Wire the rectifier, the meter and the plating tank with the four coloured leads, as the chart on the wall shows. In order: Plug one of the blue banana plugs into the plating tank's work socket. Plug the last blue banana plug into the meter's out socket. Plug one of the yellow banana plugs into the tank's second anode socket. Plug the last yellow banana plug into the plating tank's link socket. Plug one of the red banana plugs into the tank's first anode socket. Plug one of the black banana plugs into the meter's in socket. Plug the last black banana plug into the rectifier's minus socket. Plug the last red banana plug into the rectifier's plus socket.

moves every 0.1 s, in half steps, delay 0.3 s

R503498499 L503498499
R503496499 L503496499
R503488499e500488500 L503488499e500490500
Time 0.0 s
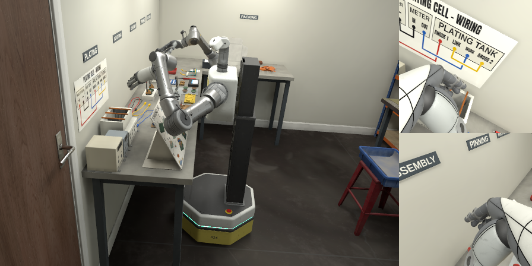C526 R444628843427559465457501590104t509490633i525612635m507613635r489613631e541650886 L428634673472560575584477549104t509510633i525388635m506387635r489387631e487654586

R502476501e500476500 L503476499e500478500
R503466499e500466500 L503466499e500468500
R503458499e500458500 L503458499e500460500
R503448499e500448500 L503448499e497452501
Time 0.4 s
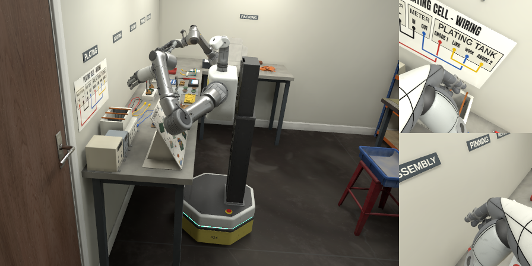C526 R444627843427559465457501590104t509490633i525612635m507613635r489613631e541649886 L428633673472560575584477549104t509510633i525388635m506387635r489387631e487653586

R503440499e498442499 L503442499e497446501
R503444499e498446499 L503444499e497448501
R503450499e500450500 L503448499e497452501
R503454499e500454500 L502454501e497456501
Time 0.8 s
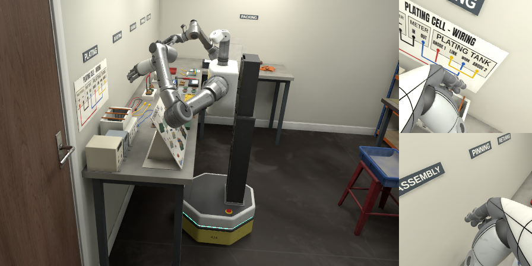C526 R444617843427559465457501590104t509490633i525612635m507613635r489613631e541640886 L428622673472560575584477549104t509510633i525388635m506387635r489387631e487644586

R503454499e500454500 L502456501e499458502
R503454499e500456500 L503456499e500458500
R503458499e500458500 L503458499e500462500
R503458499e500458500 L503458499e499462502
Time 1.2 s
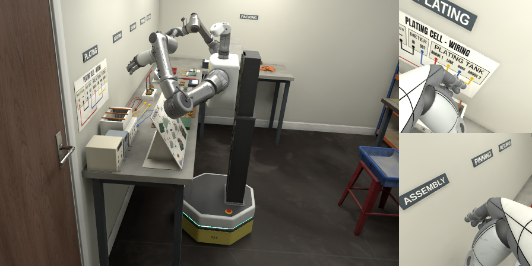C526 R444606843427559465457501590104t509490633i525612635m507613635r489613631e541629886 L428611673472560575584477549104t509510633i525388635m506387635r489387631e486633586

R503456499e500456500 L503456499e500458500
R503454499e500454500 L503454499e500456500
R503452499e500454500 L503452499e499456502
R502454501e500454500 L503454499e499456502
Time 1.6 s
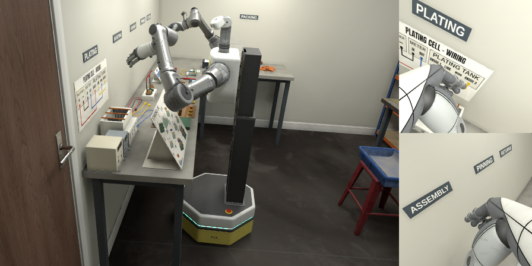C526 R444597843427559465457501590104t509490633i525612635m507613635r489613631e541620886 L428602673472560575584477549104t509510633i525388635m506387635r489387631e486624586

R502454501e500454500 L503456499e500456500
R503458499e500458500 L503460499e500460500
R503464499e500464500 L503464499e497468501
R503466499e500466500 L503466499e497470501
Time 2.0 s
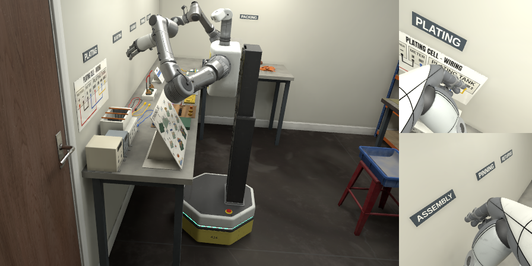C526 R444587843427559465457501590104t509490633i525612635m507613635r489613631e541610886 L428592673472560575584477549104t509510633i525388635m506387635r489387631e486614586

R503468499e500468500 L503468499e499470502
R503474499e502474501 L503474499e503474499
R504486500 L503486499
hold
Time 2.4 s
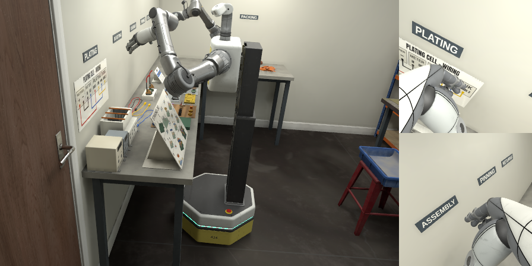C526 R444579843427559465457501590104t509490633i525612635m507613635r489613631e541602886 L428585673472560575584477549104t509510633i525388635m506387635r489387631e486606586

hold
hold
hold
hold
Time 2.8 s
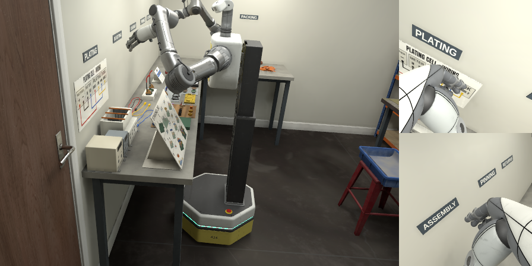C526 R444577843427559465457501590104t509490633i525612635m507613635r489613631e541599886 L428583673472560575584477549104t509510633i525388635m506387635r489387631e487603586

B499503503
B498510511
R502496495 B496520522
B493530533
B490540543
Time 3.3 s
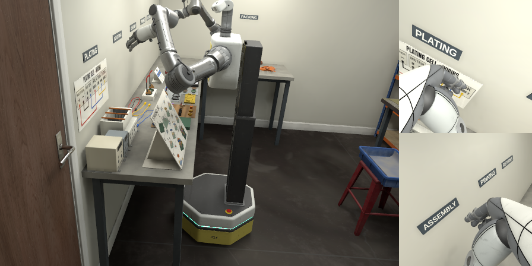C526 R444577843428559465457501590104t509490633i525612635m507613635r489613631e541599886 L428582672472560575584477550104t509510633i525388635m506387635r489387631e487603585

B488548551
B486554559
B484558565
B483562569
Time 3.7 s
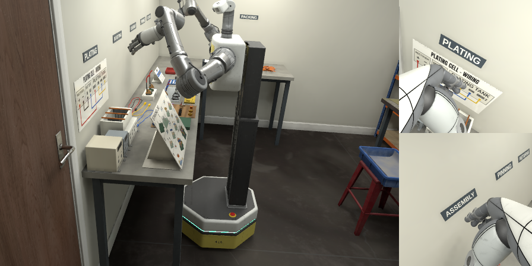C526 R437577825430559459450501587104t509490633i525612635m507613635r489613631e529598872 L434582654466560573580477556104t509510633i525388635m506387635r489387631e504603567

B482565572
B482566573
B482565572
B483562569
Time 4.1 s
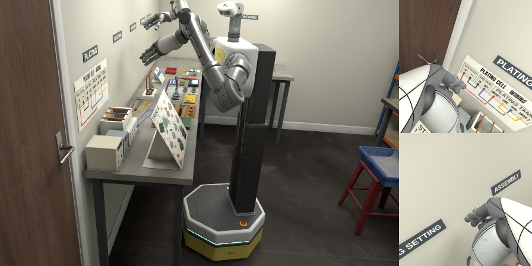C526 R427577777439559448435501576104t509490633i525612635m507613635r489613631e508599839 L456583609454560566568477569104t509510633i525388635m506387635r489387631e541603536

B484558564
B486553558
B488546551
B491537542
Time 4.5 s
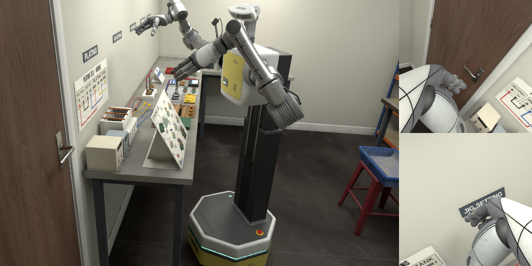C526 R428577713453559435419501559104t509490633i525612635m507613635r489613631e492599799 L496583556439559553550477584104t509510633i525388635m506387635r489387631e589603509

B493528531
B496519520
B498509510
hold
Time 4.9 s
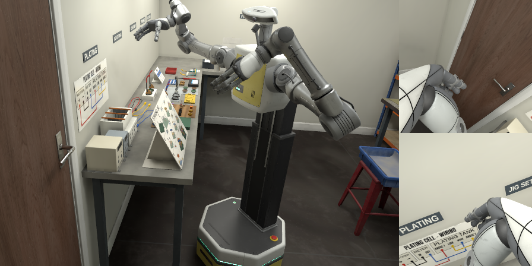C526 R437576673464559428411500545104t509490633i525612635m507613635r489613631e487599768 L529583528432559543536477590104t509510633i525388635m506387635r489387631e627603496

hold
hold
hold
hold
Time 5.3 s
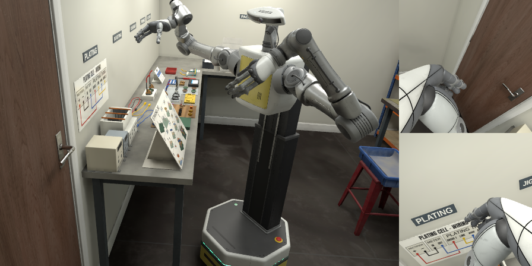C526 R440577663467559427409501542104t509490633i525612635m507613635r489613631e486599760 L537583523430559540533477592104t509510633i525388635m506387635r489387631e637603494

hold
Ri498500500m499486499r500495501
Ri495500500m498458489r499471498
Ri493500500m500441463r499437474
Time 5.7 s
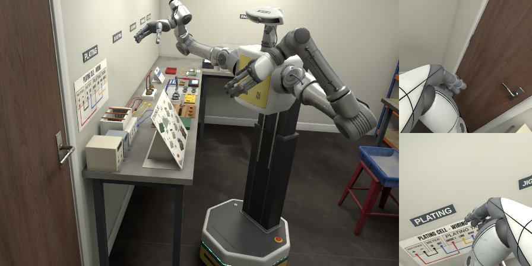C526 R439577664467559427409501542104t509490633i525612635m507613635r489613631e486599760 L536582523430560540533477592104t509510633i525388635m506387635r489387631e637603494

Ri494500499m501455449r500440447
Rm502480461r505468450
Rr502493472
Rm500499495r500499492
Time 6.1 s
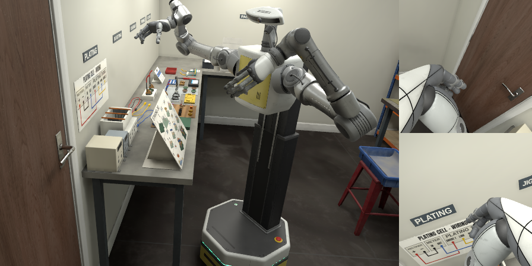C526 R439577664467559427409501542084t509490633i520612635m504567620r484575626e486599760 L536582523430560540533477592104t509510633i525388635m506387635r489387631e637603494

Rr500501495
R502496501t501505501i499500500r500501496
R502492501t501508501i499497500r500501497
R504488502t502510501i500494500
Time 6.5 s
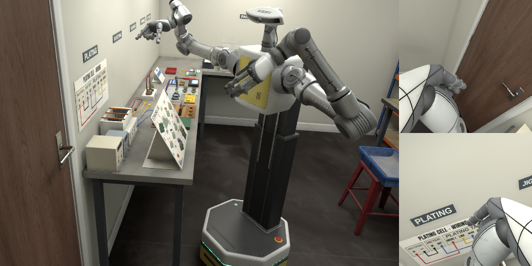C526 R439577664467559427409501542071t509490633i517608636m506547581r490542576e486599760 L536582523430560540533477592104t509510633i525388635m506387635r489387631e637603494

Rt502510500i501491500
Rt501509499i500491499
Rt502509496i500491496
Rt502509493i500491492
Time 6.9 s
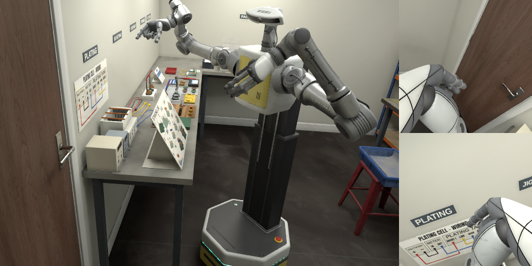C526 R439576664467559427409501542061t510498634i516603636m506547580r489543572e486597760 L536582523430560540533477592104t509510633i525388635m506387635r489387631e637603494

Rt502509491i500491490
Rt502509492i500491492
R504498502t502510495i501491496
R505496502t502508498i501490499
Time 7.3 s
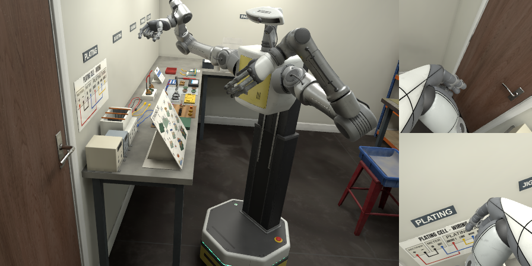C526 R439575664467559427409501542041t512511630i516590631m506547580r489543571e486597760 L536582523430560540533477592104t509510633i525388635m506387635r489387631e637603494

Rt501506499i501490500
Ri501495500
Rt501503500i501495500
Rt501505500i501495500
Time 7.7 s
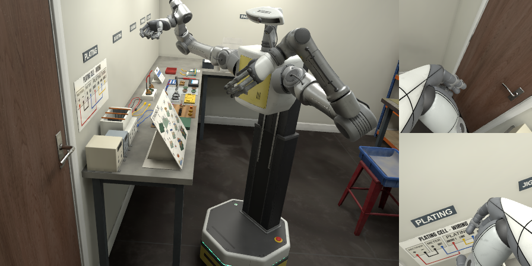C526 R440575665467559427409501542023t515523622i517577624m506547580r489543571e486597760 L536582523430560540533477592104t509510633i525388635m506387635r489387631e637603494

Ri500496500
Rt501504500
Rt500501500i500498499
R503500499498500499500t500505499i501494498m500500499r500500499
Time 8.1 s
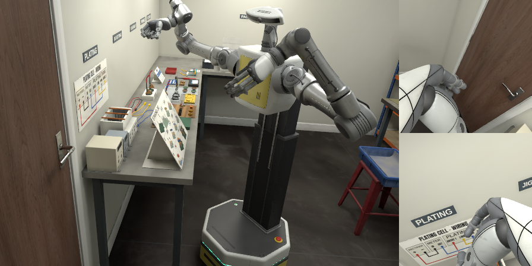C526 R440575665467559427409501542014t516528622i518570624m506547580r489543571e486597760 L536582523430560540533477592104t509510633i525388635m506387635r489387631e637603494

R508504492493496495500t500502500i499500500m500501500r499500500
R514508482487492490500t500503499i500498499r500500499e499506497
R520510474479488482500t500500501i499502501r500500501e502508501
R527512464470486474500e501514503
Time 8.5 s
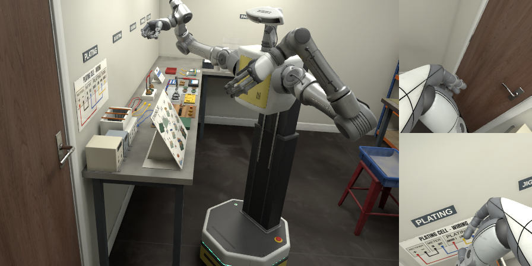C526 R440575664467559426409502542007t517533622i519565623m506546579r489544571e486597760 L536582523430560540533477592104t509510633i525388635m506387635r489387631e637603494

R535510456461482465500e500524500
R542504453452480455500e500532500
R546494455444480445500e504534502
R546482459435482434500e505544502
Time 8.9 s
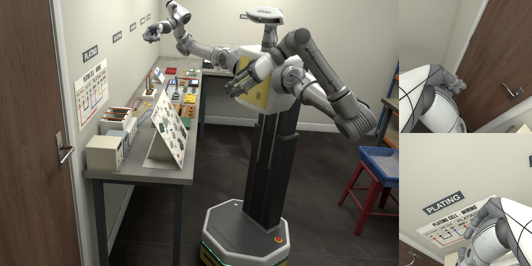C526 R445578657483548414408523531008t517534622i518567624m506547580r489543572e486600760 L536582523430560540533477592104t509510633i525388635m506387635r489387631e637603494

R540466468427484422500e506548501
R526450481421486411500e509550500
R503438499418490398500r500500499e510554498
R474432519415494386500e513558499
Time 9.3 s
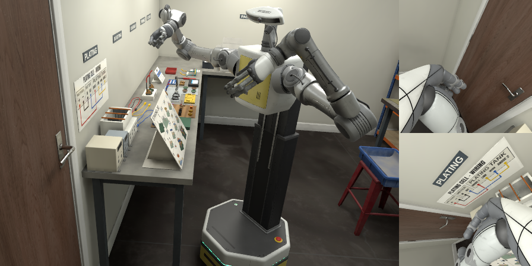C526 R456574646508508401426567499008t517534623i518568624m506547580r489543572e487607760 L536582523430560540533477592104t509510633i525388635m506387635r489387631e637603494

R441436540412496376500e516560498
R404452560411498369500e519562497
R369484580413500361500e521564496
R343528593412502357500e523566493
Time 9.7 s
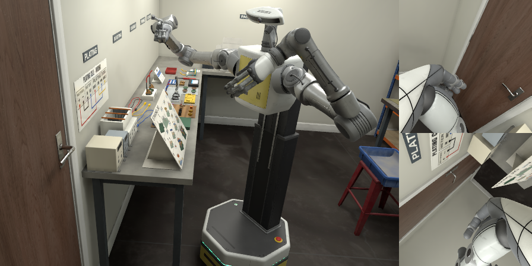C526 R453558647494447416493585447008t517534623i518568624m506547580r489543571e489617761 L536582523430560540533477592104t509510633i525388635m506387635r489387631e637603494

R329576600412506352500e527564494
R329628602413508350500e529562493
R344678595415510351500
R371718585418512354500
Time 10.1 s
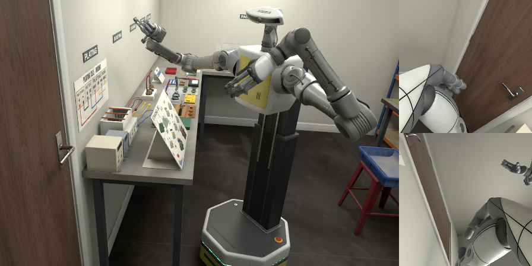C526 R421558666429446455548510413008t517534623i518568624m506547580r489543571e494628761 L536582523430560540533477592104t509510633i525388635m506387635r489387631e637603494

R408746571422516359500
R447762555427518363500e536548494
R488764543434522368500e536548492
R526754535439524375500e540544494
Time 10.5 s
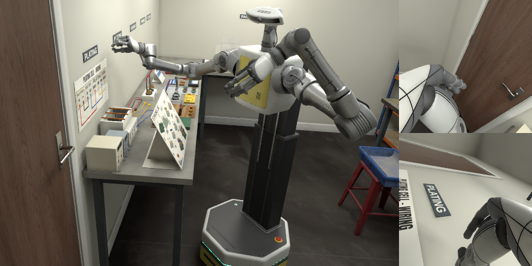C526 R388601685407523471502425434008t517534623i518568624m506547580r489543571e500640760 L536582524430560540533477592104t509510633i525388635m506387635r489387631e637603494

R557734538445530382500e545538498
R578702552455534393500e551532503
R583652576466538413500e555522509
R572596599480538437500e556508516
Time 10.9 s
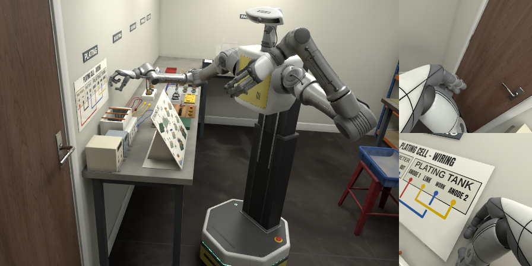C526 R389659694453576456423440478008t517534623i518568624m506547580r489543571e509649759 L536582523430560540533477592104t509510633i525388635m506387635r489387631e637603494

R554546607492534459500e548498519
R537516595500526476500e538496517
R522502573504518486500e525494513
R514496548505512493500
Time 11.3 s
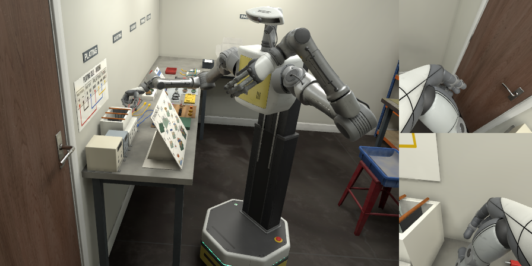C526 R406689711487582444401492512008t517534623i518568624m506547580r489543571e521655761 L536582524430560540533477592104t509510633i525388635m506387635r489387631e637603494

R506494522
hold
hold
hold
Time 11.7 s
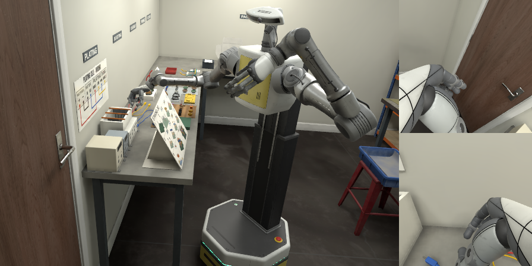C526 R410690724488584447403501524008t517534623i518568624m506547580r489543571e528654764 L536582524430560540533477592104t509510633i525388635m506387635r489387631e637603494

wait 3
R501496498
hold
hold
L502500501500502500500
L494502508500508496500t501496501i500504501m500504500r500504500
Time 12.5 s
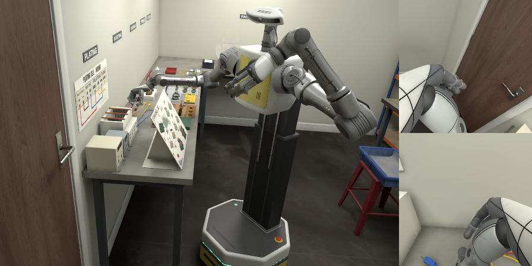C526 R410690725487584447403500524008t517534623i518568624m506547580r489543571e528653764 L536582524430560540533477592104t509510633i525388635m506387635r489387631e637603494

L485506520500518491500t501493501i500507501m500507500r500507500
L464516543499528488500t501491500i500509500m500510500r500510500
L442526566499534487500t502490500i500509500m500510500r500510500
L430530580499534487500t502491500i500510500m500511500r500510500e387502489
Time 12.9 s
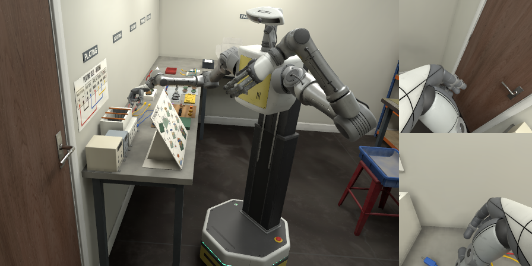C526 R410689724487584447403500524008t517534623i518568624m506547580r489543571e528653764 L536583524432561542535476591104t509509633i525389635m506388635r489388631e636603494

L427532586497534488500t502490500i500510500m500511500r500510500e377506496
L427534590497532488500t502490500i500510500m500511500r500511500e371508505
R504498502 L429534591497532488500t502490500i500510500m500510500r500511500e369510514
L430534589496530489500t502490500i500510500m500505500r500506500
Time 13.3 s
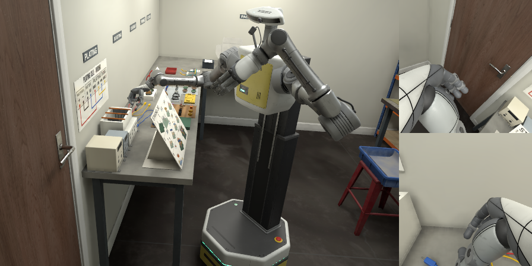C526 R410690724487584447403500524008t517534623i518568624m506547580r489543571e528653764 L525588537450567555552473581078t511496634i525402636m506402635r489401631e619602491

L428536589494530489500t500497500i500504500m500505500r500505500
L427536590494530489500t500498500i500503500m500504500r500504500
L429536591494528489500t500498500i500504500m500501500
L430536589491528490500t501486498i499510498m500503499
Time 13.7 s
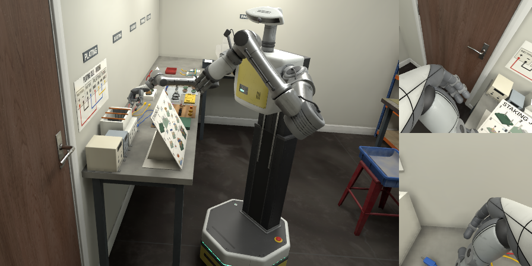C526 R410690725487584447403500524008t517534623i518568624m506547580r489543571e528653764 L511595554468572562565470569055t513485634i525414636m506414635r489413631e591603494

L430536589490530489500t500499500i500500499m500501500e392498562
L429536591490530489500t500502500e396502568
L429536591487528490500i501495501e402496575
L430538589486528492500e407490582
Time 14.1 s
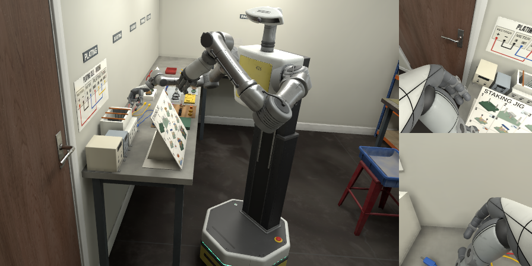C526 R410690725487584447403500524008t517534623i518568624m506547580r489543571e528653764 L494604576492578562577466553042t514478634i524422635m506417635r489418631e567603503

L432538590484530491500e414488587
L435540589484530491500
L435538589484530491500
L436540590482532492500
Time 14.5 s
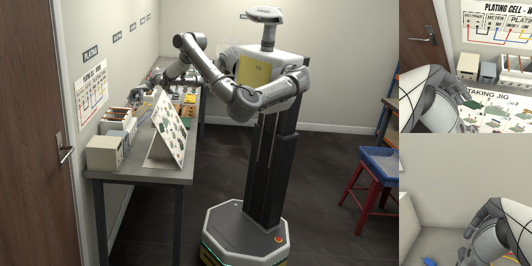C526 R410690725487584447403500524008t517534623i518568624m506547580r489543571e528653764 L479613595513583554584462539045t514480634i525418635m506418635r489418631e545601519

Re496500500 L439542589479532493500e437462614
Re496502500 L442544588479532493500e446462623
L446546583478534495500
L458548575479534497500
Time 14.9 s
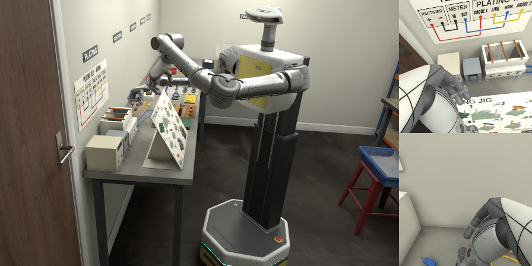C526 R410690725487584447403500524008t517534623i518568624m506547580r489543571e529653764 L465622614531587537588459523045t514480634i525418636m506418635r489418631e529597541

L470548563481532498500e475482616
L485538539485524500500e485484583
L498526519489516500500e497492547
L505514504496508500500
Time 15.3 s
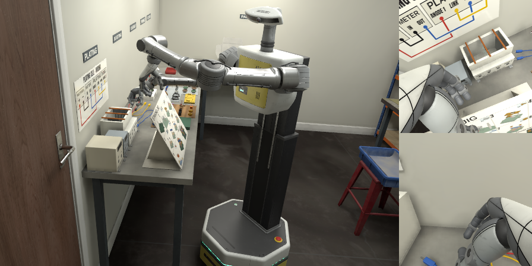C526 R410690725487584447403500524008t517534623i518568624m506547580r489543571e529653764 L454632631544589513589455507045t514480634i525418636m506418635r489418631e519590567

hold
hold
hold
hold
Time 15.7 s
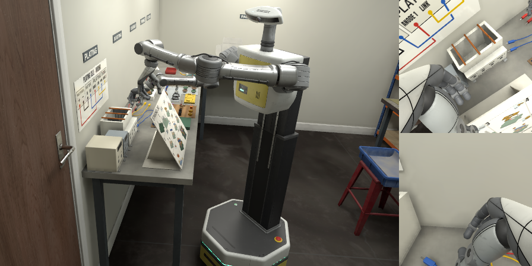C526 R410690725487584447403500524008t517534623i518568624m506547580r489543571e529653764 L452639636546589499589454498045t514480634i525418636m506418635r489418631e517588578

hold
L507496499
hold
hold
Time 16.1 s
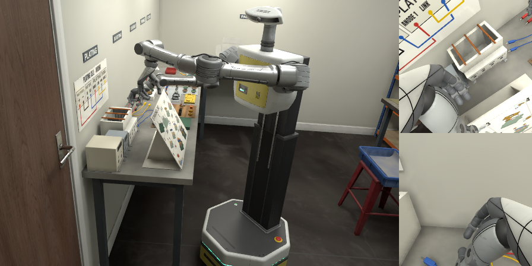C526 R410690725487584447403500524008t517534623i518568624m506547580r489543571e529653764 L451639636546589499589454498045t514480634i525418636m506418635r489418631e517588578

hold
L515520500t500499500i500502500m500502500r500502500e503502493
L528540501499502502500t501495500i500505500m500505500r500505500e505500478
L531550498i500506500m500505500r500505500e503500479
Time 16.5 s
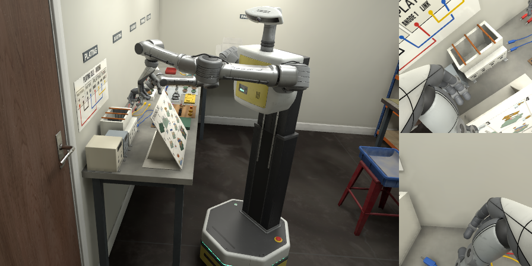C526 R410690725487584447403500524008t517534623i518568624m506547580r489543571e529653764 L452639636546589499589454498045t514480634i525418636m506418635r489418631e517588578

L532550497502502501500m500505500r500504500e502496481
L531550498t500498500m500501500e501494487
L529546499t501487498i499508498m500504499e503500488
L520528500t500499500i500501500m500501500e498504499
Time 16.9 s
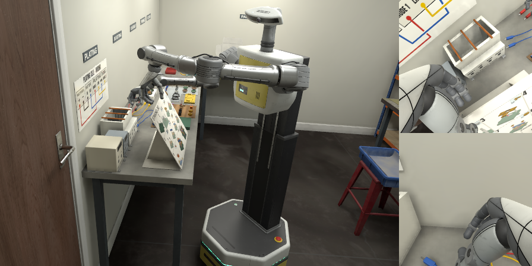C526 R410690725487584447403500524008t517534623i518568624m506547580r489543571e529653764 L456646636545589498589455498037t514476634i525423636m506423635r489422631e518587573

Lt500497500i500502500m500502500
Lt499505501i500496501m500499500
Lm500499500
Lt500501500i500501500m500501500r500502500
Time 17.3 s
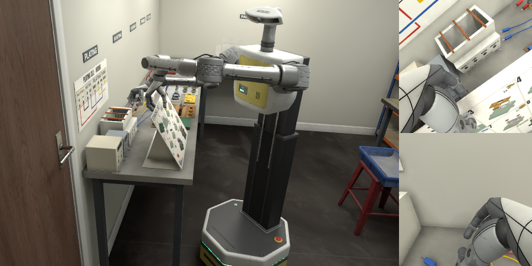C526 R410690725487584447403501524008t517534623i518568624m506547580r489543571e529653764 L461656636545589498589455497025t516468633i525429635m506426635r489424631e518587570

Lt501496500i500505500m500504500r500505500
Li500505500m500504500r500505500
Li500505500m500504500r500505500
Lt500497500i500505500m500504500r500505500
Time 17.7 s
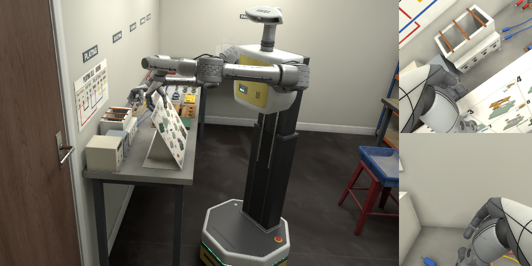C526 R410690725487584447403500524008t517534623i518568624m506547580r489543571e529653764 L461656636545589499589455497029t515472634i525427635m506426635r489425631e518587570

Li500505500m500504500r500505500
Lt500497500i500505500m500504500r500505500
Lt500497500i500506500m500504500r500505500
Lt500497500i500506500m500504500r500505500
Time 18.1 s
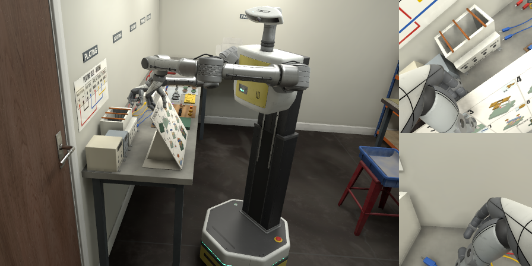C526 R410690725487584447403500524008t517534623i518568624m506547580r489543571e529653764 L461656636545589499589455497018t516467634i525434636m506432635r489432631e518587570

Lt500497500i500506499m500505500r500505500
Lt501497500i500505499m500505500r500505500
Lt501497500i500501499m500505500r500505500
Lt501496500m500505500
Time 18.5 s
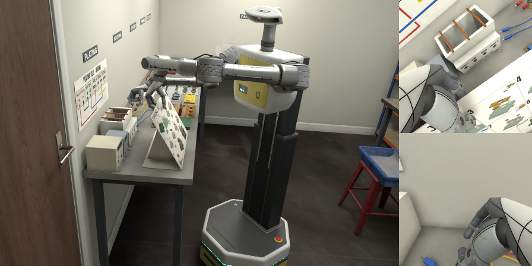C526 R410690725487584447403500524008t517534623i518568624m506547580r489543571e529653764 L461656636545589499589455497009t516464634i525441636m506437635r489439631e518587570

Li500499500m500504500
Lm500501500r500501500
Lt501485494i498507497m500504497r500504498
Lt504470485i496517492m499509494r500506497
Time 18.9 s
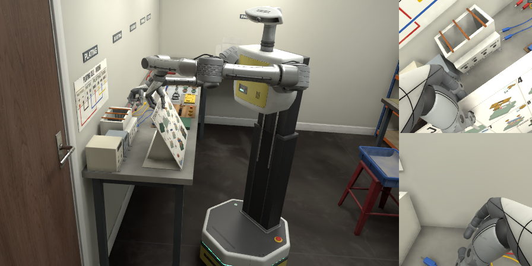C526 R410690725487584447403500524008t517534623i518568624m506547580r489543571e529653764 L461656636545589499589455497002t517460634i525442635m506443636r489443632e518587570

Lt505460476i495522488m499514492r500508496
Lt505462478
Lt504463479
Lt504463479i495521489
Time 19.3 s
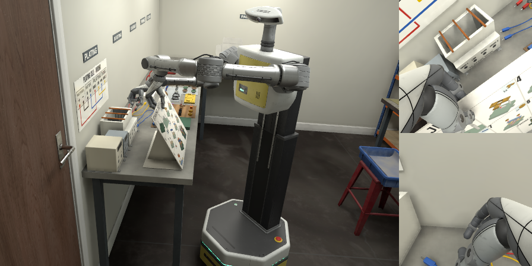C526 R410690725487584447403500524008t517534623i518568624m506547580r489543571e529653764 L461656636545589499589455497000t517457633i523444634m506444635r489444631e518587570

Lt504462478
Lt504462478
Lt504462478
L505492498500500496500t504463479
L509484500500500491500t504463479
L513476499499500488500t504463479
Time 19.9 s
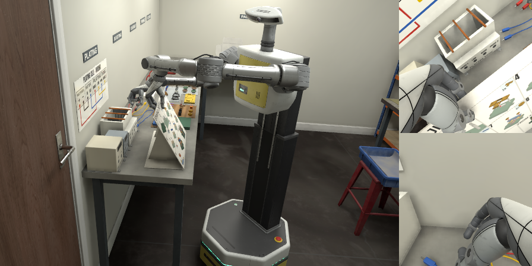C526 R410690725487584447403500524008t517534623i518568624m506547580r489543571e529653764 L461656636545589499589455497000t517457633i525444634m505444635r489445631e518587570

L521466498499500488500t504462479
L528448497498500490500t504462478
L531432498499500493500t504462478r500505498
L536416498t504462478r500504498
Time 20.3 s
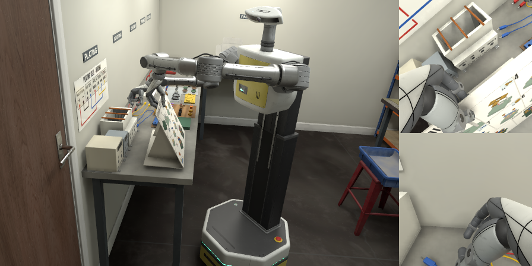C526 R410690725487584447403501524008t517534623i518568624m506547580r489543571e529653764 L463653636551586499586449497000t517457633i525444634m505444635r489446631e518586571

L538410493t503462478
L543418462501494498500t503462478
L545432428501488498500t503462478
L547444407501484498500t503462478
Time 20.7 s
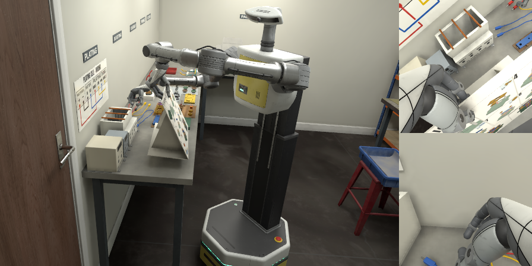C526 R410690725487584447403501524008t517534623i518568624m506547580r489543571e529653764 L469638635554584498584446497000t517457633i525444634m505445634r489446631e519578568

L547456403499480497500t503462478
L548464405499478497500t503462478
L547466407499476497500t503462478
L549470408499476497500t503462478
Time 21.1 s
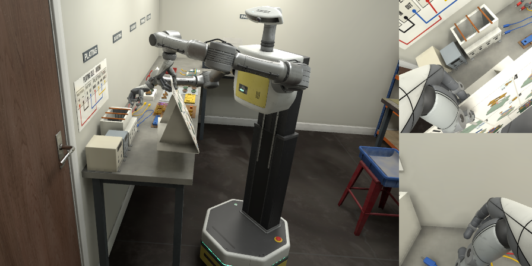C526 R410690724488584447403501524008t517534623i518568624m506547580r489543571e529653764 L478624621553585504585447505000t517457633i525444634m505445634r489446630e526569553

L550472406499476497500t503462478
L550476406501476498500t502462478
L550478406501474498500t502462478
L552478407499474497500t502462478i495522488
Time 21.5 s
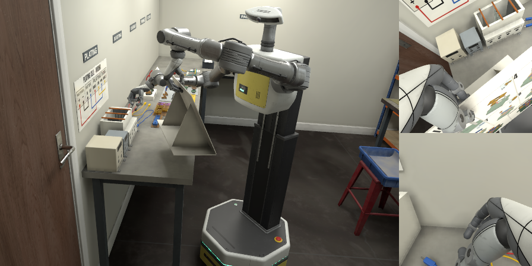C526 R410690725487584447403501524008t517534623i518568624m506547580r489543571e529653764 L488618601552585513582447519000t517457633i525444634m505445634r489446630e538565534

L553478410499476497500t502462478e575488443
L555480410501476498500t502462478e581490446
L555482410501474498500t502462478e581494450
L556484409499474497500t502462478
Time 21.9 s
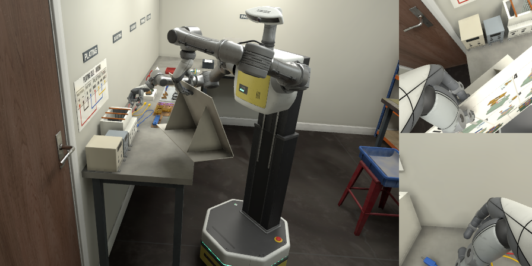C526 R410690724487584447403501524008t517534623i518568624m506547580r489543571e529653764 L499613582548584523577447534000t517457633i525444634m505445634r489446630e553563518

L557484409499476497500t502462478
L560484413501476498500t502462478
L562484414501474498500t501462478
L562486414499476497500t501462478r500503499
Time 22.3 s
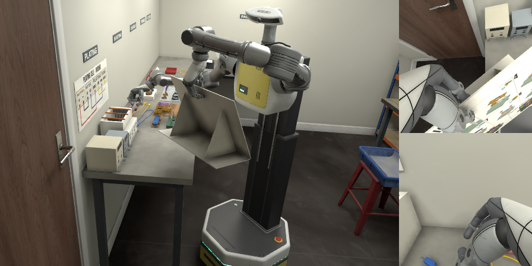C526 R410690725487584447403501524008t517534623i518568624m506547580r489543571e528653764 L510610563543584532569446548000t517457633i525444634m505445634r489446630e572561507

L565486413499476497500t501462478e594498480
L566488415500476500500t501462478r500504498e596498485
L568488416500476500500t501462478e594500491
L571488418499476497500t501462478
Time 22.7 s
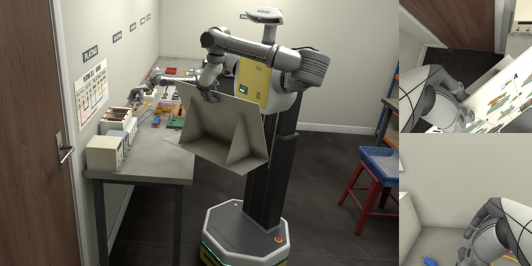C526 R410690725487584447403500524008t517534623i518568624m506547580r489543571e528653764 L522607545537584539559446560000t517457633i525444634m505445634r488446631e593562499

L573490419499476497500t501462478
L574490421500478500500t501462478
L578490423500478500500t500462478
L582492423501478498500t500462478r501503499
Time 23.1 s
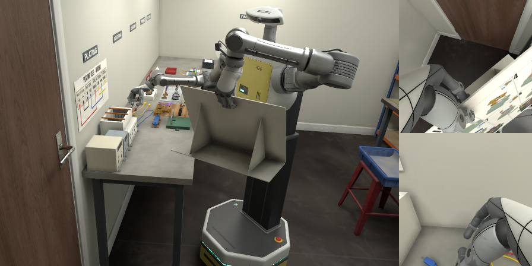C526 R410690725487584447403500524008t517534623i518568624m506547580r489543571e528653764 L537605527529584545547446570000t517457633i525444634m505445634r488446631e614562497

L583492425501478498500t500462478
L586494429501480498500t500462478
L592496431498482499500t500462478r500504498
L596498435498482499500t500462478
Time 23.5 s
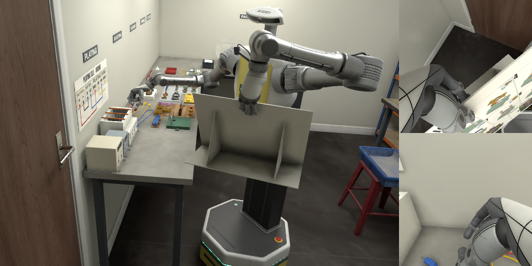C526 R410690724487584447403500524008t517534623i518568624m506547580r489543571e528653764 L553604511521584550534445576000t517457633i525444634m505445634r489446631e635564499

L598498441501482498500t500462478
L602498447501484498500t500462478
L605500450498488499500t500462478
L605502461498490499500t500462478
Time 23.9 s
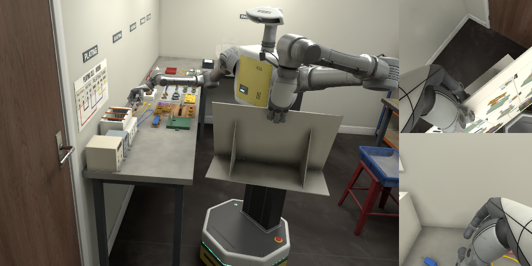C526 R410690724487584447403500524008t517534623i518568624m506547580r489543571e528653764 L570604498514584552525446580000t517457633i525444634m505445634r489446631e653565506

L599502469501492498500t499462478e559506544
L585502481t499462478e547506538
L567502488500498500500t499462478r500503499e536504531
L546502494t499462478
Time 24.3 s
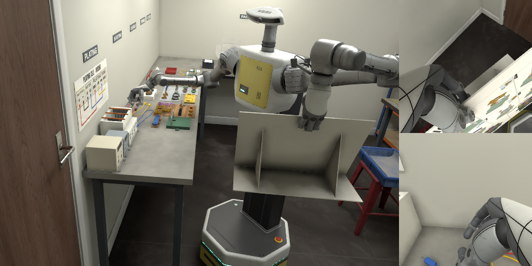C526 R410689724487584447403500524008t517534623i518568624m506547580r489543571e528653764 L594604486509584554515446583000t517457633i525444634m505445634r489446631e669564516

L529500498t499462478
L515500500t499462478r500504498
Lt499462478
Lt499462478
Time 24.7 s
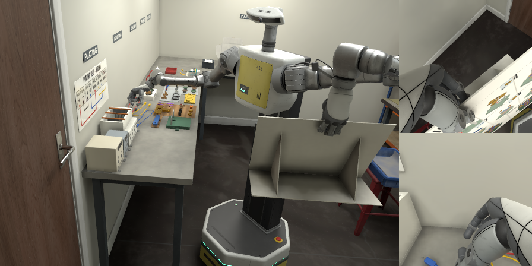C526 R410689724487584447403500524008t517534623i518568624m506547580r489543571e528653764 L607605484508584554514446583000t517457633i525444634m505445634r489446631e678565524

Lt499462478
Lt498462478r500503499
Lt498462478
L501496503t498462478
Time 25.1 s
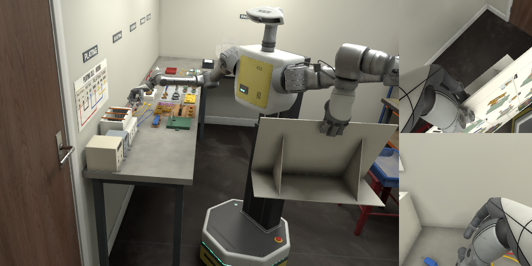C526 R410690724487584447403500524008t517534623i518568624m506547580r489543571e528653764 L608606483508584554514446583000t517457633i525444634m505445634r489446631e679565525

L500496504t498462478r500504498
Lt498462478
Lt498462478
Lt498462478
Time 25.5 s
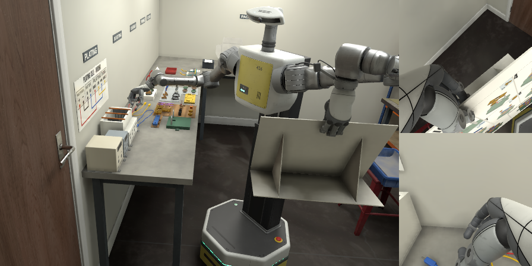C526 R410690724487584447403500524008t517534623i518568624m506547580r489543571e528653764 L608606484508584554514446583000t517457633i525444634m505445634r488446631e679565525

Lt498462478
R506504496502500501500 Lt498462478
R516512489504500500500 Lt497462478
R529526478507500499500 Lt497462478
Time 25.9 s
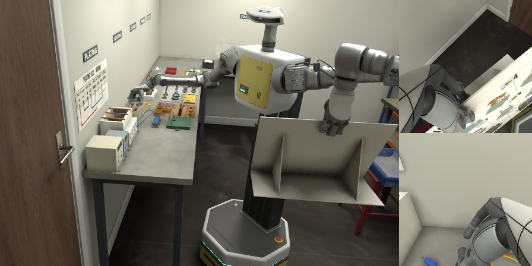C526 R410690724487584447403500524008t517534623i518568624m506547580r489543571e528653764 L608606484508584554514446583000t517457633i525444634m505445634r488446631e679565525

R540540463510498498500 Lt497462478
R540548454514498498500 Lt497462478
R533550451515498496500 Lt497462478
R519544458512498497500 Lt497462478
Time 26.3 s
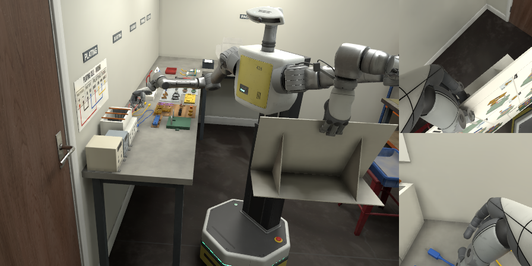C526 R415694721488586451403500524008t517534623i518568624m506547580r489543571e530656763 L608606484508584554514446583000t517457633i525444634m505445634r488446631e679565525

R507532468507500499500 Lt497462478
R501518483503500499500 Lt497462478
Lt497462478
R502500501 Lt496462478
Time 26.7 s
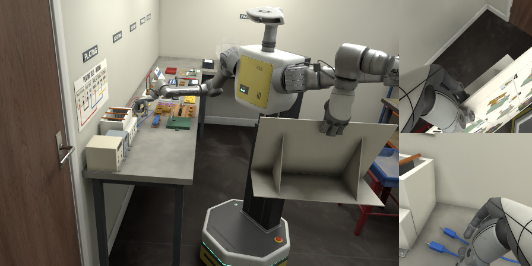C526 R420704711490591460403500523008t517534623i518568624m506547580r489543571e533664757 L608606484508584554514446583000t517457633i525444634m505445634r488446631e679565525

Lt496462478
Lt496462478
R499500502 Lt496462478
R498500499 Lt496462478
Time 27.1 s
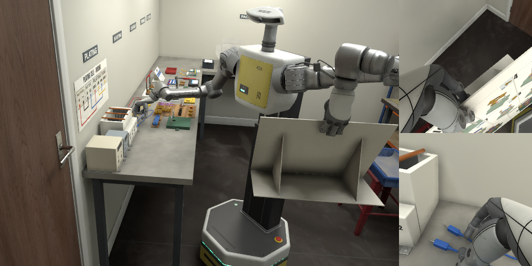C526 R420706710491591460403500523008t517534623i518568624m506547580r489543571e533666755 L608606484508584554514446583000t517457633i525444634m505445634r488446631e679565525

R498506486 Lt496462478
R495514472 Lt496462478
R494520464502502501500 Lt496462478
R493524466 Lt495462478
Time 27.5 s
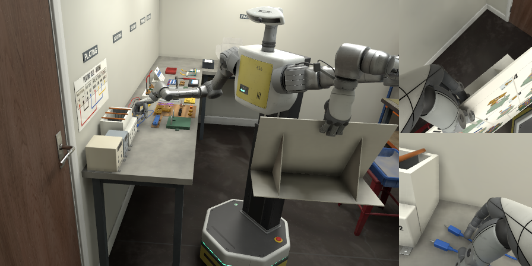C526 R420706709491591460403500523008t517534623i518568624m506547580r489543571e533666755 L608606484508584554514446583000t517457633i525444634m505445634r488446631e679565525

R494524473 Lt495462478
R496524483 Lt495462478
R499516493 Lt495462478
R500510496 Lt495462478
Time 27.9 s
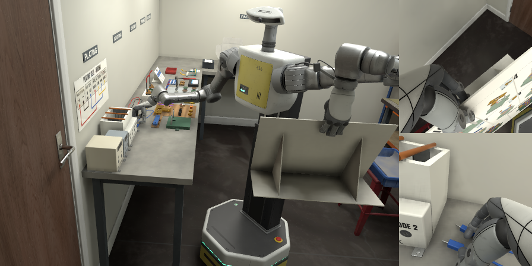C526 R418711702490592461403500523008t517534623i518568624m506547580r489543571e531671749 L608606484508584554514446583000t517457633i525444634m505445634r488446631e679565525

R503508497 Lt495462478r501503499
R507510499i500501500 Lt495462478
R506510501 Lt495462478
R504506502 Lt495462478
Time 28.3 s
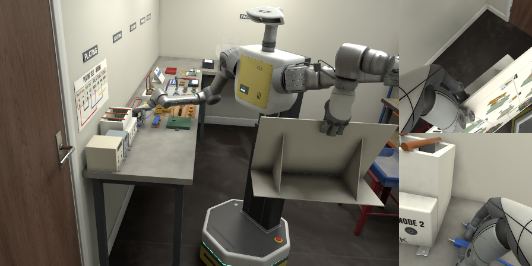C526 R418713700490592461403499524007t517534623i518567624m506547580r489543571e530673746 L609606484508584554514446583000t517457633i525444634m505445634r488446631e679565525

Lt495462478r500504498
Lt495462478
Lt495462478
Lt495462478
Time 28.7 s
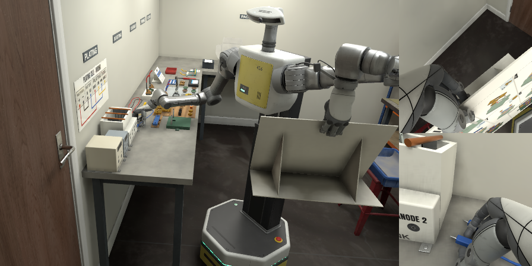C526 R419714699490592461403499524007t517534622i518568623m506547580r489543571e531674746 L608606484508584554514445583000t517457633i525444634m505445634r489446631e679565525

Rt500501500i500499500 Lt495462478r500503499
Rt501504500i500496500 Lt495462478
R504502502 Lt495462478
Rt500504501i500496501 Lt495462478r500504498
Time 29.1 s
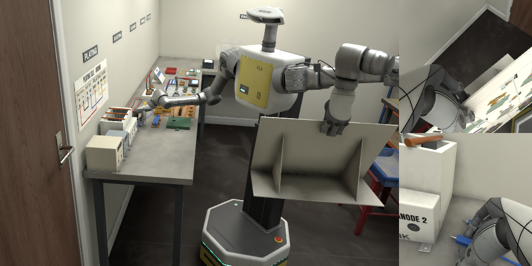C526 R419714699490592461403499523007t517534622i518568623m506547580r489543571e531674746 L608606484508584554514445583000t517457633i525444634m505445634r489446631e679565525

R501500503t500504500i500496500 Lt495462478
R501494503t500499500i500498500 Lt495462478
R502484501498502499500t500505498i501495497m500500499r500500499 Lt495462478
R507466499496510498500t501511496i502490495m500500496r500500497 Lt495462478r500503499
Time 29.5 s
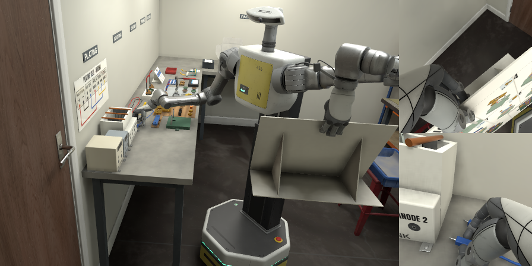C526 R419714699490592461403499523002t518538622i519565624m506547580r489543571e531674746 L608606484508584554514445583000t517457633i525444634m505445634r489446631e679565525

R516456494497520497500t500509497i501492496r500500497 Lt495462478
R534456482493532495500t500506498i501494498m500500497r500500497 Lt495462478
R550460472489542495500t500508497i501492496m500500497r500500497 Lt495462478r500504498
R556472461487546494500t501509497i502491496m500500497r500500497 Lt495462478
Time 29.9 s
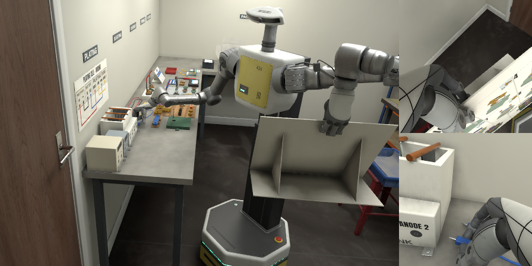C526 R420710699489591460404500527000t518540622i519563623m507547578r489544570e532674746 L608606484508584554514446583000t517457633i525444634m505445634r489446631e679565525

R556482457487548494500t501511496i502489495m500500497r500501497e530550422 Lt495462478
R551492455487548494500t501512495i502488494m500500497r500501497 Lt495462478
R546498455489548495500t501514494i502487493m500500497r500501497 Lt495462478
R540502450490548493500t501514494m500500497r500501497 Lt495462478
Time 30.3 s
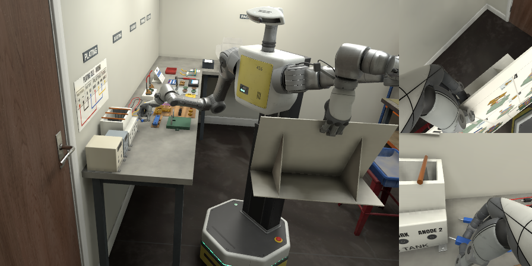C526 R430702692479588458417507556000t518540622i519563623m507547573r489544565e538682735 L608606484508584554514446583000t517457633i525444634m505445634r489446631e679565525

R533506449491548492500t501514495i503486494m500501497e495526412 Lt495462478
R522510451491550490500t501514495r500501499e474516430 Lt495462478
R512510453492550488500t501514494r500501499e458510436 Lt495462478
R499512454493548486500t501514494i501486493e445506432 Lt495462478
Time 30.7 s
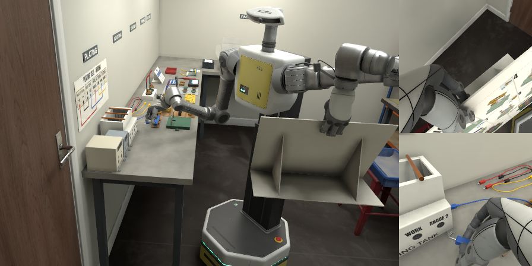C526 R439701682468586460443516581000t518540622i519563623m507547569r489545561e543692715 L608606483508584554514446583000t517457633i525444634m505445634r489446631e679566525

R484512456493548486500t501514494e440502419 Lt495462478
R468510460493546486500t501514495e435498408 Lt495462478
R457508468492540488500t502515494e434492416 Lt495462478
R457508483492530492500t502515494 Lt495462478
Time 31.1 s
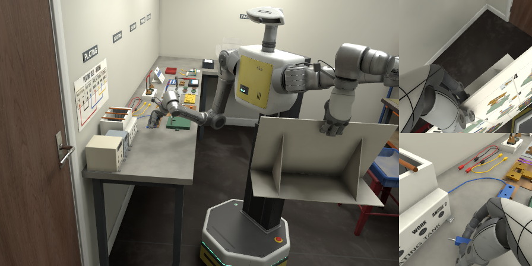C526 R440704672462587468477524594000t518540622i519563623m507548568r489546560e536694701 L608606484508584554514446583000t517457633i525444634m505445634r489446631e679566525

R465504495495518498500t502515494 Lt495462478
R482500501498508499500t501512495i502489494 Lt495462478
R495498502t501511496i502490495 Lt495462478
Rt500506498i501495498 Lt495462478
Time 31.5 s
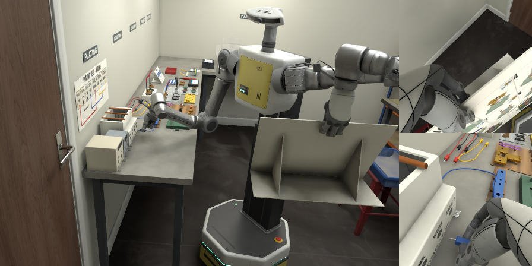C526 R431706666460588474504530595000t518540622i519562623m507548568r489546560e524693684 L608606483508584554514445583000t517457633i525444634m505445634r489446631e679566525

Rt500506498 Lt495462478
Lt495462478
Rt500506498i501494497 Lt495462478
R500502504 Lt495462478
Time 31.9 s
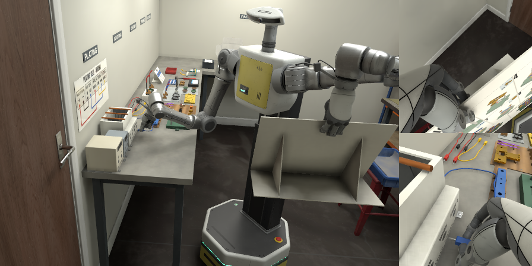C526 R430706666460588475506530595000t518540622i519563624m507548568r489546560e521692682 L609606484508584554514446583000t517457633i525444634m505445634r489446631e679566525

R499502506 Lt495462478
Lt495462478
Lt495462478
R501500503 Lt495462478
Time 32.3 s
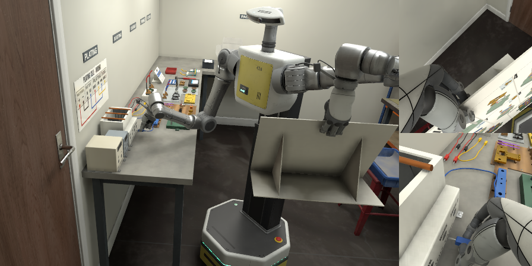C526 R430706666460588475506530595000t518540622i519563623m507548568r489546560e521692682 L608606484508584554514445583000t517457633i525444634m505445634r489446631e679566525

Lt495462478
Lt495462478i495522488
R502498501500502500500 Lt495462478
R503498499500504500500 Lt495462478
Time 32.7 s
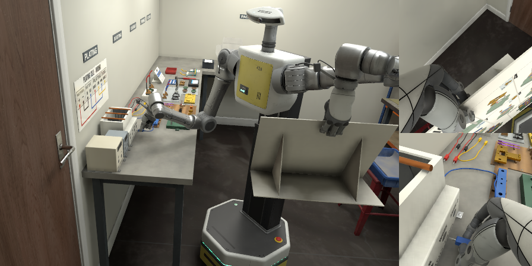C526 R430706666460588475506530595000t518540622i519563623m507548568r489546560e522692682 L608606483508584554514445583000t517457633i525444634m505445634r489446631e679566525

R503496499498506499500 Lt495462478
R503496499 Lt495462478
R502498501 Lt495462478
Lt495462478
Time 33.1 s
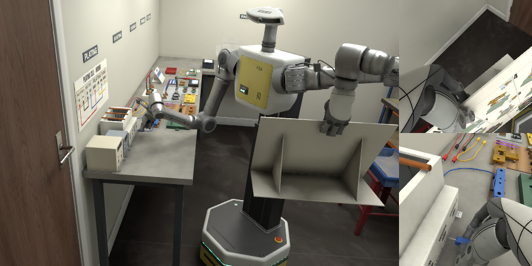C526 R430706666459588475508530595000t518540622i519563623m507548568r489546560e522692682 L608606484508584554514446583000t517457633i525444634m505445634r489446631e679566525

Lt495462478
Lt495462478
R498498504 Lt495462478
R493498506 Lt495462478
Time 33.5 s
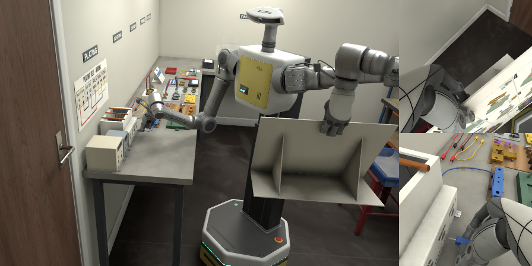C526 R430706666459588475509531595000t518540622i519563623m507548568r489546560e521692681 L608606484508584554514445583000t517457633i525444634m505445634r489446631e679566525

R491498505 Lt495462478
R492500503 Lt495462478
R492500503 Lt495462478
R494500504 Lt495462478
R495498502 Lt495462478
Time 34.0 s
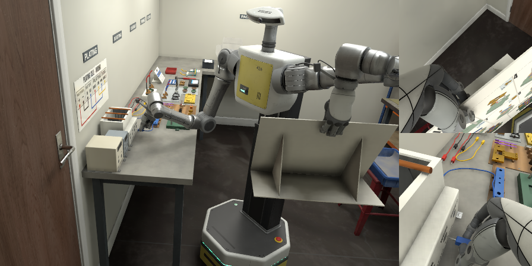C526 R429705666459588475509531595000t518540622i519563623m507548568r489546560e520692681 L608606484508584554514445583000t517457633i525444634m505445634r489446631e679566525

R495498502 Lt495462478r500503499
R494500504 Lt495462478
Lt495462478
Lt495462478r500504498
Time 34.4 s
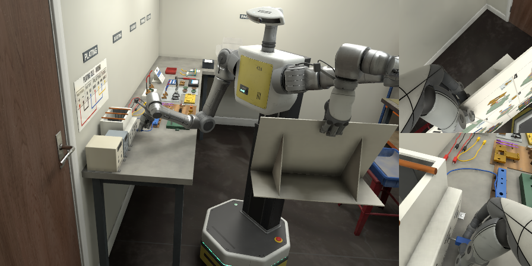C526 R428706666459588475509531595000t518540622i519563623m507548568r489546560e519692681 L608606484508584554514445583000t517457633i525444634m505445634r489446631e679566525

Rt500508497i501492496 Lt495462478
Rt501509497i502491496 Lt495462478
R497500501t501515494i503485492m500500501r500500501 Lt495462478
R491500500t503524489i505478487 Lt495462478r500503499
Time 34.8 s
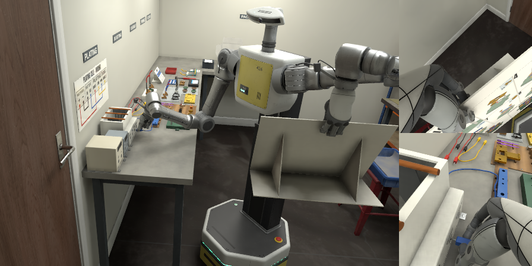C526 R427706666459588475509531595000t518540622i519563623m507548568r489546560e519692681 L609606484508584554514445583000t517457633i525444634m505445634r489446631e679566525

R485500500t503529485i506473482 Lt495462478
R484500502t503529485 Lt495462478
R488498503500500500500t503529484m500500499 Lt495462478r500504498
Rt503529484r500500499 Lt495462478
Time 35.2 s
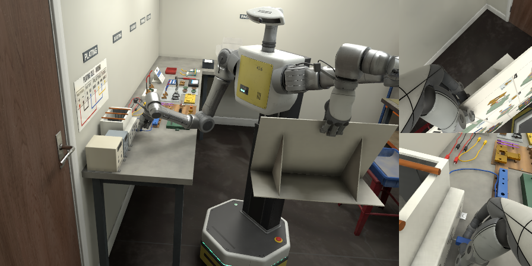C526 R426706666459588475509531595000t518540622i519563623m507548568r489546561e518691680 L609606484508584554514446583000t517457633i525444634m505445634r488446631e679566525

R490500502t503529484 Lt495462478
Rt503529484 Lt495462478
Rt503529485i506472482 Lt495462478
Rt503529485 Lt495462478
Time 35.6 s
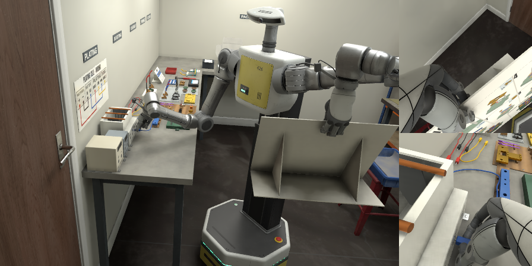C526 R425706666460588476510531595000t518541622i519563623m507548568r489546561e517691680 L609606483508584554514445583000t517457633i525444634m505445634r488447631e679566525

Rt503529484 Lt495462478
R493500501t503529484i506472481 Lt495462478
R490500502t503529484 Lt495462478
R488500501t503529484 Lt495462478
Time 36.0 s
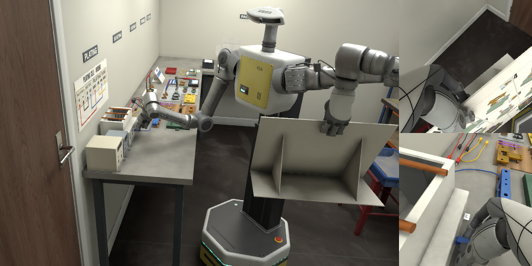C526 R425706666460588476510531595000t518541622i519563623m507548568r489546560e516691680 L608606484508584554514446583000t517458633i525444634m505445634r488447631e679566525

R488500501t503529484 Lt495462478
Rt503529484 Lt495462478
R490500502t503529484 Lt495462478
R497498503t503529484 Lt495462478
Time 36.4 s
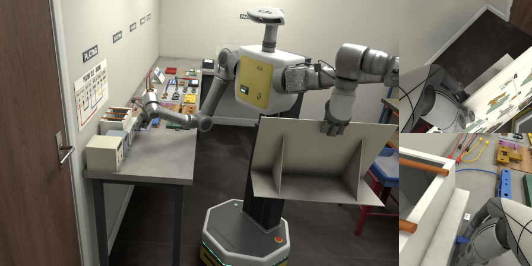C526 R424706666460588476510530595000t518541622i519563623m507548568r489546560e516691680 L609606484508584554514446583000t517458633i525444634m505445634r488447631e679566525

R499496502t503529484 Lt495462478
R501498503t503529484 Lt495462478
Rt503529484 Lt495462478
Rt503529484 Lt495462478
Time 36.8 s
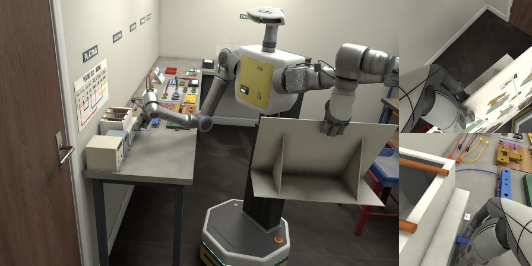C526 R424706666460588476510530595000t518541622i519563623m507548568r489546560e516691680 L609606484508584554514445583000t517458633i525444634m505445634r488447631e679566525

Rt503529484 Lt495462478
Rt503529484 Lt495462478
Rt503529484 Lt495462478
Rt501516493i503485492 Lt495462478
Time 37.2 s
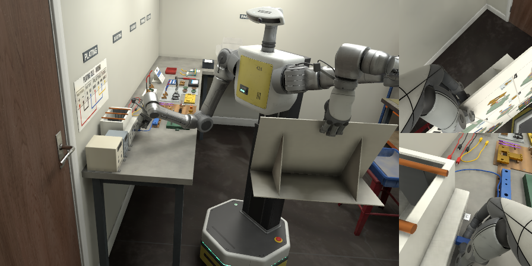C526 R424706666459588476510531595000t518541622i519563623m507548568r489546560e517691680 L608606484508584554514445583000t517458633i525444634m505445634r488447631e679566525

R501498503t500500499i500499500 Lt495462478
Rt500499500i499500500 Lt495462478
Rt500499500i499501500 Lt495462478
Lt495462478
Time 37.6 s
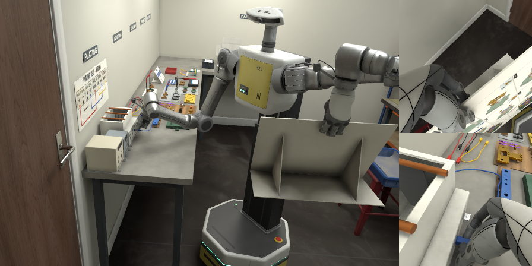C526 R424706666459588476510531595000t518541622i520563623m507548568r489546560e517691680 L608606484508584554514445583000t517458633i525444634m505445634r488447631e679566525

Rt500499500i500501500 Lt495462478
Rt500497500i500503500 Lt495462478
Rt500497500i500503499 Lt495462478
Rm500500501r500500501 Lt495462478
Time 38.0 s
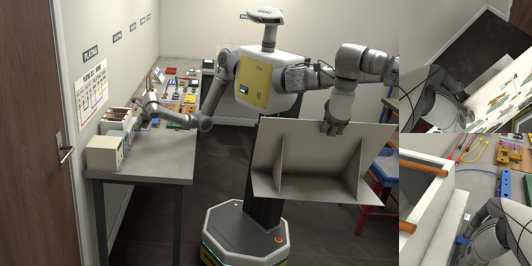C526 R424706666459588476509531595002t518539622i519565624m507548568r489546560e517691680 L608606484508584554514446583000t517458633i525444634m505445634r488447631e679566525

Rt500498500i499500500m500499506r500498505 Lt495462478
R505492504r500497507 Lt495462478
R509480508m500500507r500498507e495498507 Lt495462478
R519470517501494503500t500499500m500500506r500499506e506502522 Lt495462478
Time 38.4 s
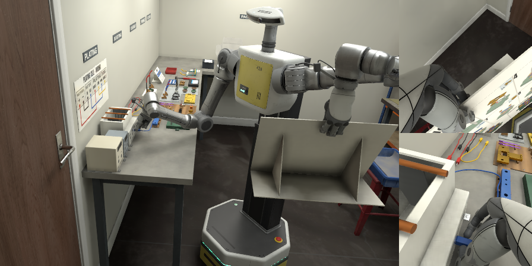C526 R424705666459588476509531595006t517536622i519568623m507548568r489546560e517691680 L608606484508584554514445583000t517458633i525444634m505445634r488447631e679566525

R529466528506482507500m500500506r500500504 Lt495462478
R530470546507470514500m500500502 Lt495462478
R517478565508462521500m500500502 Lt495462478
R500488579507458523500 Lt495462478
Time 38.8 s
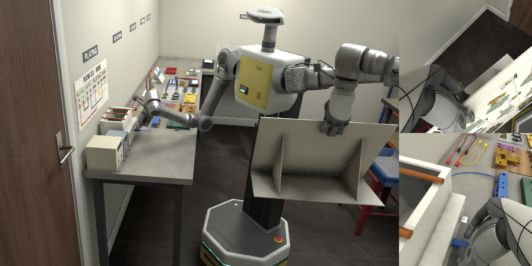C526 R426702668459588475507530595007t517534622i518568624m507547576r489543569e517691682 L608606483508584554514445583000t517458633i525444634m505445634r488447631e679566525

R489496585506456522500e555490627 Lt495462478
R482500586506454522500e554478631 Lt495462478
R476504585505454519500e549466627 Lt495462478
R471506586504454515500e536456621 Lt495462478
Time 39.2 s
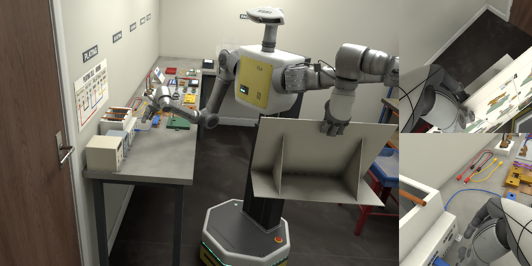C526 R430697677455585471483524596007t517534622i518568624m507547579r489543571e528693701 L609606484508584554514445583000t517458633i525444634m505445634r488447631e679566525

R467508584507452510500 Lt495462478
R465512581510452507500 Lt495462478
R463514575510452507500 Lt495462478
R463518565511454505500 Lt495462478
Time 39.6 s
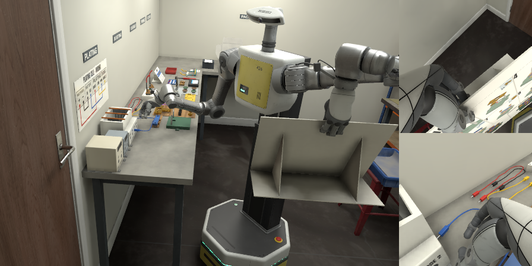C526 R426697694456580459449515585007t517534622i518568624m507547580r489543571e537686728 L608606484508584554514445583000t517458633i525444634m505445634r488447631e679566525

R463524549513456506500e474430574 Lt495462478
R469526530511464505500 Lt495462478
R479522513505474504500 Lt495462478
R488516501501486503500 Lt495462478
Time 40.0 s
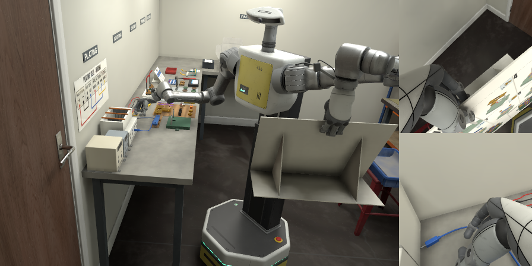C526 R418701711471582451419506558007t517534622i518568624m507547580r489543571e536672749 L608606484508584554514445583000t517458633i525444634m505445634r488447631e679566525

Lt495462478
R500500500499500502500 Lt495462478
Lt495462478
Lt495462478
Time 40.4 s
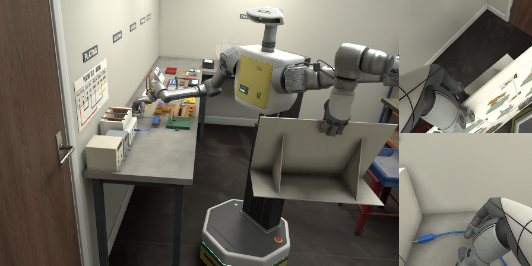C526 R413706714479584450408501540007t517534622i518568624m507547580r489543571e532664757 L608606484508584554514446583000t517458633i525444634m505445634r488447631e679566525

R497494503500496500500 Lt495462478
R493484501500486500500 Lt495462478
R484480497500474500500 Lt495462478
R471484492500464500500 Lt495462478
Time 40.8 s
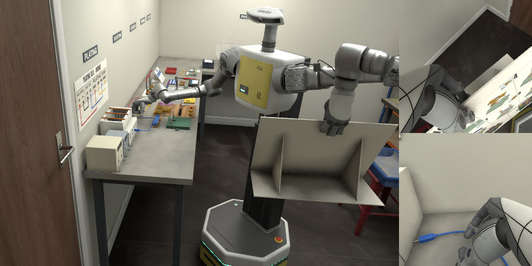C526 R413706714478584450408500540007t517534622i518568624m507547580r489543571e532664757 L608606484508584554514446583000t517458633i525444634m505445634r488447631e679566525

R461490485500456500500 Lt495462478
R457496483500454500500 Lt495462478
R460502482500456500500 Lt495462478
R463506484500458500500e409432484 Lt495462478
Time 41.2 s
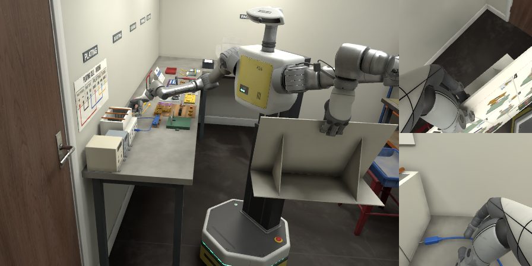C526 R410703712488584447403500523007t517534622i518568624m507547580r489543571e524653763 L608606484508584554514446583000t517458633i525444634m505445634r488447631e679566525

R472506483499466502500e436482472 Lt495462478
R487510481499476502500e464512473 Lt495462478
R498510486500486500500 Lt495462478
R501502494500494500500 Lt495462478
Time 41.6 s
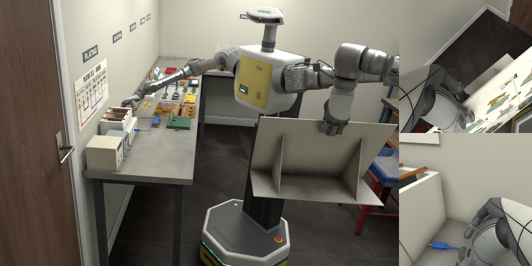C526 R401704708505584446400500490007t517534622i518568624m507547580r489543571e503634765 L608606484508584554514446583000t517458633i525444634m505445634r488447631e679566525

Lt495462478
Lt495462478
Lt495462478
Lt495462478
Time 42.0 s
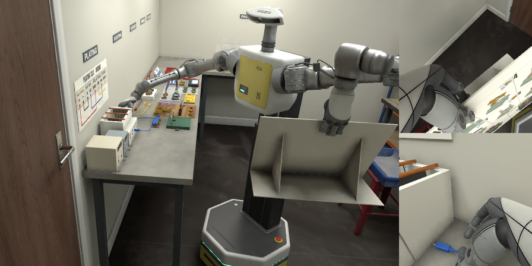C526 R400706705511584447402500478007t517534622i518568624m507547580r489543571e499636761 L608605484508584554514446583000t517458633i525444634m505445634r488447631e679566525

Lt495462478
R503498499 Lt495462478
Lt495462478
Lt495462478
R502498501 Lt495462478
Lt495462478
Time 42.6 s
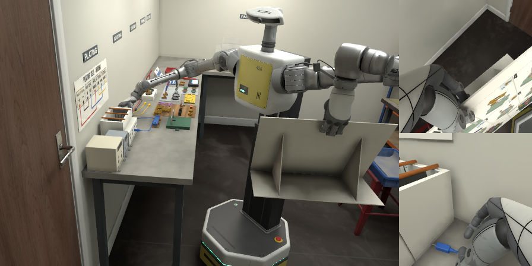C526 R400706705511584447402500478007t517534622i518568624m507547580r489543571e498636761 L608606484508584554514446583000t517458633i525444634m505445634r488447631e679566525

R503498499 Lt495462478
R506504485 Lt495462478
R508512471500498500500 Lt495462478
R509520465 Lt495462478
R509522465 Lt495462478
R509524474 Lt495462478
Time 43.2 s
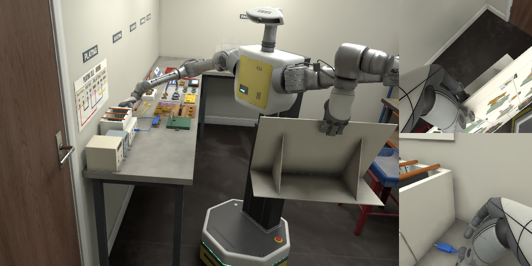C526 R400706703511584447402500479007t517534622i518568624m507547580r489543571e499636761 L608605484508584554514446583000t517458633i525444634m505445634r488447631e679566525

R505522483 Lt495462478
R504520491 Lt495462478
R504514495 Lt495462478
R503508499 Lt495462478
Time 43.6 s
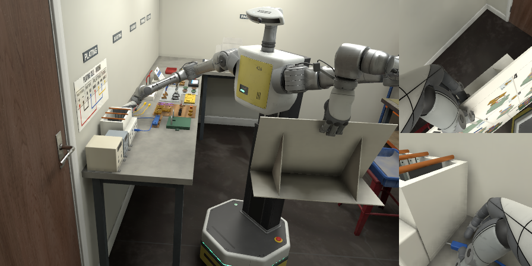C526 R402711696512584447403500478007t517534622i518568624m507547580r489543571e498639759 L608606484508584554514446583000t517458633i525444634m505445634r488447631e679566525

Lt495462478
Lt495462478
Lt495462478
Rt500501501i500499501 Lt495462478
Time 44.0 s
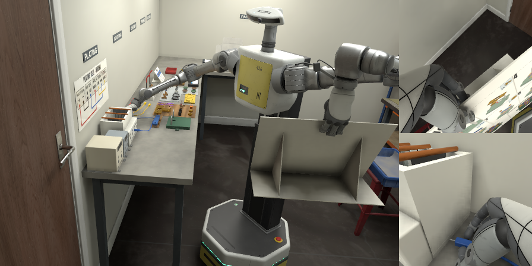C526 R402714694512584447403500478007t517534622i518568623m507547580r489543571e498642757 L608606484508584554514446583000t517458633i525444634m505445634r488447631e679566525

Rt501504501i501496501 Lt495462478
Ri501495500 Lt495462478
Rt501505500i501495500 Lt495462478
Rt501505500i500495500 Lt495462478
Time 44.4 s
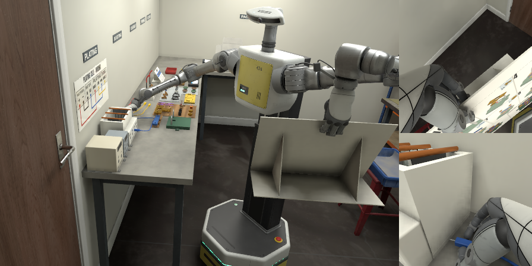C526 R402714694512584447403500478007t517534622i518567623m507547580r489543571e498642757 L608606484508584554514446583000t517458633i525444634m505445634r488447631e679566525

Rt500503499i500497498 Lt495462478
Rt501508497i501492495m500500497r500500498 Lt495462478
Rt501514494i502487492r500500497 Lt495462478
Rt501515494i503486492m500500496r500500497 Lt495462478
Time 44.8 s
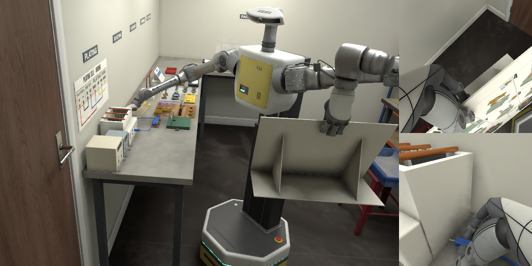C526 R402714694512584447403499478001t518538623i519563624m507547580r489543571e498642757 L608606484508584554514446583000t517458633i525444634m505445634r488447631e679566525

Rt501514495i503487494m500500497r500500497 Lt495462478
R501498503t501514495m500500497r500500497 Lt495462478
R501490503t501514495m500500497r500500497 Lt495462478
R502480501t501511496i500489494m500500497r500501497 Lt495462478
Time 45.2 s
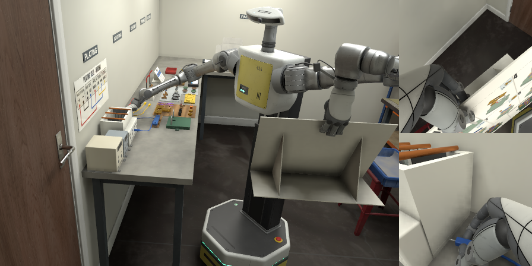C526 R402714694512584447403500478000t518539622i519562623m507547577r489543569e498642757 L608606484508584554514446583000t517458633i525444634m505445634r488447631e679566525

R503458503t501507498i499493497m500500497r500501497 Lt495462478
R507436510498500499500t500505499i499495498m500500497r500501497 Lt495462478
R516410522495498498500t500505498m500500497 Lt495462478
R529394534490496498500t501507497i501492496m500501497r500501498 Lt495462478
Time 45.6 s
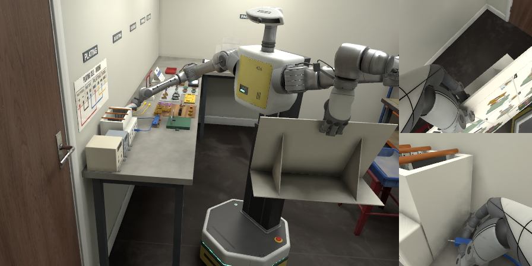C526 R402712694512584447403500478000t518539622i521562623m507547573r489544564e498640758 L608606484508584554514446583000t517458633i525444634m505445634r488447631e679566525

R541390540486490496500t501509497i502491496r500502499 Lt495462478
R554396541483486495500t501511496i502490495m500501499 Lt495462478
R571406533482492492500t501512496i502488494 Lt495462478
R584420522481500487500t501513495i501487493 Lt495462478
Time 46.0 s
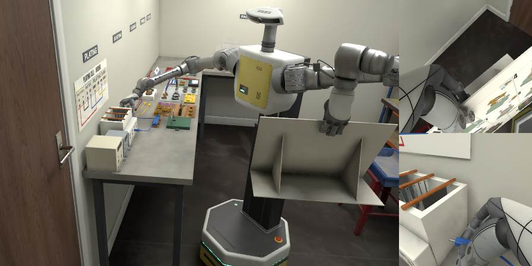C526 R406695699513582444403500477000t518539622i519562623m507547569r489545561e501628766 L608606484508584554514446583000t517458633i525444634m505445634r488447631e679566525

R595442494485514485500t501514495i502486493 Lt495462478
R594464469489524484500t502514494e559406535 Lt495462478
R574486461494524489500t501514494e526390520 Lt495462478
R549500463497520492500t501514494e508432506 Lt495462478e499504497
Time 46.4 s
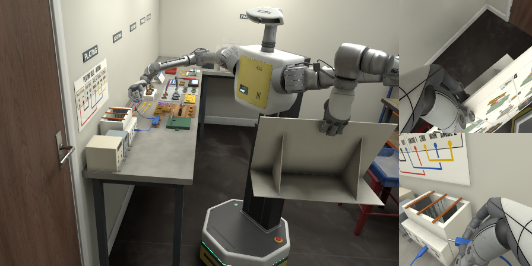C526 R420675705520574436404502473000t518539622i519562623m507548568r489547560e515618775 L608605484508584554514446583000t517458633i525444634m505445634r488447631e679566525

R537504461497518492500t501514495i502487493e527516508 Lt495462478
R536504463496518494500t501514495e551582509 Lt495462478
R537508460499522493500t501514495e560632498 Lt495462478
R543516442501534492500t501514495e560674474 Lt495462478
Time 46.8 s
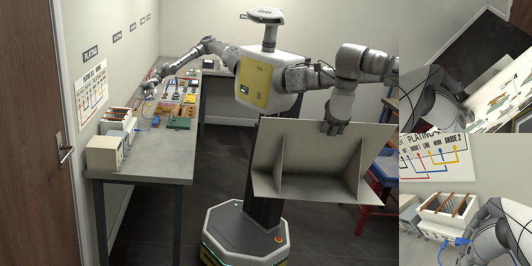C526 R435670698514570430401509489000t518539622i520562623m507548568r489547560e522600780 L609606484508584554514446583000t517458633i525444634m505445634r488447631e679566525

R542522425504542491500t501514495e541690446 Lt495462478
R535526419504546491500t501514494e516676424 Lt495462478
R527528420504548491500t501514494e489650412 Lt495462478
R519532423505548489500t501514494e470632399 Lt495462478
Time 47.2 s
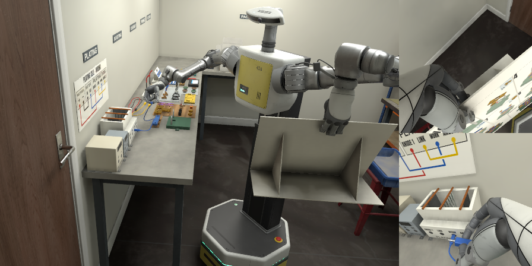C526 R443673688505570429401515508000t518539622i520562623m507548568r489547560e534626779 L608605484508584554514446583000t517458633i525444634m505445634r488447631e679566525

R513534425505548489500t501514495e458618387 Lt495462478r501504498
R510534428504546491500t501514495e453604374 Lt495462478
R505536428504546491500e451594367 Lt495462478
R501538428503548488500e455580360 Lt495462478r500503499
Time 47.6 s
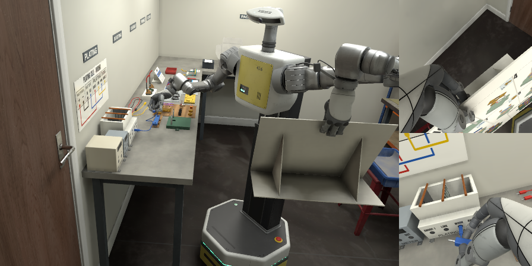C526 R448678672487572431410520538000t518539622i520562623m507548568r489547561e534661760 L608606484508584554514446583000t517458633i525444634m505445634r488447631e679566524

R496538429503548488500e461566356 Lt495462478
R493540431502548490500e468552355 Lt495462478
R489540432502548490500e473540357 Lt495462478r500504498
R484538432502548490500t501510496i500491495r500500499e491532347 Lt495462478
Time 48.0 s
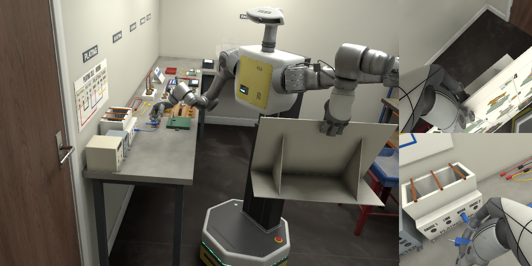C526 R449686655467574442434526571000t518539622i520562623m507548568r489547561e525682732 L608606484508584554514446583000t517458633i525444634m505445634r489447631e679566525

R480538432500548491500t502511496i501490495e501520343 Lt495462478
R473538431500548491500t501510497i501491496e497506352 Lt495462478
R461540435499546493500t501511496i502489495e484492366 Lt495462478
R445538441499540493500t502513495i502488494 Lt495462478
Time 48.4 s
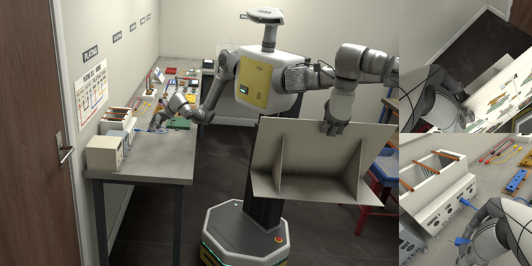C526 R446694639454578457466529589000t518539622i520562623m507548568r489547560e521691700 L608606483508584554514446583000t517458633i525444634m505445634r489447631e679566525

R441532455500528496500t502514494i503486493 Lt495462478
R449518477499514497500t502514494 Lt495462478
R465508495498506499500t502514495 Lt495462478
R483500504t502514495 Lt495462478
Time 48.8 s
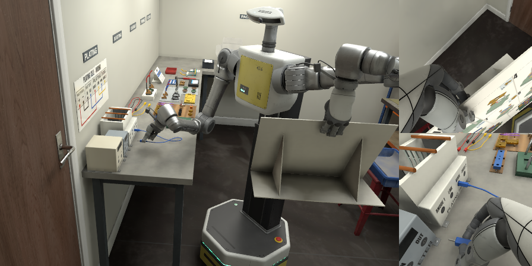C526 R437703625447580473499531595000t518539622i519562623m507548568r489547560e518690671 L608606483508584554514446583000t517458633i525444634m505445634r489447631e679566525

Rt502512496i500488494 Lt495462478
Rt501507497i499493496 Lt495462478
Rt501505498i499495497 Lt495462478
Lt495462478
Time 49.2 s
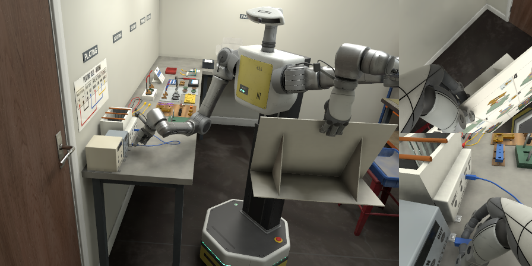C526 R429706622446581477506531595000t518540622i522562624m507548568r489547560e513687664 L608606484508584554514446583000t517458633i525444634m505445634r489447631e679566525

Lt495462478
R499500506 Lt495462478
Lt495462478
Lt495462478
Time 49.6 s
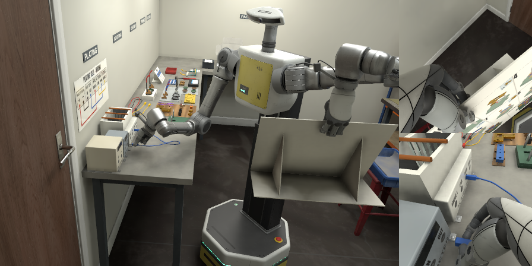C526 R429706622446581477506531595000t518539622i519562623m507548568r489547560e513687665 L608606483508584554514445583000t517458633i525444634m505445634r489447631e679566525

Lt495462478
Lt495462478
Lt495462478
R497500503 Lt495462478
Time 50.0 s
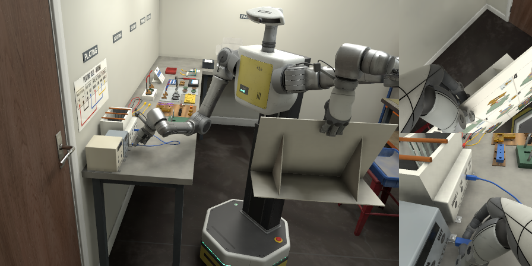C526 R429706622446581477506531595000t518539622i519562623m507548568r489547560e513687665 L608606484508584554514446583000t517458633i525444634m505445634r489447631e679566525

R492500503 Lt495462478
R490500502 Lt495462478
R492498503500500500500 Lt495462478
R492498503 Lt495462478
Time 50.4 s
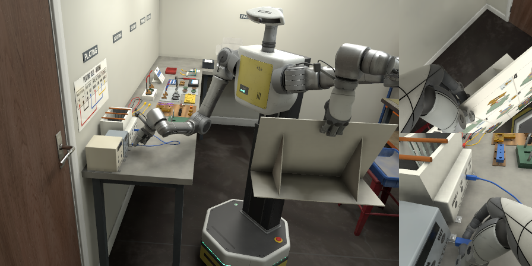C526 R429706622446581477506531595000t518539622i519562623m507548568r489547560e513687665 L608606483508584554514445583000t517458633i525444634m505445634r489447631e679566525

R492498503 Lt495462478
R495498502 Lt495462478
R495498502 Lt495462478
Lt495462478
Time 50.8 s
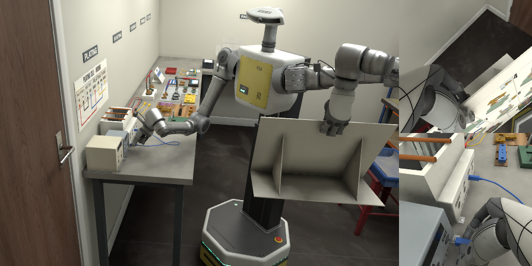C526 R427706622446581477506531595000t518539622i519562623m507548568r489547560e511687665 L608606483508584554514445583000t517458633i525444634m505445634r489447631e679566525

Lt495462478
Rt501507498i501493497r500500501 Lt495462478
Rt501506498i500494498 Lt495462478
R498500504t501507498i501493497 Lt495462478
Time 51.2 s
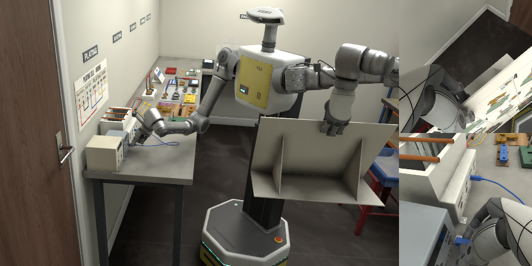C526 R426706622446581477506531595000t518539622i519562623m507548568r489547560e511686664 L608606484508584554514446583000t517458633i525444634m505445634r489447631e679566525

R492500503t502512496i502489495m500500501 Lt495462478
R485500500t502516494i503484492 Lt495462478
R482500501t503519492i504482490 Lt495462478
R484500502t503522490i505479487m500500499 Lt495462478
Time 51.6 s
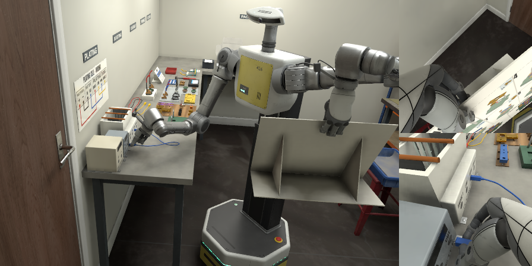C526 R426706622446581477506531595000t518539622i519562623m507548568r489547560e511686664 L608606484508584554514445583000t517458633i525444634m505445634r489447631e679566525

R484500502t503525488i505477485 Lt495462478
R484500502t504527486i506474483e484494502 Lt495462478
R488502501t504528486i506473482 Lt495462478
Rt504528486 Lt495462478
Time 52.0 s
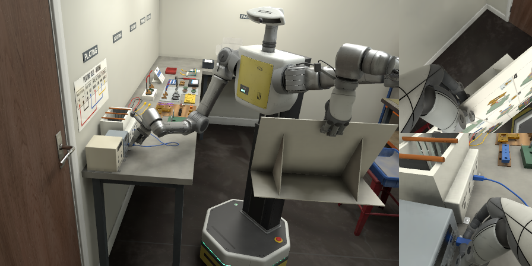C526 R424706622446581477506531595000t518540621i519562623m507548568r489547560e509685664 L609606484508584554514446583000t517458633i525444634m505445634r489447631e679566525

R497500503t504528486 Lt495462478
R501498503t504528486 Lt495462478
R503498503t504528486 Lt495462478
R503498503t504528486 Lt495462478
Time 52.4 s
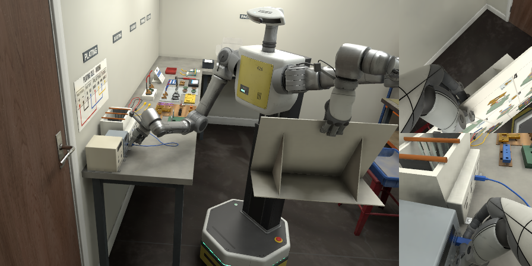C526 R423706622446581477506531595000t518540621i519562623m507548568r489547560e508685664 L609606484508584554514446583000t517458633i525444634m505445634r489447631e679566525

Rt504528486 Lt495462478
R504498502t504529486 Lt495462478
Rt503524488i505477485r500500499 Lt495462478
Rt502519491i504481489m500501499 Lt495462478
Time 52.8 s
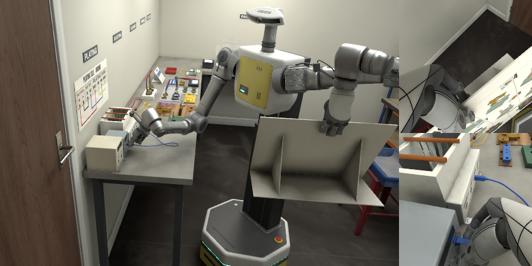C526 R423706622446581477506531595000t518540621i519562623m507548568r489547560e508685664 L608606483508584554514445583000t517458633i525444634m505445634r489447631e679566525

Rt501516493i503484491 Lt495462478
R501498503t501512495i502487493 Lt495462478
R497500503t501514494i502486492 Lt495462478
R492502503t501514494i503486493m500500501 Lt495462478
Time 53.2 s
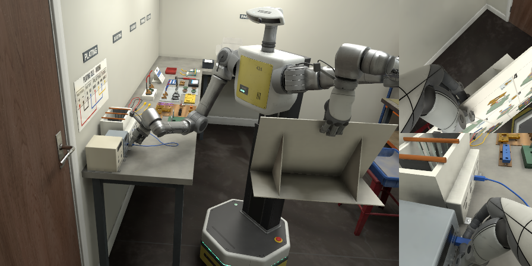C526 R423706622446581477506531595000t518540622i519562623m507548567r489547560e508685664 L608606484508584554514446583000t517458633i525444634m505445634r489447631e679566525

R490500502t501515494 Lt495462478
R488500501t502518493i504484491 Lt495462478
Rt502520491i503481489 Lt495462478
Rt503523490i505478487 Lt495462478
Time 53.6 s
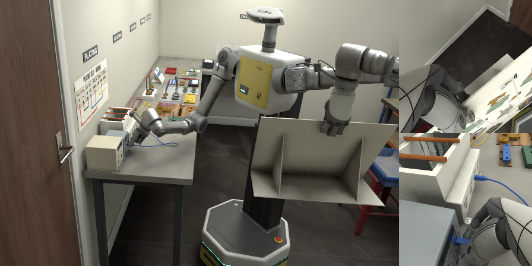C526 R423706622446581477506531595000t518539622i519562623m507549567r489547560e508685664 L609606484508584554514446583000t517458633i525444634m505445634r489447631e679566525

R497500503t503526488i506476485 Lt495462478
R501498503t503528486i506473482 Lt495462478
R503498503t503529485 Lt495462478
R504498502t503528485 Lt495462478
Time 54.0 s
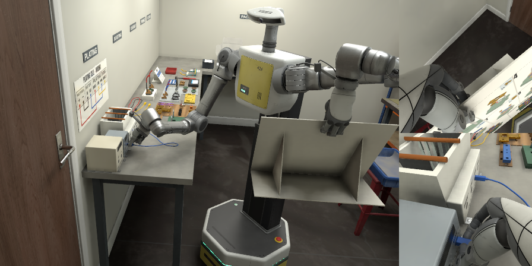C526 R423706622446581477506531595000t518539621i519562623m507549568r489547560e508685664 L609606484508584554514446583000t517458633i525444634m505445634r489447631e679566525

Rt502526487i505476484 Lt495462478
R503498503t502525488i505477485 Lt495462478
Rt502520491i504480488 Lt495462478
Rt502523489i504478486 Lt495462478
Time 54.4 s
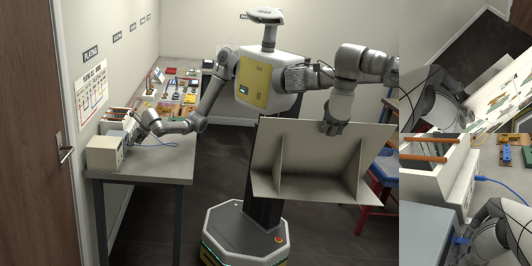C526 R423706622446581477506531595000t518540622i519562623m507549568r489547560e508685664 L608606483508584554514445583000t517458633i525444634m505445634r489447631e679566525

Rt501518493i503483491 Lt495462478
Rt501505498i501495498 Lt495462478
Rt500499500i499500500 Lt495462478
Ri498501500 Lt495462478
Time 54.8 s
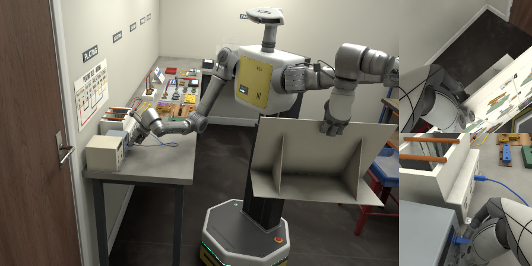C526 R423706622446581477506531595000t518540622i519562623m507549568r489547560e508685664 L608606483508584554514445583000t517458633i525444634m505445634r489447631e679566525

Rt500499500 Lt495462478
Ri499501499 Lt495462478
Rt499497499i499503499 Lt495462478
Rt499492500i499508500m500499504r500498504 Lt495462478
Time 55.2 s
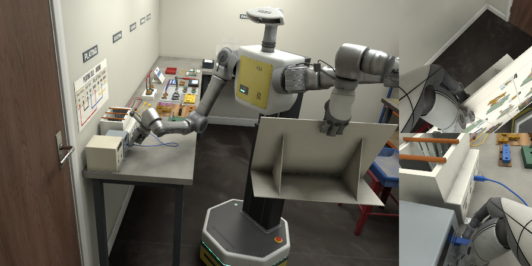C526 R423706622446581477506531595002t518538622i520563624m507549568r489547560e508685664 L608606484508584554514446583000t517458633i525444634m505445634r489447631e679566525

Rt499491500i499510500m500498508r500498505 Lt495462478
Ri499506501m500498508r500499507 Lt495462478
Rm500499507r500499506 Lt495462478
Rm500500505r500499506 Lt495462478
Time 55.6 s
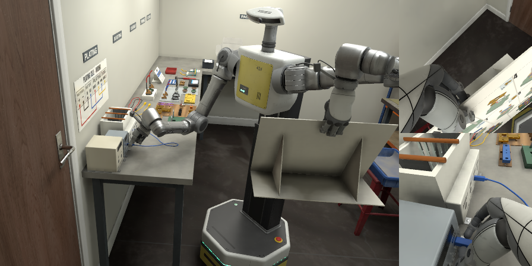C526 R423706622446581477506531595011t517532622i518570623m507548570r489545562e508685664 L608606483508584554514445583000t517458633i525444634m505445634r489447631e679566525

R503496503 Lt495462478
R508486506 Lt495462478
R519476513502502501500 Lt495462478
R531472533503510503500e523508497 Lt495462478
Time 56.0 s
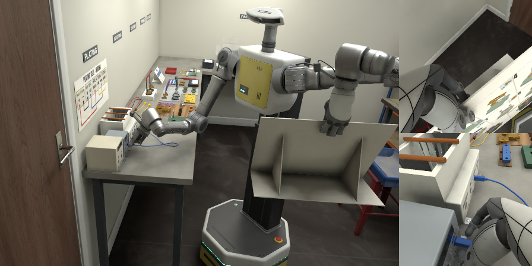C526 R423706622446581477506531595016t516528622i517574624m507547579r489544570e508685664 L608606484508584554514445583000t517458633i525444634m505445634r489447631e679566525

R538472558506518507500e550516487 Lt495462478
R532478586509524510500e556518496 Lt495462478
R521486606510526513500e544518519 Lt495462478
R512492617511526514500e542518523 Lt495462478
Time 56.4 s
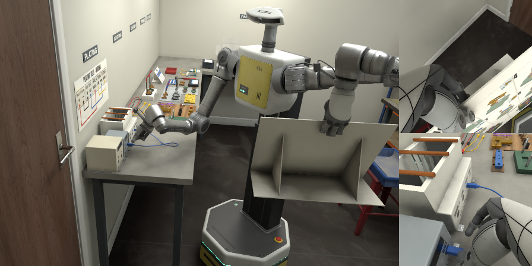C526 R428701627444580481510530595016t516528622i517574624m507547580r489544571e511687665 L608606483508584554514445583000t517458633i525444634m505445634r489447631e679566525

R506496621511526514500e535516529 Lt495462478
R501496621512524512500e528512532 Lt495462478
R499496622510524511500e522510529 Lt495462478
R499500622509522508500 Lt495462478
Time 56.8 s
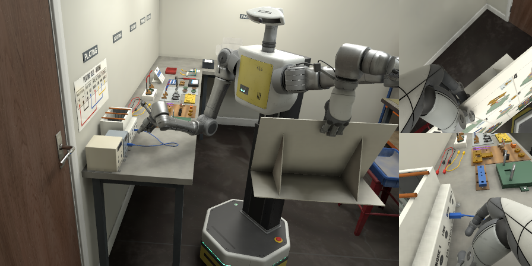C526 R432698646436576495523526594016t516528622i517574624m507547580r489544571e522691667 L609606484508584554514445583000t517458633i525444634m505445634r489447631e679566525

R496500623511522505500 Lt495462478
R494500624510520502500 Lt495462478
R492500623508520501500e491500555 Lt495462478
R492502623507518499500e486498557 Lt495462478
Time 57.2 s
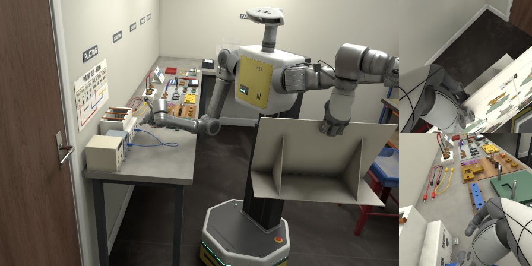C526 R431697676431571513538520590016t516528622i517574624m507547580r489544571e527693675 L608606483508584554514445583000t517458633i525444634m505445634r489447631e679566525

R492502623504518495500e483496554 Lt495462478
R489502624502518495500e477492551 Lt495462478
R489500624501518492500e474490543 Lt495462478
R488500621500516489500e470490519 Lt495462478
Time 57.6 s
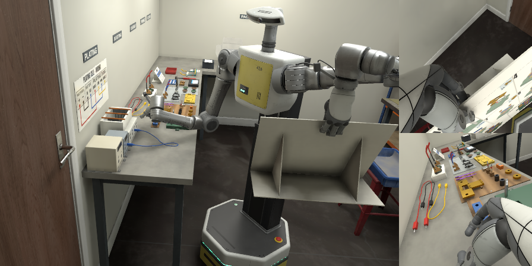C526 R429697703434570527550515585016t516528622i517574624m507547580r489544571e525693687 L608606484508584554514445583000t517458633i525444634m505445634r489447631e679566525

R486502621499516488500e461488498 Lt495462478
R485504623497516488500e452484485 Lt495462478
R485504623496518485500e438478486 Lt495462478
R484506622494518484500e431472513 Lt495462478
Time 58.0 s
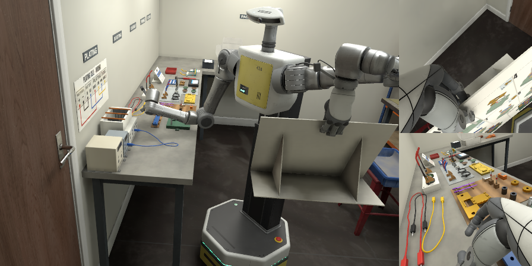C526 R427698729442574535561511578016t516528622i517574624m507547580r489544571e520692696 L608606484508584554514446583000t517458633i525444634m505445634r489447631e679566525

R484508622492516483500 Lt495462478
R484508622490516483500 Lt495462478
R483510619488518482500 Lt495462478
R479512611488518482500 Lt495462478
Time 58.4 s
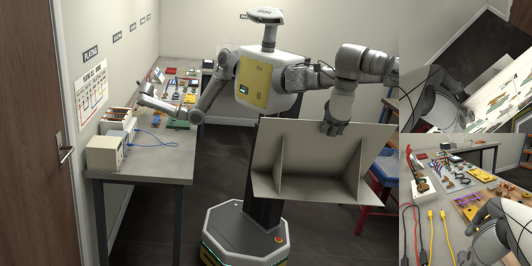C526 R424699756456581538572507569016t516528622i517574624m507547580r489544571e508687696 L608606483508584554514445583000t517458633i525444634m505445634r489447631e679566525

R479516598489518484500 Lt495462478
R482516571494514489500 Lt495462478
R488514543496510494500 Lt495462478
R496506520499506497500 Lt495462478
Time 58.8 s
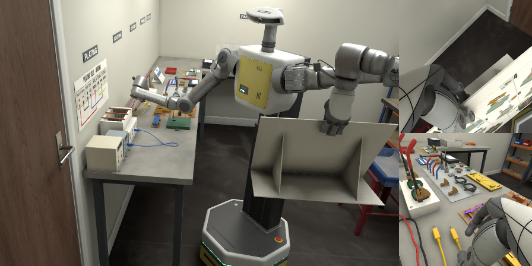C526 R421702780472589535581502559016t516528622i517574624m507547580r489544571e492676709 L608605484508584554514446583000t517458633i525444634m505445634r489447631e679566525

R500500504 Lt495462478
Lt495462478i495523487
Lt495462478
Lt495462478
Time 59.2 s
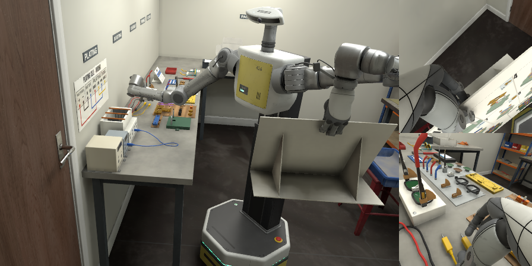C526 R418705789479591535585500553016t516528622i517574624m507547580r489544571e483665715 L608605484508584554514446583000t517458633i525444634m505445634r489447631e679566525

Lt495462478i495522488
R500500500 Lt495462478
R501500498 Lt495462478
Lt495462478i495522488
Lt495462478
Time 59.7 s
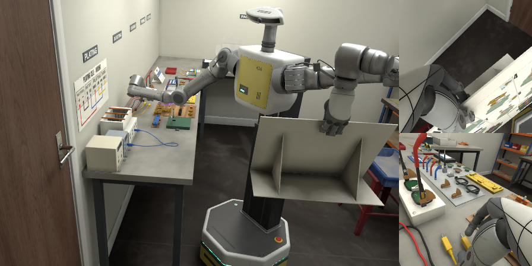C526 R419705788479591535585500553016t516528622i517574624m507547580r489544571e483666715 L608606484508584554514446583000t517458633i525444634m505445634r489447631e679566525

Lt495462478
Lt495462478
R501504512500496500500 Lt495462478
R499512528498488499500 Lt495462479
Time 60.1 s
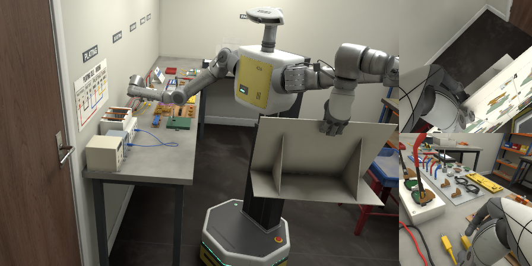C526 R419705788479591535585500553016t516528622i517574624m507547580r489544571e483666715 L608606484508584554514446583000t517458633i524444634m505445634r489447631e679566525

R493520536498486499500 Lt495462479
R488524536499490502500 Lt495462478
R489524530499494502500 Lt495462478m501511494
R491524520 Lt495462478
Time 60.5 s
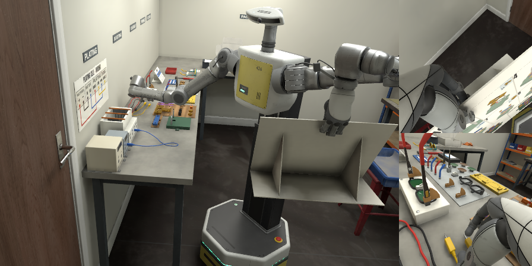C526 R418707791477592533582500557016t516528622i517574624m507547580r489544571e484666716 L608606484508584554514446583000t517458633i524444634m505445634r489447631e679566525

R493520512 Lt495462478m500509495
R495516507 Lt495461478m498506497
R498508504 Lt495461478
Lt495462478m498507496
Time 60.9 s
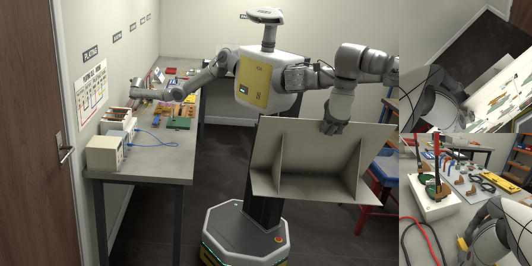C526 R416712797476592532580500560016t516528622i517574624m507547580r489544571e482662720 L608605484508584554514446583000t517458633i524444634m508445634r489447631e679566525

R502504501i500501500 Lt495462478m498508495
Lt495462478m499509495
Lt495462478m499510495
Rt500503501i500497501 Lt495462478
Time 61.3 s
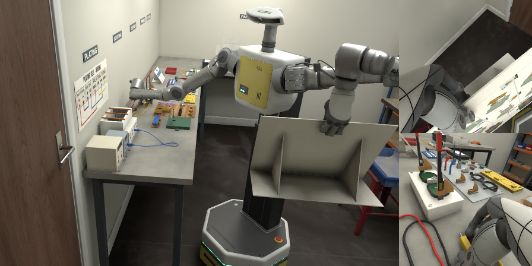C526 R415714797475591532580500560016t516528622i518573623m507547580r489544571e480660720 L608606484508584554514446583000t517458633i524444634m507445634r489447631e679566525

R502502501t500504501i500496501 Lt495462478m499509495
Ri500495500 Lt495462478
Rt501505500i501495500 Lt495462478
Rt501505500i501495500 Lt495462478m499508496
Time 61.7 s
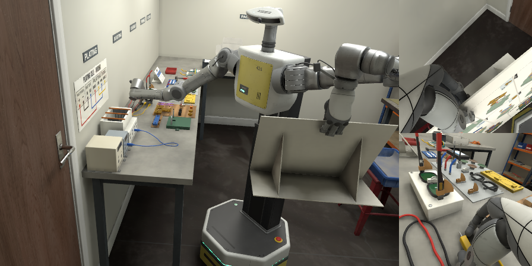C526 R415714797475591532580500560014t516529622i518573624m507547580r489544571e480660720 L608606484508584554514446583000t517458633i524444634m506445634r489447631e679566525

Rt501505500i501495500 Lt495462478
Rt501505500i500495500 Lt495462478m498508496
Rt500503499i500497499 Lt495462478
Rt500508497i501493496m500500498r500500498 Lt495462478
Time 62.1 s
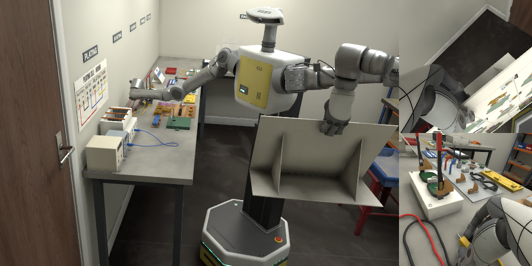C526 R415714797475591532580500561007t517534622i519567624m507547580r489544571e480660720 L608606484508584554514446583000t517458633i524444634m508445634r489447631e679566525

Rt501513495i502488493m500500496r500500497 Lt495462478m499510494
Rt501511496i502489495r500500497 Lt495462478
Rt500506498i501494498m500500497r500500497 Lt495462478
R503492503t500504499i501496499m500500497r500500497 Lt495462478
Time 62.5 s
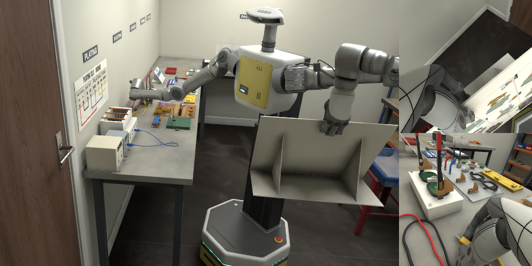C526 R415714797475591532580500560001t518538621i519564622m507547578r489544570e480660720 L608606484508584554514446583000t517458633i524444634m506445634r489447631e679566525

R503484503t500505499m500500497r500500497 Lt495462478m500510495
R502466501t500505499i501495498m500500497r500501497 Lt495462478
R502446496t500505499m500500497r500501497 Lt495462478i496521488m499509495
R501418487502500501500t500506498m500500497r500501497 Lt495462478m498508496
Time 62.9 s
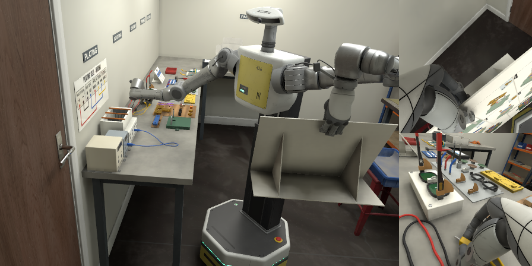C526 R415714797476592532580500560001t518538621i519563623m507547574r489544566e480660720 L608605484508584554514446583000t517458633i524444634m506445634r489447631e679566525

R502394475504500502500t500507498i501493498m500500497 Lt495462479
R506386457505500502500t500509497i501492496m500501498r500501498 Lt495462478m499509495
R510392439508500506500t500510497i501490496m500501498e508518477 Lt495462479m499510495
R509406419509500508500t501512496i502489495m500501499r500501499e502524451 Lt495462479
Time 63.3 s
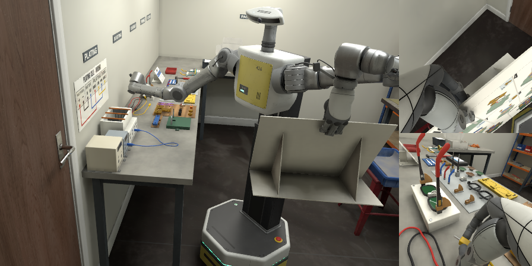C526 R415700795475591533580500561001t518538622i519563623m507547570r489545562e482662720 L608605484508584554514446583000t517458633i524444634m507445634r489447631e679566525

R511418405511500509500t501513495i503488494e487524409 Lt495462479
R513434392512500507500t501514494i503487493e482522376 Lt495462478
R512446383514500508500t501515494i502486493e486516358 Lt495462478
R515460377513498510500t501514495e494512344 Lt495462478
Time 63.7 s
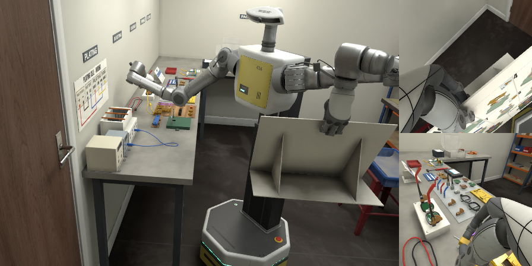C526 R417678781470587538579501561000t518539622i520562623m507548568r489546560e484666714 L608605484508584554514446583000t517458633i524444634m506445634r489447631e679566525

R517468376510496511500t501514495i500487494e509506340 Lt495462479
R518476375510492511500t501514495e528510366 Lt495462479i496521489
R518482375509488510500t501514494 Lt495462478
R519490377506484511500t501515494i501487493 Lt495462479
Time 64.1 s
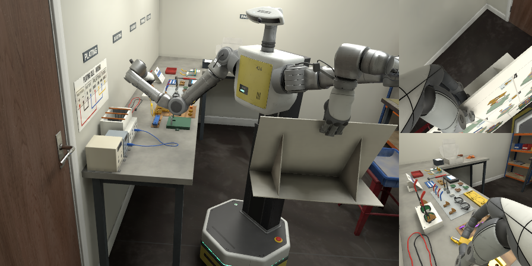C526 R420667756462581545578502562000t518539621i522562623m507548568r489546560e482671685 L608606484508584554514446583000t517458633i524444634m506445634r489447631e679566525

R519496377503482512500t501515494 Lt495462479
R521504378499478513500t502515494e572522431 Lt495462478
R522508381495474511500t501515494e576534472 Lt495462478
R527516389492470509500t501515494e576542507 Lt495462479
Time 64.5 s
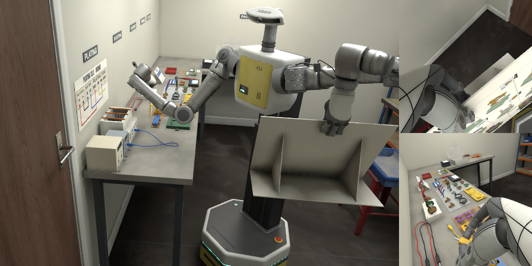C526 R423663729451575545571505570000t518539622i520562623m507548568r489546560e491674660 L608606484508584554514446583000t517458633i525444634m506445634r489447631e679566525

R532524398487466505500t501515494e575542524 Lt495462479
R535532411482460501500t501515494e568540534 Lt495462478
R537538427477456497500t501515494e560536548 Lt495462478
R537546442476454490500t501515494e553532558 Lt495462478
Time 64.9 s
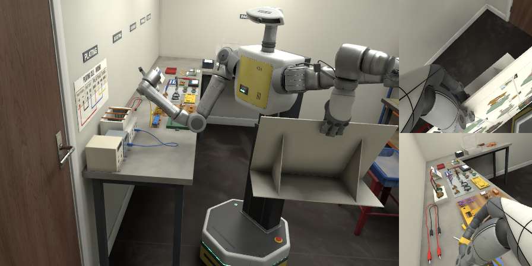C526 R429665704437571531555513582000t518539622i519562623m507548568r489546560e507682653 L608606483508584554514445583000t517458633i525444634m506445634r489447631e679566525

R535552456477454483500t501515494e547526562 Lt495462479
R533562469478456480500t501515494e545522552 Lt495462478
R529570478479456478500t501515494e546518544 Lt495462478
R521578483482458477500t501515494e542514534 Lt495462478
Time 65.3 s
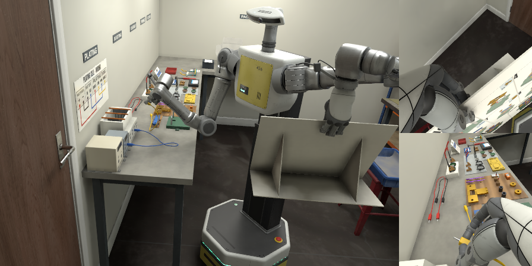C526 R435672689434575504532523592000t518539622i519562623m507548568r489546560e521690663 L608606483508584554514445583000t517458633i525444634m506445634r489447631e679566525

R511588485485460474500t501515494e534510526 Lt495462478
R487590490489468475500t501515494e511504520 Lt495462478m499510494
R455582493493480482500t501515494e479498517 Lt495462478
R440558498497488488500t501515494 Lt495462479m500511494
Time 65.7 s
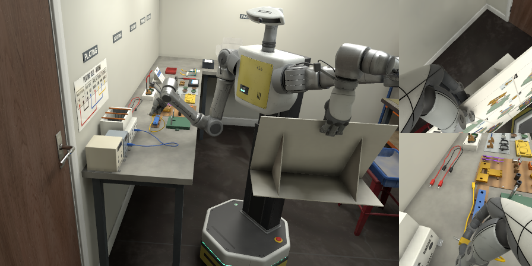C526 R442690681453584472504534594000t518539622i519562623m507548568r489546560e531694673 L609606484508584554514445583000t517458633i525444634m506445634r489447631e679566525

R446530503t501515494 Lt495462479m501511494
R466510503t501515494 Lt495462478
Rt501515494 Lt495462478m499509495
R498498504t501512496i502489495 Lt495462478
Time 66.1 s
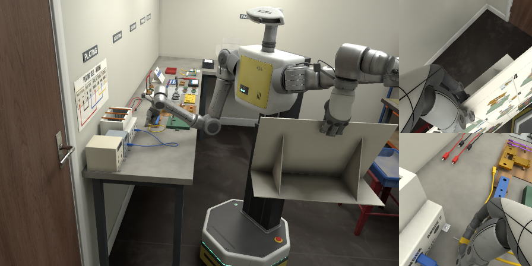C526 R434705679469587462496538592000t518539622i519562623m507548568r489546560e529694677 L608606484508584554514445583000t517458633i525444634m506445634r489447631e679566525

Rt500508497i501493497 Lt495462478
Rt500506498i500495498 Lt495462478
Rt500506498 Lt495462478
Rt500506498 Lt495462478
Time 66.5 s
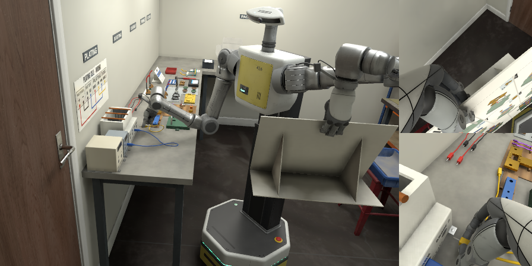C526 R431705679468587463495538592000t518539622i519562623m507548568r489546560e525693677 L609606483508584554514445583000t517458633i525444634m507445634r489447631e679566525

Rt500506498i501494497 Lt495462478
R498500504 Lt495462478
R498500504 Lt495462478
Lt495462478
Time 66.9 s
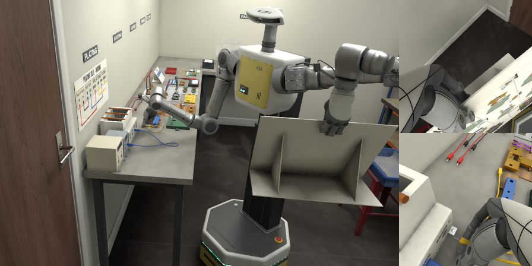C526 R431706679468587463496538592001t518539622i519563624m507548568r489546560e525693677 L608606484508584554514445583000t517458633i525444634m507445634r489447631e679566525

Lt495462478
R503494503 Lt495462478
R508478506 Lt495462478
R515456511499500502500 Lt495462478
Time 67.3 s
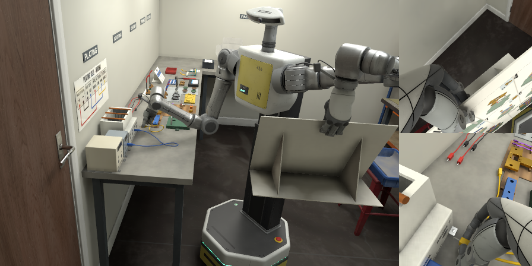C526 R430706679468587463496538592001t518538622i519563623m507548568r489546560e525693677 L608606484508584554514445583000t517458633i525444634m507445634r489447631e679566525

R519428521502500505500 Lt495462478
R517408531505500509500t500507498i501493497e473490471 Lt495462478
R513400541506500511500t500509497i501492496e464482438 Lt495462478
R507402544507500514500t500511496i502490495e457476433 Lt495462478
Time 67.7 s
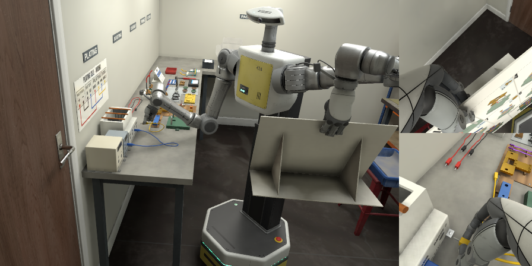C526 R433699680467587463495538592001t518538622i519563623m507548568r489546560e524693677 L608606484508584554514445583000t517458633i525444634m507445634r489447631e679566525

R500406546510502517500t500512496i502489495e452476455 Lt495462478
R493408550512502518500t500513495i502488494e446476478 Lt495462478
R488408552511502520500t501515494i503486493e444476499 Lt495462478
R484408552511502520500t501515494e442476514 Lt495462478m499510495
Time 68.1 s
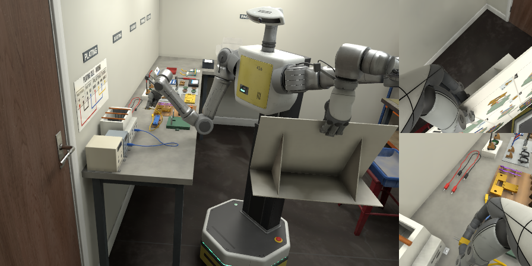C526 R435678689459585466491533594000t518539622i519562623m507548568r489546560e518690668 L608606483508584554514445583000t517458633i525444634m507445634r489447631e679566525

R480410550511502520500t501515494e441476524 Lt495462478
R475412546510500522500t501513495i501489494e442476531 Lt495462478r501505498
R470414544512500523500t500508497i500493497e444474532 Lt495462479
R466414542512502523500t500506498i500495498e443466510 Lt495462478
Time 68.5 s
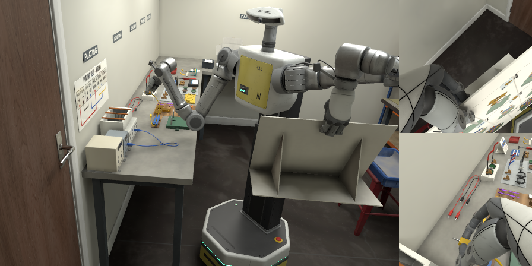C526 R432660698448581473489525596000t518539622i520562623m507548568r489546560e506685667 L608606484508584554514446583000t517458633i525444634m507445634r489447631e679566525

R463412540510502522500t500507498i500494498e440454473 Lt495462478r500504498
R457414538510502522500t500507498i500493497e437442450 Lt495462478
R452416536510502522500t500509497i501491496e439436440 Lt495462478
R449418532511500520500t501511496i502490495e443438462 Lt495462478i496520489
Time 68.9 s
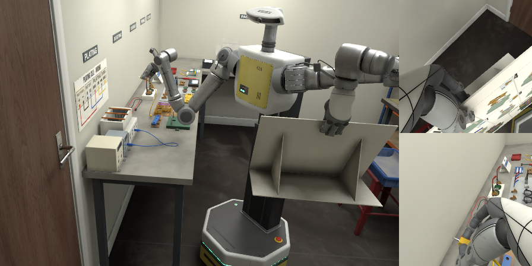C526 R424638708434572480486514598000t518539622i520563624m507548568r489546560e493678672 L608606484508584554514446583000t517458633i525444634m507445634r490447631e679566525

R445418530509502519500t500512495i502488494 Lt495462479
R441422529508502517500t501514495i502487493 Lt495462479i496521489
R446434524506502511500t501515494i503486492 Lt495462479
R453450517503500508500t501515494i503486493 Lt495462479
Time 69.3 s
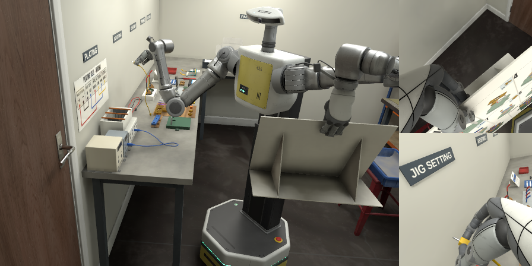C526 R413620715424563485484505599000t518539622i519562624m507548568r489546560e479665663 L608606483508584554514445583000t517458633i524444634m507445634r489447631e679566525

R466464509t501515494 Lt495462479
R478478506t501515494 Lt495462479
R491490505t500512495i500488494 Lt495462479
Rt500508498i499493497 Lt495462479
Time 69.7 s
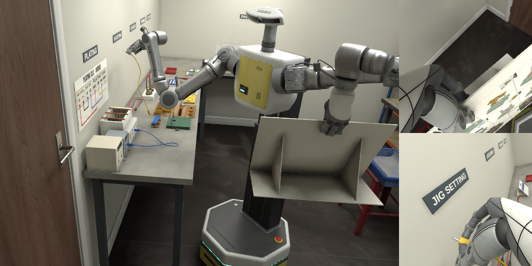C526 R401607719420558487485501599000t518539622i521562623m507548568r489546560e469655666 L608606484508584554514446583000t517458633i524444634m507445634r489447631e679566525

Rt500506498i500494498 Lt495462479
R501500503t500507498 Lt495462479
Rt500507497i501494497 Lt495462479
Rt500507498 Lt495462479
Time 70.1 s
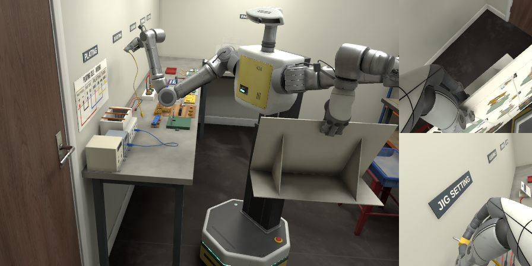C526 R399605720419558487485500599000t518539622i519562624m507548568r489546560e467652667 L608606484508584554514445583000t517458633i524444634m507445634r489447631e679566525

Rt500507498 Lt495462479
Rt500507498 Lt495462479
Rt500507497 Lt495462479
Rt500507497 Lt495462478
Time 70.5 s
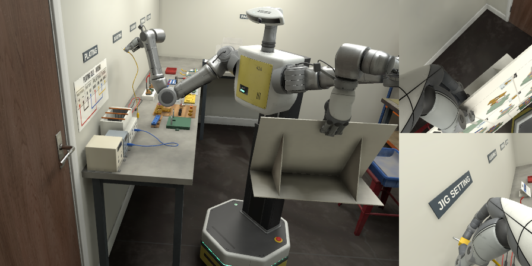C526 R399605719419558487485500599001t518539622i519563624m507548568r489546560e467652667 L608606484508584554514445583000t517458633i524444634m507445634r489447631e679566525

Rt500507498 Lt495462478
Rt500507498 Lt495462478
Rt500507498 Lt495462478
Rt500507497 Lt495462478
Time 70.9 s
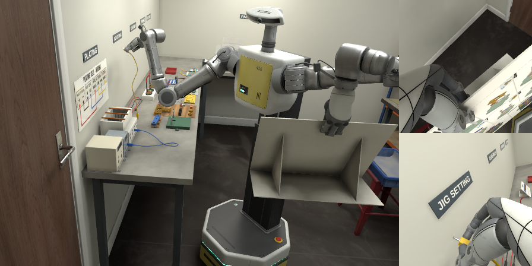C526 R399605719419558487485500599001t518539622i519563624m507548568r489546560e467652667 L608606484508584554514446583000t517458633i524444634m507445634r489447631e679566525

Rt500507497 Lt495462478
Rt500507498 Lt495462478
Rt500507498 Lt495462478i496520489
Rt500507498 Lt495462478
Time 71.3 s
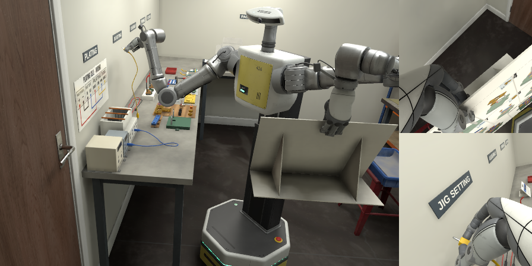C526 R399605719419558487485500599001t518539622i519563624m507548568r489546560e467652667 L608606484508584554514446583000t517458633i524444634m507445634r489447631e679566525

Rt499507497 Lt495462479
Rt499507497 Lt495462478i495519490
Rt499507498 Lt495462479i495518491
R502492501t499507498 Lt495462479i495518491
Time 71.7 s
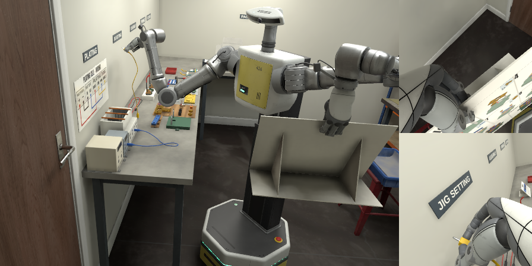C526 R399605719419558487485500599001t518539622i519562624m507548568r489546560e467652667 L608606484508584554514446583000t517458633i525444634m507445634r489446631e679566525

R503478497t499507498 Lt495462478i495517491
R510460487498500504500t499507498 Lt495462478
R519444471499498508500t499507497e486472483 Lt495462479i496519490
R533440449496494514500t499507497e494476469 Lt494463479i497523488
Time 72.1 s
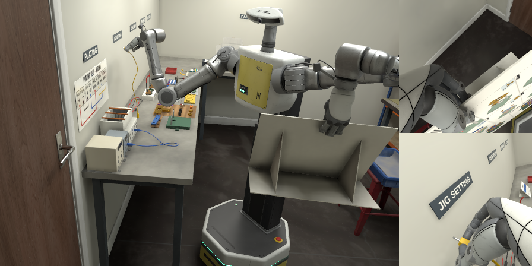C526 R400604719419558487485500599001t518539622i519562624m507548568r489546560e467652667 L608606484508584554514446583000t517458633i526444634m507445635r489446631e679566525

R546446426496492520500t499507498e507488449 Lt494463479r500502499
R552462411495492522500t499508498i501493497e523504434 Lt495462479i496521489
R553476405495490522500t500509497i502491496e536518428 Lt495462478i496519490
R552486401495490522500t500511496i502490495e549528428 Lt495462479i496518491r500506497
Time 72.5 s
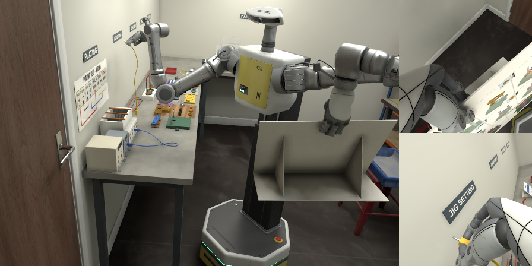C526 R405592710415551484482501598001t518539622i519562624m507548568r489546560e464646663 L608605484508584554514446583000t517458633i525444634m507445634r489447630e679566525

R553494399495490522500t500512495i502488494e562536429 Lt495462479i496519490m499511494r500505498
R553500399493490521500t500514494i502487493e570540430 Lt495462479i497522488
R553502399494492519500t500515494i503486493e579542434 Lt495462479r500501500
R550504395495492515500t500515494e580544448 Lt495462479i496520490m498509495r500503499
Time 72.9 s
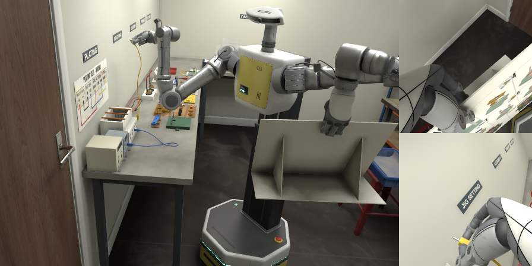C526 R416586688409536477476500597000t518539622i519562623m507548568r489546560e471649648 L608606483508584554514446583000t517457633i523443634m507445634r489448630e679566525

R549506393496494514500t500515494e571548477 Lt495462479i496519491r500505498
R548508392497494512500t500515494e555550500 Lt495462479m499510494
R546512391497494507500t500515494e537542514 Lt495462479i496520490m500511494
R544514390498496504500t500515494e528528510 Lt495462479i496522488
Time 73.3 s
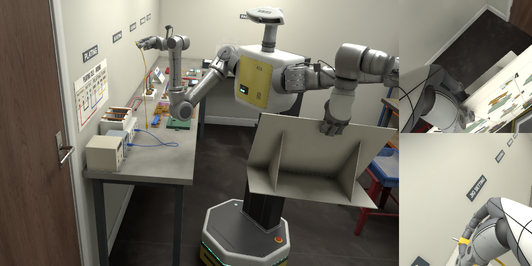C526 R427586665407523472471500596000t518539622i521562623m507548568r489546560e487657635 L608606483508584554514446583000t517458633i524444634m506445635r489446632e679566525

R542514390499496502500t500515494e516516507 Lt495462479i496521489m498509495
R538516388t500515494e512508497 Lt495462478i496519490
R537518387t500515494e508500491 Lt495462479i496517491r500506497
R534520388t501515494e510496483 Lt495462479i496519490m499511494
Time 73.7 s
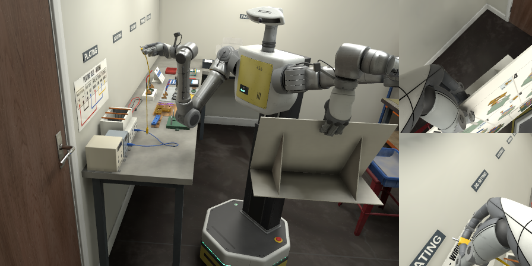C526 R437588641406517470469500595000t518539622i521562623m507548568r489546560e496666636 L608606484508584554514446583000t517458633i525445634m508445634r489447631e679566525

R530520393t501515494e501490483 Lt495462479i497522488r500504498
R526520402t501515494e494486484 Lt495462479r499501500
R520520415t501515494e496484485 Lt495462479i496520490
R515518432t501515494e500486485 Lt495462478i496518490r500505498
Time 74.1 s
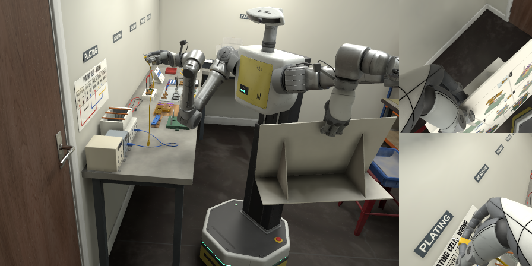C526 R445592616406517469469500595000t518539622i521562623m507548568r489546560e498666635 L609606483508584554514446583000t517458633i524443634m505446634r489449630e679566525

R511514446t501515494e500488485 Lt495462479r501507497
R509510460t501515494e499490487 Lt495462479i497521489r501505497
R505506474t501515494e502492490 Lt495462479i497523488r500502499
R502504486t501513495i501489494 Lt495462479
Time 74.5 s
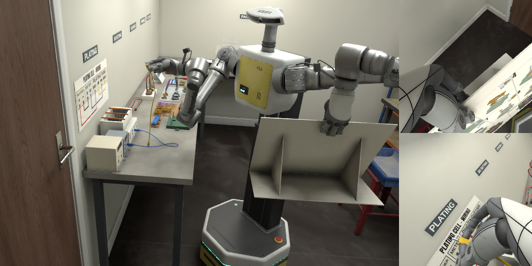C526 R449596600406517469469500595000t518539622i521562623m507548568r489546560e497663632 L608606483508584554514446583000t517458633i523444634m505445634r488447631e679566525

Rt500508497i499493497 Lt495462478i496521489
Rt500506498i499495498 Lt495462478i496519490r500505498
Rt500507498 Lt495462478i496518491r500506497
Rt500507498 Lt495462478i496519490
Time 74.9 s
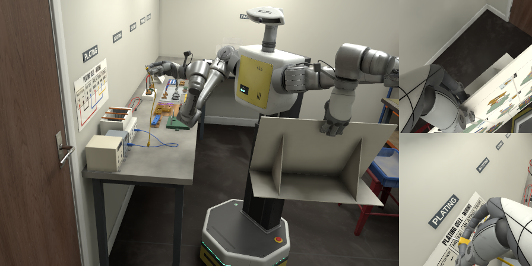C526 R450598593407517469468500595000t518539622i521562623m507548568r489546560e497662630 L608606483508584554514446583000t517458633i525445634m505446634r489447631e679566525

Rt500507498i501494497 Lt495462478i496520489r500504498
Lt495462479i496521489
R502498505 Lt495462479i496520490
R502496505 Lt495462478i495518491
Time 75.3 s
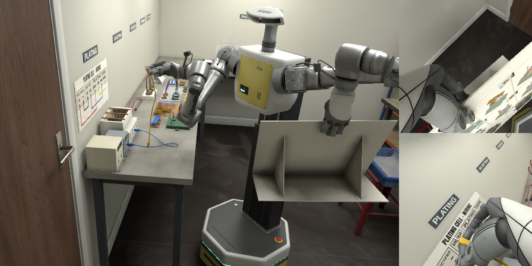C526 R450598593407517468468500595001t518539622i519562624m507548568r489546560e498662630 L608606484508584554514446583000t517458633i524444634m505446634r489449631e679566525

Lt495462478r500506497
Lt495462478r500505498
Lt495461478i495516491
R500498504 Lt495461478i494515492
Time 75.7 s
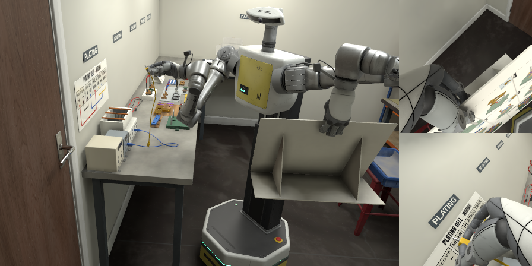C526 R450598593407517468468500595001t518539622i519562624m507548568r489546560e498662630 L608606484508584554514445583000t517458633i526444634m505446634r489448631e679566525

R501488507498500504500 Lt495461478i496518490r501505498
R501478512497498507500t500507497 Lt495462479i496521489r501501499
R502468514496498509500t500507497 Lt495461479i494517492r500502499
R502464516497496512500t500507498e495492496 Lt495462478i495518491r500505498
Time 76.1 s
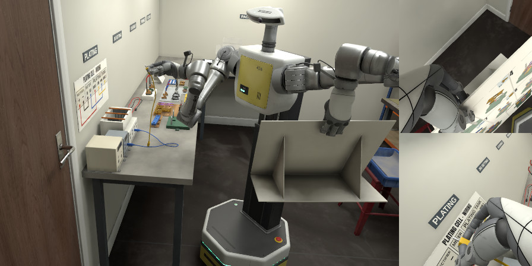C526 R450597593407517468468500595001t518539622i519562624m507548568r489546560e498662630 L608606483508584554514445583000t517458633i527444634m505446634r488449631e679566525

R502468514498496510500t500507498e500496496 Lt495462479i496520490r500506497
R502476510497498507500t500507498 Lt495462479i497523488r500503498
R501484507t500507497 Lt495462479i496523488r500500499
Rt500507497 Lt495462479i496521489r500503499
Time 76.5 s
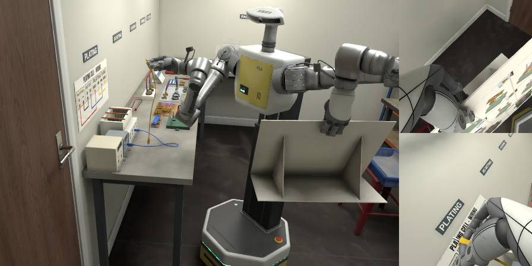C526 R450591595406510466466500594001t518539622i519562624m507548568r489546560e496661630 L608606484508584554514445583000t517457633i523443634m505445634r489448631e679566525

Rt500507498 Lt495462479i496520490r500505498
Rt500507498 Lt495462479i496519490r501507497
Rt500507498 Lt495462479i496521489r501505498
Rt500507498 Lt495462479i496522488r500503499
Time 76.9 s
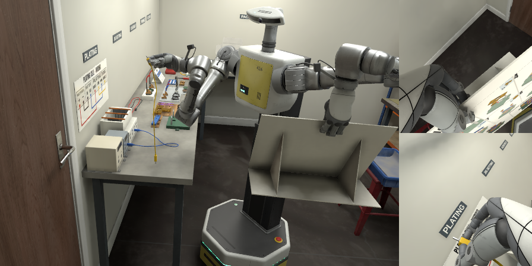C526 R450588596406507465465500594001t518539622i519562624m507548568r489546560e496660629 L608606483508584554514445583000t517458633i524444634m505445634r488447631e679566525

Rt499507498 Lt495462479i496521489m501509495
Rt499507498 Lt495462479i495519490r500503498
Rt499507497 Lt495462479m500509495
Rt499507497 Lt495462479m498508496
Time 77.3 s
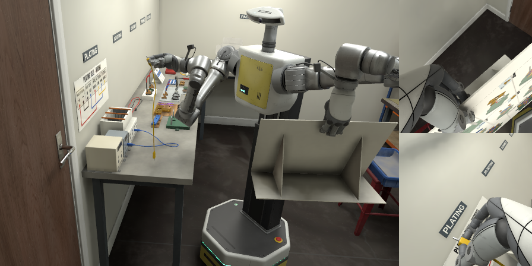C526 R451588596406507465465500594001t518539622i519562624m507548568r489546560e496660629 L608606484508584554514446583000t517458633i525444634m505446634r489448631e679566525

Rt499507498 Lt495462478i495517491r500506497
Rt499507498 Lt495462478
Rt499507498 Lt495462479i495518491m499509495
Rt499507498 Lt495462479i496521489
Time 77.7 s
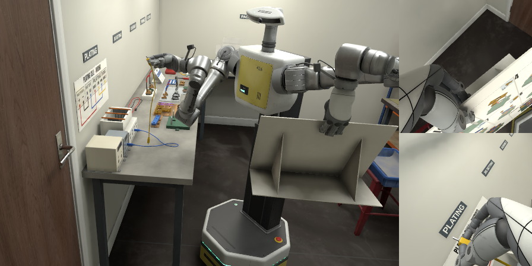C526 R450588596406507465465500594001t518539622i519562624m507548568r489546560e496660629 L608606484508584554514445583000t517458633i526445634m507445635r489447631e679566525

Rt499507498 Lt495462479m500509495
Rt499507497 Lt495462479i495520490
Rt499507497 Lt495462479
Rt499507498 Lt495462479m499508496
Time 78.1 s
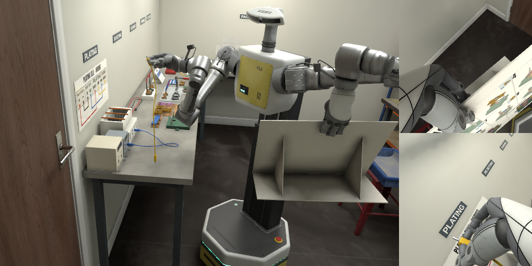C526 R451588596406507465465500594001t518539622i519562624m507548568r489546560e496660629 L608606483508584554514445583000t517458633i525444634m506445634r488448631e679566525

Rt499507498 Lt495462479
Rt499507498 Lt495462479
Rt499507497 Lt495462479
Rt499507497 Lt495462479
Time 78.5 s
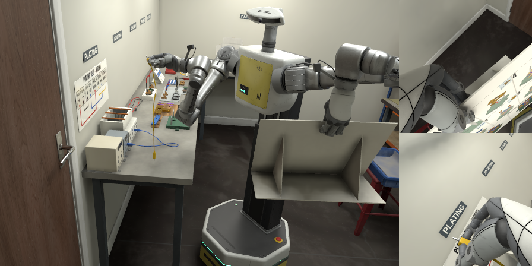C526 R450588596406507465465500594001t518539622i519562624m507548568r489546560e496660629 L608606483508584554514446583000t517458633i525444634m507445634r488448631e679566525

Rt499507498 Lt495462479
Rt499507498 Lt495462479
Rt499507498 Lt495462479
Rt499507498 Lt495462479
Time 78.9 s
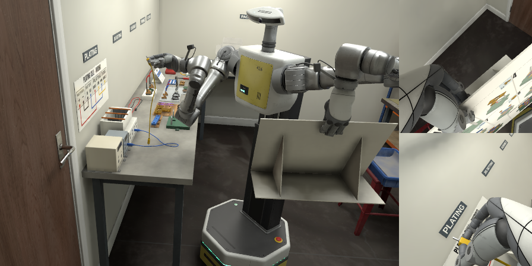C526 R451588596406507465465500594001t518539622i519562624m507548568r489546560e496660629 L608606483508584554514446583000t517458633i525444634m507445634r488448631e679566525

Rt499507498 Lt495462479
Rt499507498 Lt495462479
Rt499507497 Lt495462479
Rt499507497 Lt495462479
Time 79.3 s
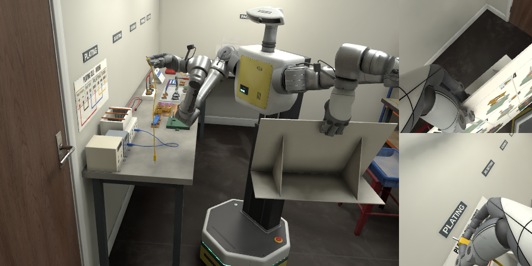C526 R451588596406507465465500594001t518539622i519562624m507548568r489546560e496660629 L608606483508584554514446583000t517458633i525444634m507445634r488448631e679566525

Rt499507498 Lt495462479
Rt499507498 Lt495462479
Rt499507498 Lt495462479
Rt499507498 Lt495462479
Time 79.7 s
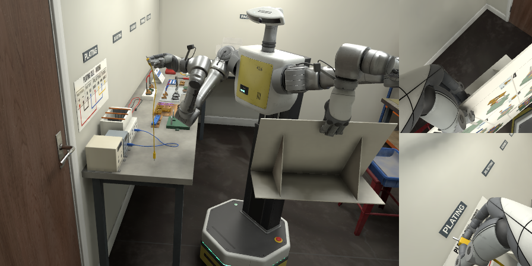C526 R451588596406507465465500594001t518539622i519562624m507548568r489546560e496660629 L608606483508584554514446583000t517458633i525444634m507445634r488448631e679566525

Rt498507498 Lt495462479
Rt498507497 Lt495462479
Rt498507497 Lt495462479
Rt498507498 Lt495462479
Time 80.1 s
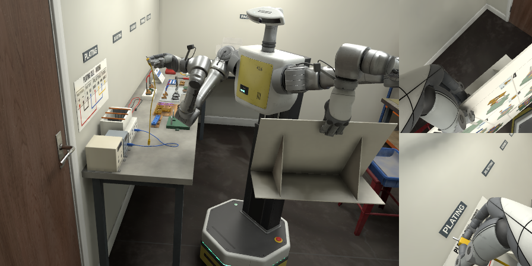C526 R451588596406507465465500594001t518539622i519562624m507548568r489546560e496660629 L608606484508584554514446583000t517458633i525444634m507445634r488448631e679566525

Rt498507498 Lt495462479m498509495
Rt498507498 Lt495462479
Rt498507497 Lt495462479r501506497
Rt498507497 Lt495462479
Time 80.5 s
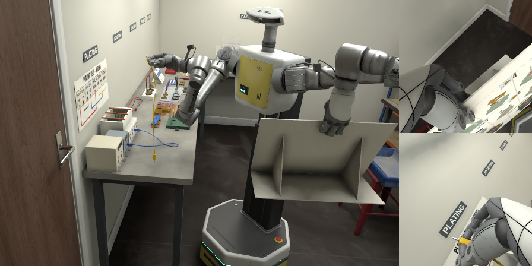C526 R451588596406507465465500594001t518539622i519562624m507548568r489546560e496660629 L608606483508584554514446583000t517458633i525444634m507445634r488448631e679566525

Rt498507498 Lt495462479
Rt498507498 Lt495462479i495520489r500505498
Rt498507498 Lt495462479
Rt498507498 Lt495462479
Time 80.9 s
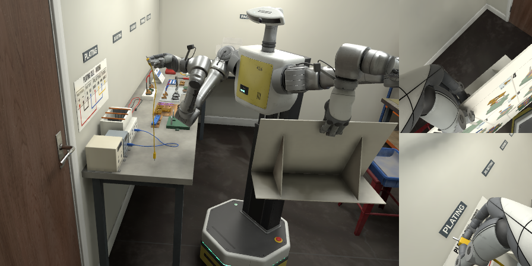C526 R451588596406507465465500594001t518539622i519562624m507548568r489546560e496660629 L608606483508584554514446583000t517458633i525444634m505445634r489448631e679566525

Rt498507498 Lt495462479r500506497
Rt498507497 Lt495462479
Rt498507497 Lt495462479
Rt498507498 Lt495462479
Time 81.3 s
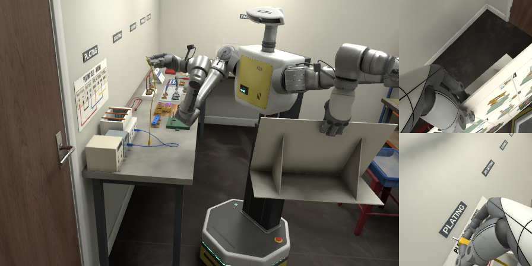C526 R451588596406507465465500594001t518539622i519562624m507548568r489546560e496660629 L608606483508584554514446583000t517458633i525444634m505445634r489447631e679566525

Rt498507498 Lt495462479
Rt498507498 Lt495462479
Rt498507497 Lt495462479
Rt498507497 Lt495462479
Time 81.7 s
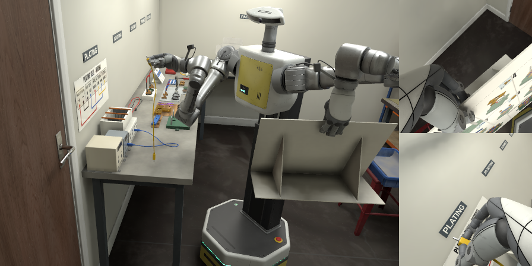C526 R451588596406507465465500594001t518539622i519562624m507548568r489546560e496660629 L608606483508584554514446583000t517458633i525444634m505445634r489448631e679566525

Rt498507498 Lt495462479
Rt498507498i501493497 Lt495462479
Rt498507498 Lt495462479
Rt498507498 Lt495462479
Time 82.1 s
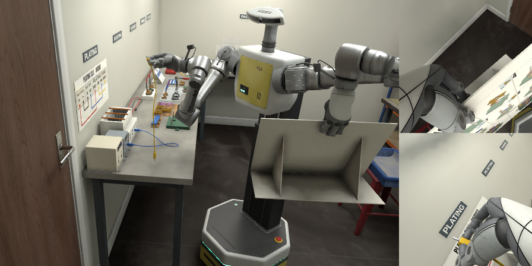C526 R451588596406507465465500594001t518539622i519562624m507548568r489546560e496660629 L608606483508584554514446583000t517458633i525444634m505445634r489448631e679566525

Rt498507498 Lt495462479
Rt498507497 Lt495462479
Rt498507497 Lt495462479
Rt498507497 Lt495462479
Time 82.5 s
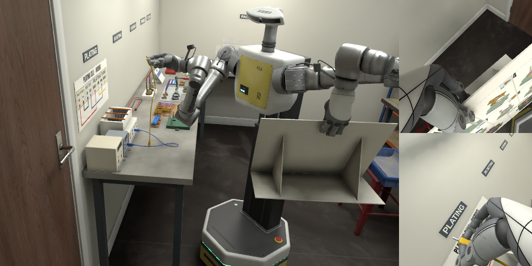C526 R451588596406507465465500594001t518539622i519562624m507548568r489546560e496660629 L608606483508584554514446583000t517458633i525444634m505445634r489448631e679566525

Rt498507498 Lt495462479
Rt498507498 Lt495462479
Rt498507498 Lt495462479
Rt498507498 Lt495462479
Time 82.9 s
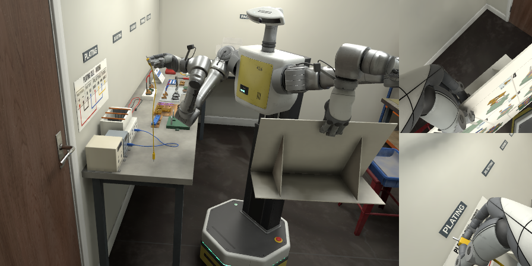C526 R451588596406507465465500594001t518539622i519562623m507548568r489546560e496660629 L608606483508584554514446583000t517458633i525444634m505445634r489448631e679566525

Rt497507498 Lt495462479
Rt497507497 Lt495462479
Rt497507497 Lt495462479
Rt497507497 Lt495462479
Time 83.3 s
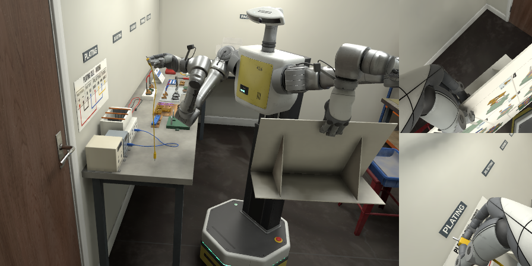C526 R451588596406507465465500594001t518538622i519562623m507548568r489546560e496660629 L608606483508584554514446583000t517458633i525444634m505445634r489448631e679566525

Rt497507498 Lt495462479
Rt497507498 Lt495462479
Rt497507498 Lt495462479
Rt497507498 Lt495462479
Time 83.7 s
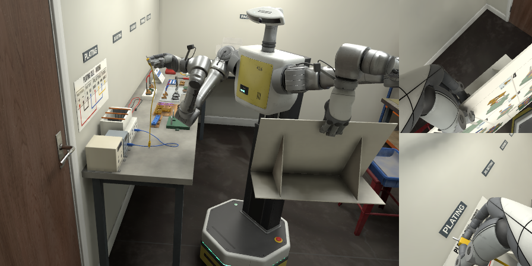C526 R451588596406507465465500594001t518538622i519562623m507548568r489546560e496660629 L608606483508584554514446583000t517458633i525444634m505445634r489448631e679566525

Rt497507497 Lt495462479
Rt497507497 Lt495462479
Rt497507497 Lt495462479
Rt497507498 Lt495462479
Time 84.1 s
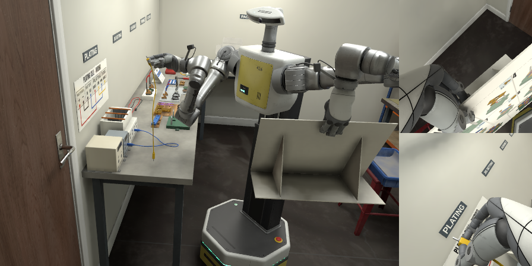C526 R451588596406507465465500594001t518538622i519562623m507548568r489546560e496660629 L608606483508584554514446583000t517458633i525444634m505445634r489448631e679566525

Rt497507498 Lt495462479
Rt497507498 Lt495462479
Rt497507498 Lt495462479
Rt497507497 Lt495462479
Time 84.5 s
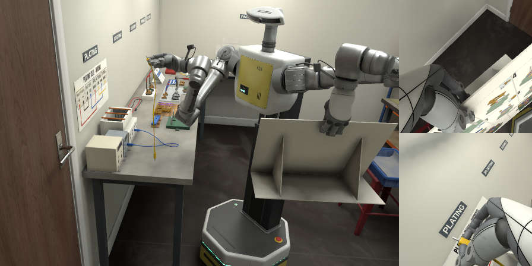C526 R451588596406507465465500594001t518538622i519562623m507548568r489546560e496660629 L608606483508584554514446583000t517458633i525444634m505445634r489448631e679566525

Rt497507497 Lt495462479
Rt497507498 Lt495462479
Rt497507498 Lt495462479
Rt497507498 Lt495462479
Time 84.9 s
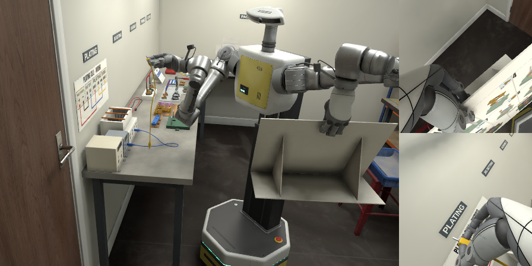C526 R451588596406507465465500594001t518538622i519562623m507548568r489546560e496660629 L608606483508584554514446583000t517458633i525444634m505445634r489448631e679566525

Rt497507497 Lt495462479
Rt497507497 Lt495462479
Rt497507498 Lt495462479
Rt497507498 Lt495462479
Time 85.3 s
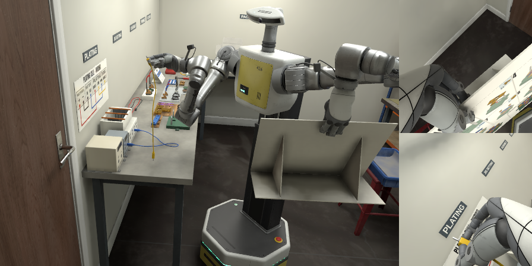C526 R451588596406507465465500594001t518538622i519562623m507548568r489546560e496660629 L608606483508584554514446583000t517458633i525444634m505445634r489448631e679566525

Rt497507498 Lt495462479
Rt497507498 Lt495462479
Rt497507498 Lt495462479
Rt497507497 Lt495462479
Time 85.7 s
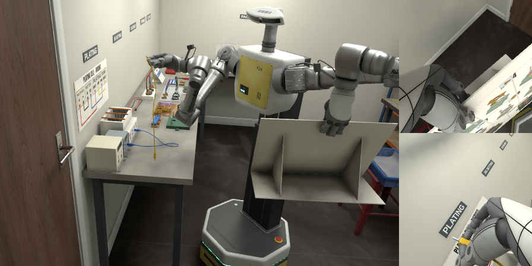C526 R451588596406507465465500594001t518538622i519562623m507548568r489546560e496660629 L608606483508584554514446583000t517458633i525444634m505445634r489448631e679566525

Rt497507497 Lt495462479
Rt497507497 Lt495462479i495521489
Rt497507498 Lt495462479
Rt497507498 Lt495462479
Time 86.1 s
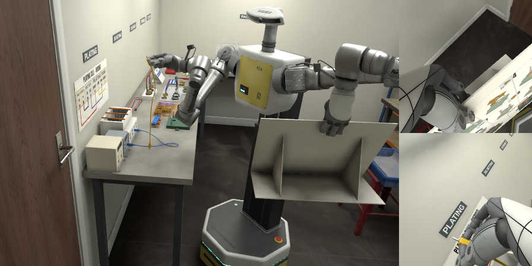C526 R451588596406507465465500594001t518538622i519562623m507548568r489546560e496660629 L608606483508584554514446583000t517458633i525444634m505445634r489448631e679566525

Rt497507498 Lt495462479
Rt497507498 Lt495462479
Rt497507498 Lt495462479
Rt497507497 Lt495462479
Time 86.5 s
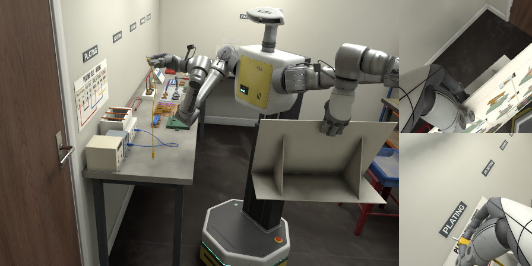C526 R450588596406507465465500594001t518538622i519562623m507548568r489546560e496660629 L608606483508584554514446583000t517458633i525444634m505445634r489448631e679566525

Rt497507497 Lt495462479
Rt497507498 Lt495462479
Rt497507498 Lt495462479
Rt497507498 Lt495462479
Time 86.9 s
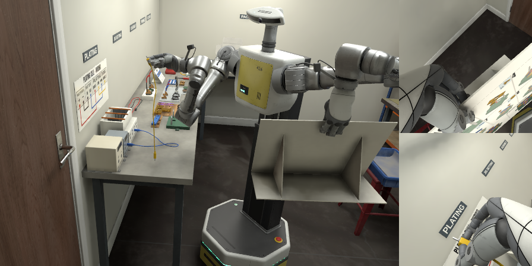C526 R450588596406507465465500594001t518538622i519562623m507548568r489546560e496660629 L608606483508584554514446583000t517458633i525444634m505445634r489448631e679566525

Rt497507497 Lt495462479
Rt497507497 Lt495462479
Rt497507498 Lt495462479
Rt497507498 Lt495462479
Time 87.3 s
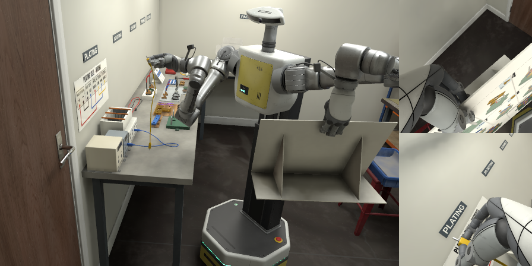C526 R451588596406507465465500594001t518538622i519562623m507548568r489546560e496660629 L608606483508584554514446583000t517458633i525444634m505445634r489448631e679566525

Rt497507498 Lt495462479
Rt497507498 Lt495462479
Rt497507498 Lt495462479
Rt497507497 Lt495462479
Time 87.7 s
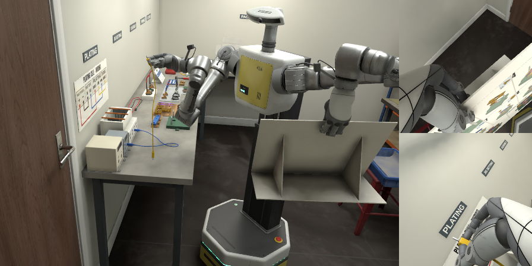C526 R451588596406507465465500594001t518538622i519562623m507548568r489546560e496660629 L608606483508584554514446583000t517458633i525444634m505445634r489448631e679566525

Rt497507497 Lt495462479
Rt497507498 Lt495462479
Rt497507498 Lt495462479
Rt497507498 Lt495462479
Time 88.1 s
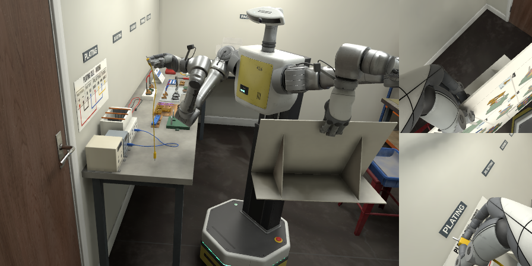C526 R451588596406507465465500594001t518538622i519562623m507548568r489546560e496660629 L608606483508584554514446583000t517458633i525444634m505445634r489448631e679566525

Rt497507497 Lt495462479
Rt497507497 Lt495462479
Rt497507498 Lt495462479
Rt497507498 Lt495462479
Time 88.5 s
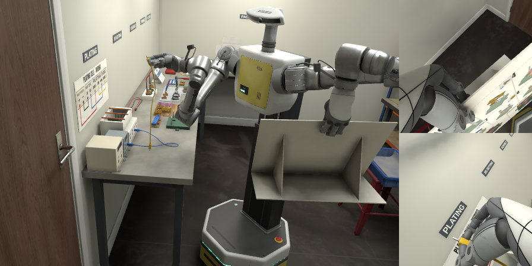C526 R451588596406507465465500594001t518538622i519562623m507548568r489546560e496660629 L608606483508584554514446583000t517458633i525444634m505445634r489448631e679566525

Rt497507498 Lt495462479
Rt497507498 Lt495462479
Rt497507498 Lt495462479
Rt497507497 Lt495462479
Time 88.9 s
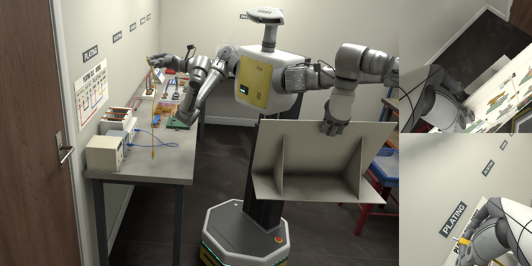C526 R451588596406507465465500594001t518538622i519562623m507548568r489546560e496660629 L608606483508584554514446583000t517458633i525444634m505445634r489448631e679566525

Rt497507497 Lt495462479
Rt497507498 Lt495462479
Rt497507498 Lt495462479
Rt497507498 Lt495462479
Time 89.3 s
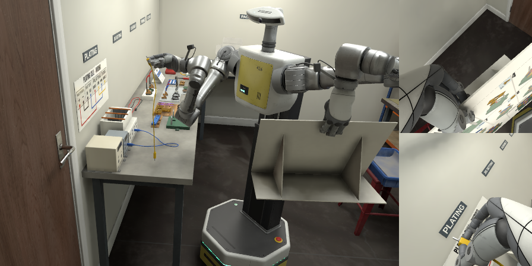C526 R451588596406507465465500594001t518538622i519562623m507548568r489546560e496660629 L608606483508584554514446583000t517458633i525444634m505445634r489448631e679566525

Rt497507498 Lt495462479
Rt497507498 Lt495462479
Rt497507497 Lt495462479
R500508504t497507497 Lt495462479
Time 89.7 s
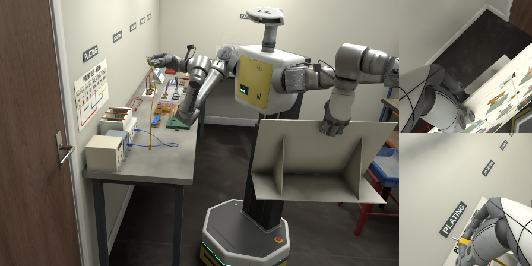C526 R451588596406507465465500594001t518538622i519562623m507548568r489546560e496660629 L608606483508584554514446583000t517458633i525444634m505445634r489448631e679566525

R500520504t497507497 Lt495462479
R500538511t497507498 Lt495462479
R498558519t497507498 Lt495462479
R488566543t497507498e512552562 Lt495462479
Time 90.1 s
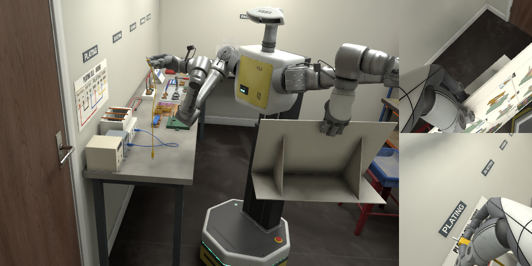C526 R450590596406507465465500594001t518538622i519562623m507548568r489546560e496660630 L608606483508584554514445583000t517458633i525444634m505445634r489448631e679566525

R476564570499500497500t497507498e505552579 Lt495462479
R465552589499500488500t497508497i502493496e503542573 Lt495462479m500508496
R460540596498500479500t497510496i502491495e503526554 Lt495462479
R460532596497502472500t497512496i502490495e499514532 Lt495462479
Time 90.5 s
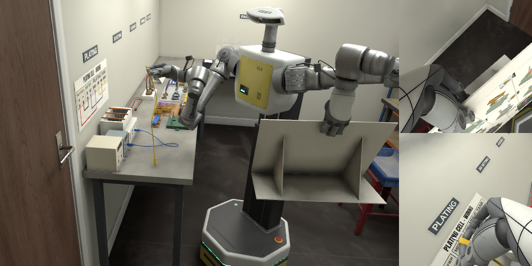C526 R449602602406507465465500594001t518538622i519562623m507548568r489546560e499670639 L609606483508584554514445583000t517458633i525444634m505445634r489448631e679566525

R462532592497504468500t498513495i502489494e496506520 Lt495462479
R465532589496504465500t498514495i502487494e491500511 Lt495462479
R465536589496504463500t498515494i502486493e490498507 Lt495462479
R468540588497504462500t498515494e503498488 Lt495462479
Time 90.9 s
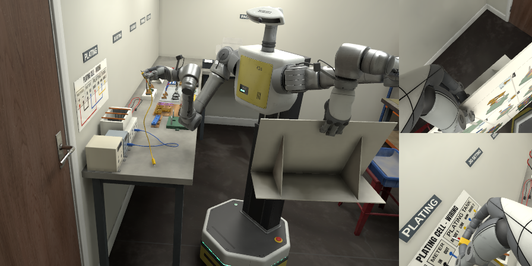C526 R440611622409521465466507594000t518539622i520562623m507548568r489546560e499676652 L608606484508584554514445583000t517458633i525444634m506445634r489448631e679566525

R471544586497504462500t498515494e517496466 Lt495462479
R475550581497504462500t498515494e523494453 Lt495462479
R480556576497504462500t498515494e520490450 Lt495462479
R483562573495504461500t498515494e515488452 Lt495462479
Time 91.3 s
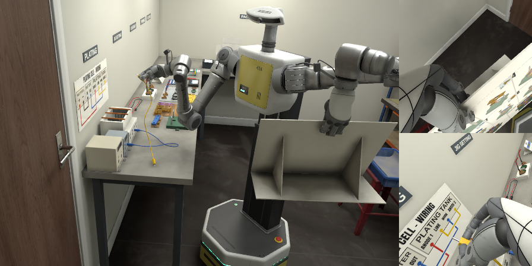C526 R433621640417544466471518594000t518539622i519561623m507548568r489546560e498677654 L608606484508584554514446583000t517458633i525444634m506445634r489448631e679566525

R486568571496504463500t498515494e511486459 Lt495462479
R492576568496504463500t498515494e510490472 Lt495462479
R497582562497504466500t498515494e510496483 Lt495462479
R502588555497504468500t498515494e516506494 Lt495462479
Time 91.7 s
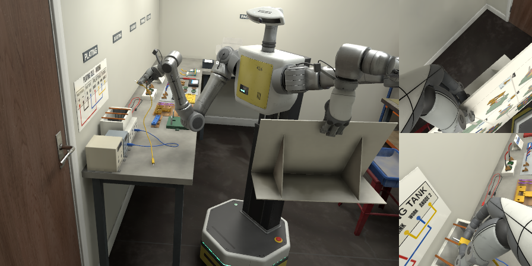C526 R429634656431564465479528594000t518539622i519561623m507548568r489546560e502675644 L608606483508584554514445583000t517458633i525444634m506445634r489448631e679566525

R507594549498502469500t498515494e519514506 Lt495462479
R512598542499502471500t498515494e528524521 Lt495462479
R514602537498502475500t498515494e537536536 Lt495462479
R517604531498502479500t498515494e545544552 Lt495462479
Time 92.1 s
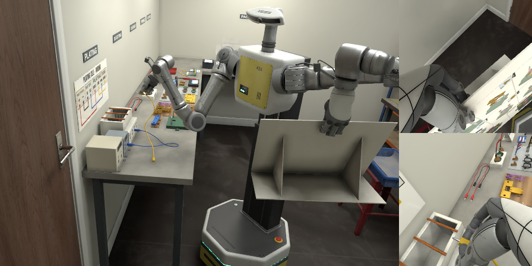C526 R429653668448578465488535593000t518539622i519561623m507548568r489546560e505675641 L608606484508584554514446583000t517458633i525444634m506445634r489448631e679566525

R518606528498502484500t498515494e553550567 Lt495462479
R514608522499500487500t498515494e558548578 Lt495462479
R510608517498500490500t498515494e557544584 Lt495462479
R498600514498500495500t498515494e547534582 Lt495462479
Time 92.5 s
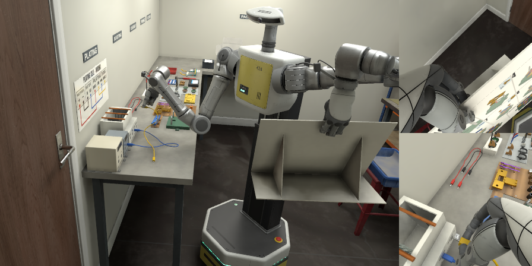C526 R432673675460584464495537593000t518539622i519561623m507548568r489546560e512682649 L608606483508584554514445583000t517458633i525444634m506445634r489448631e679566525

R484588511499500497500t498515494e530522566 Lt495462479
R473562506t498515494e508508536 Lt495462479
R472534503t498515494 Lt495462479
R479512502t498515494 Lt495462479
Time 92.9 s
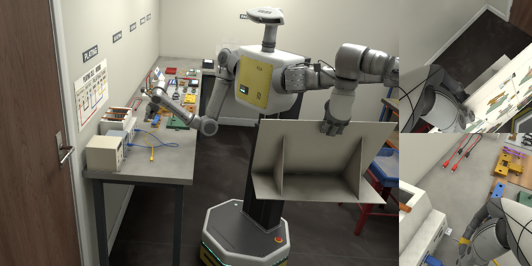C526 R434699679467587464498537593000t518539622i519561623m507548568r489546560e524691666 L608606484508584554514445583000t517458633i525444634m506445634r489448631e679566525

Rt498515494i502487493 Lt495462479
Rt497510496i501492496 Lt495462479
Rt497507498i501495498 Lt495462479
Rt497507498 Lt495462479
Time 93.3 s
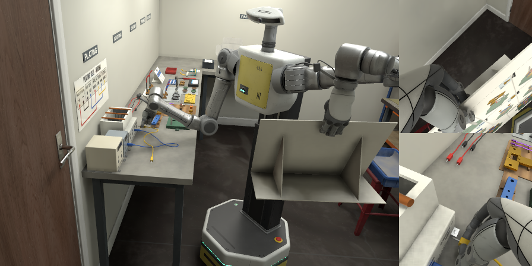C526 R429706679467587464498538593000t518539622i519561623m507548568r489546560e524692671 L608606483508584554514445583000t517458633i525444634m506445634r489448631e679566525

R499500502t497507498 Lt495462479
Rt497507497 Lt495462479
R498502499t497507497 Lt495462479
Rt497507497 Lt495462479
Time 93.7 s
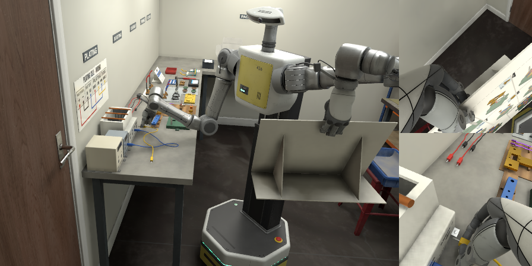C526 R429706679467587464498538593001t518539622i519562623m507548568r489546560e524692671 L608606484508584554514446583000t517458633i525444634m506445634r489448631e679566525

Rt497507498 Lt495462479
Rt497507498 Lt495462479
Rt497507498 Lt495462479
R500498504t497507497 Lt495462479
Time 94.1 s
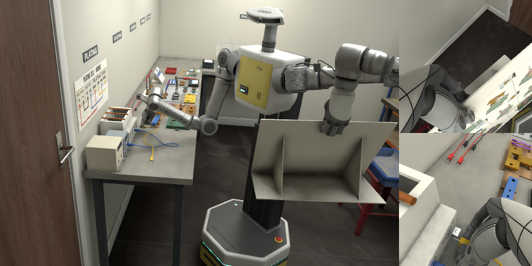C526 R429706678467587464498538593001t518539622i519562623m507548568r489546560e524692671 L608606483508584554514445583000t517458633i525444634m506445634r489448631e679566525

R498496505t497507497 Lt495462479
R495496507t497507497 Lt495462479
R493498506t497507498 Lt495462479
R492500503t497507498 Lt495462479
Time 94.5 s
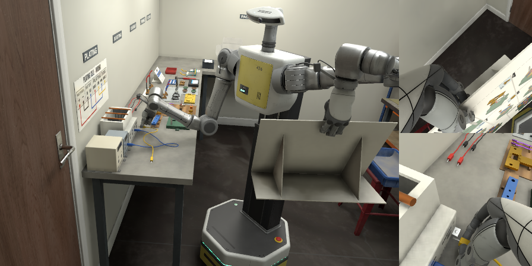C526 R429706679467587464498538593001t518539622i519562623m507548568r489546560e524692671 L608606484508584554514446583000t517458633i525444634m506445634r489448631e679566525

R493500501t497507498 Lt495462479
R495498502t497507497 Lt495462479
R494498504t497507497 Lt495462479
R494498504t497507497 Lt495462479
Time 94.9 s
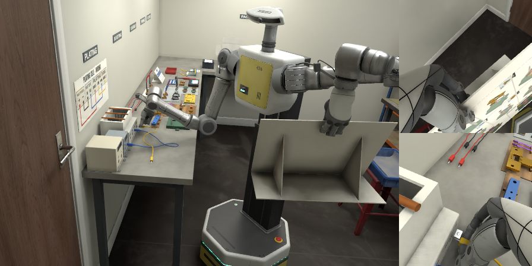C526 R427706679467587464498538593001t518539622i519562623m507548568r489546560e522692671 L608606484508584554514446583000t517458633i525444634m506445634r489448631e679566525

Rt497507498 Lt495462479
Rt497507498 Lt495462479
R499500502t497507498i501493497 Lt495462479
Rt497507498 Lt495462479
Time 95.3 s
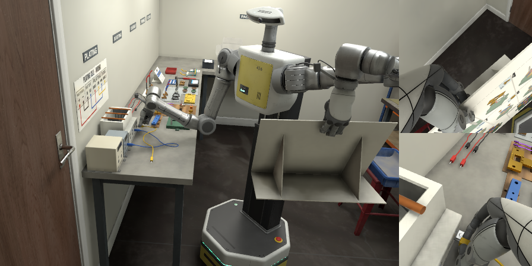C526 R426705679467587464498538593001t518539622i519562623m507548568r489546560e521691672 L608606484508584554514446583000t517458633i525444634m506445634r489448631e679566525

R497500501t497510496i502490495r500500501 Lt495462479
R489502500t498517493i503484491m500500501 Lt495462479
R483504499t500524489i505478486 Lt495462479
R482504501t500527487i505476484 Lt495462479
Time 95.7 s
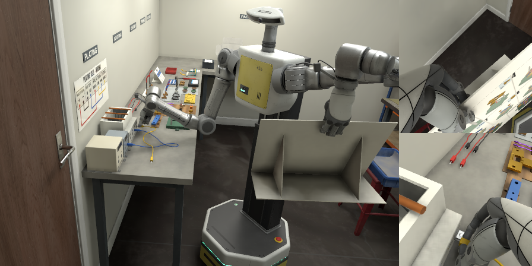C526 R426705679467587464498538593001t518538622i519562623m507548568r489546560e521691672 L608606484508584554514446583000t517458633i525444634m506445634r489448631e679566525

R484502502t501529485i506473482m500500499 Lt495462479
R483502499499500502500t501530485r500500499 Lt495462479
R483504499t501530485 Lt495462479
Rt501529485 Lt495462479
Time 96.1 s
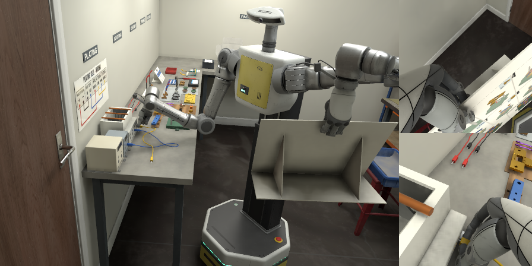C526 R424706679467587464498538593000t518539622i519562623m507548569r489546561e520691671 L609606484508584554514446583000t517458633i525444634m506445634r489448631e679566525

R494502499t503530485 Lt495462479
R497500501t503529485 Lt495462479
R502498501t503529485 Lt495462479
R504500502t503529484 Lt495462479
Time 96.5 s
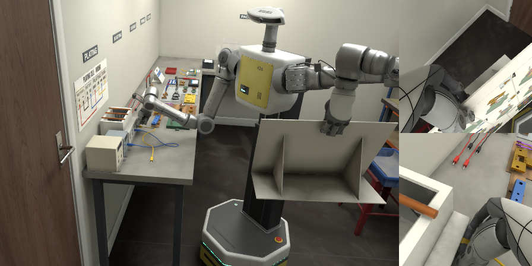C526 R423706679466587464498538593000t518539622i519562623m507548568r489546560e519690671 L609606484508584554514446583000t517458633i525444634m506445634r489448631e679566524

R504500500t503529485i506473481 Lt495462479
Rt503529485 Lt495462479r500506497
Rt503529485 Lt495462479
R502500501t503529485 Lt495462479
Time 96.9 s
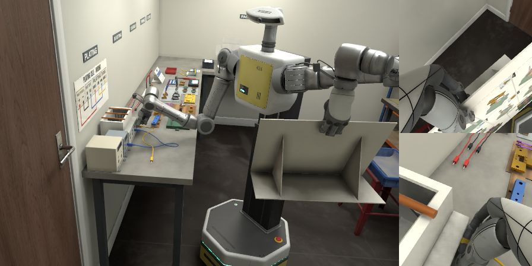C526 R423706679466587464498538593000t518540622i519562623m507548568r489546560e519691671 L608606484508584554514446583000t517458633i525444634m506445634r489448631e679566525

Rt503529485 Lt495462479
Rt503529485 Lt495462479
R500500500t503529484 Lt495462479
R493502501t503529484 Lt495462479
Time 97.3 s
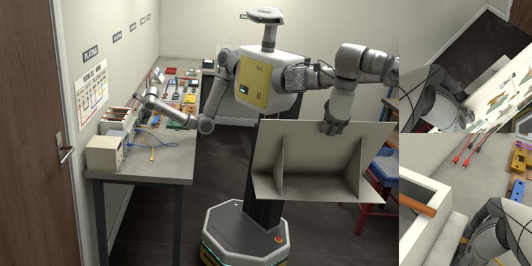C526 R423706679466587464498538593000t518540622i519562623m507548568r489546560e519691671 L608606484508584554514446583000t517458633i525444634m506445634r489448631e679566525

R488502501t503529484 Lt495462479
R485502500t503529484 Lt495462479
R485504500t503529484 Lt495462479
R485504500t503529484 L496496505501500498500t495462479
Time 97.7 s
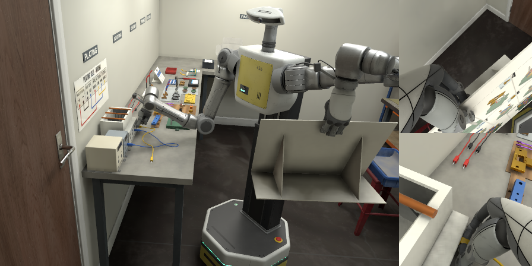C526 R423706679467587464498538593000t518540622i519562623m507548568r489546560e519691671 L609606484508584554514446583000t517458633i525444634m506445634r489448631e679566525

R488502501t503529485 Lt495462479
R493500501t503529485 Lt495462479
R499500502t503529485 L497496503t495462479
R500500500t503529484 Lt495462479
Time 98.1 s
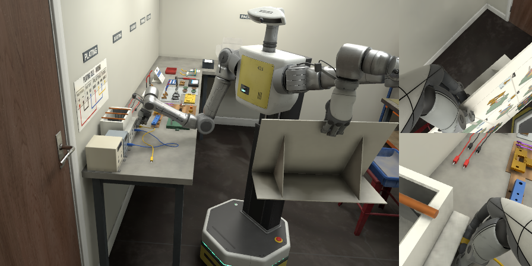C526 R423706679467587464498538593000t518540622i519562623m507548568r489546560e518690671 L609606484508584554514445583000t517458633i525444634m506445634r489448631e679566524

R502500501t503529484 Lt495462479
Rt503529484 Lt495462479
Rt503529484 Lt495462479
Rt503529484 Lt495462479
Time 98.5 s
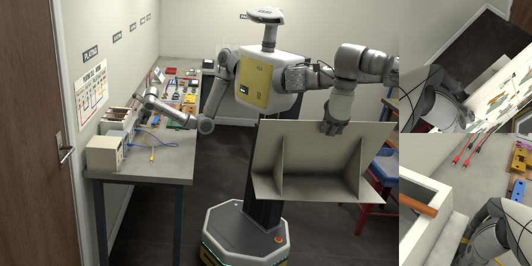C526 R423706679466587464498538593000t518540622i519562623m507548568r489546560e519691671 L608606484508584554514445583000t517458633i525444634m506445634r489448631e679566524

Rt503529484 Lt495462479
R497500501t503529484 Lt495462479
R491502500t503529484 Lt495462479
R485502500t503529484 Lt495462479
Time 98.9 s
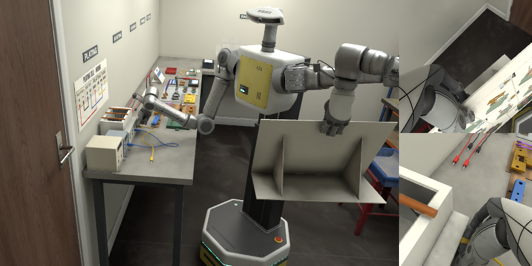C526 R423706679466587464498538593000t518540622i519562623m507548568r489546560e519691671 L608606484508584554514445583000t517458633i525444634m506445634r489448631e679566525

R482504501t503529484 Lt495462479
R480504500t503529485 Lt495462479
Rt503529485 Lt495462479
R485502500t503529485 Lt495462479
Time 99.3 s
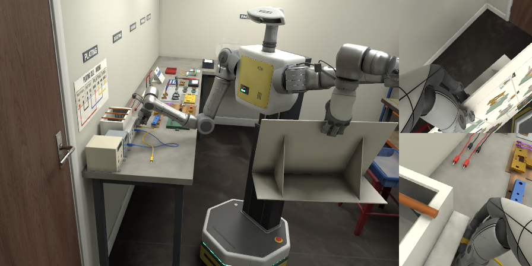C526 R423706679467587464498538593000t518540622i519562623m507548568r489546560e519690671 L609606484508584554514445583000t517458633i525444634m506445634r489448631e679566525

R493500501t503529485e498500505 Lt495462479
R497500501t503529485 Lt495462479
R499500502t503529485 Lt495462479
R500500500t503529485 Lt495462479
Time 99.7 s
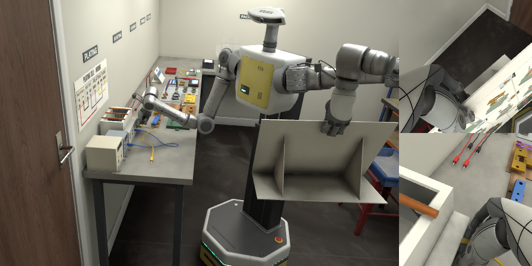C526 R423706679466587464498538593000t518540622i519562623m507548568r489546560e518690671 L609606484508584554514445583000t517458633i525444634m506445634r489448631e679566524

Rt503529484 Lt495462479
Rt503529484 Lt495462479
Rt503529484 Lt495462479
Rt503529484 Lt495462479
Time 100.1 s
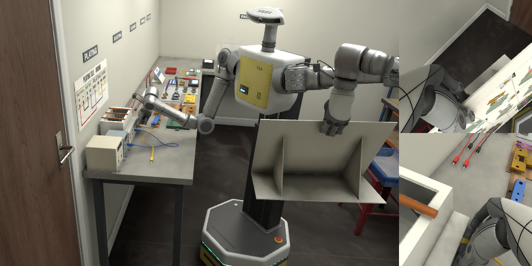C526 R423706679466587464498538593000t518540622i519562623m507548568r489546560e519691672 L608606484508584554514445583000t517458633i525444634m506445634r489448631e679566524

Rt502518492i504482490 Lt495462479
Rt500503499i500497499 Lt495462479
Rt500499500i500501500 Lt495462479
Lt495462479
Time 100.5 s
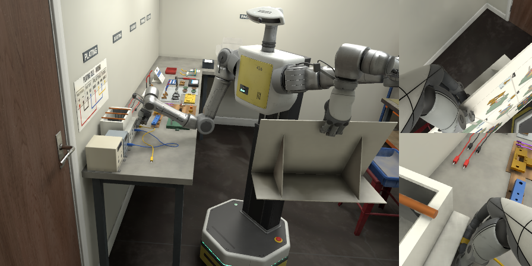C526 R423706679466587464498538593000t518540622i519562623m507548568r489546560e519691672 L608606484508584554514445583000t517458633i525444634m506445634r489448631e679566525

Rt500499500 Lt495462479
R499500502t500499500i500500499 Lt495462479
Rt499496500i500503500 Lt495462479
Lt495462479
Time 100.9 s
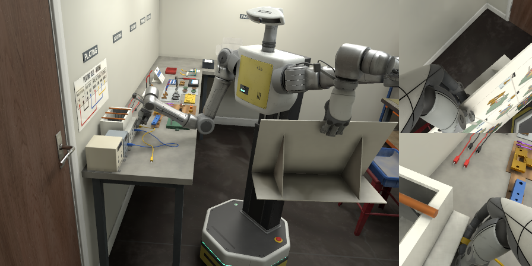C526 R423706679466587464498538593002t518538622i519564623m507548568r489546560e519691672 L609606484508584554514445583000t517458633i525444634m506445634r489448631e679566525

Rt500498500i500503500 Lt495462479
Lt495462479
R503500503500502504500 Lt495462479
R510502502500510515500 Lt495462479
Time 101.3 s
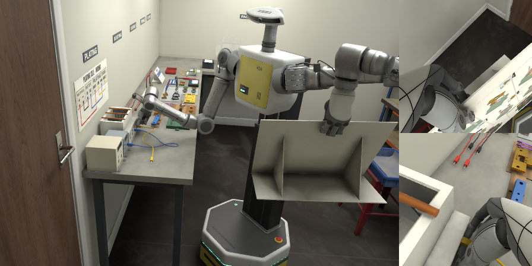C526 R423706678466587464498538593007t517535622i519566623m507548568r489546560e519691672 L609606483508584554514445583000t517458633i525444634m506445634r489448631e679566525

R516504503500516524500e554514497 Lt495462479
R521502503501518529500i500499501m500499504r500499503e562516512 Lt495462479
R518502504500514524500t500499500m500499506r500498506e553512519 Lt495462479
R508502501499508513500m500500506r500497507e527506512 Lt495462479
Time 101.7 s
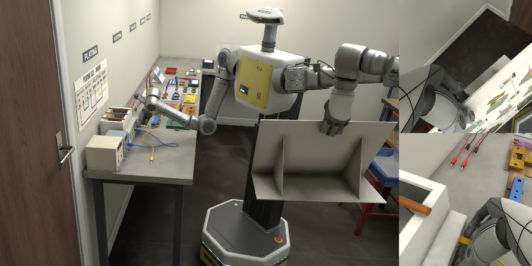C526 R423706679458584466500538593008t517535622i519568623m507548568r489546560e522691671 L608606484508584554514445583000t517458633i525444634m506445634r489448631e679566525

Rm500500507r500499506 Lt495462479
Ri500501500m500500506r500500505 Lt495462479
R501500503 Lt495462479
Rr500500502 Lt495462479
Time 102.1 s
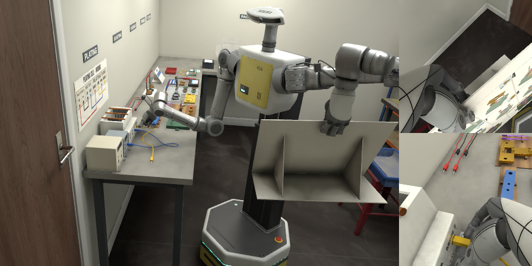C526 R426706679445578470502537593007t517534622i519567624m507548574r489543567e532694674 L609606484508584554514445583000t517458633i525444634m506445634r489448631e679566525

Rm499500501 Lt495462479
R503498503 Lt495462479
R503500503m500500501 Lt495462479
R503500503 Lt495462479
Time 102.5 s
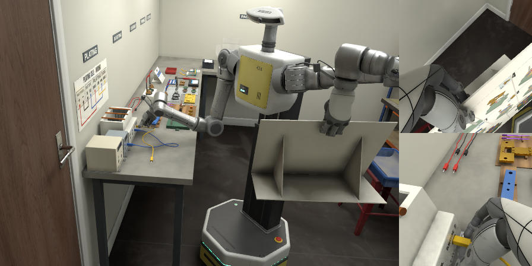C526 R426706679445578470502538593008t517534622i519568624m507547579r489544571e532694674 L608606483508584554514445583000t517458633i525444634m506445634r489448631e679566525

Lt495462479
Lt495462479
Rt500501500i499499500 Lt495462479
Rt501504500i500496500 Lt495462479
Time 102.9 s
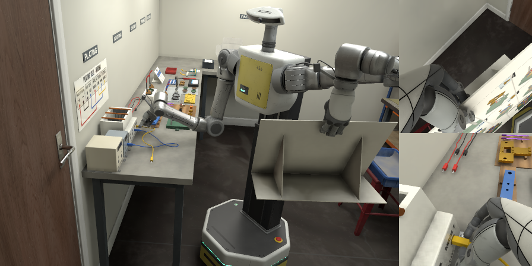C526 R426706679445578470502538593008t517534622i519568624m507547580r489544571e533694674 L608606484508584554514445583000t517458633i525444634m506445634r489448631e679566525

Rt501505500i501495500 Lt495462479
Rt501505500i501495500 Lt495462479
Rt500501500i500495500 Lt495462479
Rt500503499i500497499 Lt495462479
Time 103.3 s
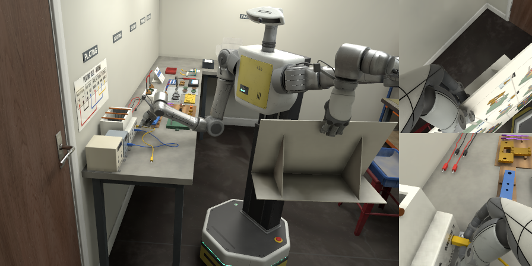C526 R426706679445578470502538593006t517535622i518567624m507547580r489544571e533694674 L608606484508584554514445583000t517458633i525444634m506445634r489448631e679566525

Rt501515494i502486492m500500498r500500498 Lt495462479
Rt503526488i505477485m500500496r500500497 Lt495462479
Rt503530485i506473481r500500497 Lt495462479
R492500503t503529485m500500497r500500497 Lt495462479
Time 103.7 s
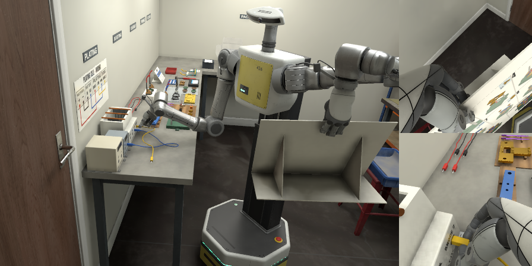C526 R426706679445578470502538593001t518538622i519563624m507547580r489544571e533694674 L608606484508584554514445583000t517458633i525444634m506445634r489448631e679566525

R483502504t503529485m500500497r500500497e484500517 Lt495462479
R481502503t503530485m500500497r500500497e482500527 Lt495462479
R479502504t504530485m500500497r500501497e483500523 Lt495462479
Rt504530485m500500497r500501497e485498513 Lt495462479
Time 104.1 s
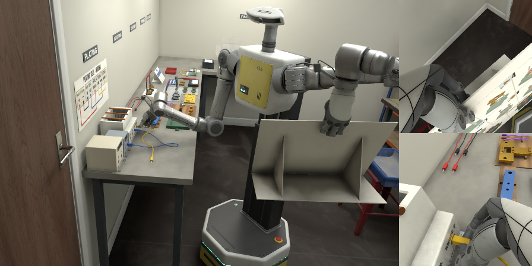C526 R426706679445578470503537593000t518540622i519561623m507547576r489544568e532694674 L609606483508584554514445583000t517458633i525444634m506445634r489448631e679566525

Rt504530485m500500497r500501497 Lt495462479
R488498503t504530486m500500497r500501497 Lt495462479
R496496505t504530486m500501497 Lt495462479
R500496504t504530485r500501499 Lt495462479
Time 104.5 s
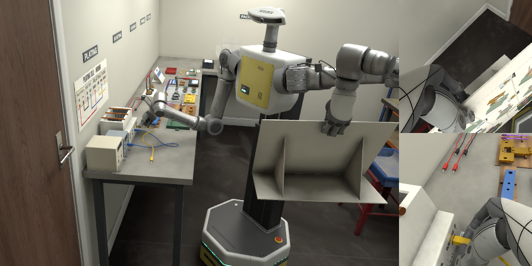C526 R426706679445578470503537593000t518539621i519561622m507547572r489545563e531694678 L609606483508584554514445583000t517458633i525444634m506445634r489448631e679566524

R501496503t504530485 Lt495462479
Rt504530485 Lt495462479
Rt504530485 Lt495462479
Rt504530485i506473482 Lt495462479
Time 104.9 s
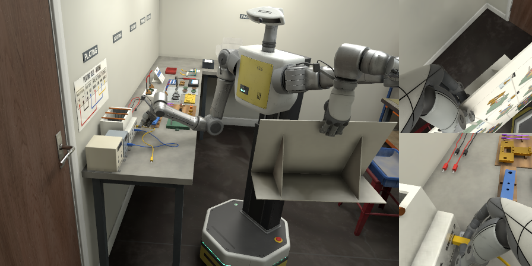C526 R426706679445578470503537593000t518539621i519561622m507548568r489546560e532694678 L608606484509584554514445583000t517458633i525444634m506445634r489448631e679566524

Rt504529485 Lt495462479
Rt503529485 Lt495462479
R489500504t503529485 Lt495462479
R479502502t503530485 Lt495462479
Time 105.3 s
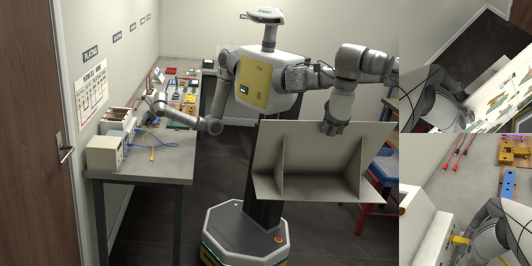C526 R426706679445578470503537593000t518540622i519561623m507548568r489546560e532694678 L608606484508584554514445583000t517458633i525444634m506445634r489448631e679566525

R475502502t503530485e479498508 Lt495462479
R473502501t503530485e479498517 Lt495462479
Rt503530485e483498514 Lt495462479
Rt503530485 Lt495462479
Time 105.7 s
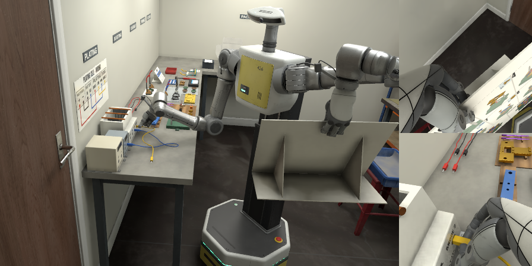C526 R426706679445578470503537593000t518540621i519561623m507548568r489546560e531694678 L609606483508584554514445583000t517458633i525444634m506445634r489448631e679566525

R488500503t504530485e494500515 Lt495462479
R498496504t504530485e501502518 Lt495462479
R503496503t504530485 Lt495462479
R503496503t504530485 Lt495462479
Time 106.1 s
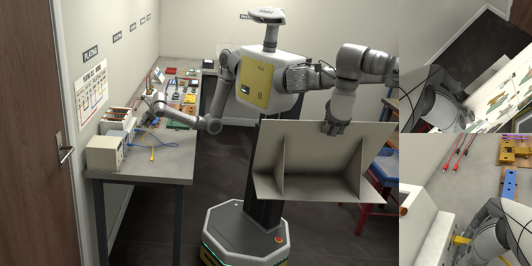C526 R425706679445578470503537593000t518539621i519561622m507548568r489546560e530694680 L609606484508584554514445583000t517458633i525444634m506445634r489448631e679566524

R503496503t504530485 Lt495462479
Rt504530485 Lt495462479
Rt503530484 Lt495462479
R501498503t503530484 Lt495462479i495522488
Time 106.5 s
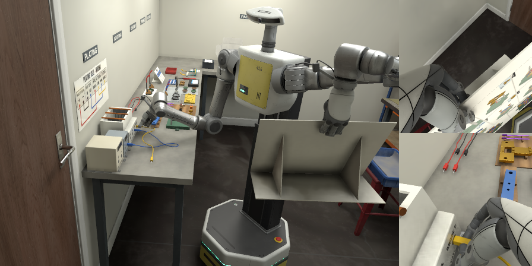C526 R426706679445578470503537593000t518540622i519561623m507548568r489546560e531695683 L608606484509584554514445583000t517458633i525444634m506445634r489448631e679566524

Rt503526488i505476485 Lt495462479
Rt501511496i502489495 Lt495462479
Rt500499500i500499500 Lt495462479i495521489
Ri500501500 Lt495462479i495520489
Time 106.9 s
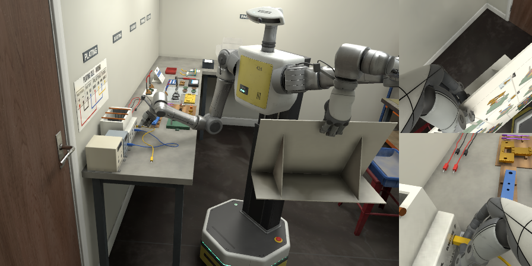C526 R426706679445578470503537593000t518540622i519561623m507548568r489546560e531695683 L608606484508584554514445583000t517458633i525444634m506445634r489448631e679566525

Lt495462479i495521489
Rt500500499i500500499 Lt495462479i495522488
Rt500499499i500501499 Lt495462479
Rt499496499i499503499 Lt495462479i495521489
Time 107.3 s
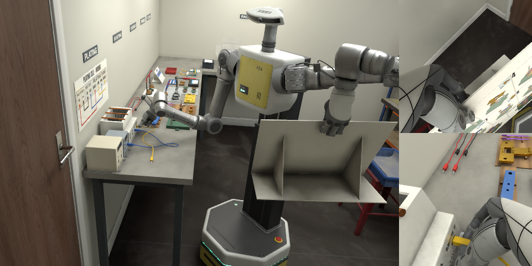C526 R426706679445578470503538593002t517537622i519563624m507548568r489546560e531695683 L608606484508584554514445583000t517458633i525444634m506445634r489448631e679566525

Ri499503500 Lt495462479
Rt500498500m500499502r500499502 Lt495462479
R501498503t500500501m500499506r500498505 Lt495462479
R507490505t500500501m500500506r500497507 Lt495462479
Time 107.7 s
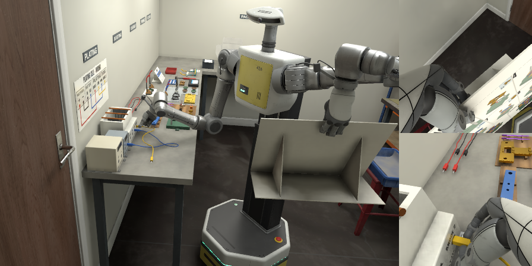C526 R426706679445578470502538593005t517536621i519565623m507548568r489546560e531695683 L608606484508584554514445583000t517458633i525444634m506445634r489448631e679566525

R515480511i500501500m500500507r500499506 Lt495462479
R529474508501490503500m499500506r500500505 Lt495462479
R542474499505476504500m499499504e536506547 Lt495462479
R547476483507466510500m500500502r500500502e543504580 Lt495462479
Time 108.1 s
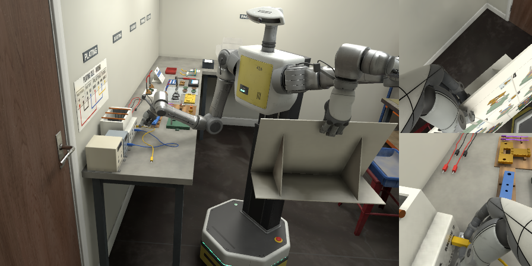C526 R426705679445578470502538593007t517534622i518567623m507547573r489544565e531695683 L608606484508584554514445583000t517458633i525444634m506445634r489448631e679566525

R544480469509460515500m500500502e543496602 Lt495462479
R538488453506456516500r500500501e538490602 Lt495462479
R533494445504454517500e537488580 Lt495462479
R528498440502454516500e534490557 Lt495462479
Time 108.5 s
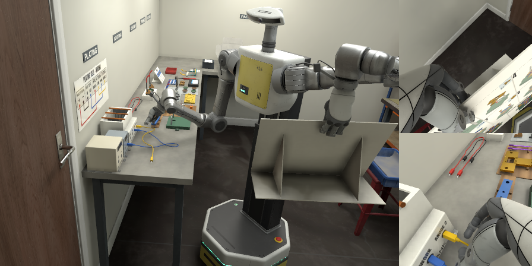C526 R435699677447576463483533593008t517534622i518568623m507547579r489544571e538695692 L609606484508584554514445583000t517458633i525444634m506445634r489448631e679566525

R525498439502454514500e526490546 Lt495462479
R520498439503454512500e514490543 Lt495462479
R519500436503454512500e502488540 Lt495462479
R517502436505452509500 Lt495462479
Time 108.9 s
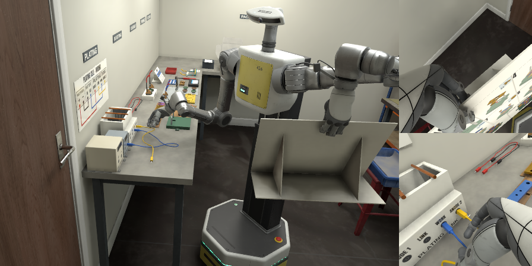C526 R442698664452572450451525583008t517534622i518568623m507547580r489544571e546693709 L608606484508584554514445583000t517458633i525444634m506445634r489448631e679566524

R513502436506452507500 Lt495462479
R512504433508452506500 Lt495462479
R512506433509454504500e451486527 Lt495462479
R509506434511454505500e439484524 Lt495462479
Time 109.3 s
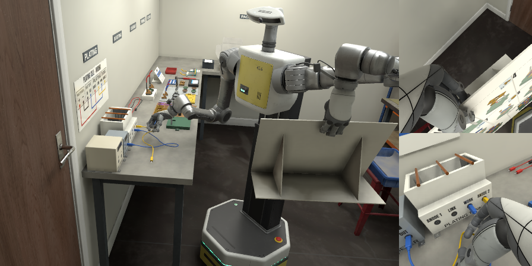C526 R447698649466572439424517562008t517534622i518568623m507547580r489544571e546691717 L609606484508584554514445583000t517458633i525444634m506445634r489448631e679566524

R509506436513454506500e434484517 Lt495462479
R509508436515454506500e431484509 Lt495462479
R507510435515456506500e429482504 Lt495462479
R508514438513458506500 Lt495462479
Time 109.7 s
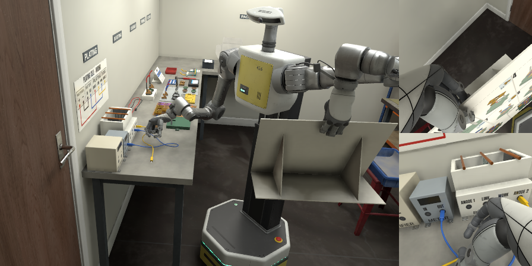C526 R450699634484576437407510535008t517534622i518568623m507547580r489544571e536688722 L608606484508584554514445583000t517458633i525444634m506445634r489448631e679566524

R505518443512460507500 Lt495462479
R503518458508468508500 Lt495462479
R501514474502478505500 Lt495462479
R501508487499488502500 Lt495462479
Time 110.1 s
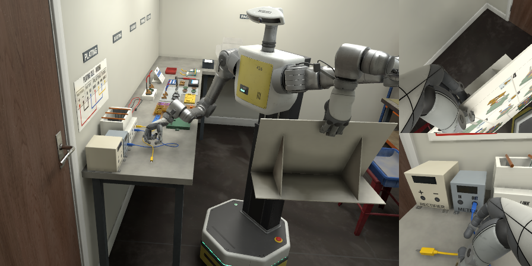C526 R453702620500582443400503505008t517534622i518568623m507547580r489544571e522685723 L608606484508584554514445583000t517458633i525444634m506445634r489448631e679566524

Lt495462479
R501500503500498500500 Lt495462479
Lt495462479
R499500502 Lt495462479
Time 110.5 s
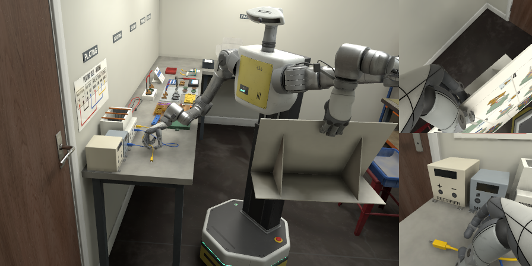C526 R453705615505584445400500491008t517534622i518568623m507547580r489544571e516683722 L608606484508584554514445583000t517458633i525444634m506445634r489448631e679566525

R499504482 Lt495462479
R498512460500498500500 Lt495462479
R499518452500496500500 Lt495462479
R500524456 Lt495462479
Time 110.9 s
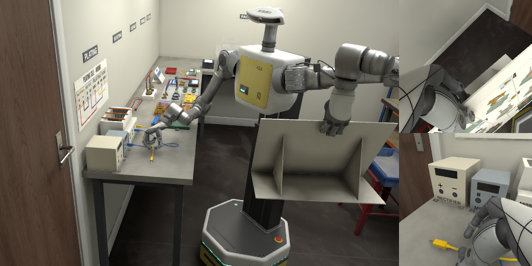C526 R453706615505584446401500490008t517534622i518568623m507547580r489544571e516683722 L608606484508584554514445583000t517458633i525444634m506445634r489448631e679566525

R501524468 Lt495462479i495521488
R504522480 Lt495462479
R502518490e498502490 Lt495462479
R502514496e497500497 Lt495462479i495522488
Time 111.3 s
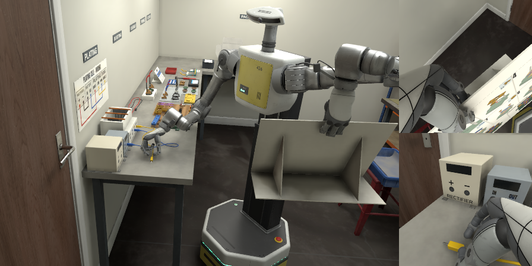C526 R453710604507584446401500488008t517534622i518568623m507547580r489544571e514686714 L608606483508584554514445583000t517458633i525444634m506445634r489448631e679566525

R500508500e499502497 Lt495463479
Re502502496 Lt495462479i495522488
Lt495462479i495521489
Lt495462479
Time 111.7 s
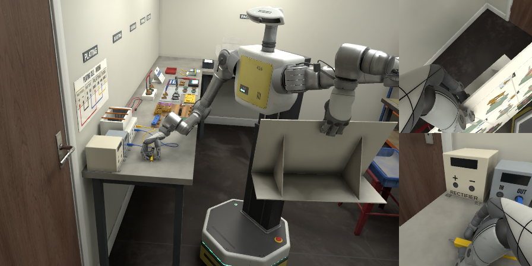C526 R454714602506584446401500488007t517534622i518568623m507547580r489544571e515687711 L609606484508584554514445583000t517458633i525444634m506445634r489448631e679566525

R501502503 Lt495462479
Rt500504501i500496501 Lt495463479i496523487
Lt495463479
Rt501504500i501495500 Lt495463479
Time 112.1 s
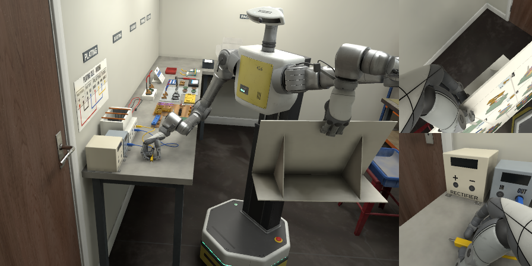C526 R454714602506584446401500488007t517534622i518568623m507547580r489544571e515687711 L609606484508584554514445583000t517458633i524444634m506445634r489449631e679566525

Rt501505500i501495500 Lt495462479
Rt501505500i500495500 Lt495462479
Rt500505499i500495498m500500499r500500499 Lt495462479
R501504503t501512495i502488494m500500497r500500497 Lt495462479
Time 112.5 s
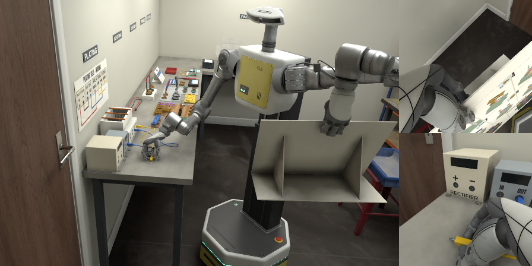C526 R454714602506584446401500488002t518538622i519564624m507547580r489544571e515687711 L609606484508584554514445583000t517458633i524444634m506446634r489449631e679566524

Rt502517493i503483491m500500496 Lt495462479
Rt502517494r500500497 Lt495462479
Rt502516494i503485492m500500497r500500497 Lt495462479
R501494503t502516494m500500497r500500497 Lt495462479
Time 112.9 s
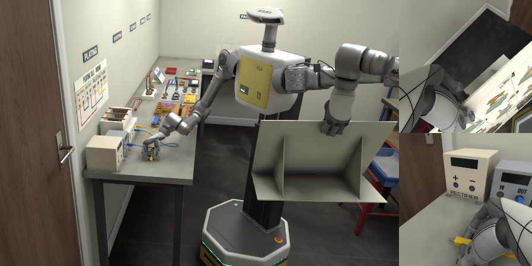C526 R453714602506584446401500488000t518539622i519562624m507547578r489544569e515687711 L608606484508584554514445583000t517458633i524444634m506446634r489449631e679566524

R501486503t502516494m500500497r500500497 Lt495462479i496522488
R500464504t501513495i502488494m500500497r500501497 Lt495462479
R500442511498498499500t501508498i502492497m500500497r500501497 Lt495462479
R501420533494498499500i501493497m500500497r500501497 Lt495462479
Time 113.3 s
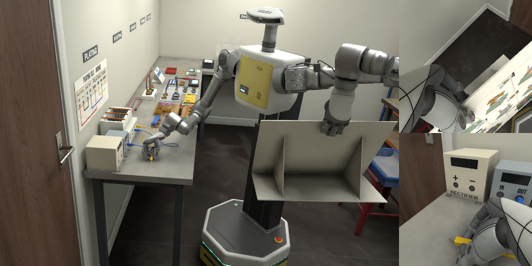C526 R454714602506584446401500488000t518540622i519562623m507547574r489544566e515687711 L609606484508584554514445583000t517458633i524444634m506446634r489449631e679566525

R500406559487500499500t501508497m500500497 Lt495462479
R503422582484512497500t501509496i501491495m500501498r500501498e520482570 Lt495462479
R502448595481524498500t501511496i502489495m500501498r500502499 Lt495462479
R503474589483536499500t501512496i502488494m500501499 Lt495462479
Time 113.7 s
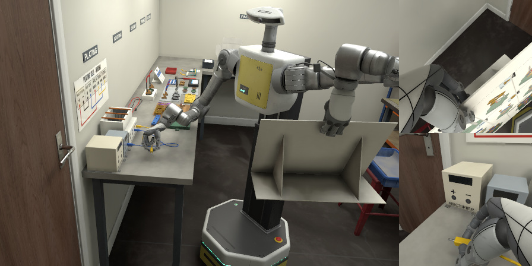C526 R454700606507582443401500488000t518539623i519562624m507547570r489545562e512685714 L608606483508584554514445582000t517458633i525444634m506446634r489448631e679566525

R503490573487546499500t502514495i503486493 Lt495462479
R501500557494552499500t502515494i503485492 Lt495462479
R500504550496554500500t502516494i503484492e577534449 Lt495462479
R500506544498554499500t502516494 Lt495462479
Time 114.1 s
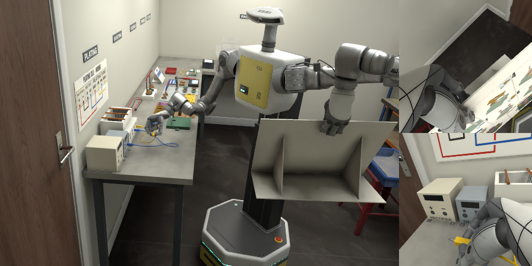C526 R453690624495574433400500508000t518540622i519562624m507548568r489547560e522684726 L609605484508584554514445583000t517458633i525444634m506446634r489448631e679566525

R499508541498554499500t502516494 Lt495462479i495521489
R499510537501554498500t502516493e541522431 Lt495462479
R498512534503554497500t502516493e508514447 Lt495462479
R495514531504552495500t502516493e491510450 Lt495462479
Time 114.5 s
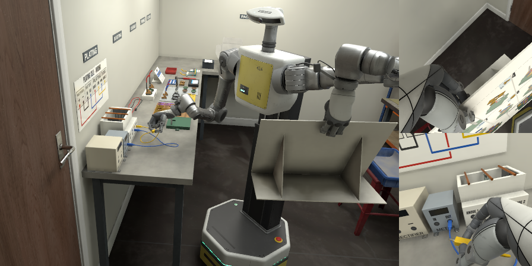C526 R452690634470573438411502545000t518540622i519562624m507548568r489547560e539691717 L608606483508584554514445583000t517458633i525444634m506446634r489448631e679566524

R492514527502552495500t502516494e486510442 Lt495462479i495520489m500509495
R493516525502554495500t502516494e489510430 Lt495462479
R491516525503554493500t502516494e492508420 Lt495462479i495521489
R490520524504554491500t502516493e487506416 Lt495462479i496523488m500508496
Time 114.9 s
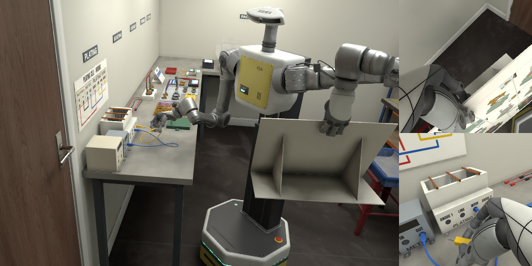C526 R451692642451574454434503575000t518540622i519562624m507548568r489547560e544694706 L608606484508584554514445583000t517458633i526444634m506445634r489448631e679566524

R486524522503552488500t502516493e480502417 Lt495462479
R478526521503552488500t502516493e470498419 Lt495462479i495522488
R469528521501552487500t502516494e458492421 Lt495462479m499507496
R447532520501542487500t502516494e443488436 Lt495462479
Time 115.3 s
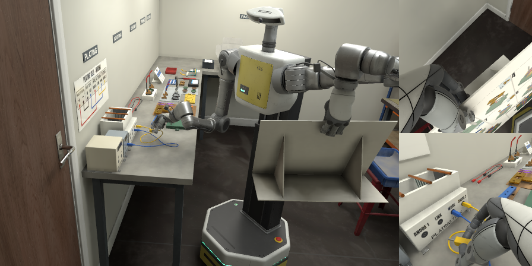C526 R449696647442577474464504593000t518540622i519562624m507548568r489547560e542696691 L609606483508584554514445583000t517458633i524444634m506446634r489449631e679566524

R427532518500530489500t502516494e429484453 Lt495462479i495520489
R428522514499516493500t502516493 Lt495462479m500508496
R446510509500506496500t502516493 Lt495462479
R472502505t502516493 Lt495462479i495522488
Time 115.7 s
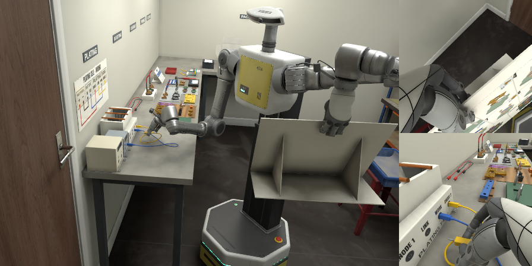C526 R439703653445583497501505600000t518540622i519562624m507548568r489547560e534694676 L608606483508584554514445583000t517458633i525444634m506445634r489448631e679566525

Rt502515494i503486492 Lt495462479m499507496
R499498502t501510496i502490495 Lt495462479
Rt501507498i501493497 Lt495462479i495521489
Rt501507498 Lt495462479m500508496
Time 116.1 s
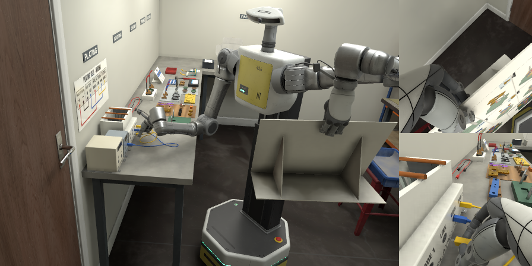C526 R429706654447585499507505600000t518540622i519562624m507548568r489547560e523692671 L608606484508584554514445583000t517458633i525444634m507445634r489448631e679566525

Lt495462479
Rt501508497i501492496 Lt495462479
R499500502 Lt495462479m499507496
Lt495462479
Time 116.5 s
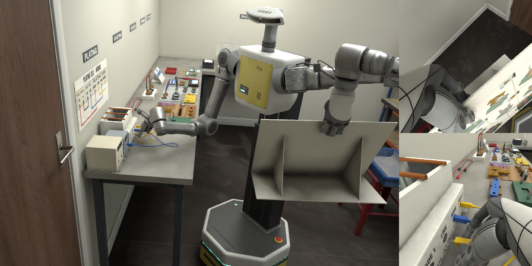C526 R429706654447585499507505600000t518540622i519563624m507548568r489547560e523692671 L609606484508584554514445583000t517458633i525444634m506445634r489448631e679566525

Lt495462479
Lt495462479m500508496
Lt495462479i495522488
R501498503500500504500 Lt495462479
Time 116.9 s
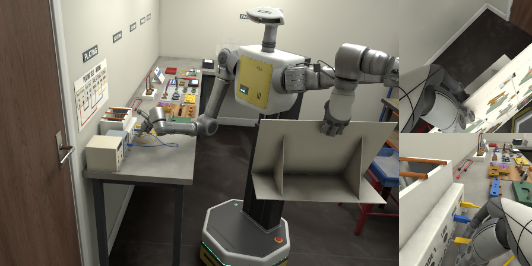C526 R429706654447585499507505600000t518540622i519563624m507548568r489547560e523692671 L608606484508584554514445583000t517458633i525444634m506445634r489448631e679566525

R501496503500500511500 Lt495462479m499507497
R498496504498500514500 Lt495462479i495521489
Lt495462479
R497500503501500503500 Lt495462479m499508496
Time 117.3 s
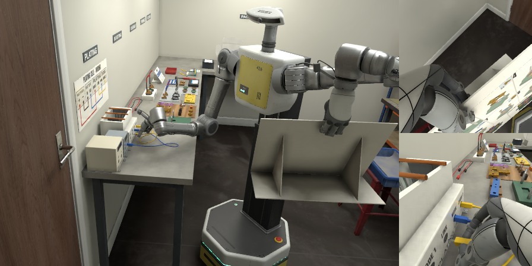C526 R429706654445583500507505600000t518540622i519563624m507548568r489547560e523692672 L608606484508584554514445583000t517458633i525444634m507445634r489448631e679566525

R495500502 Lt495462479
R495500502 Lt495462479
R494498504 Lt495462479
R494498504 Lt495462479
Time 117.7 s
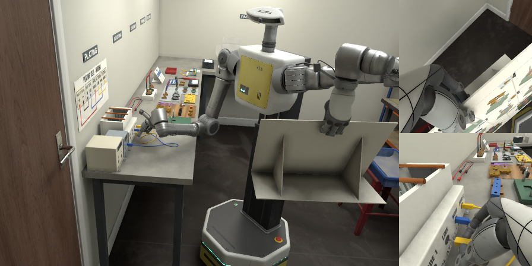C526 R428705654441580499506505600000t518540622i519563624m507548568r489547560e525692673 L609606484508584554514445583000t517458633i525444634m506445635r489448631e679566525

Lt495462479
Rt501508497i501491496 Lt495462479
Rt501510496i502490495 Lt495462479
Rt501508497i502491496 Lt495462479
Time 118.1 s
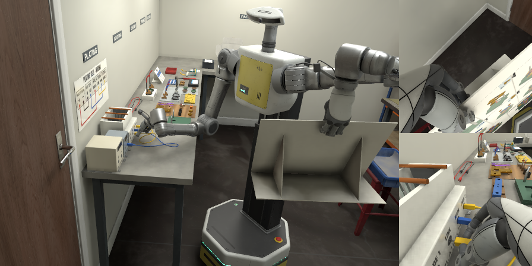C526 R427705654441580500506505600000t518540622i519563624m507548568r489547560e524692673 L609606484508584554514445583000t517458633i525444634m506445635r489448631e679566525

R497500503t501513496i502487494m500500501r500499501 Lt495462479
R488502501t502520492i503481489 Lt495462479
R482504501t503527487i505474483 Lt495462479
R482502501t503529485i506472481 Lt495462479
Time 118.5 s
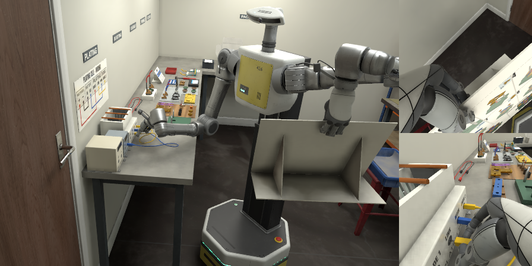C526 R427705654441580500506505600000t518540622i520562624m507548568r489547560e524692673 L609606484508584554514445583000t517458633i525444634m506445635r489448631e679566525

R484502502t504530484i506471480m500500499r500501499 Lt495462479
R481502503t504530484 Lt495462479m500508495
Rt504530484 Lt495462479
R484502502t504530484 Lt495462479m499508496
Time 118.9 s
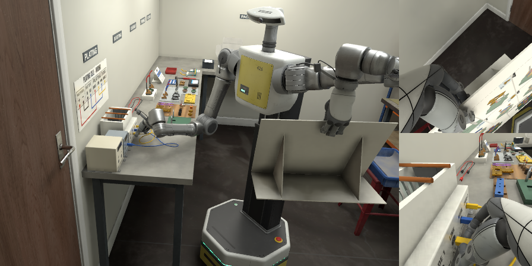C526 R425706654441581500507505600000t518540622i519562623m507548569r489546561e522692672 L609606484508584554514445583000t517458633i525444634m506445635r489448631e679566525

R491500500t504530484 Lt495462479m499507497
R497498501t504530484 Lt495462479
R502496501t504530484 Lt495462479m500508495
R504496502t504530484 Lt495462479m499508496
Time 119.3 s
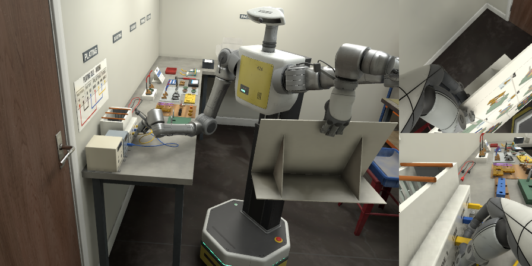C526 R424706654441580500507505600000t518540622i519562623m507548568r489547560e521691672 L609606484508584554514445583000t517458633i525444634m507445634r489448631e679566524

Rt504530484 Lt495462479m499507496
Rt504530484 Lt495462479
R502498501t504530484 Lt495462479m499508496
R502498501t504530484 Lt495462479
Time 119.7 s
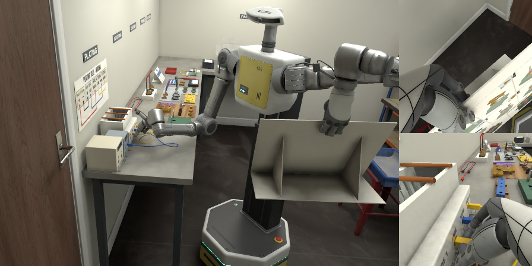C526 R424706654440580500506505600000t518540622i519562623m507548568r489547560e522692672 L608606484508584554514445583000t517458633i525444634m507445634r489448631e679566524

Rt504530484 Lt495462479
Rt504528485i506473482 Lt495462479m500509495
Rt501518492i503482490m500499504r500498504 Lt495462479
Rt499502498i500497497m500499506r500499505 Lt495462479i495522488
Rt499494500i499505500m500497509r500497508 Lt495462479m500508496
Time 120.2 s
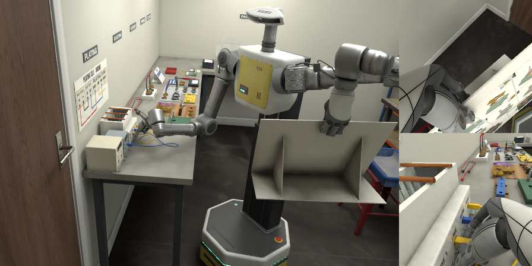C526 R424706654440580500506505600000t518541622i519562623m507548568r489547560e522692672 L608606484508584554514445583000t517458633i525444634m505445634r489448631e679566525

Rt499493500i499506500m500499508r500499506 Lt495462479
Rt499493501m500501505r500499505 Lt495462479i495521489
Rt500497500m500502503 Lt495462479
Ri500499500 Lt495462479
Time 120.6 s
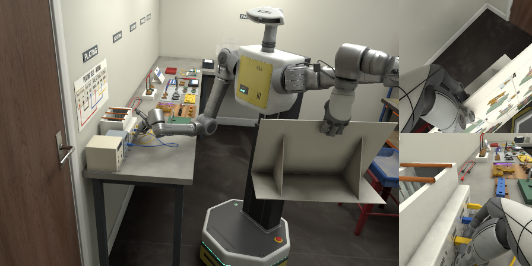C526 R424706654440580500506505600000t518539622i519563623m507547573r489545565e522692672 L608606484508584554514445583000t517458633i525444634m506445634r489448631e679566525

R503496503t500501500i500499500r500500501 Lt495462479
R512484503 Lt495462479
R523474508499496502500e511504514 Lt495462479
R534472522500484504500e529512543 Lt495462479
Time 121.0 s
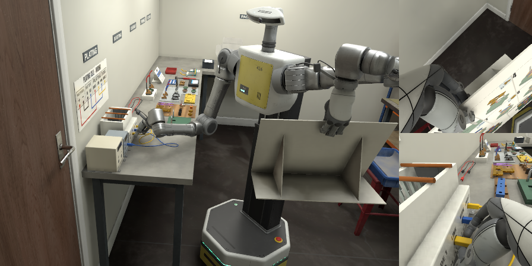C526 R424706654441580500506505600009t517533622i518569624m507547580r489544571e522692672 L609606483508584554514445583000t517458633i525444634m507445634r489448631e679566525

R538476543501472507500e548518574 Lt495462479
R534482567500464511500e563516606 Lt495462479
R523486587498460514500e562504643 Lt495462479
R510492596497458516500e557488663 Lt495462479
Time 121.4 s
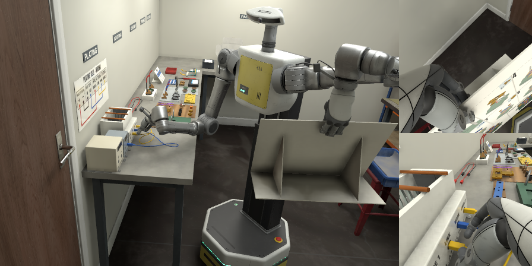C526 R429701655439580496501505600008t517534622i518568624m507547580r489544571e525693676 L608606483508584554514445582000t517458633i525444634m507445634r489448631e679566525

R500496600496458514500e555472662 Lt495462479
R492498603497460512500e553456657 Lt495462479
R486498607497460512500e549442653 Lt495462479
R480500609496460509500e539428646 Lt495462479
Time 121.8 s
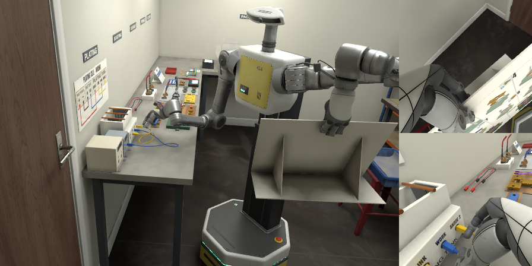C526 R434698671436573478472504596008t517534622i518568624m507547580r489544571e538694705 L609606484508584554514445583000t517458633i525444634m507445634r489448631e679566525

R473500611498462505500e525414638 Lt495462479
R467500610498462504500e510402627 Lt495462479
R463502608499462502500e494394618 Lt495462479
R460504607503462499500e475384607 Lt495462479
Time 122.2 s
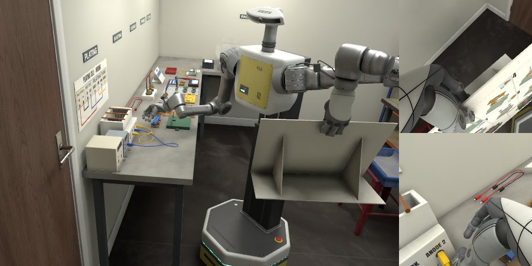C526 R431698692440568458444503583008t517534622i518568624m507547580r489544571e548682737 L609606484508584554514445582000t517458633i525444634m507445634r489448631e679566524

R455504607505462498500e454374594 Lt495462479
R451504605508462497500e435366578 Lt495462479
R451504601511464496500e416362561 Lt495462479
R447504597513464495500 Lt495462479
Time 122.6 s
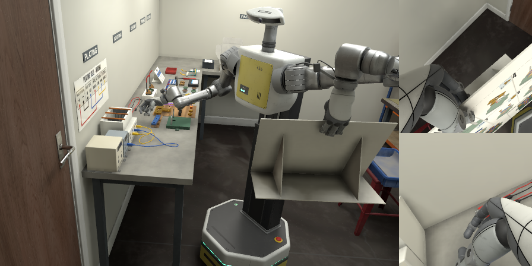C526 R424698713455568442422502563008t517534622i518568624m507547580r489544571e546659763 L608606484508584554514445583000t517458633i525444634m507445634r489448631e679566524

R445506590515462496500 Lt495462479
R444506582517462496500 Lt495462479
R445508574519462497500e382434465 Lt495462479
R449510561518464499500e397482455 Lt495462479
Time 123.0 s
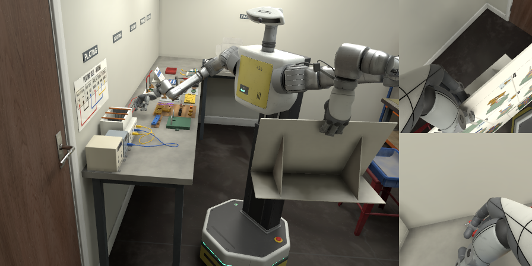C526 R414700733475573437408502538008t517534622i518568624m507547580r489544571e528630776 L608606484508584554514445583000t517458633i525444634m507445634r489448631e679566524

R462514542515466500500e420510454 Lt495462479
R478514521511474500500 Lt495462479
R492512503504484500500 Lt495462479
Lt495462479
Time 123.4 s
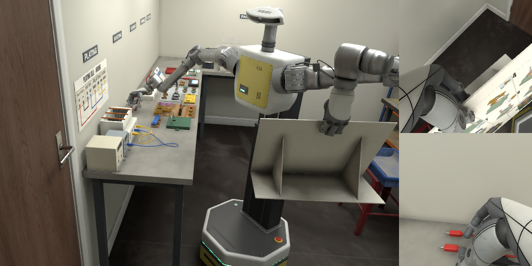C526 R403703748494581442401500511008t517534622i518568624m507547580r489544571e503616770 L608606484508584554514445583000t517458633i525444634m507445634r489448631e679566524

R503502499 Lt495462479
R503500499502500501500 Lt495462479
Lt495462479
R502498501 Lt495462479
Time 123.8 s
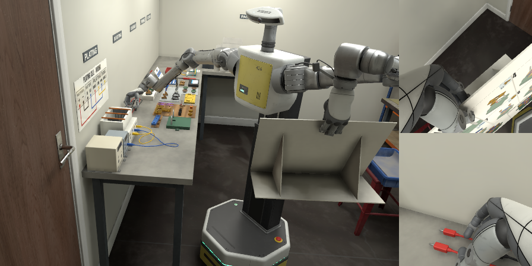C526 R400706751502583445400500497008t517534622i518568624m507547580r489544571e496619765 L608605484509584554514445583000t517458633i525444634m507445634r489448631e679566524

Lt495462479
Lt495462479
R504496500 Lt495462479
Lt495462479
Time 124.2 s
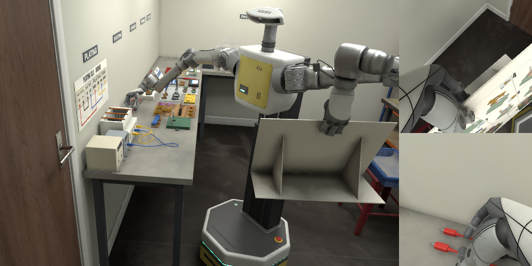C526 R400706751501584445400500497008t517534622i518568624m507547580r489544571e496619765 L608606484508584554514445583000t517458633i525444634m507445634r489448631e679566524

Lt495462479
Lt495462479
Lt495462479
Lt495462479
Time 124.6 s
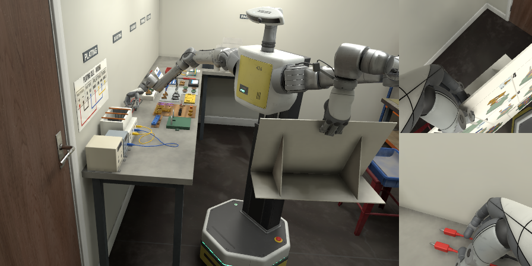C526 R400706751501584446400500497008t517534622i518568624m507547580r489544571e496619765 L608606484508584554514445583000t517458633i525444634m507445634r489448631e679566524

R503504484 Lt495462479
R505510465 Lt495462479
R505516459 Lt495462479
R504520460 Lt495462479
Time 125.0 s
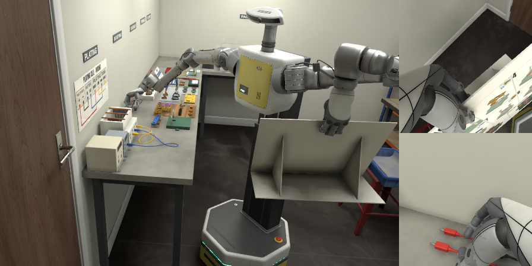C526 R400706751501584446400500497008t517534622i518568624m507547580r489544571e496619765 L608606484508584554514445583000t517458633i525444634m507445634r489448631e679566524

R503524469 Lt495462479
R502524477 Lt495462479
R501518487 Lt495462479
R502510495 Lt495462479
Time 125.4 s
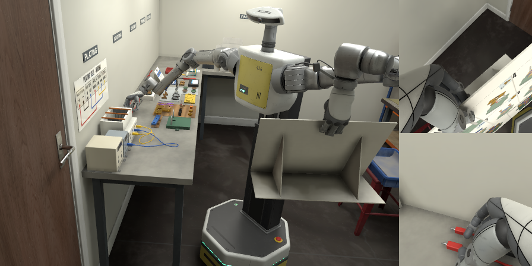C526 R401709743501584446400500497008t517534622i518568624m507547580r489544571e497620765 L608606484508584554514445583000t517458633i525444634m507445634r489448631e679566524

R508504497 Lt495462479
R513506499 Lt495462479
R514508502499498497500 Lt495462479
R510508502 Lt495462479i495521488
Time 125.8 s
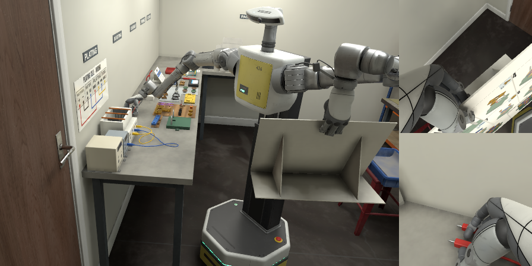C526 R401713739501584446400499497008t517534622i519567623m507547580r489544571e497623764 L608606484508584554514445583000t517458633i525444634m507445634r489448631e679566524

Ri499501501 Lt495462479
Ri499502501 Lt495462479
R502504501i498503501 Lt495462479
Lt495462479
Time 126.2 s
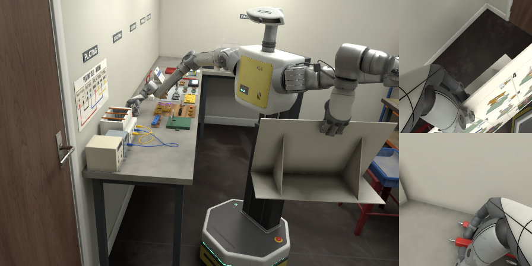C526 R403714739502584445400500496007t517534622i519566623m507547580r489544571e498623765 L609606484508584554514445583000t517458633i525444634m507445634r489448631e679566524

Ri498504502 Lt495462479
Ri499503501 Lt495462479
Ri499501501 Lt495462479
Rt500504500i500496500 Lt495462479
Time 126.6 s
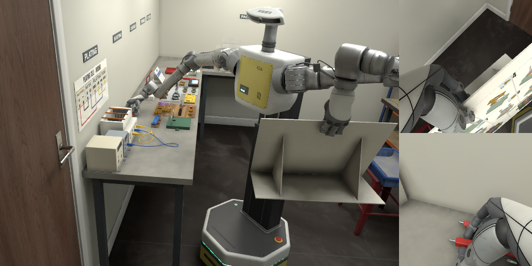C526 R403714739502584445400500496007t517534622i518567623m507547580r489544571e498624765 L608606484508584554514445583000t517458633i525444634m507445634r489448631e679566524

Lt495462479
Rt501505500i501495500 Lt495462479
Rt501504500i501495500 Lt495462479
Rt500501500i500499500 Lt495462479i495521489
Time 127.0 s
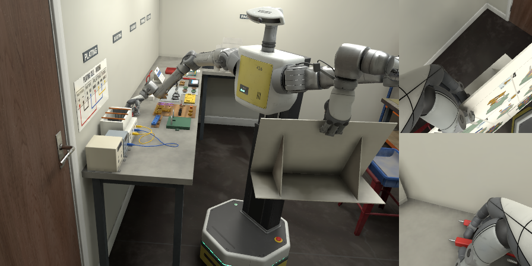C526 R403714739502584445400500496006t517534622i518567624m507547580r489544571e497623765 L608606484508584554514445583000t517458633i525444634m507445634r489448631e679566524

Rt501506498i501494497m500500498r500500498 Lt495462479
Rt501512495i502489493m500500496r500500497 Lt495462479
Rt501515494i502486492r500500497 Lt495462479
R502492501t501510496i502490495m500500497r500500497 Lt495462479
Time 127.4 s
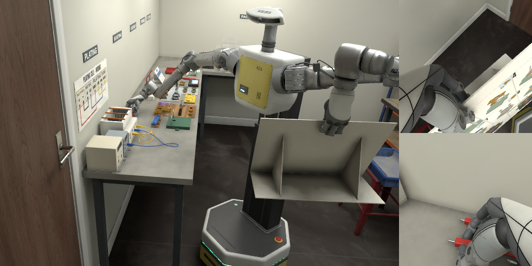C526 R403714739502584445400500496001t518538622i519563624m507547580r489544571e497623765 L608606484508584554514445583000t517458633i525444634m507445634r489448631e679566524

R502482501t500506498i501495498m500500497r500500497 Lt495462479
R502462501t500505499m500500497r500500497 Lt495462479
R503440499m500500497r500500497 Lt495462479
R503410499t500505498m500500497r500501497 Lt495462479
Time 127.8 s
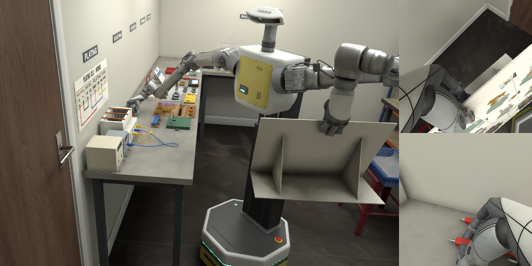C526 R403714739502584445400500496000t518539621i519562622m507547576r489544568e497623765 L608606484508584554514445583000t517458633i525444634m507445634r489448631e679566524

R506386496497500501500t501506498m500500497r500501497 Lt495462479
R509378489496500500500t501508497i501493497m500500497r500501497 Lt495462479
R512380483496498500500t501510497i502491496m500501497r500501498 Lt495462479
R513384475492496499500t501512496i502489495r500501499e518410504 Lt495462479
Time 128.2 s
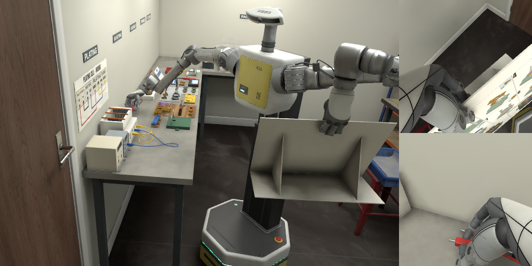C526 R403705739502584445400500496000t518539622i519562623m507547573r489544564e499612768 L608605484509584554514445583000t517458633i525444634m507445634r489448631e679566524

R517388466490496498500t501513495i502488494r500501499e533436510 Lt495462479
R524392456487492499500t501513494i502487493e542468519 Lt495462479
R530396446483488499500t501514494i502486493e543490521 Lt495462479
R538410434479490497500t501514495e543500521 Lt495462479
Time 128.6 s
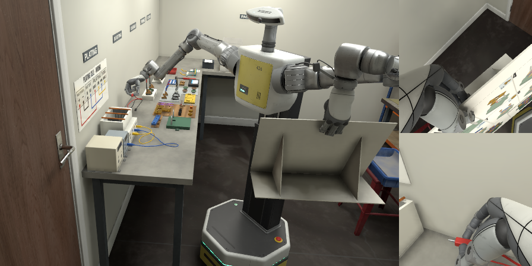C526 R405679736502583444400500496000t518539622i520562623m507548569r489546561e502589770 L608606484508584554514445583000t517458633i525444634m507445634r489448631e679566524

R546430420479494497500t501514495e539506520 Lt495462479
R550454406479502497500t502514495e539512520 Lt495462479
R554476397482512496500t502514494e534516517 Lt495462479
R556498393488520497500t502514494 Lt495462479
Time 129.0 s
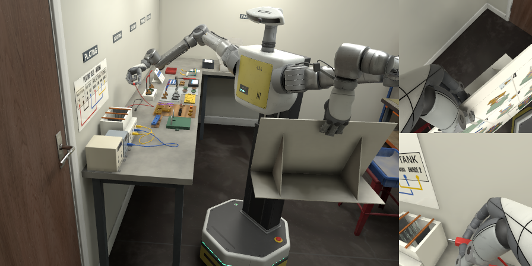C526 R411655723507576435401500489000t518539622i519562623m507548568r489546560e511584774 L608606484508584554514445583000t517458633i525444634m507445634r489448631e679566524

R551512394492526499500t502514494 Lt495462479
R548526396496532498500t502514494 Lt495462479
R544534399501536498500t502514494e469528491 Lt495462479
R539536412503538497500t501514494e456548485 Lt495462479
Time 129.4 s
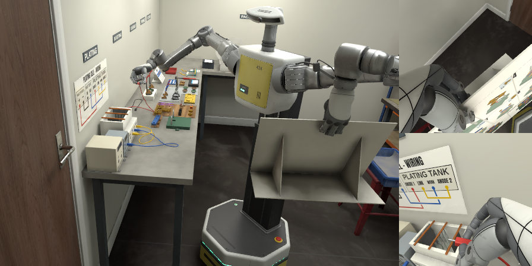C526 R421649703504569427400501495000t518539622i519562623m507548568r489546560e517586777 L608605484509584554514445583000t517458633i525444634m507445634r489448631e679565524

R533536429506536496500t501514494e444552478 Lt495462479
R528534440506534496500t501514494e429542467 Lt495462479
R522530451505532498500t501514494e425546463 Lt495462479
R518528460505532498500t501514494e438576462 Lt495462479
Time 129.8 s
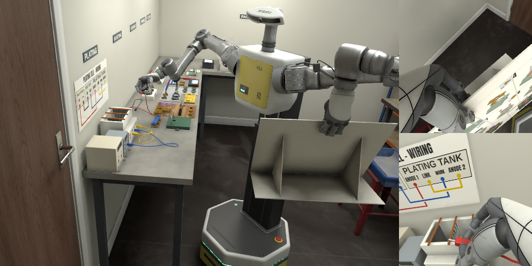C526 R430655681488567427402503519000t518539622i519562623m507548568r489546560e512592776 L608606484508584554514445583000t517458633i525444634m507445634r489448631e679566524

R517528462506530496500t501515495e451618457 Lt495462479
R519536456507536494500t501514495e458674436 Lt495462479
R521544448508542492500t501514494e464716397 Lt495462479
R521552443508546492500t501514494e477720363 Lt495462479
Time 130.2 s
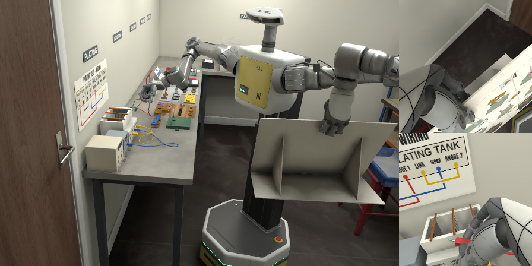C526 R435663667469570436412504547000t518539622i519562623m507548568r489546560e498605768 L608606484509584554514445583000t517458633i525444634m507445634r489448631e679566524

R519554447508548491500t501514494e487684350 Lt495462479
R515544461506540492500t501514494e492616379 Lt495462479
R510528476502526495500t501514494e499568419 Lt495462479
R503516479500516500500t501511496i502490495e549598414 Lt495462479
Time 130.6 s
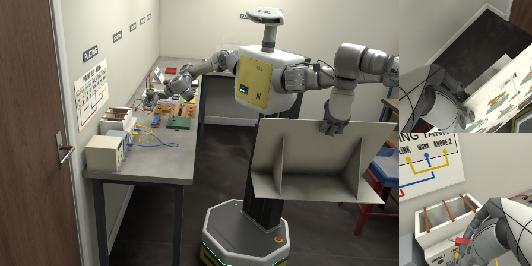C526 R439672657456575451429504570000t518539622i519562623m507548568r489546560e491646749 L608606484508584554514445583000t517458633i525444634m507445634r489448631e679566524

R503518488501518498500t500506498i501494498m500500499e611642381 Lt495462479
R505524498502520496500t500507497i501493497e620624376 Lt495462479
R506528496503522497500t501509497i502491496e593580392 Lt495462479
R504540486503532497500t501511496i502489495e580560373 Lt495462479
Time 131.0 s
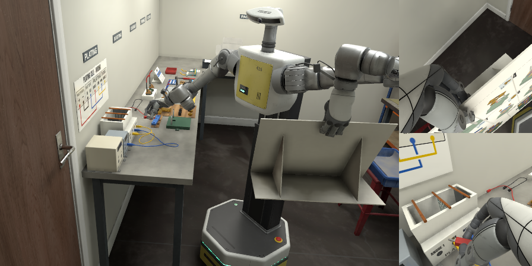C526 R440678650449578462446505584000t518539622i519562623m507548568r489546560e494669727 L608606483508584554514445583000t517458633i525444634m507445634r489448631e679566525

R502556477502544495500t501513495i502488494e579548351 Lt495462479
R497566472503550493500t501514495i502487494e563528353 Lt495462479
R490568474503550493500t501515494i503486493e538508368 Lt495462479
R469568480501544492500t501515494e513496390 Lt495462479
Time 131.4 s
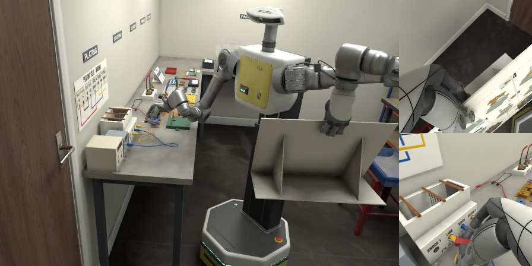C526 R441684648446580473462506592000t518539622i519562623m507548567r489546560e516689701 L609606483508584554514445583000t517458633i525444634m507445634r489448631e679566525

R452564485501536494500t501515494 Lt495462479
R448546495500522496500t501514495 Lt495462479
R455524502501510498500t501514495 Lt495462479
R473508506t501514495 Lt495462479
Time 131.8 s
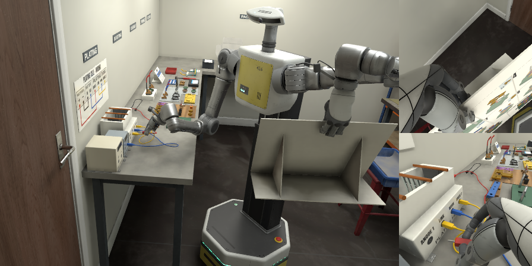C526 R438699642445583493496506600000t518539622i520562623m507548567r489546560e524692673 L609606483508584554514445583000t517458633i525444634m507445634r489448631e679566525

Rt502514494 Lt495462479
Rt501510496i500490495 Lt495462479
R501498503t501506498i499495497 Lt495462479
Lt495462479
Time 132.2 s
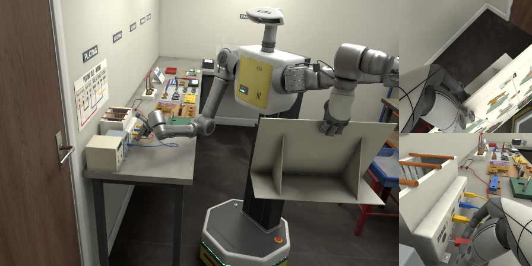C526 R430705641447585499507505600000t518540622i521562623m507548567r489546560e519690666 L608606484508584554514445583000t517458633i525444634m507445634r489448631e679566525

Lt495462479
R498500504 Lt495462479
R498500504 Lt495462479
Lt495462479
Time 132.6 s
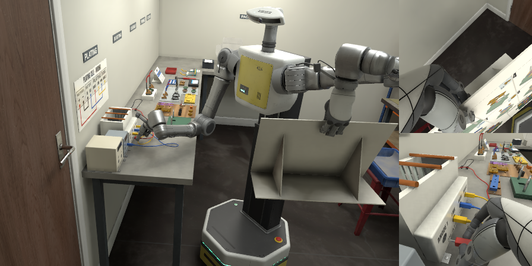C526 R429705641447585499506505600000t518539622i519563623m507548567r489546560e519690666 L609606484508584554514445583000t517458633i525444634m507445634r489448631e679566525

Lt495462479
Lt495462479
Lt495462479
R498498504 Lt495462479
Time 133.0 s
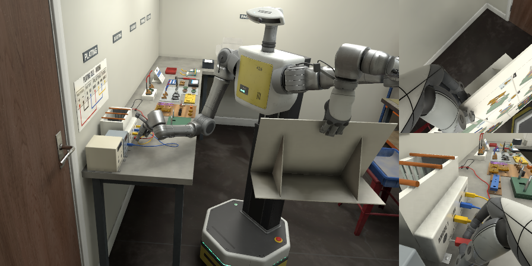C526 R429706641447585499506505600000t518539622i519563623m507548567r489546560e519690666 L608606484508584554514445583000t517458633i525444634m507445634r489448631e679566525

R498500505497502501500 Lt495462479
R498500505 Lt495462479
R496498505500502500500 Lt495462479
R494498504 Lt495462479
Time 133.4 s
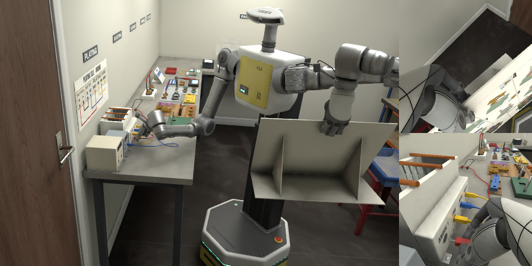C526 R429706641447585499506505600000t518539622i519563623m507548567r489546560e518690666 L608606484508584554514445583000t517458633i525444634m507445634r489448631e679566525

R492500503 Lt495462479
R493500501 Lt495462479
R495498502 Lt495462479
R496498505 Lt495462479
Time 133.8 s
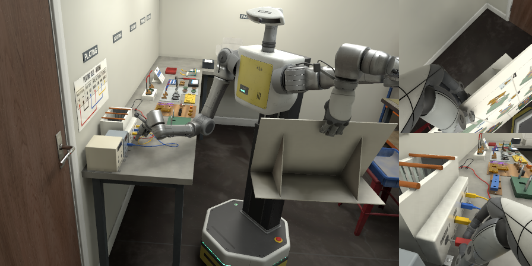C526 R428706642447584500508505600000t518539622i519563623m507548567r489546560e518689666 L608606484508584554514445583000t517458633i525444634m507445634r489448631e679566525

Lt495462479
Lt495462479r500507496
Lt495462479
R499500502 Lt495462479
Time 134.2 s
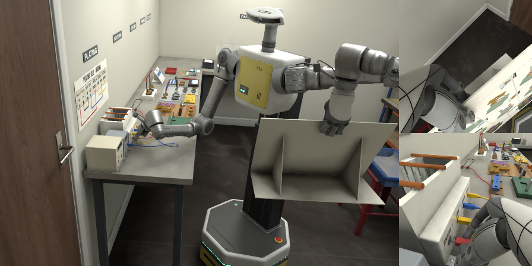C526 R426706642447584500508505600000t518539622i519563623m507548567r489546560e517689666 L608606484508584554514445583000t517458633i525444634m507445634r489448631e679566525

R496500500t501509497i502490496m500500501r500500501 Lt495462479
R487500499t501513495i502487494 Lt495462479
R483500499t502516494i503484492 Lt495462479
R484502502t502519492i504481490 Lt495462479
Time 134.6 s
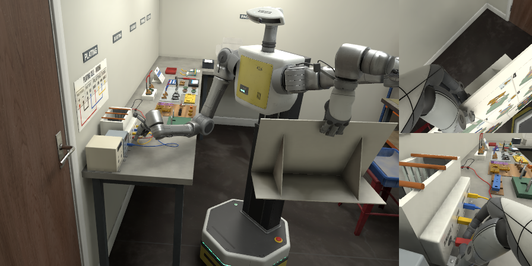C526 R426706642446584500508505600000t518539622i519563623m507548567r489546560e517689666 L609606484508584554514445583000t517458633i525444634m507445634r488448630e679566525

R484502502t503522490i505479488r500500499 Lt495462479
R484502502t503525488i505476485 Lt495462479
Rt503527486i506474483 Lt495462479
Rt503529485i506473481 Lt495462479
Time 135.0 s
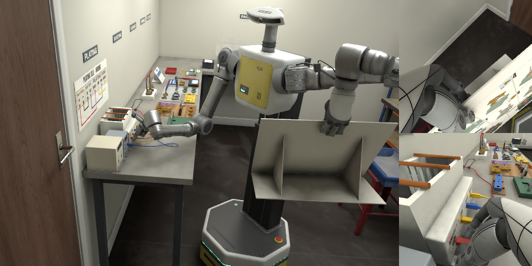C526 R425706641447585500508505600000t518540622i519562623m507548568r489546561e515688665 L609606484508584554514445583000t517458633i525444634m507445634r488448630e679566525

Rt503528485 Lt495462479
R497498501t503529485i506473482 Lt495462479
R500498500t503528485 Lt495462479
R502498501t503528485 Lt495462479
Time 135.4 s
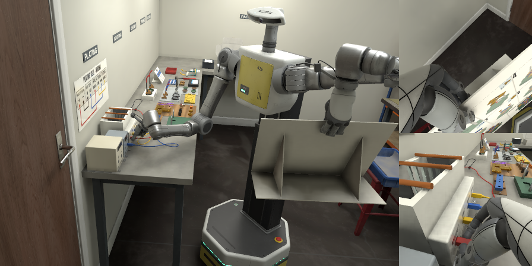C526 R423706641446584500508505600000t518540621i519562623m507548568r489546560e514688665 L609606484508584554514445583000t517458633i525444634m507445634r488448630e679566524

Rt503528485 Lt495462479
R502498501t503529485 Lt495462479
Rt503528485 Lt495462479
Rt503528485 Lt495462479r501506497
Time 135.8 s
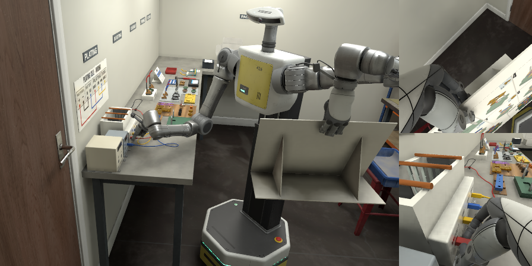C526 R424706641446584500508505600000t518540622i519562623m507548568r489546560e515688665 L608606484509584554514445583000t517458633i525444634m507445634r488448630e679566524

Rt503528485i506472481 Lt495462479
Rt502516493i503483491 Lt495462479
Rt500502499i500498499 Lt495462479r500505497
Rt500499500i499500500 Lt495462479
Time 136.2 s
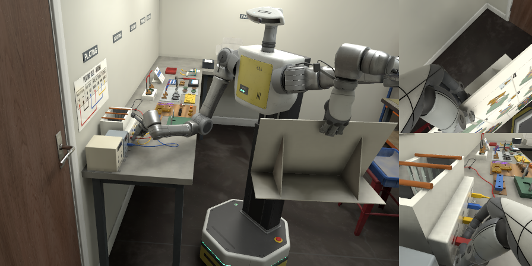C526 R424706641446584500508505600000t518540622i519562623m507548568r489546560e515688665 L608606484508584554514445583000t517458633i525444634m507445634r488448630e679566525

Rt500499500i499501500 Lt495462479
Rt500499500i500500499 Lt495462479
Rt500499500i500500499 Lt495462479
Rt499496500i499502500 Lt495462479
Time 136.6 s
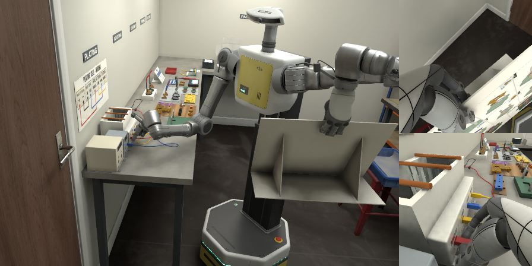C526 R424706641446584500508505600001t518539622i519564624m507548568r489546560e515688665 L609606484508584554514445583000t517458633i525444634m507445634r489448630e679566525

Rt499497500i499503500 Lt495462479
Lt495462479
Ri500501500m500499502r500499502 Lt495462479
R505494504t500499500m500499506r500499505 Lt495462479
R512482503m500500506r500497507 Lt495462479
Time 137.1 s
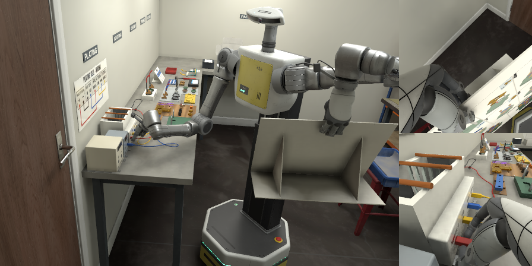C526 R424706641447584499508505600007t517535622i518568623m507548568r489546560e515688664 L608606484508584554514445583000t517458633i525444634m507445634r489448630e679566525

R522472514501496503500t500499500m500500507r500498507 Lt495462479
R534464537501490507500m499500506r500499506e526516544 Lt495462479
R536466566501486513500e538524578 Lt495462479
R523474596500482520500e547524606 Lt495462479
R508480617500482524500m500500502e550518625 Lt495462479
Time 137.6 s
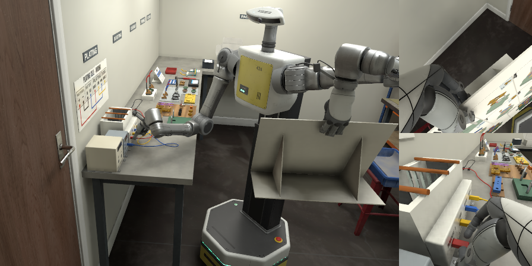C526 R425703641446584499507505600007t517535622i518568623m507548574r489544566e516689666 L608606484508584554514445583000t517458633i525444634m507445634r489448630e679566525

R497484626501482522500e548508630 Lt495462479
R491488625500484520500e547498628 Lt495462479
R486490625499484517500e546486625 Lt495462479
R484490626499484513500e543476621 Lt495462479
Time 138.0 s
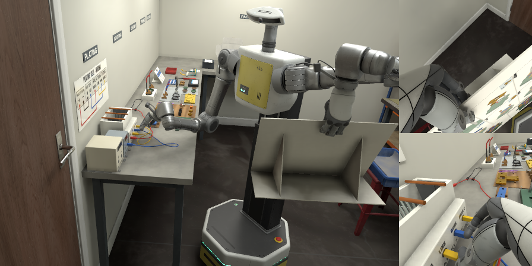C526 R431696660436576492493505600007t517534622i519568623m506547579r489543571e526693687 L609606484508584554514445583000t517458633i525444634m507445634r489448630e679566525

R483492628499484506500e538468617 Lt495462479
R479494628501484503500e531460612 Lt495462479
R477494627503482499500e525452607 Lt495462479
R475494627504482495500e518444604 Lt495462479
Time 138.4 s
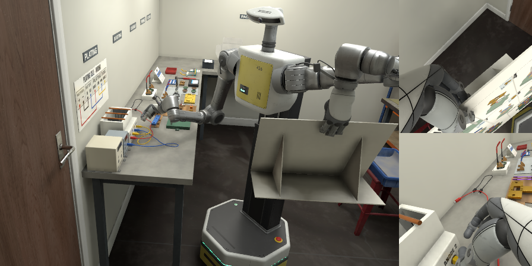C526 R428693686429568483480504598007t517534622i518568623m507547580r489543571e536691715 L608606484508584554514445582000t517458633i525444634m507445634r489448630e679566525

R471496625504484491500e508436600 Lt495462479
R469498626506484487500e498430595 Lt495462479
R467500625509482484500e489422589 Lt495462479
R464504617510482483500e480420581 Lt495462479
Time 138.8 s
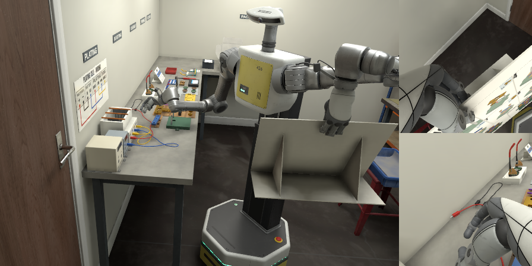C526 R423692712432569474467502594007t517534622i518568623m507547580r489543571e541681739 L608606484508584554514445583000t517458633i525444634m507445634r489448630e679566524

R461508609511482481500e468420567 Lt495462479
R461514588512484483500e464434547 Lt495462479
R469516552509488489500 Lt495462479
R478516525505492493500 Lt495462479r501505498
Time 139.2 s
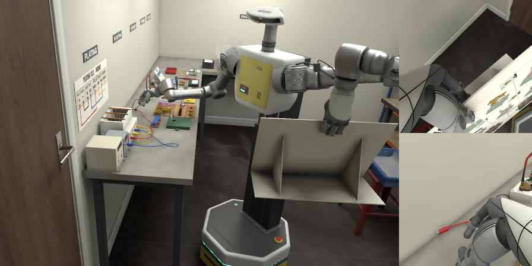C526 R416692737444577470454501589007t517534622i518568623m507547580r489543571e539664758 L608606484508584554514445583000t517458633i525444634m507445634r489448630e679566524

Lt495462479
R498502504 Lt495462479
Lt495462479r500504498
Lt495462479
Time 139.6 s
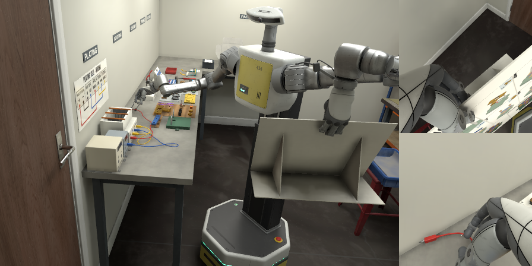C526 R409696749455584469445501583007t517534622i518568623m507547580r489543571e533654765 L608606484508584554514445583000t517458633i525444634m507445634r489447631e679566524

Lt495462479
Lt495462479
R502500501 Lt495462479
Lt495462479
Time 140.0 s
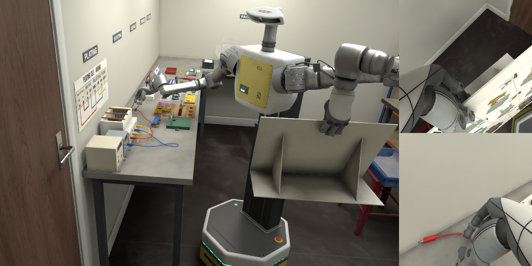C526 R409696750455584469445501583007t517534622i518568623m507547580r489543571e532654765 L608606484508584554514445583000t517458633i525444634m507445634r490447631e679566524

Lt495462479m499509495
Lt495462479
Lt495462479
R498502504t500498500i500502500 Lt495462479
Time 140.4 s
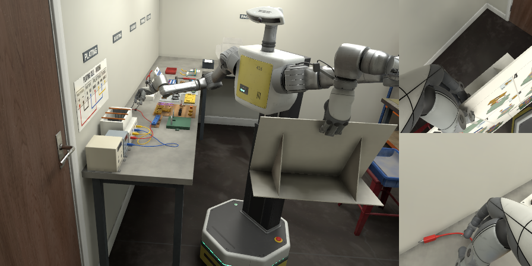C526 R409696750455584470445501584007t517534622i518568623m507547580r489543571e532654764 L608606484508584554514445583000t517458633i525444634m507445634r490447631e679566524

R477512518502510496500i499502500 Lt495462479
R454524534505520493500 Lt495462479
R442532527506524492500 Lt495462479
R441540511506526492500e418520453 Lt495462479
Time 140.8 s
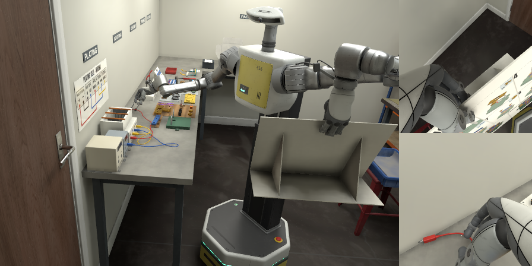C526 R409697750455584470445501584008t517534622i519569623m507547580r489543571e532654764 L608606484508584554514445583000t517458633i525444634m506445634r490447631e679566524

R445542496507528490500 Lt495462479
R455542489506526492500 Lt495462479
R466536487502518495500 Lt495462479
R477530492 Lt495462479
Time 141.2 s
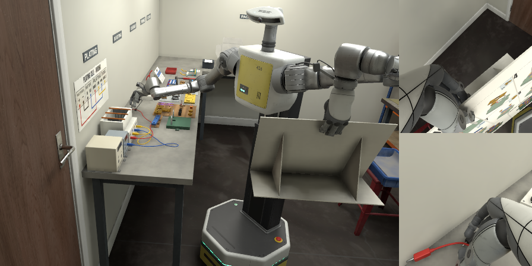C526 R397704755456587480459501591010t517532622i518570624m507547580r489543571e518658757 L608606484508584554514445583000t517458633i525444634m506445634r490447631e679566524

R486522496 Lt495462479
R494516499 Lt495462479
R497508501 Lt495462479
Lt495462479
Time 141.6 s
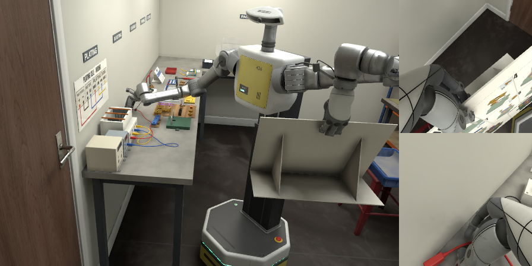C526 R389712753458590487471500596010t517532622i518570624m507547580r489543571e506662746 L608606484509584554514445583000t517458633i525444634m506445634r490447631e679566525

Lt495462479
Lt495462479
Rt500501500i500499500 Lt495462479
Rt501504500i501496500 Lt495462479
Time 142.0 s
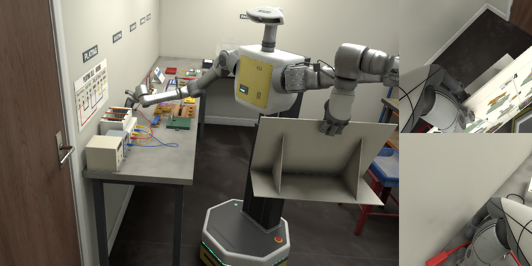C526 R388714753457590487471500596010t517532622i518570623m507547580r489543571e505663745 L608606484508584554514445583000t517458633i525444634m506445634r490447631e679566525

Lt495462479
Rt500504500i500496500 Lt495462479
Rt501504500i500496500 Lt495462479
Rt501504500i500496500 Lt495462479
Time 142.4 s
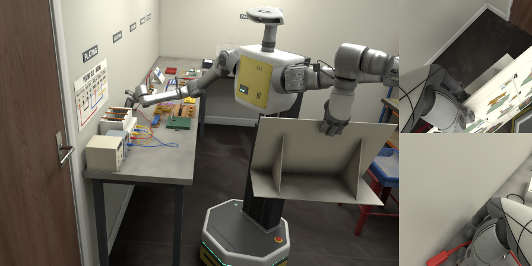C526 R388714753457590487471500596008t517534622i518569623m507547580r489543571e505663745 L608606484508584554514445583000t517458633i525444634m506445634r490447631e679566525

Rt501504500i501495500 Lt495462479
Rt501504500i501495500 Lt495462479
Rt500504500i500495500 Lt495462479
Rt501504500i500495500 Lt495462479
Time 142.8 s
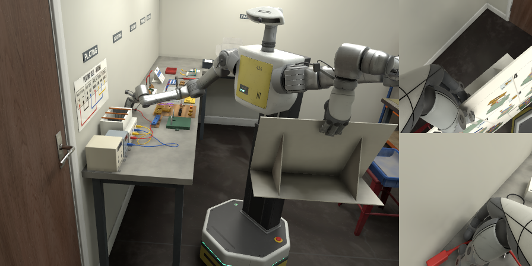C526 R388714753458590487471500596001t518538622i519565624m507547580r489543571e505663745 L608606484508584554514445583000t517458633i525444634m506445634r490447631e679566525

Rt501505500i500495500 Lt495462479
Rt501505500i501494499 Lt495462479
Rt501506499i501494498 Lt495462479
Rt501504498i501496498 Lt495462479
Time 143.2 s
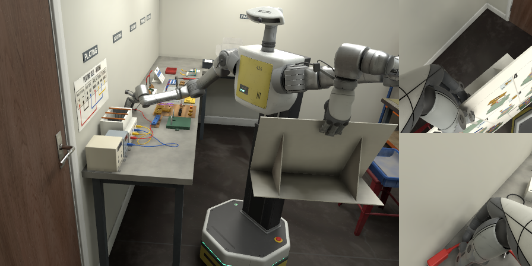C526 R388714753457590487471500596000t518542623i519560624m507547580r489543571e505663745 L608606484508584554514445583000t517458633i525444634m506445634r490447631e679566525

Rt501508497i501492496m500500498r500500499 Lt495462479
Rt501511495i502489494m500500496r500500497 Lt495462479
Rt501513495i502488494 Lt495462479
R504494500t501512495m500500497r500500497 Lt495462479
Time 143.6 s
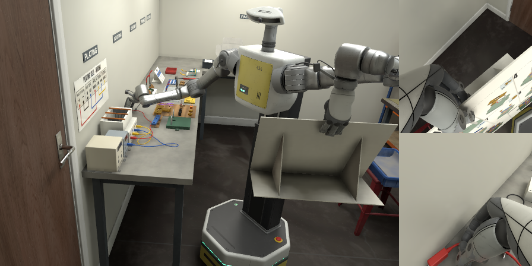C526 R388714753457590487471500596000t518544623i519559625m507547580r489543571e505663745 L608606484508584554514445583000t517458633i525444634m506445634r490447631e679566524

R511486500t501512495m500500497r500500497 Lt495462479
R522482499500496500500t501511495i502490494m500500497r500500497 Lt495462479
R535484496500492500500t501508497i501493497m500500497r500501497 Lt495462479
R541488487499484502500t501507497i501494497m500500497r500501497e542492534 Lt495462479
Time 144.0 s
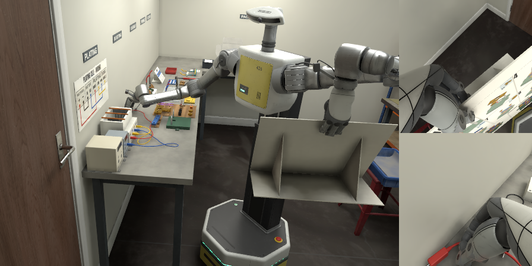C526 R388713752458590487471500596000t519544623i519557625m507547576r489544567e505663745 L608606484508584554514445583000t517458633i525444634m506445634r490447631e679566525

R542492479499476502500t501507497i501493497m500500497e548488539 Lt495462479
R540496474499470502500t501508496i502492496m500500497r500501498e549488537 Lt495463479
R537500470499466502500t501509496i502491495m500501497e546486534 Lt495463479
R530506472497466501500t501510496i502490495r500501498e537486530 Lt495462479
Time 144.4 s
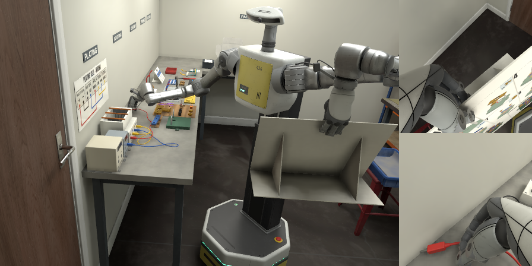C526 R396710750458589484463500593000t518544624i519558625m507547572r489544563e512662750 L608606484508584554514445583000t517458633i525444634m506445634r490447631e679566525

R523512473497470503500t501511495i501489494r500501499e529486524 Lt495462479
R515516480497478503500t502512495i502489494e519492513 Lt495462479r499505498
R508516491499486502500t501512495m500500499e511498505 Lt495463479
R504510495500492500500t501511496i502490495r500501499e504502500 Lt495462479r500505497
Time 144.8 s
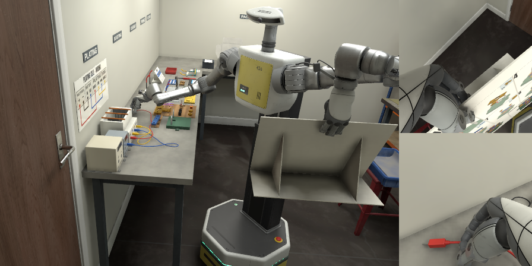C526 R403711743462589474442500582000t519544623i520557625m507548568r489546561e522659757 L608606484508584554514445583000t517458633i525444634m506445634r490447631e679566524

Rt501507497i500492496e502500501 Lt495462479r501506497
Ri500493496m500500501r500500501 Lt495462479
Rt501507497m500500502 Lt495462479r500505498
Rt501507497r500499502 Lt495462479r499504498
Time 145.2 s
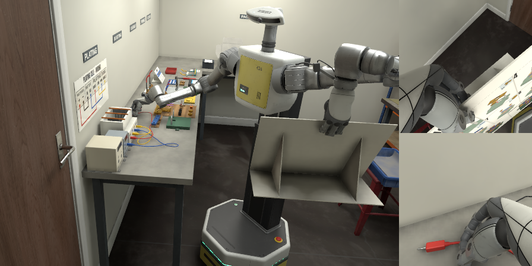C526 R404714740464588470435499576000t519545623i520558625m507548568r489547560e525659759 L608606484508584554514445583000t517458633i525444634m506445634r489447631e679566524

R501500503t500503498i500496497m500500502r500499503 Lt495462479
Rt499496499i499503498m500499505r500498506 Lt495462479r500505497
Rt498490499i499509499m500499509r500497508 Lt495462479r501506497
Rt498490500i499510500r500498507 Lt495462479
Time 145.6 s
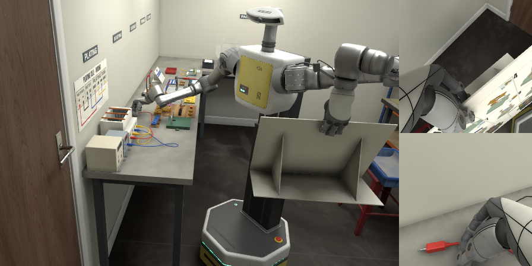C526 R405714741464588470435499576000t519544623i519558625m507548569r489546562e525659759 L608606484508584554514445583000t517458633i525444634m506445634r489447631e679566524

Rt499493500i499506500m500500505 Lt495462479r500504498
Lt495462479
Rm500500502 Lt495462479
R502498501 Lt495462479
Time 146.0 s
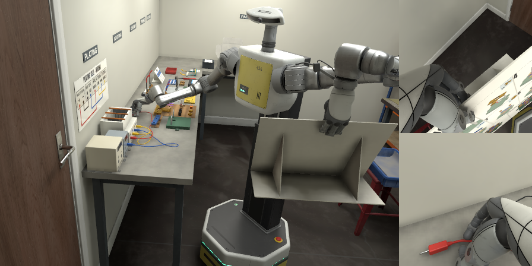C526 R405714741464588470435499576006t517535622i518567624m507547578r489543571e525659759 L608606484508584554514445583000t517458633i525444634m506445634r490447630e679566524

R507488505 Lt495462479r500505498
R512474512 Lt495462479
R526464525497490503500 Lt495462479
R537460540493478506500 Lt495462479
R532462562490466507500 Lt495462479
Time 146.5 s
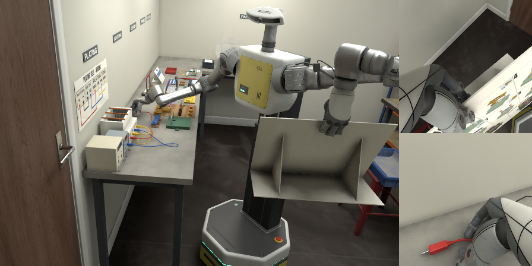C526 R405714741464588470435499576008t517533622i518568624m507547580r489543572e525658760 L608606484508584554514445583000t517458633i525444634m506445634r489447631e679566524

R516466577490458509500e512382567 Lt495462479
R501476583488456508500e470354559 Lt495462479
R490486583489458504500e420330537 Lt495462479
R482492575494464504500e378338503 Lt495462479
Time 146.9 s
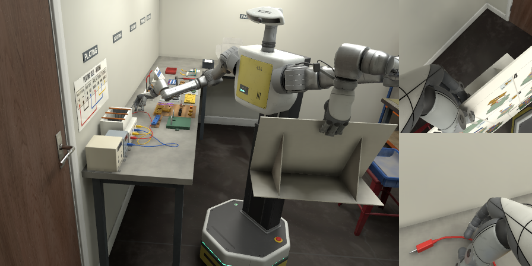C526 R411705749467586462425500566008t517533622i518568624m507547580r489543572e533647770 L608606484508584554514445583000t517458633i525444634m506445634r489447631e679566524

R479490567500470504500e376384474 Lt495462479
R482488562502470501500e397450461 Lt495462479r500506497
R482492556504468500500e423510462 Lt495462479
R484506547505464498500 Lt495462479
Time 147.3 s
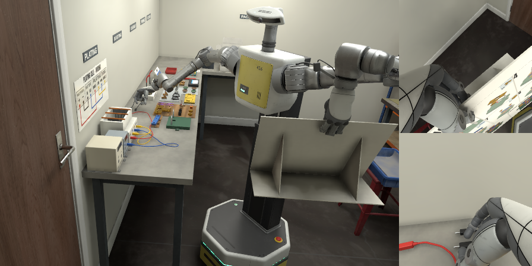C526 R410702764477582447408500539008t517533622i518568624m507547580r489543572e517614777 L609605484508584554514445583000t517458633i525444634m506445634r489447631e679566524

R488520532505466498500 Lt495462479
R492524508505474498500 Lt495462479
R495520491503484499500 Lt495462479
Lt495462479
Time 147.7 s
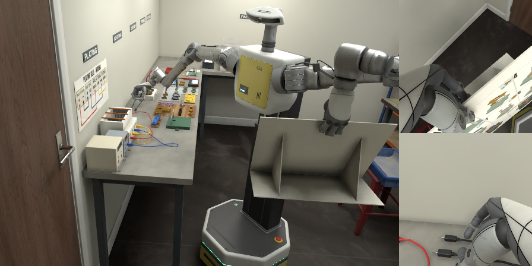C526 R406701776490583445401499516008t517533622i518568624m507547580r489543572e500614768 L608606484508584554514445583000t517458633i525444634m506445634r489447631e679566524

R503500497500498500500 Lt495462479
Lt495462479
Lt495462479
Lt495462479
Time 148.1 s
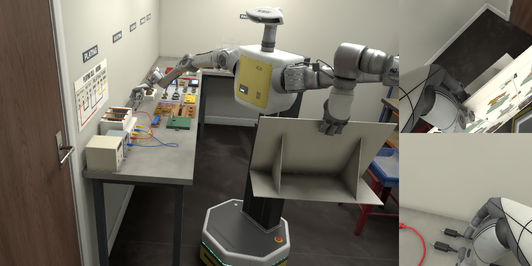C526 R404706776499584446400500503008t517533622i518568624m507547580r489543572e494627762 L608605484509584554514445583000t517458633i525444634m506445634r489447631e679566524

Lt495462479
Lt495462479
Lt495462479
Lt495462479
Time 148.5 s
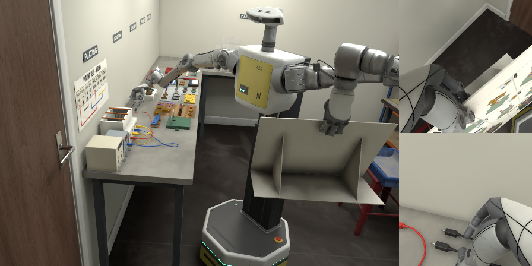C526 R405706776499584446400500502008t517533622i518568624m507547580r489543572e494627761 L608605484508584554514445583000t517458633i525444634m506445634r489447631e679566524

Lt495462479
Lt495462479
Lt495462479
R502504486 Lt495462479
R504510467 Lt495462479
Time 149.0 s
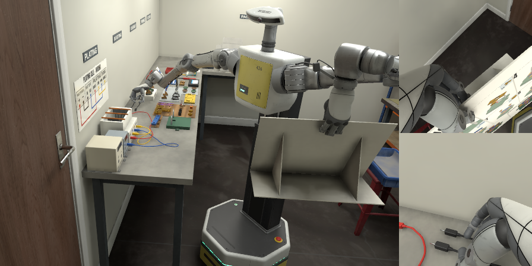C526 R405706776499584446400500502008t517533622i518568624m507547580r489543572e494627762 L608605484508584554514445583000t517458633i525444634m506445634r489447631e679566524

R503516458500498500500 Lt495462479
R501520459 Lt495462479
R500522470 Lt495462479
R503524479 Lt495462479
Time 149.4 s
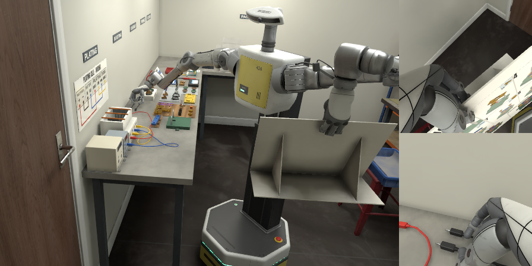C526 R405707771499584446400500502008t517533622i518568624m507547580r489543572e495624763 L608605484509584554514445583000t517458633i525444634m506445634r489447631e679566524

R501518487 Lt495462479
R501510492 Lt495462479
R508504497 Lt495462479
R513506499 Lt495462479
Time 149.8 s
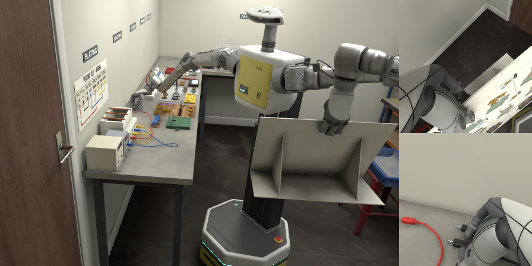C526 R405713765499584446400500502008t517533622i518568624m507547580r489543572e495624763 L608606484509584554514445583000t517458633i525444634m506445634r489447631e679566524

R513506501 Lt495462479
R509508500i500500501 Lt495462479
Lt495462479
R504506500 Lt495462479i495522488
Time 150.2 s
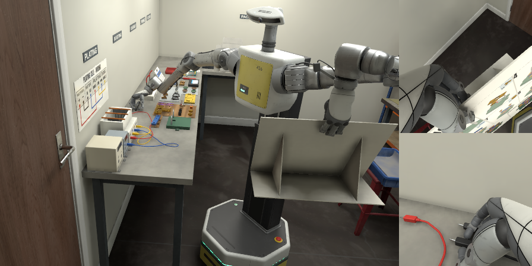C526 R406713765499584446400499502008t517533622i518567623m507547580r489543572e496624764 L608606484508584554514445583000t517458633i525444634m506445634r489447631e679566524

Ri499502501 Lt495462479
Ri499503501 Lt495462479i495522488
Rt500501500i499501501 Lt495463479i496523487r500505498
Rt501505500i500496501 Lt495462479r500504498
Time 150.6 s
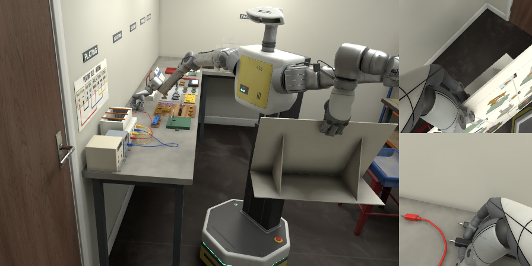C526 R406714764498584446400499502007t517533622i519566623m507547580r489543572e497624764 L608606484508584554514445583000t517458633i524444634m506445634r489448631e679566524

Lt495462479
Rt501505500i501495500 Lt495462479r501505497
Rt500502499i500498499 Lt495462479i495522488
Rt500507497i501493496m500500498r500501498 Lt495462479r500504498
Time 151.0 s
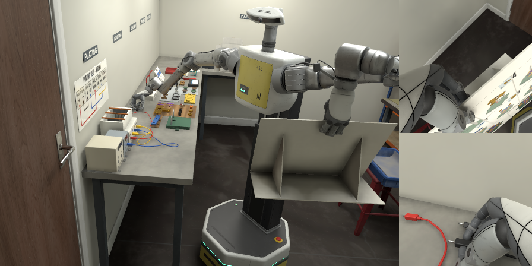C526 R407714764499584446400499502003t517536622i519563624m507547580r489543572e497624764 L608606484508584554514445583000t517458633i524444634m506445634r488448631e679566524

Rt501513495i502487493m500500496r500500497 Lt495462479i495522488r500503499
Rt501515494i503485492r500500497 Lt495462479
Rt501511497i502489495m500500497r500500497 Lt495462479r500505497
R502492501t500506498i501495497m500500497r500500497 Lt495462479
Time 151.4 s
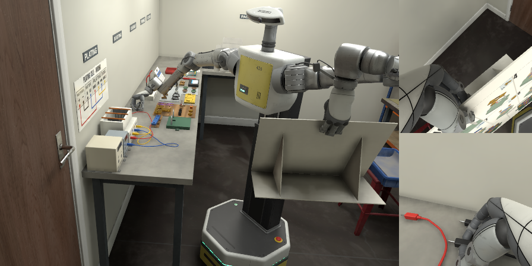C526 R407714764499584446400500502000t518538622i519561623m507547579r489544570e497624764 L608606484508584554514445583000t517458633i525444634m506445634r489447631e679566524

R502482501t500506499i501495498m500500497r500500497 Lt495462479r500505498
R503472503497510501500t500506498m500500497r500500497 Lt495462479r500504498
R505464504496520500500t500506498m500500497r500501497 Lt495462479
R506448507492534499500e528424532 Lt495462479r500505498
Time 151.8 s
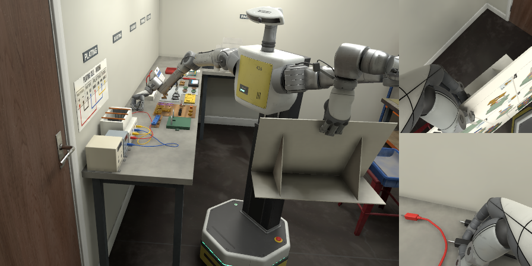C526 R407713764499584446400500502000t518538622i519561623m507547575r489543566e497624764 L608605484508584554514445583000t517458633i525444634m506445634r489448630e679566524

R503432508488544497500t500506498i501494497m500500497r500501497 Lt495462479
R506424507484548497500t500508497i501492496m500500497r500501498 Lt495462479
R504422506480548496500t501509497i502491495m500501498 Lt495462479
R503420508476546496500t501511497i502489495m500501498r500502499 Lt495462479
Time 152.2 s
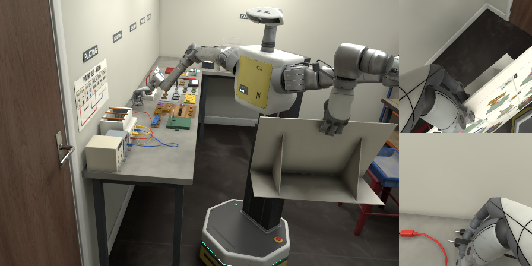C526 R406704766489581443402501521000t518538622i519561624m507547571r489544563e501613769 L608605484509584554514445583000t517458633i525444634m506445634r489447631e679566524

R500416511474544499500t501512496i502488494 Lt495462479r501506497
R500412515472542505500t501514495i502487493 Lt495462479
R500408515472542509500t501514494i503486492 Lt495462479r500505498
R498404514475542513500t501514495e588596508 Lt495462479r499504498
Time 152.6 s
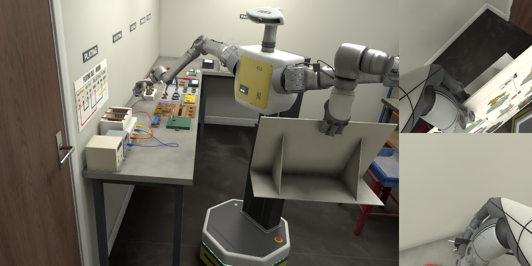C526 R406687767471573438415510552000t518538622i519561623m507548568r489546561e513600776 L608606484508584554514445583000t517458633i525444634m506445634r489447631e679566524

R497400512476540516500t501514495i503486493e566598494 Lt495462479
R495398507480538522500t501514495e549602482 Lt495462479r500506497
R496394505486536527500t501514495e532606472 Lt495462479
R495390502493534530500t501514495e511600465 Lt495462479
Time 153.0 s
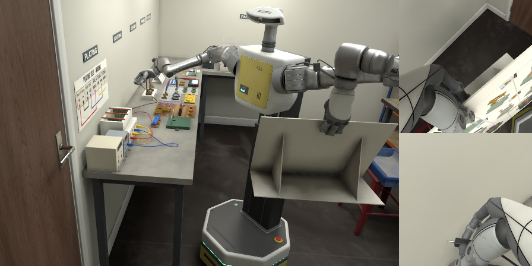C526 R405667770447559438434518573000t518539622i520561623m507548568r489547560e534615781 L608605484508584554514445583000t517458633i525444634m506445634r489447631e679566524

R493388497499532532500t502514494e493590462 Lt495462479
R491386490504528535500e475576463 Lt495462479
R489384484509524534500 Lt495462479
R489386480511520533500 Lt495462479
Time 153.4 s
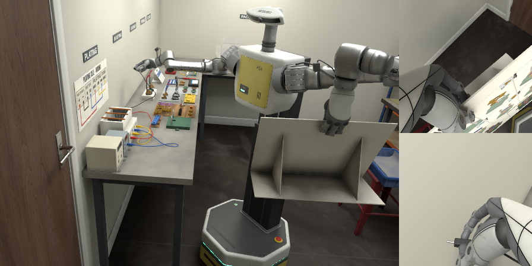C526 R404643771423542451453514587000t518539622i522561623m507548567r489547560e542635777 L608606484508584554514445583000t517458633i525444634m506445634r489448631e679566524

R488392477512516532500e446536468 Lt495462479
R489408480513514525500e450520476 Lt495462479
R491424481511510520500e454514480 Lt495462479
R493446486508506517500e467510485 Lt495462479
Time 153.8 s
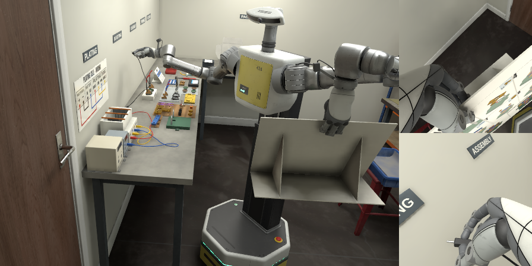C526 R402618769409525468467498594000t518539622i522561623m507548567r489547560e535648770 L608606484508584554514445583000t517458633i525444634m506445634r489448631e679566524

R497464492506504511500t503513495i500487493e478506490 Lt495462479
R499480497t503511496i499489494m500501500 Lt495462479
R500492500501500503500t502507498i498493497 Lt495462479
R502498501t503506498i499495497 Lt495462479
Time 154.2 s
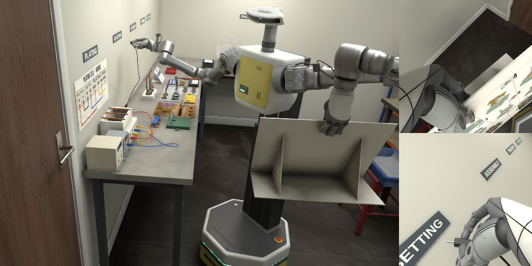C526 R400604766404515476474487596000t518539622i522561623m507548567r489547560e527650766 L608606484509584554514445583000t517458633i525444634m506445634r489448631e679566524

Rt503506498 Lt495462479
Rt503506498i501494497 Lt495462479
Rt503506498 Lt495462479
R500494500499502502500t503506498 Lt495462479
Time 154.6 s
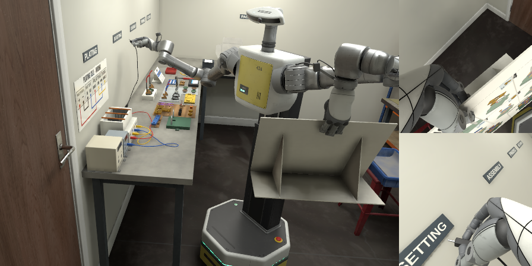C526 R400602766404514477475486596001t518538622i519562623m507549567r489547560e525651765 L608606484508584554514445583000t517458633i525444634m506445634r489448631e679566524

R501488498t503506498 Lt495462479
R504478491499502502500t503506498 Lt495462479
R506466485498502504500t503506498 Lt495462479
R511458474498502505500t503506498e482490501 Lt495462479
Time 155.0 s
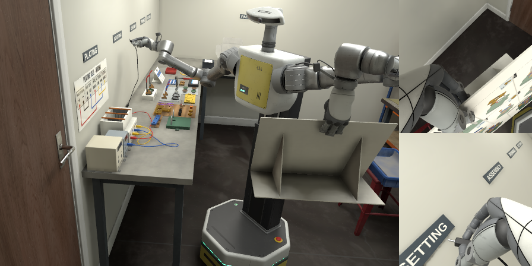C526 R400601765403513477476486596001t518538622i519562623m507549567r489547560e525651765 L608606484508584554514445583000t517458633i525444634m506445634r489448631e679566524

R517452462499502506500t503506498e480486500 Lt495462479
R524450445499504506500t503506498e475488498 Lt495462479
R531450430t503506498e469488495 Lt495462479
R536454413498502504500t502507498i501493497e463486495 Lt495462479
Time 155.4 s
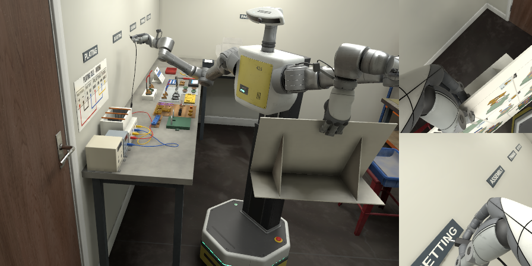C526 R401594761403510479478486596001t518538622i519562623m507549567r489547560e522650765 L608606484508584554514445583000t517458633i525444634m506445634r489448631e679566524

R541458398500500504500t503509497i502491496e458480492 Lt495462479
R543466388t503511496i502489495e448478488 Lt495462479
R545470382499498502500t503512496i502488494e440468487 Lt495462479
R545476378500496500500t503514495i502487493e431460483 Lt495462479i495521489
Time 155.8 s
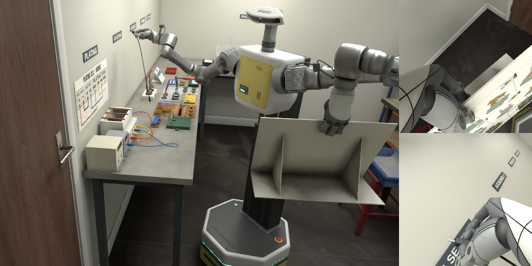C526 R408584744402506481480486597001t518538622i519562623m507549567r489547560e515647764 L608606484509584554514445583000t517458633i525444634m506445634r489448631e679566524

R543482377500494500500e425454478 Lt495462479
R537486385500492500500i503486493e424450473 Lt495462479
R531488396501492498500e421464461 Lt495462479
R528490405501490498500e406538395 Lt495462479
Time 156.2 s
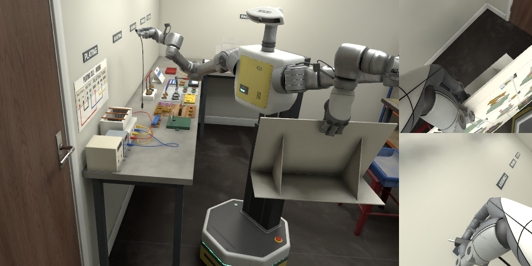C526 R418578718402505480479486597000t518539622i519561623m507549567r489547560e503641761 L608606484509584554514445583000t517458633i525444634m506445634r489448631e679566524

R522494416500490500500e401612317 Lt495462479
R517496418500490500500e417616282 Lt495462479
R515496417501488498500e442576300 Lt495462479
R520496404500486500500e460548312 Lt495462479
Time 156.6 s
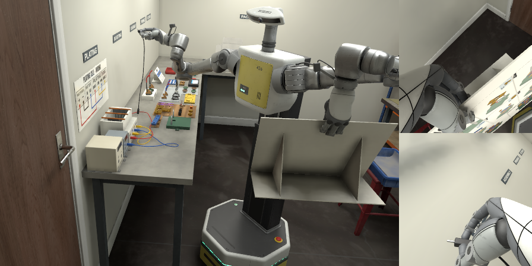C526 R425576696403504475474486596000t518539622i521561623m507549567r489547560e485638749 L609606484508584554514445583000t517458633i525444634m506445634r489448631e679566524

R523496388499484502500t503512496i500488494e477536304 Lt495462479
R522496376499480502500t504513495i501487493e502532298 Lt495462479
R515500371500478500500t504514495e531532300 Lt495462479
R513502372500478500500t504514494e559530312 Lt495462479
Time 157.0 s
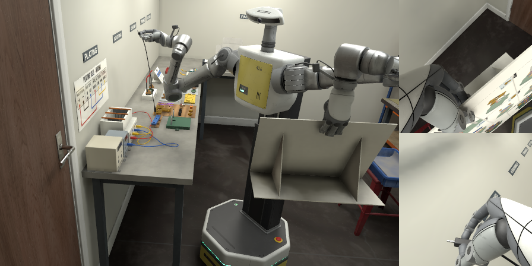C526 R429576676406505467467486593000t518539622i521561623m507549567r489547560e471656706 L608606484509584554514445583000t517458633i525444634m506445634r489448631e679566525

R512504374498478499500t504512495i500488493e563522353 Lt495462479
R509508375498478499500t504513495i500487493e544512415 Lt495462479
R507512379498480499500t504512496i500488494e527508457 Lt495462479
R503514379498480499500t504513495i501487493e524506465 Lt495462479
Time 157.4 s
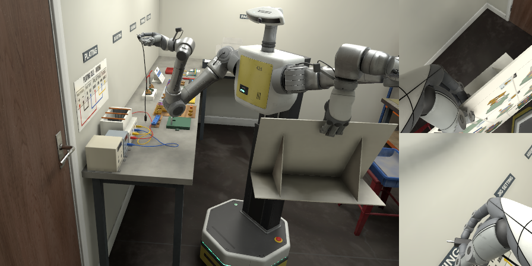C526 R432576647412506453453486587000t518539622i522561624m507549567r489547560e476662663 L608606483509584554514445583000t517458633i525444634m506445634r489448631e679566525

R501518378496480498500t504514495e509498480 Lt495462479
R504526377497484497500t505514494e507498484 Lt495462479
R505538380497486492500t504514494e508498486 Lt495462479
R513556392499486488500t504514494e512506492 Lt495462479
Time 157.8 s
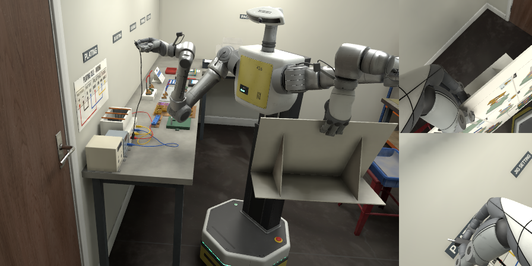C526 R434578623418506442442487581000t518539622i519561623m507549567r489547560e484664649 L609606484508584554514445583000t517458633i525444634m506445634r489448631e679566525

R521574409499488487500t504514494e527522492 Lt495462479
R530594437500488485500t504514494e548542499 Lt495462479
R541606461501490483500t504514494e562556514 Lt495462479
R546604485502492486500t504514494e561556529 Lt495462479
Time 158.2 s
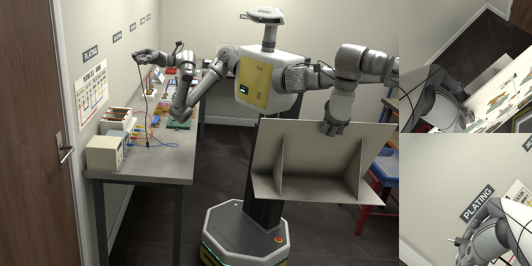C526 R437588593426509434433493574000t518539622i519561623m507549567r489547560e486664645 L608606483508584554514445583000t517458633i525444634m506445634r489448631e679566525

R546592500504496491500t504514494e556552538 Lt495462479
R538576508505498493500t504514494e547542536 Lt495462479
R529560508502498495500t504514494e539532530 Lt495462479
R521542507502498496500t504513495i502489494e527522523 Lt495462479
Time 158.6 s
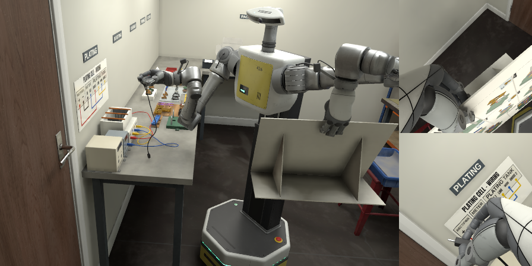C526 R446610585431517429428499570000t518539622i519561623m507549567r489547560e498674648 L609606483508584554514445583000t517458633i525444634m506445634r489448631e679566525

R515528506t504508497i501493497e515514515 Lt495462479
R508514506t504506498i501495498 Lt495462479
Rt504506498 Lt495462479
Rt504506498 Lt495462479
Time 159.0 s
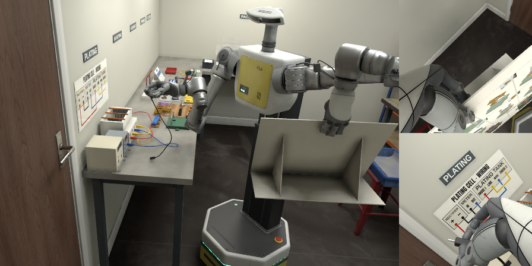C526 R452623586432520429428500569000t518539622i519561623m507549567r489547560e507682655 L608606484508584554514445583000t517458633i525444634m506445634r489448631e679566525

Rt504506498 Lt495462479
Rt504506498 Lt495462479
Rt504506498 Lt495462479
R500498504t504506498 Lt495462479
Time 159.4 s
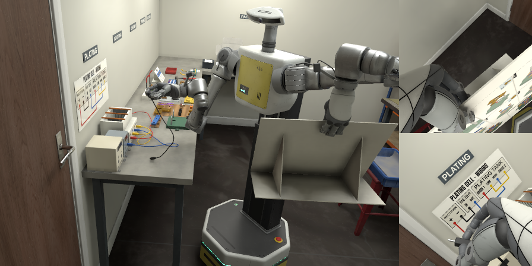C526 R452624586433521429427500569001t518538622i519562624m507549567r489547560e508683656 L608606484508584554514445583000t517458633i525444634m506445634r489448631e679566525

R499498506t504506498 Lt495462479
Rt504506498 Lt495462479
Rt504506498 Lt495462479
Rt504506498 Lt495462479
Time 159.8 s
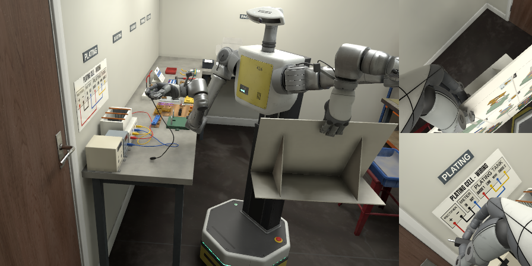C526 R452624586433521429427500569001t518538622i519562624m507549567r489547560e508683656 L608606484508584554514445583000t517458633i525444634m506445634r489448631e679566525

R501498503t504506498 Lt495462479
R505506509501500498500t504506498 Lt495462479
R512524518504500495500t504506498 Lt495462479
R518550530508502492500t504506498i501494497 Lt495462479
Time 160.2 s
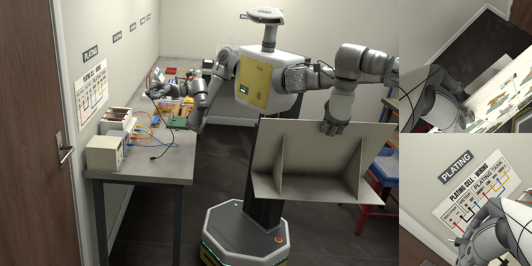C526 R452624586433521429427500569001t518538622i519562624m507549567r489547560e508683657 L608606484508584554514445583000t517458633i525444634m506445634r489448631e679566525

R522578540512506488500t504506498e538528547 Lt495462479
R522594545514508484500t504506498e544530554 Lt495462479
R516602544516512483500t503506498i501493497e547526547 Lt495462479
R508604541517516481500t504506498i501494497e546522534 Lt495462479
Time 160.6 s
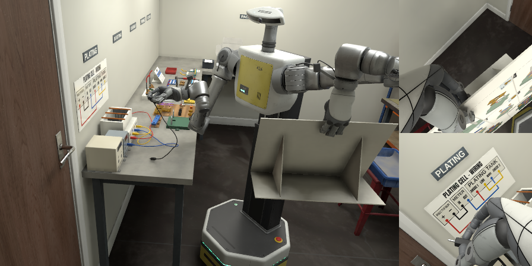C526 R454630589433525430428500569001t518538622i519562624m507549567r489547560e511686660 L608606483508584554514445583000t517458633i525444634m506445634r489448631e679566525

R501602538516520479500t503507498i501492497e542514519 Lt495462479
R494600533515524476500t504509497i502491496e538510504 Lt495462479
R488594527515528476500t504510497i502489495e532504488 Lt495462479
R482592525513530475500t504512496i502488494e525500474 Lt495462479
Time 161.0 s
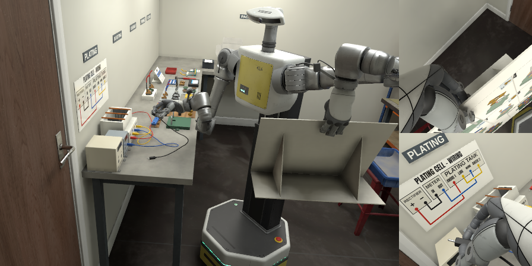C526 R458655600431543442436500576001t518538622i519562624m507549567r489547560e521691671 L609606484508584554514445583000t517458633i525444634m506445634r489448631e679566525

R479588523511532474500t504513495i502487493e516498463 Lt495462479r501505498
R474584519509534474500t504514495i503486493e505492454 Lt495462479i495522488
R468578514508536473500t504514495e483486453 Lt495462479
R459574513505536474500t504514495e461480454 Lt495462479
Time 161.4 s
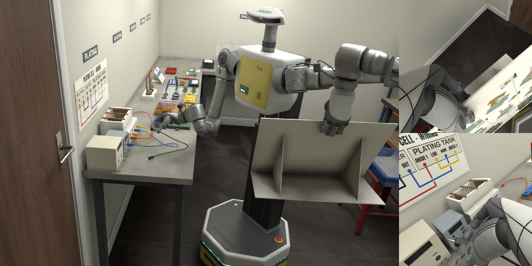C526 R454677606430560462453502588000t518539622i519561624m507549567r489547560e528693670 L608606484508584554514445583000t517458633i525444634m506445634r489448631e679566525

R449570512503536473500t504514494i501486492e450476454 Lt495462479r500504498
R436560511501538474500t504514495 Lt495462479
R424546508500538476500t504514495 Lt495462479
R429532504499530482500t504514495i503487493 Lt495462479
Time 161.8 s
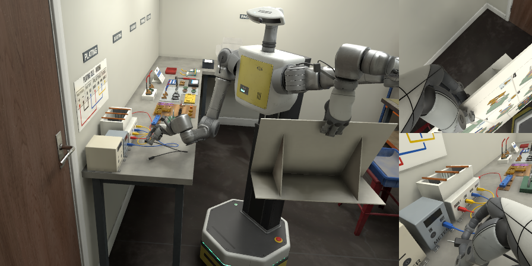C526 R447695609436575483479504598000t518539622i521561624m507549567r489547560e526691662 L608606483508584554514445583000t517458633i524444634m506445634r490448631e679566525

R442518503499518488500t504514494e448466464 Lt495462479
R463506505498508495500t504514494e460478487 Lt495462479
R482498505t504514494i501486492 Lt495462479
Rt504512496i501488494 Lt495462479
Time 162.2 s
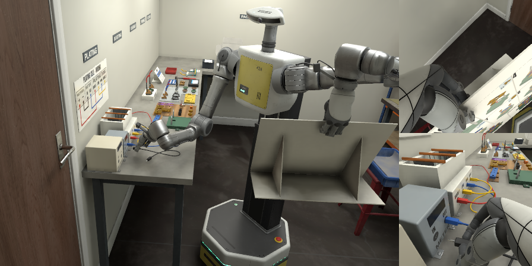C526 R432705611446584498504505600000t518539622i520561623m507549567r489547560e515683649 L608606483508584554514445583000t517458633i524444634m506445634r490448631e679566525

Rt504508498i501493497 Lt495462479
Rt504506498i501495497 Lt495462479
Rt504506498 Lt495462479
Rt504505498i501494497 Lt495462479
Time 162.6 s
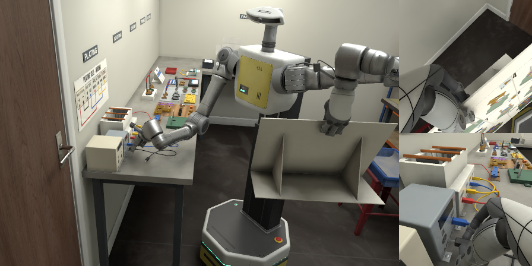C526 R428705611447585499507505600000t518539622i519561623m507549567r489547560e510680648 L609606484508584554514445583000t517458633i524444634m506445634r490448631e679566525

Rt504505498 Lt495462479
Rt504505498 Lt495462479
Rt504505499 Lt495462479
Rt504505499 Lt495462479
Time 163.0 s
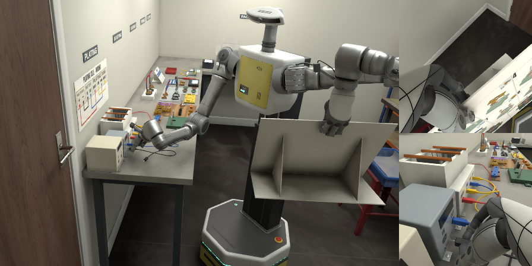C526 R428706611447585499506505600001t518539622i519562623m507549567r489547560e510680648 L608606483508584554514445583000t517458633i524444634m506445634r490448631e679566525

R498498504t504506499 Lt495462479
R497498503t504506498 Lt495462479
R494498504t504506498 Lt495462479
R492498503t504505498 Lt495462479m499508496
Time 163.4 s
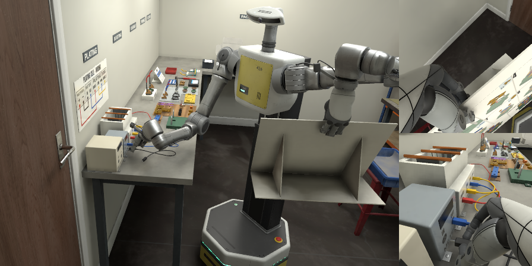C526 R428705611447585499506505600001t518538622i519562623m507549567r489547560e510680648 L608606484508584554514445583000t517458633i524444634m506445634r490448631e679566525

R493498501t503505498 Lt495462479
R495498502t503505498 Lt495462479
R494498504t503505498 Lt495462479m500509495
R494498504t503505499 Lt495462479
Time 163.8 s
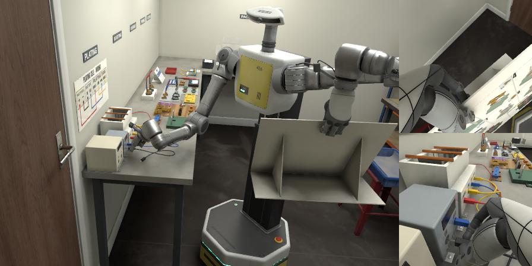C526 R427705611447585499506505600001t518539622i519562623m507549567r489547560e509680648 L608606484508584554514445583000t517458633i524444634m506445634r490448631e679566525

Rt503507498i501492497 Lt495462479
Rt504509498i502491496 Lt495462479
Rt504510497i502489495 Lt495462479m500508496
Rt504512496i502488494 Lt495462479
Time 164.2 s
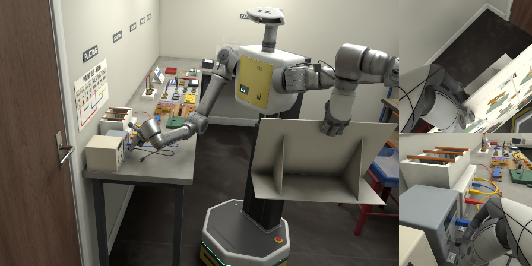C526 R426705611447585499506505600001t518538621i519562623m507549567r489547560e508679648 L609606484508584554514445583000t517458633i524444634m506445634r490448631e679566525

R498500504t504514495i503486493 Lt495462479
R501498503t504514495 Lt495462479
R505498502t504514495i502486493 Lt495462479i496521489
R508498501t504513495 Lt495462479
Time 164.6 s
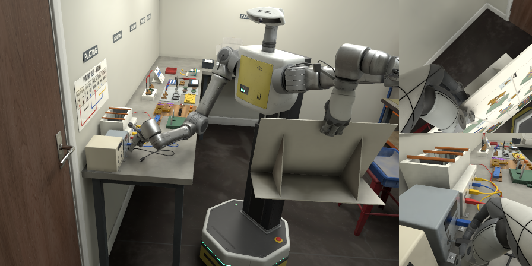C526 R426705611447585499506505600000t518539621i519561623m507549567r489547560e508679648 L609606484508584554514445583000t517458633i524444634m507445634r490447631e679566525

R510500502t504511496i501487494 Lt495462479
Rt503507498i501492497 Lt495462479i496522488
Rt504505499i501494498 Lt495462479
Rt504505498 Lt495462479r499505498
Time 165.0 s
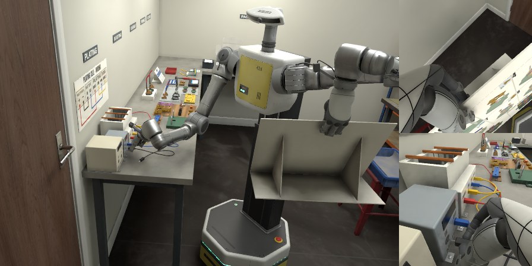C526 R427705611447585499506505600000t518539622i519562623m507549567r489547560e509680648 L608606484508584554514445583000t517458633i524444634m507445634r490448631e679566525

Rt504505498 Lt495462479i496521489
R499496502t503506498 Lt495462479
R499494502t503506498 Lt495462479r501507497
R497494501t503506498 Lt495462479i496522488
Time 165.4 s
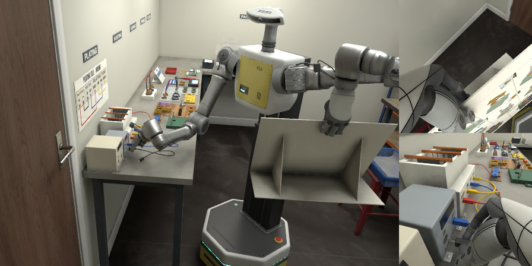C526 R428705611447585499506505600001t518538622i519562624m507549567r489547560e510680648 L608606484508584554514445583000t517458633i524444634m507445634r489447631e679566525

Rt503506498 Lt495462479r500506497
R497498503t503506498 Lt495462479r500504498
R494498504t503506498 Lt495462479i496521489
R492498503t503506498 Lt495462479r500505497
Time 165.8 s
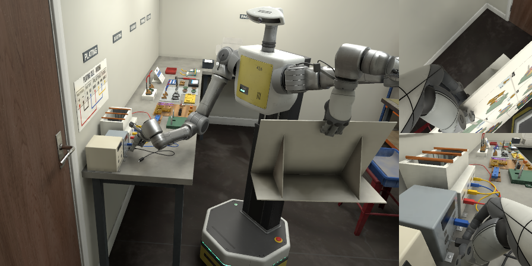C526 R427705611447585499506505600001t518538622i519562624m507549567r489547560e509680647 L608606484508584554514445583000t517458633i524444634m507445634r489449631e679566525

R492498503t503506498 Lt495462479
Rt503506498i501493496 Lt495462479
Rt504508498i502491496 Lt495462479
Rt504509497i502490495 Lt495462479
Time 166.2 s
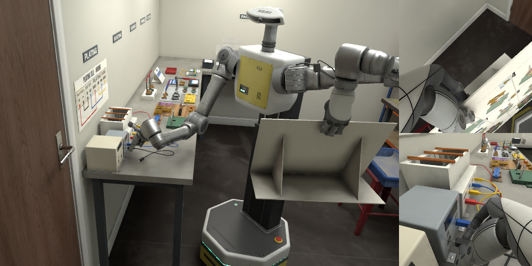C526 R426705611447585499506505600001t518538622i519562624m507549567r489547560e508679647 L609606484508584554514445583000t517458633i524444634m507445634r489448631e679566525

Rt504511496i502489494 Lt495462479
Rt504512496i502487494 Lt495462479
R498500504t504514495i503486493 Lt495462479
R501498503t504514495 Lt495462479
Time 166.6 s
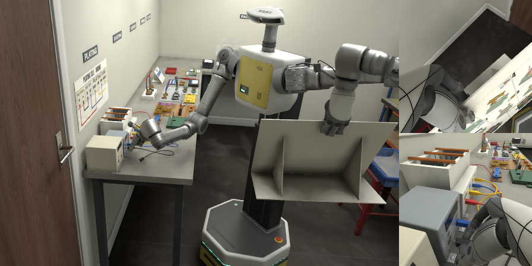C526 R426704611447585499506505600001t518539622i519562623m507549567r489547560e508679647 L609606484508584554514445583000t517458633i524444634m507445634r489448631e679566525

R505498502t504514495 Lt495462479
R510498502t504513495 Lt495462479
R510500502t504512496i501487493 Lt495462479
Rt503507498i499492496 Lt495462479
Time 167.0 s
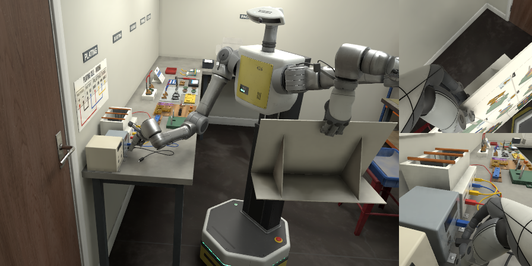C526 R426704611447585499506506600000t518539621i521561623m507549567r489547560e508679647 L608606484508584554514445583000t517458633i524444634m507445634r489448631e679566525

Rt504505499i499494497 Lt495462479
R501498503t503505498 Lt495462479
Rt504506498 Lt495462479
R501500503t504506498 Lt495462479
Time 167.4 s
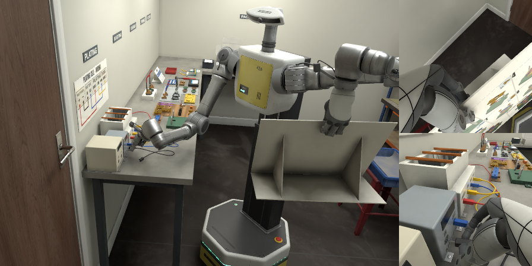C526 R428704611447585499506505600000t518539622i520561623m507549567r489547560e509680647 L609606484508584554514445583000t517458633i524444634m507445634r489448631e679566525

R501506507t504506498 Lt495462479
R500508509501502503500t504506498 Lt495462479
Rt504506498 Lt495462479m498509495
R498502504t504506498 Lt495462479
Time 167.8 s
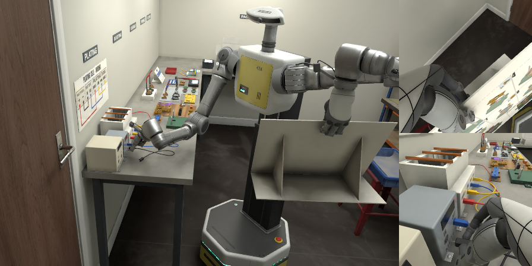C526 R428705611447585499506505600001t518538622i519562623m507549567r489547560e509680647 L608606484508584554514445583000t517458633i524444634m507445634r489448631e679566525

R497500503t504506498 Lt495462479
R494498504t504506498 Lt495462479
R494498504t504506499 Lt495462479
R494498504t504506499 Lt495462479
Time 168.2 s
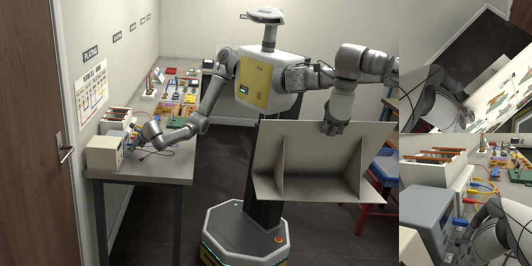C526 R428706611446584500507505600001t518538622i519562623m507549567r489547560e510680648 L608606484508584554514445583000t517458633i524444634m506445634r488448631e679566525

R494498504t504506498 Lt495462479
R495498502t504506498 Lt495462479
Rt504506498 Lt495462479
Rt504506498 Lt495462479
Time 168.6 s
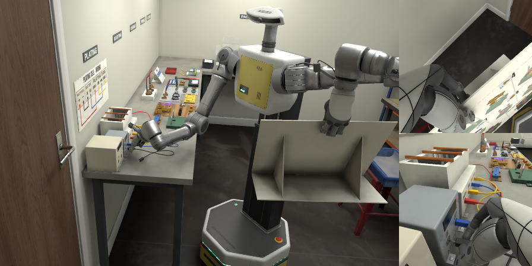C526 R426706612446584500507505600001t518538622i519562623m507549567r489547560e509680648 L608606484508584554514445583000t517458633i524444634m505446634r488448630e679566525

Rt504506498 Lt495462479
Rt504506498 Lt495462479
R497500503t504509497i501491496m500499501 Lt495462479
R488498501t504513496i502487494 Lt495462479
R483498499t504514495i503486493 Lt495462479
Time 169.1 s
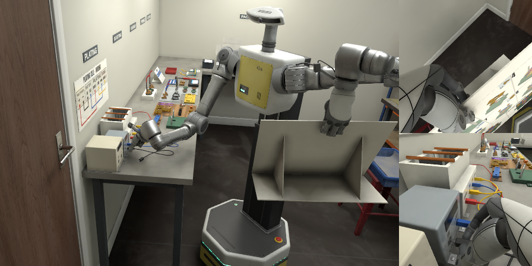C526 R426706611446584500507505600001t518538622i519562623m507549567r489547560e508679647 L609606484508584554514445583000t517458633i524444634m505446634r488448630e679566525

R482500501t505517493i504483490 Lt495462479
R484502502t505520491i504480488m500501499 Lt495462479
R483502504t505523490i505478487 Lt495462479
Rt505526488i505475484 Lt495462479
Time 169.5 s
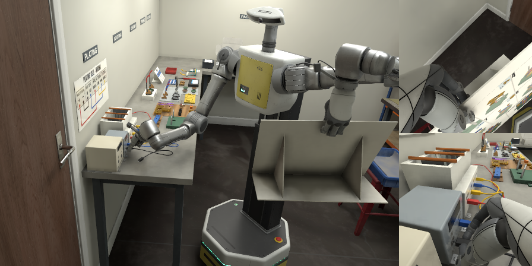C526 R424706611446584500507505600000t518539622i519562623m507548568r489547560e507678647 L609606484508584554514445583000t517458633i524444634m505446634r488448630e679566525

R490502502t506528486i507473482 Lt495462478i496522488
R495500502i506473482 Lt495462478
R501498503 Lt495462479
R504498502 Lt495462479
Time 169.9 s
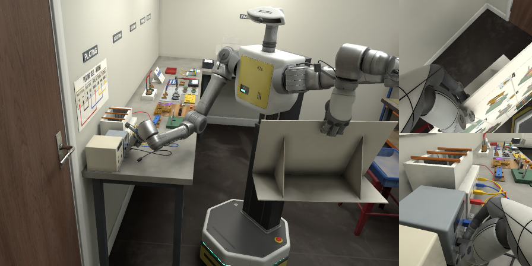C526 R422706611446584500507505600000t518539621i519561623m507549567r489547560e506678646 L609606484508584554514445583000t517458633i524444634m505446634r488448630e679566525

R505498502 Lt495462479
Lt495462479
R504498502t505524488i505476485r500500499 Lt495462479
Rt505519492i504481489m500500498 Lt495462479
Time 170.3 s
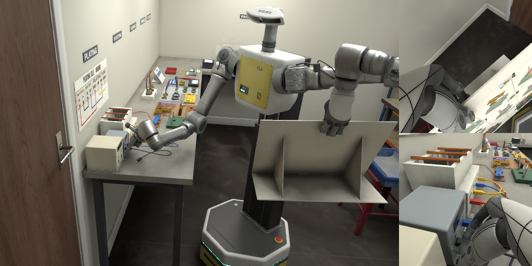C526 R423706611446584500507505600000t518539622i519561623m507549567r489547560e506678647 L608606483508584554514445583000t517458633i524444634m505446634r488448630e679566525

Rt504514495i503486493r499501498 Lt495462479
Rt504517493i503483491m499500500r499500500 Lt495462479
Rt505520491i504480488m500500501 Lt495462479
Rt505522489i502477484 Lt495462479
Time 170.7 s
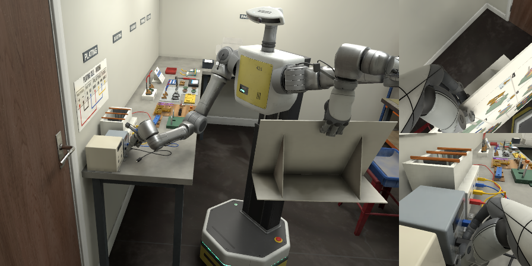C526 R423706611446584500507505600000t518539622i519561623m507549567r489547560e507678647 L608606484508584554514445583000t517458633i524444634m505446634r488448630e679566525

Rt503515494i501483491 Lt495462479
Rt501504499i503495499 Lt495462479
Rt500500499i503500500m500500499 Lt495462479
Rt500499500i502501500 Lt495462478
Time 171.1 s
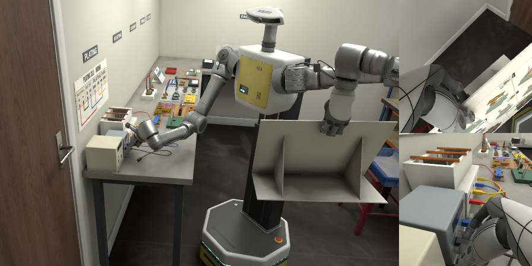C526 R423706611446584500507505600000t518539622i520561623m507549567r488547559e507678646 L608606484508584554514445583000t517458633i524444634m505446634r488448630e679566525

Lt495462478r501504498
Rt500499500i501500499 Lt495462479
Rt500496499i501503499m500500501 Lt495462479
Rt499494500i499506500m499499506r501498504 Lt495462479r500503498
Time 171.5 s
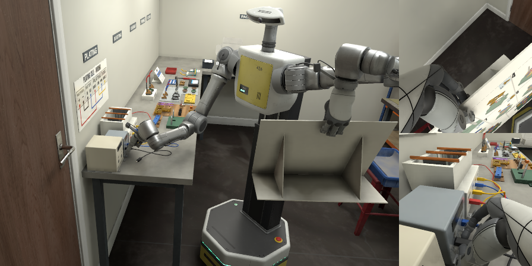C526 R423706611446584500507505600002t518538622i522563624m507549566r488547560e507678647 L609606484508584554514445583000t517458633i524444634m505446634r488448630e679566525

Rt499496500i496506500m499500507r501499505 Lt495462479
Ri497503500m500499506r500499506 Lt495462479
R503496503i498502500m500500506r500499506 Lt495462479
R511486505i498502500m500499506r500499505 Lt495462479r500503499
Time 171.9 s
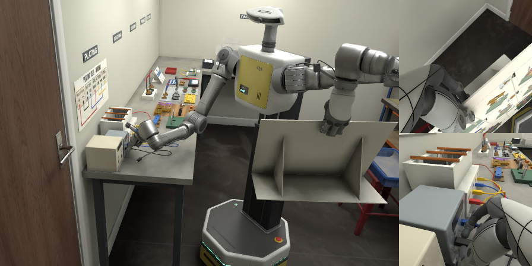C526 R423706611446584500507505600006t517535621i523565624m507549567r488547560e507678647 L608606484508584554514445583000t517458633i524444634m505446634r490448630e679566525

R523474503498496499500i498502500m500499505r500499504 Lt495462479
R542464503500486500500i498500500m500499503e535520509 Lt495462479
R559464504502474501500i500499500e552532521 Lt495462479
R564470504502462501500e549536541 Lt495462479r500504498
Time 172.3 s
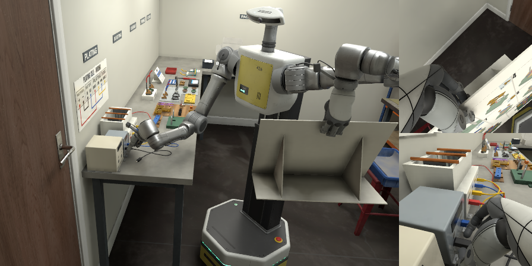C526 R424704611446584500507505600010t517532622i519569623m507548577r489544569e507678647 L608606483508584554514445583000t517458633i524444634m505445634r489448630e679566525

R559478504504454502500e540536559 Lt495462479
R549488504504450502500r500500501e530532566 Lt495462479
R537496501502450501500e525526568 Lt495462479
R529504499502450501500e508518576 Lt495462479
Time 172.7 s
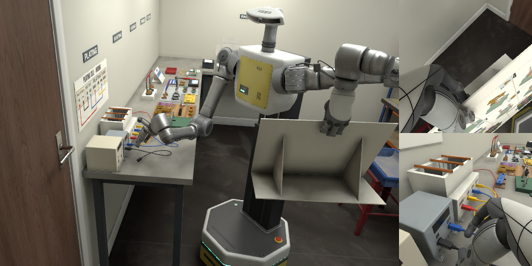C526 R433698611447584492493505600010t517532622i518570623m507547580r489544571e516685652 L608606483508584554514445582000t517458633i524444634m505445634r489447631e679566525

R521510498502450501500e496514579 Lt495462479
R511516494502452501500e495510572 Lt495462479
R504520491501458503500e494504559 Lt495462479
R496520489499470502500 Lt495462478
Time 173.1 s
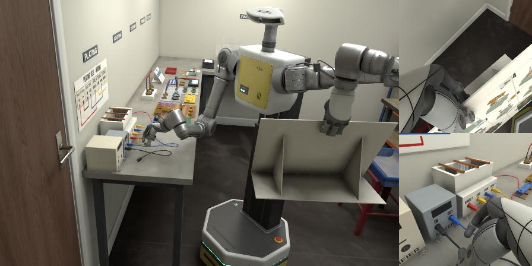C526 R443696610452584475457502590010t517532622i518569623m507547580r489544571e521690668 L608606484508584554514445583000t517458633i524444634m505445634r489448630e679566525

R493516490500480500500 Lt495462479
R495508496 Lt495462479
Lt495462479
Lt495462478r500503499
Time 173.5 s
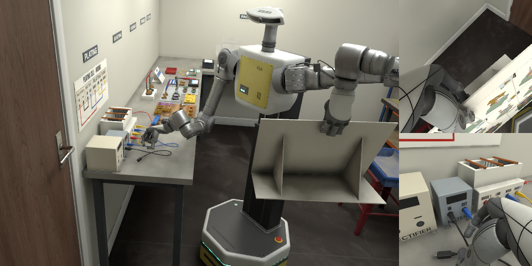C526 R446700607462584461429500570010t517532622i518569623m507547580r489544572e520692681 L608606484508584554514445583000t517458633i524444634m505445634r489448630e679566525

Lt495462478
R495506498 Lt495462479
R477528479498508499500 Lt495462479r500504498
R465542465498514499500e480490456 Lt495462479
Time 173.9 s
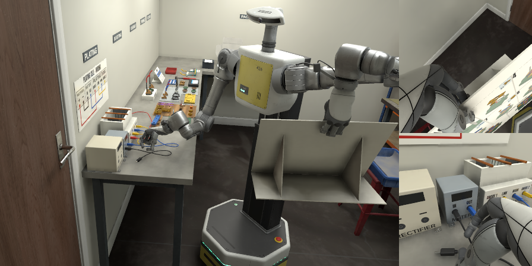C526 R445701606463584460426500567010t517532622i518569623m507547580r489544572e519692682 L608606483508584554514445583000t517458633i524444634m505445634r489447631e679566525

R472538470499512502500e469488471 Lt495462479
R483528484499506502500e470490489 Lt495462478
R492524494e484494497 Lt495462478
R496520498e492496499 Lt495462478
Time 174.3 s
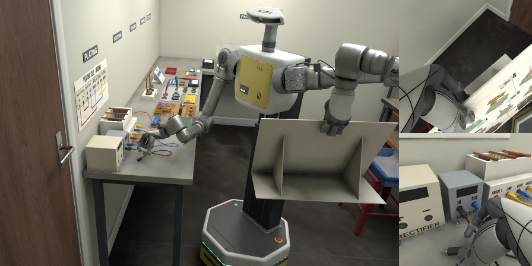C526 R441707602462584462430501571010t517532622i518569623m507547580r489544572e517691677 L609606484508584554514445583000t517458633i524444634m505445634r489448631e679566525

R498518499e489496500 Lt495462479
R497514501m500501501e487496501 Lt495462479
R497508501e491496500 Lt495462478
Re496498498 Lt495462478
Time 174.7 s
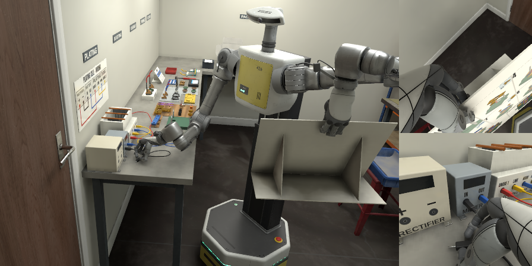C526 R438712599460584463432500573010t517532622i518569623m507547580r489544572e513689676 L608606484508584554514445583000t517458633i524444634m505445634r489448630e679566525

Lt495462478
Rt500502500i500497499m500500499r500500499 Lt495462478
R499502502t500506499i501493498m500500497r500500497 Lt495462479
R495502498t501511497i502488495m500500496 Lt495462478
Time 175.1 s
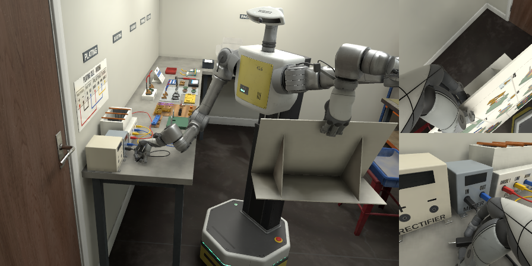C526 R438714599460584463432500573010t517532622i518570623m507547580r489544572e512689677 L609606484508584554514445583000t517458633i524444634m505445634r489448630e679566525

R493502497t501514495i502486494m500500497r500500497 Lt495462478
R495500498t501513496i502488495m500500497r500500497 Lt495462478
R498498499t501512497m500500497r500500497 Lt495462478
R500490500498500499500t501512496i502488495m500500497r500500497 Lt495462478
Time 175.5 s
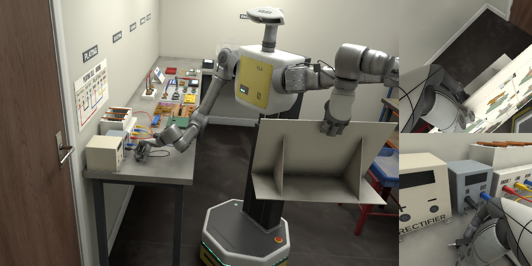C526 R437714598460584463432500573002t518537621i519564622m507547577r489544569e511689676 L609606484508584554514445583000t517458633i524444634m505445634r489448630e679566525

R499478502498502499500t501512496m500500497r500501497 Lt495462478
R500460500497508497500t501512496m500500497r500501497 Lt495462478r500503499
R503450499496518494500t500507498i501492498m500500497r500501497 Lt495462478
R509450495493530490500t500507498m500500497r500501497e496488439 Lt495462478
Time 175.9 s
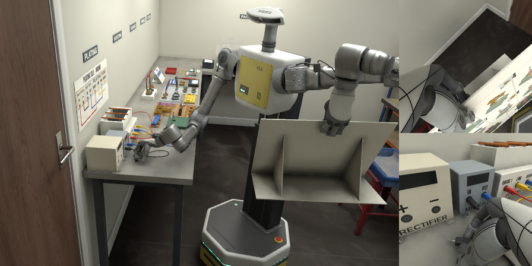C526 R437714598460584463432500573000t518540621i519563622m507547574r489544565e511688675 L608606484508584554514445583000t517458633i524444634m505445634r489448630e679566525

R510458491492538488500t501509497i502491496m500501497 Lt495462479r500504498
R509474489490542487500t501511496i502489495r500501499 Lt495462479
R507488488490542489500t501512495i502488494 Lt495462478
R505498489489542491500t501513494i502487493 Lt495462478
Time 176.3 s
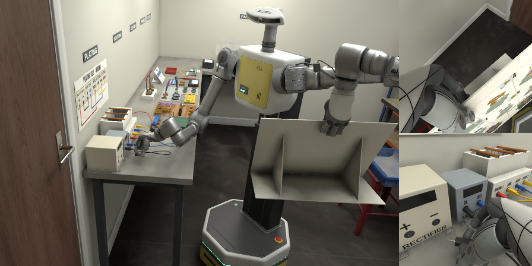C526 R437704597459584465442505581000t518539622i519563623m507548570r489546561e511687668 L608606484508584554514445583000t517458633i524444634m505445634r489447631e679566525

R502506490487544490500t501512495i502488494e491476446 Lt495462478
R496510489487544490500t501510497i502490496e481472454 Lt495462478
R483510490488542493500t501512496i502488495e478470455 Lt495462478
R468512493487538494500t501513495i502487494e470468463 Lt495462478
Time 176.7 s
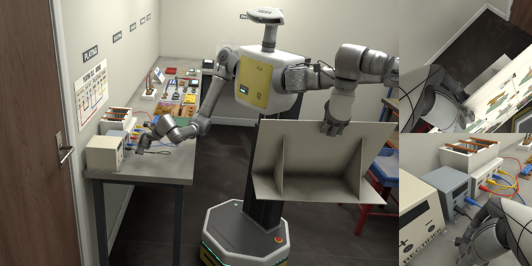C526 R439701594456585471470516594000t518540622i519563623m507548568r489546560e513684653 L608606483508584554514445583000t517458633i524444634m505445634r489448631e679566525

R459512495486532496500t501514494i503486493e465468469 Lt495462478
R459506499490522498500t501514494e470472478 Lt495462478
R468502503495512498500t501514494 Lt495462478
R483498504t501514495 Lt495462478
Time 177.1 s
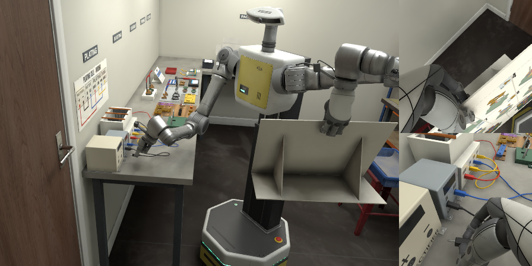C526 R435704592453585478502526596000t518539622i519562623m507548568r489546560e508678644 L608606483508584554514445583000t517458633i524444634m505445634r489448631e679566525

Rt501509497i500491496 Lt495462478
Rt500506498i499494498 Lt495462478
Lt495462478
R500500504499500502500 Lt495462478
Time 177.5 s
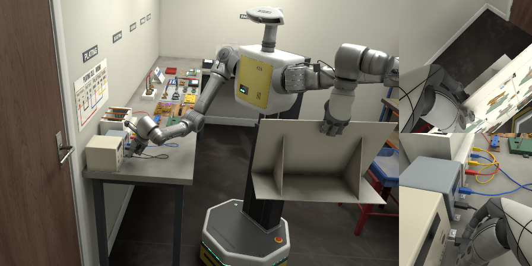C526 R428706592452585479513531594000t518539622i520562623m507548568r489546560e504674641 L608606484508584554514445583000t517458633i524444634m505445634r489448631e679566525

R498500504501504503500 Lt495462478
R498500504501508503500 Lt495462478
R497498503501506503500 Lt495462478
R495498502 Lt495462478
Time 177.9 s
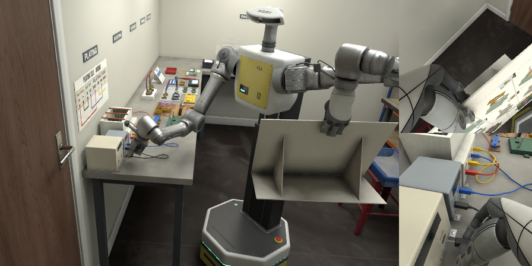C526 R428706592452585479513531594000t518539622i519563624m507548568r489546560e504674641 L609606484508584554514445583000t517458633i524444634m505445634r489448631e679566525

R494498504 Lt495462478
R494498504 Lt495462478
R494498504 Lt495462478
R494498504 Lt495462478
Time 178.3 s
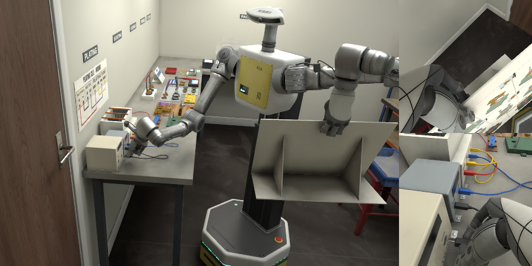C526 R427706592450584481516530594000t518539622i519563624m507548568r489546560e503673640 L608606483508584554514445583000t517458633i524444634m505445634r489448631e679566525

R497498503 Lt495462478
Lt495462478
Lt495462478
Lt495462478r500503499
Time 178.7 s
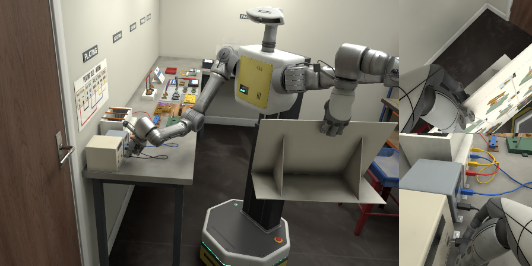C526 R426706592450584481516530594000t518539622i519563624m507548568r489546560e503672640 L608606484508584554514445583000t517458633i524444634m505445634r489448631e679566525

R497498501t501508497i502492496 Lt495462478
R491498500t501512495i502488493m500500501 Lt495462478
R485500500t502515494i503485492 Lt495462478r500504498
R482500501t502518493i504483491 Lt495462478
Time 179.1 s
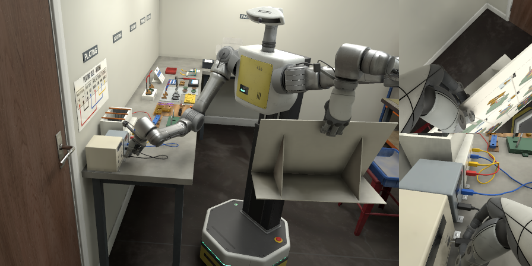C526 R426706592450584481516530594000t518539622i519563624m507548568r489546560e502672640 L609606484508584554514445583000t517458633i524444634m505445634r489448631e679566525

R484500502t502521491i504480489m500500499 Lt495462478
R484500502t503523489i505478487 Lt495462478
R484500502t503526487i505475484 Lt495462478
R488500503t503528485i506473481 Lt495462478
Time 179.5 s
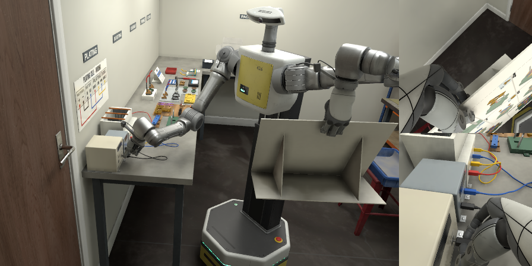C526 R424706591450584482516530594000t518540622i519562623m507548569r489546560e501671639 L609606484508584554514445583000t517458633i524444634m505445634r489448631e679566525

R492500503t503528486i506473482 Lt495462478
R497498503t504528486 Lt495462478
R501498503t503528486 Lt495462478
R503498503t503528486 Lt495462478
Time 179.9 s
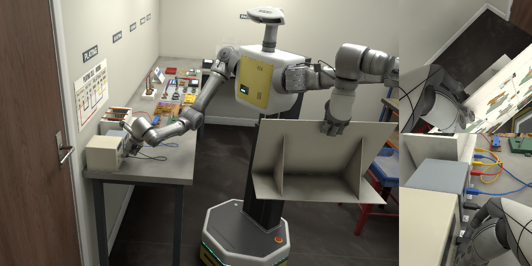C526 R422706591450584482516530594000t518540621i519563623m507548568r489546560e500670639 L609606484508584554514445583000t517458633i524444634m505445634r489448631e679566525

R505498502t503528485 Lt495462478
Rt503528485 Lt495462478
Rt503524489i505477486r500500499 Lt495462478
Rt503523489i505478486 Lt495462478
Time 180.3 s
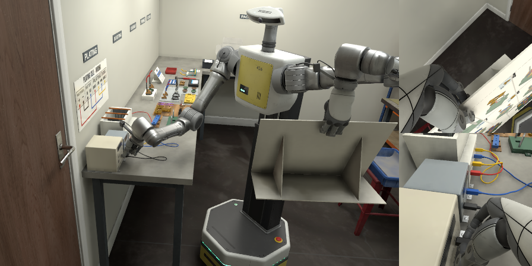C526 R422706591449584481516530594000t518540622i519562623m507548568r489546560e501670639 L608606483508584554514445583000t517458633i524444634m505445634r489448631e679566525

Rt503525487i505475484 Lt495462478
Rt503528485i506473481 Lt495462478
Rt503528485 Lt495462478
Rt504528485r500500501 Lt495462478
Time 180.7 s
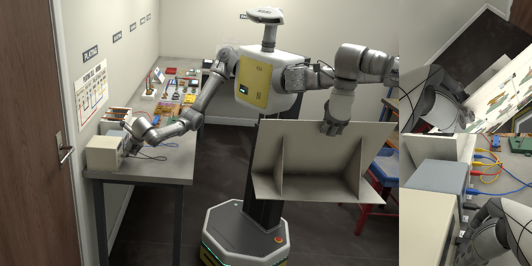C526 R423706591449584481516530594000t518540622i519562623m507548568r489546560e501671639 L608606484508584554514445583000t517458633i524444634m505445634r489448631e679566525

Rt502520491i504480488 Lt495462478
Rt501506498i501494497r500500499 Lt495462478
Rt500499500i501500500r500500499 Lt495462478
Ri500501500 Lt495462478
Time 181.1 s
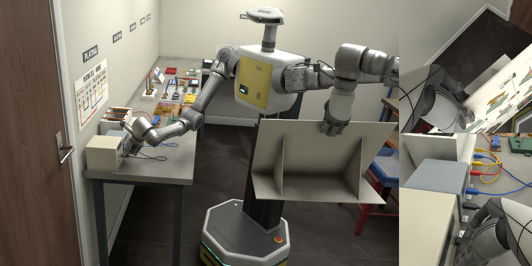C526 R423706591450584481516530594000t518540622i519562623m507548568r489546560e501671639 L608606484508584554514445583000t517458633i524444634m505445634r489448631e679566525

Rt500499500 Lt495462478
Ri500501500 Lt495462478
Rt500497500i500503500 Lt495462478
Rt500496499i500503499 Lt495462478
Rt500497499 Lt495462478
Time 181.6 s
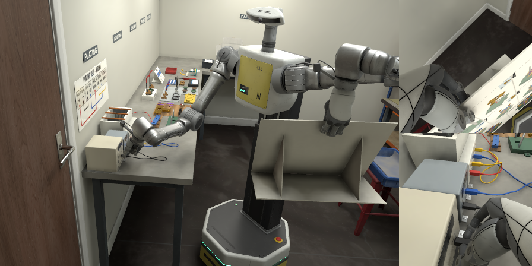C526 R423706591450584481516530594002t518538622i519564623m507548568r489546559e501671639 L609606484508584554514445583000t517458633i524444634m505445634r489448631e679566525

Rt500498500i500501500m500499505r500498505 Lt495462478
R502496505i499501501m500499506r500497508 Lt495462478
R508484508t500499501m500500506r500498508 Lt495462478
R519474513500498500500m500500507r500499506 Lt495462478
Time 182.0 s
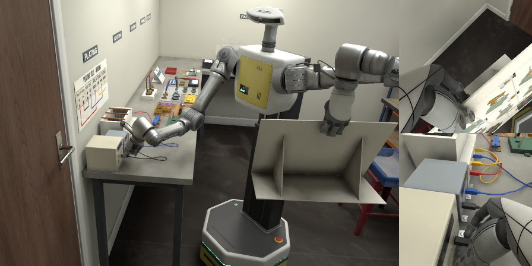C526 R423706591450584481516530594007t517535621i519567623m507548568r489546559e501671639 L609606483508584554514445583000t517458633i524444634m505445634r489448631e679566525

R534468526503488503500m500500506r500500504e531530520 Lt495462478
R548468550505478509500m500499504e556550538 Lt495462478
R550468579507472514500m500500502e562564567 Lt495462478
R544472603508470517500r500500501e552564600 Lt495462478
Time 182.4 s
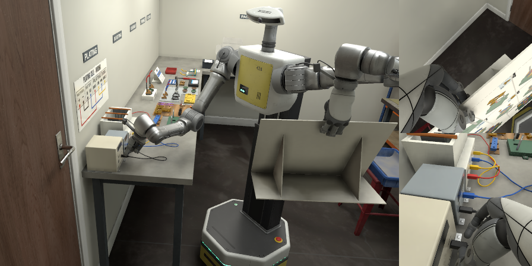C526 R425703592450584481515530594008t517534622i518568624m507547575r489543568e502672640 L608606483508584554514445583000t517458633i524444634m505445634r489448631e679566525

R536478616507470518500e541558625 Lt495462478
R527484621505470519500e537546639 Lt495462478
R518488624503472519500e536534647 Lt495462478
R511490625504472517500e536520651 Lt495462478
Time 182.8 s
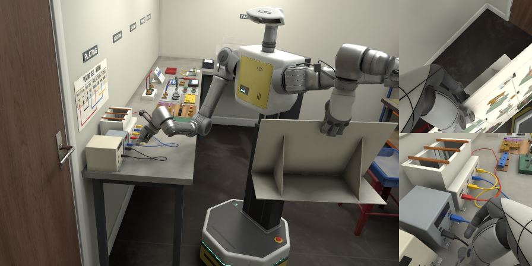C526 R436695610446580473491526596008t517534622i518568624m507547580r489543571e514685655 L609606484508584554514445582000t517458633i524444634m505445634r489448631e679566525

R505492627502470514500e547510645 Lt495462478
R498494628502470514500e551498647 Lt495462478
R492496628501472512500e545482655 Lt495462478
R487498628502470510500e541462660 Lt495462478
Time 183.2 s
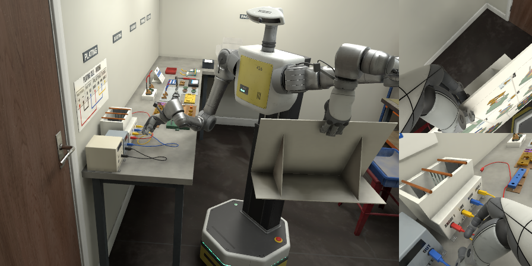C526 R439693636443573463467521592008t517534622i518568624m507547580r489543571e522692686 L608606484508584554514445582000t517458633i524444634m505445634r489448631e679566525

R481500627503470508500e542446658 Lt495462478
R476502625501470507500e540432649 Lt495462478
R471502625502470505500e533420639 Lt495462478
R468504623505470504500e525410627 Lt495462478
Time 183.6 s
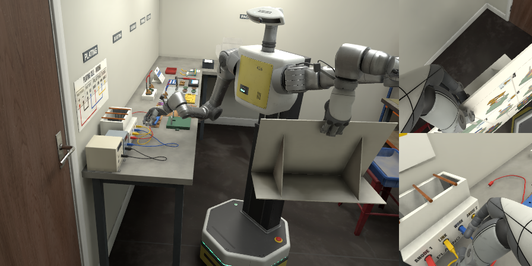C526 R437692659446570453448517584008t517534622i518569624m507547580r489543571e532689720 L609606484508584554514445582000t517458633i524444634m505445634r489448631e679566525

R461506623507470503500e514402613 Lt495462478
R455510622508470501500e500396598 Lt495462478
R451512621509470500500e484390585 Lt495462478
R448514617512472499500e469386571 Lt495462478
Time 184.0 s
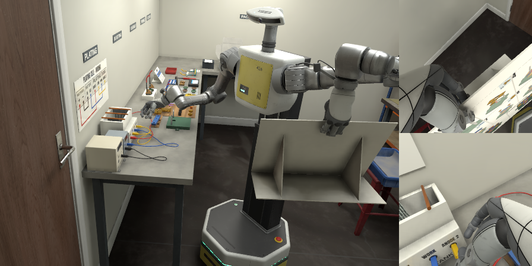C526 R430693687458570442427512568008t517534622i518569624m507547580r489543571e539672750 L609606484508584554514445583000t517458633i524444634m505445634r489448631e679566524

R445516616513472499500e453384558 Lt495462478
R442518612513470499500e435382543 Lt495462478
R438522606515468500500e414380526 Lt495462478r500503499
R435524598516468503500e394382503 Lt495462478
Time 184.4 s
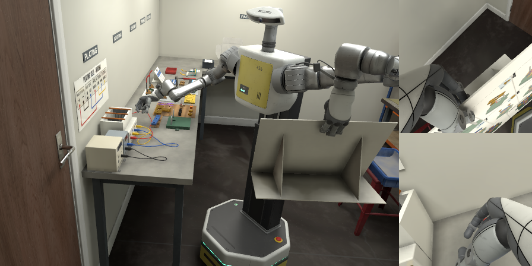C526 R420696712472575439414508550008t517534622i518569624m507547580r489543571e535648769 L608606484508584554514445583000t517458633i524444634m505445634r489448631e679566524

R438524582515470505500 Lt495462478
R442522566514472504500 Lt495462479i496521489r500504498
R457520542509476504500 Lt495462479
R476514520507482503500 Lt495462478
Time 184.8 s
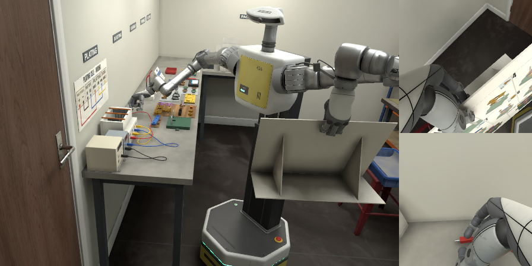C526 R407701733486581442404503527008t517534622i518569624m507547580r489543571e517622775 L608605484508584554514445583000t517458633i524444634m505445634r489447631e679566524

R493510506 Lt495462478
R502502501502498501500 Lt495462478
Lt495462478
R503500499 Lt495462478
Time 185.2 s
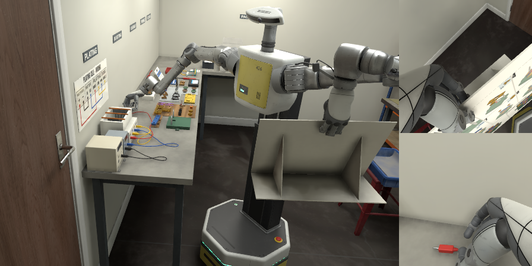C526 R400706740493584446401500512008t517534622i518569624m507547580r489543571e498612768 L608606484509584554514445583000t517458633i524444634m505445634r489448631e679566524

Lt495462478
R501500498 Lt495462478
R502506486500504500500 Lt495462478
R501512468501508498500 Lt495462478
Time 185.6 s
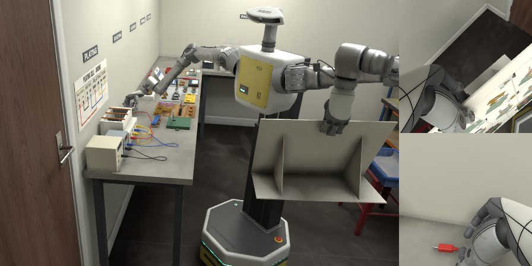C526 R400706740493584446401499511008t517534622i518569624m507547580r489543571e498612768 L608605484508584554514445583000t517458633i524444634m505445634r489448631e679566525

R500518461501508498500 Lt495462478
R499520462500506500500 Lt495462478
R499524471 Lt495462478
R497524481 Lt495462478
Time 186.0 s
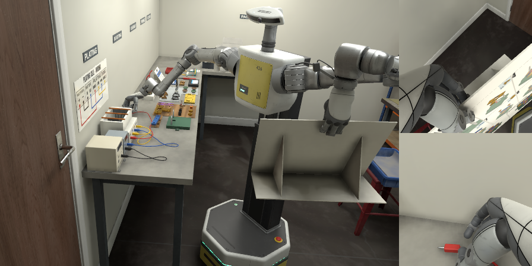C526 R399708735492584446401500515008t517534622i518569624m507547580r489543571e499615768 L608606484508584554514445583000t517458633i524444634m505445634r489448631e679566524

R499520488 Lt495462478
R501514494 Lt495462478
R502506496 Lt495462478
Lt495462478
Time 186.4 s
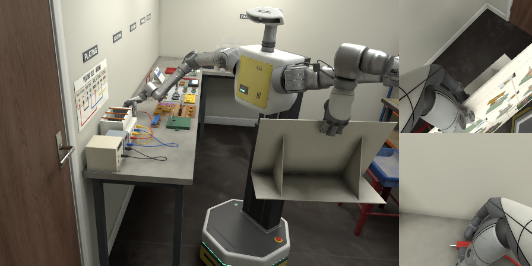C526 R399713730491584446401500517008t517534622i518569624m507547580r489543571e500623767 L608606484508584554514445583000t517458633i524444634m505445634r489448631e679566524

Lt495462478
Rt500499501 Lt495462478
Rt500500501i500499501 Lt495462478
Rt500504501i500496501 Lt495462478
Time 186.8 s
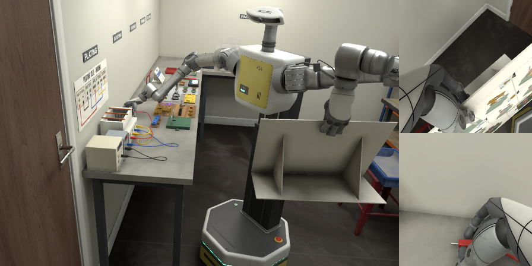C526 R399714729491584447401500517008t517534622i518568623m507547580r489543571e500625766 L608606484508584554514445583000t517458633i524444634m505445634r489448631e679566524

Rt501504500 Lt495462478
R502504501t501505500i501495500 Lt495462478
Rt501505500i501495500 Lt495462478
Rt500501500i500499500 Lt495462478
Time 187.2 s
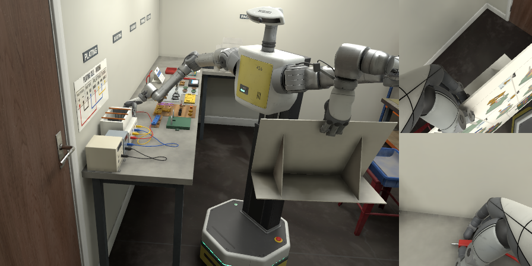C526 R399714729491584447401500517005t517536622i518566624m507547580r489543571e500625766 L608606484508584554514445583000t517458633i524444634m505445634r489448631e679566524

Rt500505498i500495497m500500499r500500499 Lt495462478
Rt501511495i502489494m500500497r500500497 Lt495462478
Rt502515494i503485492m500500496 Lt495462478
R502494501t501514495r500500497 Lt495462478
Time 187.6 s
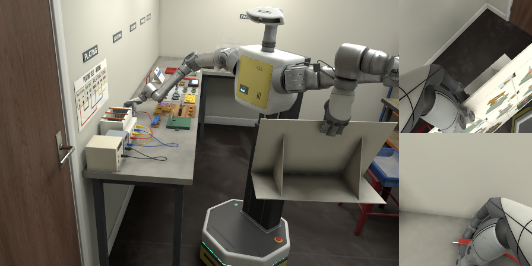C526 R398714729491584447401500517001t518539622i519564624m507547580r489543571e500625766 L608606484508584554514445583000t517458633i524444634m505445634r489448631e679566524

R502482501t501514495i502487494m500500497r500500497 Lt495462478
R504464500497508501500t501510497i501491496m500500497r500500497 Lt495462478
R509448500494518499500t500505498i500495498m500500497r500501497 Lt495462478
R517428496489528500500t500506498m500500497r500501497 Lt495462478
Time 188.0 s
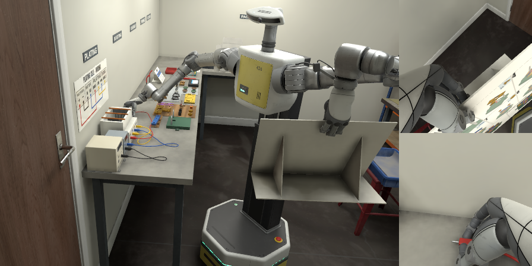C526 R399714729491584447401500517000t518540622i520562623m507547576r489544568e500625766 L608606484508584554514445583000t517458633i524444634m505445634r489448631e679566524

R522412494488538503500t501508497i501492496m500500497r500501497e578524530 Lt495462479
R528410491485542504500t501510497i502491496m500500497r500501497e586542523 Lt495462479
R531412485482542505500t501511496i502489495m500501497e578552510 Lt495462478
R536418479482544507500t501513495i502488494r500501498e570560500 Lt495462478
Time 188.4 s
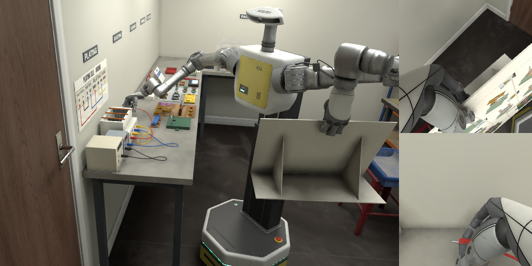C526 R400701728482581444405502532000t518539622i519563623m507547572r489544564e508624771 L608605484508584554514445583000t517458633i524444634m505445634r489448631e679566525

R542424470482544507500t501514494i502487493r500501499e559566489 Lt495462479
R548428460483542510500t501514494e548572480 Lt495462479
R552428451484540511500t501514495 Lt495462478
R559432436486536511500t501514495 Lt495462478
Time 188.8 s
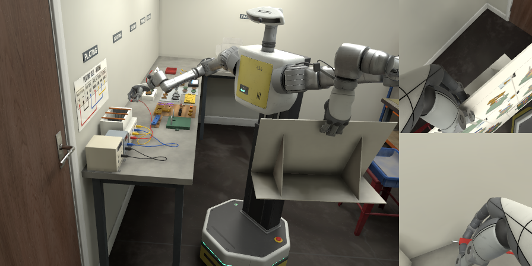C526 R407682725461573445421503561000t518540622i519563623m507548568r489546561e525634774 L608606484508584554514445583000t517458633i524444634m505445634r489448631e679566524

R561438422489530510500t501514495e496564459 Lt495462479
R560448408492524508500t501514494e475554458 Lt495462479
R560456398495516507500t501514494e456550452 Lt495462479
R557466390498510505500t501514494e442550444 Lt495462478
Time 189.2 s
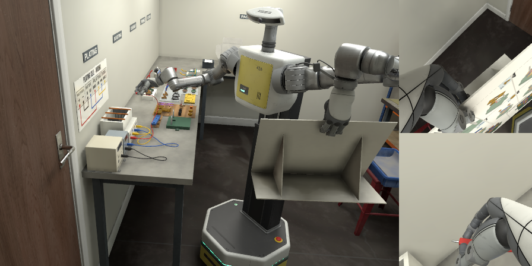C526 R418666714440564452441505581000t518540622i519562623m507548568r489546560e534649769 L608606484508584554514445583000t517458633i524444634m505445634r489448631e679566524

R554474388498504505500t501514495e431548433 Lt495462478
R548482386498500504500t501514495e431556417 Lt495462479
R545488387500498504500t501514495e456594371 Lt495462479
R541494382500496504500t501514494e480610338 Lt495462479
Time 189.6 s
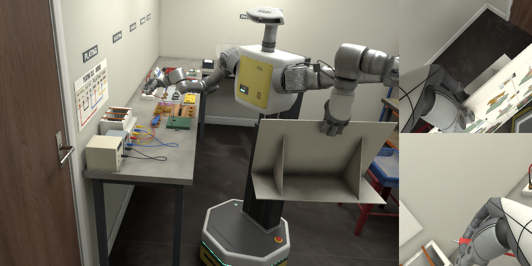C526 R430657693431559458451504587000t518540622i519562623m507548568r489546560e526660758 L608606484509584554514445583000t517458633i524444634m505445634r489448631e679566524

R539498377499494502500t501514494e501602319 Lt495462478r500503499
R538502375499494502500t501514494e524586312 Lt495462479
R535508376500494504500t501514495e549570314 Lt495462479
R531512376500494504500t501514495e552546337 Lt495462479r500504498
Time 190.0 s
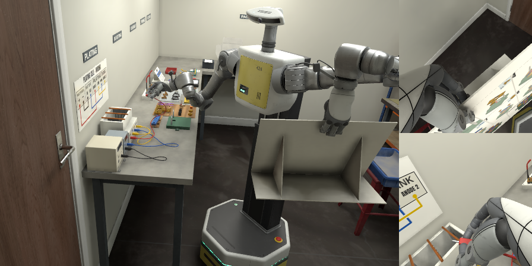C526 R439655669429557459451503587000t518540622i519563623m507548568r489546560e517678733 L608606484509584554514445583000t517458633i524444634m505445634r489448631e679566524

R528514377499494502500t501514494e519518386 Lt495462479
R526520382500496500500t501513495i502488495e497502418 Lt495462479
R520528384503498499500t501513494i502488494e497498422 Lt495462479
R518534384503500497500t501514494i502487493e503496414 Lt495462478
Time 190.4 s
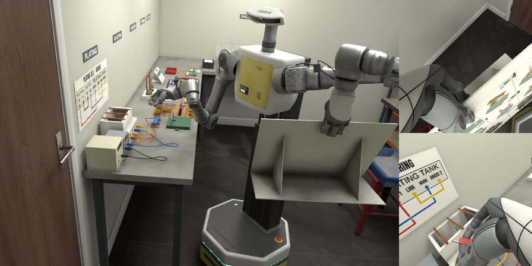C526 R446657646429556457449501586000t518540622i519563623m507548568r489546560e525693695 L609606483508584554514445583000t517458633i524444634m505445634r489447631e679566525

R516540385502504495500t501514494e505492410 Lt495462479
R512550389504508491500t501514495e505488408 Lt495462479
R506558393506512487500t501514495i503487494e494480410 Lt495462479
R497566403505518485500t501514494e461470420 Lt495462479
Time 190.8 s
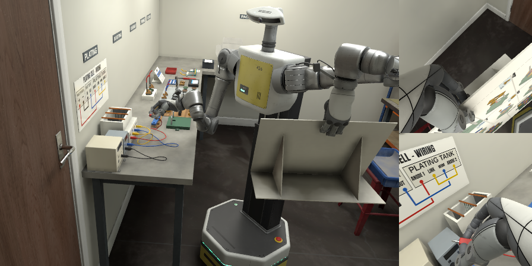C526 R451664617430558459449500586000t518540622i519563623m507548568r489546560e525693677 L608606484508584554514445583000t517458633i524444634m505445634r489448631e679566525

R491572411505522483500t501514494e444460423 Lt495462479
R480576426505526478500t501514494e468458414 Lt495462479
R473578438502530475500t501514494e493454403 Lt495462479
R464580452500534476500t501514494e486448407 Lt495462479
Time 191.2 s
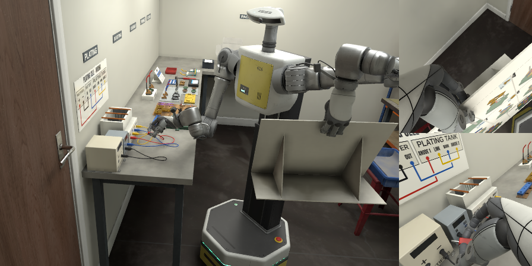C526 R452678594431565470460500592000t518540622i521563623m507548568r489546560e523689658 L609606483508584554514445583000t517458633i524444634m505445634r489448631e679566525

R451578463500534476500t501514494e462438418 Lt495462479
R432566476498536475500t501514494e435424425 Lt495462479
R418550488496536474500t502514494e417406431 Lt495462479
R426530498494530478500e424410445 Lt495462479
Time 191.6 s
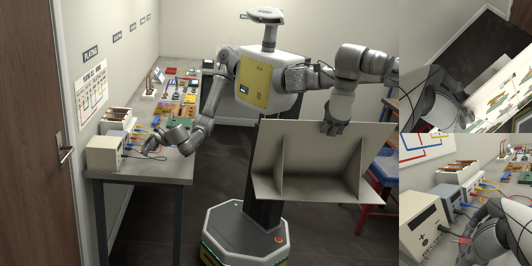C526 R445696581437577488484502599000t518540622i521563623m507548568r489546560e518679639 L609606483508584554514445583000t517458633i524444634m505445634r489448631e679566525

R446510504496520485500e446426459 Lt495462479
R469500506497510492500e469454476 Lt495462479
Lt495462479
Rt502513495i500488494 Lt495462479
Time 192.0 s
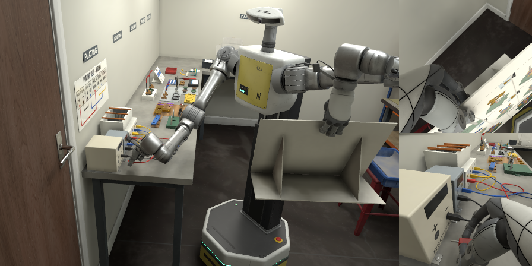C526 R430706578448585501508504600000t518540622i521563623m507548568r489546560e503661624 L608606483509584554514445583000t517458633i524444634m505445634r489448631e679566525

Rt501508497i499492497m500501499 Lt495462479
Rt501505498i499495498 Lt495462479
R497498503i501495498 Lt495462479
R494496504498504504500 Lt495462479
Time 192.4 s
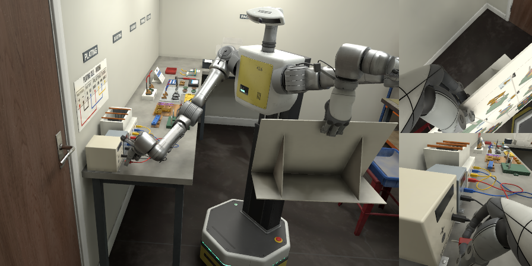C526 R428706578450587502511504599000t518540622i520563623m507548568r489546560e499656622 L609606484508584554514445583000t517458633i524444634m505445634r489448631e679566525

R491496505499506506500e505484483 Lt495462479
R491496505499504506500e510484478 Lt495462479
R492496503 Lt495462479
R494496504 Lt495462479
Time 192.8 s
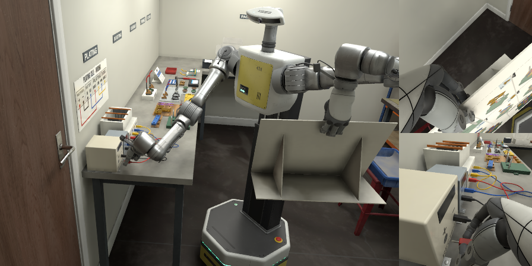C526 R427706578449586502513505599001t518540622i519563624m507549567r489546560e499655622 L608606484508584554514445583000t517458633i524444634m505445634r489448631e679566525

R494498504 Lt495462479
R494498504 Lt495462479
R494498504 Lt495462479
R494498504 Lt495462479
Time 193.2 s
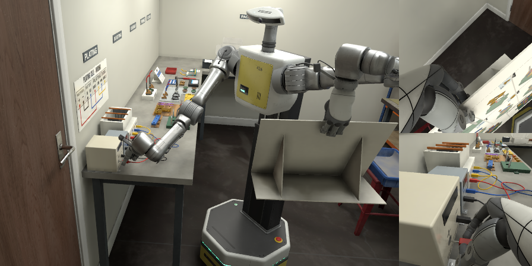C526 R425706578447585503514505599000t518540622i519563624m507549567r489546560e500653619 L609606483508584554514445583000t517458633i524444634m505445634r489448631e679566525

R496496505 Lt495462479
Rt501506498i501493497 Lt495462479
Rt501508497i501492496 Lt495462479
Rt502509497i502490496 Lt495462479
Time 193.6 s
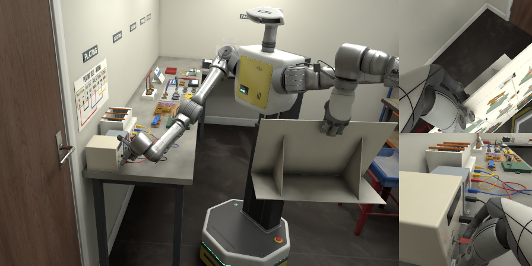C526 R423706578447585503514505599000t518540622i519563624m507549567r489546560e499652618 L609606484508584554514445583000t517458633i524444634m505445634r489448631e679566525

Rt502511496i502489495 Lt495462479
R494498504t503519492i504482490m500499501 Lt495462479
R486500502t504528486i506474483e501468474 Lt495462479
R481500503499500502500t504528485i506473482e501460468 Lt495462479
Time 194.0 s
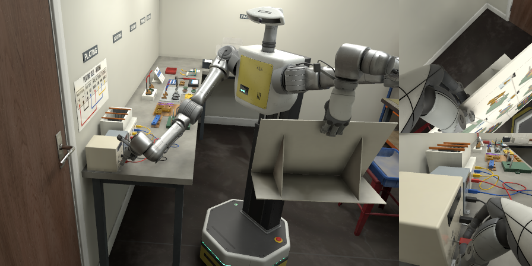C526 R423706578447585503514505599000t518540622i519563623m507549567r489546560e499652619 L609606484508584554514445583000t517458633i524444634m505445634r489448631e679566525

R486502502t504528485e499462471 Lt495462479
R483498504t504528486i506472482e495464476 Lt495462479
R482498505t504528486e496462474 Lt495462479
R482498505t503528486e494464478 Lt495462479
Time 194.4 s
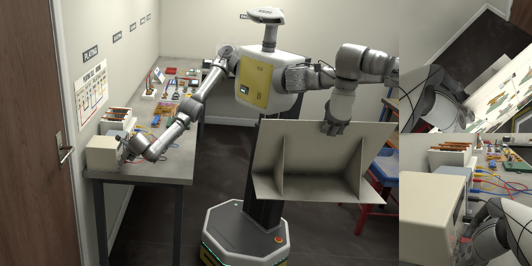C526 R422706578447585503514505599000t518541621i519563623m507548568r489546560e499648615 L609606484508584554514445583000t517458633i524444634m505445634r489448631e679566525

Rt503528485i506472481e496476485 Lt495462479
R494500504t503527486e497492497 Lt495462479
R498498504t503527486e498508504 Lt495462479
R500496504t503527486e502510505 Lt495462479
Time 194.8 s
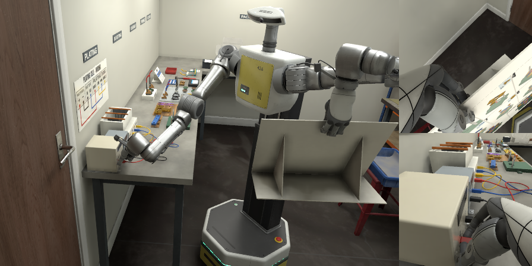C526 R420706578447584503514505599000t518542621i519564623m507548568r489546560e499643612 L609606484508584554514445583000t517458633i524444634m505445634r489448631e679566525

R502496505t503528485e502508501 Lt495462479
R503498503t503528485e498500499 Lt495462479
Rt503528485 Lt495462479
Rt503528485 Lt495462479
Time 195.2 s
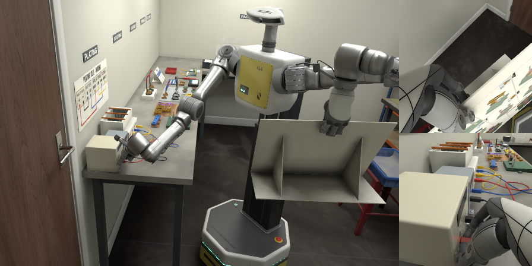C526 R420706578446584503514506599000t518541621i519563623m507548568r489546560e500645613 L608606484509584554514445583000t517458633i524444634m505445634r489448631e679566525

Rt503528485m500501499 Lt495462479
Rt503528485 Lt495462479
R503496503t502515494i503484492m500500499 Lt495462479
Rt500499500i500499500m500499501 Lt495462479
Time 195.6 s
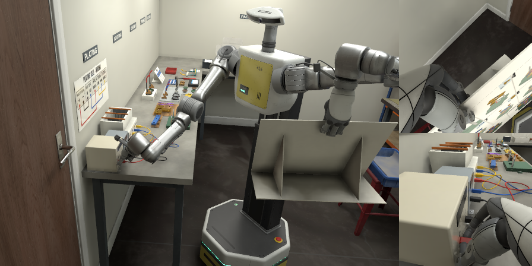C526 R420706578446584503514506599000t518541621i519563623m507548568r489546560e500646614 L608606484508584554514445583000t517458633i524444634m505445634r489448631e679566525

Ri499500500 Lt495462479
Ri499501500 Lt495462479
Rt500500499i500500499 Lt495462479
Rt500499500i500500499 Lt495462479
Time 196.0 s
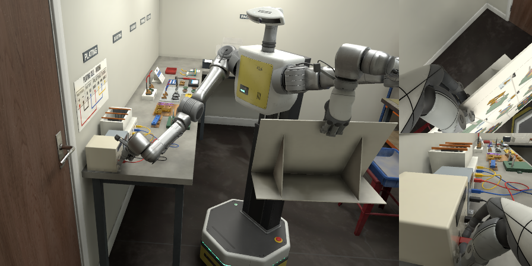C526 R421706578446584503514506599000t518541622i521564624m507549567r489546560e500647614 L609606484508584554514445583000t517458633i524444634m505445634r489448631e679566525

Rt499495500i499504500 Lt495462479
Rt498490501i498509500m500499505r500498505 Lt495462479
Rt498488501i498512500m500500506r500499506 Lt495462479
Rt498488501i498511500m500500507r500499506 Lt495462479
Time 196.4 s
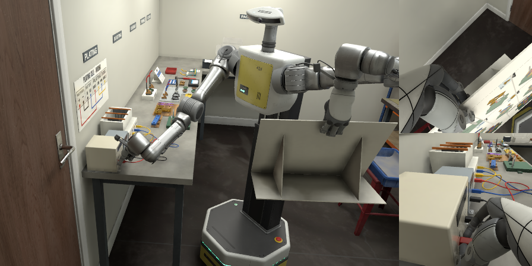C526 R420706578446584503514506599002t518539621i519566623m507548568r489546560e500647614 L608606483508584554514445583000t517458633i524444634m505445634r489448631e679566525

Rt498488500i499509501m500500506r500499506 Lt495462479
Rt498488504i499510505m500499505 Lt495462479
Rt498491505i499512507r500499503 Lt495462479
Ri500512506 Lt495462479
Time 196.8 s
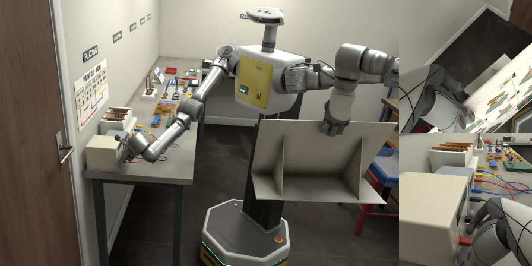C526 R420706578446584503514506599023t515525622i517579623m507548576r489545567e500647614 L608606483508584554514445583000t517458633i524444634m505445634r489448631e679566525

Ri500510503 Lt495462479
Rt500499500i501509501m500500501 Lt495462479
R504492511t500499500 Lt495462479
R511482509i500509500e499520513 Lt495462479
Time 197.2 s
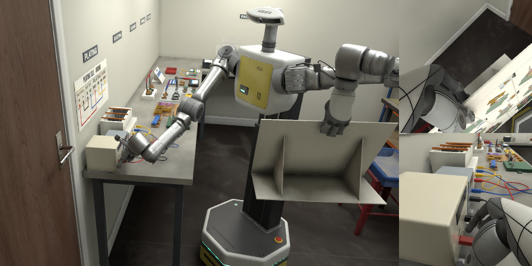C526 R421706577446584503514505599037t513514627i516587631m507547579r489543571e500647614 L609606483508584554514445583000t517458633i524444634m505445634r489448631e679566525

R522470514501496503500i500508499e503550538 Lt495462479
R534460526501488507500e511580564 Lt495462479
R542454543502480510500i500501499e530596576 Lt495462479
R541446566502474516500i499498499e546600584 Lt495462479
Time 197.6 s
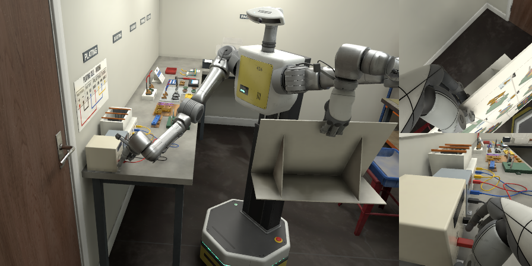C526 R422703578446584503513505599040t513513628i517592632m507547580r489543571e500649615 L608606483508584554514445583000t517458633i524444634m505445634r489448631e679566525

R531440588502474521500i500494499e546594594 Lt495462479
R521440601502474521500e530578605 Lt495462479
R512442606500474520500i500496499e523564606 Lt495462479
R507444608499474517500 Lt495462479
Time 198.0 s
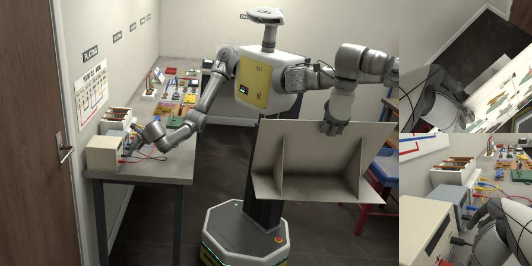C526 R430693588439579494497505600041t513513627i516593630m507547580r489543571e506669632 L608606484508584554514445582000t517458633i524444634m505445634r489448631e679566525

R504444609500474515500 Lt495462479
R502444610501472513500 Lt495462479
R499444611500472511500e495520616 Lt495462479
R497446610501472507500e498512608 Lt495462479
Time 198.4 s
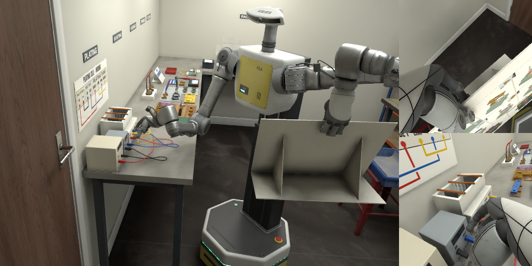C526 R432680609432571480476505597038t513513627i516588629m507547580r489543571e512684655 L608606484508584554514445582000t517458633i524444634m505445634r489448631e679566525

R496446609502472505500e518512584 Lt495462479
R496446609501472503500e533512558 Lt495462479
R494448609502472501500e520504563 Lt495462479
R492452602503472499500e499494582 Lt495462479
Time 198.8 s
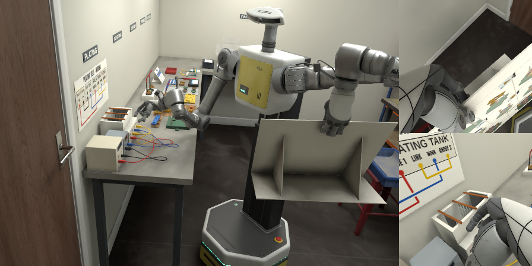C526 R432668632434567465456503590038t513513627i516588629m507547580r489543571e512689680 L608606484508584554514445583000t517458633i524444634m505445634r489448631e679566525

R493460585502474501500e492488584 Lt495462479
R495474557501478503500 Lt495462479
R498486530501486503500 Lt495462479
R501494512 Lt495462479
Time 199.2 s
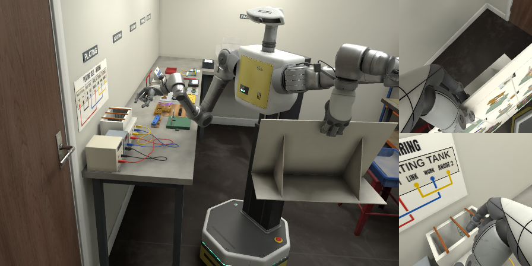C526 R430657653443567452437502578038t513513627i516588629m507547580r489543571e516690696 L609606483508584554514445582000t517458633i524444634m505445634r489448631e679566525

Lt495462479
R501500503500500500500 Lt495462479
Lt495462479
Lt495462479
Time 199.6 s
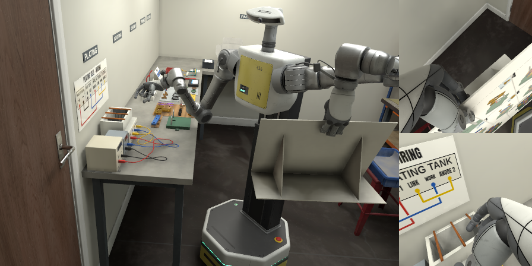C526 R430655658447567448430501572038t513513627i516588629m507547580r489543571e516689705 L609606484508584554514445583000t517458633i524444634m505445634r489448631e679566525

Lt495462479
Lt495462479
Lt495462479
Lt495462479
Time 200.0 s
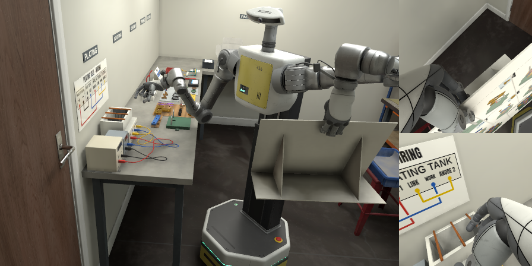C526 R430655658447567448430501572038t513513627i516588629m507547580r489543571e516689705 L608606484508584554514445583000t517458633i524444634m505445634r489448631e679566525

R499500502 Lt495462479
Lt495462479
Lt495462479
Lt495462479
Lt495462479 B498500495
Lt495462479 B495499484
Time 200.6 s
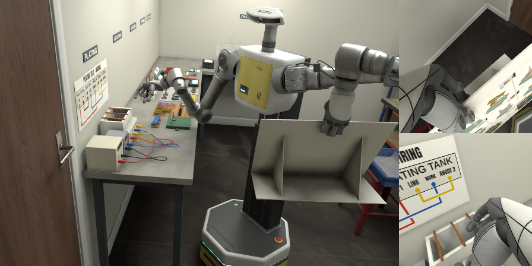C526 R430655658447567448430501572038t513513627i516588629m507547580r489543571e516689705 L608606484508584554514445583000t517458633i524444634m505445634r489448631e679566525

Lt495462479 B490499471
Lt495462479r500503499 B486498459
Lt495462479 B482498448
Lt495462479 B479498439
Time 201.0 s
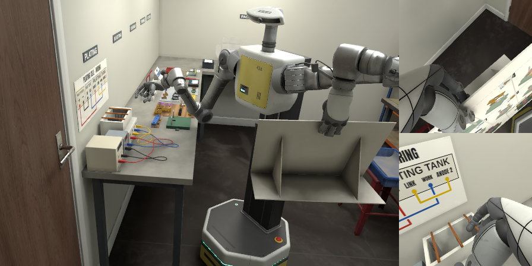C526 R431655661446567449432500573038t513513627i516588629m507547580r489543571e518689707 L606606484509584554515445582000t517458633i524444634m505445634r489448631e677566524

Lt495462479r500504498 B476499431
Lt495462479 B474498426
Lt495462479 B474498424
Lt495462479 B474498424
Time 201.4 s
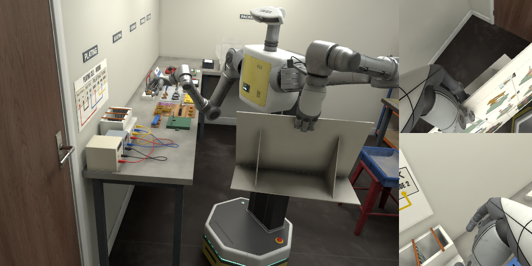C526 R440655691439567458444501583038t513513627i516588629m507547580r489543571e533689724 L587606489517584552527445579000t517458633i524444634m505445634r489448631e664566518

Lt495462479 B475499426
Lt495462479 B476498431
Lt495462479 B479498438
Lt495462479 B482498447
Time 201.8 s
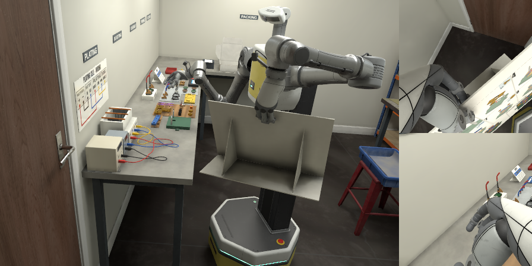C526 R463655732431567472463501593038t513513627i516588629m507547580r489543571e560689743 L561606502529584547544445571000t517458633i524444634m505445634r488448631e641566513

Lt495462479 B486499458
Lt495462479 B490499470
Lt495462479 B494500483
Lt495462479
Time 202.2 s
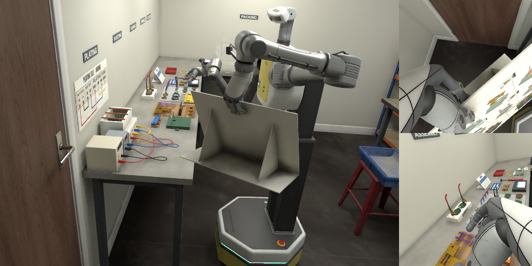C526 R489655762427567486482501598038t513513627i516588629m507547580r489543571e586689754 L541606518537584540557445561000t517458633i524444634m505445634r488448631e622566513

Lt495462479
Lt495462479
Lt495462479
Lt495462479
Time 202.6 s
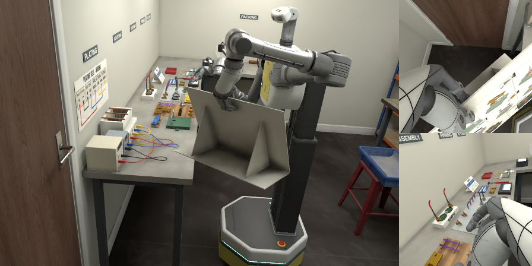C526 R498655770426567490487501599038t513513627i516588629m507547580r489543571e595689756 L536606523539584538560445558000t517458633i524444634m505445634r488448631e616566513

Lt495462479
Lt495462479
Lt495462479
Lt495462479
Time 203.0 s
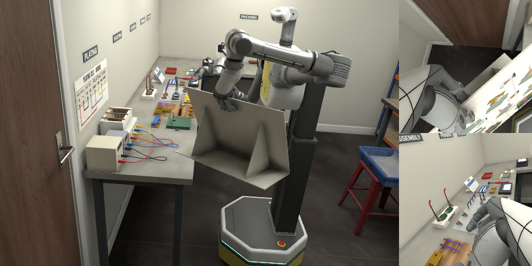C526 R498655769426567490487501599038t513513627i516588629m507547580r489543571e595689756 L536606523539584538560445558000t517458633i524444634m505445634r488448631e617566513

Lt495462479
L498496505t495462479
L484494511500502500500t495462479
L470496524501506498500t495462479
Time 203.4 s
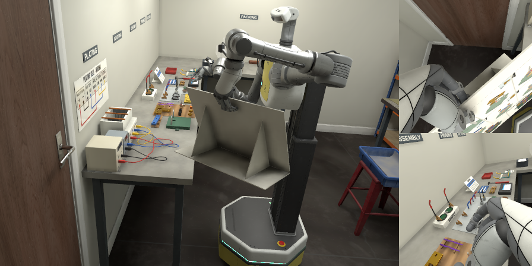C526 R498655769426567490487501599038t513513627i516588629m507547580r489543571e594689756 L536606523539584538560445558000t517458633i524444634m505445634r488448631e617566513

L459500543502512496500t495462479
L458504565502516496500t495462479
L463506580502518496500t495462479
L471508586502520496500t495462479
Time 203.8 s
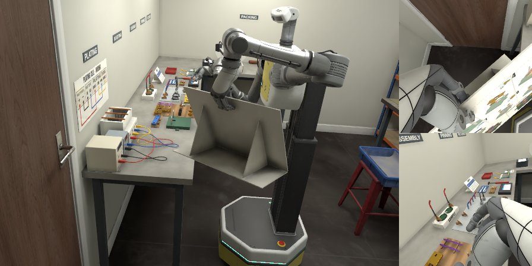C526 R498655769426567490487501599038t513513627i516588629m507547580r489543571e595689756 L532606525540583538561445557000t517458633i524444634m505445634r488448631e612566513

L478510589502522495500t495462479
L481512588502522495500t495462479
L483514589502522495500t495462479
L485516589502522495500t495462479
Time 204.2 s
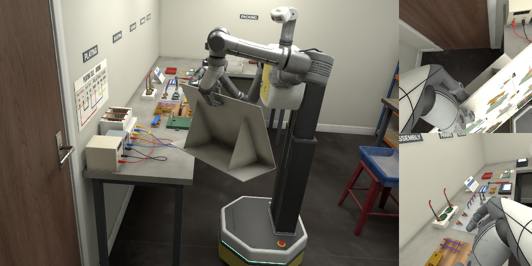C526 R497655769426567490487501599038t513513627i516588629m507547580r489543571e594689756 L524608540548582532567442547000t517458633i524444634m505445634r488448631e600565512

L487516590504520495500t495462479
L488518591504520495500t495462479e429498517
L490520592502520495500t495462479
L491520594502522495500t495462479
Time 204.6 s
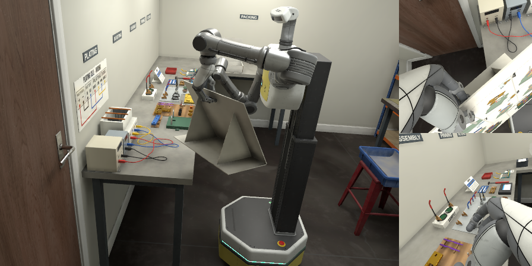C526 R498655769426567490487501599038t513513627i516588629m507547580r489543571e594689756 L520611556555580525571440537000t517458633i524444634m505445634r488448631e586565513

L491524594502520495500t495462479
L492526593502520495500t495462479
L494526593502520495500t495462479e417506540
L496528594504518495500t495462479e419506545
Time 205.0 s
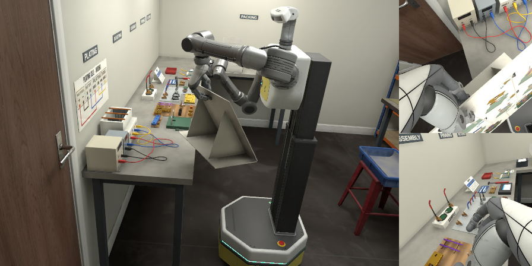C526 R498655769426567490487501599038t513513627i516588629m507547580r489543571e595689756 L517616578562577516574436522000t517458633i524444634m505445634r488448631e570566518

L495532596503518497500t495462479
L496538594502518496500t495462479
L498544595502516496500t495462479
L498548593502512496500t495462479
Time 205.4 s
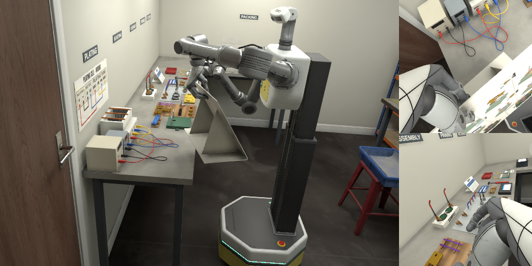C526 R497655769426567490488501599038t513513627i516588629m507547580r489543571e594689756 L515622595566574508574433512000t517458633i524444634m505445634r488448631e552567526

L497556591502510496500t495462479e427526566
L499564581503506499500t495462479
L500568564502502501500t495462479
L501564542t495462479
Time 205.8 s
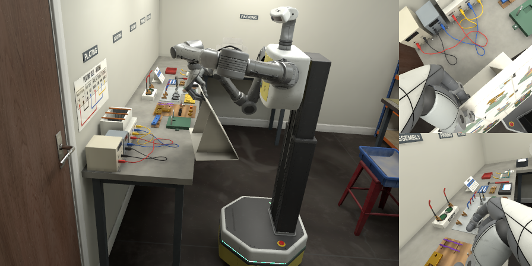C526 R497655769426567490488501599038t513513627i516588629m507547580r489543571e594689756 L514631615569573500573431502000t517458633i524444634m505445634r488448631e534572539

L500550520t495462479
L502536505t495462479
L506532501t495462479
L507528499t495462479
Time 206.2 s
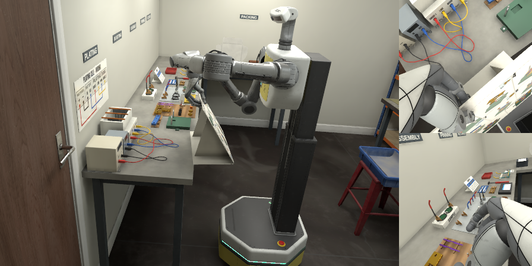C526 R497655770426567490487501599038t513513627i516588629m507547580r489543571e595689756 L514647632570572498572430498000t517458633i524444634m505445634r488448631e523579550

L505520498t495462479
L503510499t495462478
Lt495461478i496520489
L503498499498500499500t495461478
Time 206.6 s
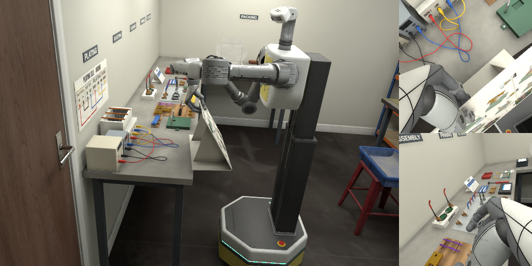C526 R498655770426567490487501599038t513513627i516588629m507547580r489543571e595689756 L514655633569572498572431498000t517458633i524444634m505445634r488447631e522583551

Lt495461478
Lt495461478i496519490
Lt495461478
Lt495461478
L501498498499500497500t495461478
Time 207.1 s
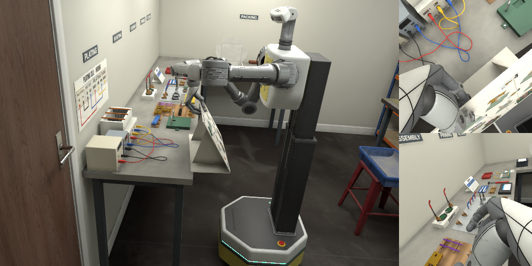C526 R498655770426567490487501599038t513513627i516588629m507547580r489543571e595689756 L514656633569572498572431498000t517458633i524445634m505445634r488447631e522584551

Lt495461478
Lt495461478
Lt495461478
Lt495461478
Lt495461478
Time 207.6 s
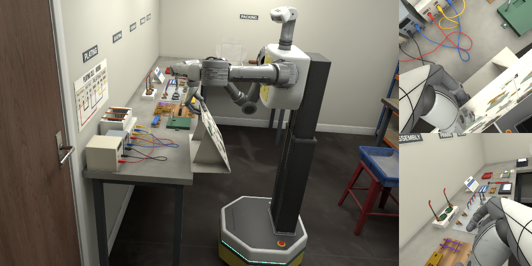C526 R498655770426567490487501599038t513513627i516588629m507547580r489543571e595689756 L514656633570572498572430498000t517458633i524445634m505445634r488447631e522584551

L503500499t495461478r500506497
L503502499t495461478
Lt495461478
Lt495461478r501505498
Lt495461478
Lt495461478
L500500500t495461478r501506497
L488498501499504497500t495461478
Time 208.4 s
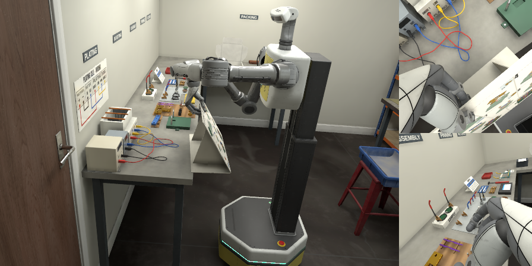C526 R498655770426567490487501599038t513513627i516588629m507547580r489543571e595689756 L514656633570572498572430498000t517458633i524445634m505445634r488447631e522585550

L472496503497508497500t495461478r500506497
L459494504499508497500t495461478
L449496506499508497500t495461478
L443496505499508502500t495461478
L439496504t495461478e484500526
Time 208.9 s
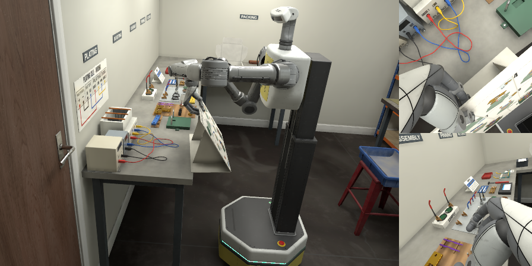C526 R498655769426567490487501599038t513513627i516588629m507547580r489543571e595689756 L511656633570571496571430496000t517459633i524445634m505446634r489447631e521585552

Re498498499 L437496503500502504500t495461478e487498525
L436498502499500506500t495461478
L431498502499500506500t495461478
L429498504499500506500t495461478
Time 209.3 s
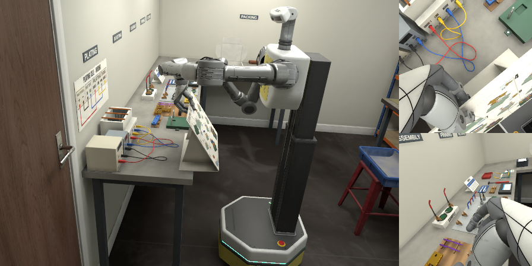C526 R497655770426567490487501599038t513513627i516588629m507547580r489543571e595688756 L499655634570571493571430493000t517458633i524445634m505445634r488447631e518586557

L430502504499500506500t495461478
L431504502499500506500t495461478
L431504502499498506500t495461478
L433502503499498508500t495462478r501508496
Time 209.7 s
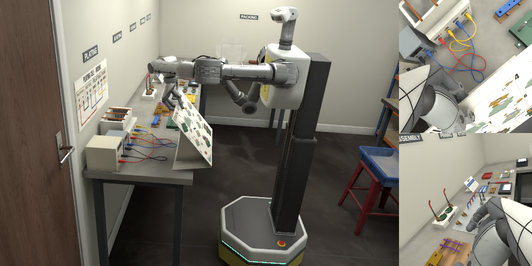C526 R498655770426567490487501599038t513513627i516588629m507547580r489543571e595689756 L486655634568573493573432492000t517458633i524445634m505446634r488447631e515586563

L432500505500500509500t495463479
L433498503500500509500t494463479
L433496503t494463480
L433496503499498506500t494463480r500510495
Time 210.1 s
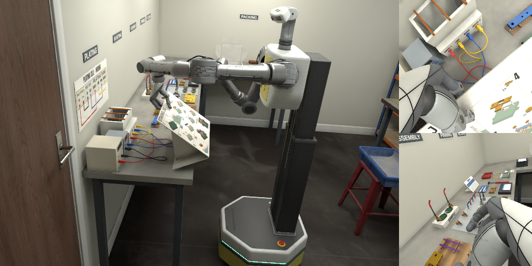C526 R497655770426567490487501599038t513513627i516588629m507547580r489543571e595689756 L470655635566575493575434492000t517457632i524444634m505445635r488445632e511588571

L433498503500500509500t494464480
L436498502500500509500t494464480
L443496501499500508500t494464480
L449496502t494464480m501511494
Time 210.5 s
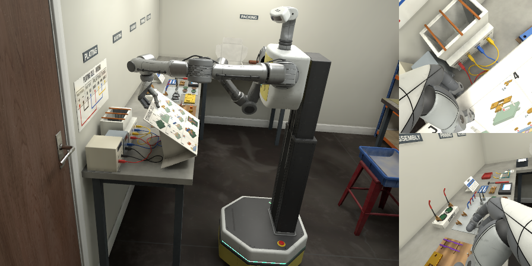C526 R498655770426567490487501599038t513513627i516588629m507547580r489543571e595689756 L453656636563578493577437492000t517457632i524444634m505444635r488445632e508591582

L455496502499500506500t494464480
L465498500499500506500t494464480m500509495
L492496499499498506500t494464480m498506497
L521492498499498506500t494464481
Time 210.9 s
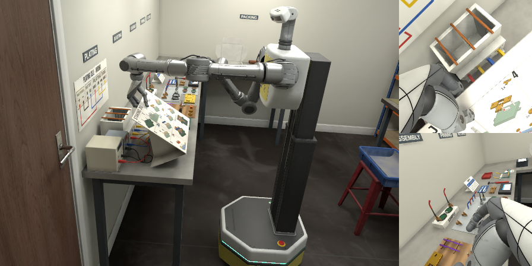C526 R498655770426567490488501599038t513513627i516588629m507547580r489543571e595689756 L439655636560580493580440491000t518457632i524444634m506444635r488445632e505593596

L544492493500500509500t494464481m498508496r501511495
L558492493500500511500t494464480m499509495
L563492495500500511500t494464481
L564496498500500509500t494465481m499509495
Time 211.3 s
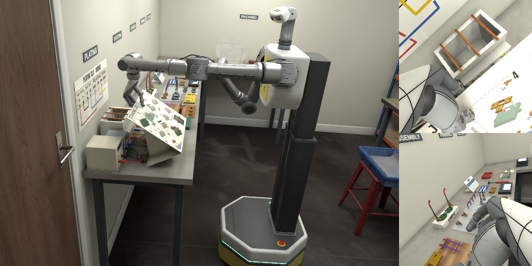C526 R497655770426567490487501599038t513513627i516588629m507547580r489543571e595689756 L436655637557582494581443491000t518457632i524443634m507444635r488444632e505593598

L561500496501498507500t494464481
L556504496501498507500t494464481
L550506496499500506500t494464481
L544508495500500504500t495464480r501509495
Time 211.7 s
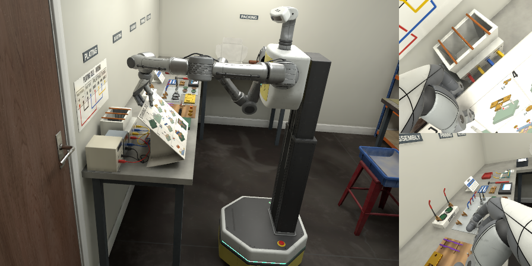C526 R498655770426567490487501599038t513513627i516588629m507547580r489543571e595689756 L448654636550586494586449490000t517457632i524444634m508444635r487445632e509588578

L535508496t495464480
L526508496t495464480
Lt495464480r501509495
L506504496t495463480
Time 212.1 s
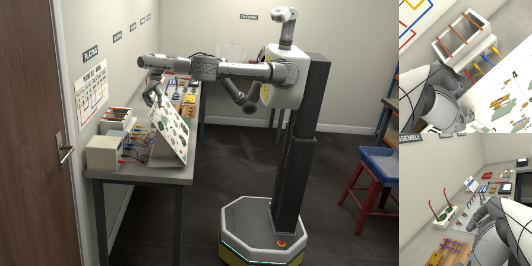C526 R498655770426567490487501599038t513513627i516588629m507547580r489543571e595689756 L458655636545589495588454490000t517457633i524444634m507445635r488446632e512585569

Lt495463480
Lt495463480
L504504495499498502500t498471486i497515492m499506496r501507496
Lt497488496i499506498m499503499r501503499
Lt500501500i501500500m500499500r500499500
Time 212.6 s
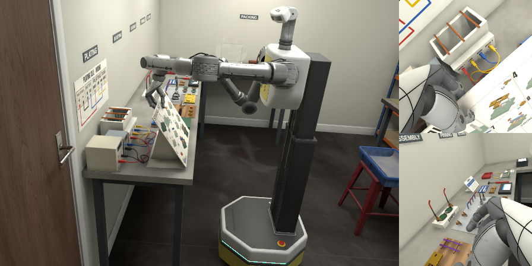C526 R498655770426567490487501599038t513513627i516588629m507547580r489543571e595689756 L461655636545589495588454490000t517457633i524444634m507445635r487447631e513585567

Li502499500
Li501499500m501499500
Lt500499499i501498500m500498500r500499500
Lt500500499i501497500m500497500r500497500
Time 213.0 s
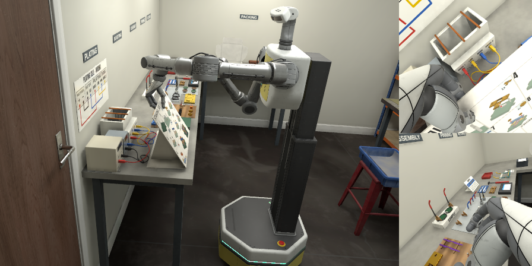C526 R498655770426567490487501599038t513513627i516588629m507547580r489543571e595689756 L461655636545589495589455490000t517459633i523444634m507445635r488446631e513585567

Lt499505499i500493500m500492500r500492500
Lt498509501i500489501m500488501r500488500
Lt498513501i500487501m500486501r501485500
Lt498511501r501489500
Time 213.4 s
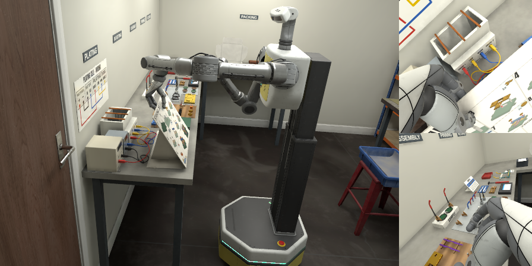C526 R498655770426567490487501599038t513513627i516588629m507547580r489543571e595689756 L461656636545589495589455491004t517462633i524442634m507442635r488445631e513585567

Lt499506500m499495500r501493500
Lt500499500m499499500
Lt501495500
hold
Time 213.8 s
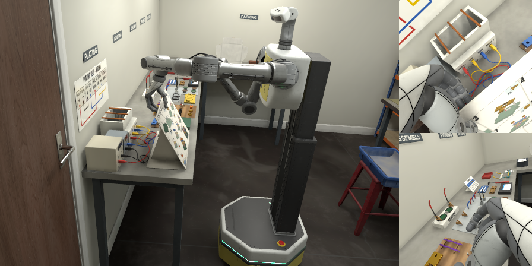C526 R498655770426567490487501599038t513513627i516588629m507547580r489543571e595689756 L461656636545589495589455491034t514477634i524427635m507427635r488428631e513585567

hold
hold
L493482501
L485460500
L490436487501492498500
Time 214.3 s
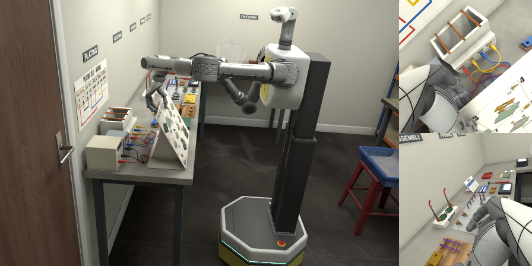C526 R498655770426567490487501599038t513513627i516588629m507547580r489543571e595689756 L461656636545589495589455491030t515473634i524427635m506426635r489426631e513585567

L500420470501482498500
L517420442502472496500
L534434419502466496500
L545452402502466496500
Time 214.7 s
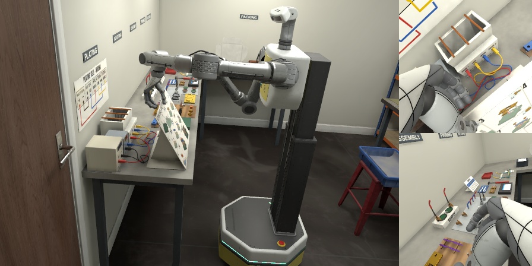C526 R497655770426567490487501599038t513513627i516588629m507547580r489543571e595689756 L459649635546589496589454493030t515472634i524427635m506426635r489426631e513582567

L554464393502468495500
L558476388501474494500
L562484390500480496500e572484420
L559490395499488497500
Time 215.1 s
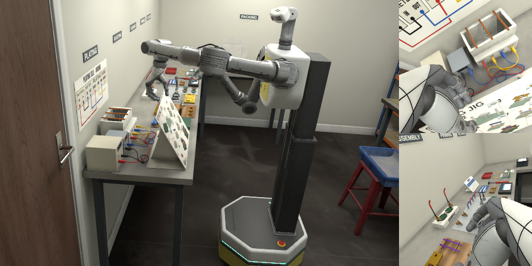C526 R498655770426567490487501599038t513513627i516588629m507547580r489543571e595689756 L465634620546588508587453513030t515472634i524427635m506426635r489426631e522574553

L555492404499492497500
L543498427
L529498454
L513500480
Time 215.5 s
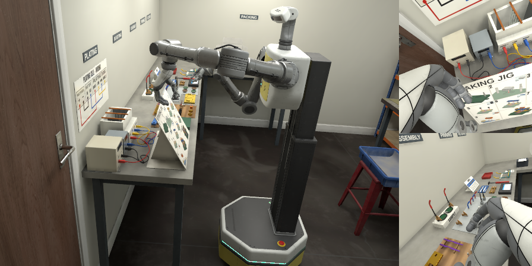C526 R498655769426567490487501599038t513513627i516588629m507547580r489543571e595689756 L475631600546587516584451525030t515472634i524427635m506426635r489426631e539570535

hold
L503498503500500500500
hold
hold
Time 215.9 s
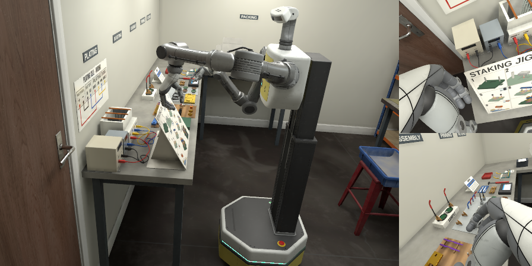C526 R498655769426567490487501599038t513513627i516588629m507547580r489543571e595689756 L483630585547587517582450527030t515472634i524427635m506426635r489426631e548570528

hold
hold
hold
L502498501
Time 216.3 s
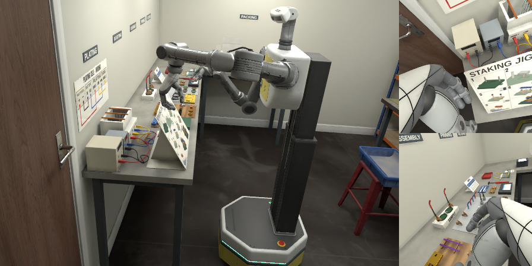C526 R498655769426567490487501599038t513513627i516588629m507547580r489543571e595689756 L483630586547587517582450527030t515472634i524427635m506426635r489426631e548570528

hold
hold
hold
hold
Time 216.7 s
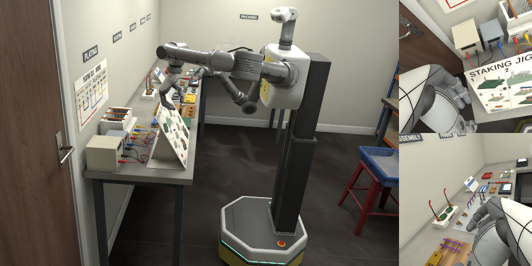C526 R498655769426567490487501599038t513513627i516588629m507547580r489543571e595689756 L483630586547587517582450527030t515472634i524427635m506426635r489426631e548570528

hold
hold
hold
hold
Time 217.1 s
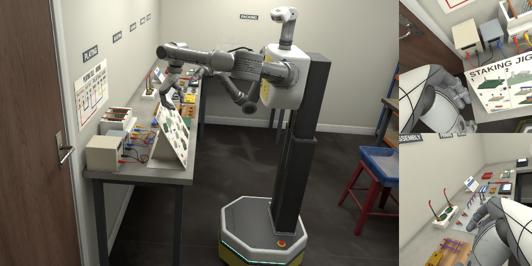C526 R498655769426567490487501599038t513513627i516588629m507547580r489543571e595689756 L483630586547587517582450527030t515472634i524427635m506426635r489426631e548570528

done
